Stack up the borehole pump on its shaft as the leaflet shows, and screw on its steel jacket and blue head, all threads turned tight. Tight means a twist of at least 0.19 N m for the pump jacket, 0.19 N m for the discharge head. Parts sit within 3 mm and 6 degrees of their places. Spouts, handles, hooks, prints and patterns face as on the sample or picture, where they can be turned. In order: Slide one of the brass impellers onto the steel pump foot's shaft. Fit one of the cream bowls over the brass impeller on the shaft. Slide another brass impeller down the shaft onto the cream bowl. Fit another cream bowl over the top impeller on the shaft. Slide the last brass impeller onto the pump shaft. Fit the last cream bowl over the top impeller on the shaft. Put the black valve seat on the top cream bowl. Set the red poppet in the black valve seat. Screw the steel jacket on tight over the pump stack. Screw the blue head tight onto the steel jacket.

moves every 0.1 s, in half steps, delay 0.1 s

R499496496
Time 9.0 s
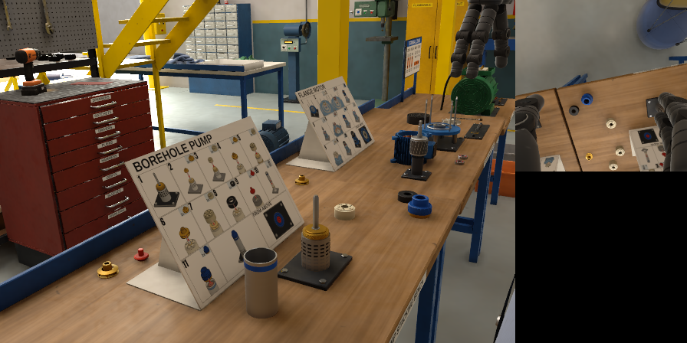C519 R614529497500600500428500431153t500408677i515590678m485590678e696419427

B500498502
B499494506
R501498498 B498487511
B497480516
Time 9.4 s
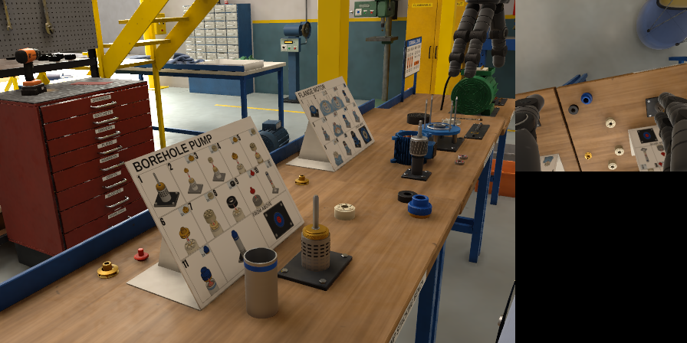C519 R613529498500600500428500430153t500408677i515590678m485590678e696419429

B496474521
B495469526
B494465530
B494461534
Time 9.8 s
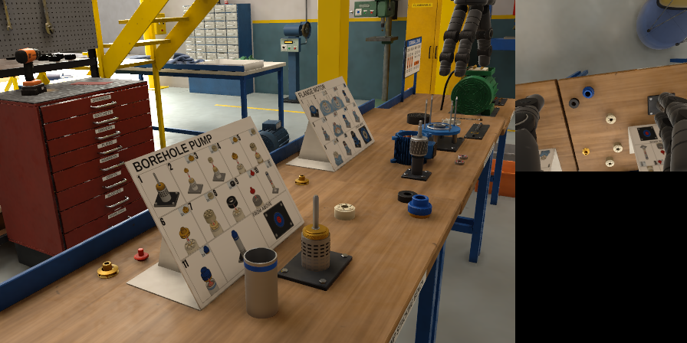C519 R609530507500600500433500426153t500408677i515590678m485590678e697419442

R500496496 B494458536
B494456537
B494457537
B494457537
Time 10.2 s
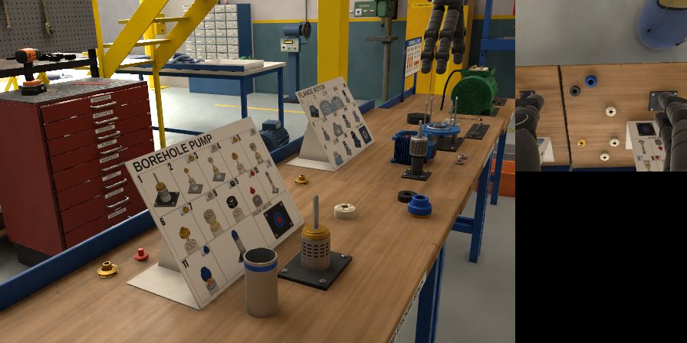C519 R602530520500600500441500419153t500408677i515590678m485590678e695419463

B494458536
B494461533
B494465530
B495470525
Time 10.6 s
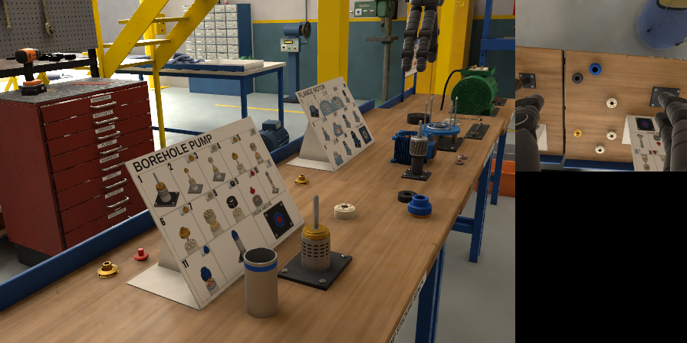C519 R593530531500600500450500413153t500408677i515590678m485590678e691418485

B496475521
B497481516
B498488511
B499495504
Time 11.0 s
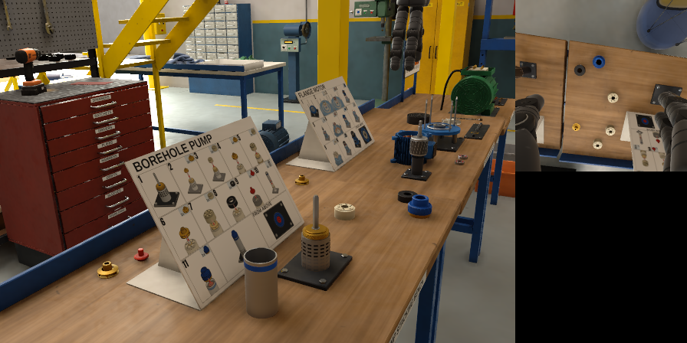C519 R587530537500600500455500411153t500408677i515590678m485590678e688418499

hold
hold
hold
hold
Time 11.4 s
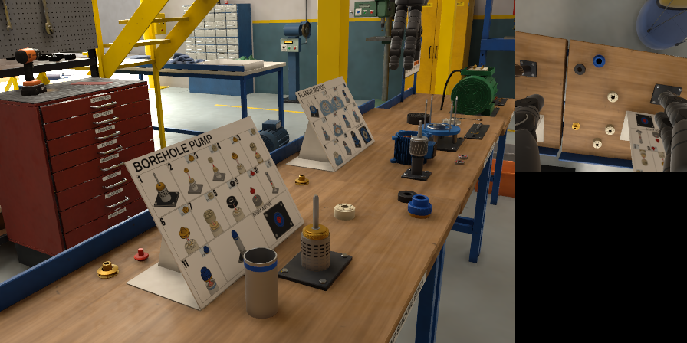C519 R587529537500600500455500411153t500408677i515590678m485590678e688418500

hold
hold
Re500500507
Re500498510
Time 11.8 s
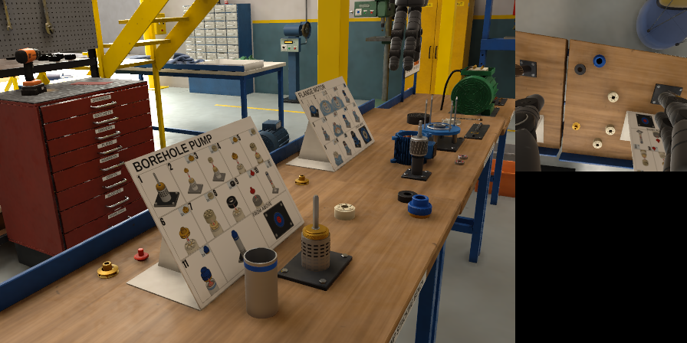C519 R587530537500600500455500411153t500408677i515590678m485590678e688419500

R501498496e499494514
Re500494517
Re501490518
Re500490520
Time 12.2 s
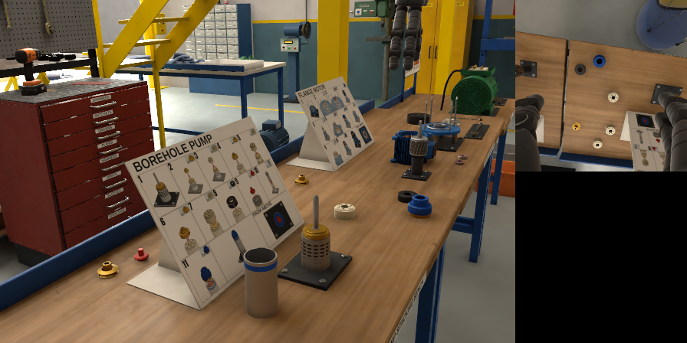C519 R587529537500600500455500411153t500408677i515590678m485590678e688416501

R501498496e500486520
Re499486522
Re499486522
Re500488520
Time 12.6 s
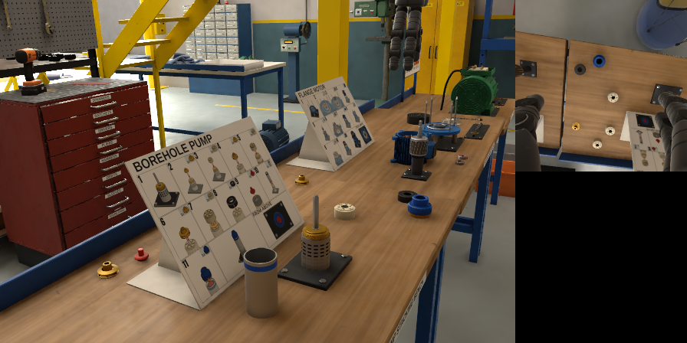C519 R587530537500600500455500411153t500408677i515590678m485590678e687412505

Re499488519
R501496496e499488519
Re499486519
R501496496e499486519
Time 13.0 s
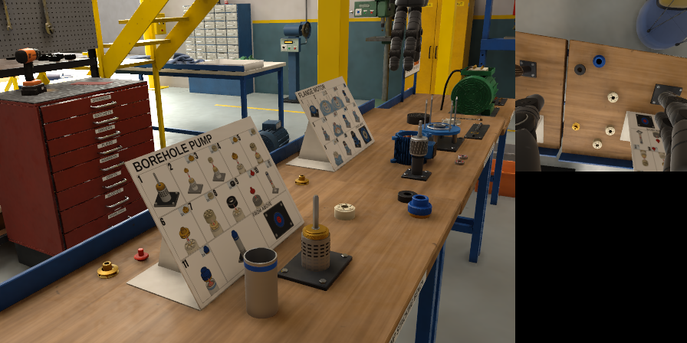C519 R587530537500600500455500411153t500408677i515590678m485590678e687409509

Re498490516
R501496496e501494513
Re501498508
hold
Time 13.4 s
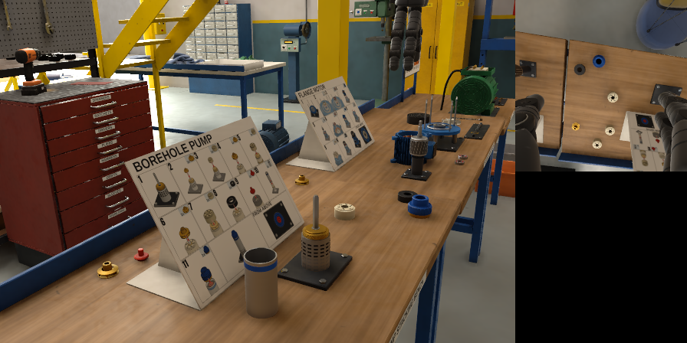C519 R587530537500600500455500411153t500408677i515590678m485590678e686405511

hold
hold
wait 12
R501496498
R503496500
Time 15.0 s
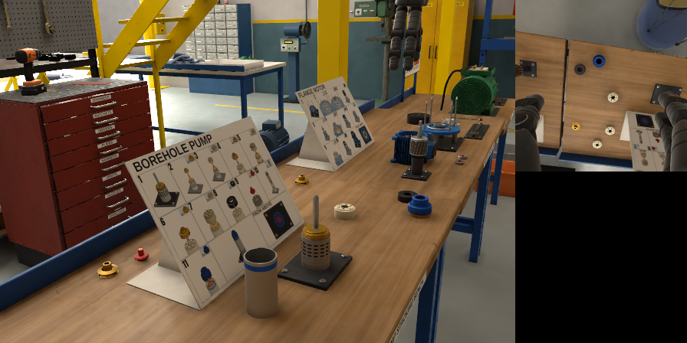C519 R587530537500600500455500411153t500408677i515590678m485590678e686405512

R504498501
R504500501499502502500
R505500504
R507502508500504503500
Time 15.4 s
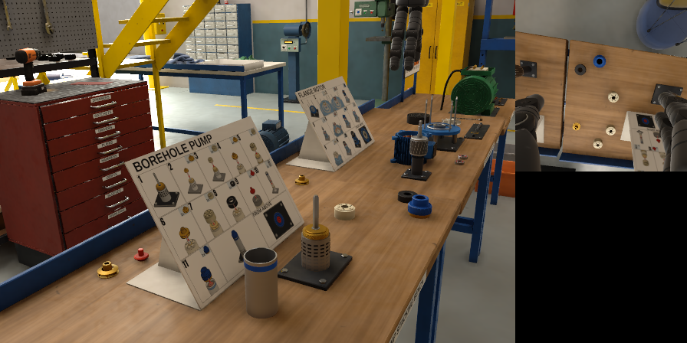C519 R588530538500600500455499411153t500408677i515590678m485590678e687406512

R509504509e514520508
R509506509500504503500e516524509
R510506510500504503500e517524507
R512508511499504502500e515524506
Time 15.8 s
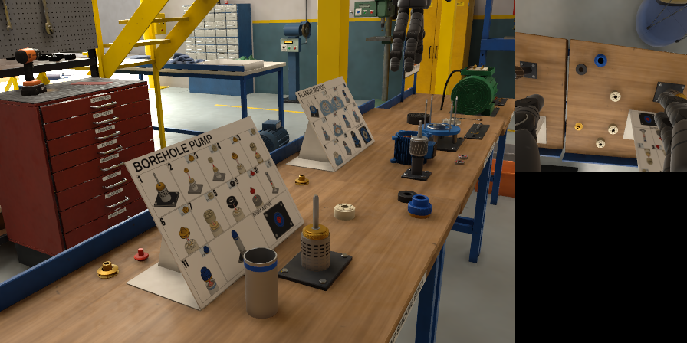C519 R589531540498600500453499412153t500408677i515590678m485590678e690408512

R512508514499504502500e518526506
R512510514499506504500e518530506
R512512514499506504500e521532505
R514514515500506503500e518532506
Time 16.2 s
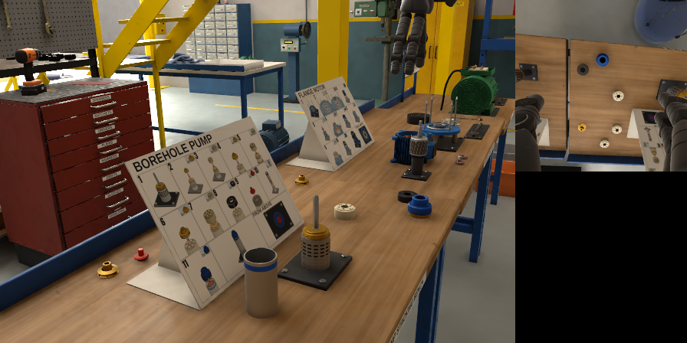C519 R592534544496600499450497414153t500408677i515590678m485590678e694413513

R514518515499504502500e516536509
R514520515498504503500e518538509
R513520517498506503500e521542508
R513522517498506503500e517540507
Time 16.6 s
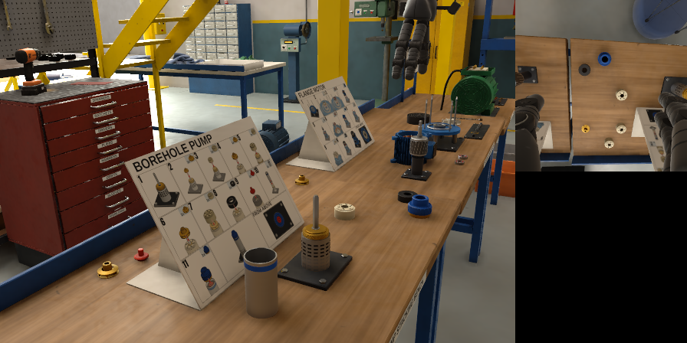C519 R595539548493600497446494416153t500408677i515590678m485590678e699422514

R511526515498506503500e516542509
R509526514499506504500e514542508
R509530514499506504500e513546509
R508532513498504503500e513546509
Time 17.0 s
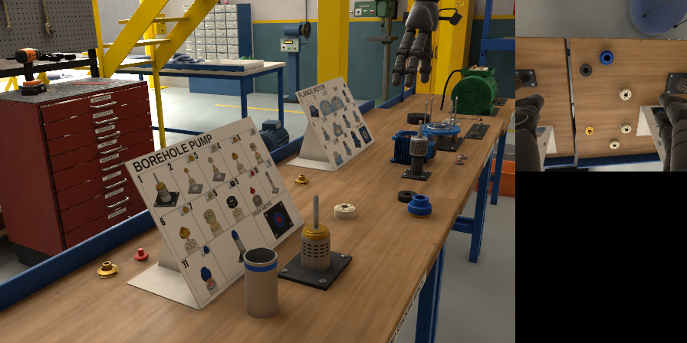C519 R597544552490599496443491418153t500408677i515590678m485590678e702428515

R506532512498504503500e506550512
R503536512498504503500e506552512
R502536511498504503500e503550512
R500538510496504502500e499552514
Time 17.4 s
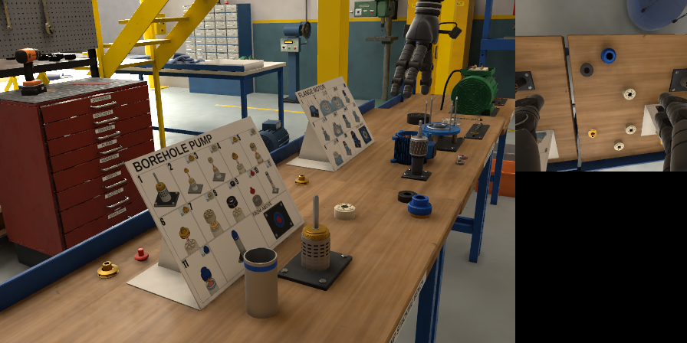C519 R598553555487599493441487421153t500408677i515590678m485590678e704440518

R497538510e497552515
R496540509499502502500e495552514
R492540507499502502500e492550514
R491540506497502500500e492548514
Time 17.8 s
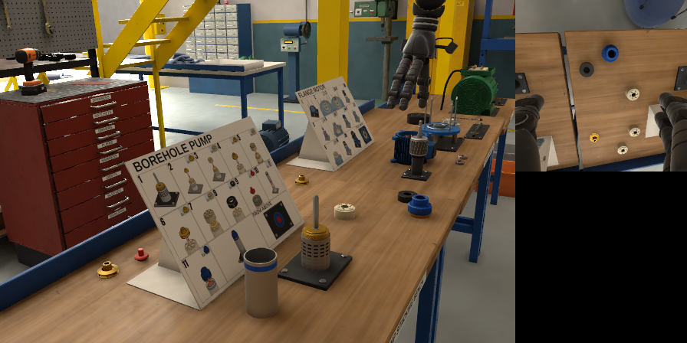C519 R597562558486599491439484422153t500408677i515590678m485590678e704450520

R486542505497500500500e485550517
R484542505497500500500e483548517
R482540504499500502500e478546516
R482538504499498502500e479544515
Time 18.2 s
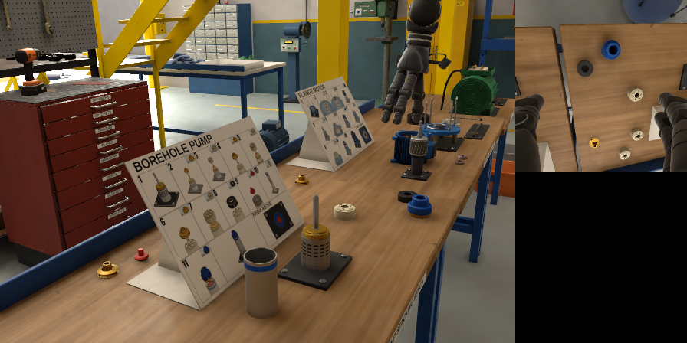C519 R594571560485598489439482423153t500408677i515590678m485590678e701458523

R478536503e474542516
R476536502498498499500e471540519
R473534503e466538520
R473532503500498500500e468534516
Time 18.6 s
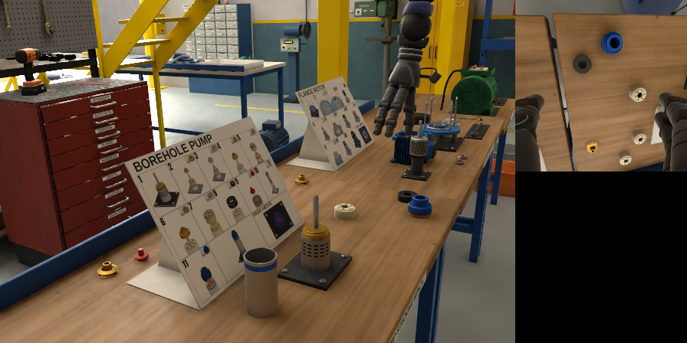C519 R590580561485598487440480422153t500408677i515590678m485590678e696466526

R473528503501496498500
R473526503501496498500
R470526503501496498500
R470524503501496498500
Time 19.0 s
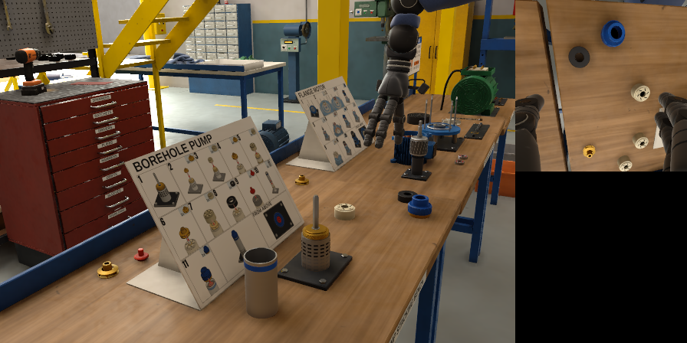C519 R584587562486598486442481421153t500408677i515590678m485590678e690473529

R469520505502494497500e461522516
R469516505504494498500
R468512506504494498500
R472514507502496497500e458512516
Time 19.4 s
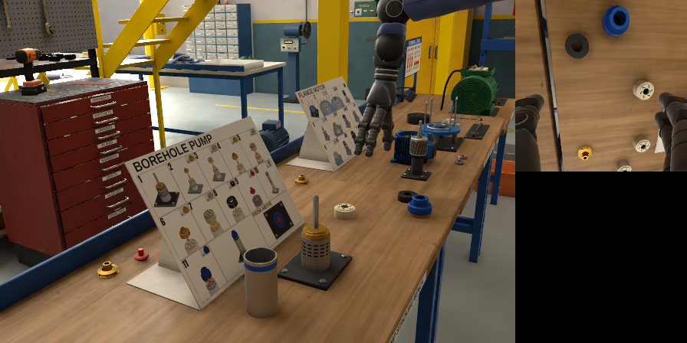C519 R577592564488598487445482419153t500408677i515590678m485590678e682477532

R471510509504496498500e459502515
R467506511505494496500e452498515
R463504513505494496500e445500517
R465502514506494495500e447498515
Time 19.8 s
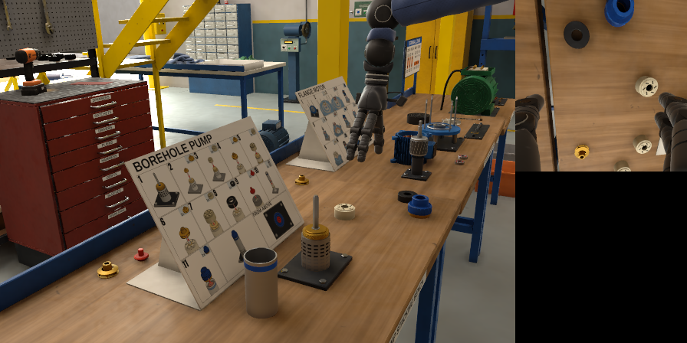C519 R572595566491599488447485417153t500408677i515590678m485590678e675479535

R472502512505494496500
R477498511505496496500
R483496510505496496500e463498510
R480494510507496498500e463494510
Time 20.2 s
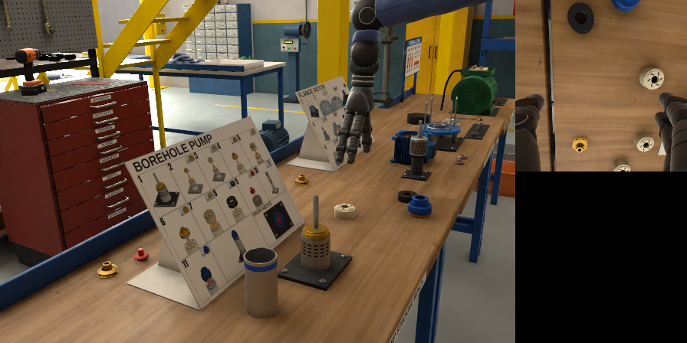C519 R566596569494599491450489414153t500408677i515590678m485590678e666479537

R479492512507496498500e468494506
R483494510505496496500e469494505
R482492511504496498500e468496506
R485492511504496498500e472494504
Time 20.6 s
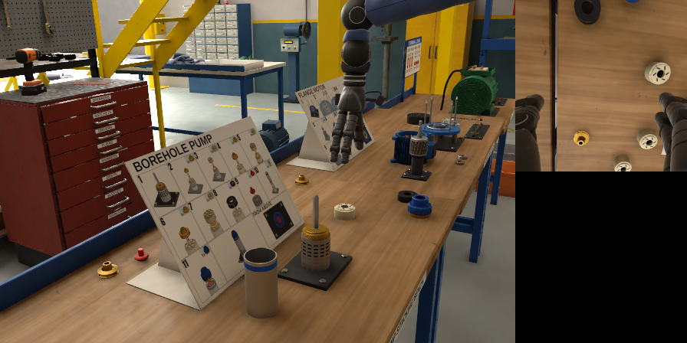C519 R561596572497600494453493412153t500408677i515590678m485590678e660477538

R487490511504498498500e475496504
R489490509504498498500e474498506
R490490507504498498500e478498503
R492490507504498498500e482494501
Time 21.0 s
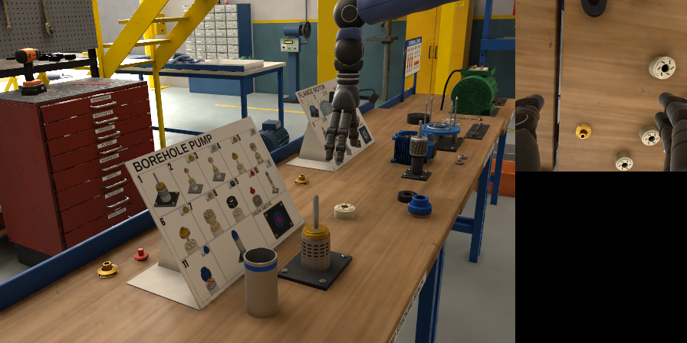C519 R558594575498600496454496411153t500408677i515590678m485590678e656476539

R494490505504498498500e480494503
R494492505504498498500e480498503
R495494504e483498503
R497494500
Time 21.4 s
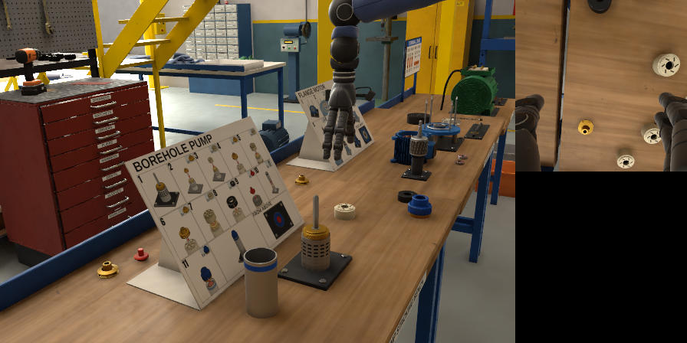C519 R556593577500600499456499410153t500408677i515590678m485590678e652474540

R498492499
hold
R500496497
hold
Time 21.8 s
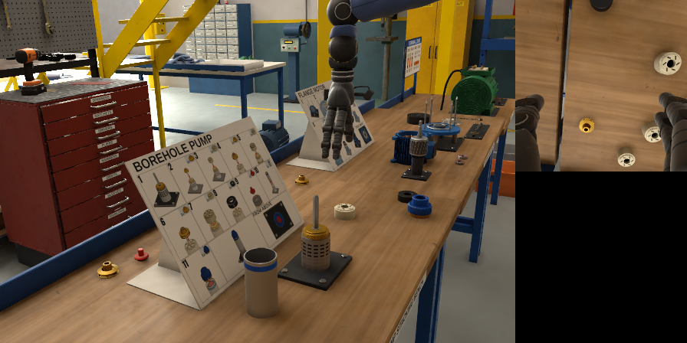C519 R556593578500600499456499410153t500408677i515590678m485590678e652474540

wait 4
R504492495
hold
hold
R500496497501500498500
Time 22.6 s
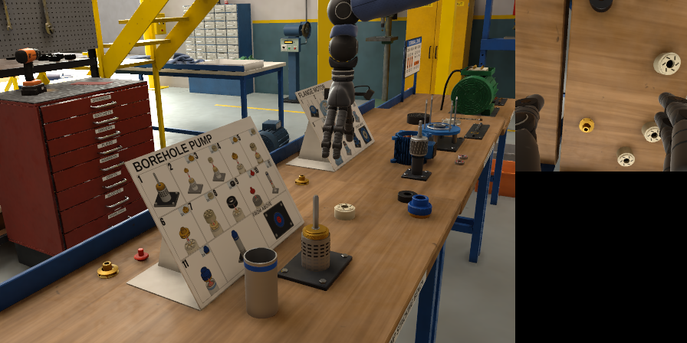C519 R556592577500600499456499410153t500408677i515590678m485590678e652473540

hold
Rt500502500i500498500m500498500
R492502504t500511500i500489500m500489500
R481512513t500512500i500488500m500488500
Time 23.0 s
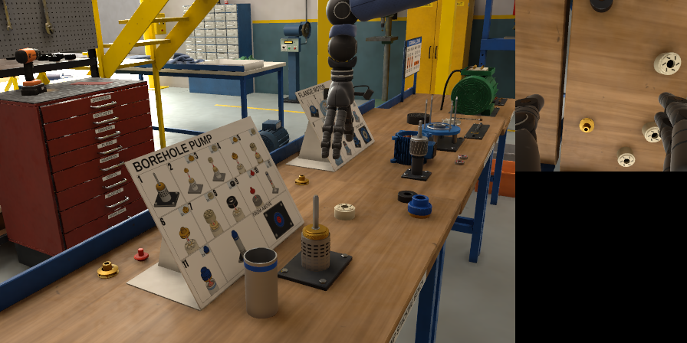C519 R556592578500600500456500410153t500409677i515590678m485590678e652473540

R462526529t500511499i500489499m500489499
R445538541t500508499i500490499m500490499
R433546550502500501500t500506500i500489500m500489500
R431548554t500506500i500488500m500488500e391526500
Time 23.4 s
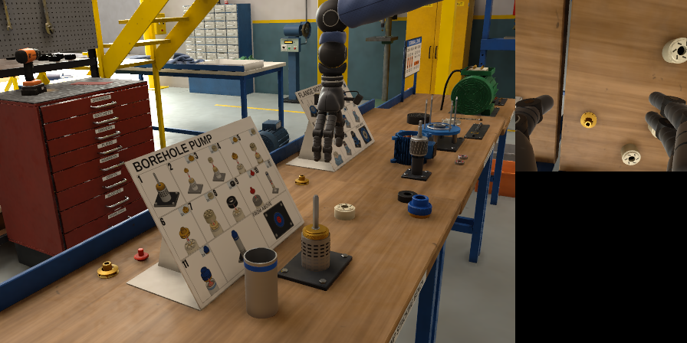C519 R548598584501600499456499410130t500423677i515575678m485575678e640476541

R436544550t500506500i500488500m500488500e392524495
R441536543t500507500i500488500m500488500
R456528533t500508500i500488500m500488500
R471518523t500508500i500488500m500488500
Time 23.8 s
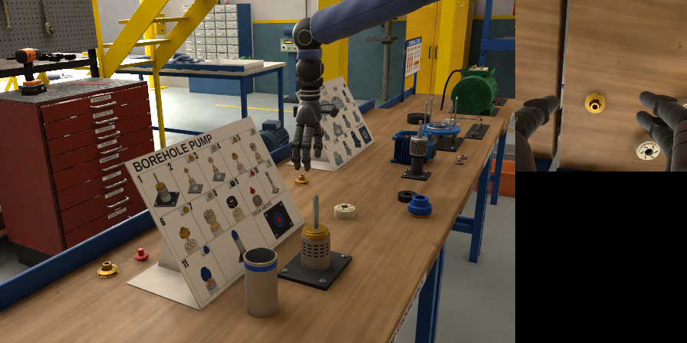C519 R535608595500600499456499410107t500431677i515560678m485560678e619480540

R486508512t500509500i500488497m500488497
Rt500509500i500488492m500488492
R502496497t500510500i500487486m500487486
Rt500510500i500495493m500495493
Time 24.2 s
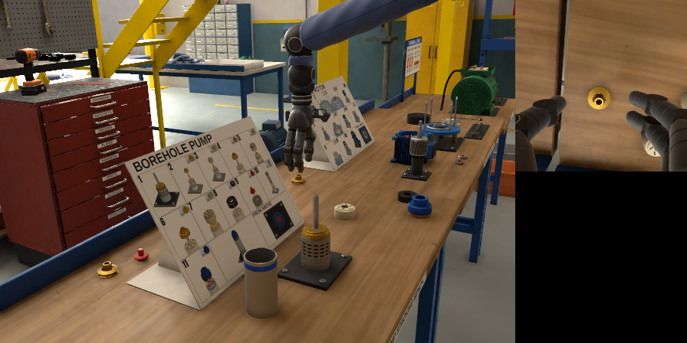C519 R530611599500600500456500410082t500441677i515545675m485545675e612483539

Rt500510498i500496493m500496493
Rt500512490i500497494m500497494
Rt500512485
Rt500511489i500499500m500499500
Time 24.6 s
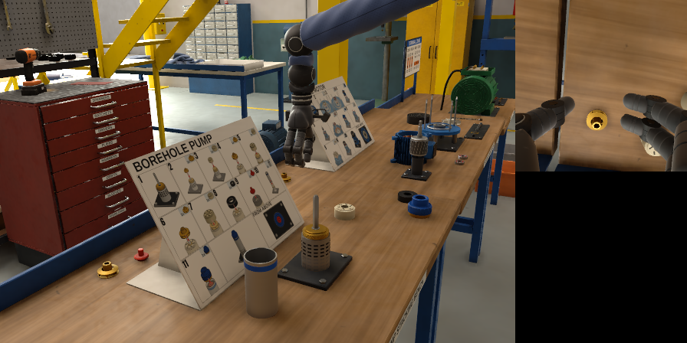C519 R530611598500600500456500410060t500454674i515536664m485536664e613483539

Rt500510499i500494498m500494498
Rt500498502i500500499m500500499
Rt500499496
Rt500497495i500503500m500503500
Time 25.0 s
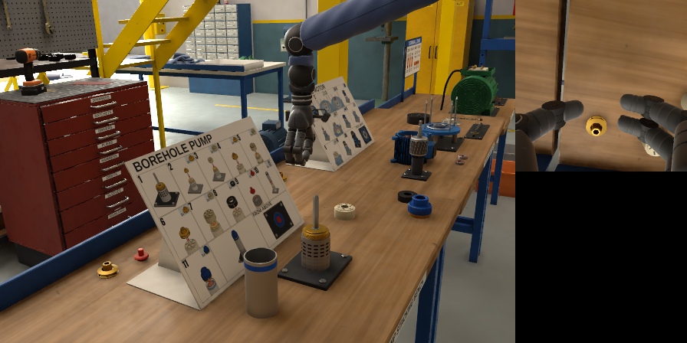C519 R530611598500600500456500410044t500466666i515532661m485532661e613483539

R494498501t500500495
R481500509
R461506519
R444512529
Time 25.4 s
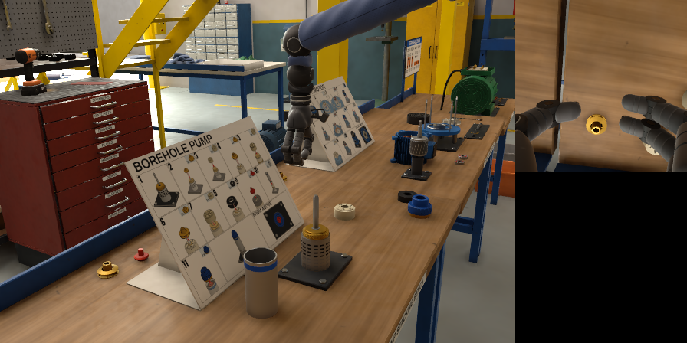C519 R528612600500600500456500410049t500463660i515534661m485534661e606484538

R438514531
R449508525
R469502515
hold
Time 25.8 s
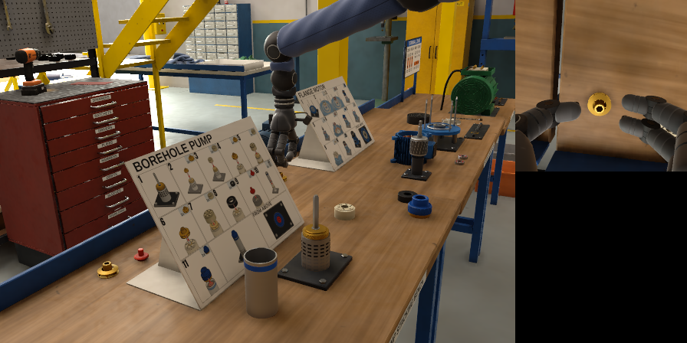C519 R517615606500600499456499410049t500463660i515534661m485534661e590489533

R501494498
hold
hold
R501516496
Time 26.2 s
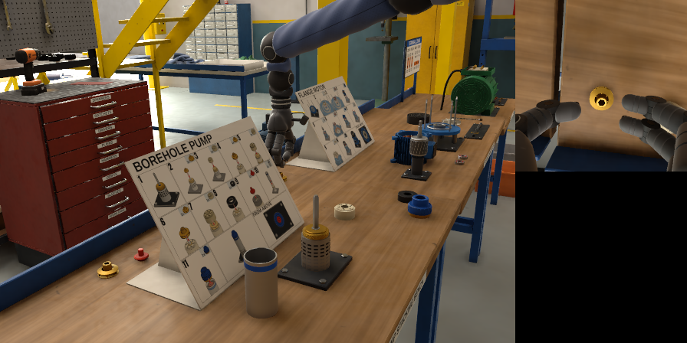C519 R515615607500600500456500410049t500463660i515534661m485534661e587490532

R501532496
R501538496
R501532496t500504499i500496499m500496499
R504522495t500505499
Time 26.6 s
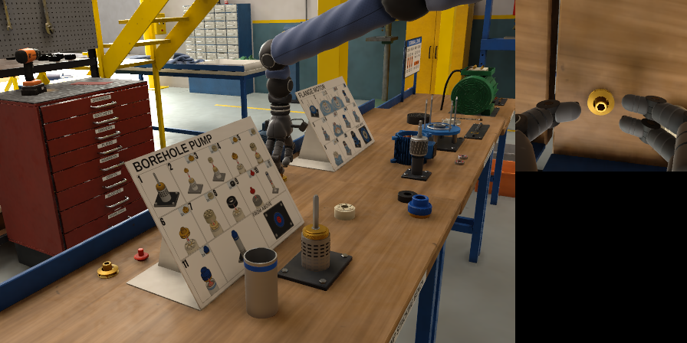C519 R515621608500600500456500410049t500463660i515534661m485534661e583494530

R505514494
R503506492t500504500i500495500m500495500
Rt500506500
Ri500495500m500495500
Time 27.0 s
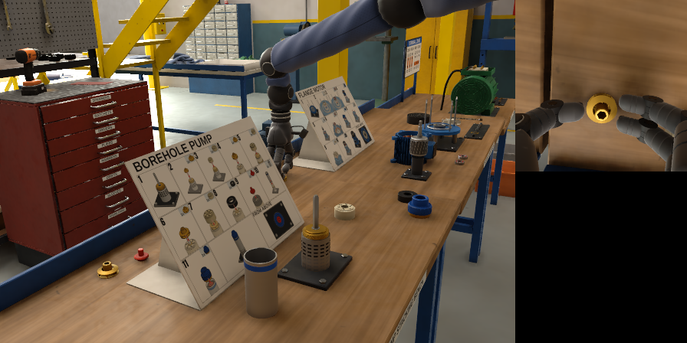C519 R515625608500600500456500410040t500468659i515530660m485530660e582497529

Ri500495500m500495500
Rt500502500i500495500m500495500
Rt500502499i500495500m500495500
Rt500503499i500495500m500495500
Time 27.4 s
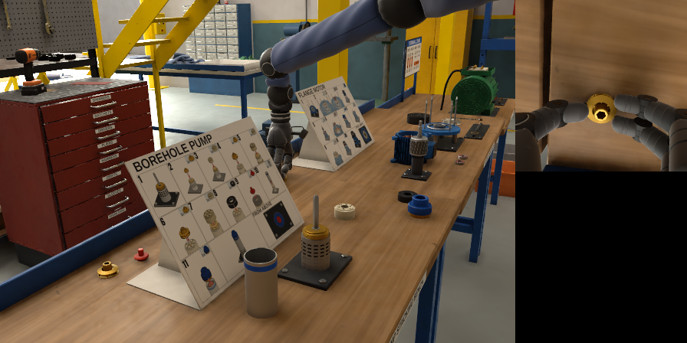C519 R515625608500600500456500410028t500474659i515524660m485524660e582497529

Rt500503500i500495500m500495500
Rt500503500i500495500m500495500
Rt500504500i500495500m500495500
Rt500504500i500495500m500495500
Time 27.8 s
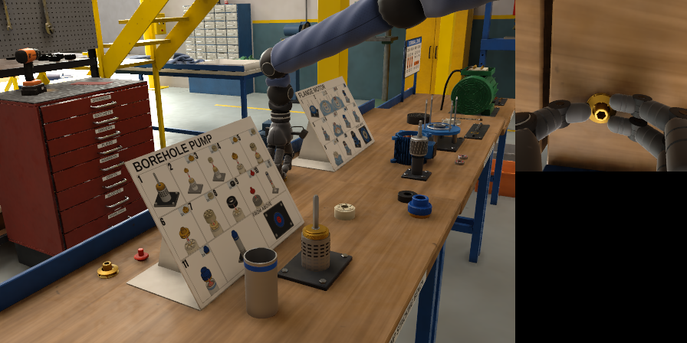C519 R515625608500600500456500410020t500477658i515519660m485519660e582497529

Rt500495500i500509500m500509500
Rt500485501i500519501m500519501
Rt500485501
hold
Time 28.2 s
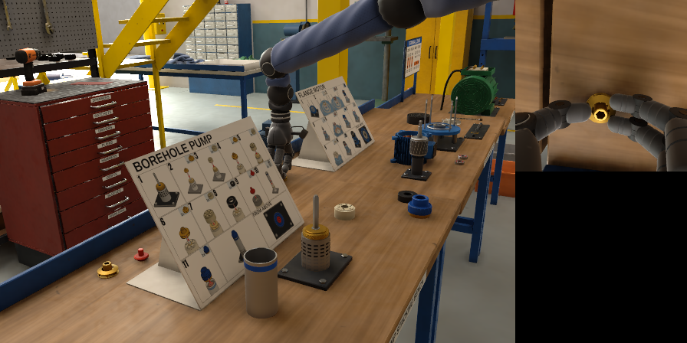C519 R515625608500600500456500410028t500473659i515523660m485523660e582497529

hold
hold
R504490495i500501500
R504472495
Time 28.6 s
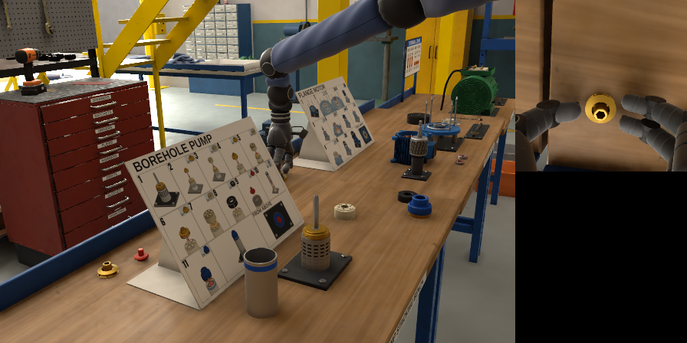C519 R515625608500600500456500410049t500464659i515534661m485535661e582497529

R504454495
R504446495
R504454495
R502472494
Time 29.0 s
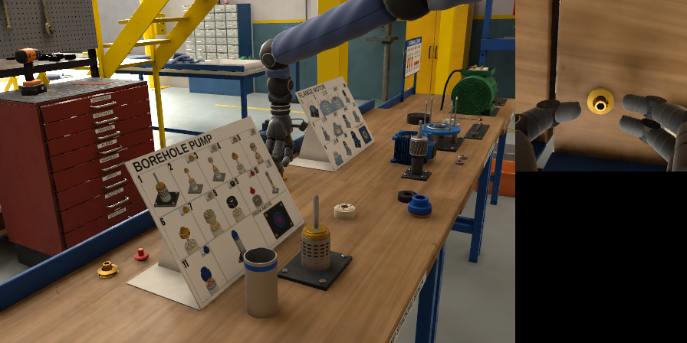C519 R515617608500600501456500410049t500463659i515535661m485535661e586491531

hold
hold
hold
hold
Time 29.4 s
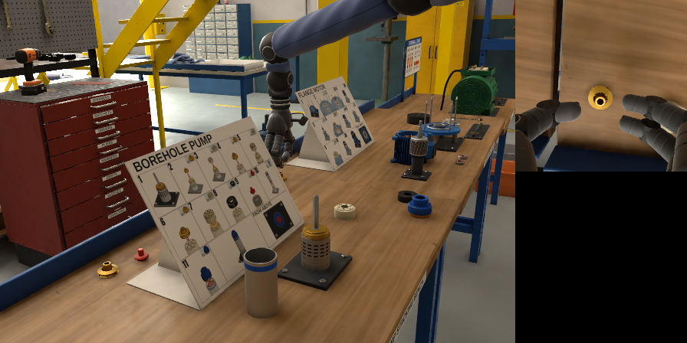C519 R515615607500600500456500410049t500463659i515535661m485535661e586490531

hold
R504494495
R504494495
hold
R504496495
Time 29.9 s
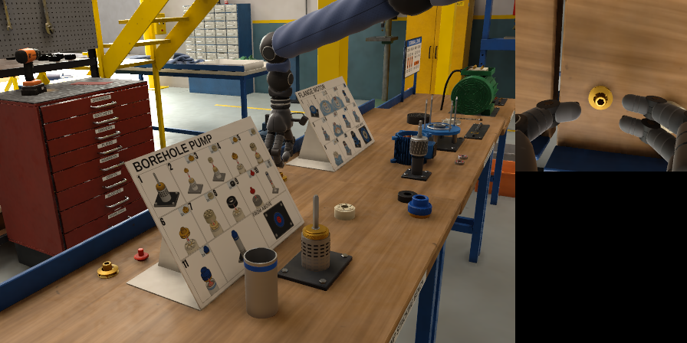C519 R515615607500600500456500410049t500463659i515535661m485535661e587490532

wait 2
R504508495
R504526495
R505536494
R504534495t500502499i500498499m500499499
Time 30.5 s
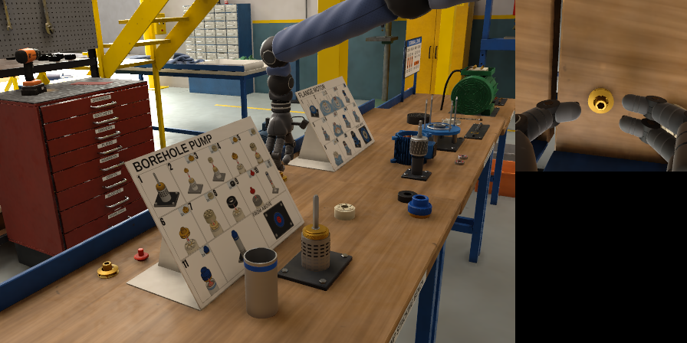C519 R515619607500600500456500410049t500463659i515535661m485535661e586492531

R502524497500500500500t500505499i500495499m500495499
R504518495
R505508494i500495500m500495500
Rt500506500i500495500m500495500
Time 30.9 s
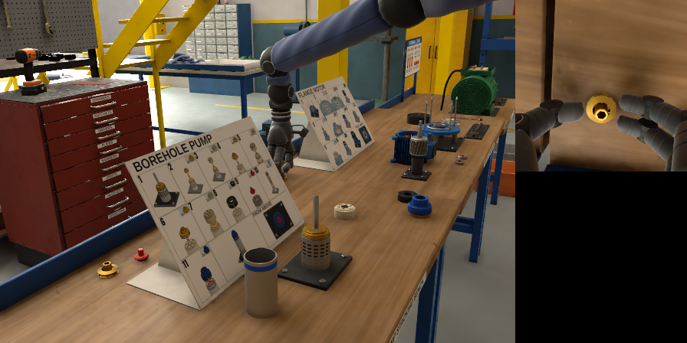C519 R516625608500600500456500410041t500468659i515531660m485531660e582497529

R502496494i500495500m500495500
R502496494i500495500m500495500
Rt500502500i500495500m500495500
Rt500502500i500495500m500495500
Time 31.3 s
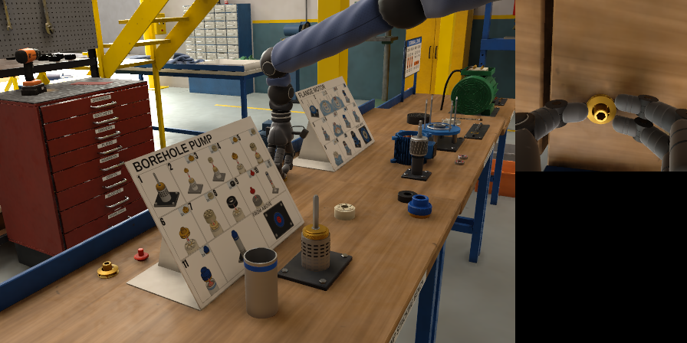C519 R516625607500600500456500410030t500473659i515525660m485525660e582497529

Rt500503500i500495500m500495500
Rt500503500i500495500m500495500
Rt500504500i500495500m500495500
Rt500504500i500495500m500495500
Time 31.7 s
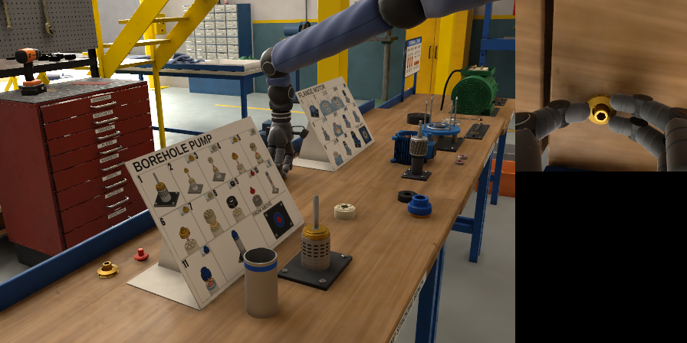C519 R516625607500600500456500410021t500476659i515519660m485519660e582497529

Rt500504500i500495500m500495500
Rt500498500i500506500m500506500
Rt500488500i500516500m500516500
Rt500484501i500519501m500519501
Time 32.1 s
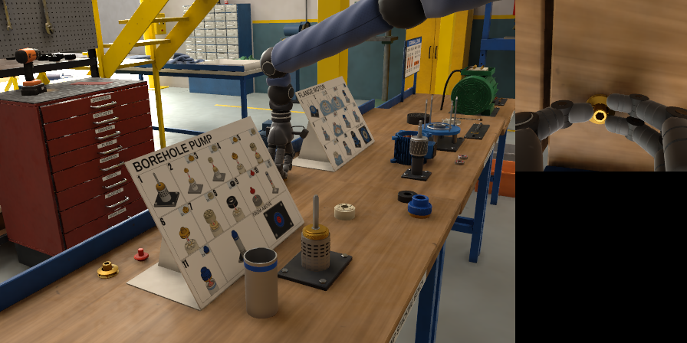C519 R515625607500600500456500410024t500475659i515521660m485521660e582497529

Rt500488501
hold
Rt500498500
R504494495
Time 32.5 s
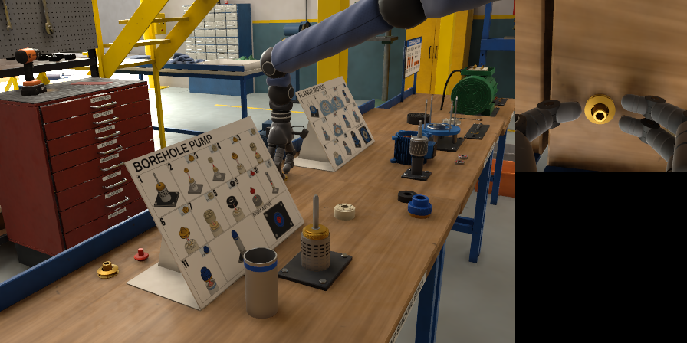C519 R515625607500600500456500410048t500464660i515534661m485534661e582497529

R504478495
R502458494e487482501
R504446495
R504448495
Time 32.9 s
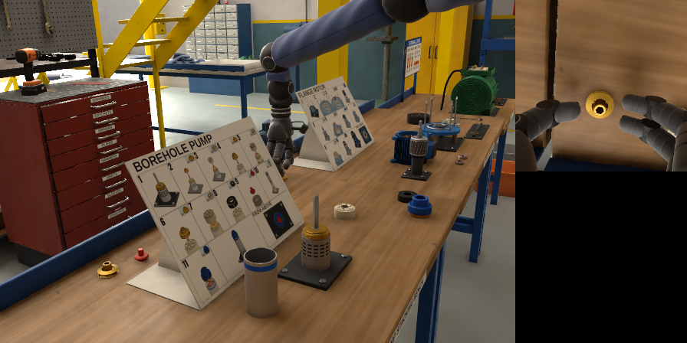C519 R515620607500600500456500410049t500463660i515535661m485535661e584494530

R504466495
hold
hold
hold
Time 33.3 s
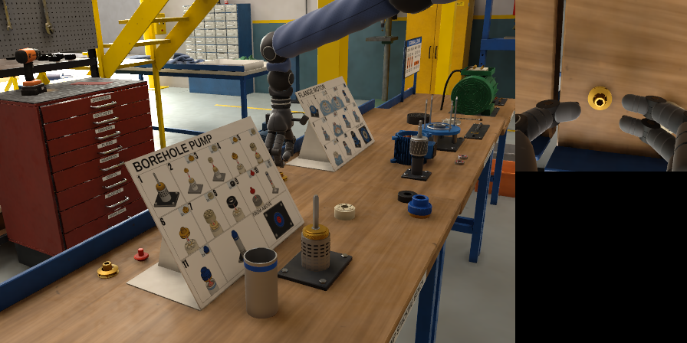C519 R515615607500600500456500410049t500463660i515535661m485535661e587489532

R501512498
R500526500
R498534499
R500532497
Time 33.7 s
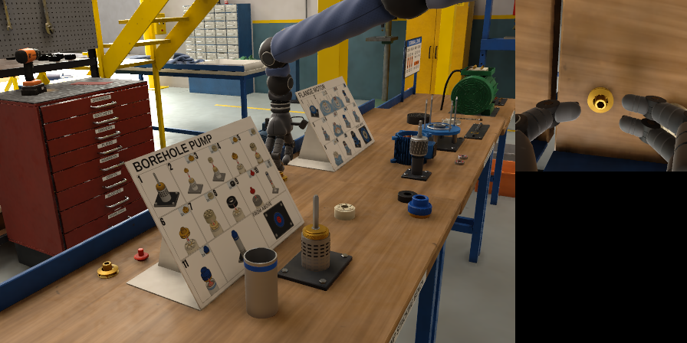C519 R515619608500600500456500410049t500463660i515535661m485535661e583492530

R501528496
R504522495t500505499i500496499m500496499
R506516495
R503510492i500496499m500496499
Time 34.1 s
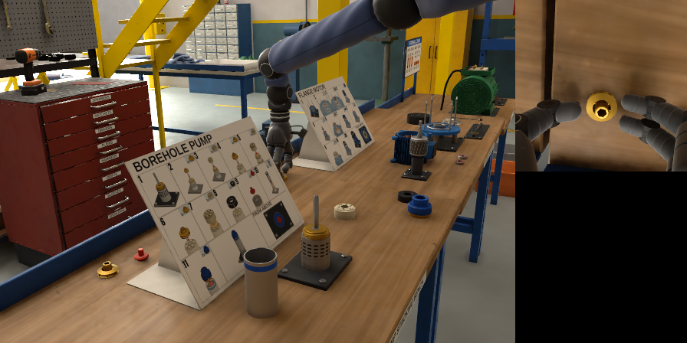C519 R515626609500600500456500410046t500465659i515533661m485533661e579498527

R503504492t500505500i500495500m500495500
Rt500506500i500495500m500495500
Ri500495500m500495500
Ri500495500m500495500
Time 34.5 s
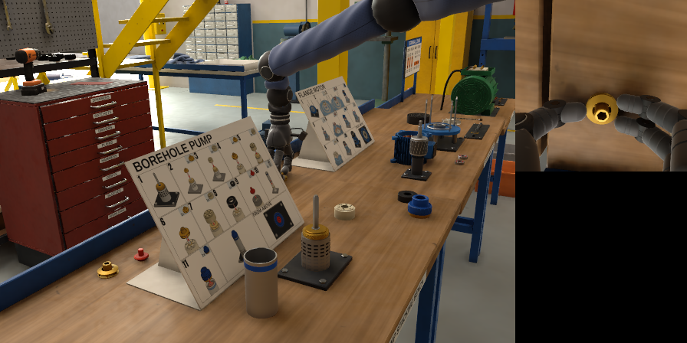C519 R515627608500600500456500410034t500472659i515528660m485528660e578499527

Rt500497500i500495500m500499500
Rt500499499i500499499m500499499
Rt500502497i500498498m500498498
Rt500504498m500497498
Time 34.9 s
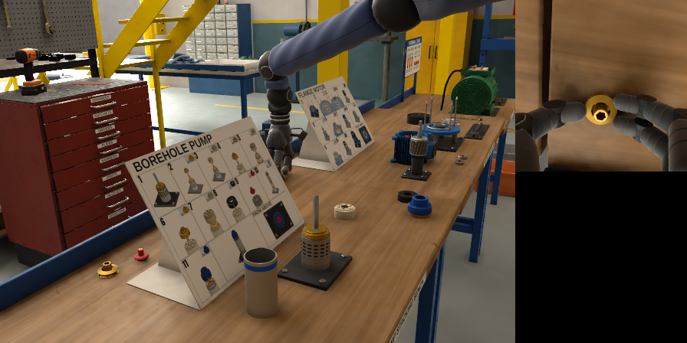C519 R515627608500600500456500410032t500471659i515524660m485526660e578499527

Rt500504499i500497499m500496499
Rt500505499m500495499
R505494494i500496499
R505480494
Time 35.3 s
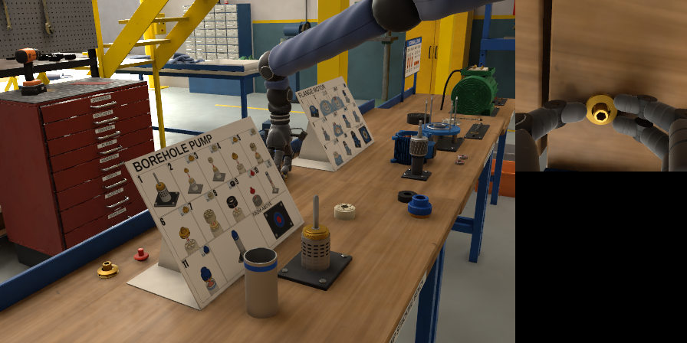C519 R515627608500600500456500410032t500471659i515525660m485526660e579499527

R504460491
R511434478500498500500
R518416461t500506498m500495498
R525416442500498500500t500506497i500496498
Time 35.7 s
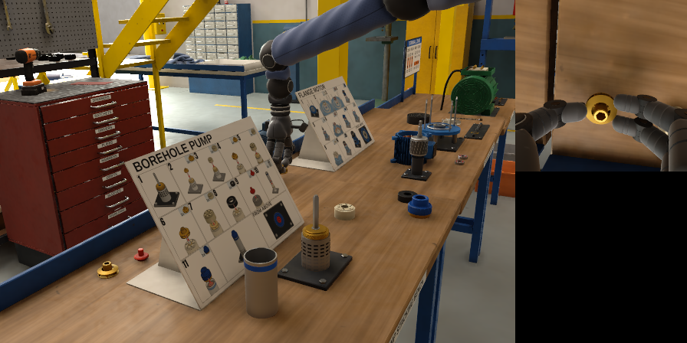C519 R516618606500600500457500410032t500471659i515524660m485526660e585493531

R528428424498496499500t500507497m500494498
R531436414498496499500
R531444406
R532450402497498500500
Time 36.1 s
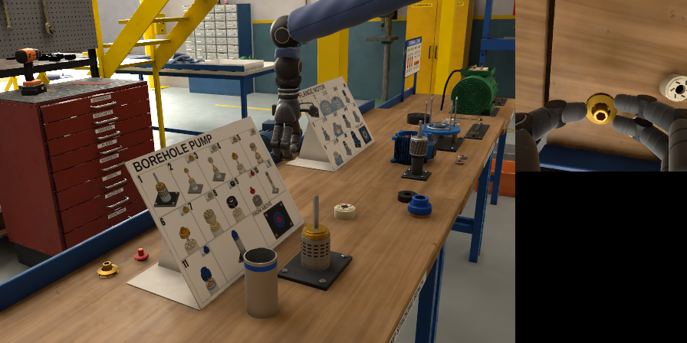C519 R521604590500600501459501409032t500471659i515524660m485526660e608481538

R533454400496496499500
R531458396
R527462396498498499500
R522466395498496499500
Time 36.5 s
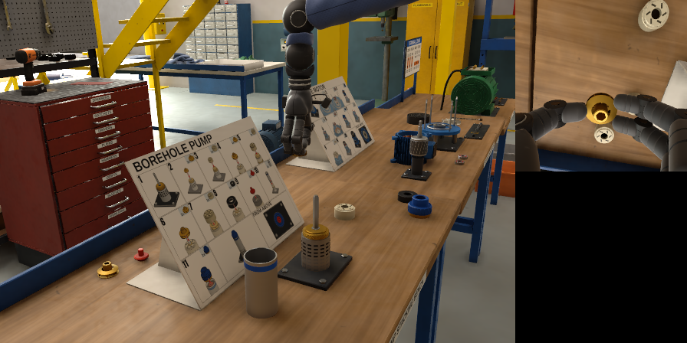C519 R527595570500600501460501408032t500471659i515524660m485526661e625477541

R519468393
R516472390e519492501
R512474389497496498500e507492500
R504476389
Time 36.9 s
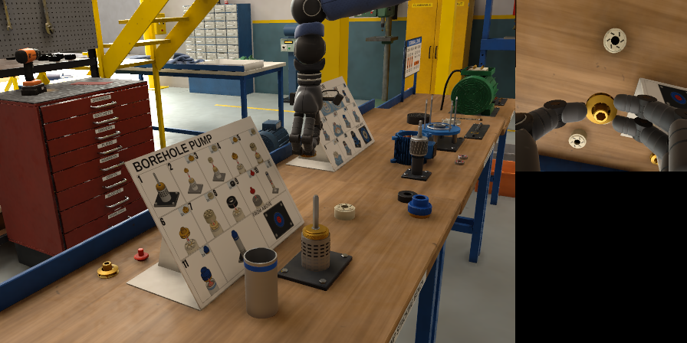C519 R531589548500600501462501407032t500471659i515524660m485526661e634475541

R502478390497496500500
R497480389
R499480390498498499500
R496482388497496498500
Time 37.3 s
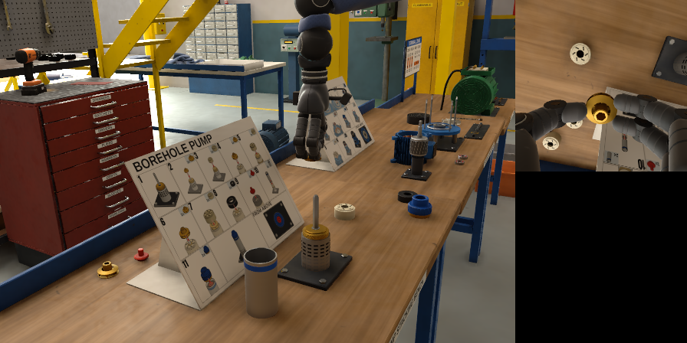C519 R531585525500600501464501407032t500471659i515524660m485526661e634474541

R494482386
R496482388498496499500
R495482388
R495486388498498499500
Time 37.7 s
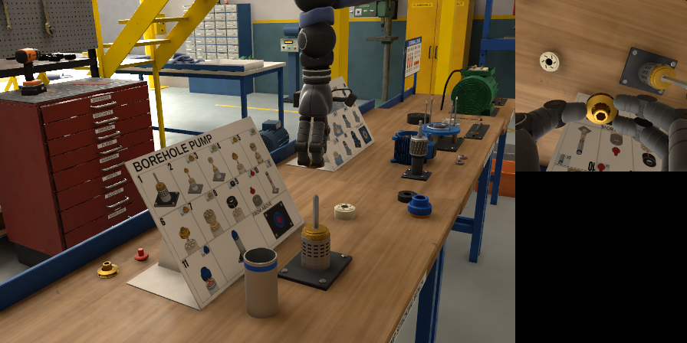C519 R529581499500600501467501406032t500471659i515524660m485526661e624475541

R496490390498496499500
R495496395
R494500406498498499500
R498502429
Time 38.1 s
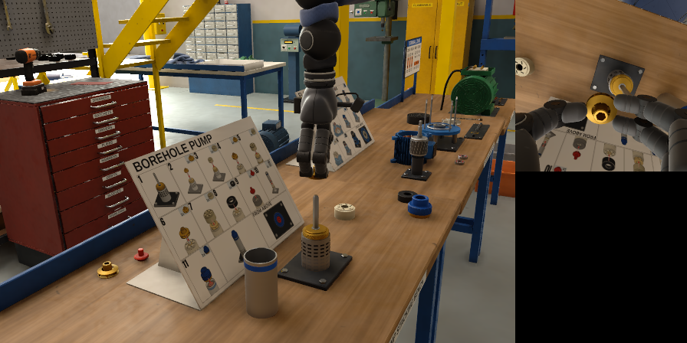C519 R528581480500600501469501405032t500471659i515524660m485526661e614476539

R498502452498498499500
R502500474
hold
hold
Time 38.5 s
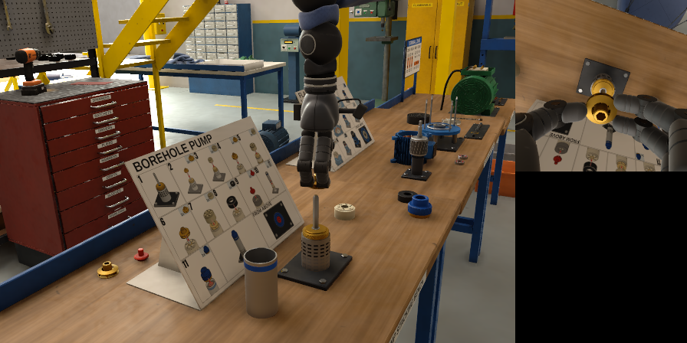C519 R528582471501600501470501405032t500471659i515525660m485526661e606478538

R500496497
Re484386495
Re478360493
hold
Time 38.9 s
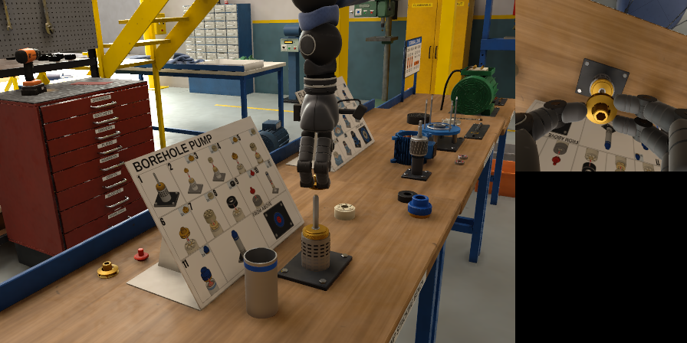C519 R527582471501600500470500405032t500471659i515525660m485526661e605475538

hold
hold
Ri500496500m500493497
hold
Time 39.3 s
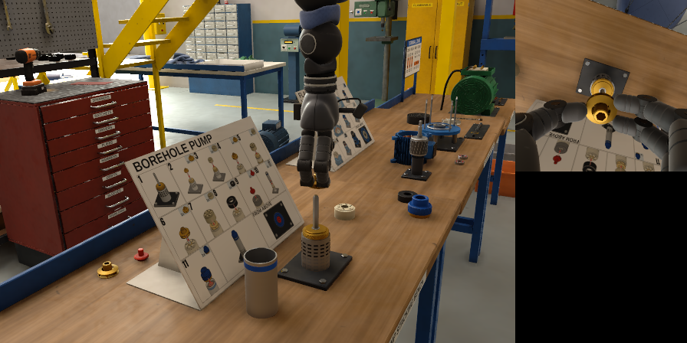C519 R527581471500600500470500405032t500471659i515525660m485526661e603460537

hold
R498498496
R498500496
hold
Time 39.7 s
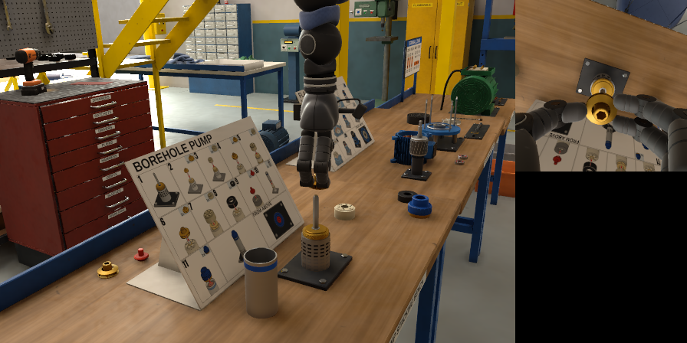C519 R527582471501600500470500405032t500471659i515524661m485526661e603460537

hold
R498498499
R495508496497504498500
R492520494494506495500
R494520495
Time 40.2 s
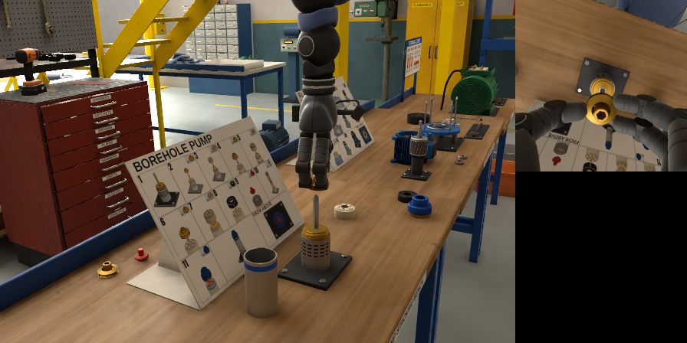C519 R526584471502600499468499405032t500471659i515524661m485526661e601462537

R498514496
R501508496
R502508497
R502508497
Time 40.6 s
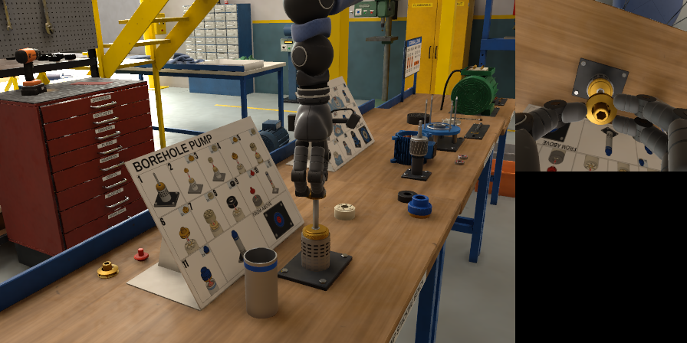C519 R526587471503600497467498406032t500471659i515524661m485526661e600464537

R500508497
R500504497
hold
Ri500495497m500494497
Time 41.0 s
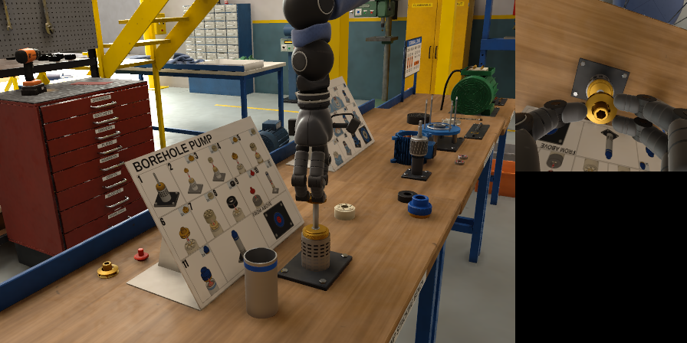C519 R526589471503600497467498406031t500471659i515525661m485525660e600465537

hold
hold
hold
hold
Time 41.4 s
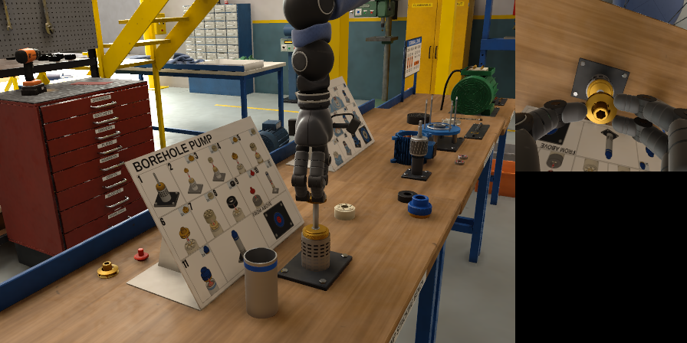C519 R526589471503600497467498406031t500471659i515525661m485525660e600465537

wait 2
R502504497e500498500
R502514497
R501524498
R501532498
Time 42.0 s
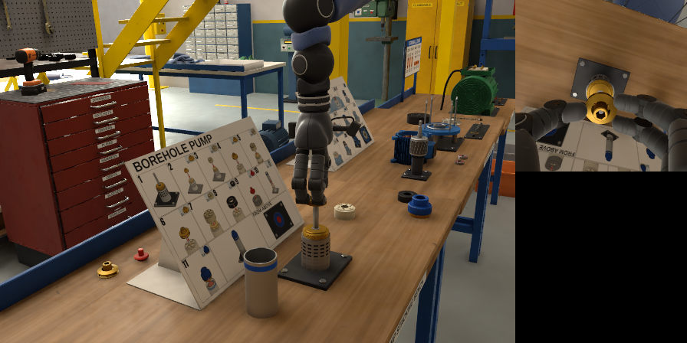C519 R526591471503600497467498406031t500471659i515525661m485525660e599465536

R501532498
R501534498
R501534498
R501532498
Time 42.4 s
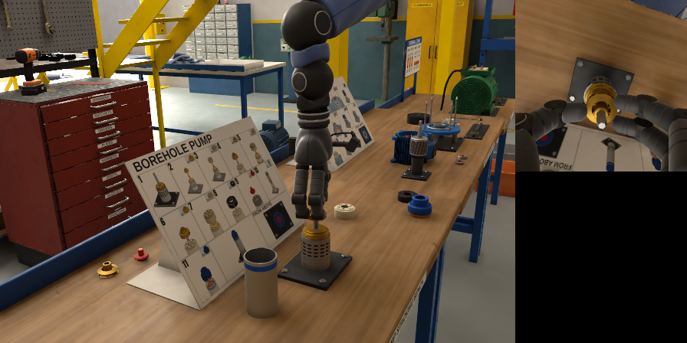C519 R526599471503600497467498406031t500471659i515525661m485526660e598469536

R501522498
R502510497
R502504497
R501504498
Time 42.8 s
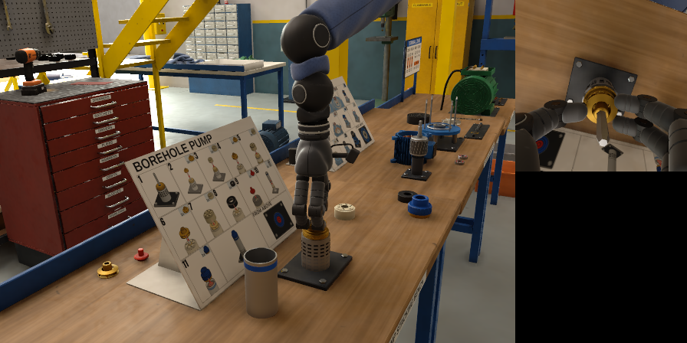C519 R526604471503600497467499406032t500472659i515525661m485526660e597472536

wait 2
R501498496
hold
Rt500505498i500496498m500495498
Rt500502499i500499499m500498499
R501498498500502500500t500499500i500501500m500501500
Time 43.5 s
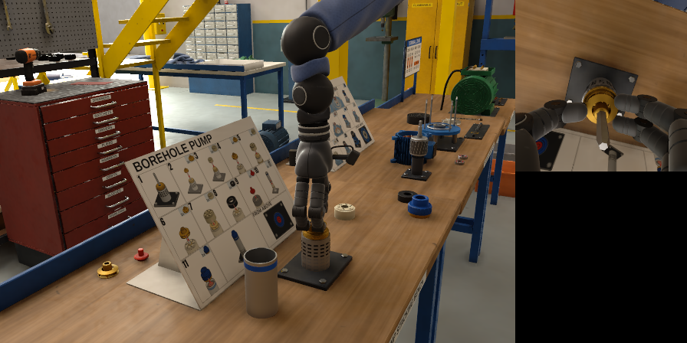C519 R526604471503600497467498406032t500472659i515525661m485526660e597473536

Rt500498500i500502500m500502500
R500496497500500500500t500499500i500501500m500501500
R501482496t500496500i500505500m500504500e503490502
R501464498t500491503i500513505m500512506e509478501
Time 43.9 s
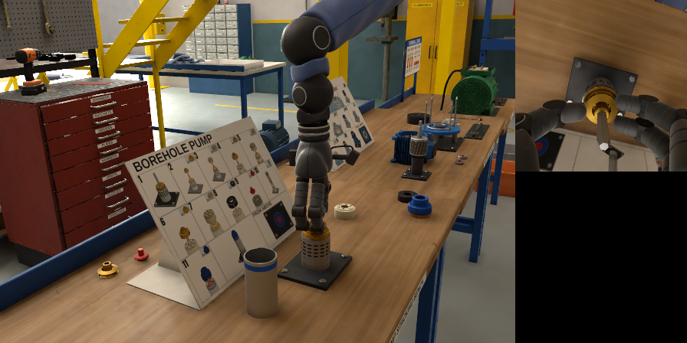C519 R526604471503600497467498406034t500470659i515526661m485527660e597473536

R502438501t500488510i500514511m500514511e521470505
R504418508t500490511i500512510m500511510e528458506
R511410525i500506506m500506506
R516414549502500501500t500496504
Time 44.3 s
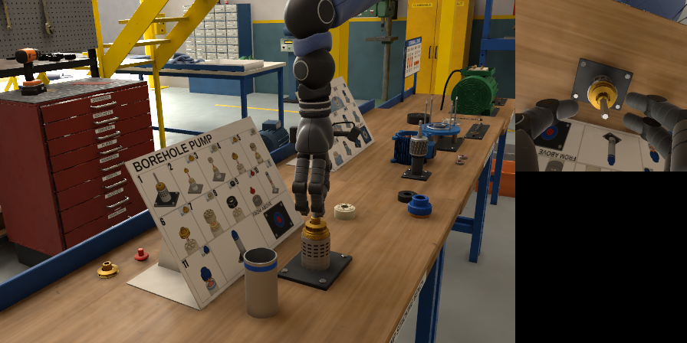C519 R526590472502600497467498406061t500458669i515542671m485542671e600466537

R527442574t500497502
R534472592t500499500
R540506598503500500500t500502498e587510509
R539526596t500502498e581516507
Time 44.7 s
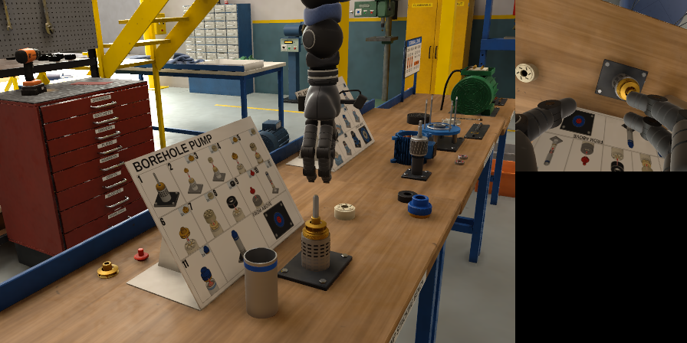C519 R534582492501600498467498406065t500456671i515543672m485543672e622462540

R537540589t500500499e572522506
R536550586502500501500e565526503
R537560582t500499501e556528501
R536564579503500502500e552526501
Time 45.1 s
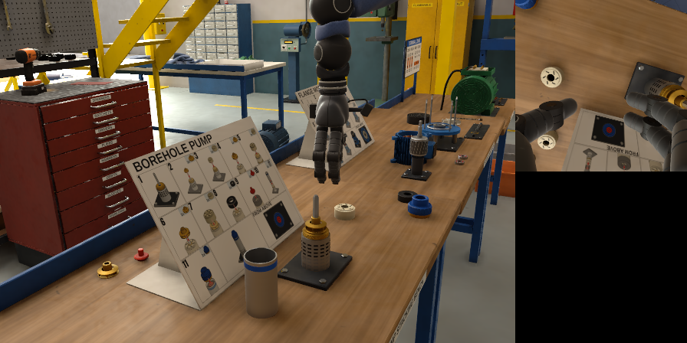C519 R541593511501600498467498406064t500456670i515543672m485543672e636467541

R535564578
R534564575
R534562572503500502500
R530554561
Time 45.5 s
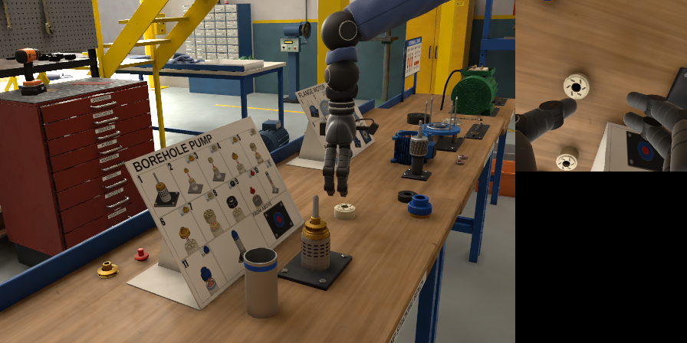C519 R548605526501600498467499406065t500456671i515543672m485543672e642471541

R523540547
R515526531
R508512513
hold
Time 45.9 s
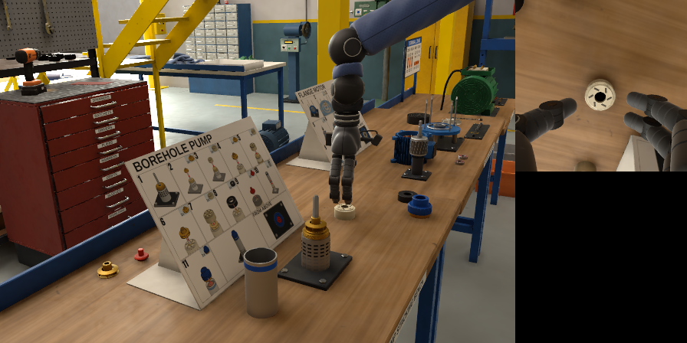C519 R552614535500600499467499406065t500456671i515543672m485543672e646474540

hold
hold
hold
R501514496e489498502
R500532493502500501500
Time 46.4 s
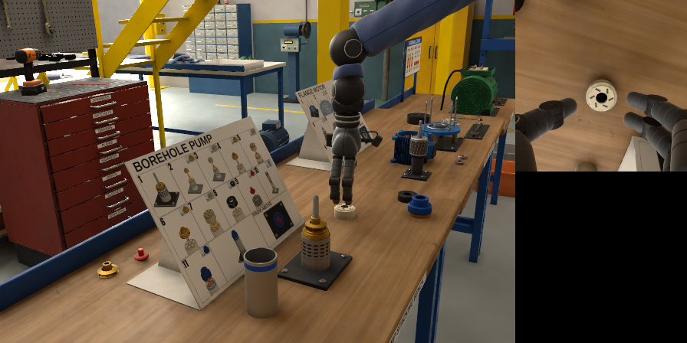C519 R552614536500600500467500406065t500456671i515543672m485543672e645474540

R500538493
R501532496t500502498i500495494m500495494
R502524497t500506491i500495492m500495492
R502516497i500495493m500495493
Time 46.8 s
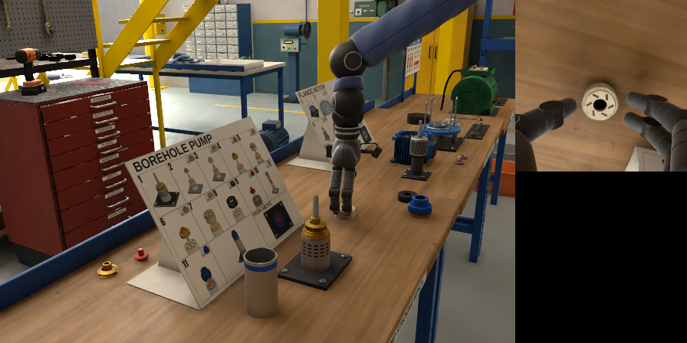C519 R552622535500600500467500406060t500457670i515540669m485540669e642476541

R502508497i500496493m500496493
Ri500495495m500495495
Rt500501499i500496497m500496497
Rt500502497i500496499m500496499
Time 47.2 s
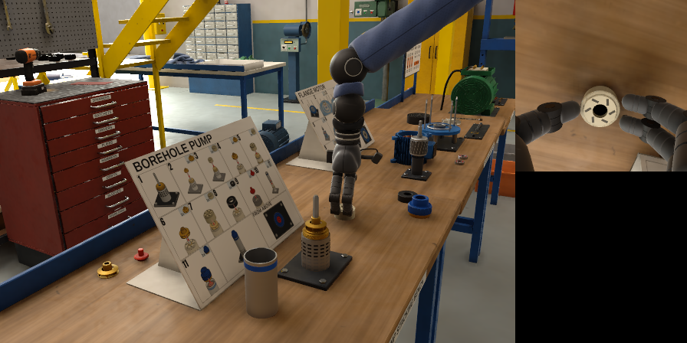C519 R552624535500600500467500406050t500462662i515534661m485534661e642477541

Rt500503497i500495500m500495500
Rt500503498i500495500m500495500
Rt500504500i500495500m500495500
Rt500499501i500499500m500499500
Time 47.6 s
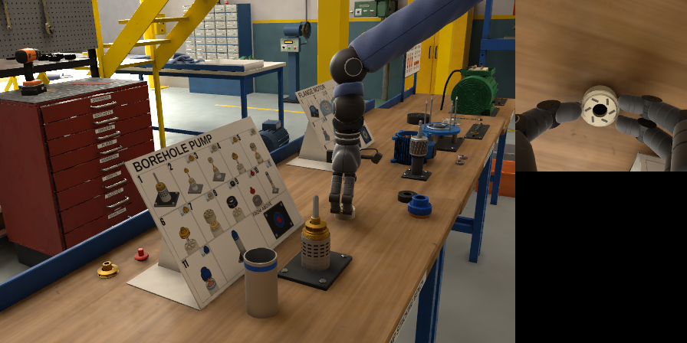C519 R552624535499600500467500406043t500464659i515529660m485529660e642477541

Rt500502500i500498499m500498499
Rt500505499i500496498m500496498
R501494498t500507498i500495498m500495498
R500480497
R500460493500502500500t500507497
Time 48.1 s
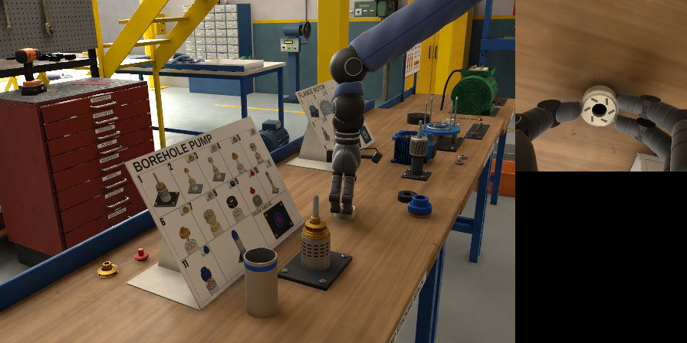C519 R552623535499600500467500406042t500464660i515529660m485529661e643477541

R495432479
R488414462501504498500
R478410442501506498500e493474502
R473416426498506499500e480472500
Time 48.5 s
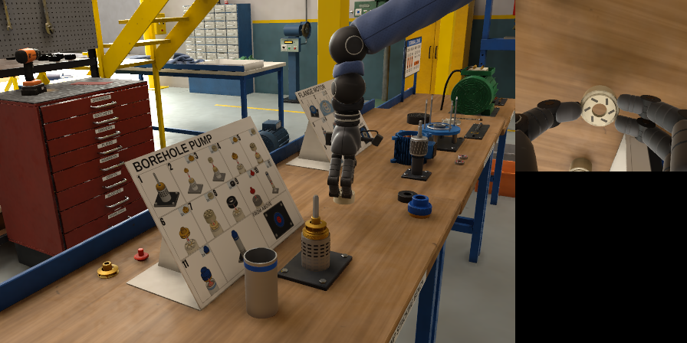C519 R550607528499600501464501407042t500464660i515529660m485529661e645472540

R469424418498506499500e467476501
R468430412e462478502
R467434409498504499500
R466438408498506499500
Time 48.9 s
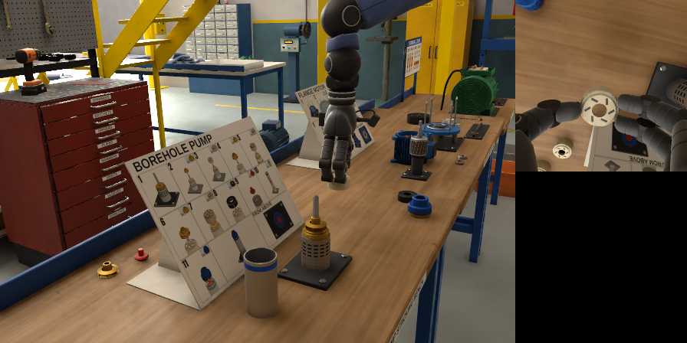C519 R544594513499600501461500408042t500464660i515529660m485529661e640468541

R465442405500506497500
R464446404500506500500e431476496
R460454402500506500500e425476494
R460464399498506499500e413480491
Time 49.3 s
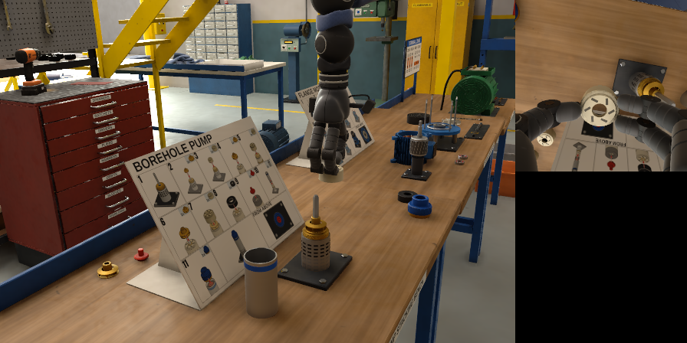C519 R536583493499600501457501410042t500464660i515529660m485529661e627463541

R460478402498504499500e414488489
R462490413498504499500e419492488
R472500433
R480500456
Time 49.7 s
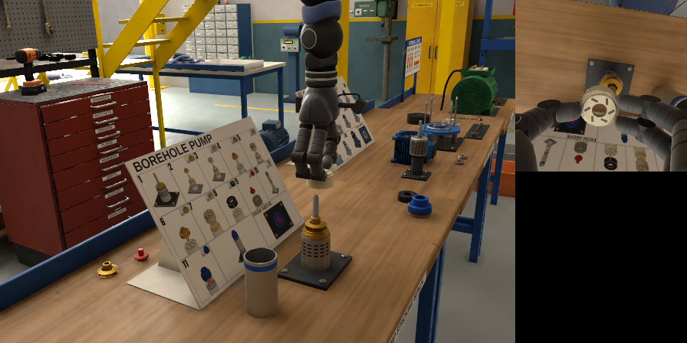C519 R527579474500600501454501411042t500464660i515529660m485529661e607460538

R492502477499502502500
hold
hold
hold
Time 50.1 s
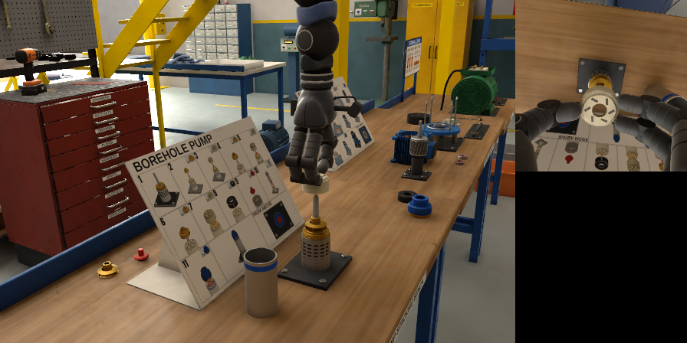C519 R525580470499600500453500412042t500464660i515529660m485529661e601460537

R501508496
R504518495
R502530497
R502538497
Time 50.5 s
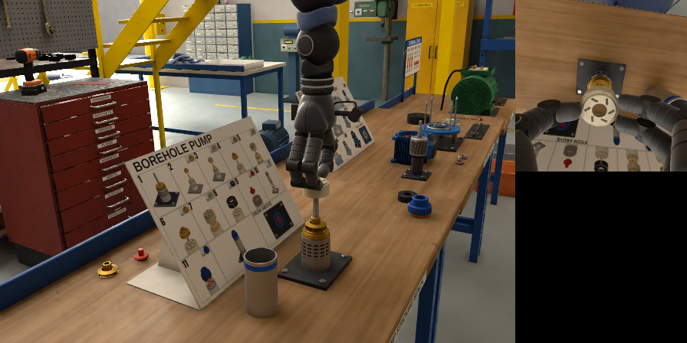C519 R525583470499600500453500412042t500464660i515529660m485529661e601461537

R502546497e490524497
R502544497
R501544496502500501500
R501544498
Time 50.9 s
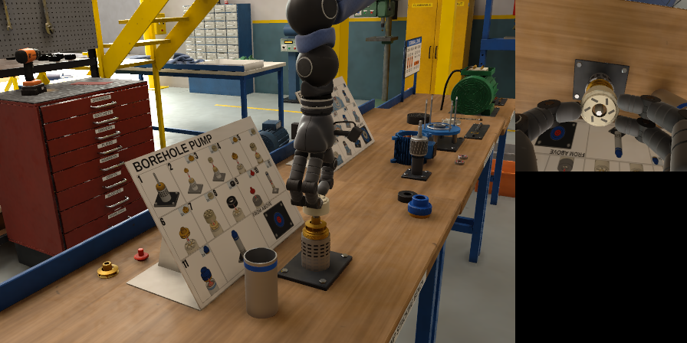C519 R526593470500600501453500412042t500464660i515529660m485529661e599465536

R500530497
R501516496
R502508497
R502508497
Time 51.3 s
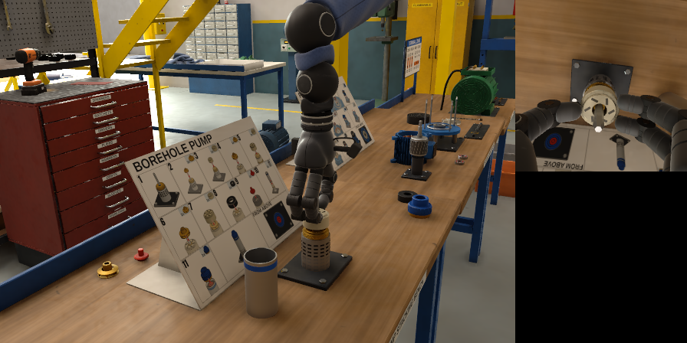C519 R526599470500600501453501412042t500464660i515529660m485529661e597470536

R501508498
R500506497t500507496
R500506497
R500506497
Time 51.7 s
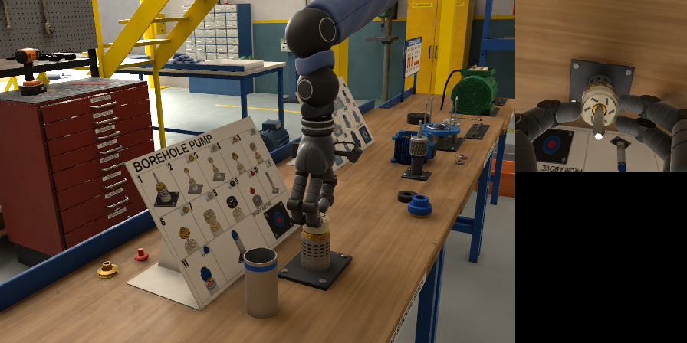C519 R526601470500600501453501412042t500464659i515529660m485529661e597472536

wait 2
Rt500506498i500497499m500496499
R502498497t500502500i500499500m500499500
Rt500499501i500501500m500501500
R502496497t500498503i500502500m500502500
R501484496t500496506i500504500m500504500
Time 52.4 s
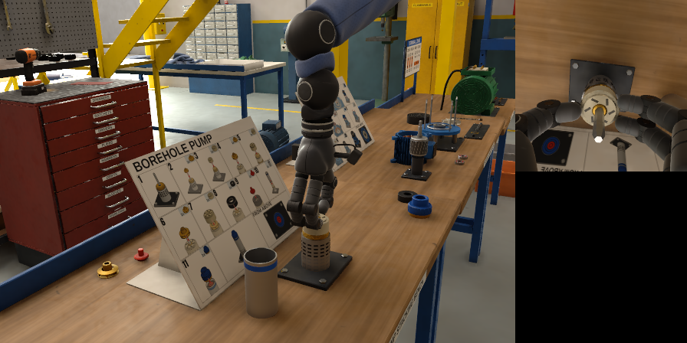C519 R526602470499600501453501412043t500464659i515529661m485529661e597472536

R500464497500496500500t500498504i500503500m500503500
R493438502500482500500t500500499i500505500m500505500e513462502
R486418509501466498500t500503495i500503500m500503500e510448503
R470408520501454498500e510448500
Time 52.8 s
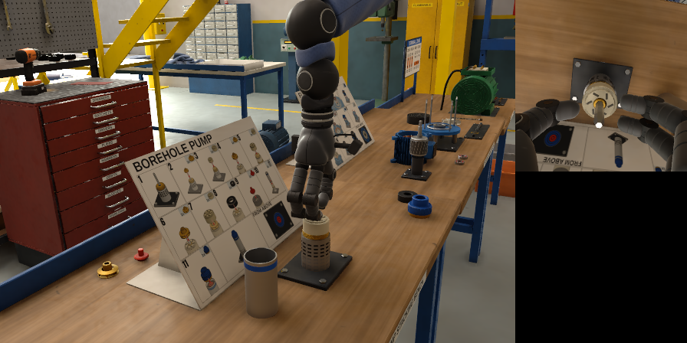C519 R525595471499600501458500409049t500461663i515533661m485533661e598468536

R452406532501448498500e504444498
R440420541501448498500e496454495
R430420548501446498500e484454491
R426430550501446498500e478462489
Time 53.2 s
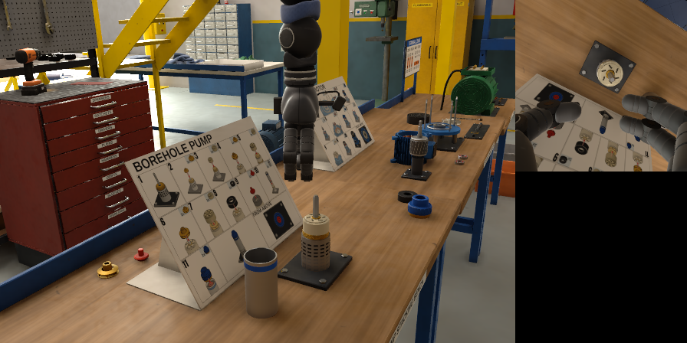C519 R514575479499600501497501400049t500464659i515535661m485535661e597454535

R425434552501446498500e477462488
R425438552500448500500e470446480
R422438552502446501500e462434474
R418440554502446501500e456444473
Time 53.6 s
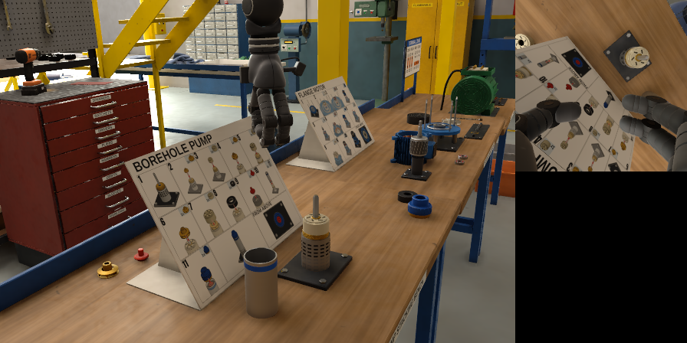C519 R498561490500600500536500407049t500464659i515535661m485535661e591442531

R418448554502446501500e453460473
R416456557502446501500
R415464559502446501500
R413478561502448501500
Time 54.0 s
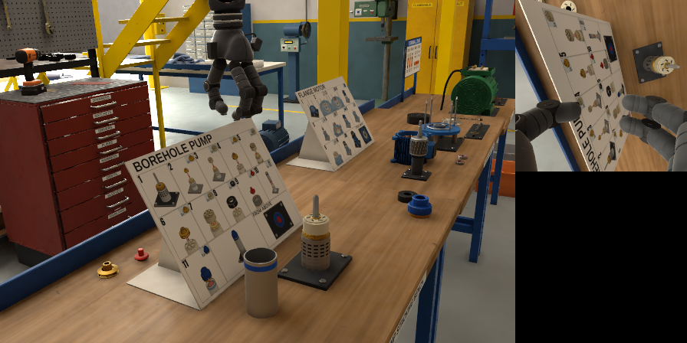C519 R482552501500600499566499425049t500464659i515535661m485535661e583436526

R411490561503448502500
R411506561503446502500e419500458
R415522559502446501500e415516457
R421540557502448501500e415538460
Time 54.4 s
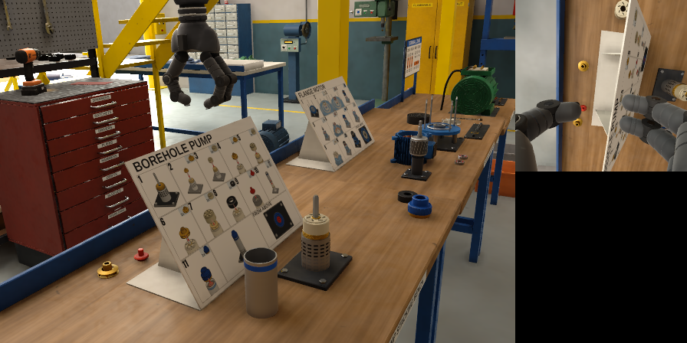C519 R463550515500600499590499456049t500464659i515535661m485535661e568434518

R428560554503446502500e417552461
R443580547503446502500e424556462
R456590537503446502500e435572470
R475602524500446503500e456588485
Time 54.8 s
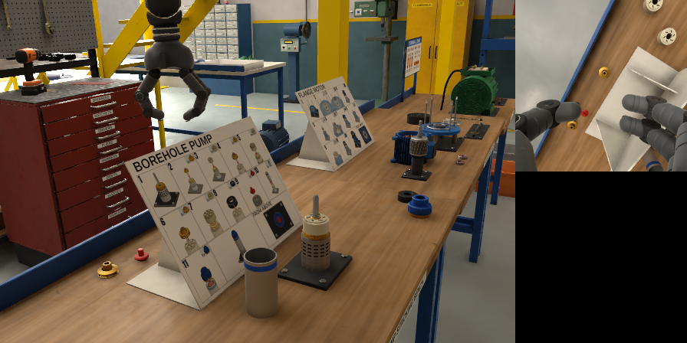C519 R448562527501600499600499494049t500464659i515535661m485535661e551441510

R491610513500446503500e469598495
R508614503503448502500e488598506
R516612495503448502500e494584505
R527612487500446503500e503576510
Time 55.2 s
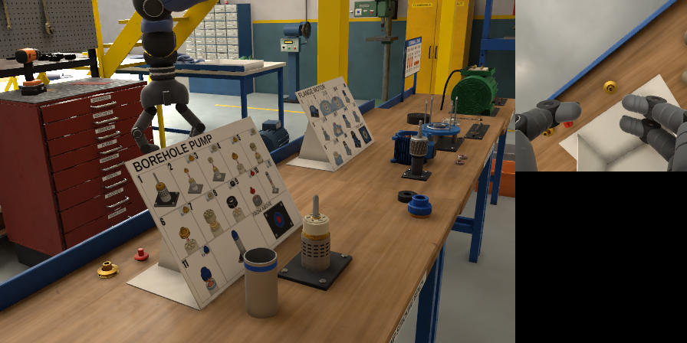C519 R444584531501600500594499533049t500464659i515535661m485535661e545458508

R532608484499446502500e505576511
R532596484500452503500
R533588482502456501500
R525562486502466501500e503546502
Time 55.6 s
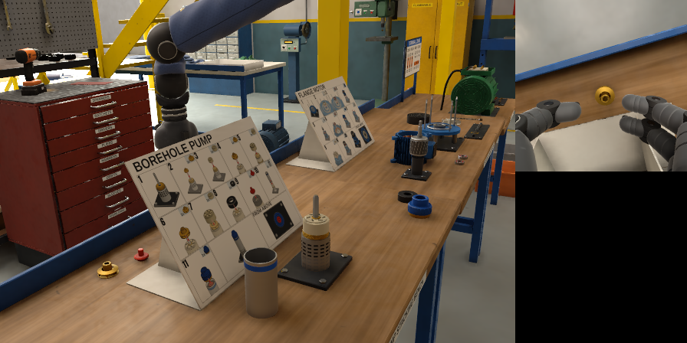C519 R450607529501600500575500566049t500464659i515535661m485535661e547471511

R519542487499478502500e504546505
R512518494499490502500e505534504
hold
hold
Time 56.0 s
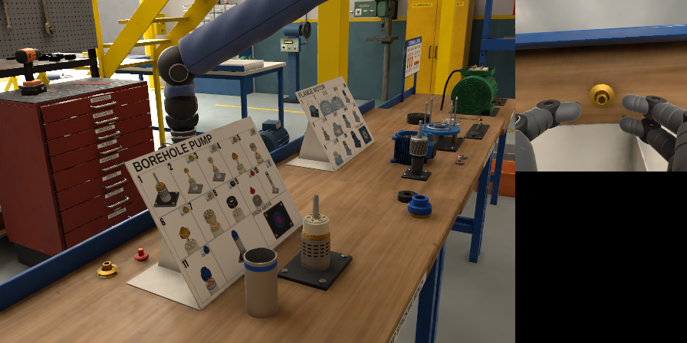C519 R454618527500600500561500579049t500464659i515535661m485535661e549478512

R500496497
hold
hold
R500514500
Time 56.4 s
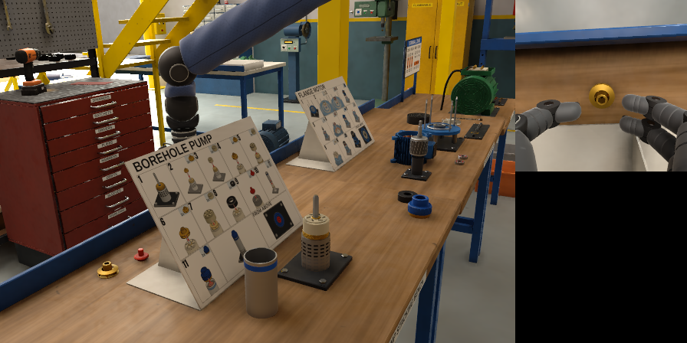C519 R454618527500600500561500579049t500464659i515535661m485535661e549478512

R498530503
R499536502503500500500
R500530500t500504499i500496499m500496499
R501522496i500495499m500495499
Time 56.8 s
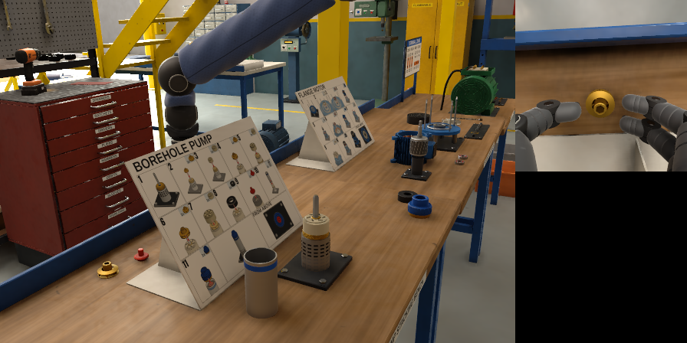C519 R453624528501600500561499579049t500464659i515535661m485535661e547482511

R501514496t500504500
R502506497t500505500i500495500m500495500
Rt500506500i500495500m500495500
Ri500495500m500495500
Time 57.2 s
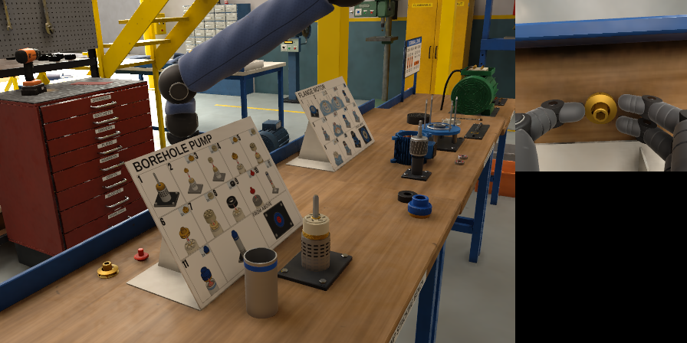C519 R453627528500600501561499579037t500470658i515529660m485529660e546485510

Rt500498500i500495500m500495500
Rt500498500i500499500m500499500
Rt500501499i500499499m500498499
Rt500506498i500497498m500496498
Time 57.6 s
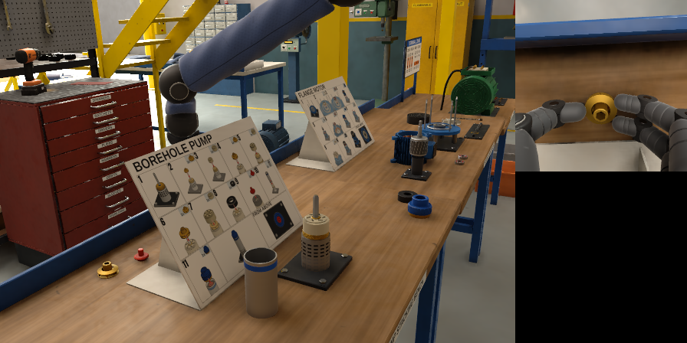C519 R453627528500600501561499579033t500471658i515525660m485526660e546485510

Rt500507498i500495498m500495498
hold
Rm500494498
R501494498t500507497
R501480498
R500458497500504500500
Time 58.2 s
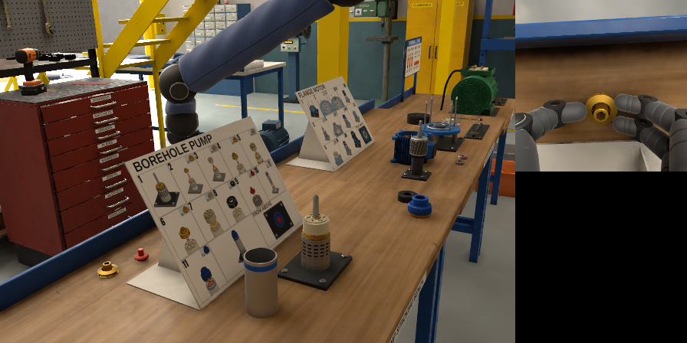C519 R453627528500600501561499579032t500471659i515525660m485526660e547484510

R493426500500512500500
R488404503500520500500
R481390509500524500500
R479388509498526499500
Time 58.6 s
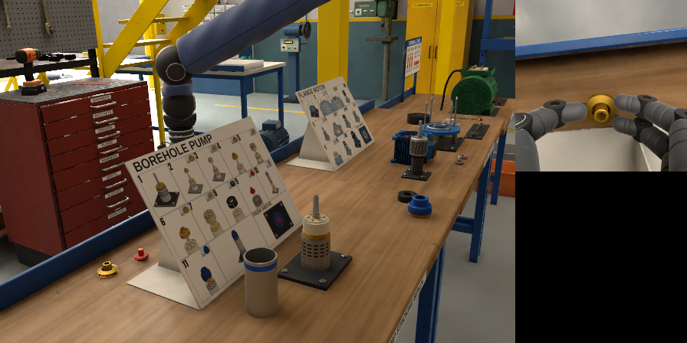C519 R452614529500600501568500574032t500471659i515525660m485526660e548477512

R476388505500526497500
R480386503501528498500
R488382496500528500500
R501384491500526500500
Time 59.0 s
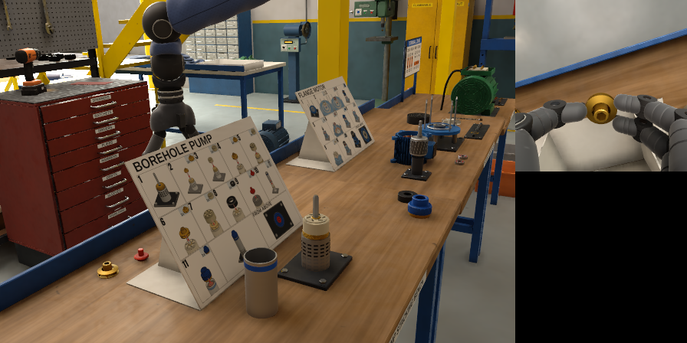C519 R447591531500600500581500559032t500471659i515525660m485526660e548466512

R513386482500526497500
R524388473500526497500e518436503
R537398463500526497500e530426507
R550404455500526500500e545420513
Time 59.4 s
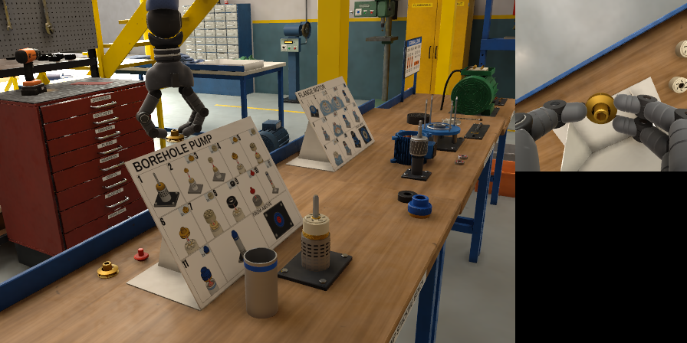C519 R449568528500600500591500542032t500471659i515525660m485526660e554453515

R565422448500526500500e556430519
R577440442498526499500
R584464435500526497500e559468524
R588486433500526497500e559470521
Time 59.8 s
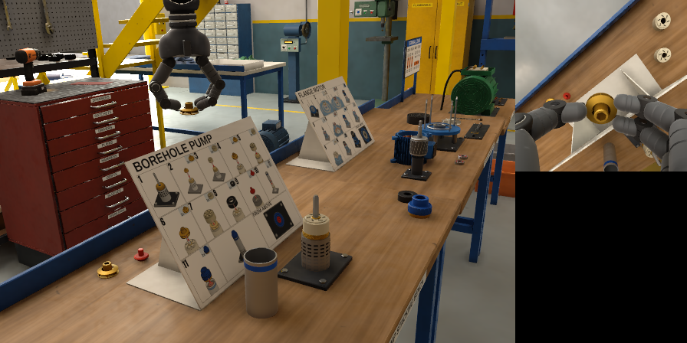C519 R461551517499600501597501524032t500471659i515525660m485526660e568438520

R594506430497526498500e558490525
R590520432497526498500e558512530
R590532435498526499500e550528529
R589540436498526499500e547532527
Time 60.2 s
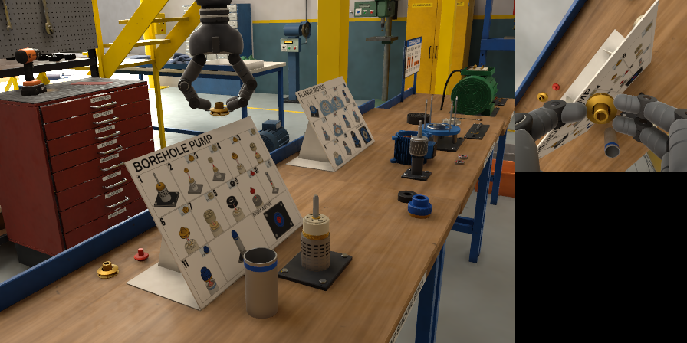C519 R480551504499600501600501504032t500471659i515525660m485526660e582434525

R586548437497526498500e545532526
R583550437497526498500
R582554439498526499500
R578556441498526499500
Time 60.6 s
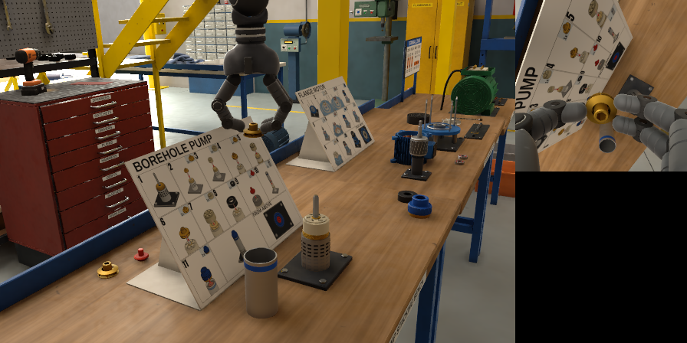C519 R500563489500600501598500483032t500471659i515525660m485526660e593442532

R577558442498526499500e524540515
R576560444498526499500e521538513
R573556444500524500500e521536513
R565548451500522500500e519540511
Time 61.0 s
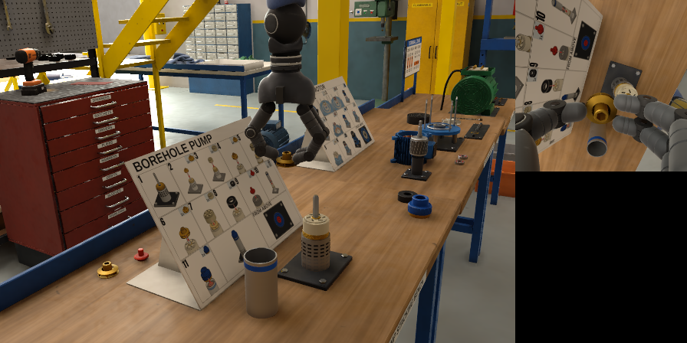C519 R514574479500600501594500466032t500471659i515525660m485526661e596448534

R552536463498516499500e517544510
R533524475498510499500e517536510
R516510485498506499500
hold
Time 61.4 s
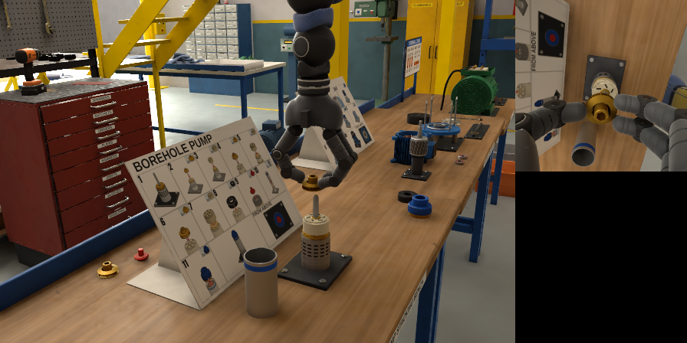C519 R525583472500600500589500455032t500471659i515525660m485526661e599455536

hold
hold
R501502498497496500500
R502508501496492499500
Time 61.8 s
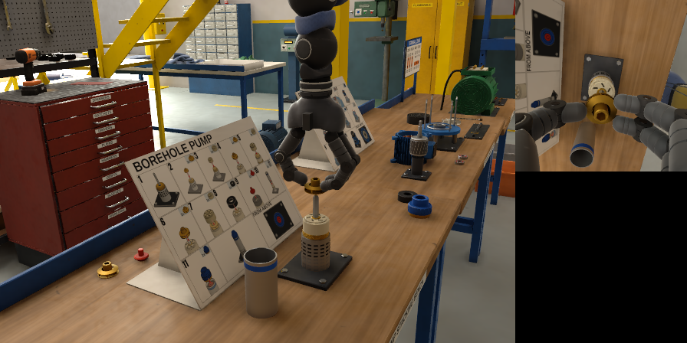C519 R525584471500600500589500454032t500471659i515525660m485526661e599456536

R503510500
R501510498
R500508497i500496499
R500508497
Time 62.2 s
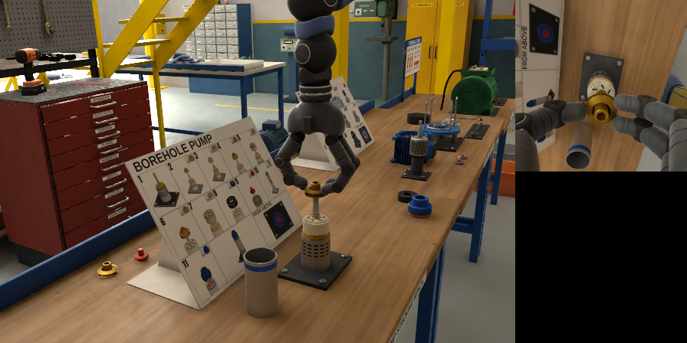C519 R525586471501600498590498457032t500471659i515525660m485526661e599458536

R502508497
R502508497
R500504497
R500500497
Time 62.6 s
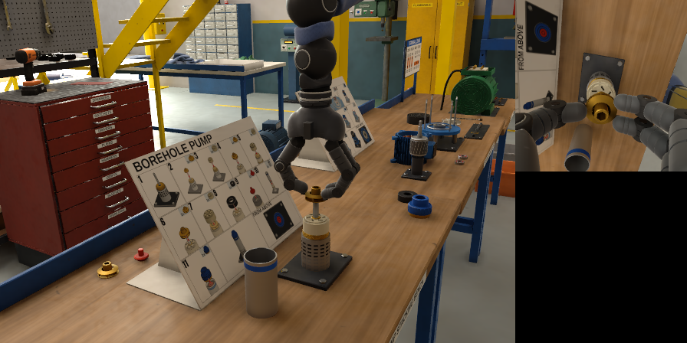C519 R526589471501600498590498457032t500471659i515525660m485526661e599459536

hold
hold
R501504498
R501512498
R500520497
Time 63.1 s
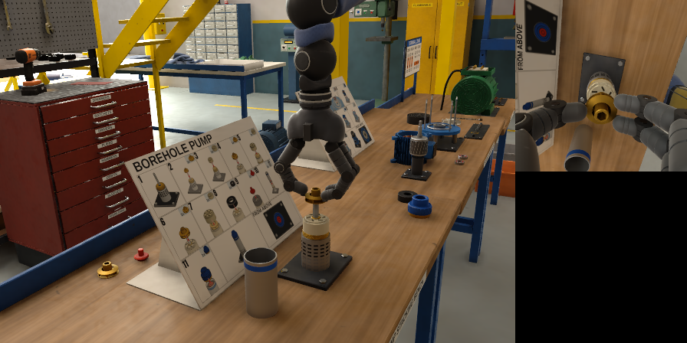C519 R526589471501600498590498457032t500471659i515525660m485526661e599460536

R500522497
R500524497
R500522497
R500516497
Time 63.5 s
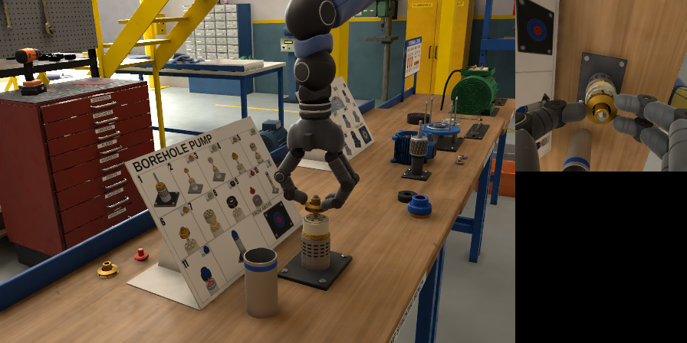C519 R526594471501600498590498457032t500471659i515525660m485526661e598463536

R500508497
R500506497
R501506496e502502501
hold
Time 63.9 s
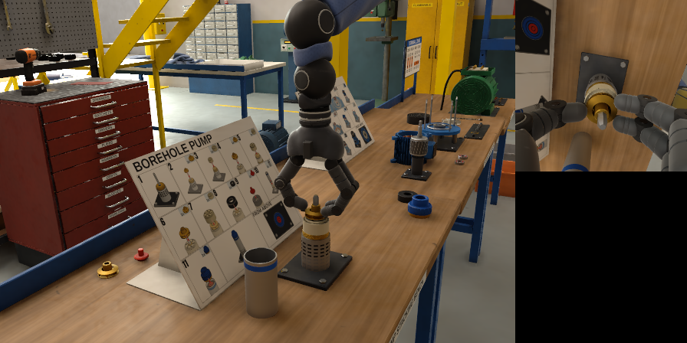C519 R526598471501600498590498457032t500471659i515525660m485526661e597465536

hold
hold
Rt500505498i500497499m500495498
R501498498500502500500t500502499i500499499m500498499
Rt500499500i500501500m500501500
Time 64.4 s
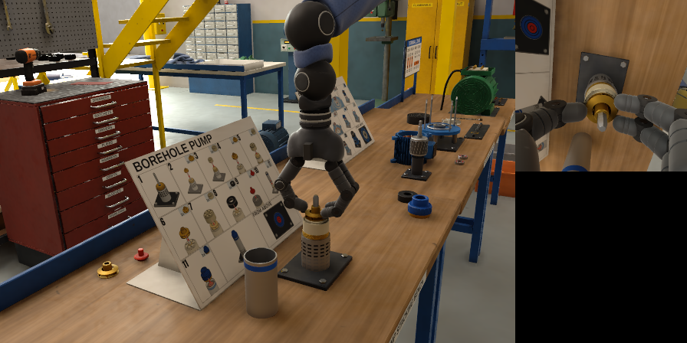C519 R526598471501600498590498457032t500471659i515525660m485526661e597464536

R501496496500500500500
R501484496500498500500t500497500i500502500m500502500
R501466498t500496500i500503500m500504500
R504444508500502500500t500492501i500509501m500508501
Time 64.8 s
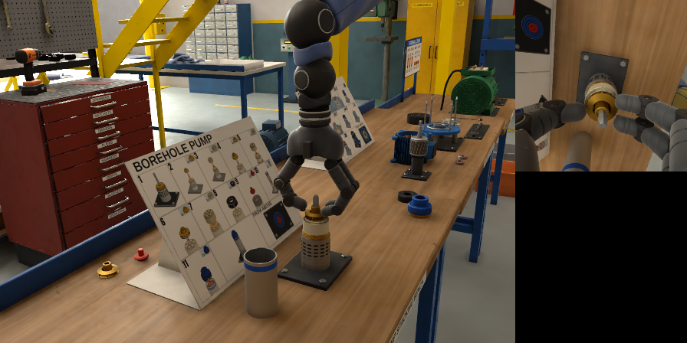C519 R525595471501600498590498457036t500469659i515527660m485528661e598463536

R506432519500504500500t500491507i500512509m500511509
R512432548502508501500t500490511i500510509e560466509
R517444575503510500500t500494509i500507508m500507508
R520458594501510498500i500505505m500504504
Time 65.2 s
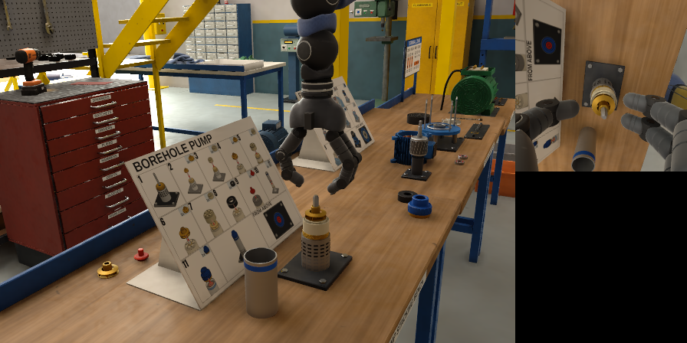C519 R527584479500600498588499453058t500459667i515539668m485539669e605458537

R520474601501510498500t500497503
R522494605501510498500t500499501e577506510
R522506603503510500500e567510507
R517516602503510500500t500502499e555516506
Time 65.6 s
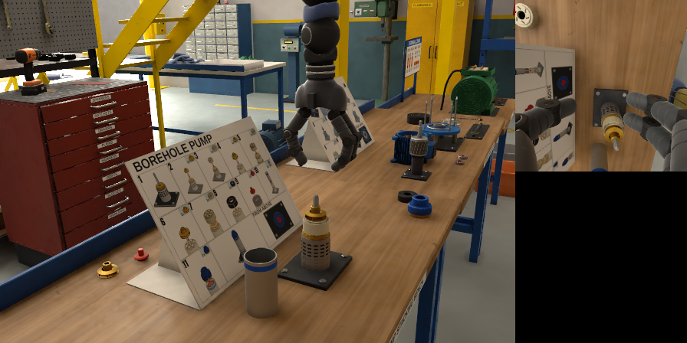C519 R532580504501600498584498446064t500456671i515543672m485542672e626457540

R512526598503510500500t500501499e539518504
R505536598503510500500t500499500e525518503
R498538598502512501500t500499500e512518501
R486542594503512502500
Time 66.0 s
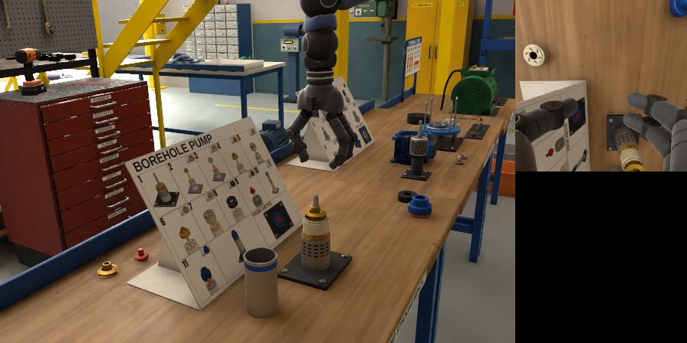C519 R534586523501600498580498441064t500457670i515543672m485542672e631460540

R474546590504510501500
R460548582504510501500
R448552574503510502500
R439556567503510502500e420526494
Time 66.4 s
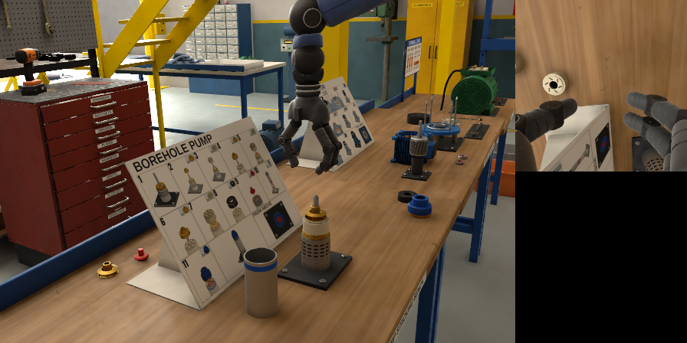C519 R526599544500600499575499434064t500456670i515543672m485542672e623465540

R433556555502510501500e408526490
R429552542503510502500
R434548533503508502500
R450534521503506502500
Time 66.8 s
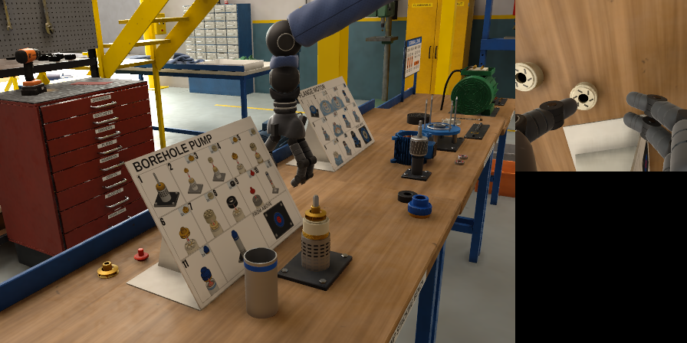C519 R513610555500600499570499428064t500456670i515543672m485542672e606470538

R463522510503504502500
R482508501
hold
hold
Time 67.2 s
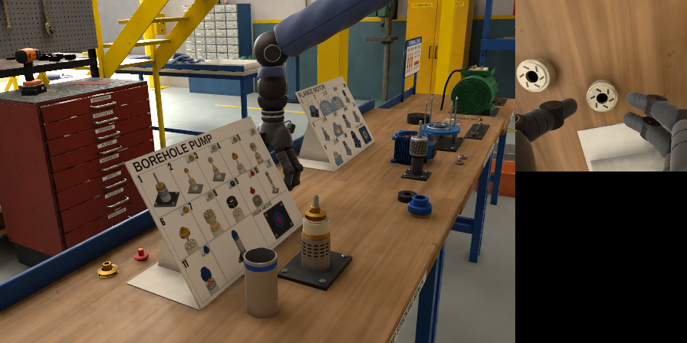C519 R508614557500600500569500427064t500456670i515543672m485542672e601472537

R501496496500500500500
hold
R501508496
R504524495
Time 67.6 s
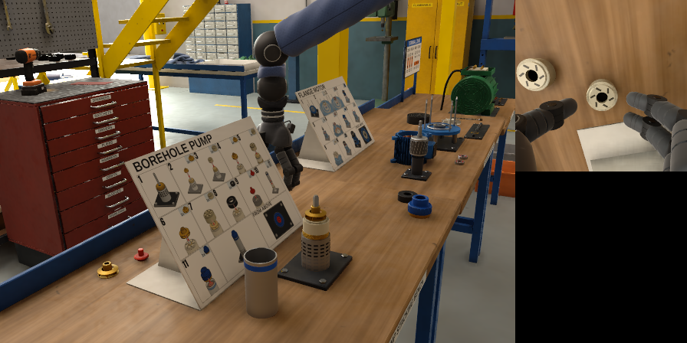C519 R507614557500600500569500427064t500456670i515543672m485542672e600472537

R506536495
R504534495
R502528497t500504495i500495492m500495492
R501520498500500500500t500505492
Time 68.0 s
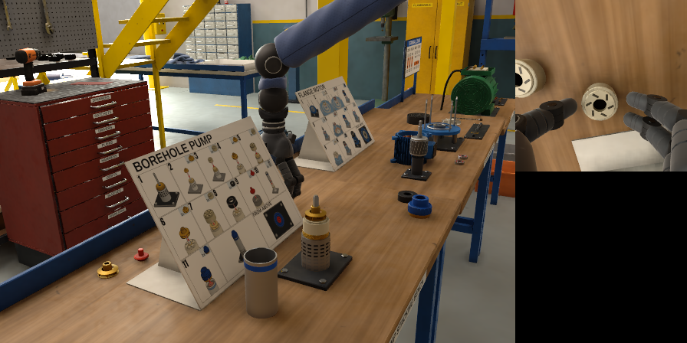C519 R508621556500600500569500427064t500457670i515543672m485542672e599476536

R502512497i500495493m500496493
R501504496i500495493m500496494
Rt500501498m500495496
Rt500501498i500496497
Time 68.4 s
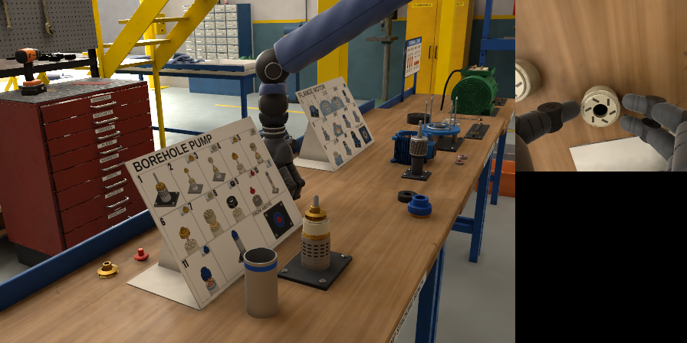C519 R508624556500600500569500427051t500462662i515535662m485535662e598478536

Rt500502497i500496500m500496499
Rt500503497i500495500m500495499
Rt500504498i500495500m500495500
Rt500504500i500495500m500495500
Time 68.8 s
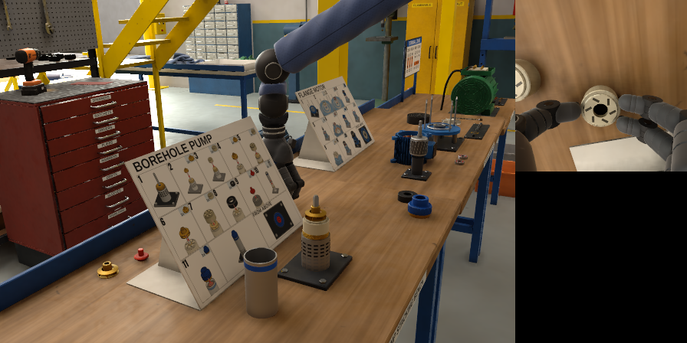C519 R508624556500600500569500427043t500464659i515530660m485530660e598478536

Rt500500501i500499500m500499500
Rt500503500i500497499m500498499
Rt500505499i500496498m500496498
R501488498t500506498i500495497e488498499
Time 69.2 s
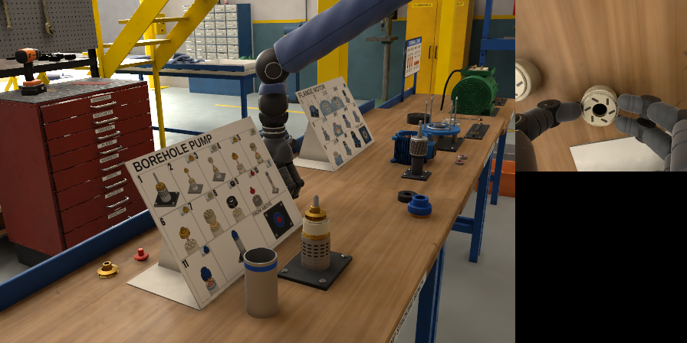C519 R508624556500600500569500427043t500464659i515529661m485529661e598478536

R502470497m500495498e494486501
R515446493500502500500t500507497i500494498
R537424490500504500500
R557412483500506500500
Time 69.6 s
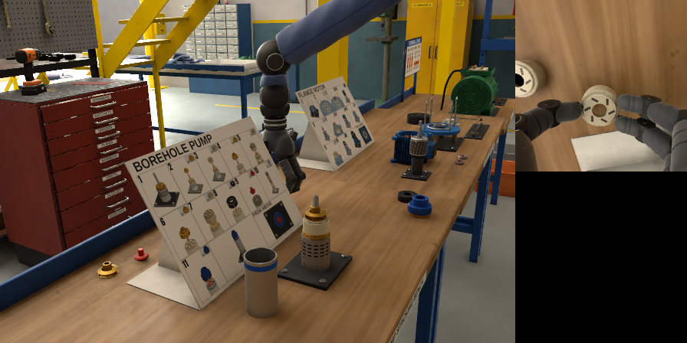C519 R510617556500600500568500427042t500464660i515529660m485529660e600474537

R566410471500506500500
R564416453
R557424433500504497500e561470505
R543436415500506497500
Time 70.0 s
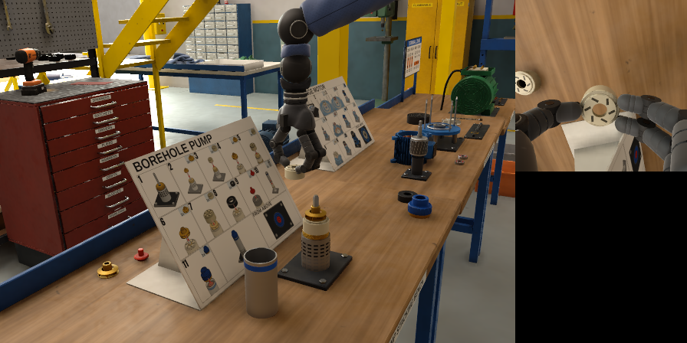C519 R523599548499600500565501424042t500464660i515529661m485529660e619467540

R529444402500506497500
R520454395497506498500
R512460389e500488500
R506464388498504499500e484486498
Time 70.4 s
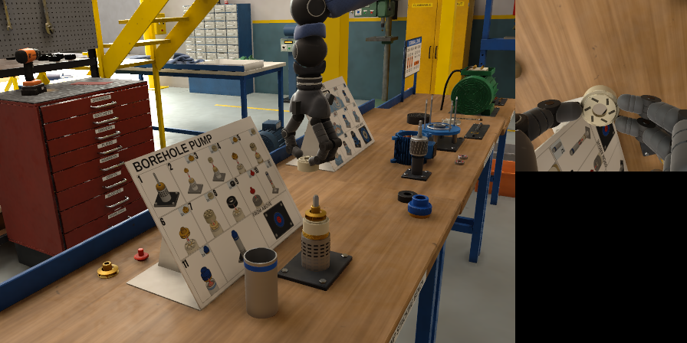C519 R529589528499600500562501421042t500464660i515529661m485529660e628462540

R498466387500506497500
R495468385500506497500
R492470385498504499500
R492474382498504499500e448488494
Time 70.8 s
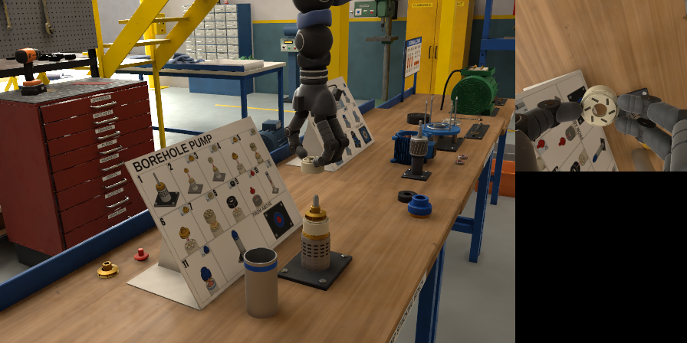C519 R528581502500600501559501419042t500464660i515529661m485529660e621459540

R492480385498506499500e442486492
R492486390e440492491
R491494397498504499500e438500490
R494498414498504499500e445500490
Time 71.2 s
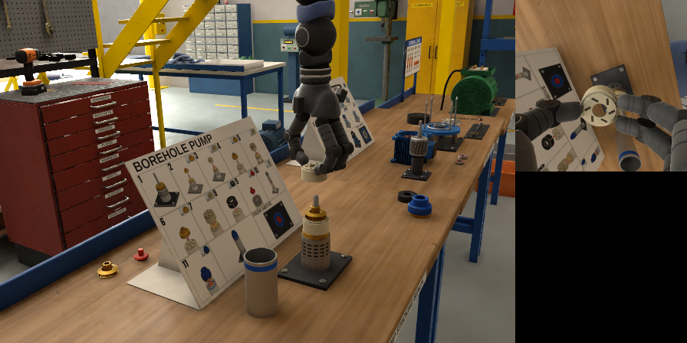C519 R526579481500600501556501417042t500464660i515529661m485529660e610457538

R496504438e465504494
R500504463497502500500e485506497
R502500484
R501496496
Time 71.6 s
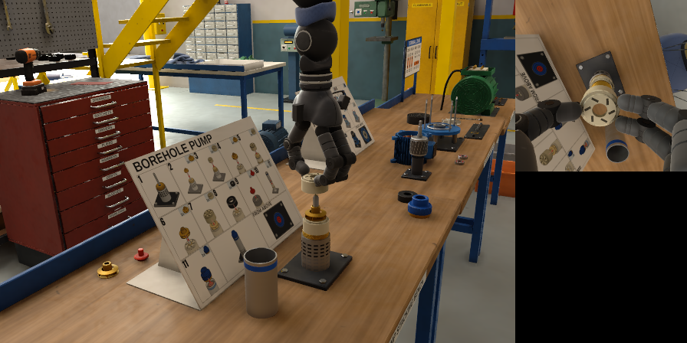C519 R525580470500600500554500416042t500464660i515529661m485529660e600456536

hold
hold
hold
R502506497
R505518496503498502500
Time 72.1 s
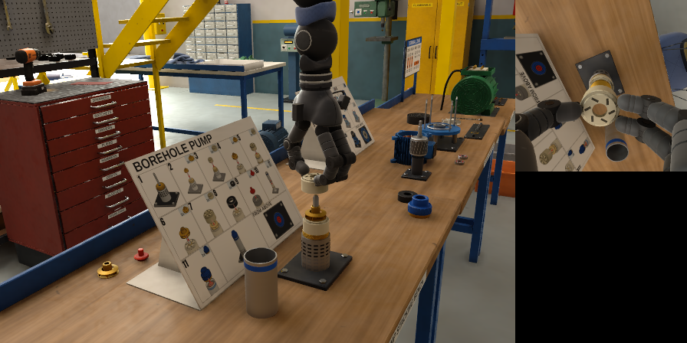C519 R525580470500600500554500416042t500464660i515529661m485529660e600456536

R505530496
R502536497502500501500
R501538498
R501538498
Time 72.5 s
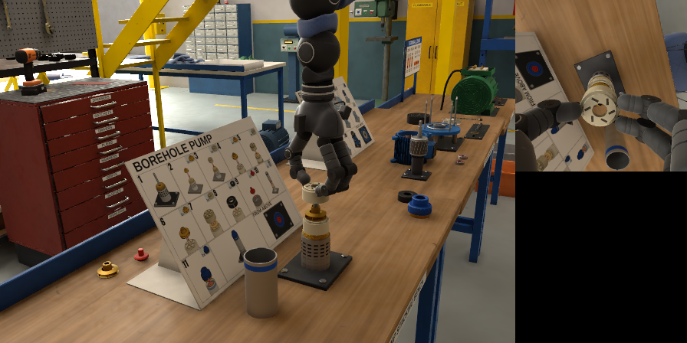C519 R526586470499600501555501416042t500464660i515529661m485529660e599460536

R501526496
R501516496
R501508496
R501510496e503504502
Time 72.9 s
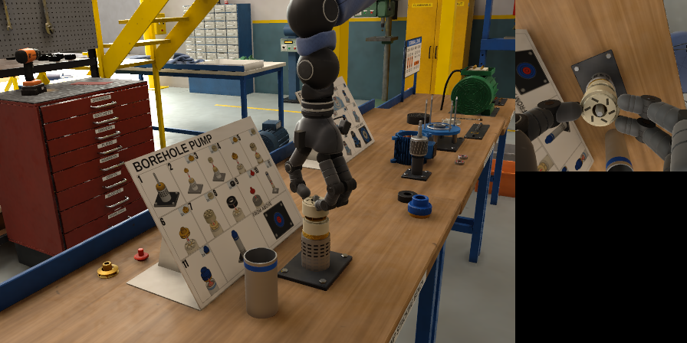C519 R526593470499600501555501416042t500464660i515529661m485529660e598464536

R501508498
R501506498
R502506497
R501506496
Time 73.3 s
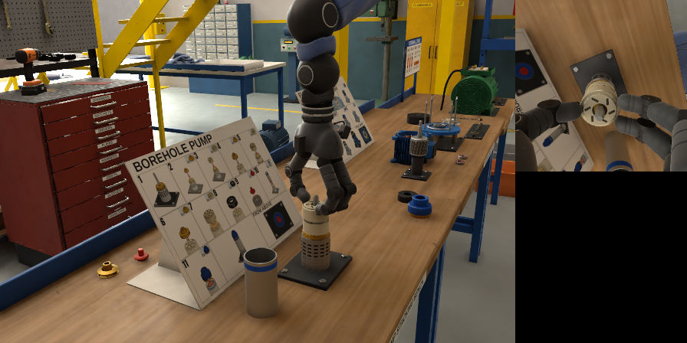C519 R526595470499600501555501416042t500464660i515529661m485529660e597465536

hold
hold
hold
Rt500504498i500497499m500497499
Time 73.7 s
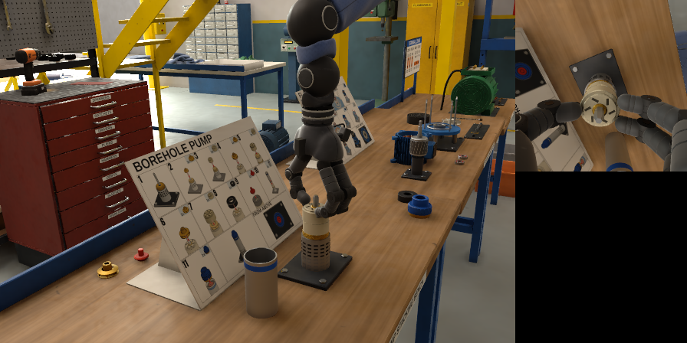C519 R526596470499600501555501416042t500464659i515529661m485529660e597465536

R501498498500502500500t500501500i500499500m500499500
Rt500498503i500502500m500502500
R501496498500500500500t500497504i500503500m500503500
R501484496500498500500t500495507i500505500m500505500
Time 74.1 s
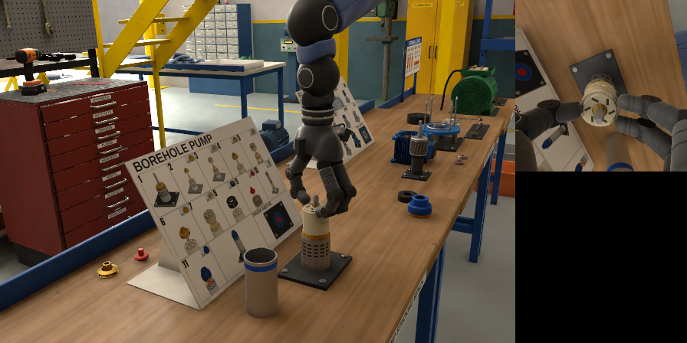C519 R526596470499600501554501416043t500464660i515529661m485529660e597465536

R500466497t500499503i500502500m500502500
R493442500500502500500t500501498i500503501m500503501
R482424501500504500500t500504494i500502500m500502500e508460499
R460416503500504500500e489452492
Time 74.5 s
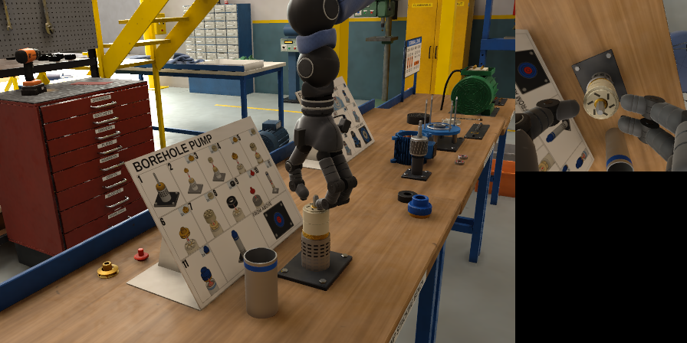C519 R525590471499600501554501416050t500461664i515533661m485533661e598462536

R440416508501506498500e475456489
R422426512501506498500t500500499e461452482
R413438513501506498500e450436473
R407442516500506500500e447438471
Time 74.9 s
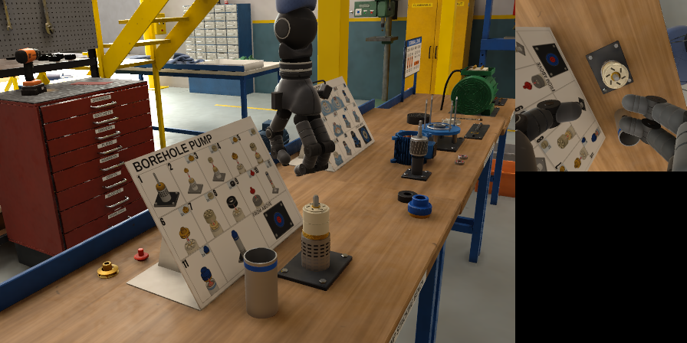C519 R513573473499600501551501414048t500464659i515535661m485535661e593452533

R407444516500506500500e447460474
R408452517500506500500e449476475
R407452519502506501500e444482471
R403452518502506501500e438464462
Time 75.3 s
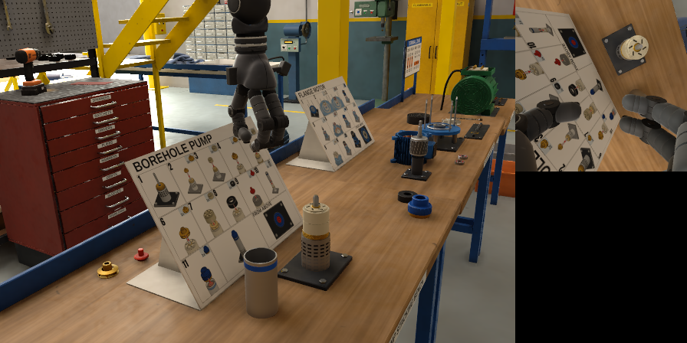C519 R493562477500600500547500412049t500464659i515535661m485535661e581441527

R404456516502506501500e439448455
R400460518502506501500e434464454
R400466518e436484458
R400476518502506501500e430498456
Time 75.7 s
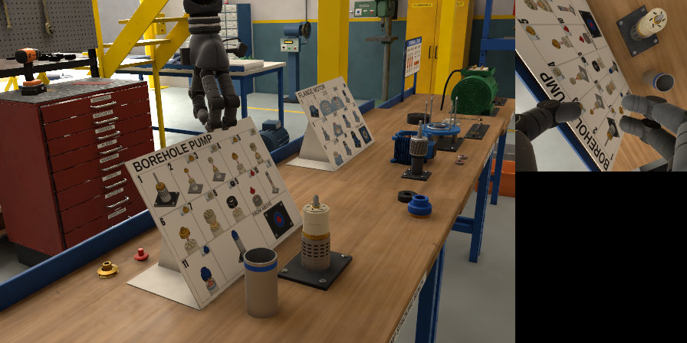C519 R472553481500600500543500410049t500464659i515535661m485535661e568432518

R395484518502506501500e424506452
R395496515502506501500e419516448
R396508510500506503500e415524443
R396524506500506503500
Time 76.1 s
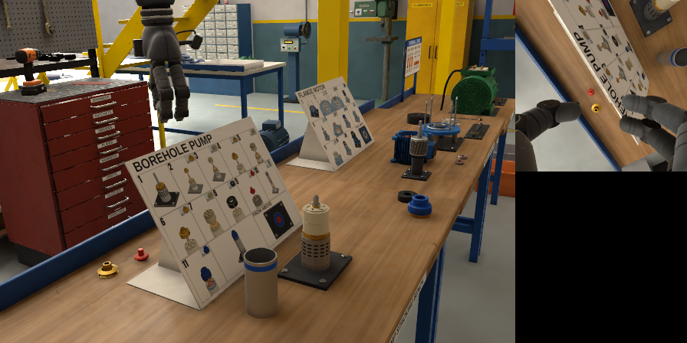C519 R447550486501600500539500408049t500464659i515535661m485535661e547433504

R400536504502506501500
R408550500502506501500
R416564496503506502500
R430578491503506502500
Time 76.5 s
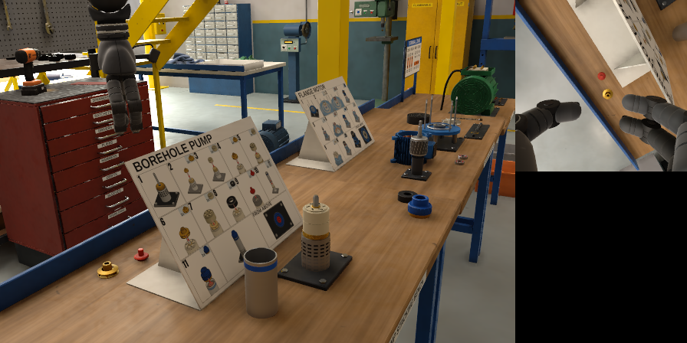C519 R428557487501600499535499406049t500464659i515535661m485535661e533441494

R440586483502506504500
R458594476500506503500
R473598473502506501500
R488604469502506501500
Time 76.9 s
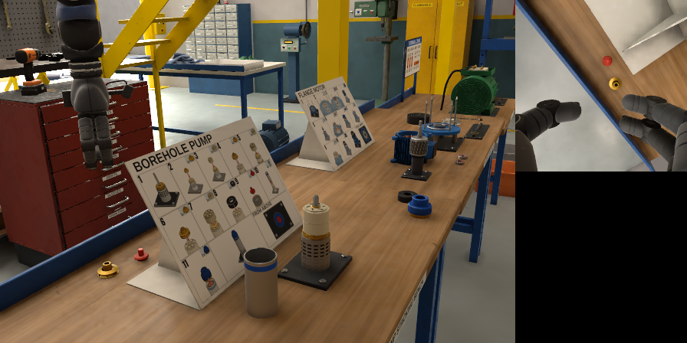C519 R415575485501600499531499405049t500464659i515535661m485535661e520456482

R498606466502506501500
R508604466500506503500
R513600465500506503500
R516594467500506503500
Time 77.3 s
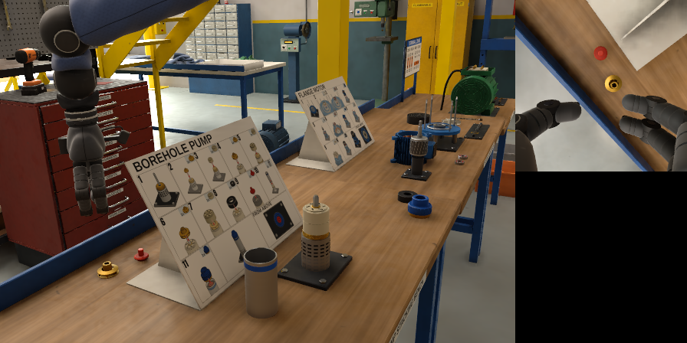C519 R413597479501600500527499404049t500464659i515535661m485535661e516471477

R518580469502504501500
R517558477502504501500
R513538482
R507516490
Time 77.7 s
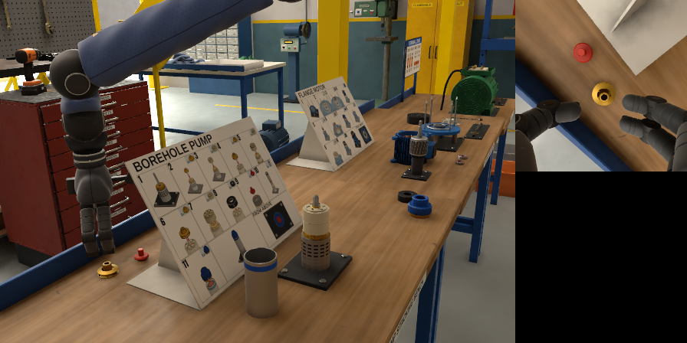C519 R416615473501600500524500403049t500464659i515535661m485535661e516482476

hold
R502496497
hold
R501498498500502500500
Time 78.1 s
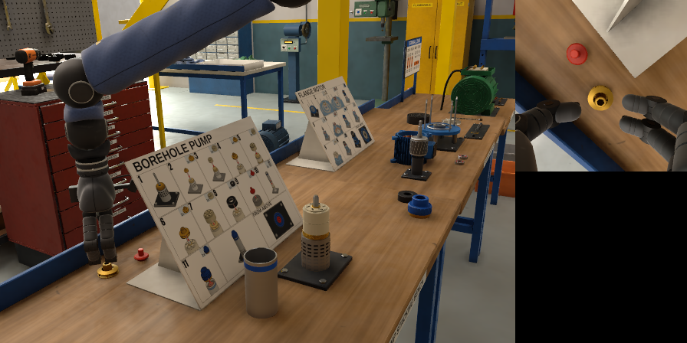C519 R417617472500600500523500403049t500464659i515535661m485535661e516484477

R501506498500516500500
R501516498500528500500
R501520498500532500500
R501518498500532500500
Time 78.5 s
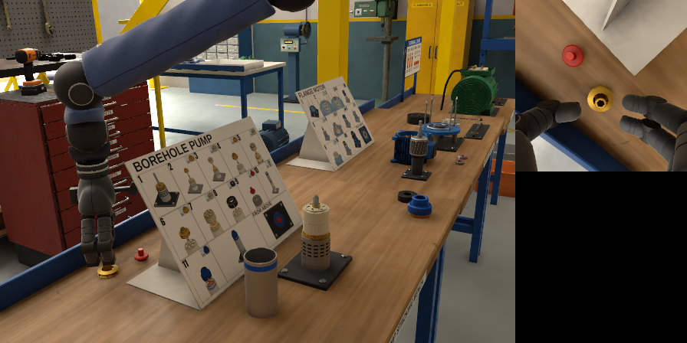C519 R417619472500600500513500401049t500464659i515535661m485535661e516487476

R501514498500528500500
R502516497500522500500
R501512498500514500500
R501512498500508500500
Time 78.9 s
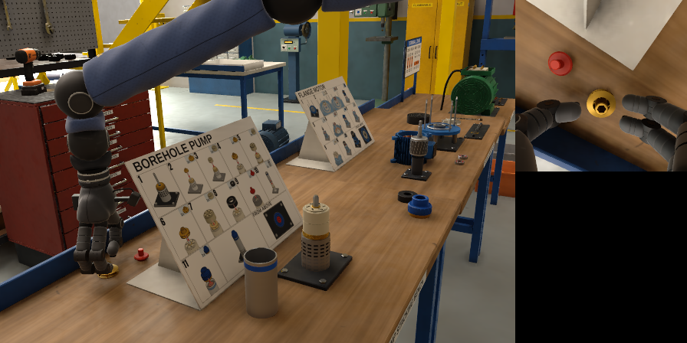C519 R417624472500600500492500400049t500464659i515535661m485535661e517492475

R501510498
R502510497t500504499i500496499m500496499
R502506497i500495499m500495499
R502504497t500504500
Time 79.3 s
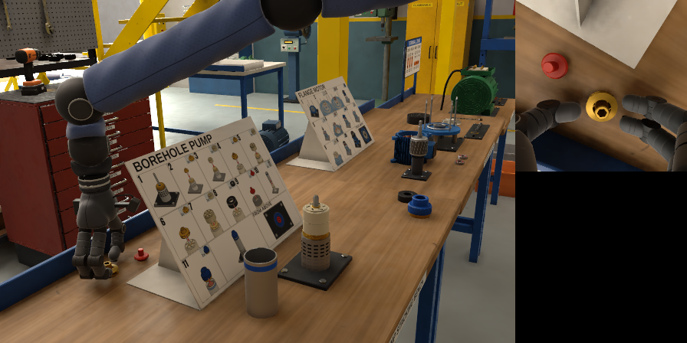C519 R417626473500600500489500401048t500464659i515534661m485534660e516494474

Rt500505500i500495500m500495500
Rt500506500i500495500m500495500
Ri500495500m500495500
Ri500495500m500495500
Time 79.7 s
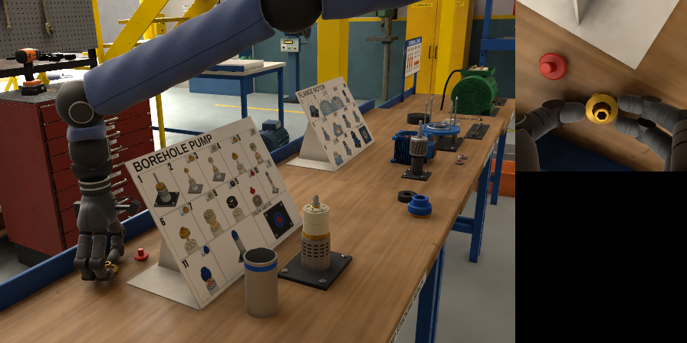C519 R417627473500600500489500401035t500471658i515528660m485528660e516495474

Rt500498500i500499500m500499500
Rt500500499i500498499m500498499
Rt500503498i500497498m500497498
Rt500506498i500494498m500495498
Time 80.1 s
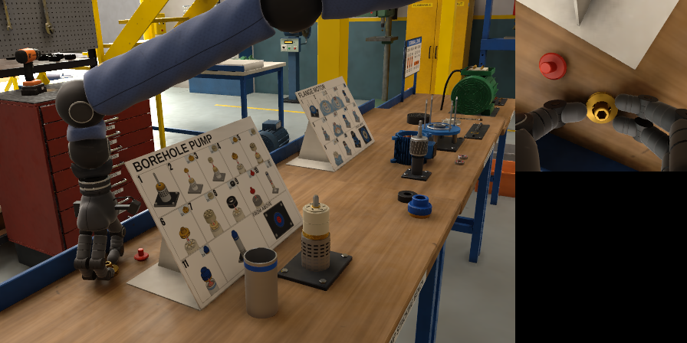C519 R417627473500600500489500401032t500471658i515526660m485526660e516495474

hold
hold
R501480498t500507497m500495498e496490492
R501458498
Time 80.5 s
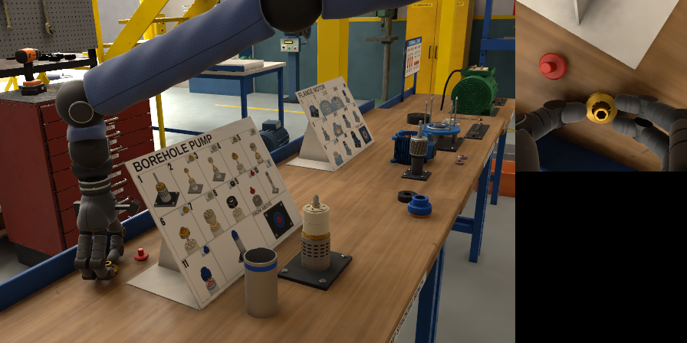C519 R417627472500600500489500401032t500471659i515525660m485526660e516494474

R495426504500498500500
R490406507500494500500
R482392511500492500500
R482390511500492500500
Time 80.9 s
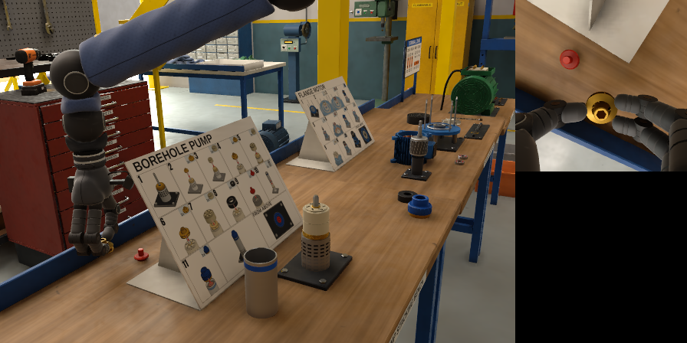C519 R415611474500600500492500400032t500471659i515525660m485526660e517485477

R485390514500492500500
R490386517501492498500e489438487
R504388518501494498500e500434500
R515386516500492500500e512434514
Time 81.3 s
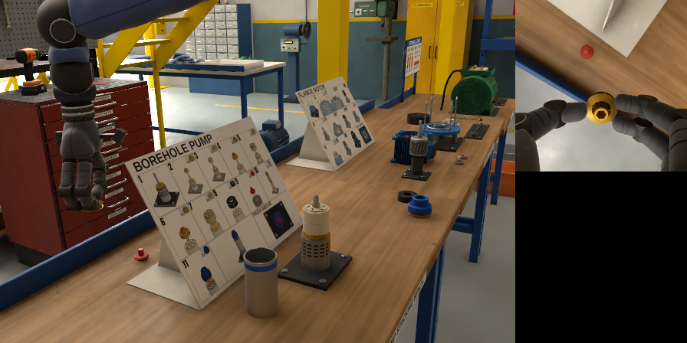C519 R412588478500600500497500400032t500471659i515525660m485526660e517471479

R534390518498492499500e526432529
R548398513498492499500e535420533
R563406512501492498500e546420541
R574410507501492498500e556428549
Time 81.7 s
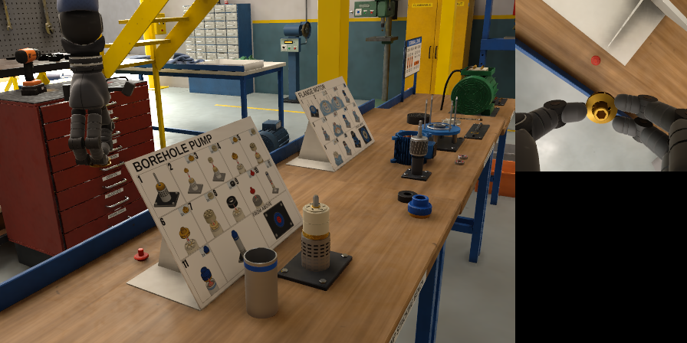C519 R419567481499600500503500400032t500471659i515525660m485526660e524454487

R588426502500492497500e566446556
R596438501498492499500e571442555
R604454497498492499500e573440549
R609468493500494497500e573456549
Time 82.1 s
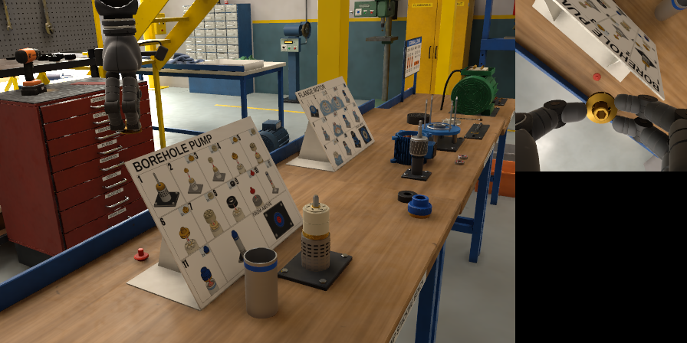C519 R437552482499600500509500400032t500471659i515525660m485526660e540438499

R612486486500494497500e575480553
R613504484500492497500e574496554
R612520483498492496500e571508552
R607530482497492498500e566518548
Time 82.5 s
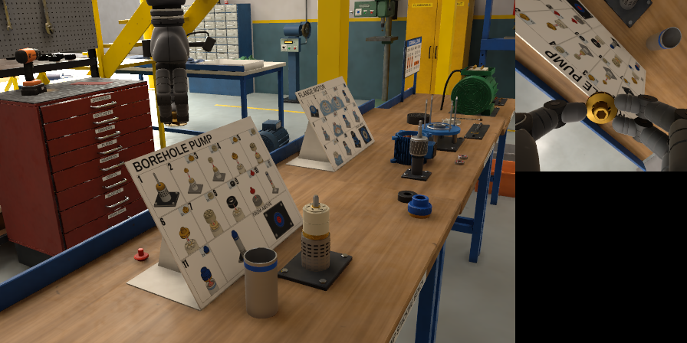C519 R464551480499600500515500401032t500471659i515525660m485526660e561431514

R607540479498492499500e562522543
R604544480498492499500
R601546480500492497500
R600548482500492497500
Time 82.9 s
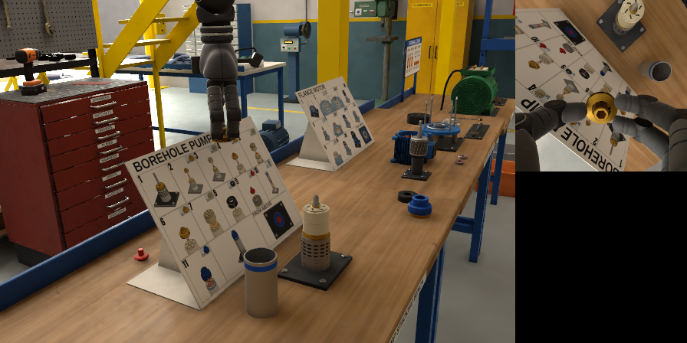C519 R486561476499600500521500402032t500471659i515525660m485526660e575436523

R597550482498492499500
R598550485498492499500
R597552486500492500500
R595552485500494500500
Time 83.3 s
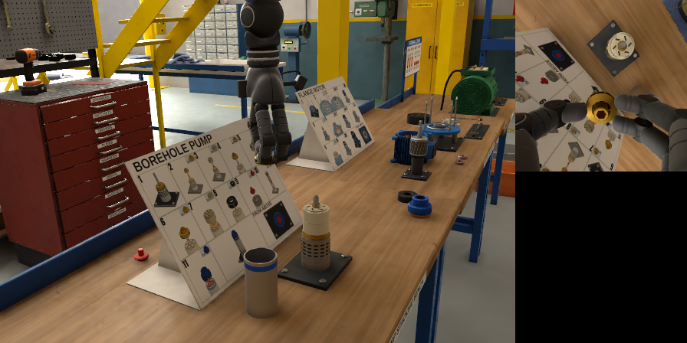C519 R504571473500600500526500403032t500471659i515525660m485526660e584441528

R589550486498494499500
R581544487498494499500
R563532489501494498500
R541520491
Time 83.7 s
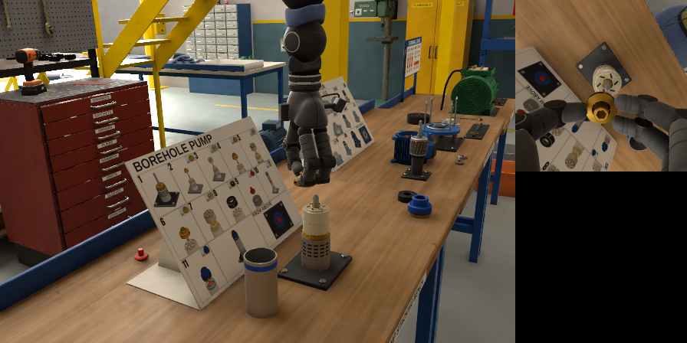C519 R522581471500600499530500405032t500471659i515525660m485526660e595450534

R520508493
R508500496498500499500
R501496498
hold
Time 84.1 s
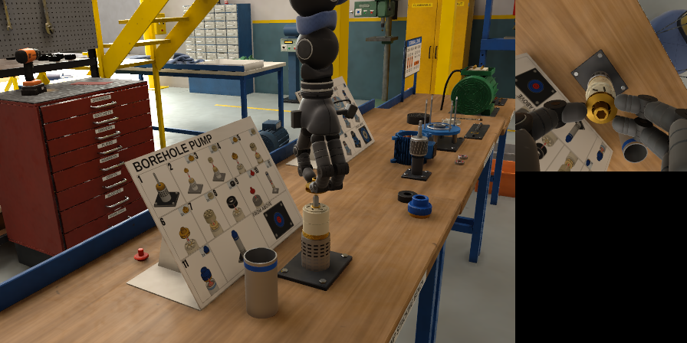C519 R526584471500600499531499405032t500471659i515525660m485526660e598452535

R500498497
R500502497502500497500e491496499
R498508499504500495500e478496493
R498510499
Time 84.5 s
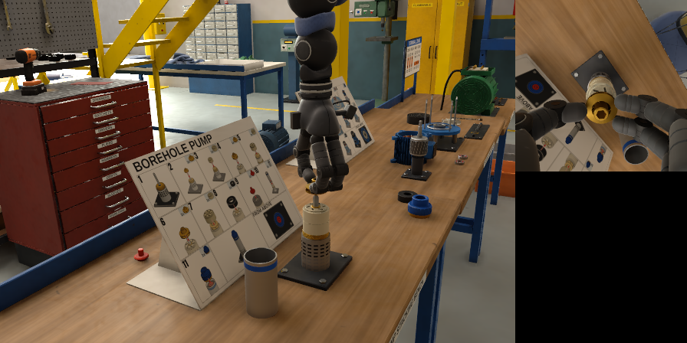C519 R525584471502600500531500405032t500471659i515525660m485526660e597452534

R501510498
R504510498
R502508497502502501500
R501508496
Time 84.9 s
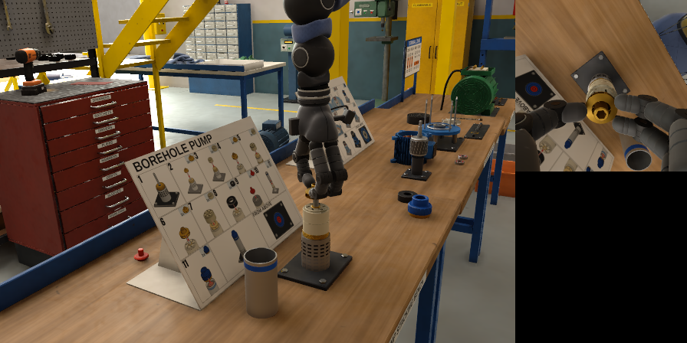C519 R526587471502600501531500405032t500471659i515525660m485526660e594453534

R500508497
R500506497
hold
hold
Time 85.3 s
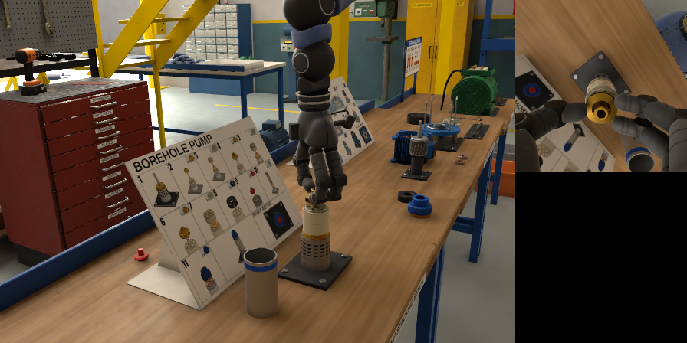C519 R525589471502600501531500405032t500471659i515525660m485526660e593454534

hold
R501504498
R501510498
R500510497
R500506497
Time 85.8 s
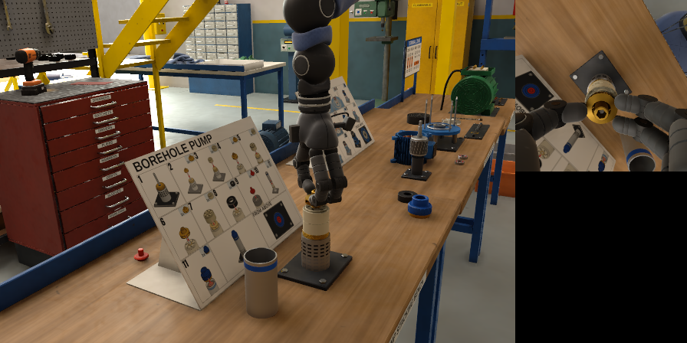C519 R525591471502600501531500405032t500471659i515525660m485526660e593455534

R501504498
R501504498
hold
hold
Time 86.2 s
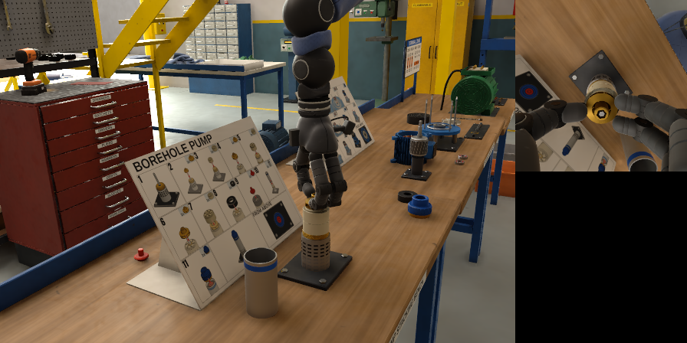C519 R525592471502600501531500405032t500472659i515526660m485526660e593456534

Rt500505498i500495498m500496499
Rt500502499i500498499m500499499
Rt500499500i500501500m500501500
hold
R501484496t500497500i500502500m500502500
R501466498t500496500i500503500m500503500
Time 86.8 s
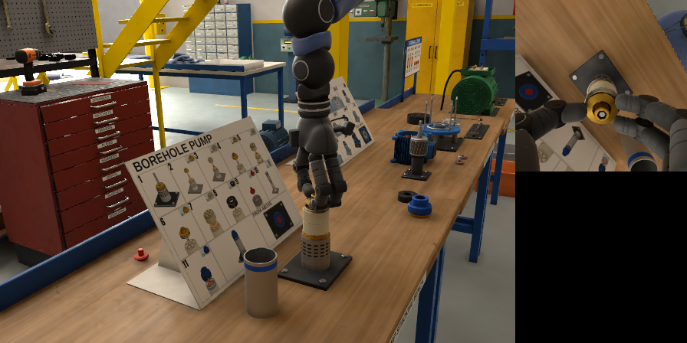C519 R525591471502600501531500405034t500471658i515527660m485527660e593455534

R501444506t500493501i500509501m500508501e525470503
R500430520t500491508i500512510m500511510e536462504
R501432550t500490511m500510510e557468510
R499446579i500507508m500507508e569482514
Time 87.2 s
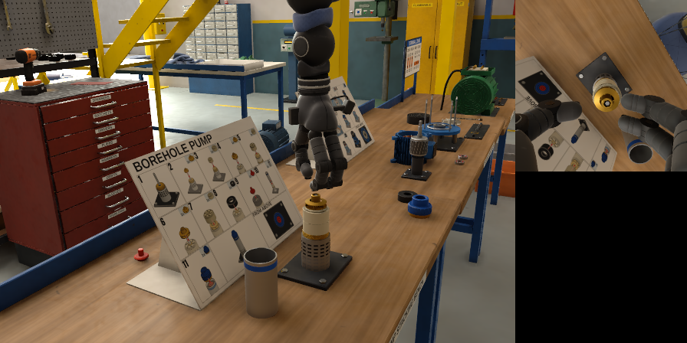C519 R525580474502600501531501405052t500462663i515537666m485536666e597450534

R498464600500502500500i500504504m500505504e574494514
R496480606t500497503e565502513
R497496609t500499501e555510510
R496504606e541516508
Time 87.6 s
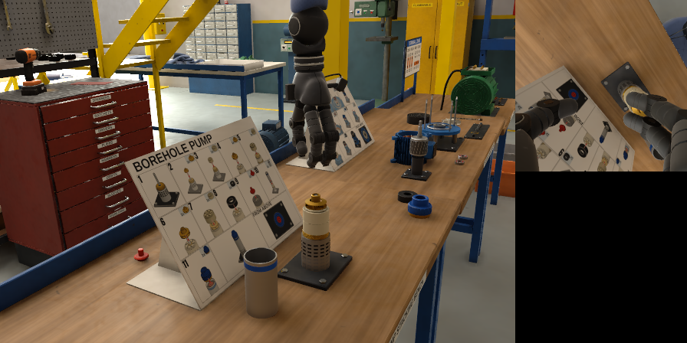C519 R525574496502600500530500405064t500456671i515543672m485543672e612447537

R498514605502502501500t500502498e537518507
R496524604t500501499e525520506
R497532602t500499500e516518505
R496534604
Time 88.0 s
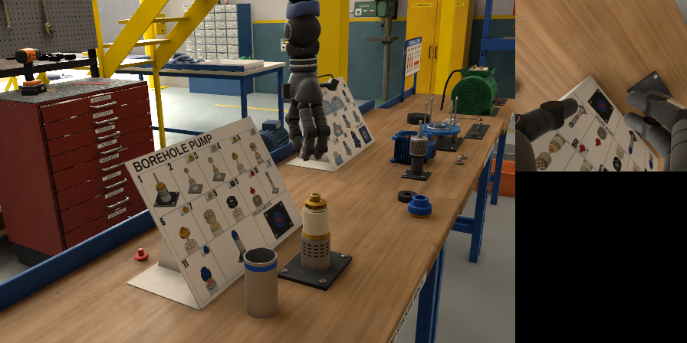C519 R524579519502600500529499404063t500457670i515543672m485543672e620450539

R494534602503502502500
R493536601e501544506
R490536602e492542504
R486536601502502501500
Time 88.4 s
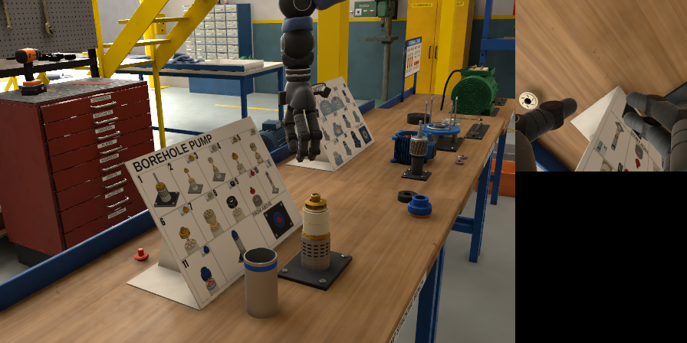C519 R523587541501600500528499404064t500456671i515543672m485543672e621455539

R478536598
R471538593
R457544585503502502500
R444548576
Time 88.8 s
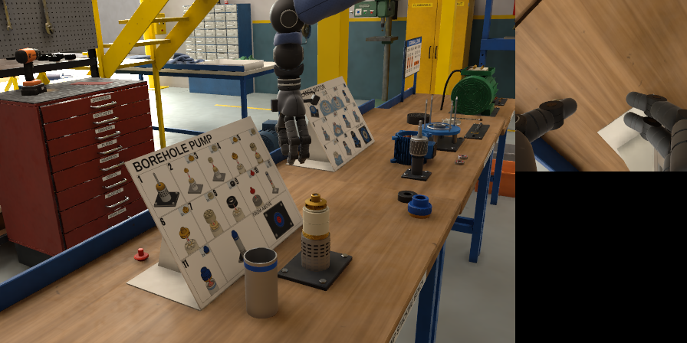C519 R518595563501600499527499404064t500456671i515543672m485543672e614461539

R433550565e400542481
R424552556e387550474
R424548543503502502500e394564472
R430544531e408570467
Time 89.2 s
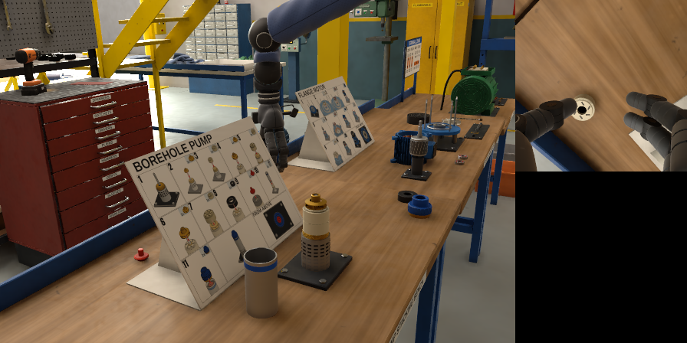C519 R504607577501600499527499404064t500456671i515543672m485543672e595469535

R446534520e421558469
R463522510502500501500e436540473
R480508503
hold
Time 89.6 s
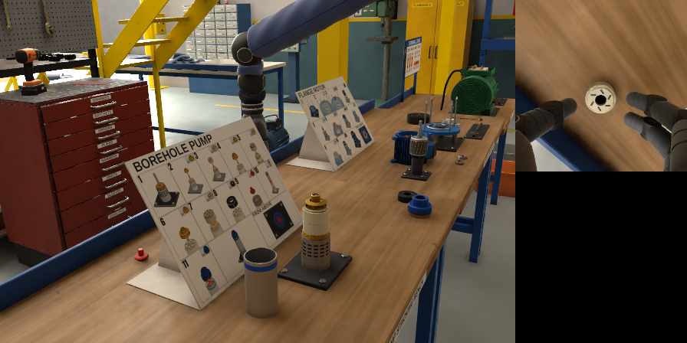C519 R494614583501600499526499403064t500456671i515543672m485543672e580478530

hold
hold
hold
hold
R504516495
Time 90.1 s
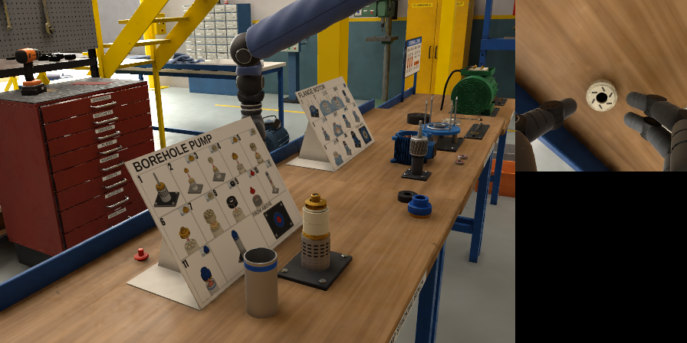C519 R494614582500600500526500403064t500456671i515543672m485543672e578479529

R506532492499500502500
R505538494
R502532497t500502498i500496494m500495494
R501524496t500506492i500495493m500495493
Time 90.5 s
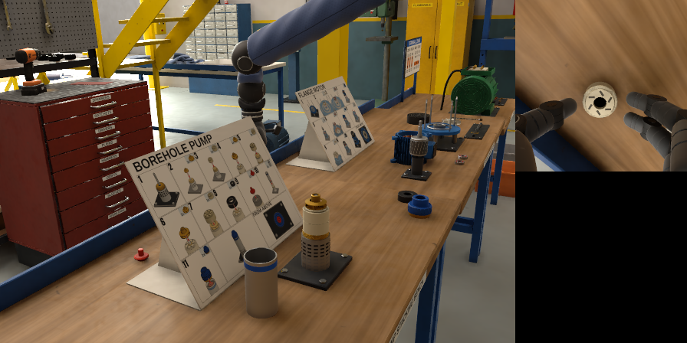C519 R494620582500600499526499403064t500456671i515542672m485543672e577484529

R501516496i500495492m500495492
R501506496t500503494i500496493m500496493
Rt500501497i500496495m500496495
Rt500501498i500496497m500495497
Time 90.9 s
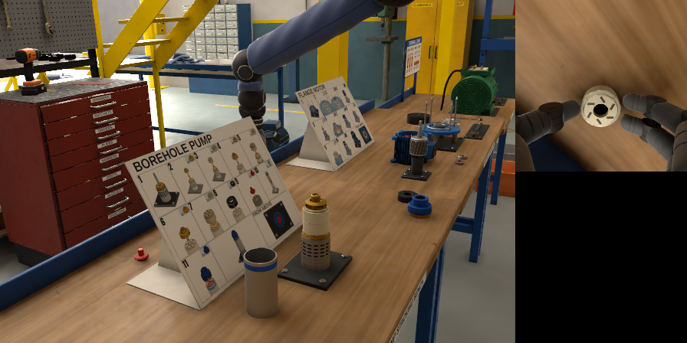C519 R494624582500600499526500403052t500462663i515536663m485536663e577486528

Rt500502497i500496499m500496499
Rt500503497m500495499
Rt500503498i500494499m500495500
Rt500504500i500494500m500495500
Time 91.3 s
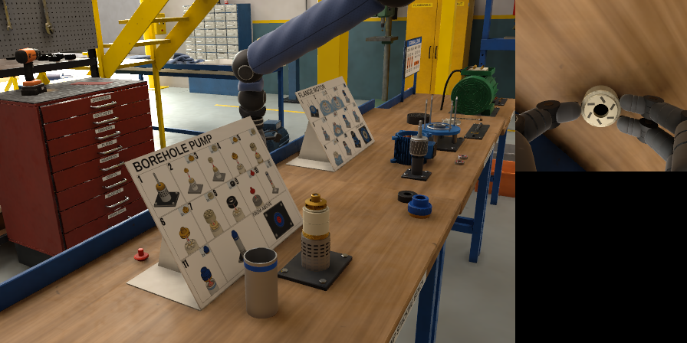C519 R494624582500600500526500403045t500464659i515532661m485531660e577486528

Rt500499501m500501500
Rt500501500i500499499m500499499
Rt500504499i500497498m500497498
R501496498t500507498i500496497m500495498
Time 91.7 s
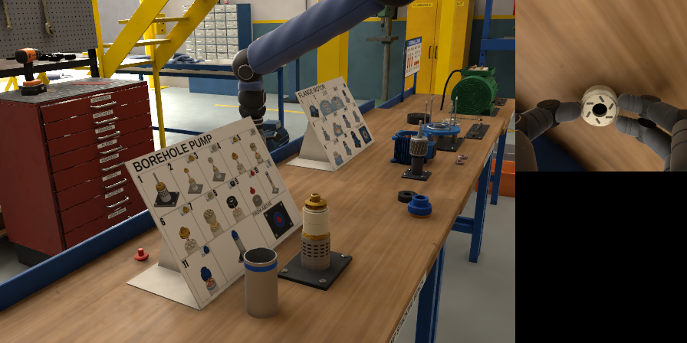C519 R494624582500600500526500403043t500464659i515529661m485529660e577486528

R502480497t500506499
R505462496t500506498i500495498
R519436491500502500500
R536418484500504500500
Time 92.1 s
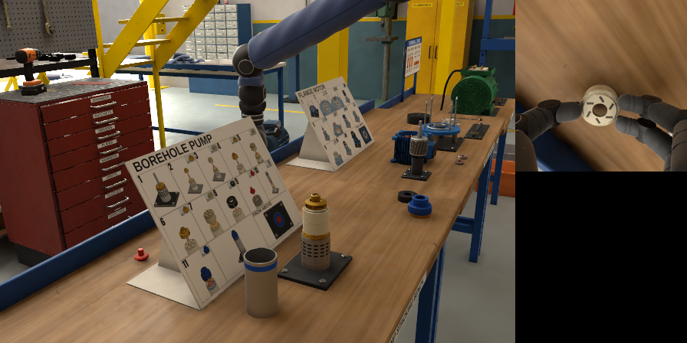C519 R494619582500600500526500403043t500465659i515530660m485529660e578483529

R556414474500504500500e574446527
R570422462500504500500
R577430452498506499500
R573436444
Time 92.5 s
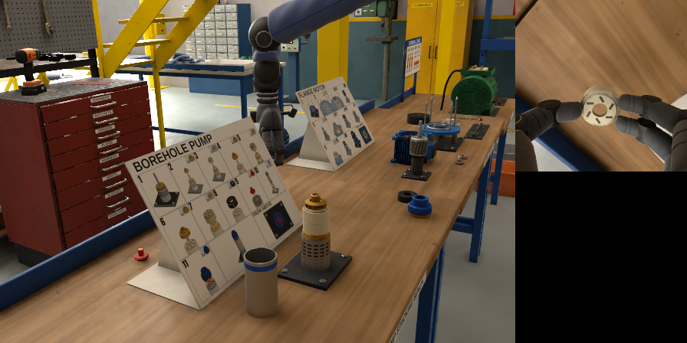C519 R506603576499600501523501403043t500465659i515530660m485529660e596471536

R568446431498504499500
R559452419498504499500e572478510
R549456407498506499500
R537460403
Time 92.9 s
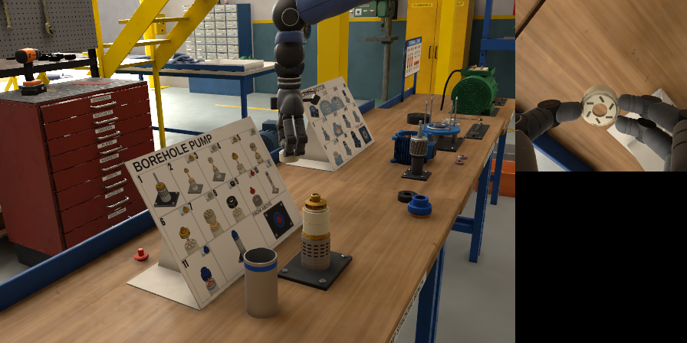C519 R519592561498600501520501402043t500465659i515530660m485529660e617465540

R530468395497504498500
R521470394497504498500
R515472392498504499500e510492500
R510474391498504499500
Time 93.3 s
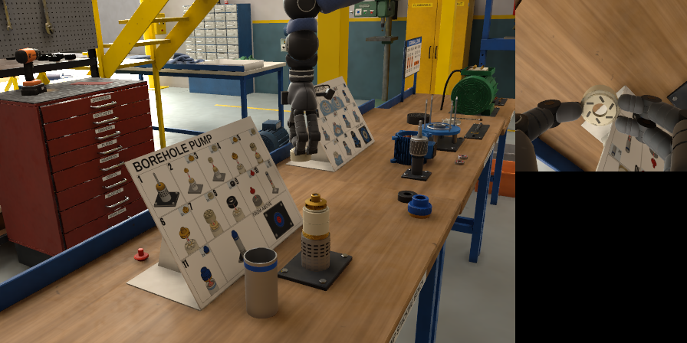C519 R525585537499600501516501401043t500465659i515530660m485529660e627462540

R508476392498504499500
R506476388497506498500
R504478389e477492498
R503480391498504499500e472490497
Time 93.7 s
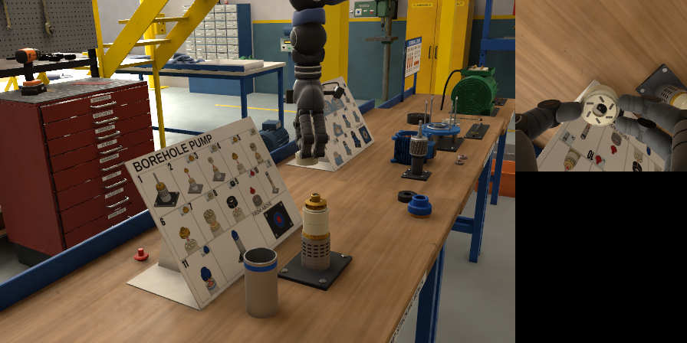C519 R526581517499600501513501401043t500465659i515530660m485529660e626461540

R500482391498504499500e465494497
R500486388498504499500e456496495
R500490388498504499500t500507497e452496495
R500496388498504499500e448500494
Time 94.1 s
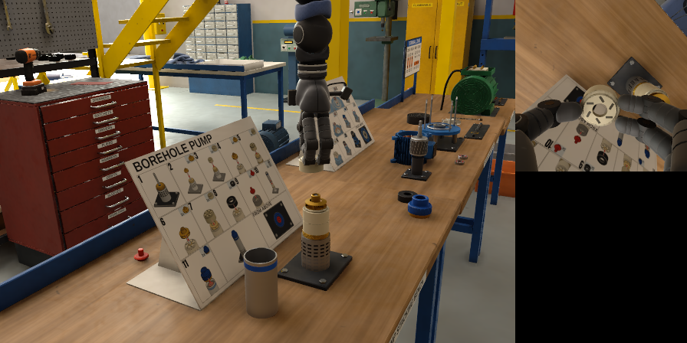C519 R526579491499600501509501400042t500465659i515530660m485529660e615459539

R500500398498504499500e444502491
R501504411498504499500e447506491
R498504432e460506493
R500506453497502500500e475506494
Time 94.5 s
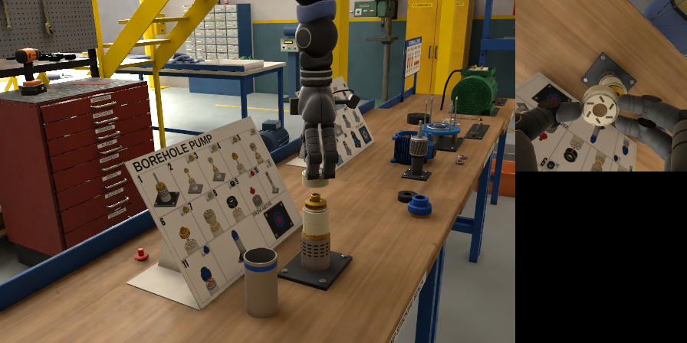C519 R525579473500600501507501400042t500465659i515530660m485529660e603459537

R502504474e496506499
hold
R501496498
hold
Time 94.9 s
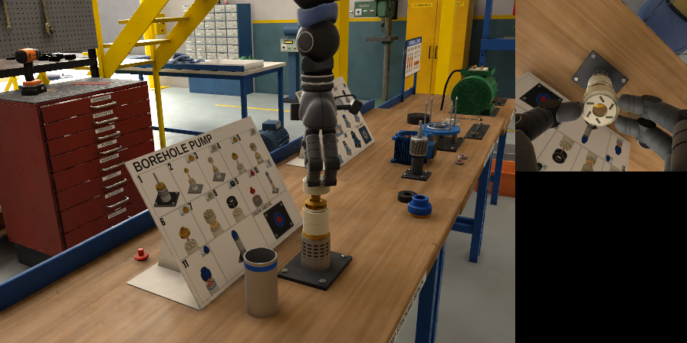C519 R526580470500600500506500400042t500465659i515530660m485529660e601459536

hold
R501504498502500501500
R501512498504498505500
R501522498
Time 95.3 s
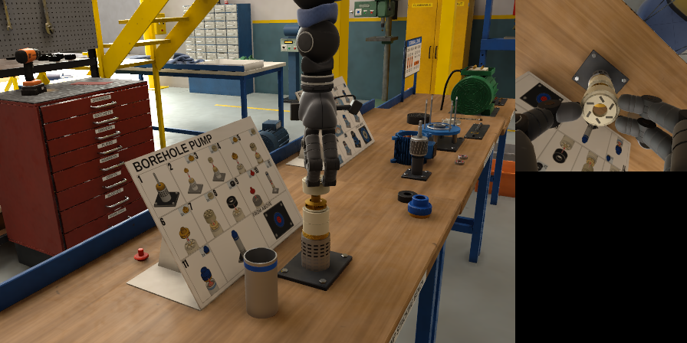C519 R525581470499600500506501400042t500465659i515530660m485529660e601459536

R501524498
R500520497
R501514496
R502510497
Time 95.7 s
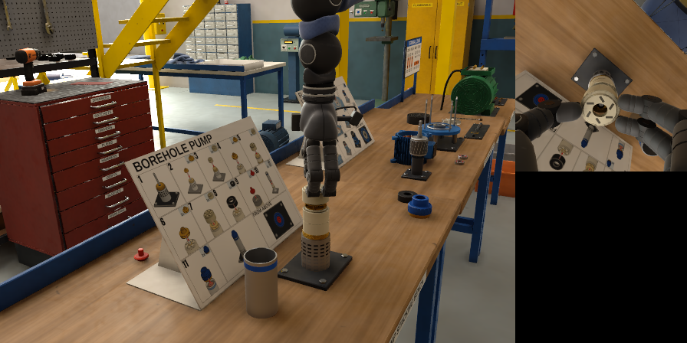C519 R525587471498600501507501400042t500465659i515530660m485529660e601463537

R502508497
R501508498
R500506497
R500506497
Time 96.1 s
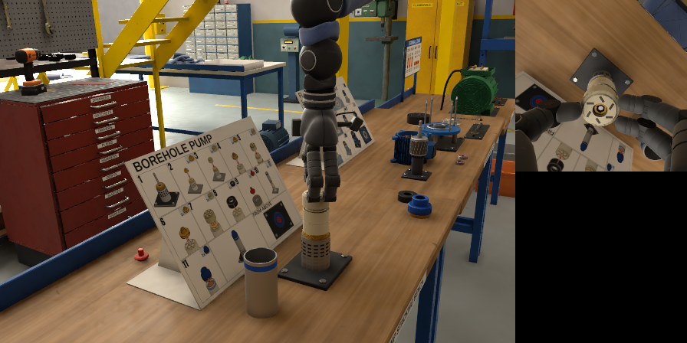C519 R525589471497600501507501400042t500465659i515530660m485529660e600464537

R502504497
R502502497
hold
Rt500507496m500496499
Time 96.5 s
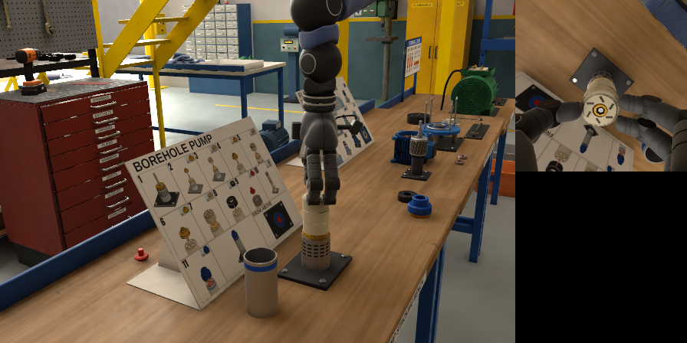C519 R525590471497600501507501400042t500465659i515530660m485529660e600465537

hold
Rt500505497i500496499m500497499
R501498498500502500500t500502500i500499500m500499500
Rt500499502i500501500m500501500
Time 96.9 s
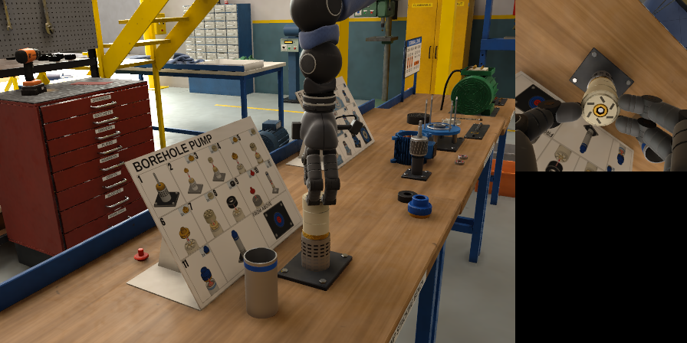C519 R525590471497600501507501400043t500465658i515530661m485530660e600465537

Rt500498504i500502500m500502500
R501494496t500499503i500501500m500500499
R501482496500498500500i500501500m500501500
R503464500t500497505i500508505m500508506
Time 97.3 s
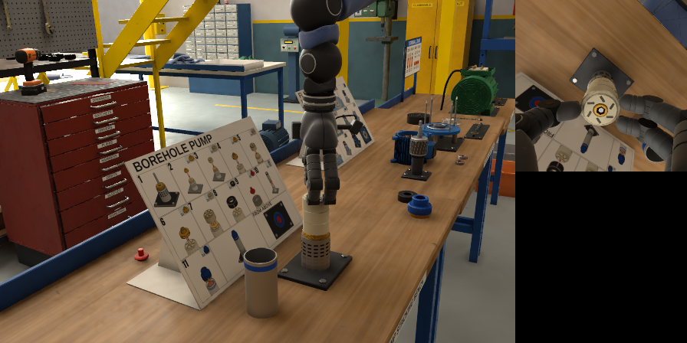C519 R525589471497600501506501400045t500463662i515531661m485530660e601465537

R512444511500494500500t500494509i500511510m500511511e534470505
R523432527501486498500t500495506i500508508
R542440551501482498500t500495504i500504505
R560458571501480498500t500498500
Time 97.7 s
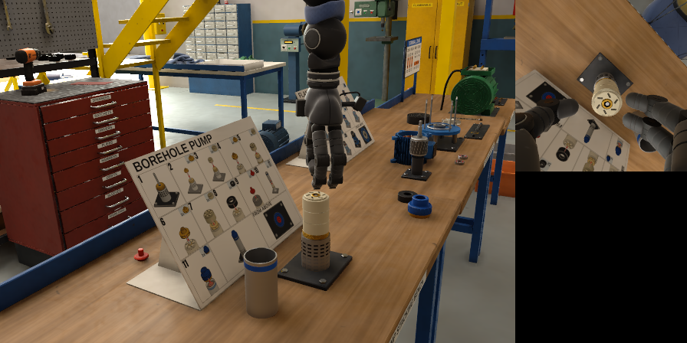C519 R529578475498600501513501401061t500458669i515541670m485541670e607459538

R569476585500478500500t500496501e634504514
R569490588501478498500t500500499
R568506587501480498500t500502499
R566518583501480498500t500502499
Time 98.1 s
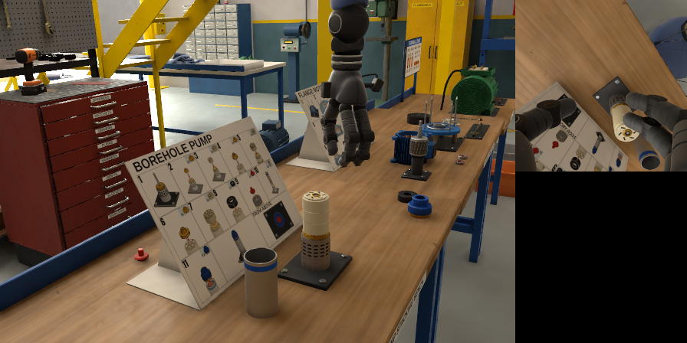C519 R543574493498600500529501404064t500455670i515542671m485542671e632459540

R567528581503478500500
R565534580503478500500e593524489
R567540581501478498500
R564540579501480498500
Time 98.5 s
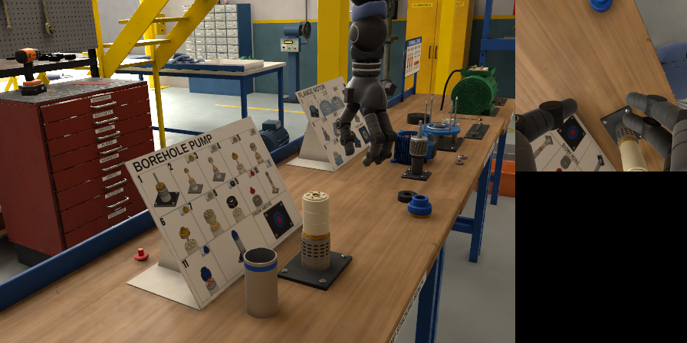C519 R559582513498600500546500411062t500457670i515542671m485542671e660466538

R564540579503480500500
R565540580503478500500
R567538578503478500500
R567538581503478500500
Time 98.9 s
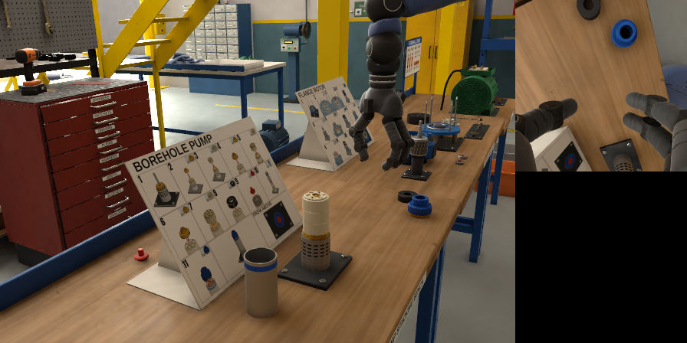C519 R571591529499600500558500418062t500457670i515542671m485542671e672471536

R565538580503480500500
R565542577503480500500
R566546573501478498500
R565552570501478498500
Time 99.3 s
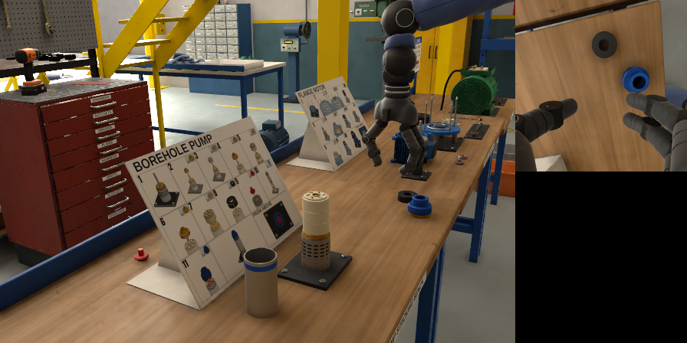C519 R585600546500600500570500428062t500457670i515542671m485542671e684475532

R562556558502480501500
R552558543502482501500
R540548527502486501500
R525532513503492500500
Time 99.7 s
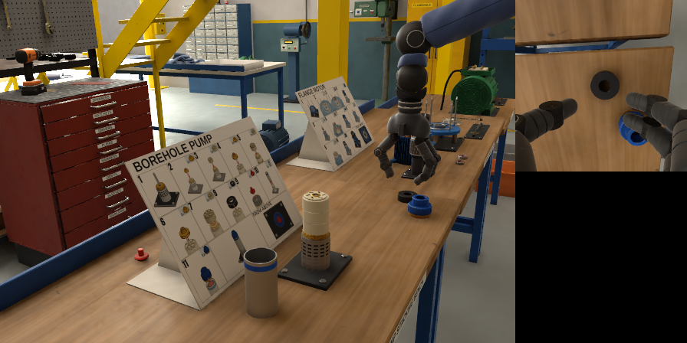C519 R598613558500600499579499439062t500457670i515542671m485541671e689476530

R512514504
hold
hold
hold
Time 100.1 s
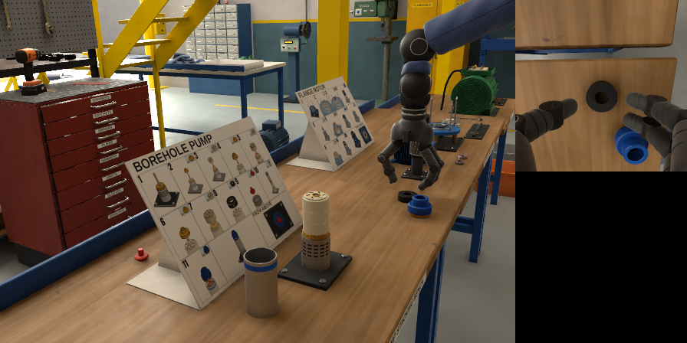C519 R600616559500600500581500441062t500457670i515542671m485541671e690477529

hold
hold
R500496497
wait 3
R504512498
R508528499499500502500
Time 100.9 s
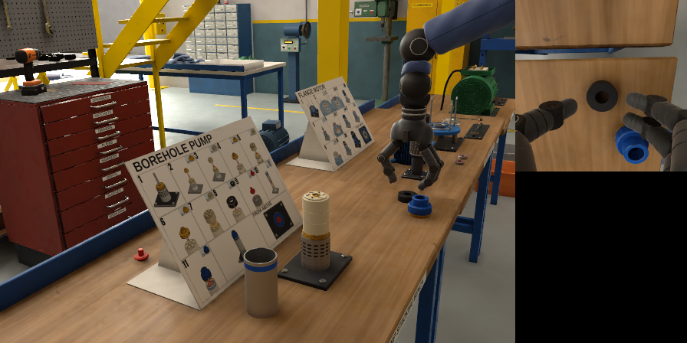C519 R600617559500600500581500441062t500457670i515542671m485541671e689477530

R507534498
R504530498t500502497i500496494m500496494
R501522496t500505492i500495492m500495492
R501514496i500495493
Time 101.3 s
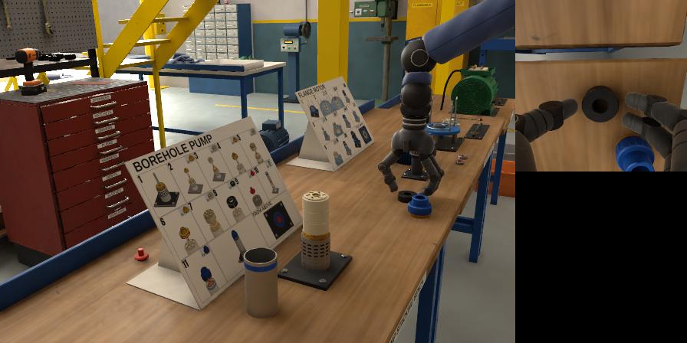C519 R601624559500600500581500441058t500458668i515539668m485539668e687477530

R501506496i500496494m500496494
Rt500501497i500495496m500496496
Ri500496498m500496498
R501496498t500502497i500496499m500496499
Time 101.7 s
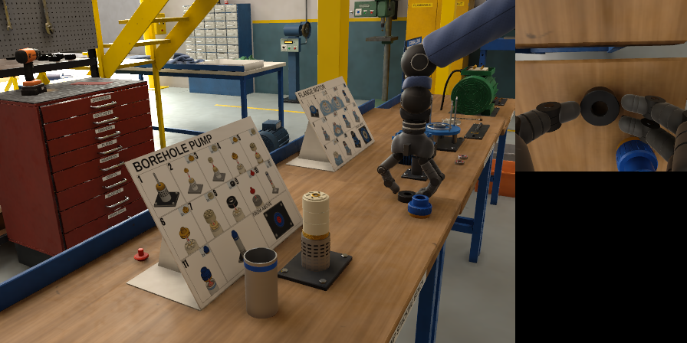C519 R601625559500600500581500441048t500462661i515533660m485533660e686477531

Rt500503498i500495500m500495500
Rt500504499i500495500m500495500
Rt500504500i500495500m500495500
Rt500500501i500499500m500499500
Rt500503500i500498499m500497499
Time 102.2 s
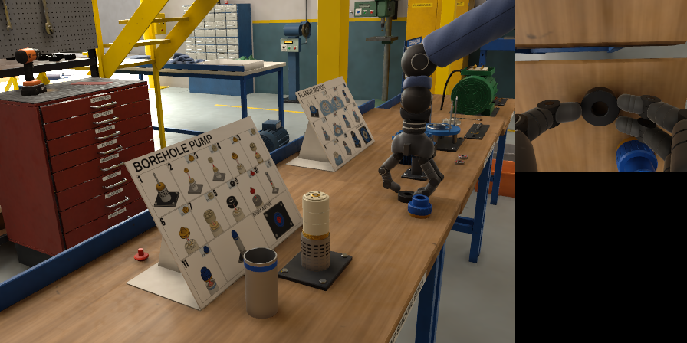C519 R601625559500600500581500441042t500464659i515529661m485529661e686477531

Rt500505499i500496498m500496498
Rt500507498m500495498
Rt500507497i500495498
R500488497
R500472497
R495448489
R484428474
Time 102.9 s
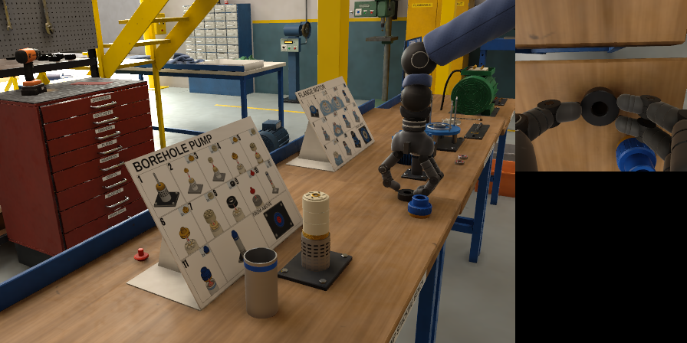C519 R601623559499600500581500441042t500464659i515529660m485529661e687477530

R469420458
R454422444
R445434433
R438444425
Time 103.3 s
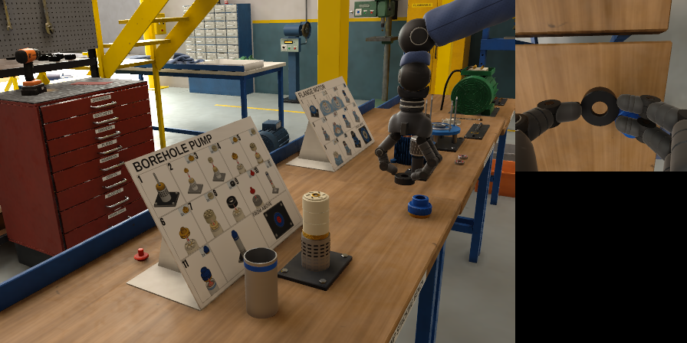C519 R595608551499600500581501441042t500464659i515529660m485529661e691476529

R436452421
R435456420
R436458418
R434462417
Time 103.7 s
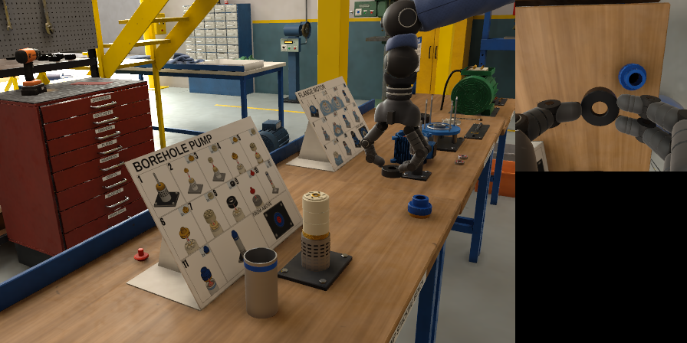C519 R581598536499600500580501441042t500464659i515529660m485529661e682475532

R434464417
R434466417
R434466417
R434466417
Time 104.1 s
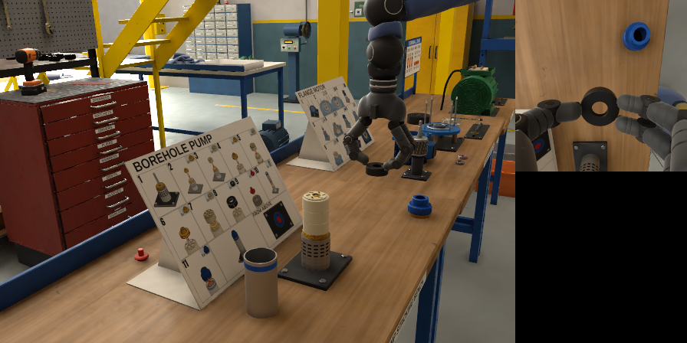C519 R567590519499600500580501441042t500464659i515529660m485529661e668474537

R434466417
R435468416
R435468416
R434472414
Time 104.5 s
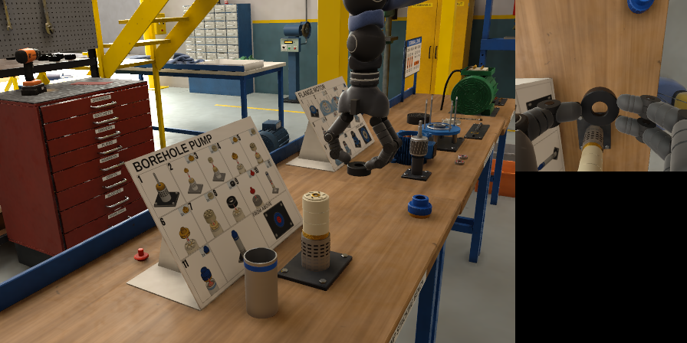C519 R553584502499600500581501441042t500464659i515529660m485529661e649473540

R432476413498498499500
R433480416
R436486418
R440494423
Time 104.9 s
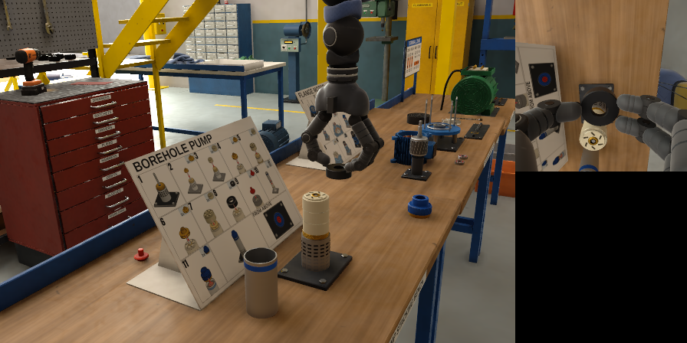C519 R536579482500600500581500441042t500464659i515529660m485529661e619472540

R453502439
R466504455
R481502471
hold
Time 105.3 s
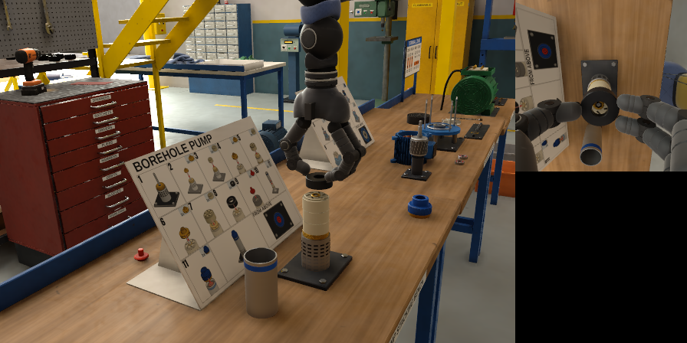C519 R527580471500600500581500441042t500464659i515529660m485529661e605473538

R501498496
hold
hold
R498506499500500503500e510500503
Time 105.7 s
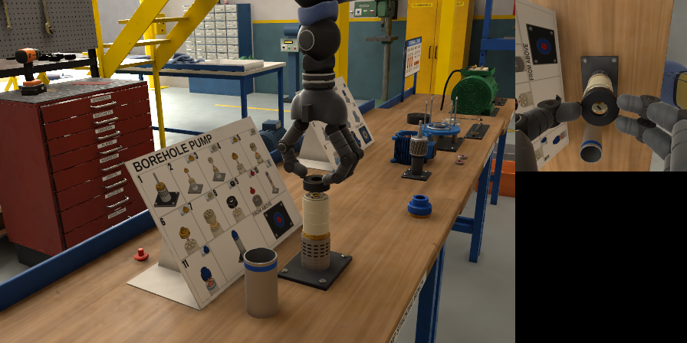C519 R526580470500600500581500441042t500464659i515529660m485529661e605474538

R498514499499500504500e515498503
R501514498e512494504
R501508498e508488503
R501506498e504488501
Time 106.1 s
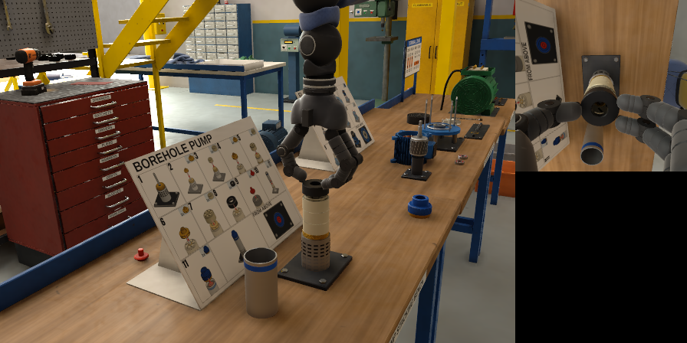C519 R526582471498600499581501441042t500464659i515529660m485529661e606473538

R501504498e504490501
R501504496
R501504496
hold
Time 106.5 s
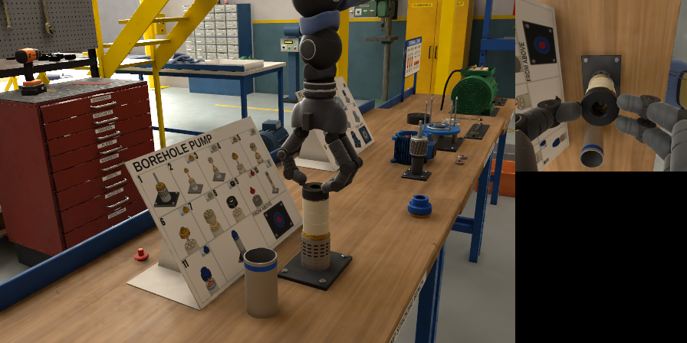C519 R526584471498600499581501441042t500464659i515529660m485529661e605470538

Re507484500
Re506482499
hold
hold
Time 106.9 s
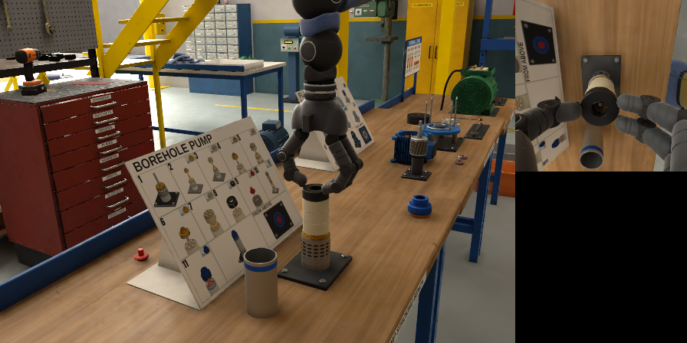C519 R526585471498600499581501441042t500464659i515529660m485529661e605469538

hold
hold
R502498497
hold
R502500497
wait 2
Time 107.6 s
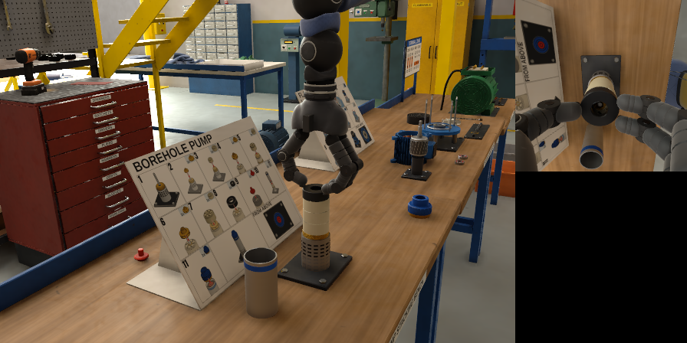C519 R526585471498600499581501441042t500464659i515528660m485529660e605469538

Ri500496499
R501498498500502500500t500503498i500498499m500498499e503490500
Rt500500501i500501500m500501500e504486501
Rt500499502i500502500m500502500e503484500
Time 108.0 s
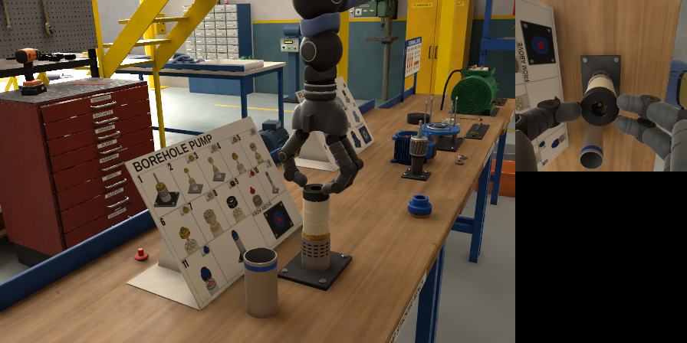C519 R526585471498600499581501441042t500464659i515528660m485529660e605468538

R501496496t500497505i500503500m500503500e500482500
R500482497t500495508i500506501m500506501e503478500
R500468497500498500500t500500503i500502500m500501500
R493446500500492500500t500503496
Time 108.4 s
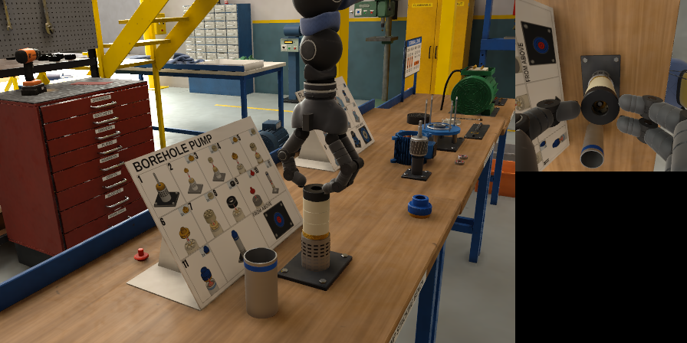C519 R526584471498600499580501441048t500461664i515531660m485532661e604463537

R478424506502484501500t500505493i500497499m500496499
R455422514500480500500t500504494i500499499m500499499
R432428522501478498500t500501497i500498499m500498499e469456488
R417440526501478498500t500503498i500497499m500497499e452428477
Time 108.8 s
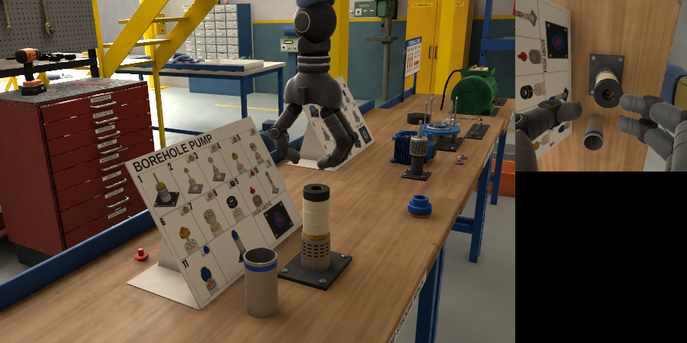C519 R521571473497600499586502449044t500465660i515531660m485531660e604457537

R407448529503476500500t500505499i500495499m500495499e445406470
R406452530502476501500t500501500i500501500m500501500e446424468
R406456533502478501500t500499501i500503501
R405462535502478501500
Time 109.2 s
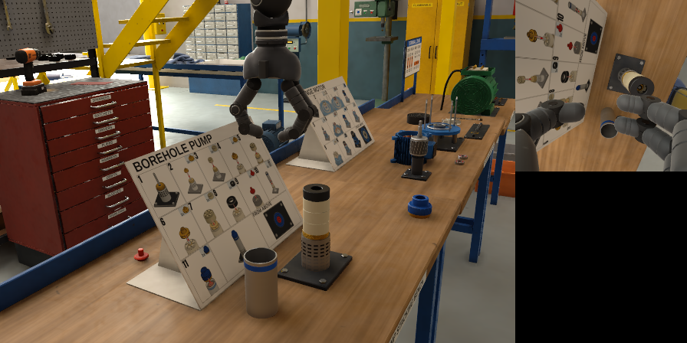C519 R500558480499600499594501466038t500469658i515529659m485529659e589439530

R404464534502478501500
R404468534502478501500e436480468
R402470532502476501500
R400474531502476501500
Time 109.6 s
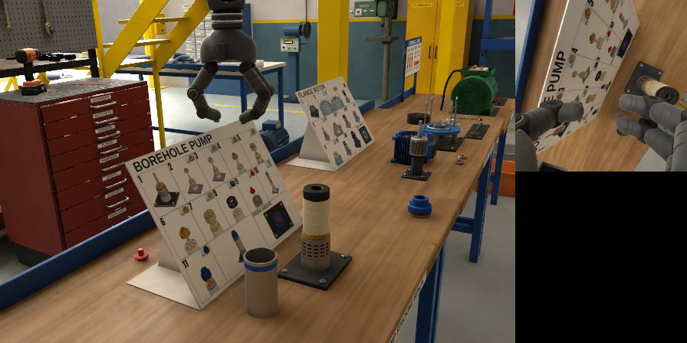C519 R479552488499600498598501482042t500467659i515532660m485531660e576434523

R400482531502478501500
R402494530503478502500
R398504527503476502500e413506449
R399520523503478502500e410514444
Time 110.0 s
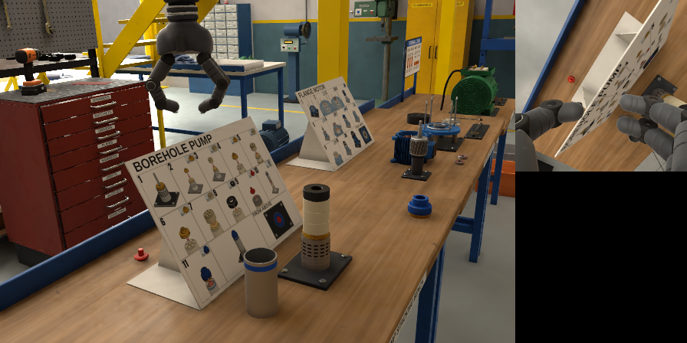C519 R460549495500600498600500497042t500467659i515532660m485531660e564434516

R401534520503478502500
R409552513502478501500
R420564508502478501500
R433582500503476502500e427574454
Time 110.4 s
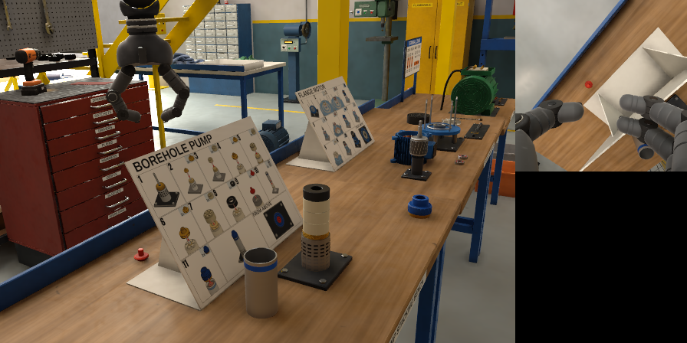C519 R439556500500600499599500514042t500467659i515532660m485531660e545438504

R449592492503476502500e438578460
R467600484503478502500e452574467
R483604475500478503500e465572477
R500604470500478503500e476566485
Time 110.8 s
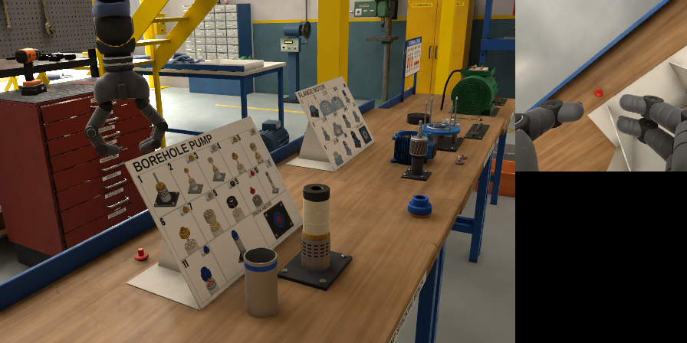C519 R427574499501600499595500531042t500467659i515532660m485531660e532451495

R511604468502478501500
R516606465502478501500
R519600464500478503500
R520592465500478503500e496574499
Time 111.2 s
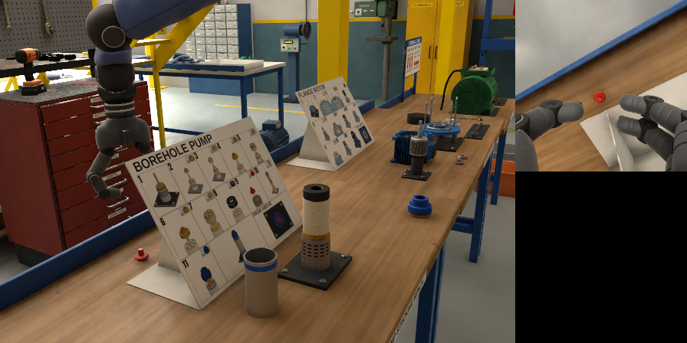C519 R428597494501600500589500546042t500467659i515532660m485531660e528463492

R517580470502482501500e498574496
R512562477502486501500
R510544483500490500500
R502510491
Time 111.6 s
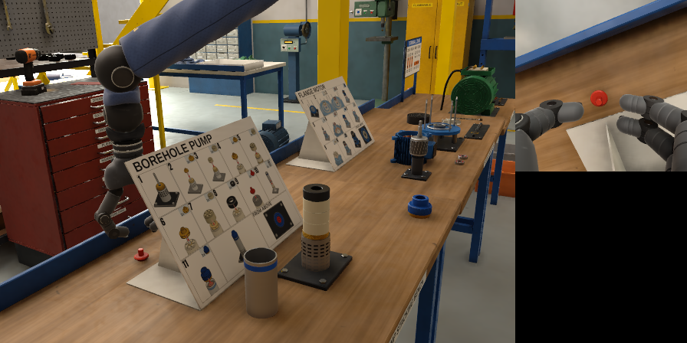C519 R431615488500600500581499558042t500467659i515532660m485531660e527476492

hold
R502498497
hold
R501500498
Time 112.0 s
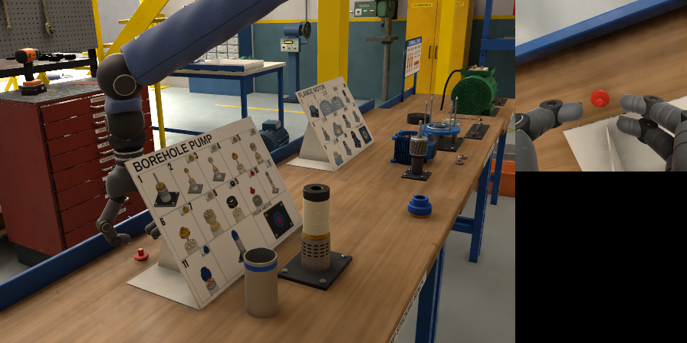C519 R431617487500600500580500560042t500467659i515532660m485531660e527477492

R501516496
R502532494
R502538494
R500530497t500506500i500496500m500496501
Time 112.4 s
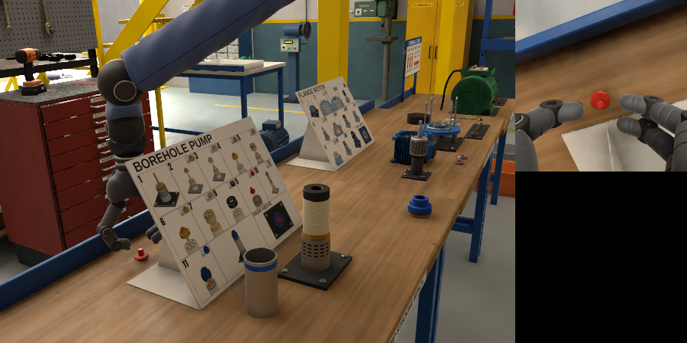C519 R431621486500600500580500560042t500467659i515532660m485531660e526479491

R501524498t500513500i500488500m500489501
R502518497t500513500i500488500m500488500
Rt500509500i500488500m500488500
Rt500505500i500495500m500494500
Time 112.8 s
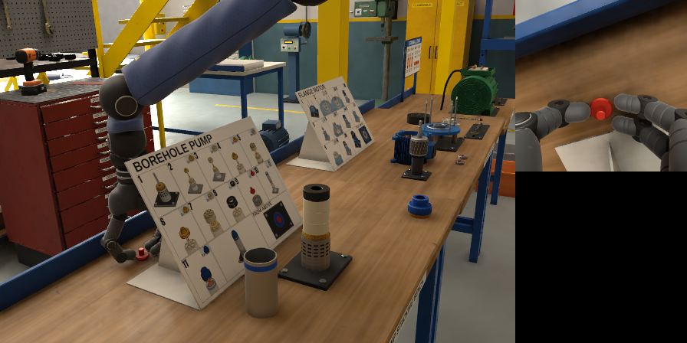C519 R431627486500600500580500560023t500477659i515523660m485523661e526484489

Rt500494499i500500499m500500499
R501500498t500496498i500500499m500500499
Rt500497498i500500499
Rt500503499i500495499m500495499
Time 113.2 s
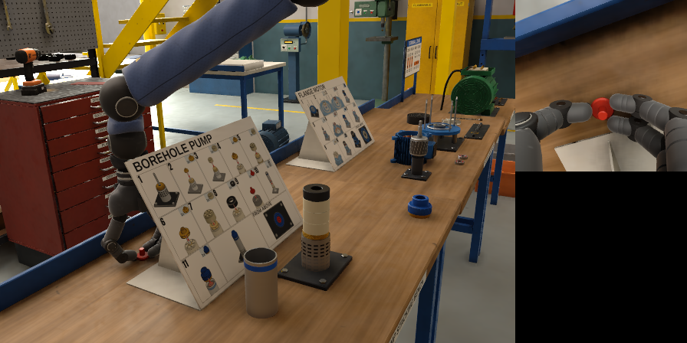C519 R431628486500600500580500560021t500476658i515520660m485519660e525484489

Rt500504499
hold
Ri500498500m500498500
hold
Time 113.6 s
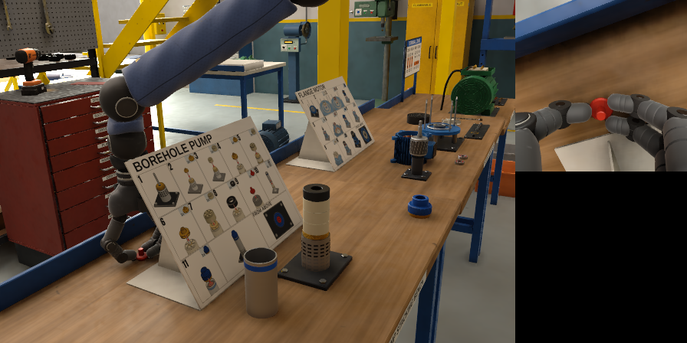C519 R431628486500600500580500560017t500477658i515517659m485516659e526484489

hold
R501478498
R501456498500502500500
R496426505500508500500
R492406511500514500500
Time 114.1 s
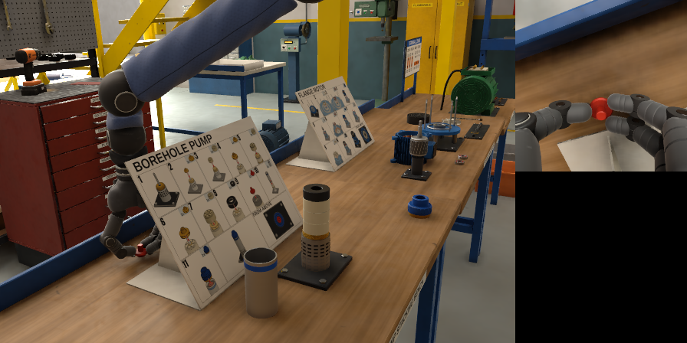C519 R431624486500600500581500559017t500477658i515517660m485516660e526481491

R487392518500516500500
R483390523500518500500
R484390528501518498500
R488390531501518498500
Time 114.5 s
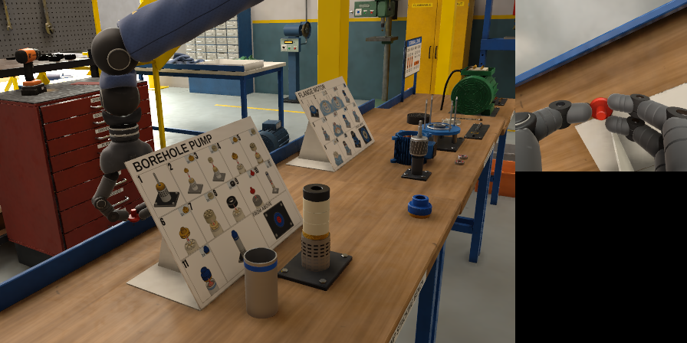C519 R428600491499600500588501548017t500477658i515517660m485516660e529467494

R496386529500518500500
R508388526498518499500
R523390519500518497500
R536392512501516498500e530440520
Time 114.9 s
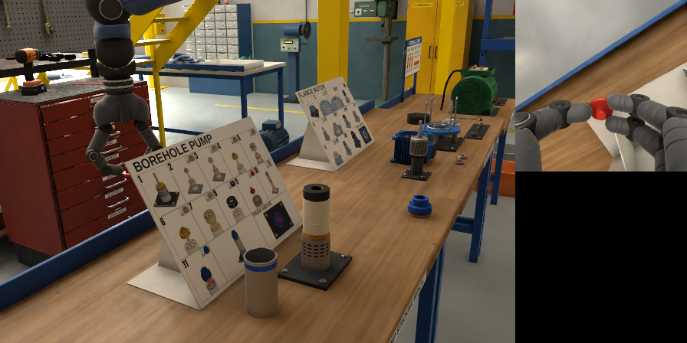C519 R427579497499600500593501537017t500477658i515517660m485516660e532457497

R553398502501516498500e546440531
R568408495501518498500e558450540
R584424487498518499500e566444541
R594440480498518499500e570442539
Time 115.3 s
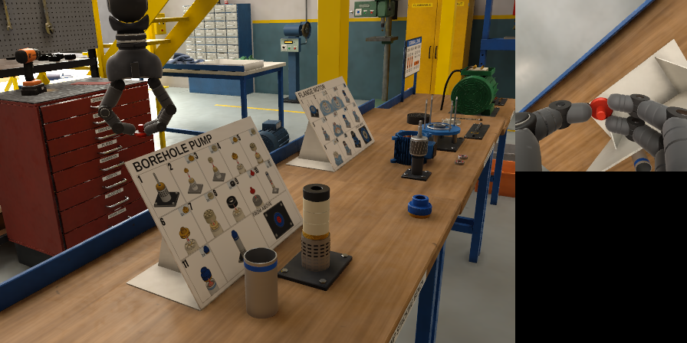C519 R438558498499600501597501525017t500477658i515517660m485516660e544444505

R604462472500518497500e575462543
R609484466500516497500e575488547
R610504464498516496500e572508548
R608516465497518498500e569518545
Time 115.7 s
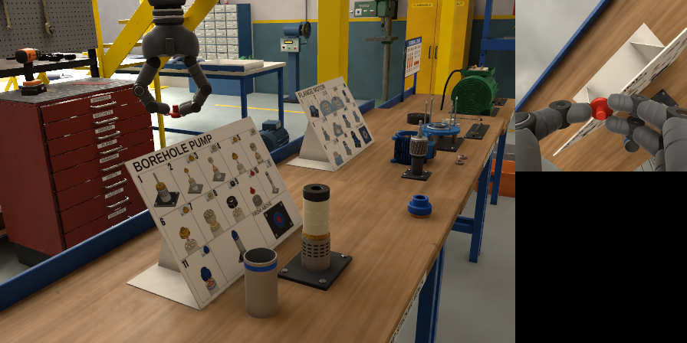C519 R459550493499600501599501513017t500477658i515517660m485516660e562434515

R604528462498518499500e565522540
R603534461498518499500e560524537
R603542461500518497500
R600544462500518497500
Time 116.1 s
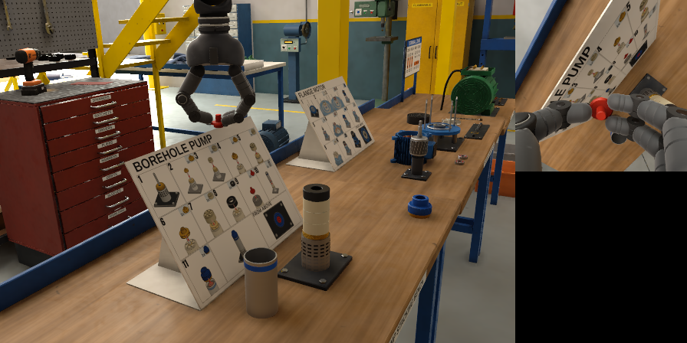C519 R483556485499600501600501497017t500477658i515517660m485516660e580438526

R599550463498516499500
R598550465498516499500e554534527
R598552465498518499500e548536523
R593552464498518499500e546538521
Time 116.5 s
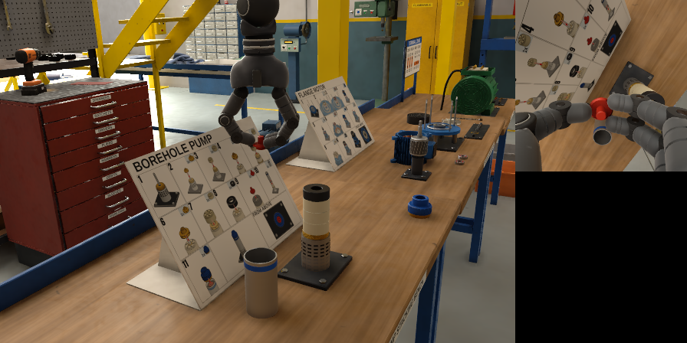C519 R502566479499600501599501486017t500477658i515517660m485516660e589444531

R588550468498516499500e545538520
R580544472498514499500e538534516
R561532478498512499500
R540520482498508499500
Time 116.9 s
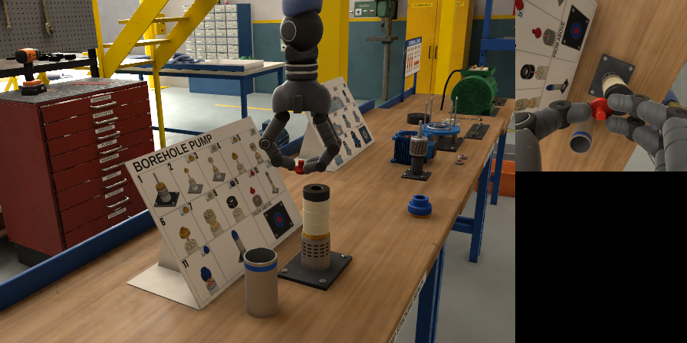C519 R520577473499600500597501475017t500477658i515517660m485516660e598450535

R520508490
hold
hold
hold
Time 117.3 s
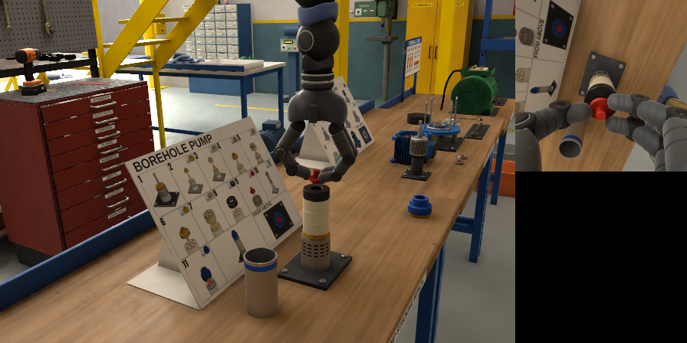C519 R526580471500600500596500471017t500477658i515517660m485516660e600453536

R501504496501500498500
R500512493
R499514494
R500510497502500501500
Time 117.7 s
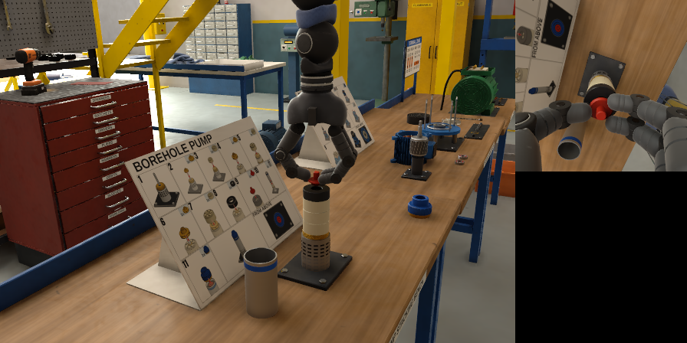C519 R526582471500600500596500471017t500477658i515517660m485516660e599454535

R501506498
R502504497
R501502496
hold
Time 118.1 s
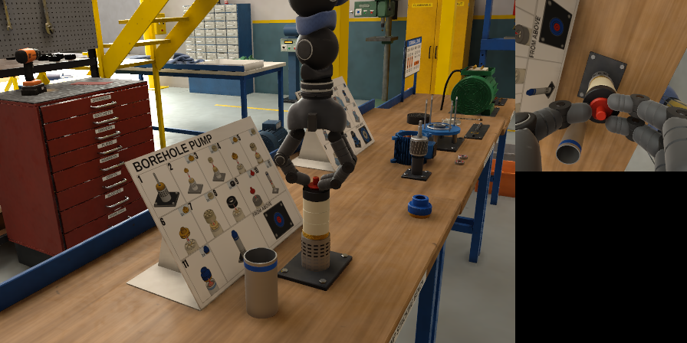C519 R526584471500600501596500471017t500477658i515517660m485516660e598455535

hold
hold
Rt500501500i500499500m500499500
R501498498500502500500t500501500i500499500m500499500
Rt500498500i500502500m500502500
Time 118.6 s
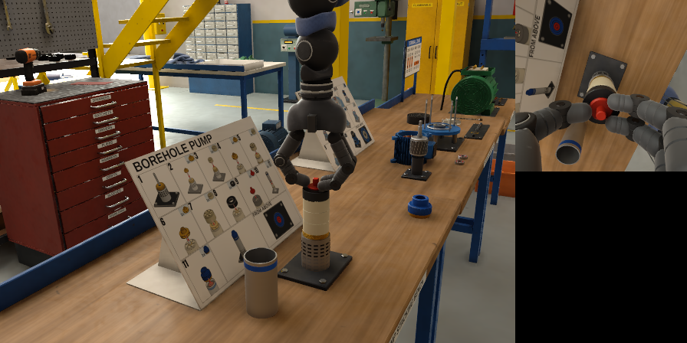C519 R525584470500600501596500471017t500477658i515517660m485516660e598455535

R502496497500500500500t500499500i500501500m500501500
R502488497500498500500t500498500i500502500m500502500
R501478496t500495500i500507500m500507500
R500464497t500488501i500515500m500515500
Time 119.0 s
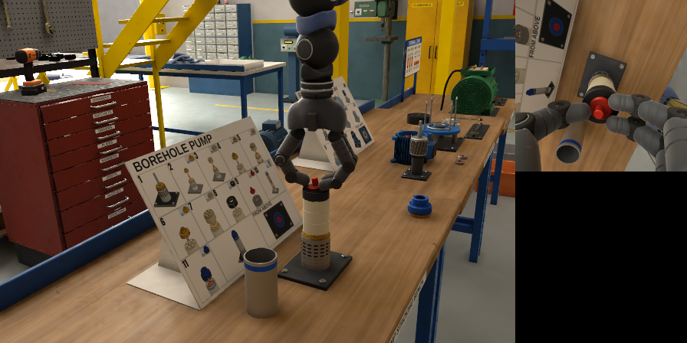C519 R526583471500600500596500471020t500475658i515518660m485518660e598455535

R500458497t500489501i500516501m500516501
R500462497e513478499
R502472497
Ri500502500m500502500
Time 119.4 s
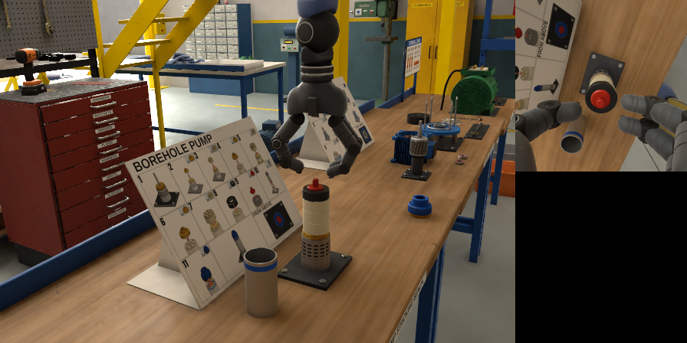C519 R525576471500600500596500471047t500464659i515534661m485534661e600451535

hold
hold
R500496497
hold
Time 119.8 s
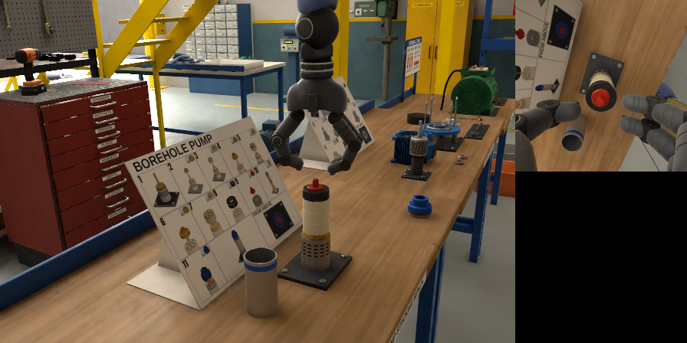C519 R525575471500600500596500471049t500464659i515535661m485535661e600450535

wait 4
Rt500498502i500502502m500503502
Rt500488510i500514511m500514511
Rt500471518i500534518m500534518
Rt500455516i500542515m500542515
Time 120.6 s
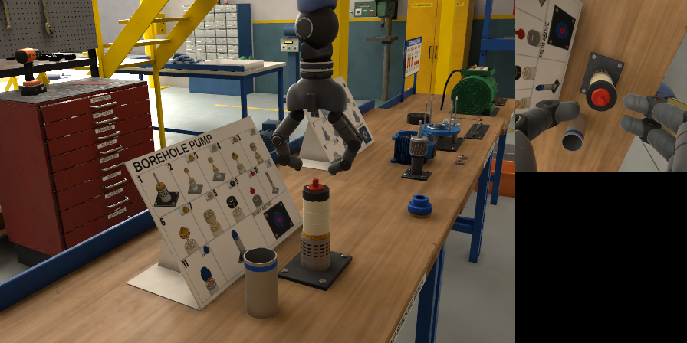C519 R525575471500600500596500471056t500460663i515539665m485539665e600450535

Rt500459507i500535507m500535507
Rm500519501
Rt500488498i500512499m500512499
Rm500507499
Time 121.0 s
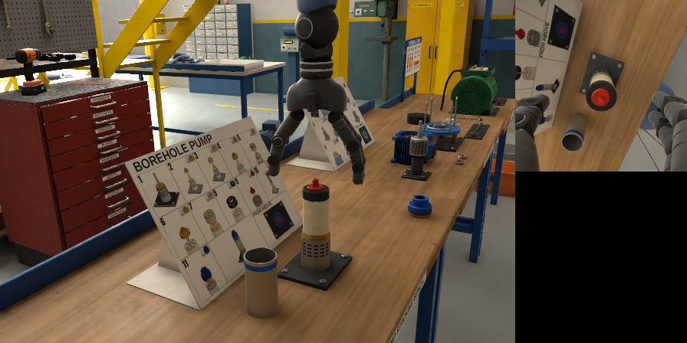C519 R525575471500600500596500471149t500413678i515584679m485584679e600450535

Ri500504499
R498498489500494500500t500509500i500491500m500491500
R494502474500484500500t500512500i500488500m500488500
R485510452500468500500t500511499i500490499m500490499
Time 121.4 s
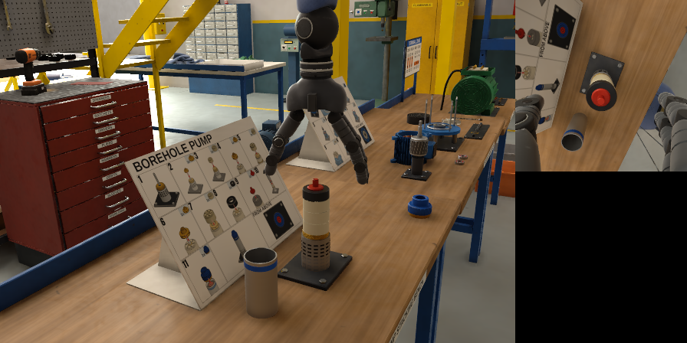C519 R525575470500600500596500473153t500410677i515588679m485588679e600450535

R475518429500450500500t500509499i500491499m500491499
R465524415500438500500t500507499i500490499m500490499e406506469
R460528409500434500500t500507500i500488500m500489500e400506464
R454532414500432500500t500506500i500488500m500488500e401514460
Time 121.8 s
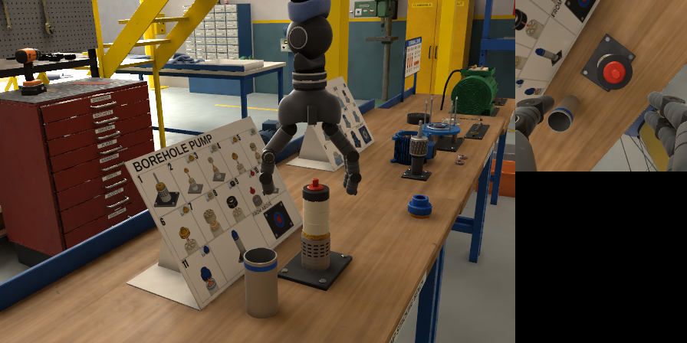C519 R519579455500600500599500512124t500425676i515571678m485571678e578450527

R444536424499430502500t500507500i500487500m500488500e406520456
R436536438499434502500t500507500i500488500m500488500e414520455
R434536454499440502500t500508500i500488500m500488500e430522461
R442530470499450502500t500508500i500489500m500488500e450520471
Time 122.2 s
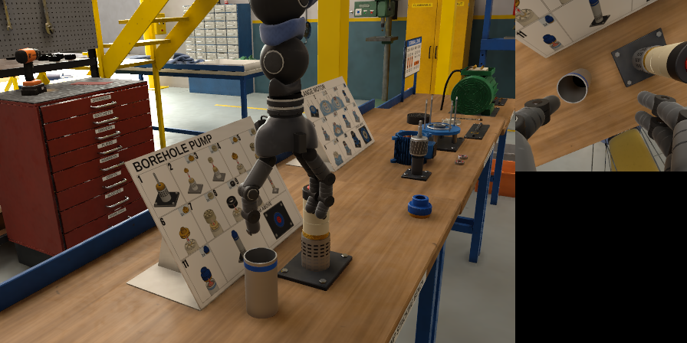C519 R508587441501600501584499554104t500432677i515558678m485559678e562453519

R459520482499464502500t500509500i500495500m500495500
R475510489499480502500t500509500i500495500m500495500
R489502495t500510500m500497500
Rt500509500
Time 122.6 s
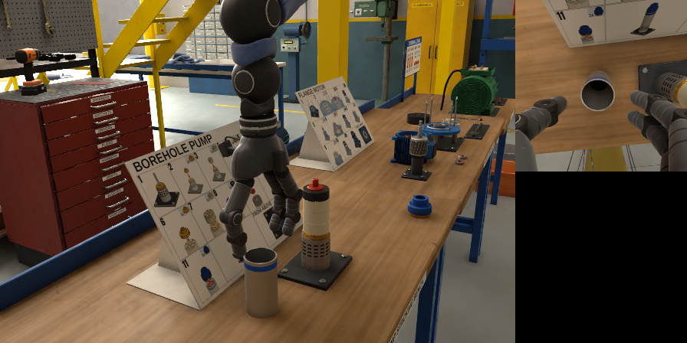C519 R498592437501600500566500575083t500444677i515548678m485549678e552455514

Rt500501500i500497500m500497500
Rt500503500i500495500m500495500
R500506497502500501500i500499500m500499500
R500522497t500509499i500496499m500496499
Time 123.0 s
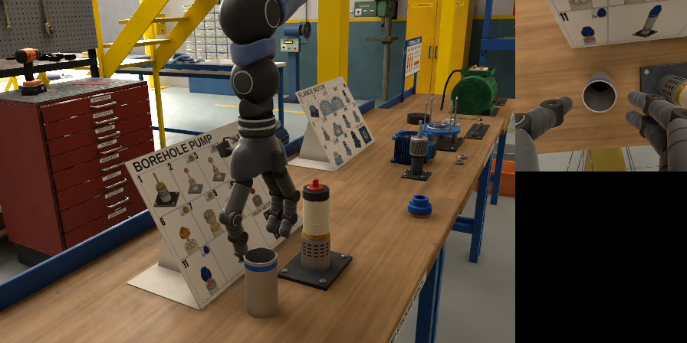C519 R498592437500600500566500575073t500449677i515544678m485545678e552456514

R500532497t500502500i500502500m500502500
R498534499
R498530499
R501526498i500502500
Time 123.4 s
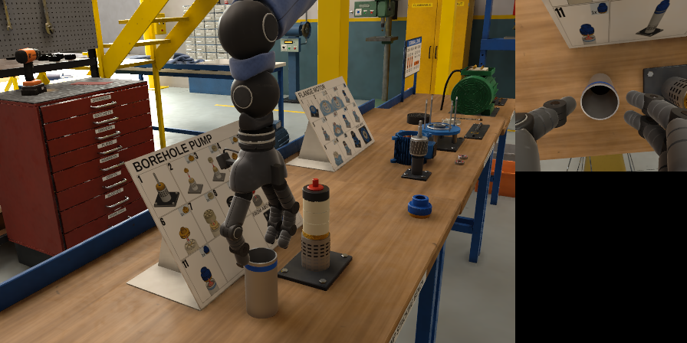C519 R497598437500600500566500575070t500453676i515545678m485545678e551460513

R502520497t500505500i500495500m500495500
R501514496i500495500
R501508496t500505500m500495500
Rt500505500i500495500m500495500
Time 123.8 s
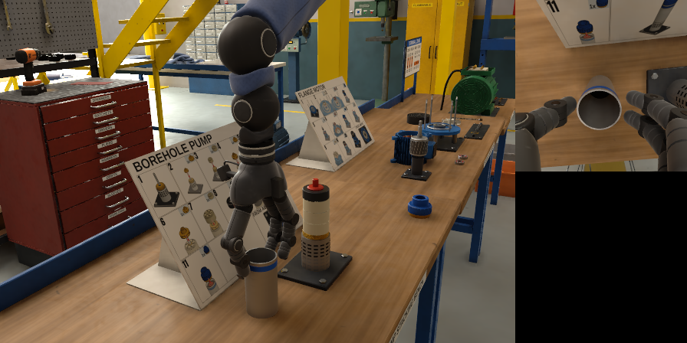C519 R497603437500600500566500575065t500455677i515543678m485543678e550464513

Rt500505500i500495500m500495500
R501498498t500505500i500495500m500495500
Rt500499500i500495500m500495500
Ri500495500m500495500
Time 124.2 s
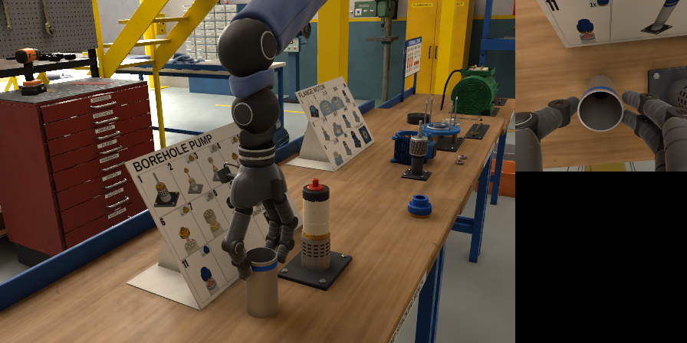C519 R497604437500600500566500575055t500460677i515537678m485537678e550464513

Ri500495500m500495500
Ri500495500m500499500
Rt500501500i500499500m500499500
Rt500509499i500495499m500494499
Rt500517496i500490497m500488497
Rt500521495i500485496m500485496
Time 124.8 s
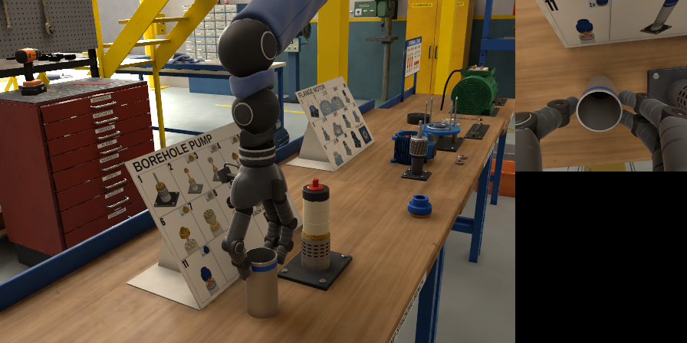C519 R497604437500600500566500575052t500459677i515533678m485533678e550464513

Rm500485496
Rt500521495i500484496m500483496
R501494498
R501480498500498500500i500485496m500484496e506486505
R501462498500494500500e508470503
R504438501500482500500
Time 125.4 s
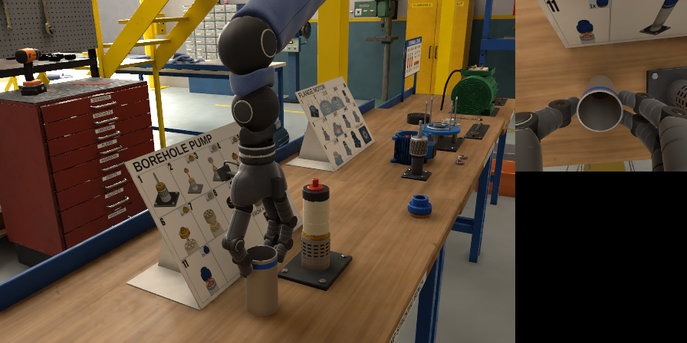C519 R497602438500600500565500576050t500460676i515532678m485533678e550463513

R509420504500470500500
R513412512500464500500
R518414516500464500500
R519416519500464500500e542440514
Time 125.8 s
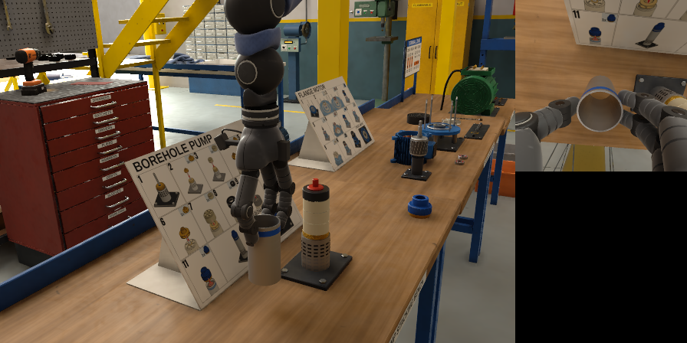C519 R500586440499600500547500588050t500460676i515532678m485533678e555452515

R519418521501464498500
R522420524501464498500
R525422526501464498500
R529424528500464500500
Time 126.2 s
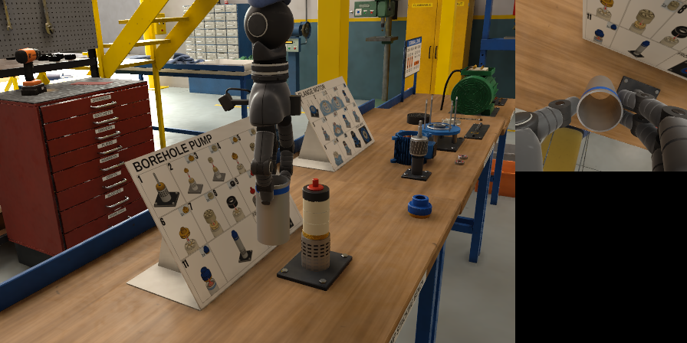C519 R504570445499600500522500597050t500460676i515532678m485533678e565439518

R530428534500464500500e566456518
R534432538501464498500
R536438542501464498500
R542450548501464498500
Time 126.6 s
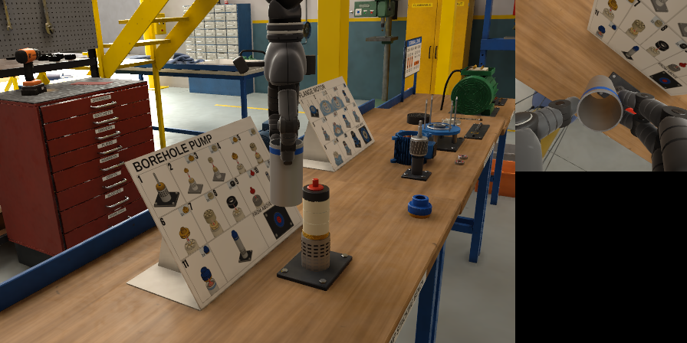C519 R511555453499600500495500600050t500460676i515532678m485533678e579430523

R549464555501464498500e586492528
R550480557501464498500e586502528
R549492555501466498500e582510527
R540502544501474498500e563516522
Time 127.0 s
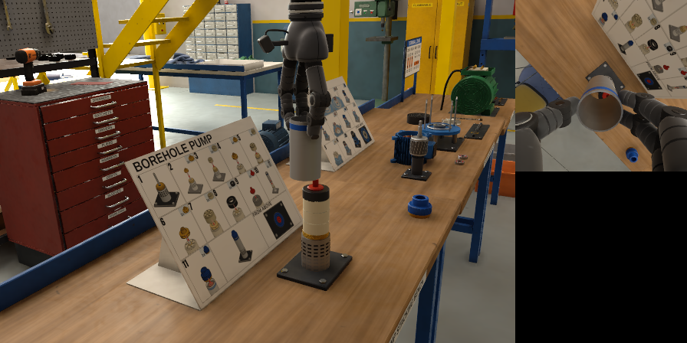C519 R522550466499600500466500594050t500460676i515532678m485533678e601428530

R526502529500482500500e545512513
R513502512e522510507
R504498501503498500500
hold
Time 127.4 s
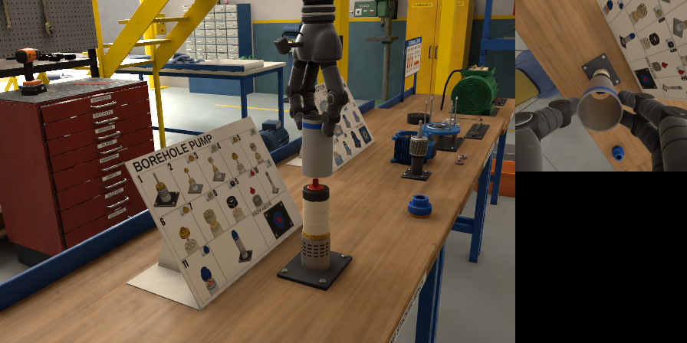C519 R526551471499600500458500591050t500460676i515532678m485533678e607429531

hold
R500508497501500498500
R498522496
R498526496501500498500
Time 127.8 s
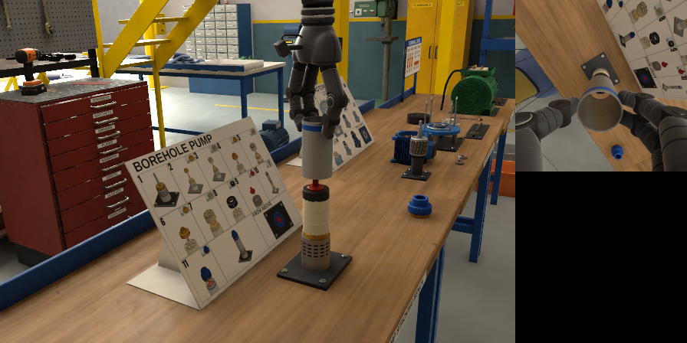C519 R525553471500600501458499591050t500460676i515532678m485533678e605429531

R500522497
R502514497
R502508497
R501506496
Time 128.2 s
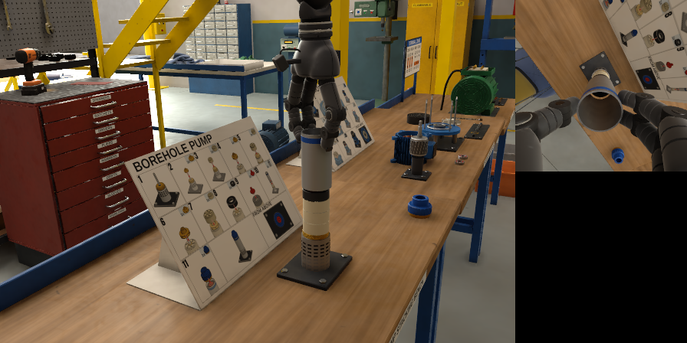C519 R525558471501600501458499591050t500460676i515532678m485533678e602432531

R501506496
R501506496
R501504498
R501502498
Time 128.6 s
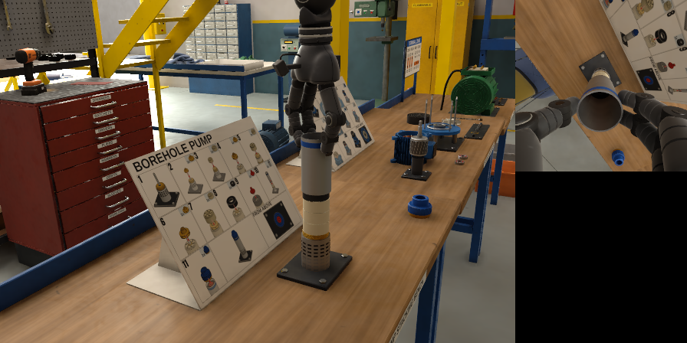C519 R525560471501600501458499591050t500460676i515532678m485533678e601433532

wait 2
R501494496
R501496496
R501506496
R501518496
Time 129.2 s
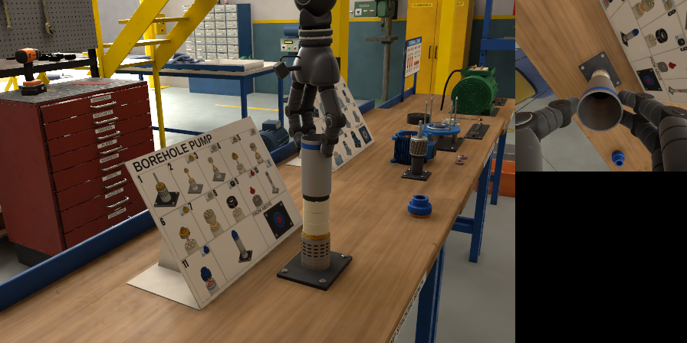C519 R525561471501600501458499591050t500460676i515532678m485533678e601434532

R500532497e495516504
R501540498
R502542497
R501544496
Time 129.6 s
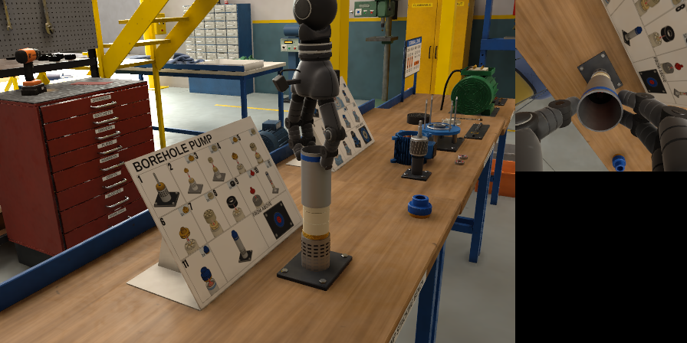C519 R525569471501600501458499591050t500460676i515532678m485533678e598439532

R501544496
R502542497
R502528497
R501514498
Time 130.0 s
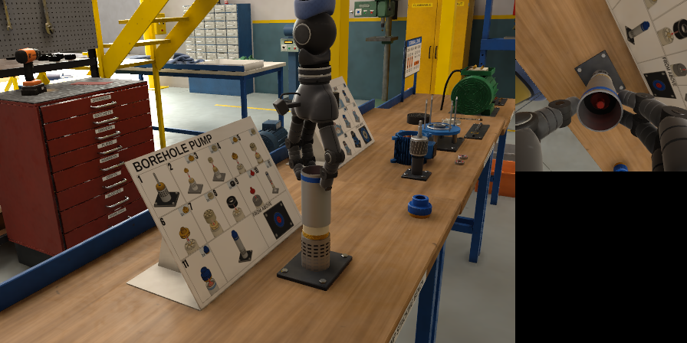C519 R525578471501600502458499591050t500460676i515532678m485533678e595443532

R500506497
R501504496
R501506496e502502501
R501506498
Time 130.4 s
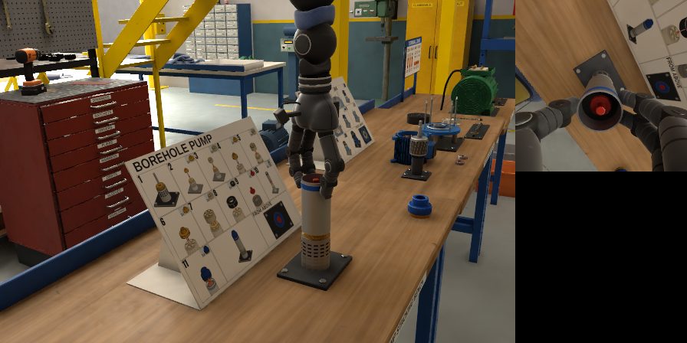C519 R525581470501600501458499591050t500460676i515532678m485533678e594446533

hold
hold
hold
R501496496500516500500
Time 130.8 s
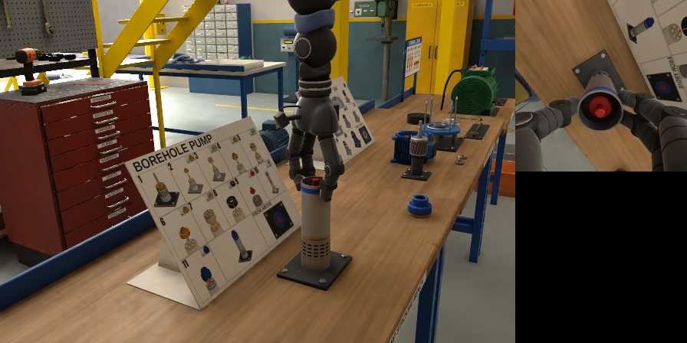C519 R525583471501600501458499591049t500461676i515532678m485533678e594445532

R500496497500536500500
R500496497500562500500
R500496497500584500500e510512507
R500496497500596500500
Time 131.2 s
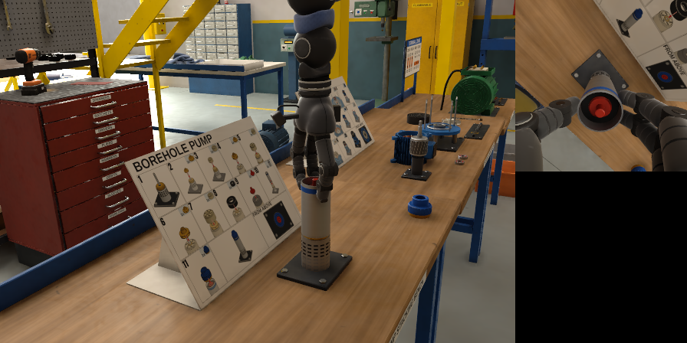C519 R525583471501600501482499598049t500461676i515532678m485533678e595447533

R501496496502598501500e511514505
R501496496502598501500
R499496494499598502500e515512506
R498496496499600502500t500519495i500484496m500482495
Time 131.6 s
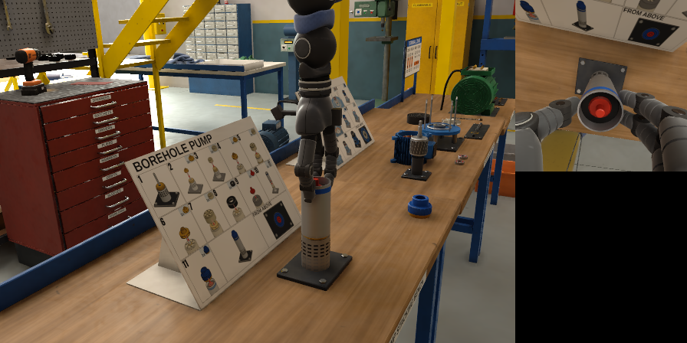C519 R525583471501600501550499587049t500461676i515532678m485533678e596449534

R498496496500600500500
R499496494500598500500e509514504
R498496496500598500500
R498494496500598500500e514512505
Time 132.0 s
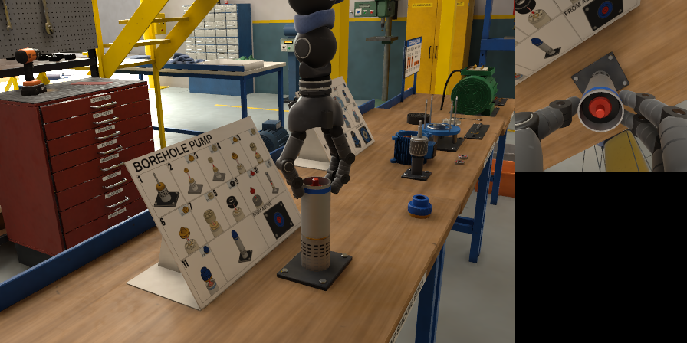C519 R525583471501600500595499532049t500462676i515533678m485534678e597452535

R498494496502600501500
R498494496500598503500e510512503
R496494495499598502500
R496496495499598502500e512510504
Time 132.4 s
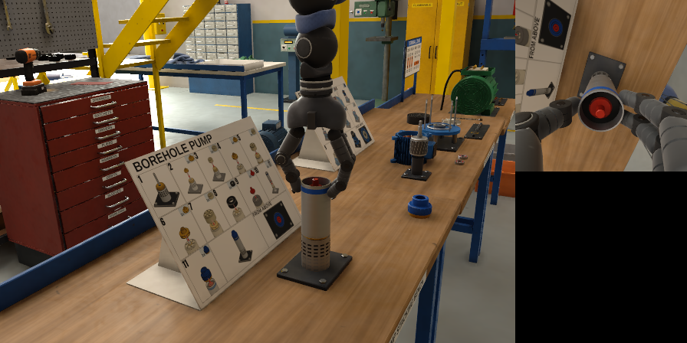C519 R526583471500600500592499462049t500462676i515533678m485534678e599454535

R496494495502600501500
R495494496502598501500
R495494496500596500500e509514504
R495494496499600502500e510508503
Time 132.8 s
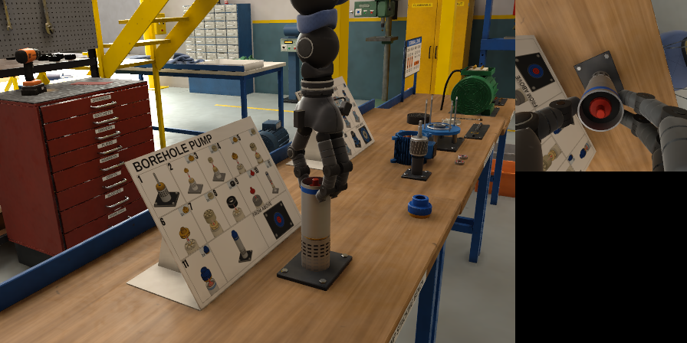C519 R526583471500600500537500407049t500462676i515533678m485534678e600457536

R495494496500598503500
R497494498502598501500e508508503
R496494499500598500500
R496494499500600500500e506508502
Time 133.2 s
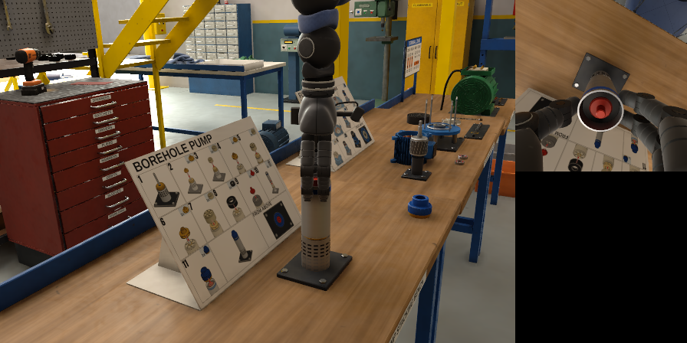C519 R526583471499600500467500406049t500461676i515533678m485533678e600458536

R496494499502598501500
R496494499502598501500e500508500
R496494499502598501500
R497494500500600500500e506508502
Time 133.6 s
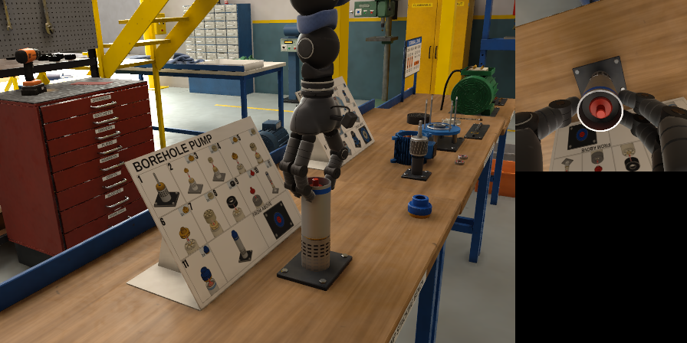C519 R525583470499600501418500443050t500461676i515532678m485533678e600459536

R498494499500600500500
R498494499502600501500e502506501
R500494500502594501500
R498494499500572500500
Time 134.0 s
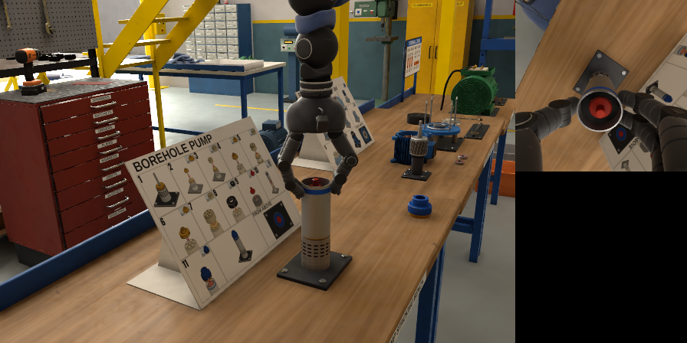C519 R525583471500600501402500521050t500460676i515532678m485532678e599461536

R501496498500546500500t500514497i500489497m500488497
R501496498502524501500t500504499i500497499m500497499
R500496497502510501500t500499500i500501500m500501500
Rt500498500i500502500m500502500
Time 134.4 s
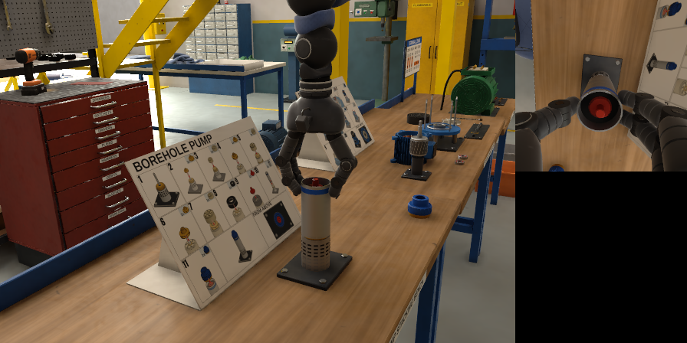C519 R525583471500600501412499548050t500460676i515532678m485533678e600462536

R501496498500488500500t500497500i500504500m500503500e507494500
R501496498500452500500t500496500i500506500m500505500
R502496497500420500500t500496500i500508500m500507500
R501496496500404500500t500498500e504494501
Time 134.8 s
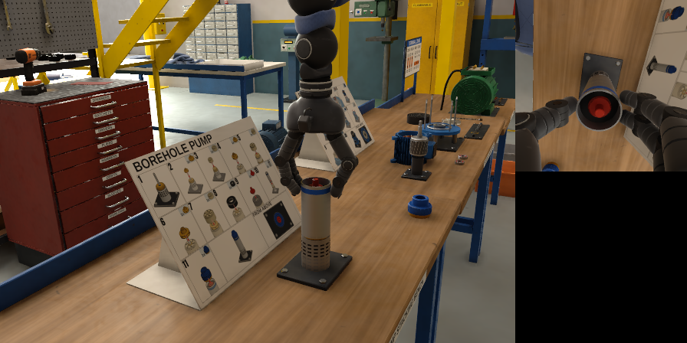C519 R525583471500600502407499536058t500456676i515536678m485536678e600461536

R501498496500400500500t500502500
R500498497500400500500t500503500e504490501
R501500498501402498500
R501496498502402501500
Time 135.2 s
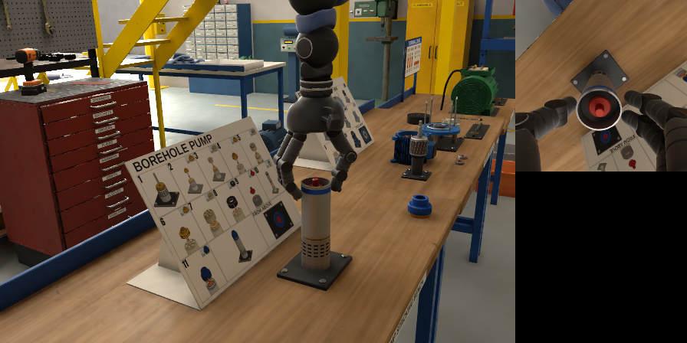C519 R525583471499600501406500466064t500455677i515541678m485541678e600459536

R502496497500402500500e509498501
R502496497500402500500
R501498496500400500500e503494500
R502498497502400501500
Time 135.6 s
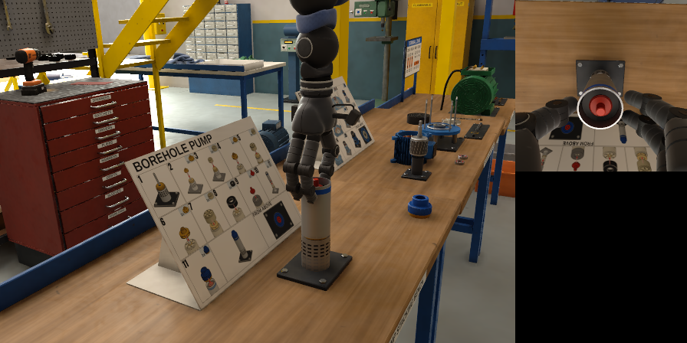C519 R525583471499600500452500413063t500456677i515542678m485541678e600458536

R501496498502402501500
R501496498500402500500e501494498
R500496497501402498500
R501498496500402500500
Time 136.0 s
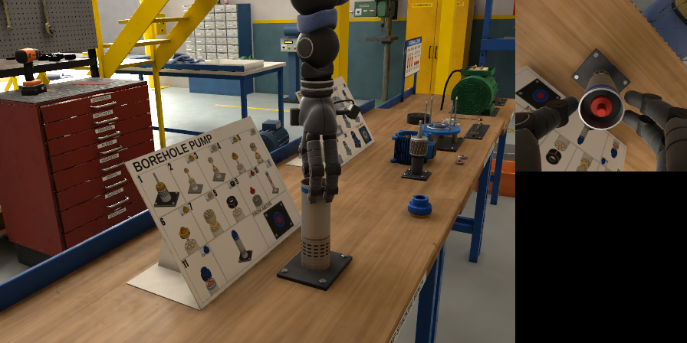C519 R525583471499600500522500403063t500456677i515542678m485541678e600456536

R502500497500400500500e501494498
R501498498500402500500
R500496497502404501500
R501496496502400501500e497492498
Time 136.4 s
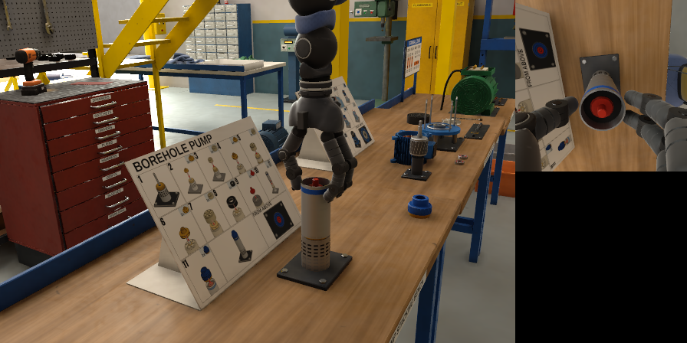C519 R525583471500600499586499449063t500456677i515542678m485541678e599454535

R502496497500402500500
R500496497500408500500t500505500i500495500m500495500
R501498498500422500500e501494498
R502498497500446500500t500505500i500495500m500495500
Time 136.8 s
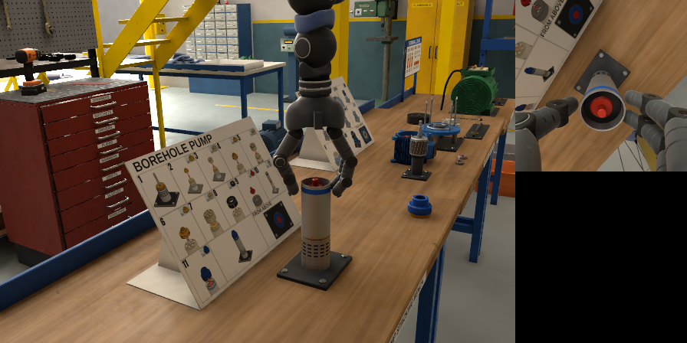C519 R525583471501600500599500516059t500459677i515540678m485539678e597452535

R502496497500472500500t500505500i500495500m500499500
R500496497500496500500t500501500i500495500
R500496497500520500500t500503499i500498499m500497499
R502496497500544500500t500510497i500492498m500490498
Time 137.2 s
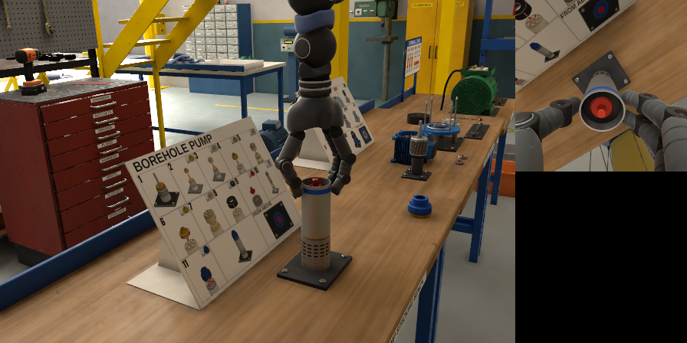C519 R525583471501600500594499533053t500462677i515537678m485538678e597451535

R502498497500572500500t500518495i500487496m500485496e508510503
R501496496500590500500t500520494i500485496m500484496
R501496496502596501500t500520495i500485497m500484497
R501496496500598500500e512512504
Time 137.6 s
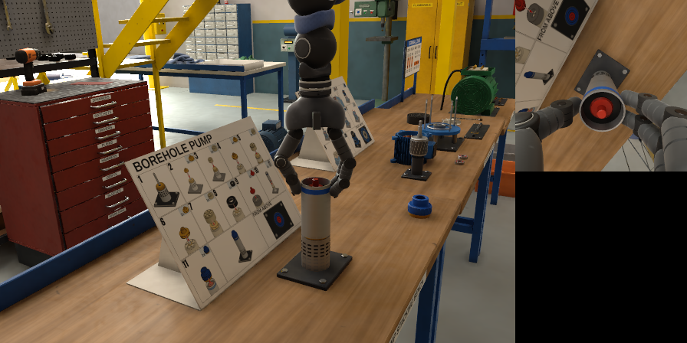C519 R525583471500600499599499487050t500463676i515535678m485536678e598453535

R499496494500598500500
R499496494500598500500
R499496494500598500500e508510503
R499496494500598500500
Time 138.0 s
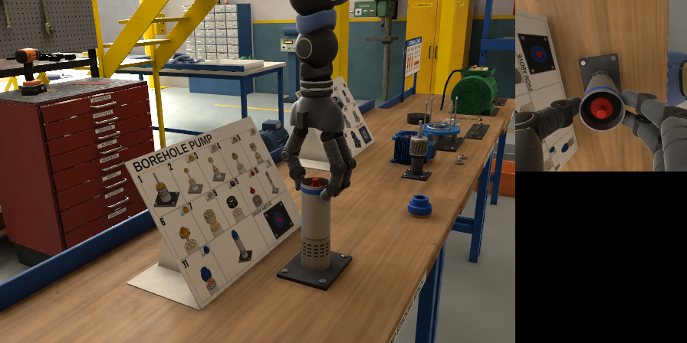C519 R525583471500600499566500425050t500463676i515535678m485535678e600456536

R498496493500598500500
R496496495502598501500e505510504
R496496495502598501500
R496496495500598500500e503508502
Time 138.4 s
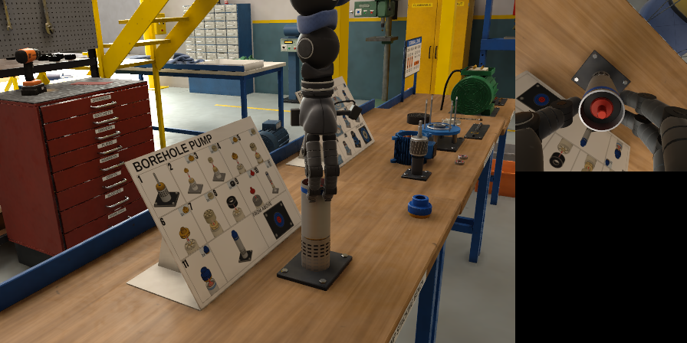C519 R526583471499600500500500400050t500463676i515535678m485535678e600457536

R495496496499598502500
R495496496499598502500e510508503
R495496496500598500500
R495496496500596500500
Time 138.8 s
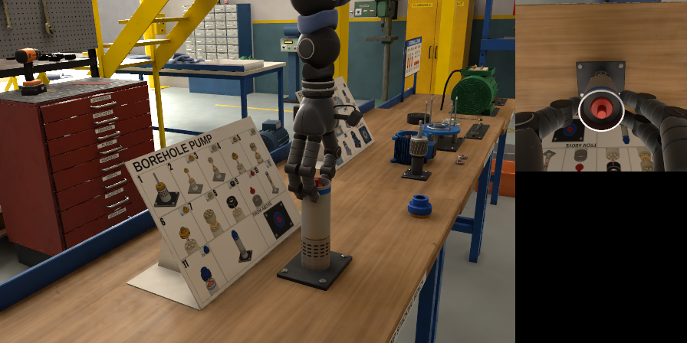C519 R526583471499600501434500425050t500462676i515534678m485535678e600459536

R494496498502598501500e506510505
R496496499500598503500
R496496499500598503500e504504501
R496496499499598502500
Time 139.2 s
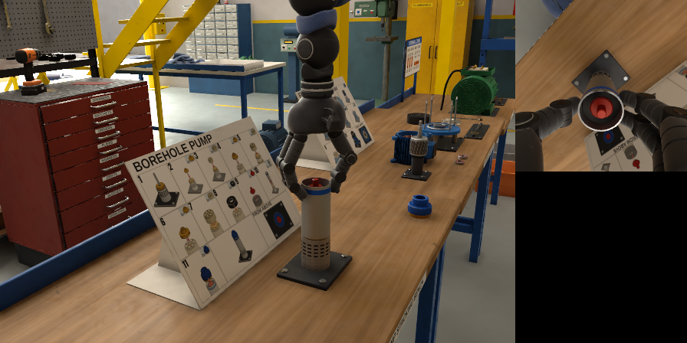C519 R526583471500600502401500487050t500462677i515534678m485534678e599461536

R496496499500580500500
R497496500502556501500
R497496498502532501500
hold
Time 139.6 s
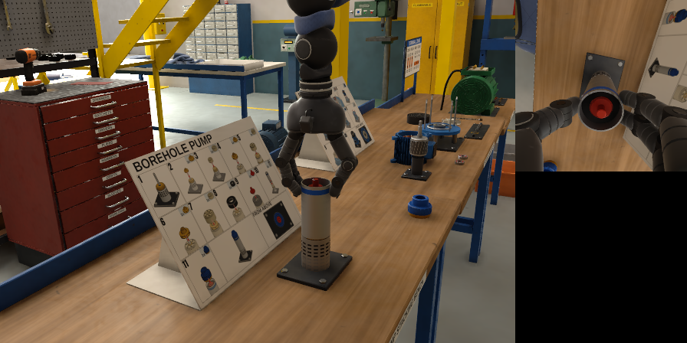C519 R525583471501600502410500543050t500462677i515533678m485534678e599462536

hold
R498496499500500503500t500519495i500489497m500488497
R498496499500502503500t500509498i500495499m500494499
Rt500499500i500501500m500501500
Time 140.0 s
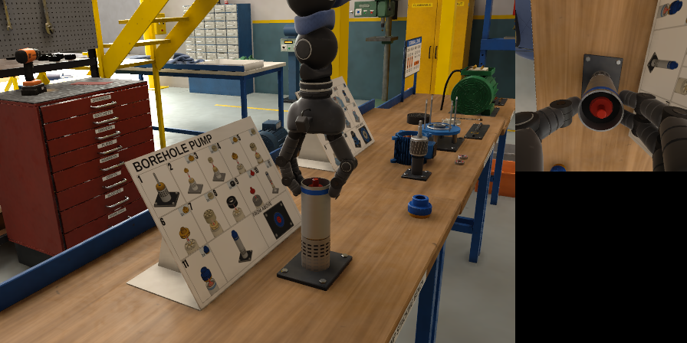C519 R525583471500600501413499549050t500462677i515534678m485534678e600462536

R498496499500490500500t500498500i500502500m500502500e503494500
R498496499500458500500t500497500i500503500m500503500e504490501
R500498497502424501500t500497500i500504500m500504500
R501498498502406501500t500497500i500506500m500506500
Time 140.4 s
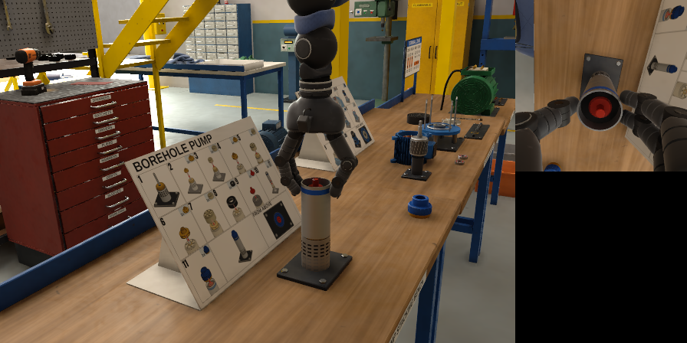C519 R525583471500600501407500538055t500458677i515535678m485536678e599461536

R501498498500402500500e509498502
R501496498500406500500m500503500
R501496496500406500500t500501500e503492500
R501496496500404500500
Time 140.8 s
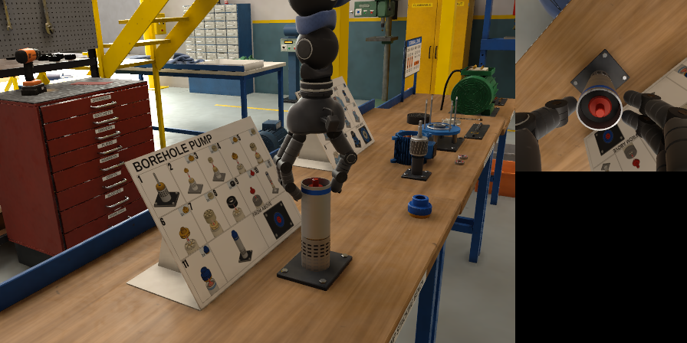C519 R525583471499600501407500462063t500455677i515541678m485541678e600459536

R500498497500402500500
R501500498502402501500e507498500
R501496498502404501500
R502496497501406498500
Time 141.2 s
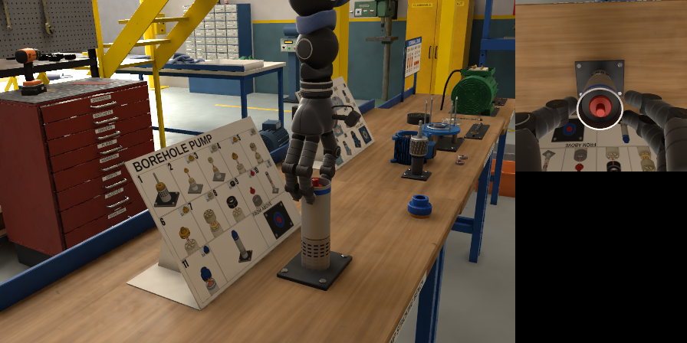C519 R525584471499600500447500415063t500456677i515541678m485541678e600458536

R502496497501406498500e500494500
R501498496500406500500
R500496497500404500500e503492500
R501498498500402500500
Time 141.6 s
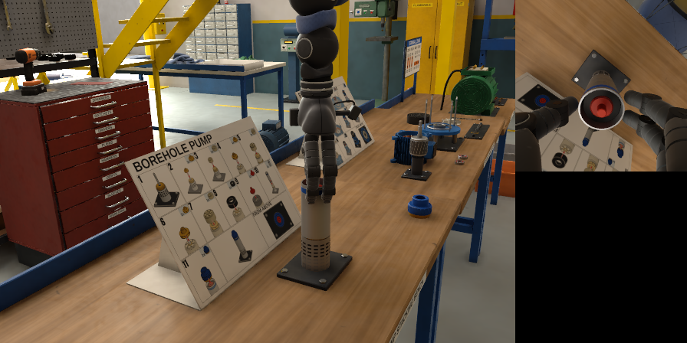C519 R525583471499600500514500401063t500456677i515541678m485541678e600457536

R501496498500406500500e501492498
R502498497500404500500
R501496496502404501500
R501496496502404501500e503492500
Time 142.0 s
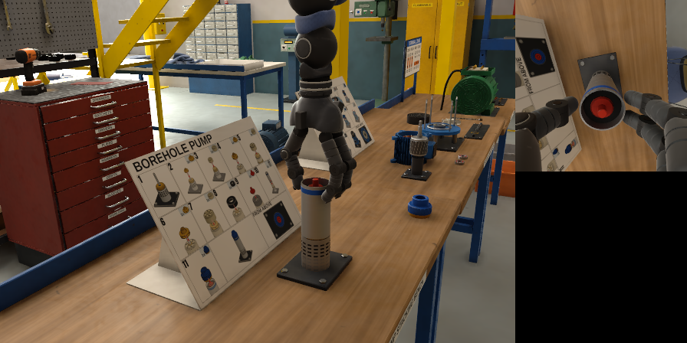C519 R525583471500600499575499434063t500456677i515541678m485541678e599455535

R500496497500404500500
R501498498500404500500e501490498
R500496497500404500500
R501498496500402500500
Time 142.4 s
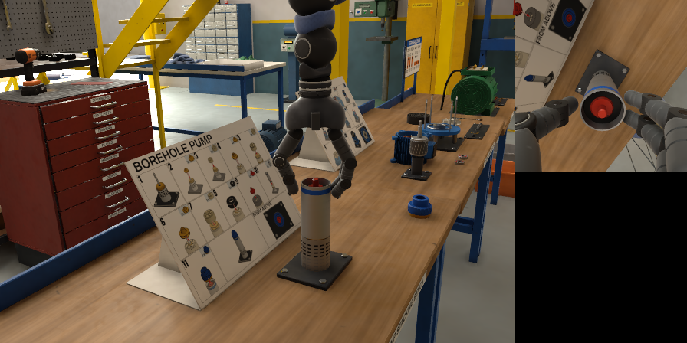C519 R525583471500600500600500508063t500456677i515541678m485541678e598452535

R502498497500400500500e497492498
R501498498500400500500
R501496498502400501500
R502498497500400500500t500502500i500498500m500498500e495492496
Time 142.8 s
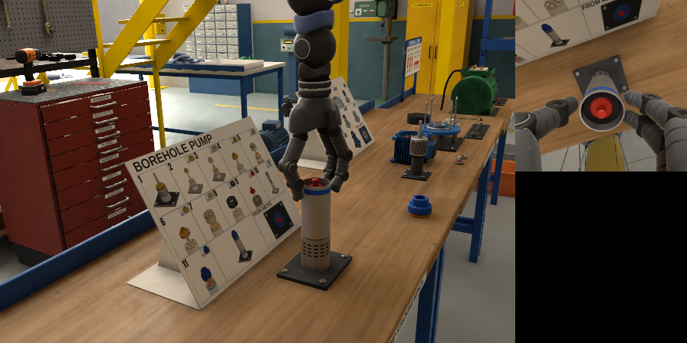C519 R525583471501600500575499566063t500456677i515541678m485541678e596450534

R502496497500410500500t500505500i500495500m500495500
R500496497500428500500t500505500
R501498496500452500500t500505500i500495500m500495500
R500498497500478500500t500501500i500495500m500495500
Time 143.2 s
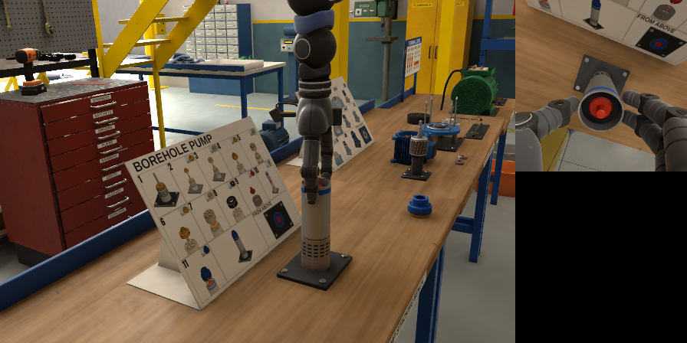C519 R525583471501600500520499598056t500460677i515538678m485538678e595448534

R501498498502504501500i500495500m500499500
R501496498502526501500t500499500i500495500
R502496497500554500500t500507499i500497499m500496499e504504501
R501498496500580500500t500515497i500492498m500490498
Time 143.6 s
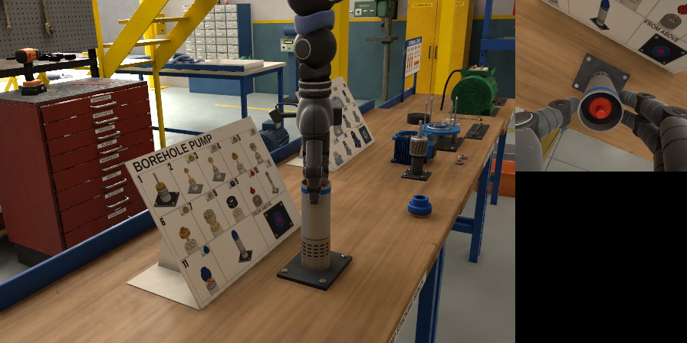C519 R525583471501600501519499598053t500459677i515534678m485536678e595449534

R501498496500596500500t500522494i500487496m500484496
R502496497500600500500t500521494i500485496m500484496e514514505
R502496497500600500500t500521494i500484496m500482496
R501496496500600500500m500483496
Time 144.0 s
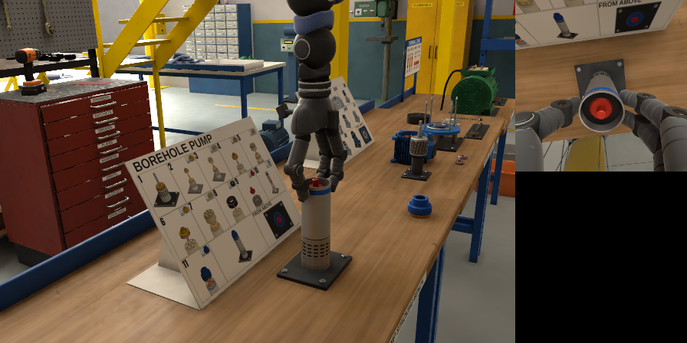C519 R525583471501600500580499560050t500463676i515534678m485535678e597451534

R501496496500600500500e511512505
R501496496500598500500
R499496494500600500500e511512505
R499496494499600502500
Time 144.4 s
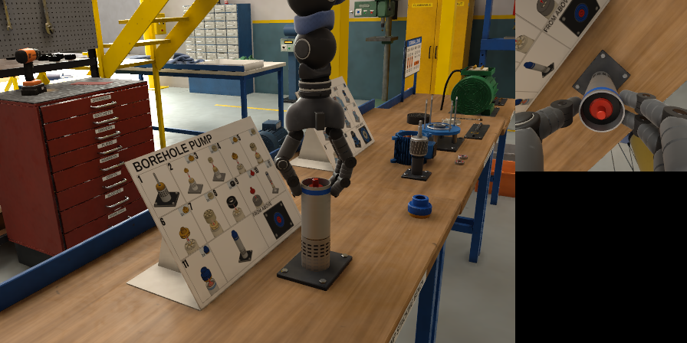C519 R525583471501600500600499501049t500463676i515534678m485535678e598453535

R499496494500598503500e512512504
R499496494502600501500
R498496493500600500500
R498496493500600500500e511512505
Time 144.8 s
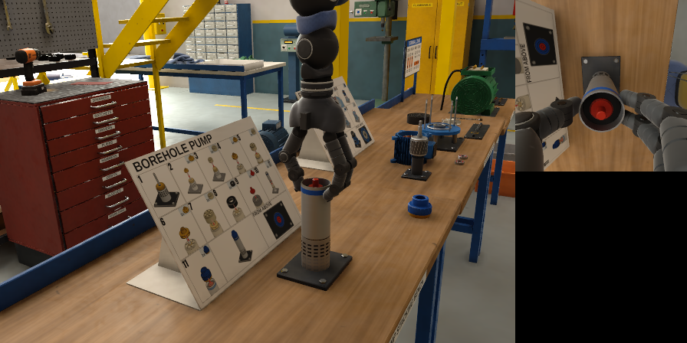C519 R526584471500600500575500434049t500463676i515534678m485535678e599455535

R496496495499596502500
R496496495500594503500e506508502
R496496495502596501500
R494496495500596500500
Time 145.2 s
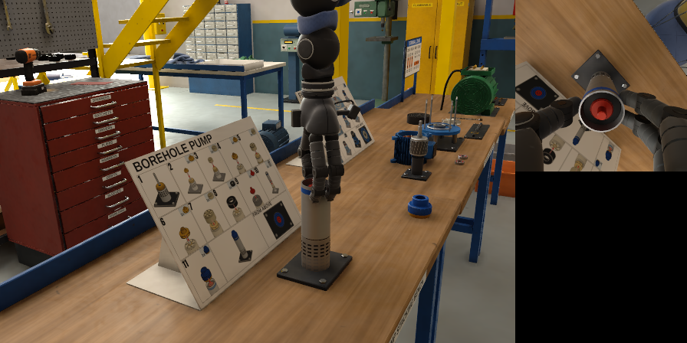C519 R526584471499600500513500401049t500463676i515534678m485535678e600457536

R494496495499594502500e510510503
R495496496500594503500e509506501
R494496498502596501500
R494496498500596500500
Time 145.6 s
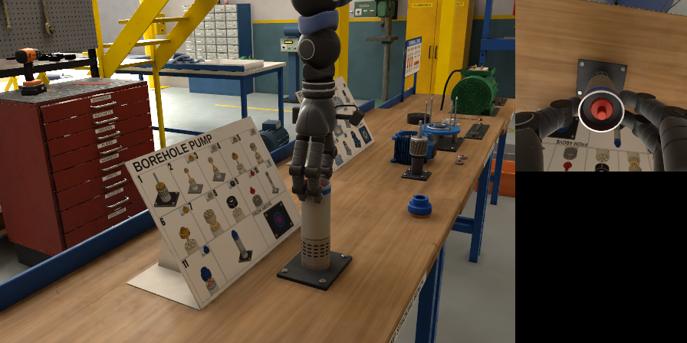C519 R526584471499600500446500416049t500462676i515533678m485535678e600458536

R494496498500596500500e503508502
R496496499502596501500
R494496501502594501500e502506501
R494496501502596501500
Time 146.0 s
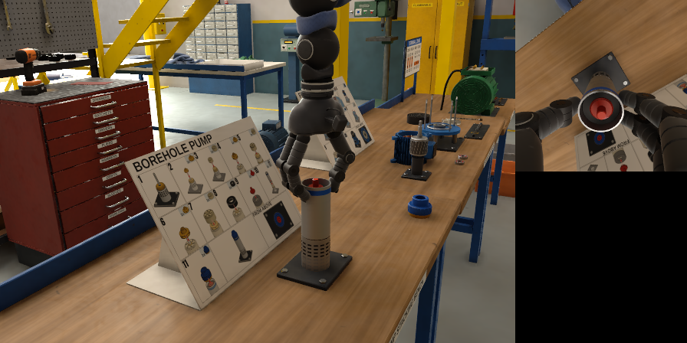C519 R526584470500600501402500479049t500462677i515533678m485534678e599461536

R497496500502594501500e509510504
R497496500500578503500
R497496500499556502500e507502500
R497496500500532500500
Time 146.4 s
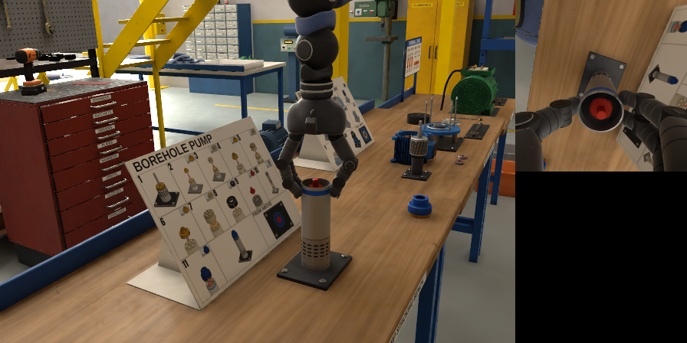C519 R525584470500600502406499535049t500462677i515533678m485534678e599462536

hold
R498496499502502501500
hold
Rt500519495i500487497m500486497
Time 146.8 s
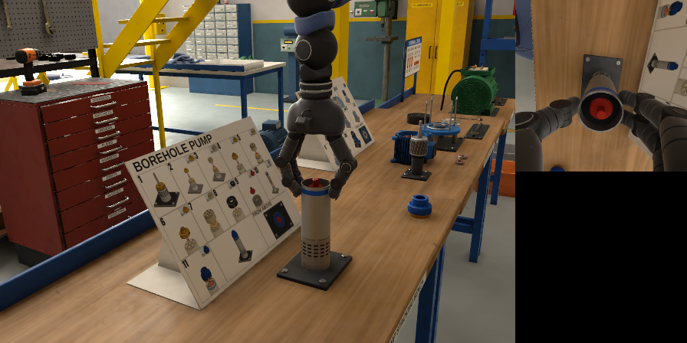C519 R525584470500600501412500548049t500462677i515533678m485534678e599461536

R499496502500500500500t500509498i500494499m500494499
R499496502500502500500t500499500i500501500m500501500
Rt500499500i500502500m500502500
R500496500502496501500t500498500i500503500m500503500
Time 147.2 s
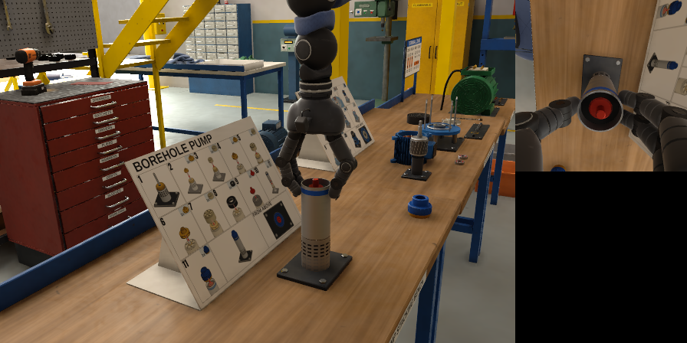C519 R525584471500600501413500549052t500459677i515533678m485535678e599461536

R501496498502468501500t500497500i500504500m500504500
R500498497500430500500t500497500i500507500m500506500
R500498497500408500500t500497500e506496502
R501498498500404500500t500499500m500503500
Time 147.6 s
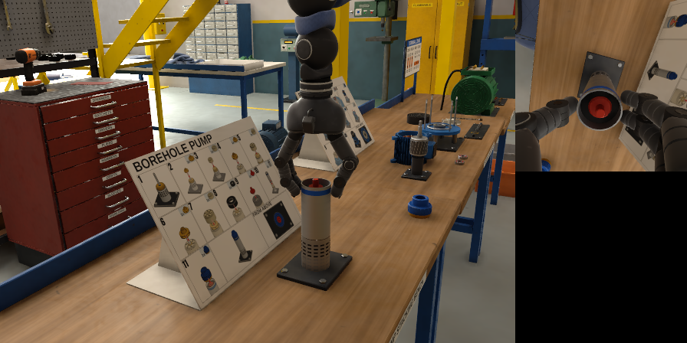C519 R525584471500600501404500526059t500456677i515537678m485539678e599461536

R502496497500402500500t500501500
R502498497500402500500e506494499
R501496496502402501500
R501496496502402501500
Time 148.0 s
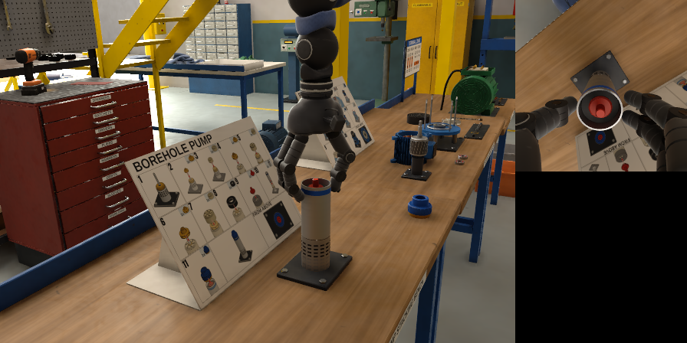C519 R525584471499600501410500456063t500456677i515541678m485541678e600460536

R501496498500402500500e509496501
R501498498501402498500
R501498498501402498500e500492500
R501498496500402500500
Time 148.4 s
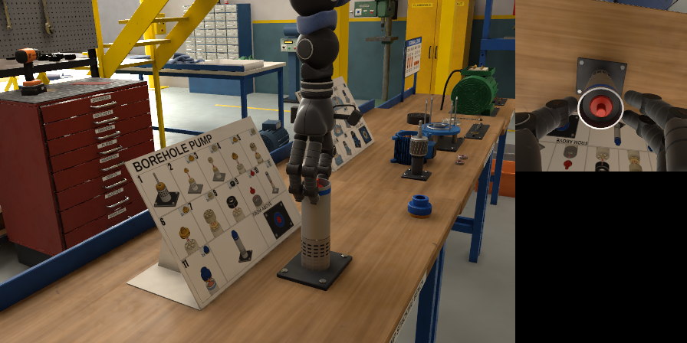C519 R525584471499600500461500408063t500456677i515541678m485541678e600458536

R500496497500402500500e504494501
R502496497500400500500
R501496498500402500500e501492498
R502498497500404500500
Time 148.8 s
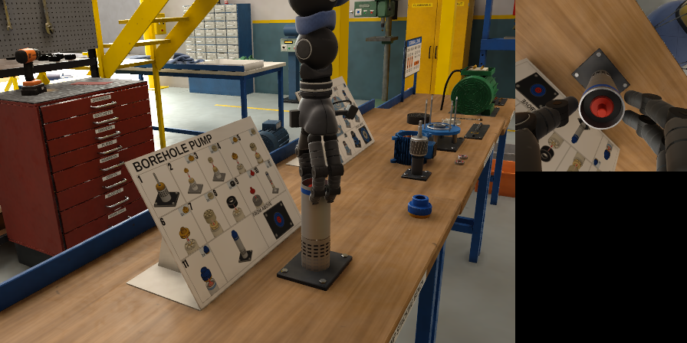C519 R525583471500600500532500405063t500456677i515541678m485541678e599457536

R501498496502402501500
R501498496502402501500e498492499
R500496497500402500500
R500496497500402500500
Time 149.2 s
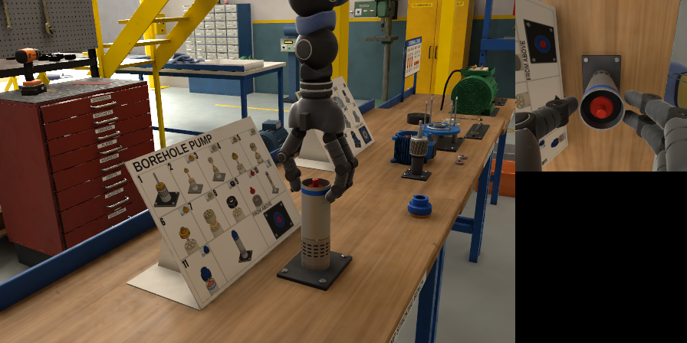C519 R525584471500600500591500458063t500456677i515541678m485541678e598454535

R501498498500402500500e501492498
R501498498500404500500
R501496496500404500500
R502496497500404500500e497490498
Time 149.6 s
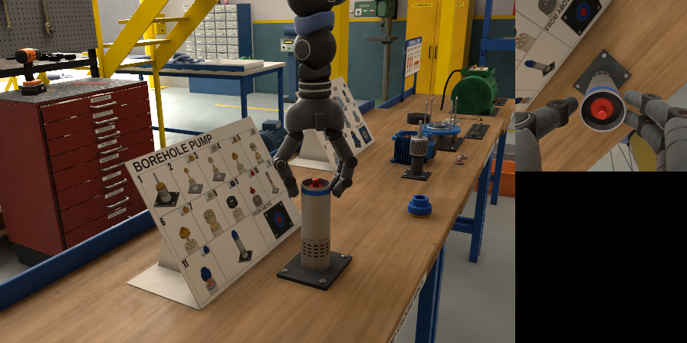C519 R525584471501600500596499528063t500456677i515541678m485541678e597452535

R501496498500402500500
R500496497502402501500
R502500497500404500500e500494497
R502498497500404500500
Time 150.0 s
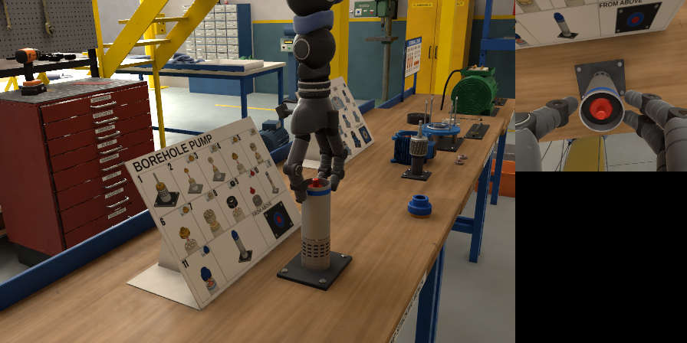C519 R525584471501600500561499580063t500456677i515541678m485541678e596450534

R501496496500402500500
R500494497500402500500t500503500i500497500m500498500e497490498
R501498498500414500500t500505500i500495500m500495500
R501498498502430501500t500505500
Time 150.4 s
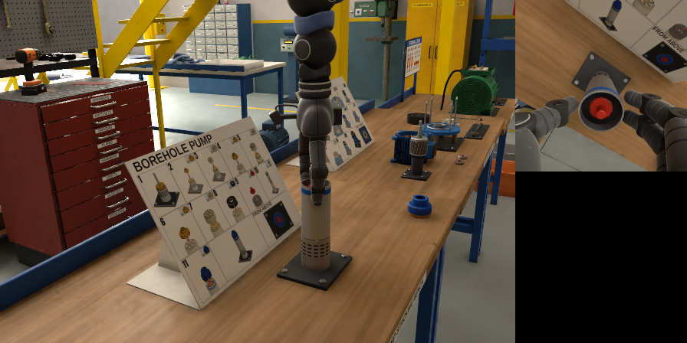C519 R525583471501600501493499600062t500457677i515541678m485541678e595448533

R502498497500456500500t500501500i500495500m500495500
R500496497500482500500i500495500m500495500
R501498498500506500500i500495500m500495500
R501498498500528500500i500495500m500499500e503500500
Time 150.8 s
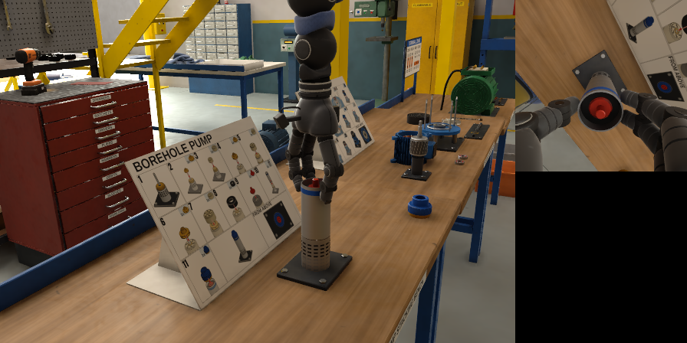C519 R525584471501600501460499591054t500459677i515535678m485536678e595447533

R502498497500556500500t500503500i500499500m500498500
R501496496500582500500t500511498i500494499m500493499
R501498496500596500500t500518496i500488497m500487497e506516505
R502498497500600500500t500521494i500484495m500483495
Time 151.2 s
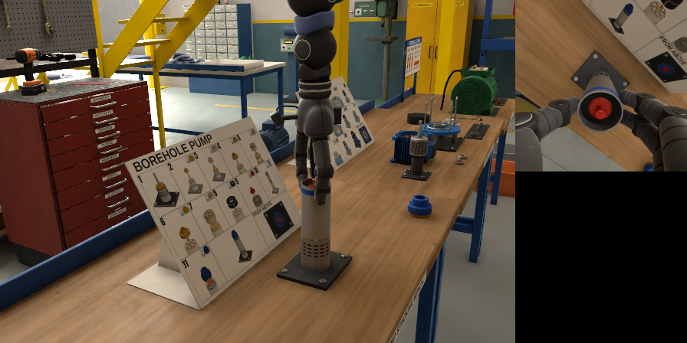C519 R525584471501600501496499600052t500460677i515533678m485535678e595448533

R501496496500600500500t500519495
R501496496500602500500t500520495i500483496m500482496e508514503
R501496496500600500500
R501496496500600500500
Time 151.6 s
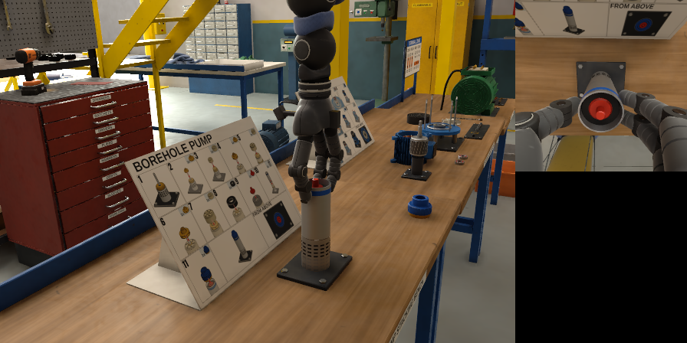C519 R525584471501600500564499577049t500462676i515533678m485534678e596450534

R501496496500598500500e514512505
R499496494500600500500
R499496494502598501500
R499496494502600501500e512512507
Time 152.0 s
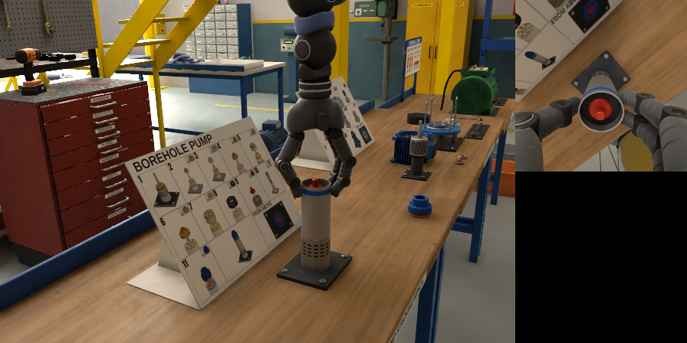C519 R525584471501600500600499505049t500462676i515533678m485535678e598454535

R499496494499600502500
R498496493499600502500e514510505
R496496495500600500500
R496496495502598501500
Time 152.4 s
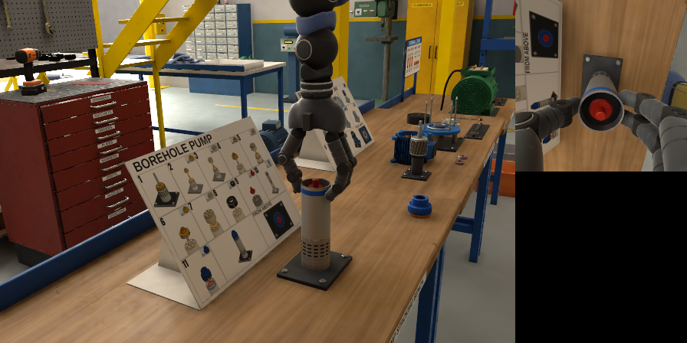C519 R526584471500600499577499437049t500462676i515533678m485534678e599455535

R496496495502596501500e511510505
R496496495500596503500
R495496496500596503500e506508502
R495496496500596500500
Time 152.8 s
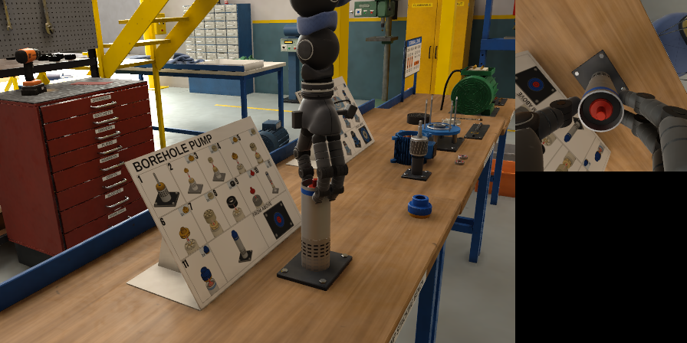C519 R526584471500600500526500404049t500462677i515533678m485534678e600457536

R494496498500596500500
R494496498502596501500e508510503
R494496498502594501500
R494496498502596501500e505506504
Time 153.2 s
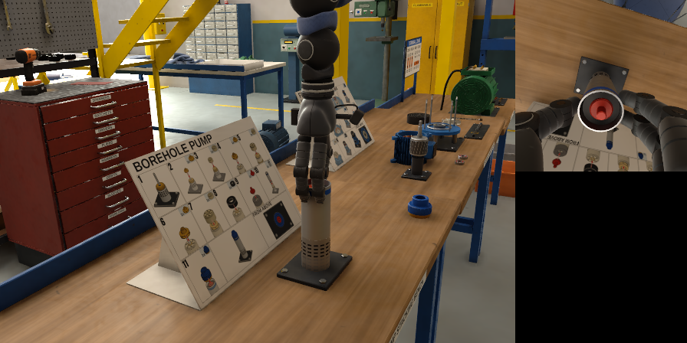C519 R526584470500600500458500409049t500462677i515533678m485534678e600459536

R496496499502596501500
R497498498500598500500e505506504
R500498497499596502500
R498496499502578501500
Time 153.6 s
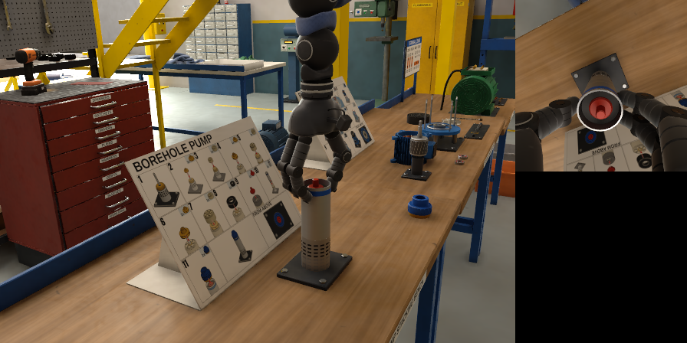C519 R525584471500600501410500457049t500461677i515532678m485532678e599460536

R498496499502554501500
R497496500500532500500
hold
hold
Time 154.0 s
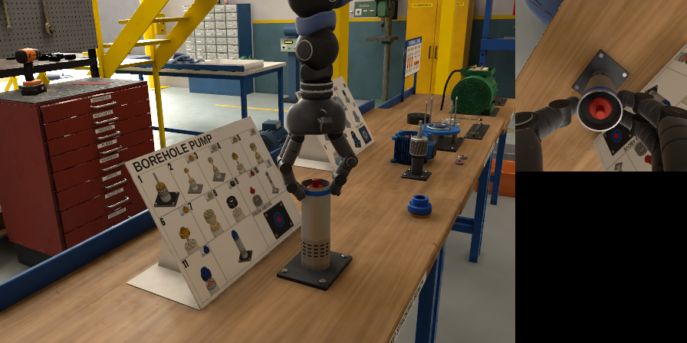C519 R525584470500600501400500496049t500460677i515531678m485533678e600461536

Rt500518496i500488497m500488497
R500496500502506501500t500507499i500496499m500495499
Rt500499500i500501500m500501500
R500494500502504501500
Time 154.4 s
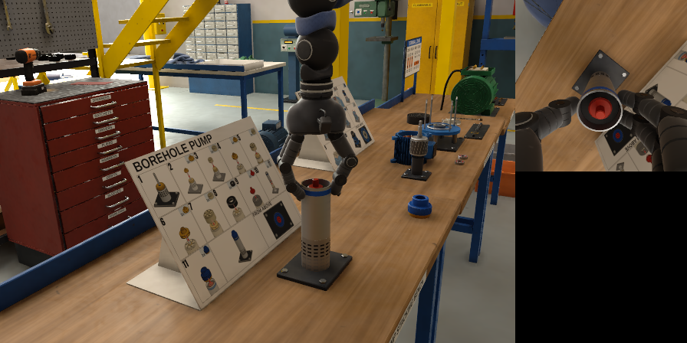C519 R525584470500600501400500496051t500460677i515532678m485533678e600461536

R500484500t500498500i500501500m500502500
R501468498500500500500t500498500i500502500m500503500e510480500
R502444497500496500500t500494500i500510500m500510500
R506428499500488500500t500491499i500515499m500511499
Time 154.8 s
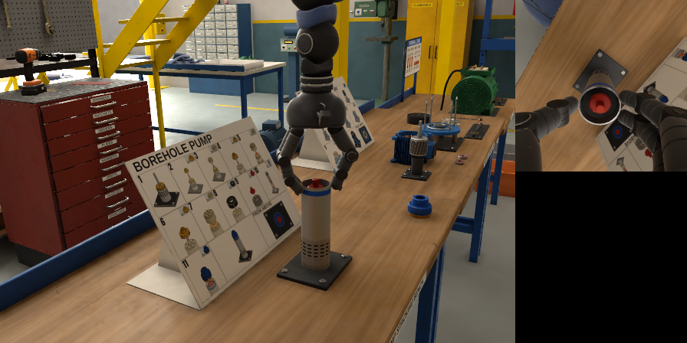C519 R525580471499600501400499497056t500457677i515535679m485536679e601459536

R524428515501468498500t500495499i500512499
R545438533501450498500t500499500i500505500m500505500
R563456549501440498500t500502500m500502500e603488516
R578476559501434498500i500499500e615500512
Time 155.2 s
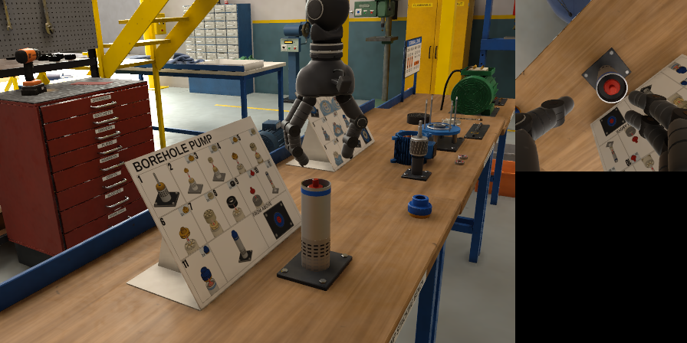C519 R531566476499600501405499470073t500451677i515547678m485546678e611453538

R581496562501432498500e617498506
R581512562501432498500e619508503
R575526560501432498500e613528501
R572540558501432498500e612552500
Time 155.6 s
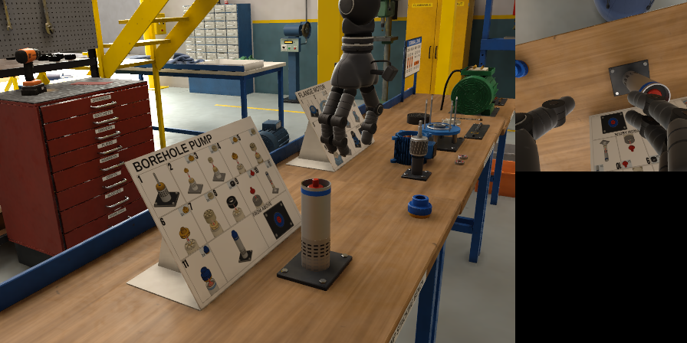C519 R548567489499600501430500428072t500452676i515546678m485546678e635453540

R570548556501432498500
R570552554503432500500
R568552552503432500500
R570554554503432500500
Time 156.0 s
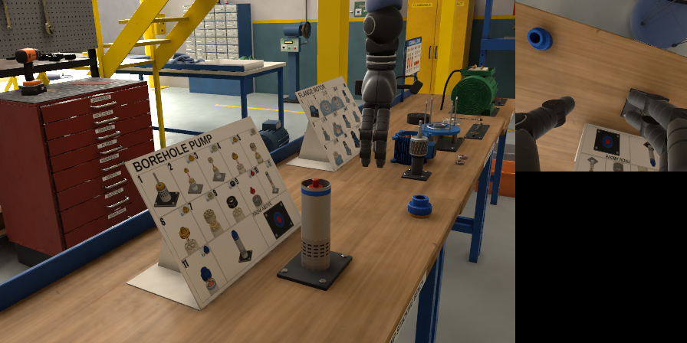C519 R563578502499600500473500404072t500452676i515546678m485546678e658463539

R570552556503432500500
R571550555503432500500
R570550556503432500500
R570550554503432500500
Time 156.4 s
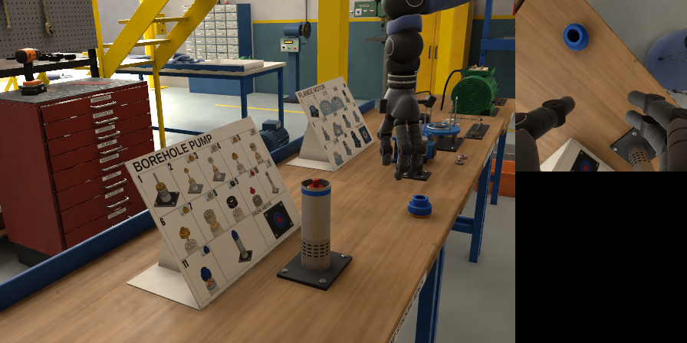C519 R579589514500600500523500403072t500452676i515546678m485546678e677471534

R569550555503432500500
R569552555502432501500
R562548548502438501500
R556542541503444500500e548516475
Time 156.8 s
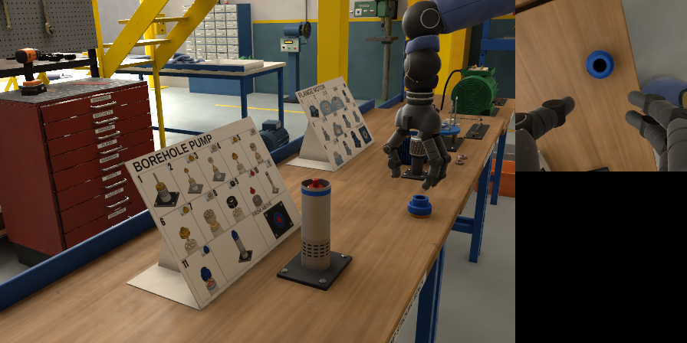C519 R593601526499600500566500425072t500452676i515546678m485546678e692476528

R542530531503458500500
R526518522502472501500
R516508509500486500500
hold
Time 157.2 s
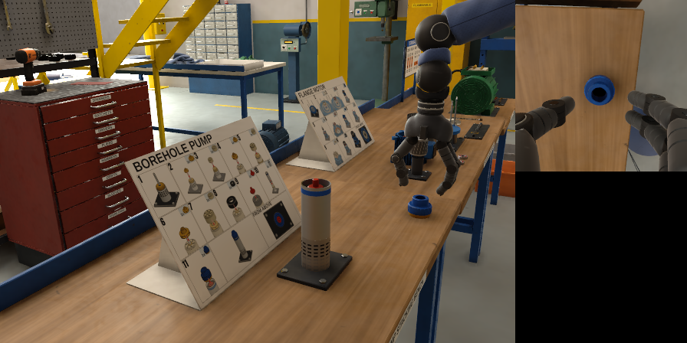C519 R601608533499600500585501447072t500452676i515546678m485546678e700479524

R500496497
hold
hold
hold
R500516500
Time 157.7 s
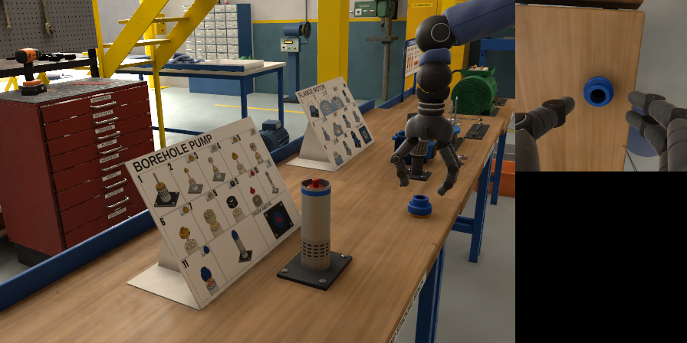C519 R601608533499600500585501447072t500452676i515546678m485546678e700479524

R498534503
R498540503
R500536500
R501532498
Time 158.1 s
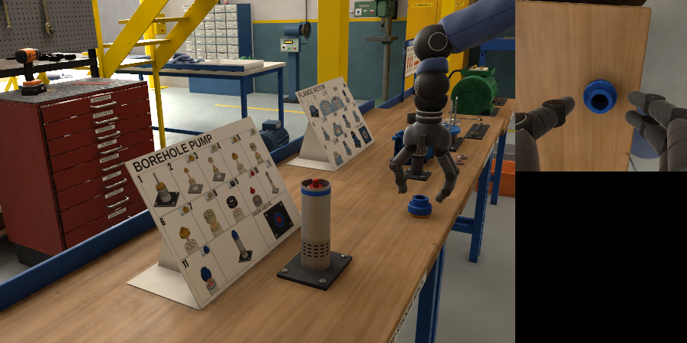C519 R601614534500600500585500447072t500452676i515546678m485546678e696478526

R501528496t500504500i500496500m500496500
R501520496500500500500t500505500i500495500m500495500
R500514497t500505500i500495500m500495500
R501506498t500505500i500495500m500495500
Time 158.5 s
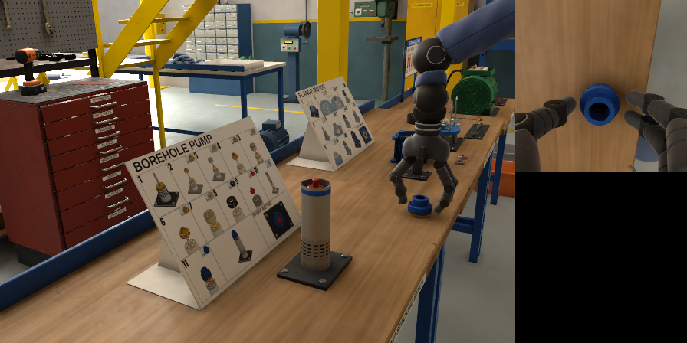C519 R601620534500600500585500447067t500455677i515544678m485544678e693478528

Rt500505500i500495500m500495500
Rt500505500i500495500m500495500
Rt500499500i500495500m500495500
Rt500499500i500495500m500495500
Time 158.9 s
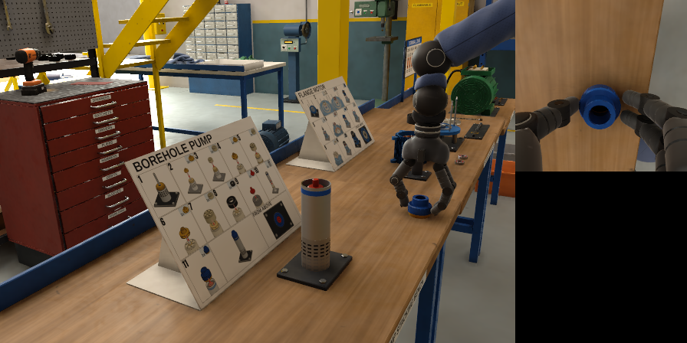C519 R601622534500600500585500447057t500459677i515538678m485538678e692478528

Ri500495500m500495500
Ri500495500m500495500
Ri500495500m500500499
Rt500505499i500497499m500497499
Rt500513498i500493498m500492498
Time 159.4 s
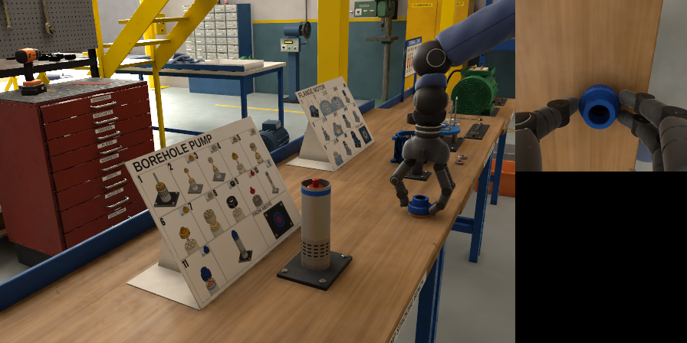C519 R601622534500600500585500447052t500458677i515532678m485534678e693478528

Rt500520495i500488496m500486497
Rt500520495i500486496m500485496
R500494497t500520495i500485496m500484496
R500480497500496500500t500520495i500485496
R499460494500490500500
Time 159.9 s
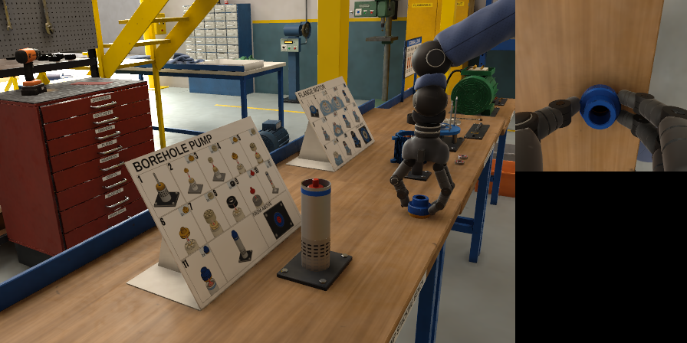C519 R601622534500600500585500447049t500461676i515531678m485533678e692478528

R488434486501470498500
R474416474501450498500
R457412461500438500500
R445418450500432500500
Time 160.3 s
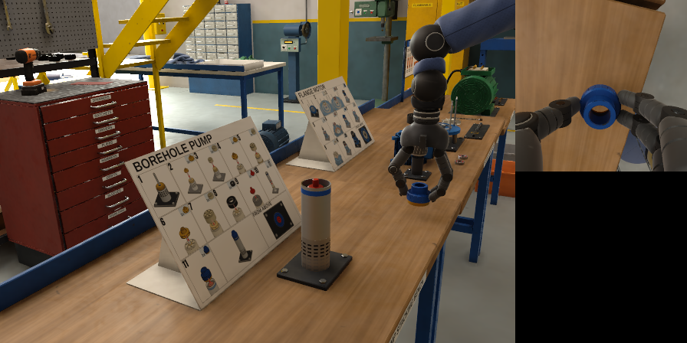C519 R597608531500600500596500470049t500461676i515531678m485533678e694477527

R435426443501430498500
R432434440501430498500
R431440439500430500500
R430442436498432499500
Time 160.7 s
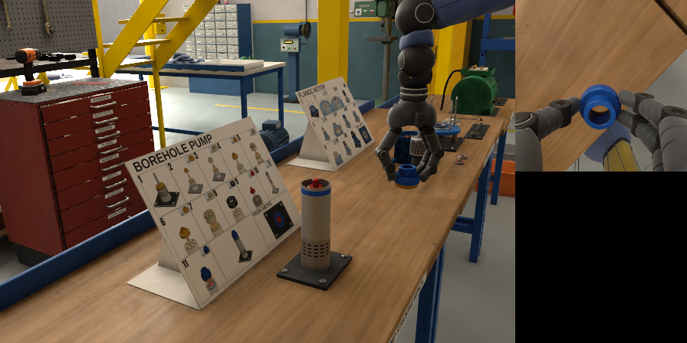C519 R585595521500600501599500515049t500461676i515531678m485533678e686475531

R428444435498432499500
R427446434500432500500
R428448435500432500500
R428448435498432499500
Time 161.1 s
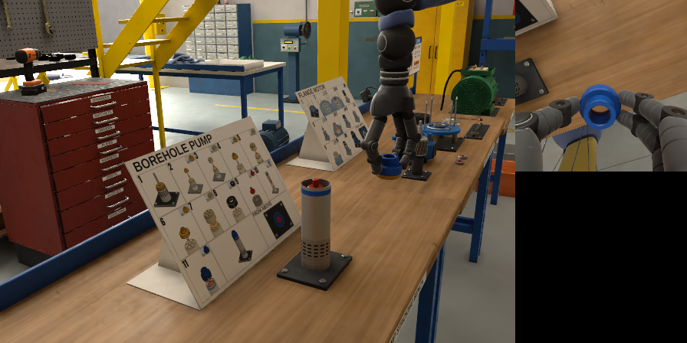C519 R570584508500600501579499561049t500461676i515531678m485533678e668471537

R427448434498432499500e407474516
R427452434500432500500e405466512
R425454433500432500500
R424458432498432499500
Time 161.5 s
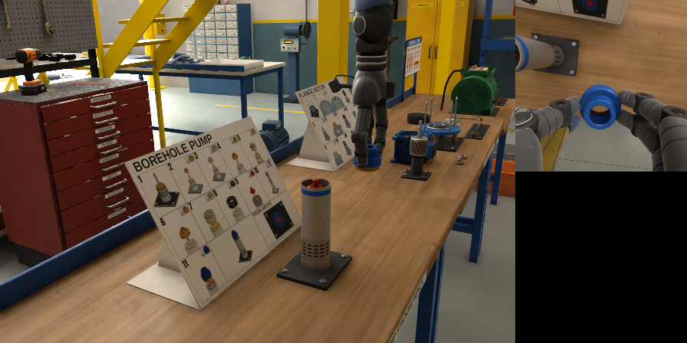C519 R554574494500600501539499592049t500461676i515531678m485533678e646465540

R422466428498430499500e385450495
R422476430499434502500e387420484
R427484434499438502500e389414476
R437494441500444500500e403440476
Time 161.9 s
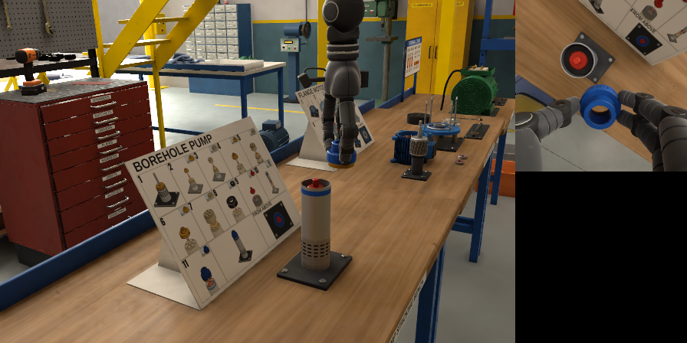C519 R535568479500600501483499599049t500461676i515531678m485533678e613449537

R453500456500458500500e430476484
R470502470499472502500e462498492
R488500486e488502496
R499498494499496502500
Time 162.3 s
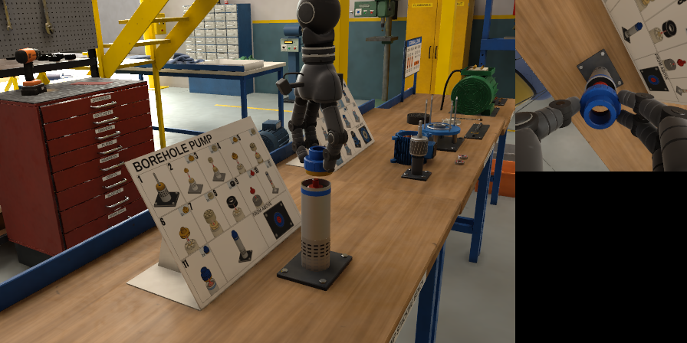C519 R526568471501600501458499591049t500461676i515531678m485533678e602445535

hold
hold
R497508498
R495520496
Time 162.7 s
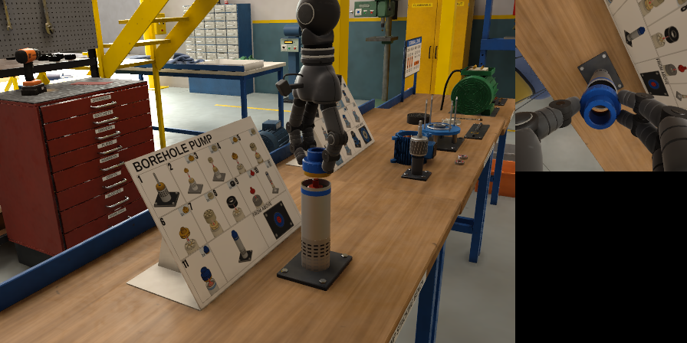C519 R526569471500600500456500590049t500461676i515531678m485533678e601445534

R497520498
R500510497
R502504497
R504504495
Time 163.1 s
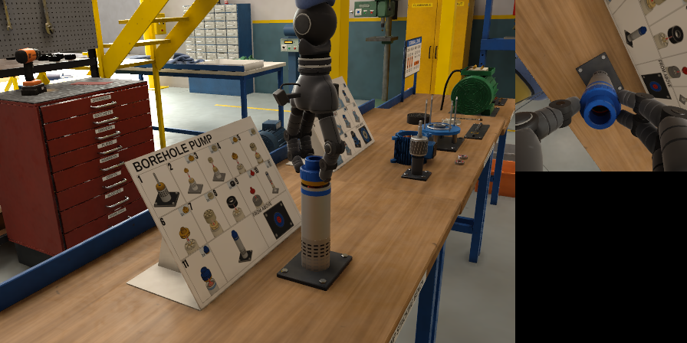C519 R525573471500600500456500590049t500461676i515531678m485533678e600447534

R502504497
R501504498
R500502497
hold
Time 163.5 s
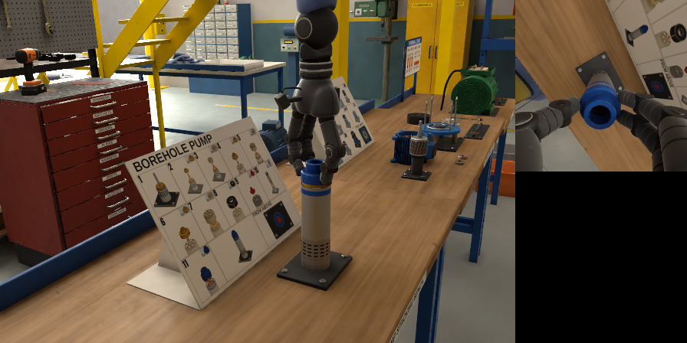C519 R525575471500600500456500590049t500461676i515531678m485533678e600448535

hold
R500496497500516500500
R498496496500536500500
R498496496500562500500e500506500
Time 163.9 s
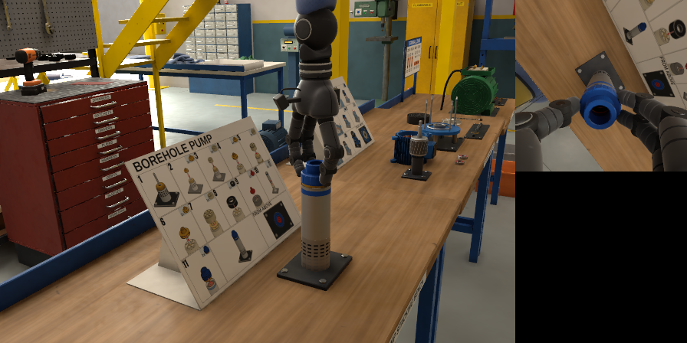C519 R525575471500600500468500595049t500461676i515531678m485533678e600449535

R498496496500584500500
R498496496500596500500e506510502
R498496496500600500500
R499496494500600500500e506512502
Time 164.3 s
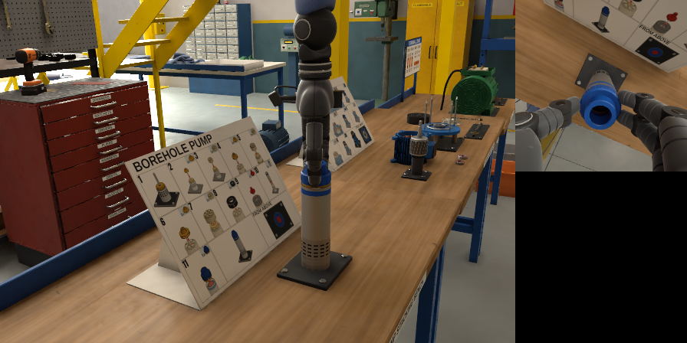C519 R525575471501600500523500597049t500461676i515532678m485533678e600450535

R499496494500600500500
R498496496500600500500e508510503
R496496495499600502500
R498496493500598503500e510510503
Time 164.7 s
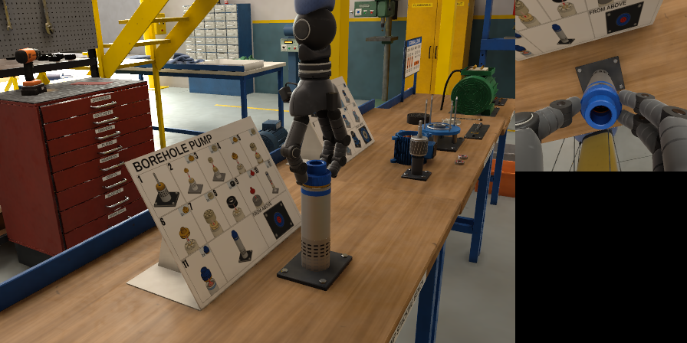C519 R525575471501600500582499558049t500462676i515532678m485534678e600451535

R498496493502600501500i500482495m500482495
R496496495500600500500
R496496495499600502500e510512503
R498496493499602502500
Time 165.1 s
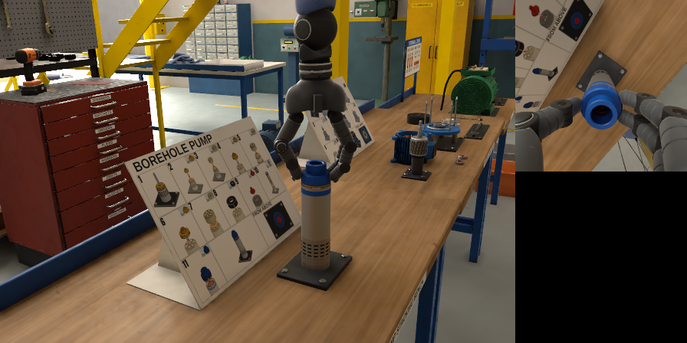C519 R525575471501600500599499489049t500463676i515533678m485534678e601453536

R496496495502600501500
R495496494500600500500e506508502
R495494494499598502500e506506499
R495494494500598503500e510508503
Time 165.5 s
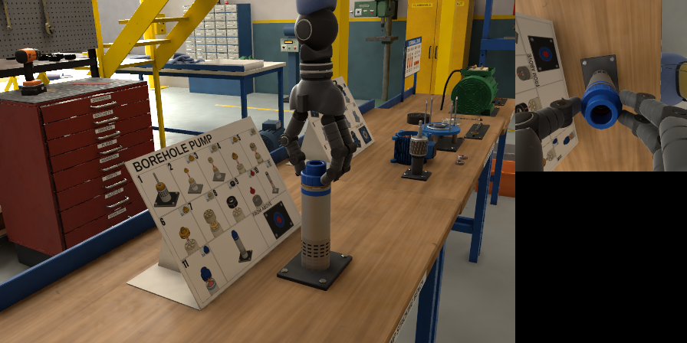C519 R526575471501600500568499426049t500463676i515533678m485534678e601455536

R495496494502600501500e503510502
R494494495500598500500e506510502
R494494495500600500500e506510502
R492494497500600503500e506510502
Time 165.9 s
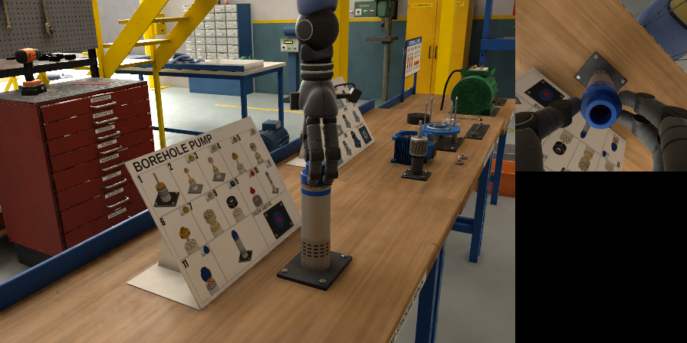C519 R526575471500600500502500400049t500462676i515532678m485533678e601456536

R492496497500600503500e508508503
R492496497500600500500e503508502
R494494498500600500500i500484496m500484497e506510502
R493494500502600501500
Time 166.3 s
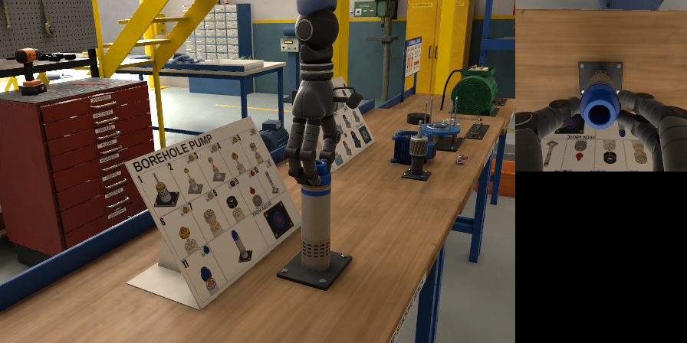C519 R525575470501600500436501423049t500461676i515531678m485532677e601457536

R496494499500600503500e509510502
R496496499499600502500
R497496500500600500500e506508502
R497494500500600500500
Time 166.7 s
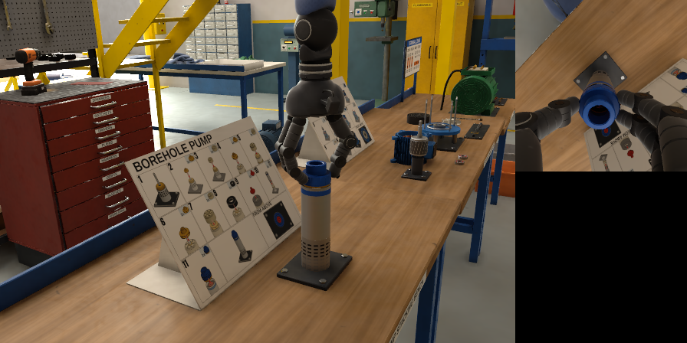C519 R525575470500600500401500485049t500460676i515530678m485531678e601459537

R498496499502594501500e509504502
R498496499502572501500e501486498
R500496497500548500500t500515497i500490498m500490498e498474496
R500498497500526500500t500504499i500497499m500497499
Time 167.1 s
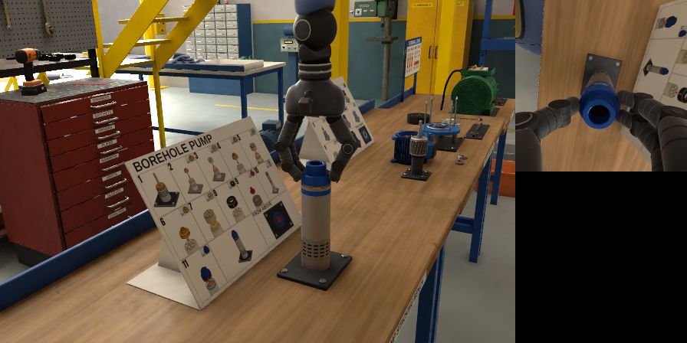C519 R525576471501600501411500545049t500460676i515530678m485532678e600457536

R500496497500512500500t500499500i500501500m500501500
R500498497500502500500t500498500i500502500m500502500
R500498497500488500500t500497500i500503500m500503500
R500498497500454500500t500496500i500505500m500505500e506498502
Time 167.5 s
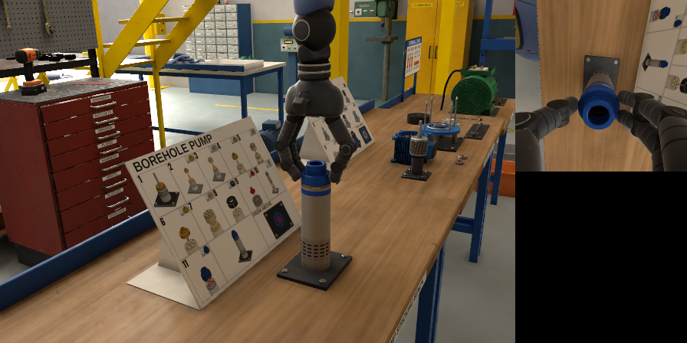C519 R525575471501600501413500549053t500457677i515532678m485534678e600456536

R501498498500420500500t500496500i500508500m500507500
R502496497500404500500i500507500e510496503
R502496497500400500500t500501500
R502496497500402500500t500504500e504494501
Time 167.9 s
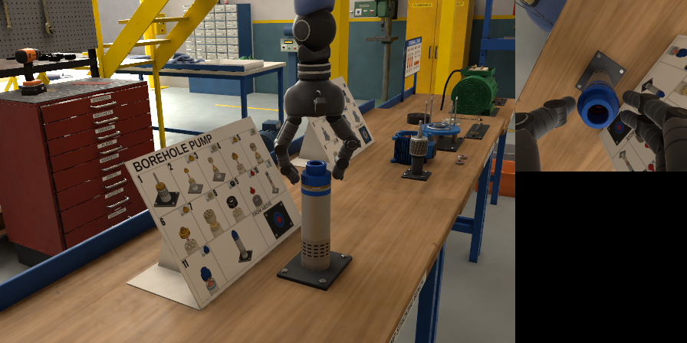C519 R525576471500600501400500493064t500453677i515540678m485540678e600455536

R501496496500402500500
R501498496500402500500e506494502
R502500497500402500500
R501496498500402500500e510492503
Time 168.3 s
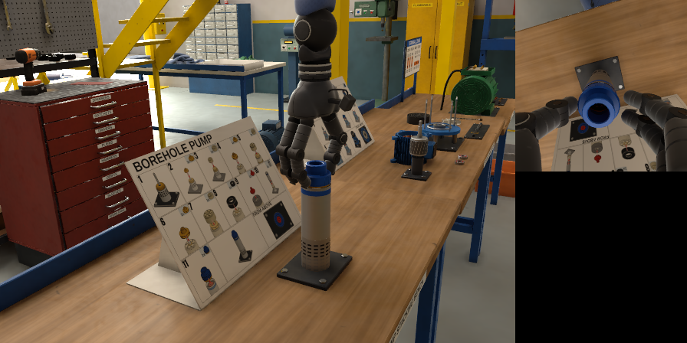C519 R525576470500600501430500429062t500457677i515541678m485541678e600453536

R501496498500402500500
R501496496500402500500
R501496496500400500500e508494503
R501498496500402500500
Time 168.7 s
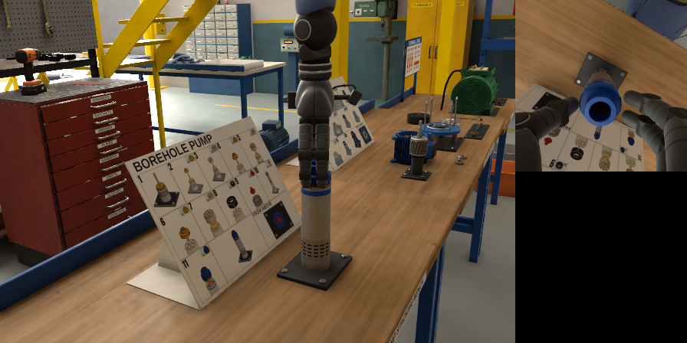C519 R525575470500600500495500400061t500457677i515541678m485541678e600452535

R500498497502402501500e506492502
R502498497500402500500
R502496497500402500500
R501496498500400500500e506496502
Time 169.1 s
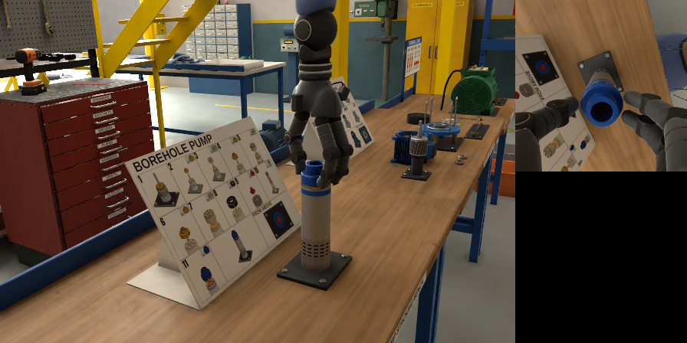C519 R525575470500600500562500422061t500457677i515541678m485541678e600450535

R501498498500402500500
R500498497500402500500e502494501
R501498496499402502500
R500496497500408503500t500505500i500495500m500495500e506492499
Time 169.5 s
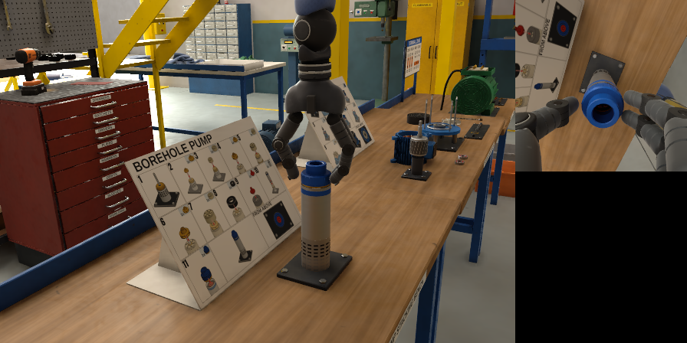C519 R525575471500600499600500492061t500457677i515541678m485541678e600449535

R501498498502422501500
R501496498500444500500t500505500i500495500m500495500
R502496497500472500500t500505500i500501500m500501500
R500498497500498500500t500505500i500501500m500501500
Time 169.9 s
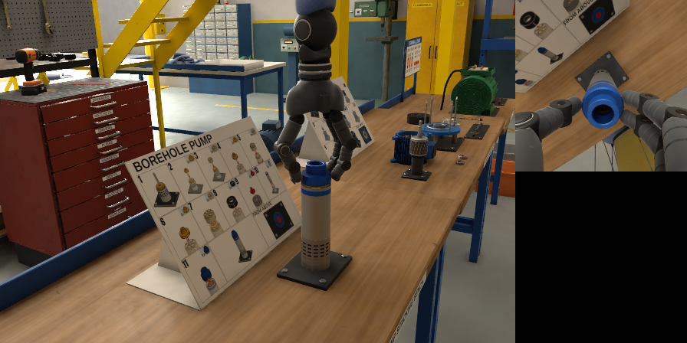C519 R525575471500600499595500532053t500462677i515537678m485537678e599447534

R500498497500520500500t500503499i500497499m500497499
R501498498500544500500t500509497i500490498m500489498e506504502
R502498497500572500500t500516495i500484497m500483496
R501496496500590500500t500519495i500484497m500482496
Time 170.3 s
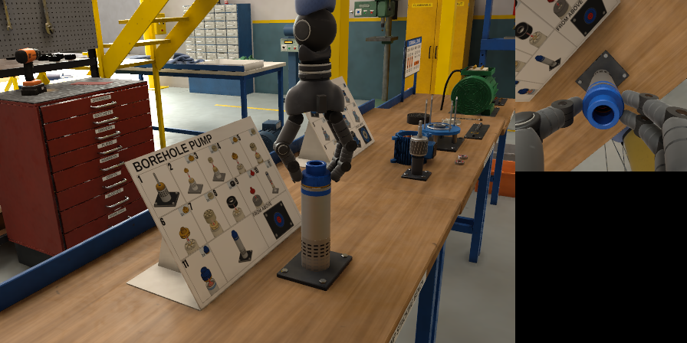C519 R525576471500600499600500503050t500464676i515536678m485537678e600448535

R501496496500596500500t500519495i500484497e506510502
R499496494500598500500
R499496494500598500500
R499496494500598500500e508510503
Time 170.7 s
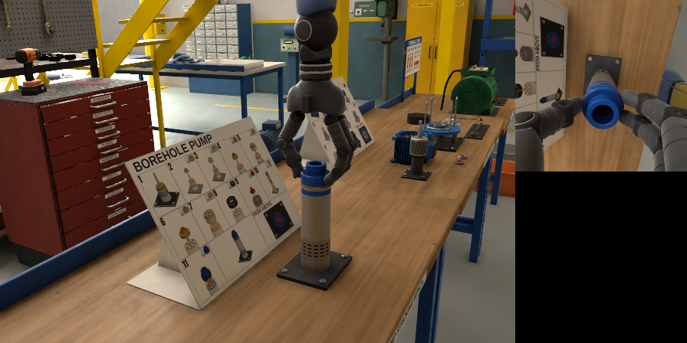C519 R525576471500600500578500437049t500465676i515535678m485536678e601450535

R498496493500598500500
R498496493500598500500
R498496493500598500500e503510502
R496496492500600500500
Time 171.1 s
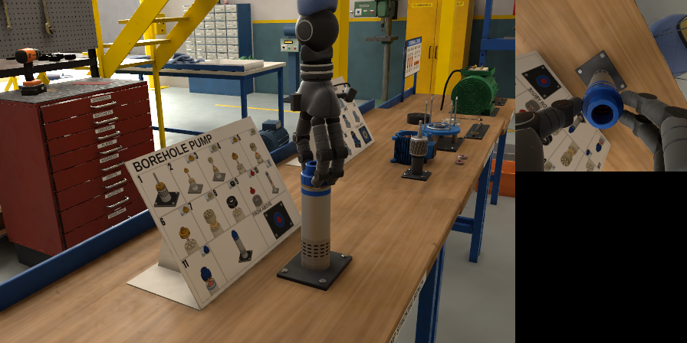C519 R525576471500600500526500403049t500464676i515535678m485535678e601452535

R496496492500598500500e503508502
R495496494499598502500e504508501
R495496494499598502500e506510502
R494496495499598502500e510512503
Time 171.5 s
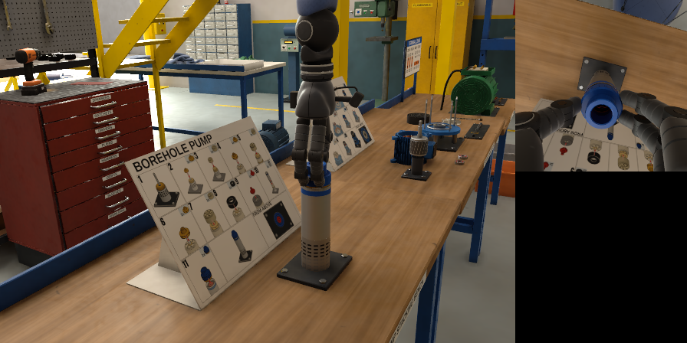C519 R526576471500600501455501411049t500463677i515534678m485534678e600452535

R494496495500596500500t500521494i500488497m500487497e509512504
R494496495500598500500e505512504
R492496497500598503500e509510504
R494496498500598503500e512510504
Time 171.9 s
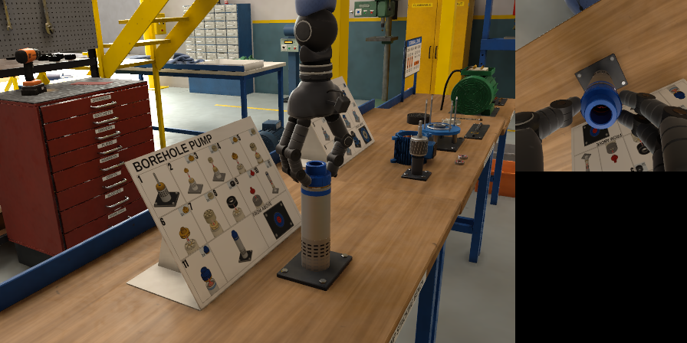C519 R525576471501600501408501461049t500462677i515533678m485534678e600454536

R495496496499598502500
R494496498499596502500e506510502
R494496498502580501500
R495496496502558501500
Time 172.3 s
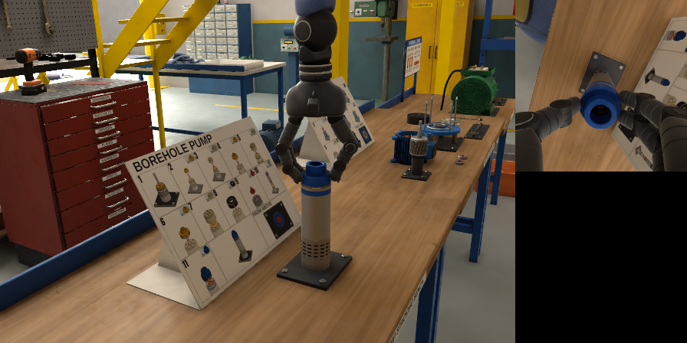C519 R525576471501600501407501536049t500462676i515533678m485533678e600456536

R495496496500532503500
hold
hold
R495496496500502500500t500520495i500490498m500489498
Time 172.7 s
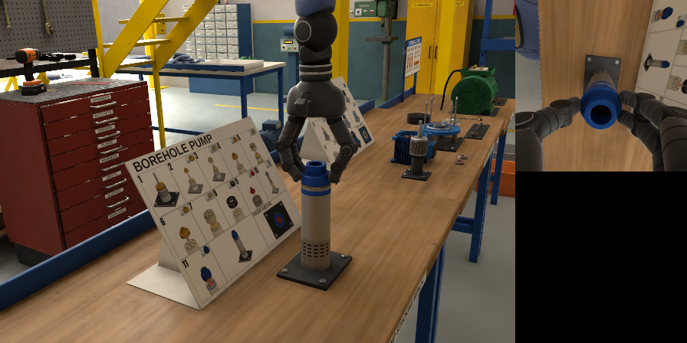C519 R525576471501600501413500548049t500462676i515533678m485533678e600456536

R495496496500504500500t500509498i500496499m500495499
R495496496500500503500t500499500i500501500m500501500
R497496498500490503500t500498500i500502500m500502500
R497496498502456501500t500498500i500503500m500503500e504496501
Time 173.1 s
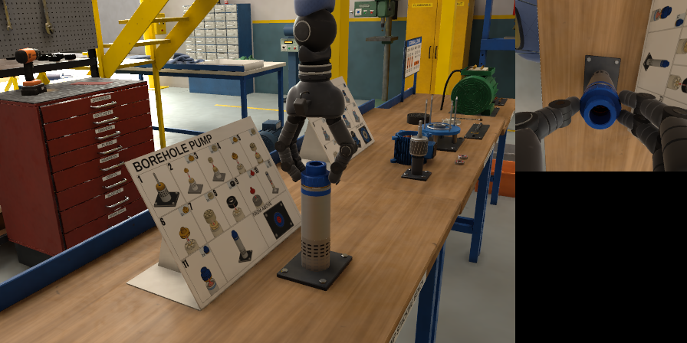C519 R525576471501600500412500548053t500459677i515534678m485535678e600457536

R497496498500420500500t500498500i500504500m500504500
R500496497500404500500t500498500i500504500m500504500e510494503
R501498498500404500500
R501498498500402500500e504494501
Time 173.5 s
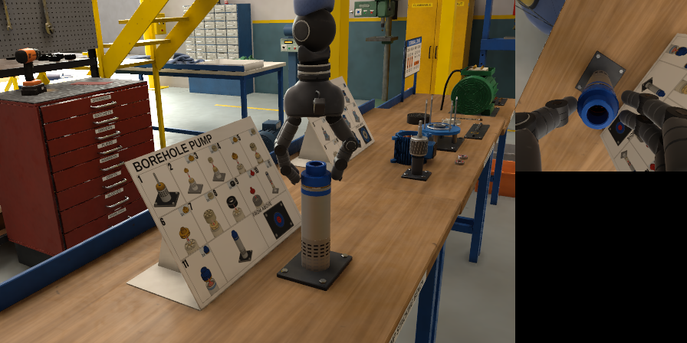C519 R524576470500600501401501487060t500456677i515538678m485539678e600455536

R502496497500402500500
R501496496500406500500e506494502
R501498496500406500500t500502500i500502500m500502500
R500496497500404500500e506496502
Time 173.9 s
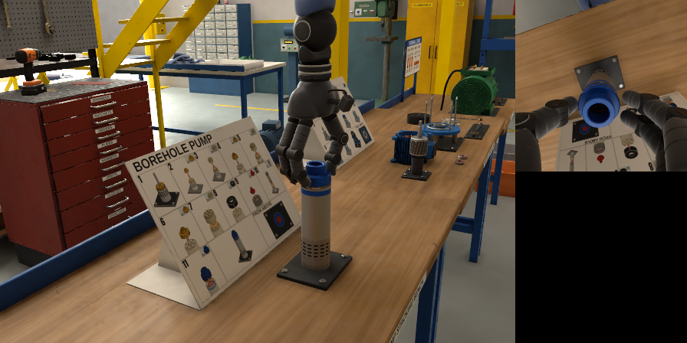C519 R525576470500600500427500432061t500456677i515538678m485539678e600454536

R502498497500404500500i500502500
R502498497502404501500e506494502
R502498497500404500500
R501496498500404500500e507494500
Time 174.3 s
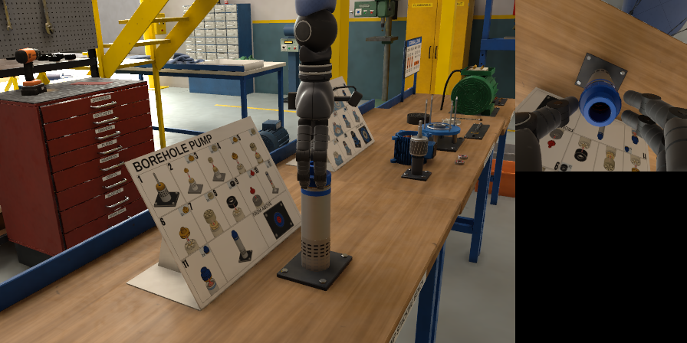C519 R525576471500600501489501401061t500457677i515540678m485541678e600452535

R500496497500406500500
R501496496500404500500e504494501
R502496497500404500500
R502498497500406500500e506496502
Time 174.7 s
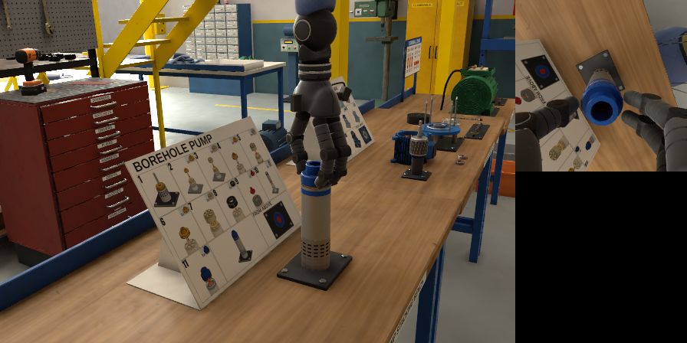C519 R525576470500600500556500417061t500457677i515540678m485541678e600451535

R502498497500406500500
R500498497500404500500e506492502
R500498497499402502500
R500496497500406500500e506492502
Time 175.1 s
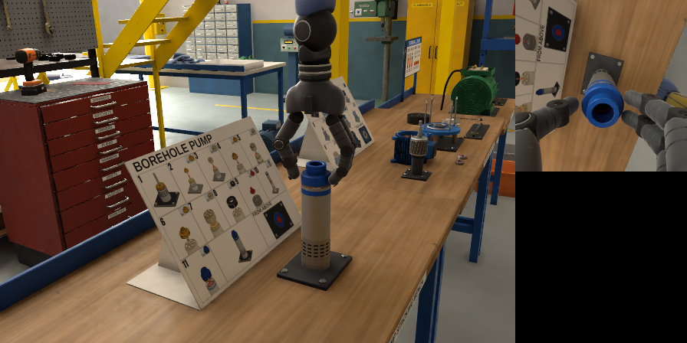C519 R525576471500600499596500473061t500457677i515540678m485541678e600449535

R502496497502406501500
R501496498502404501500e498496499
R501498498500402500500
R500498497500402500500e501490498
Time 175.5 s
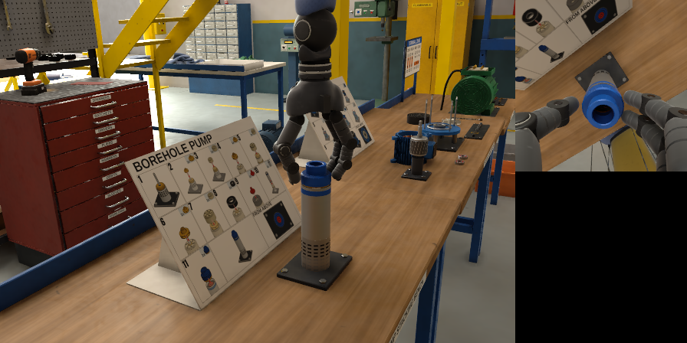C519 R525575471500600500591500541061t500457677i515540678m485541678e599447534

R502500497500400500500
R501496498500402500500t500502500i500499500m500499500
R500496497500412500500t500505500i500495500m500495500e502496501
R501496496500426500500t500505500
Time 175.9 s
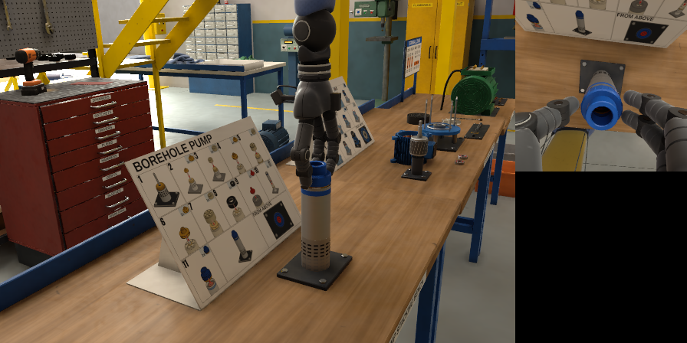C519 R525576471501600500541500591060t500458677i515540678m485540678e598446534

R501496496500452500500t500505500m500495500
R502498497500478500500t500501500i500495500m500500501
R501498498500504500500e506500502
R501498498500526500500i500496501e506502502
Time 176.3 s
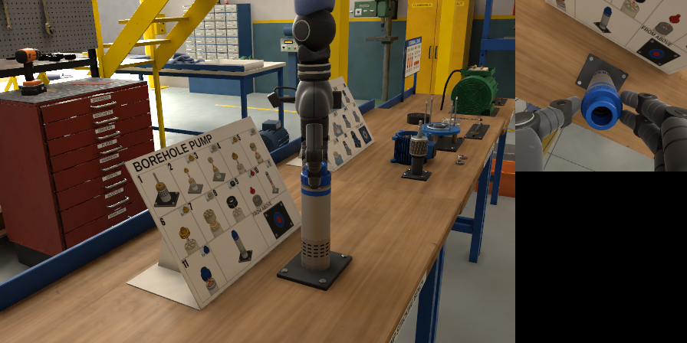C519 R525576471501600500513500599053t500461677i515535678m485538679e598445533

R501498498500554500500t500507499i500498500m500495499
R502498497500582500500t500515496i500492498m500489497e509512504
R502498497500596500500t500522494i500487496m500484496
R502498497500600500500i500486496m500484496
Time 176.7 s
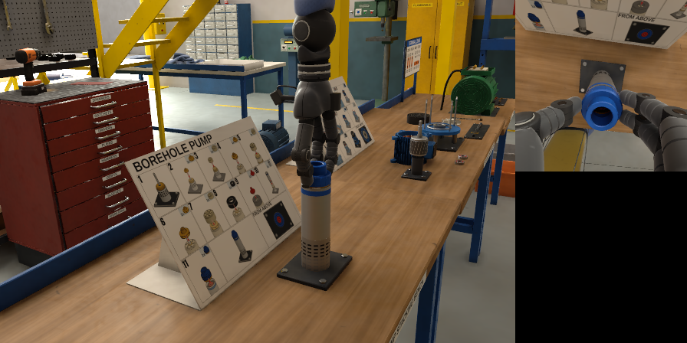C519 R525576471501600500562500578049t500464676i515534678m485536678e598446534

R502496494500600500500t500521494i500485496m500483496e509512504
R502496494500598500500
R502496494500598500500
R500496493500600500500e508510503
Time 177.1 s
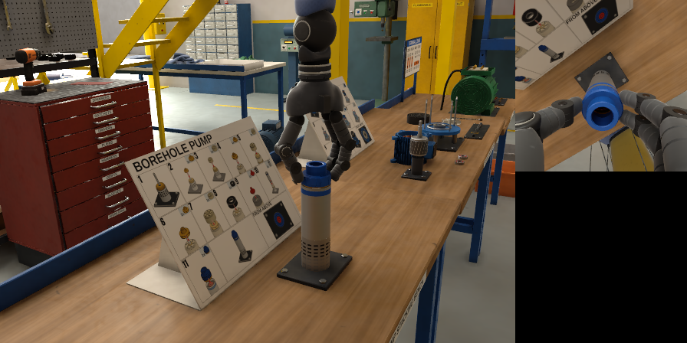C519 R525576471500600499597500526048t500464676i515534678m485536678e599447534

R501496491500600500500
R500496490500600500500
R497496490500600500500e506510505
R497496490500600500500e505506504
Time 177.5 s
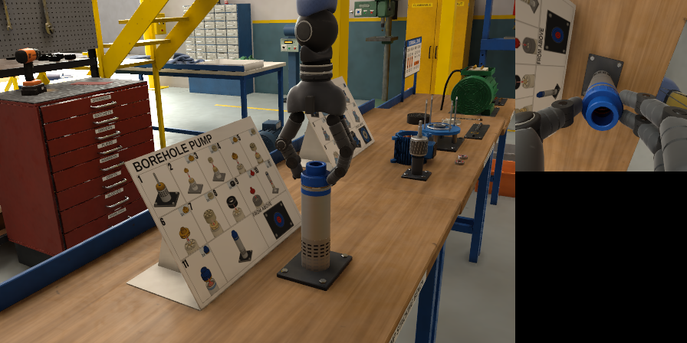C519 R525576471500600500589500455048t500464676i515534678m485536678e601450535

R495496489500600500500e500510503
R495496489500598500500e506512505
R494496491500598500500e505512504
R491496491499598502500e508514503
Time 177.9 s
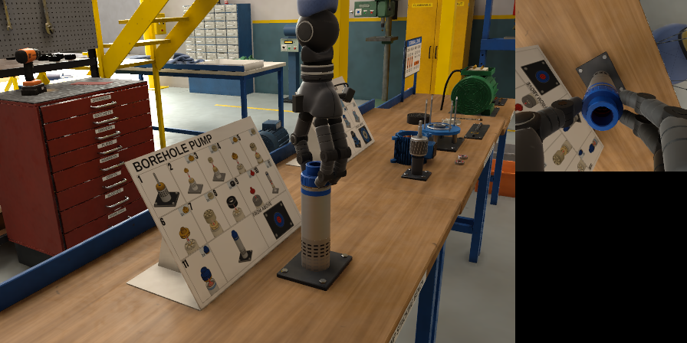C519 R526576471500600500536500407048t500464676i515533678m485536678e600451535

R491496491499600502500e508512503
R490496493500600503500e508512503
R489496495500600500500e505510504
R489496495500600500500e502510504
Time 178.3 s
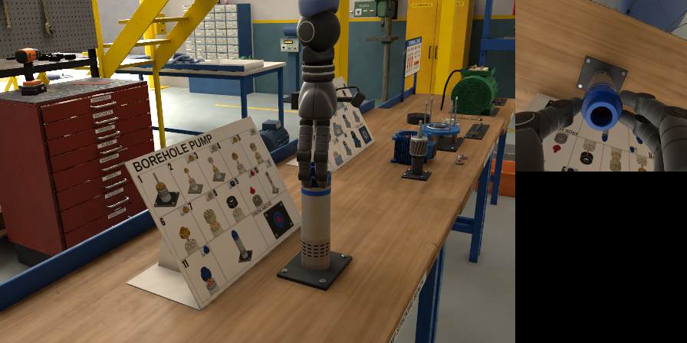C519 R526576471500600500456501410048t500463676i515533678m485535678e600453535

R490496497500598503500e508510503
R490496497500598503500e508510503
R491496499500600503500e508512503
R490496500499602502500e510510503
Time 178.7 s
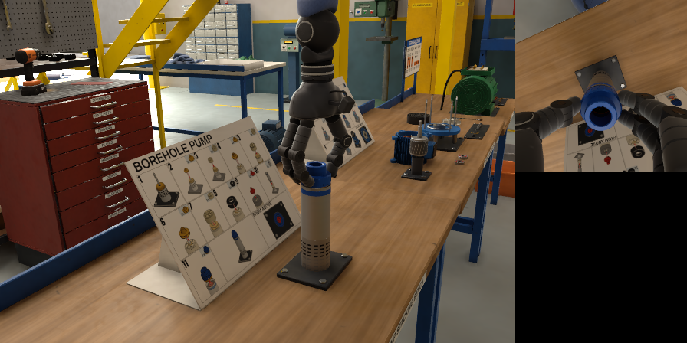C519 R526576470501600501412501453048t500462677i515532678m485534678e600454536

R492496501499600502500e509510502
R494496501502598501500
R494496501502590501500
R496496502500566503500
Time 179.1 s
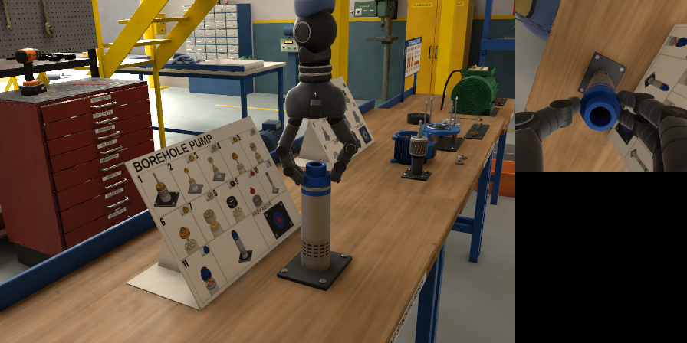C519 R525576470501600501403501524048t500462677i515531678m485534678e599455536

R496496502500542503500e513502502
hold
R497496500502504501500
hold
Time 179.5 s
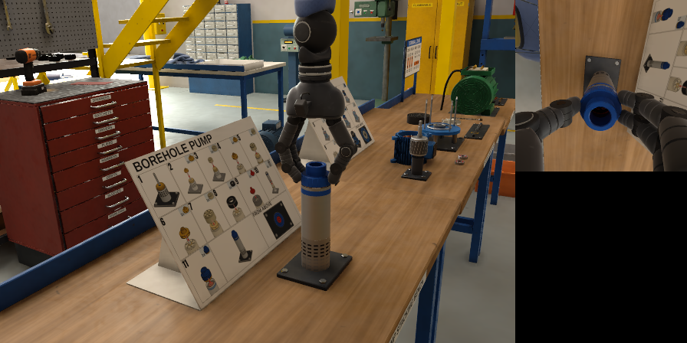C519 R525576470501600500413501549048t500462677i515531678m485534678e600456536

hold
R497496500502502501500t500514497i500493498m500492498
Rt500502500i500499500m500499500
Rt500499500i500501500m500501500
R499496502499490502500t500498500i500503500m500503500
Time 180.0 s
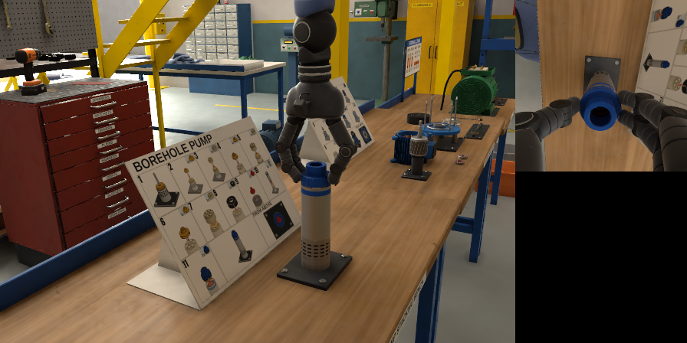C519 R525576470501600501413501550050t500461677i515532678m485534678e600456536

R500496500499456502500t500498500i500504500m500504500
R501496498502422501500t500497500i500507500m500505500
R500496497502404501500i500507500m500504500e498494499
R501498496500402500500m500503500
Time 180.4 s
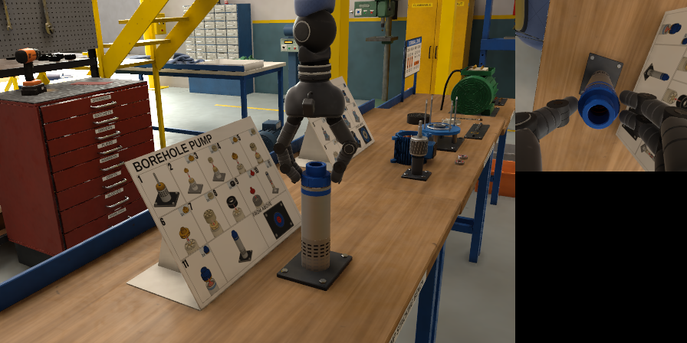C519 R525576471500600500403500523058t500457677i515536678m485538678e601456536

R501496496500402500500e504494501
R502498497502402501500
R500496497502402501500t500502499e504494501
R502498497500402500500
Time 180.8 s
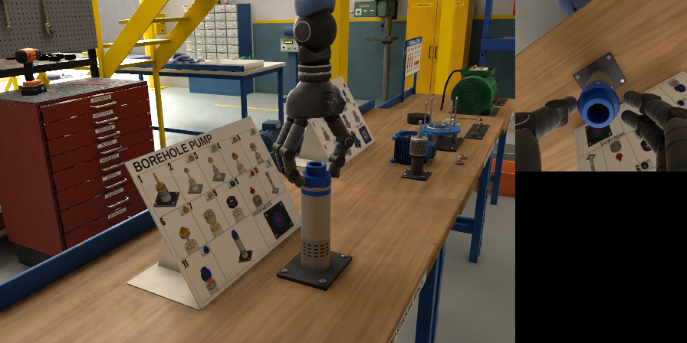C519 R525576471500600501412500452063t500456677i515540678m485540678e600455536

R501496496500402500500t500502500e509494501
R501496498500402500500
R500496497500402500500e504496501
R501498496500402500500
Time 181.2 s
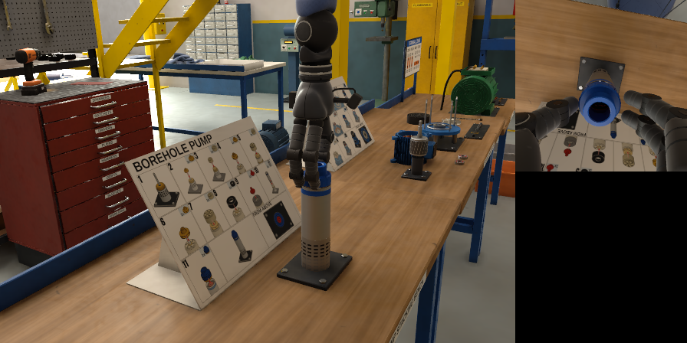C519 R525576471500600500473500404061t500458677i515541678m485540678e601453536

R501498496500402500500e504490501
R502498497500402500500
R501496498502402501500
R502498497502402501500e506494502
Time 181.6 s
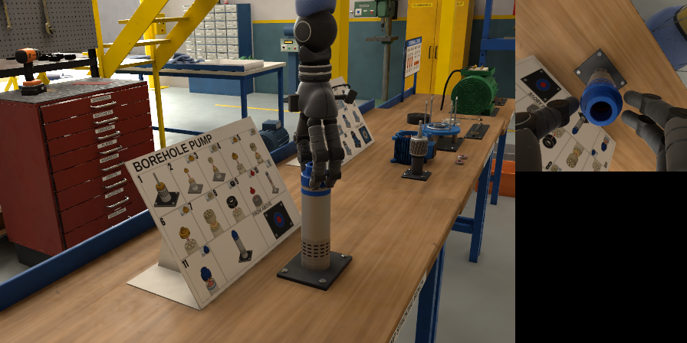C519 R525576470500600500535500406060t500458677i515541678m485540678e600451535

R502498497500404500500
R501496496500402500500
R500496497500404500500e504494501
R501496498500404500500
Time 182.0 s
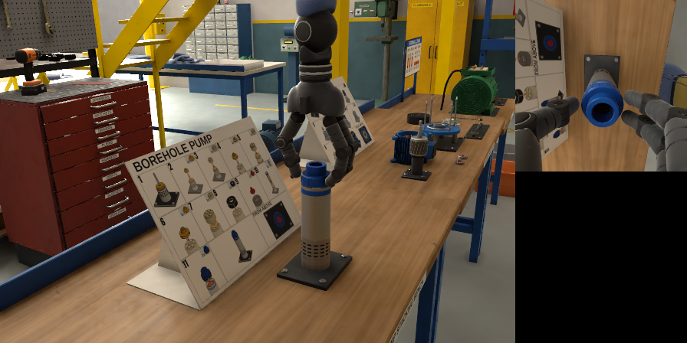C519 R525576470500600500588500453060t500458677i515541678m485540678e600450535

R501496498500404500500e503490500
R502498497502402501500
R500498497502402501500
R501498498500402500500e501494498
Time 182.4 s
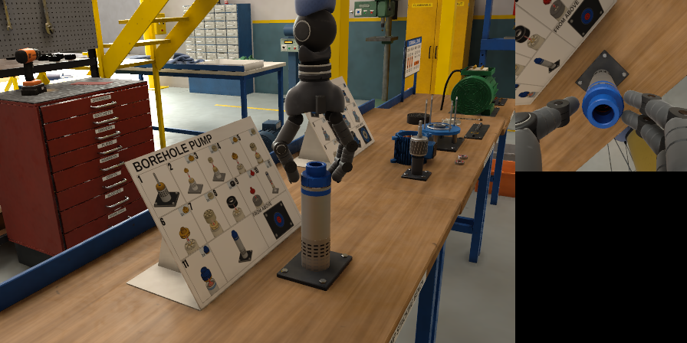C519 R525576471500600500597500523060t500458677i515541678m485540678e599447534

R501498498500402500500
R500496497500404500500
R501496496500402500500e500494500
R500496497500402500500
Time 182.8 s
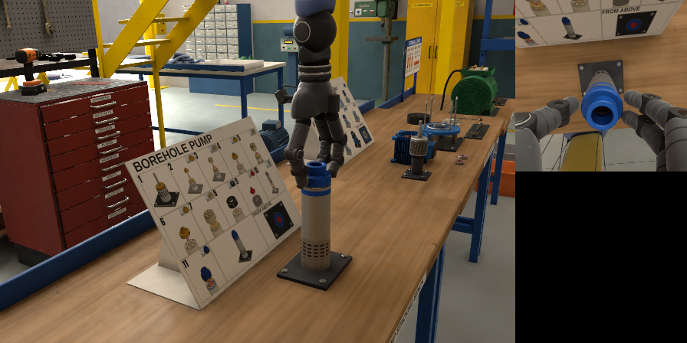C519 R525576471501600500558500581060t500458677i515541678m485540678e598446534

R500498497500402500500e500494500
R502500497500406500500t500505500i500496500m500495500
R502498497500418500500e503492500
R502496497500436500500t500505500i500495500
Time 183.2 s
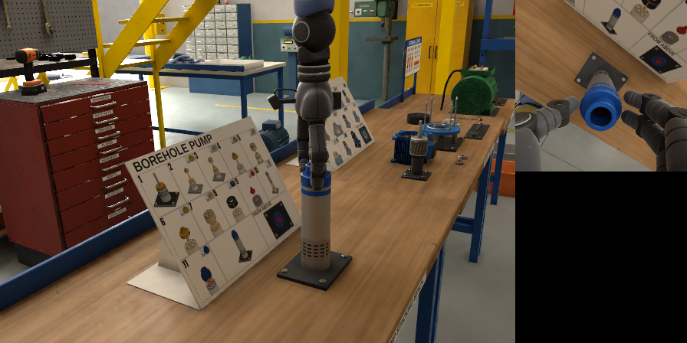C519 R525576471501600500491500600059t500459677i515540678m485540678e597444533

R500496497500464500500t500499500i500496500m500495500
R501496498500490500500i500496500m500495500
R501496498500514500500i500496500m500501500
R501498498500536500500t500501500i500496501m500501500
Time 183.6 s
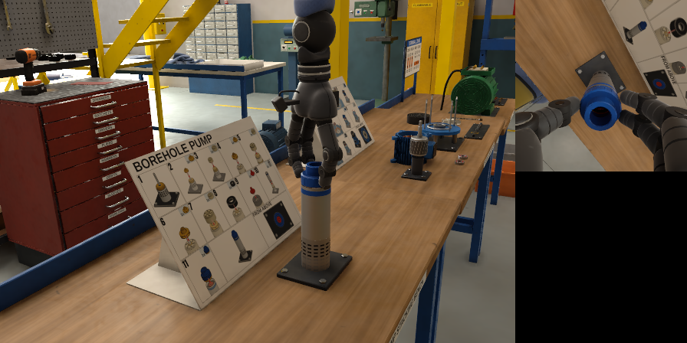C519 R525576471501600500463500593053t500459677i515534678m485535678e597443533

R501498496500564500500t500501500i500496501e508506503
R501498496502588501500t500505499i500498499m500496499
R501496496502598501500t500512497i500492497m500490498
R502496497500598500500t500519495i500487496m500485497e511512505
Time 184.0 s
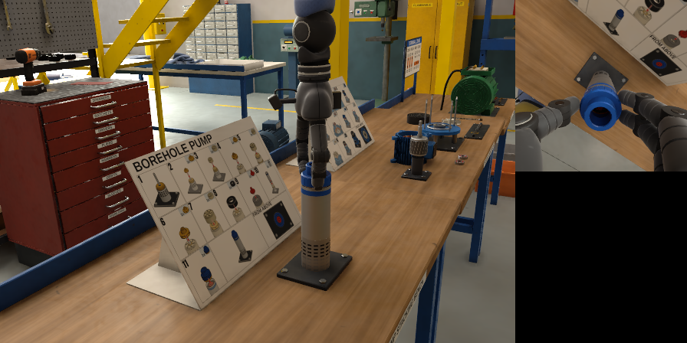C519 R525576471501600500505500600052t500460677i515532679m485536678e597444533

R502496497500598500500t500519495i500485496m500483496
R502496494500600500500t500519495i500484496m500482496
R502496494500598500500e508516506
R502496494500600500500i500483496
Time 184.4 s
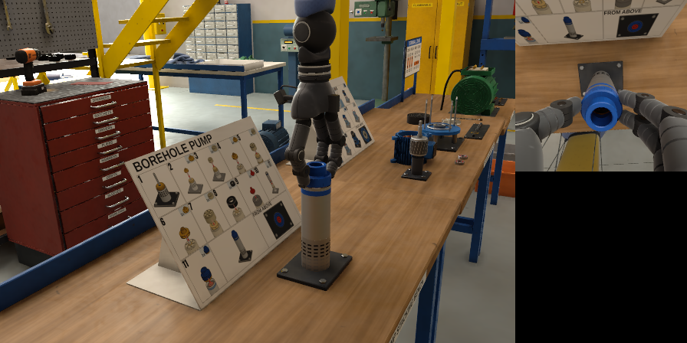C519 R525576471501600500570500572049t500463676i515532678m485536678e598446534

R500496493500600500500e511508505
R501496491500600500500
R500496490500600500500
R499496492499600502500e508516503
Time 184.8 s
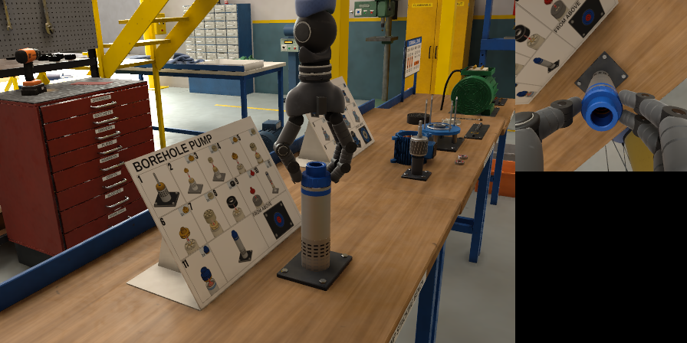C519 R525576471501600500600499507049t500463676i515532678m485536678e599448534

R497496490499600502500
R495496489499598502500e508510503
R494496491500600500500e503510502
R494496491500600500500e502510501
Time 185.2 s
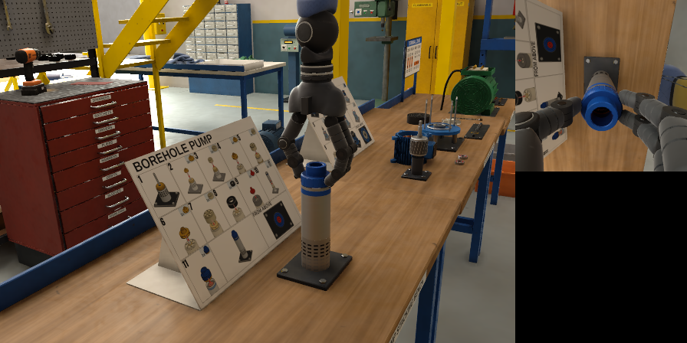C519 R526576471500600500579500439048t500463676i515532678m485535678e600450535

R491496491502598501500e508512506
R491496491500600503500e508514503
R490496493500600503500e508512503
R489496495499600502500t500519495i500485496m500483496e508510503
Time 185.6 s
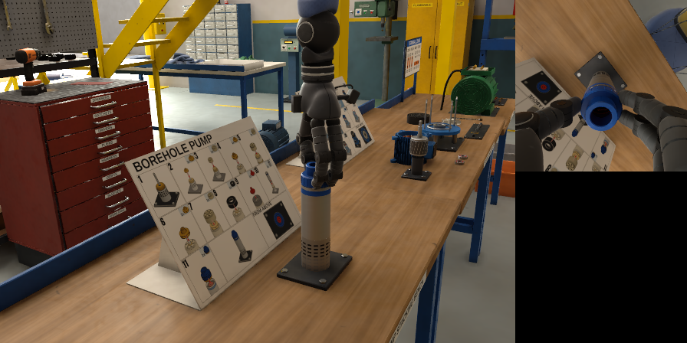C519 R526576471500600500518500402048t500463676i515532678m485535678e600452535

R489496495500600500500e505510504
R490496497502600501500e505510504
R490496497502598501500e505510504
R490496500500600503500e506510502
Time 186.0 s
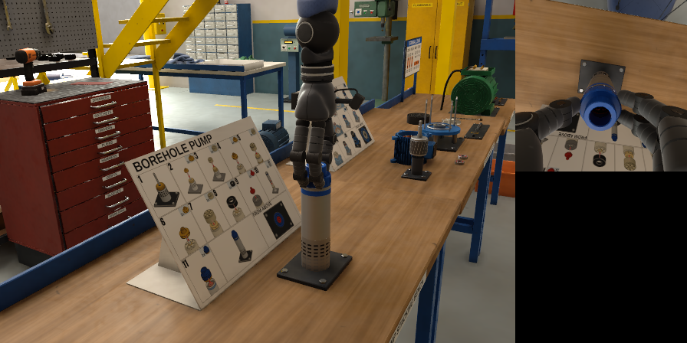C519 R526576470501600500448501415049t500462676i515531678m485534678e600453535

R492496501500600503500e512510504
R492496501502600501500
R493496502500582500500
R494496501499558502500
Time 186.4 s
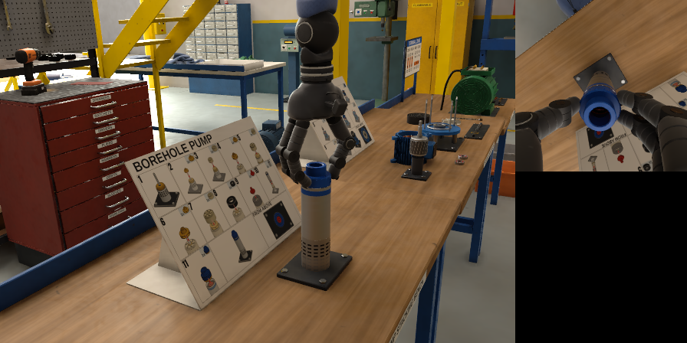C519 R525576470501600501402501478049t500460676i515530678m485532678e600456536

R498496499500534503500m500488497e510500503
R498496496502516501500
hold
hold
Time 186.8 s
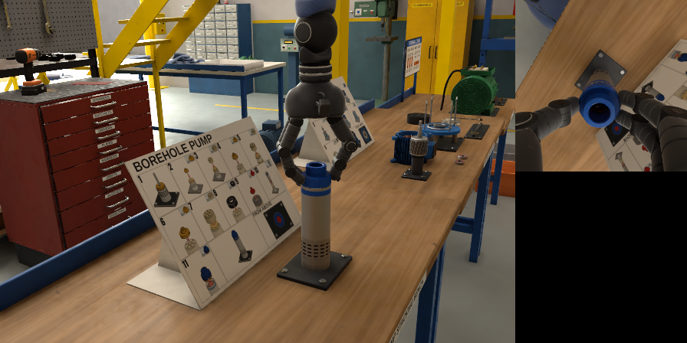C519 R525576471500600501400500497049t500460676i515531678m485531678e600455536

Rt500515497i500490498m500493499
R499496494t500503500i500498500m500498500
Rt500499500i500501500m500501500
R499494494
R501486496t500499500i500502500m500502500
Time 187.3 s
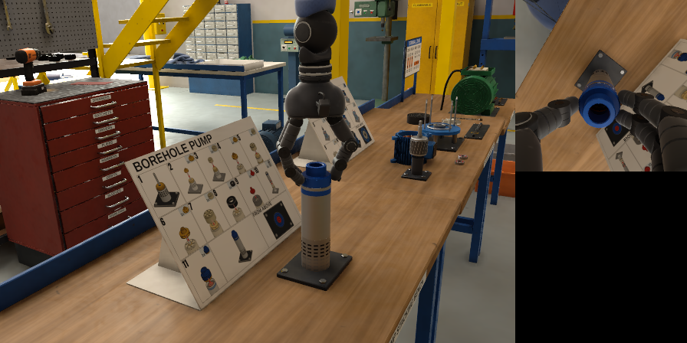C519 R525576471500600501400500498052t500458677i515532678m485532678e600455536

R500472497t500499500i500503500m500503500
R500454497t500492500i500513500m500513500e512456497
R502438497t500489500i500515500m500515500e513438492
R507424490t500494500i500512500m500512500e519444494
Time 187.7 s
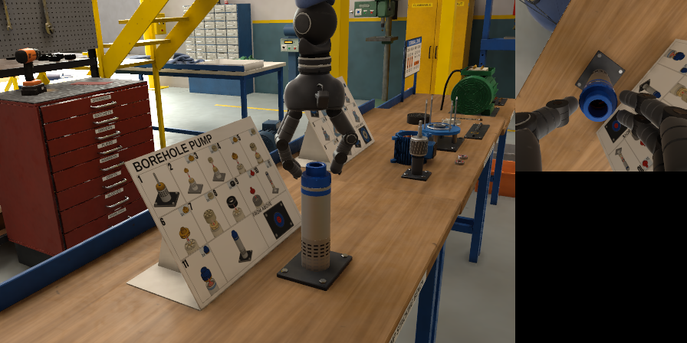C519 R524571471500600501400500498058t500455677i515536678m485536678e601451535

R512420484t500499500e522454497
R521426471e517440490
R532434459t500502500e512438487
R537446450e510456490
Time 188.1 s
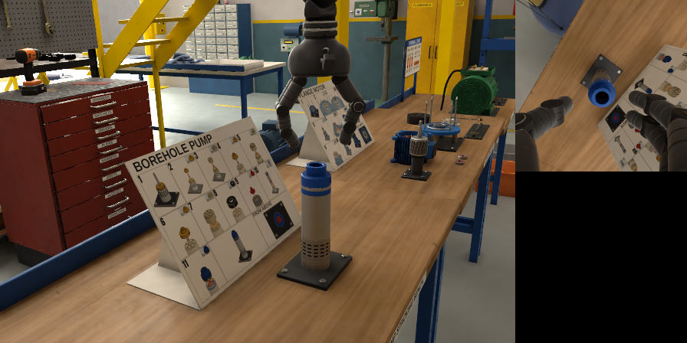C519 R527556468499600501400499499076t500449677i515548678m485547678e604438533

R538458448e506474492
R533472455
R525482466
R513492479
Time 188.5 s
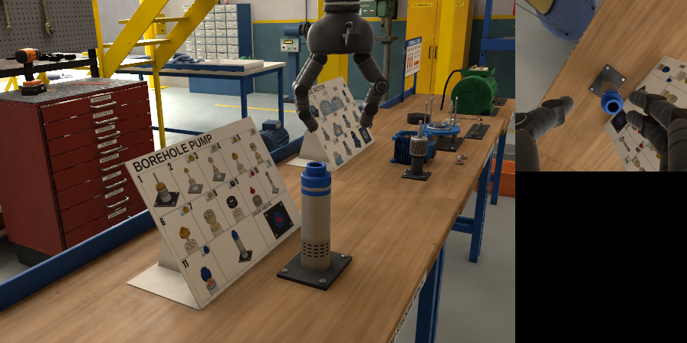C519 R534546458499600501400499499075t500450677i515548678m485548678e605429531

hold
hold
hold
hold
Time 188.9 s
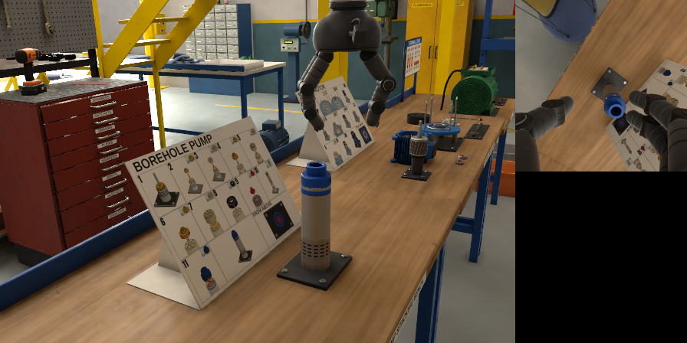C519 R536546456500600501400500498075t500450677i515548678m485548678e604429531

hold
hold
hold
hold
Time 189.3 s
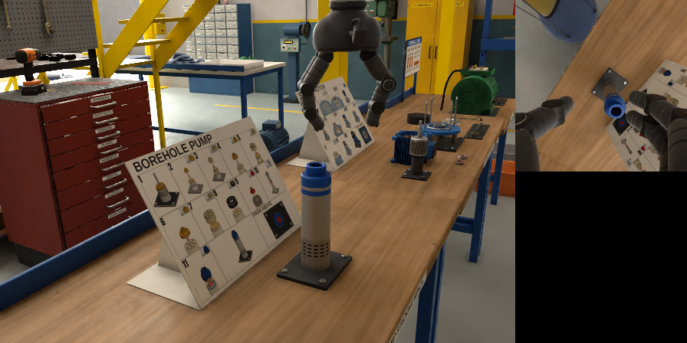C519 R536546456500600501400500498075t500450677i515548678m485548678e604429531

hold
hold
hold
hold
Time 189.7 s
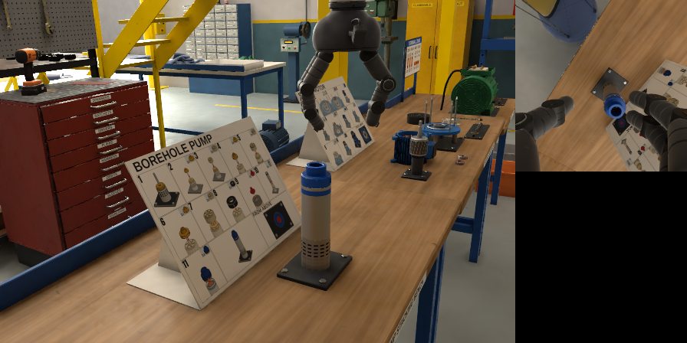C519 R536546456500600501400500498075t500450677i515548678m485548678e604429531

done
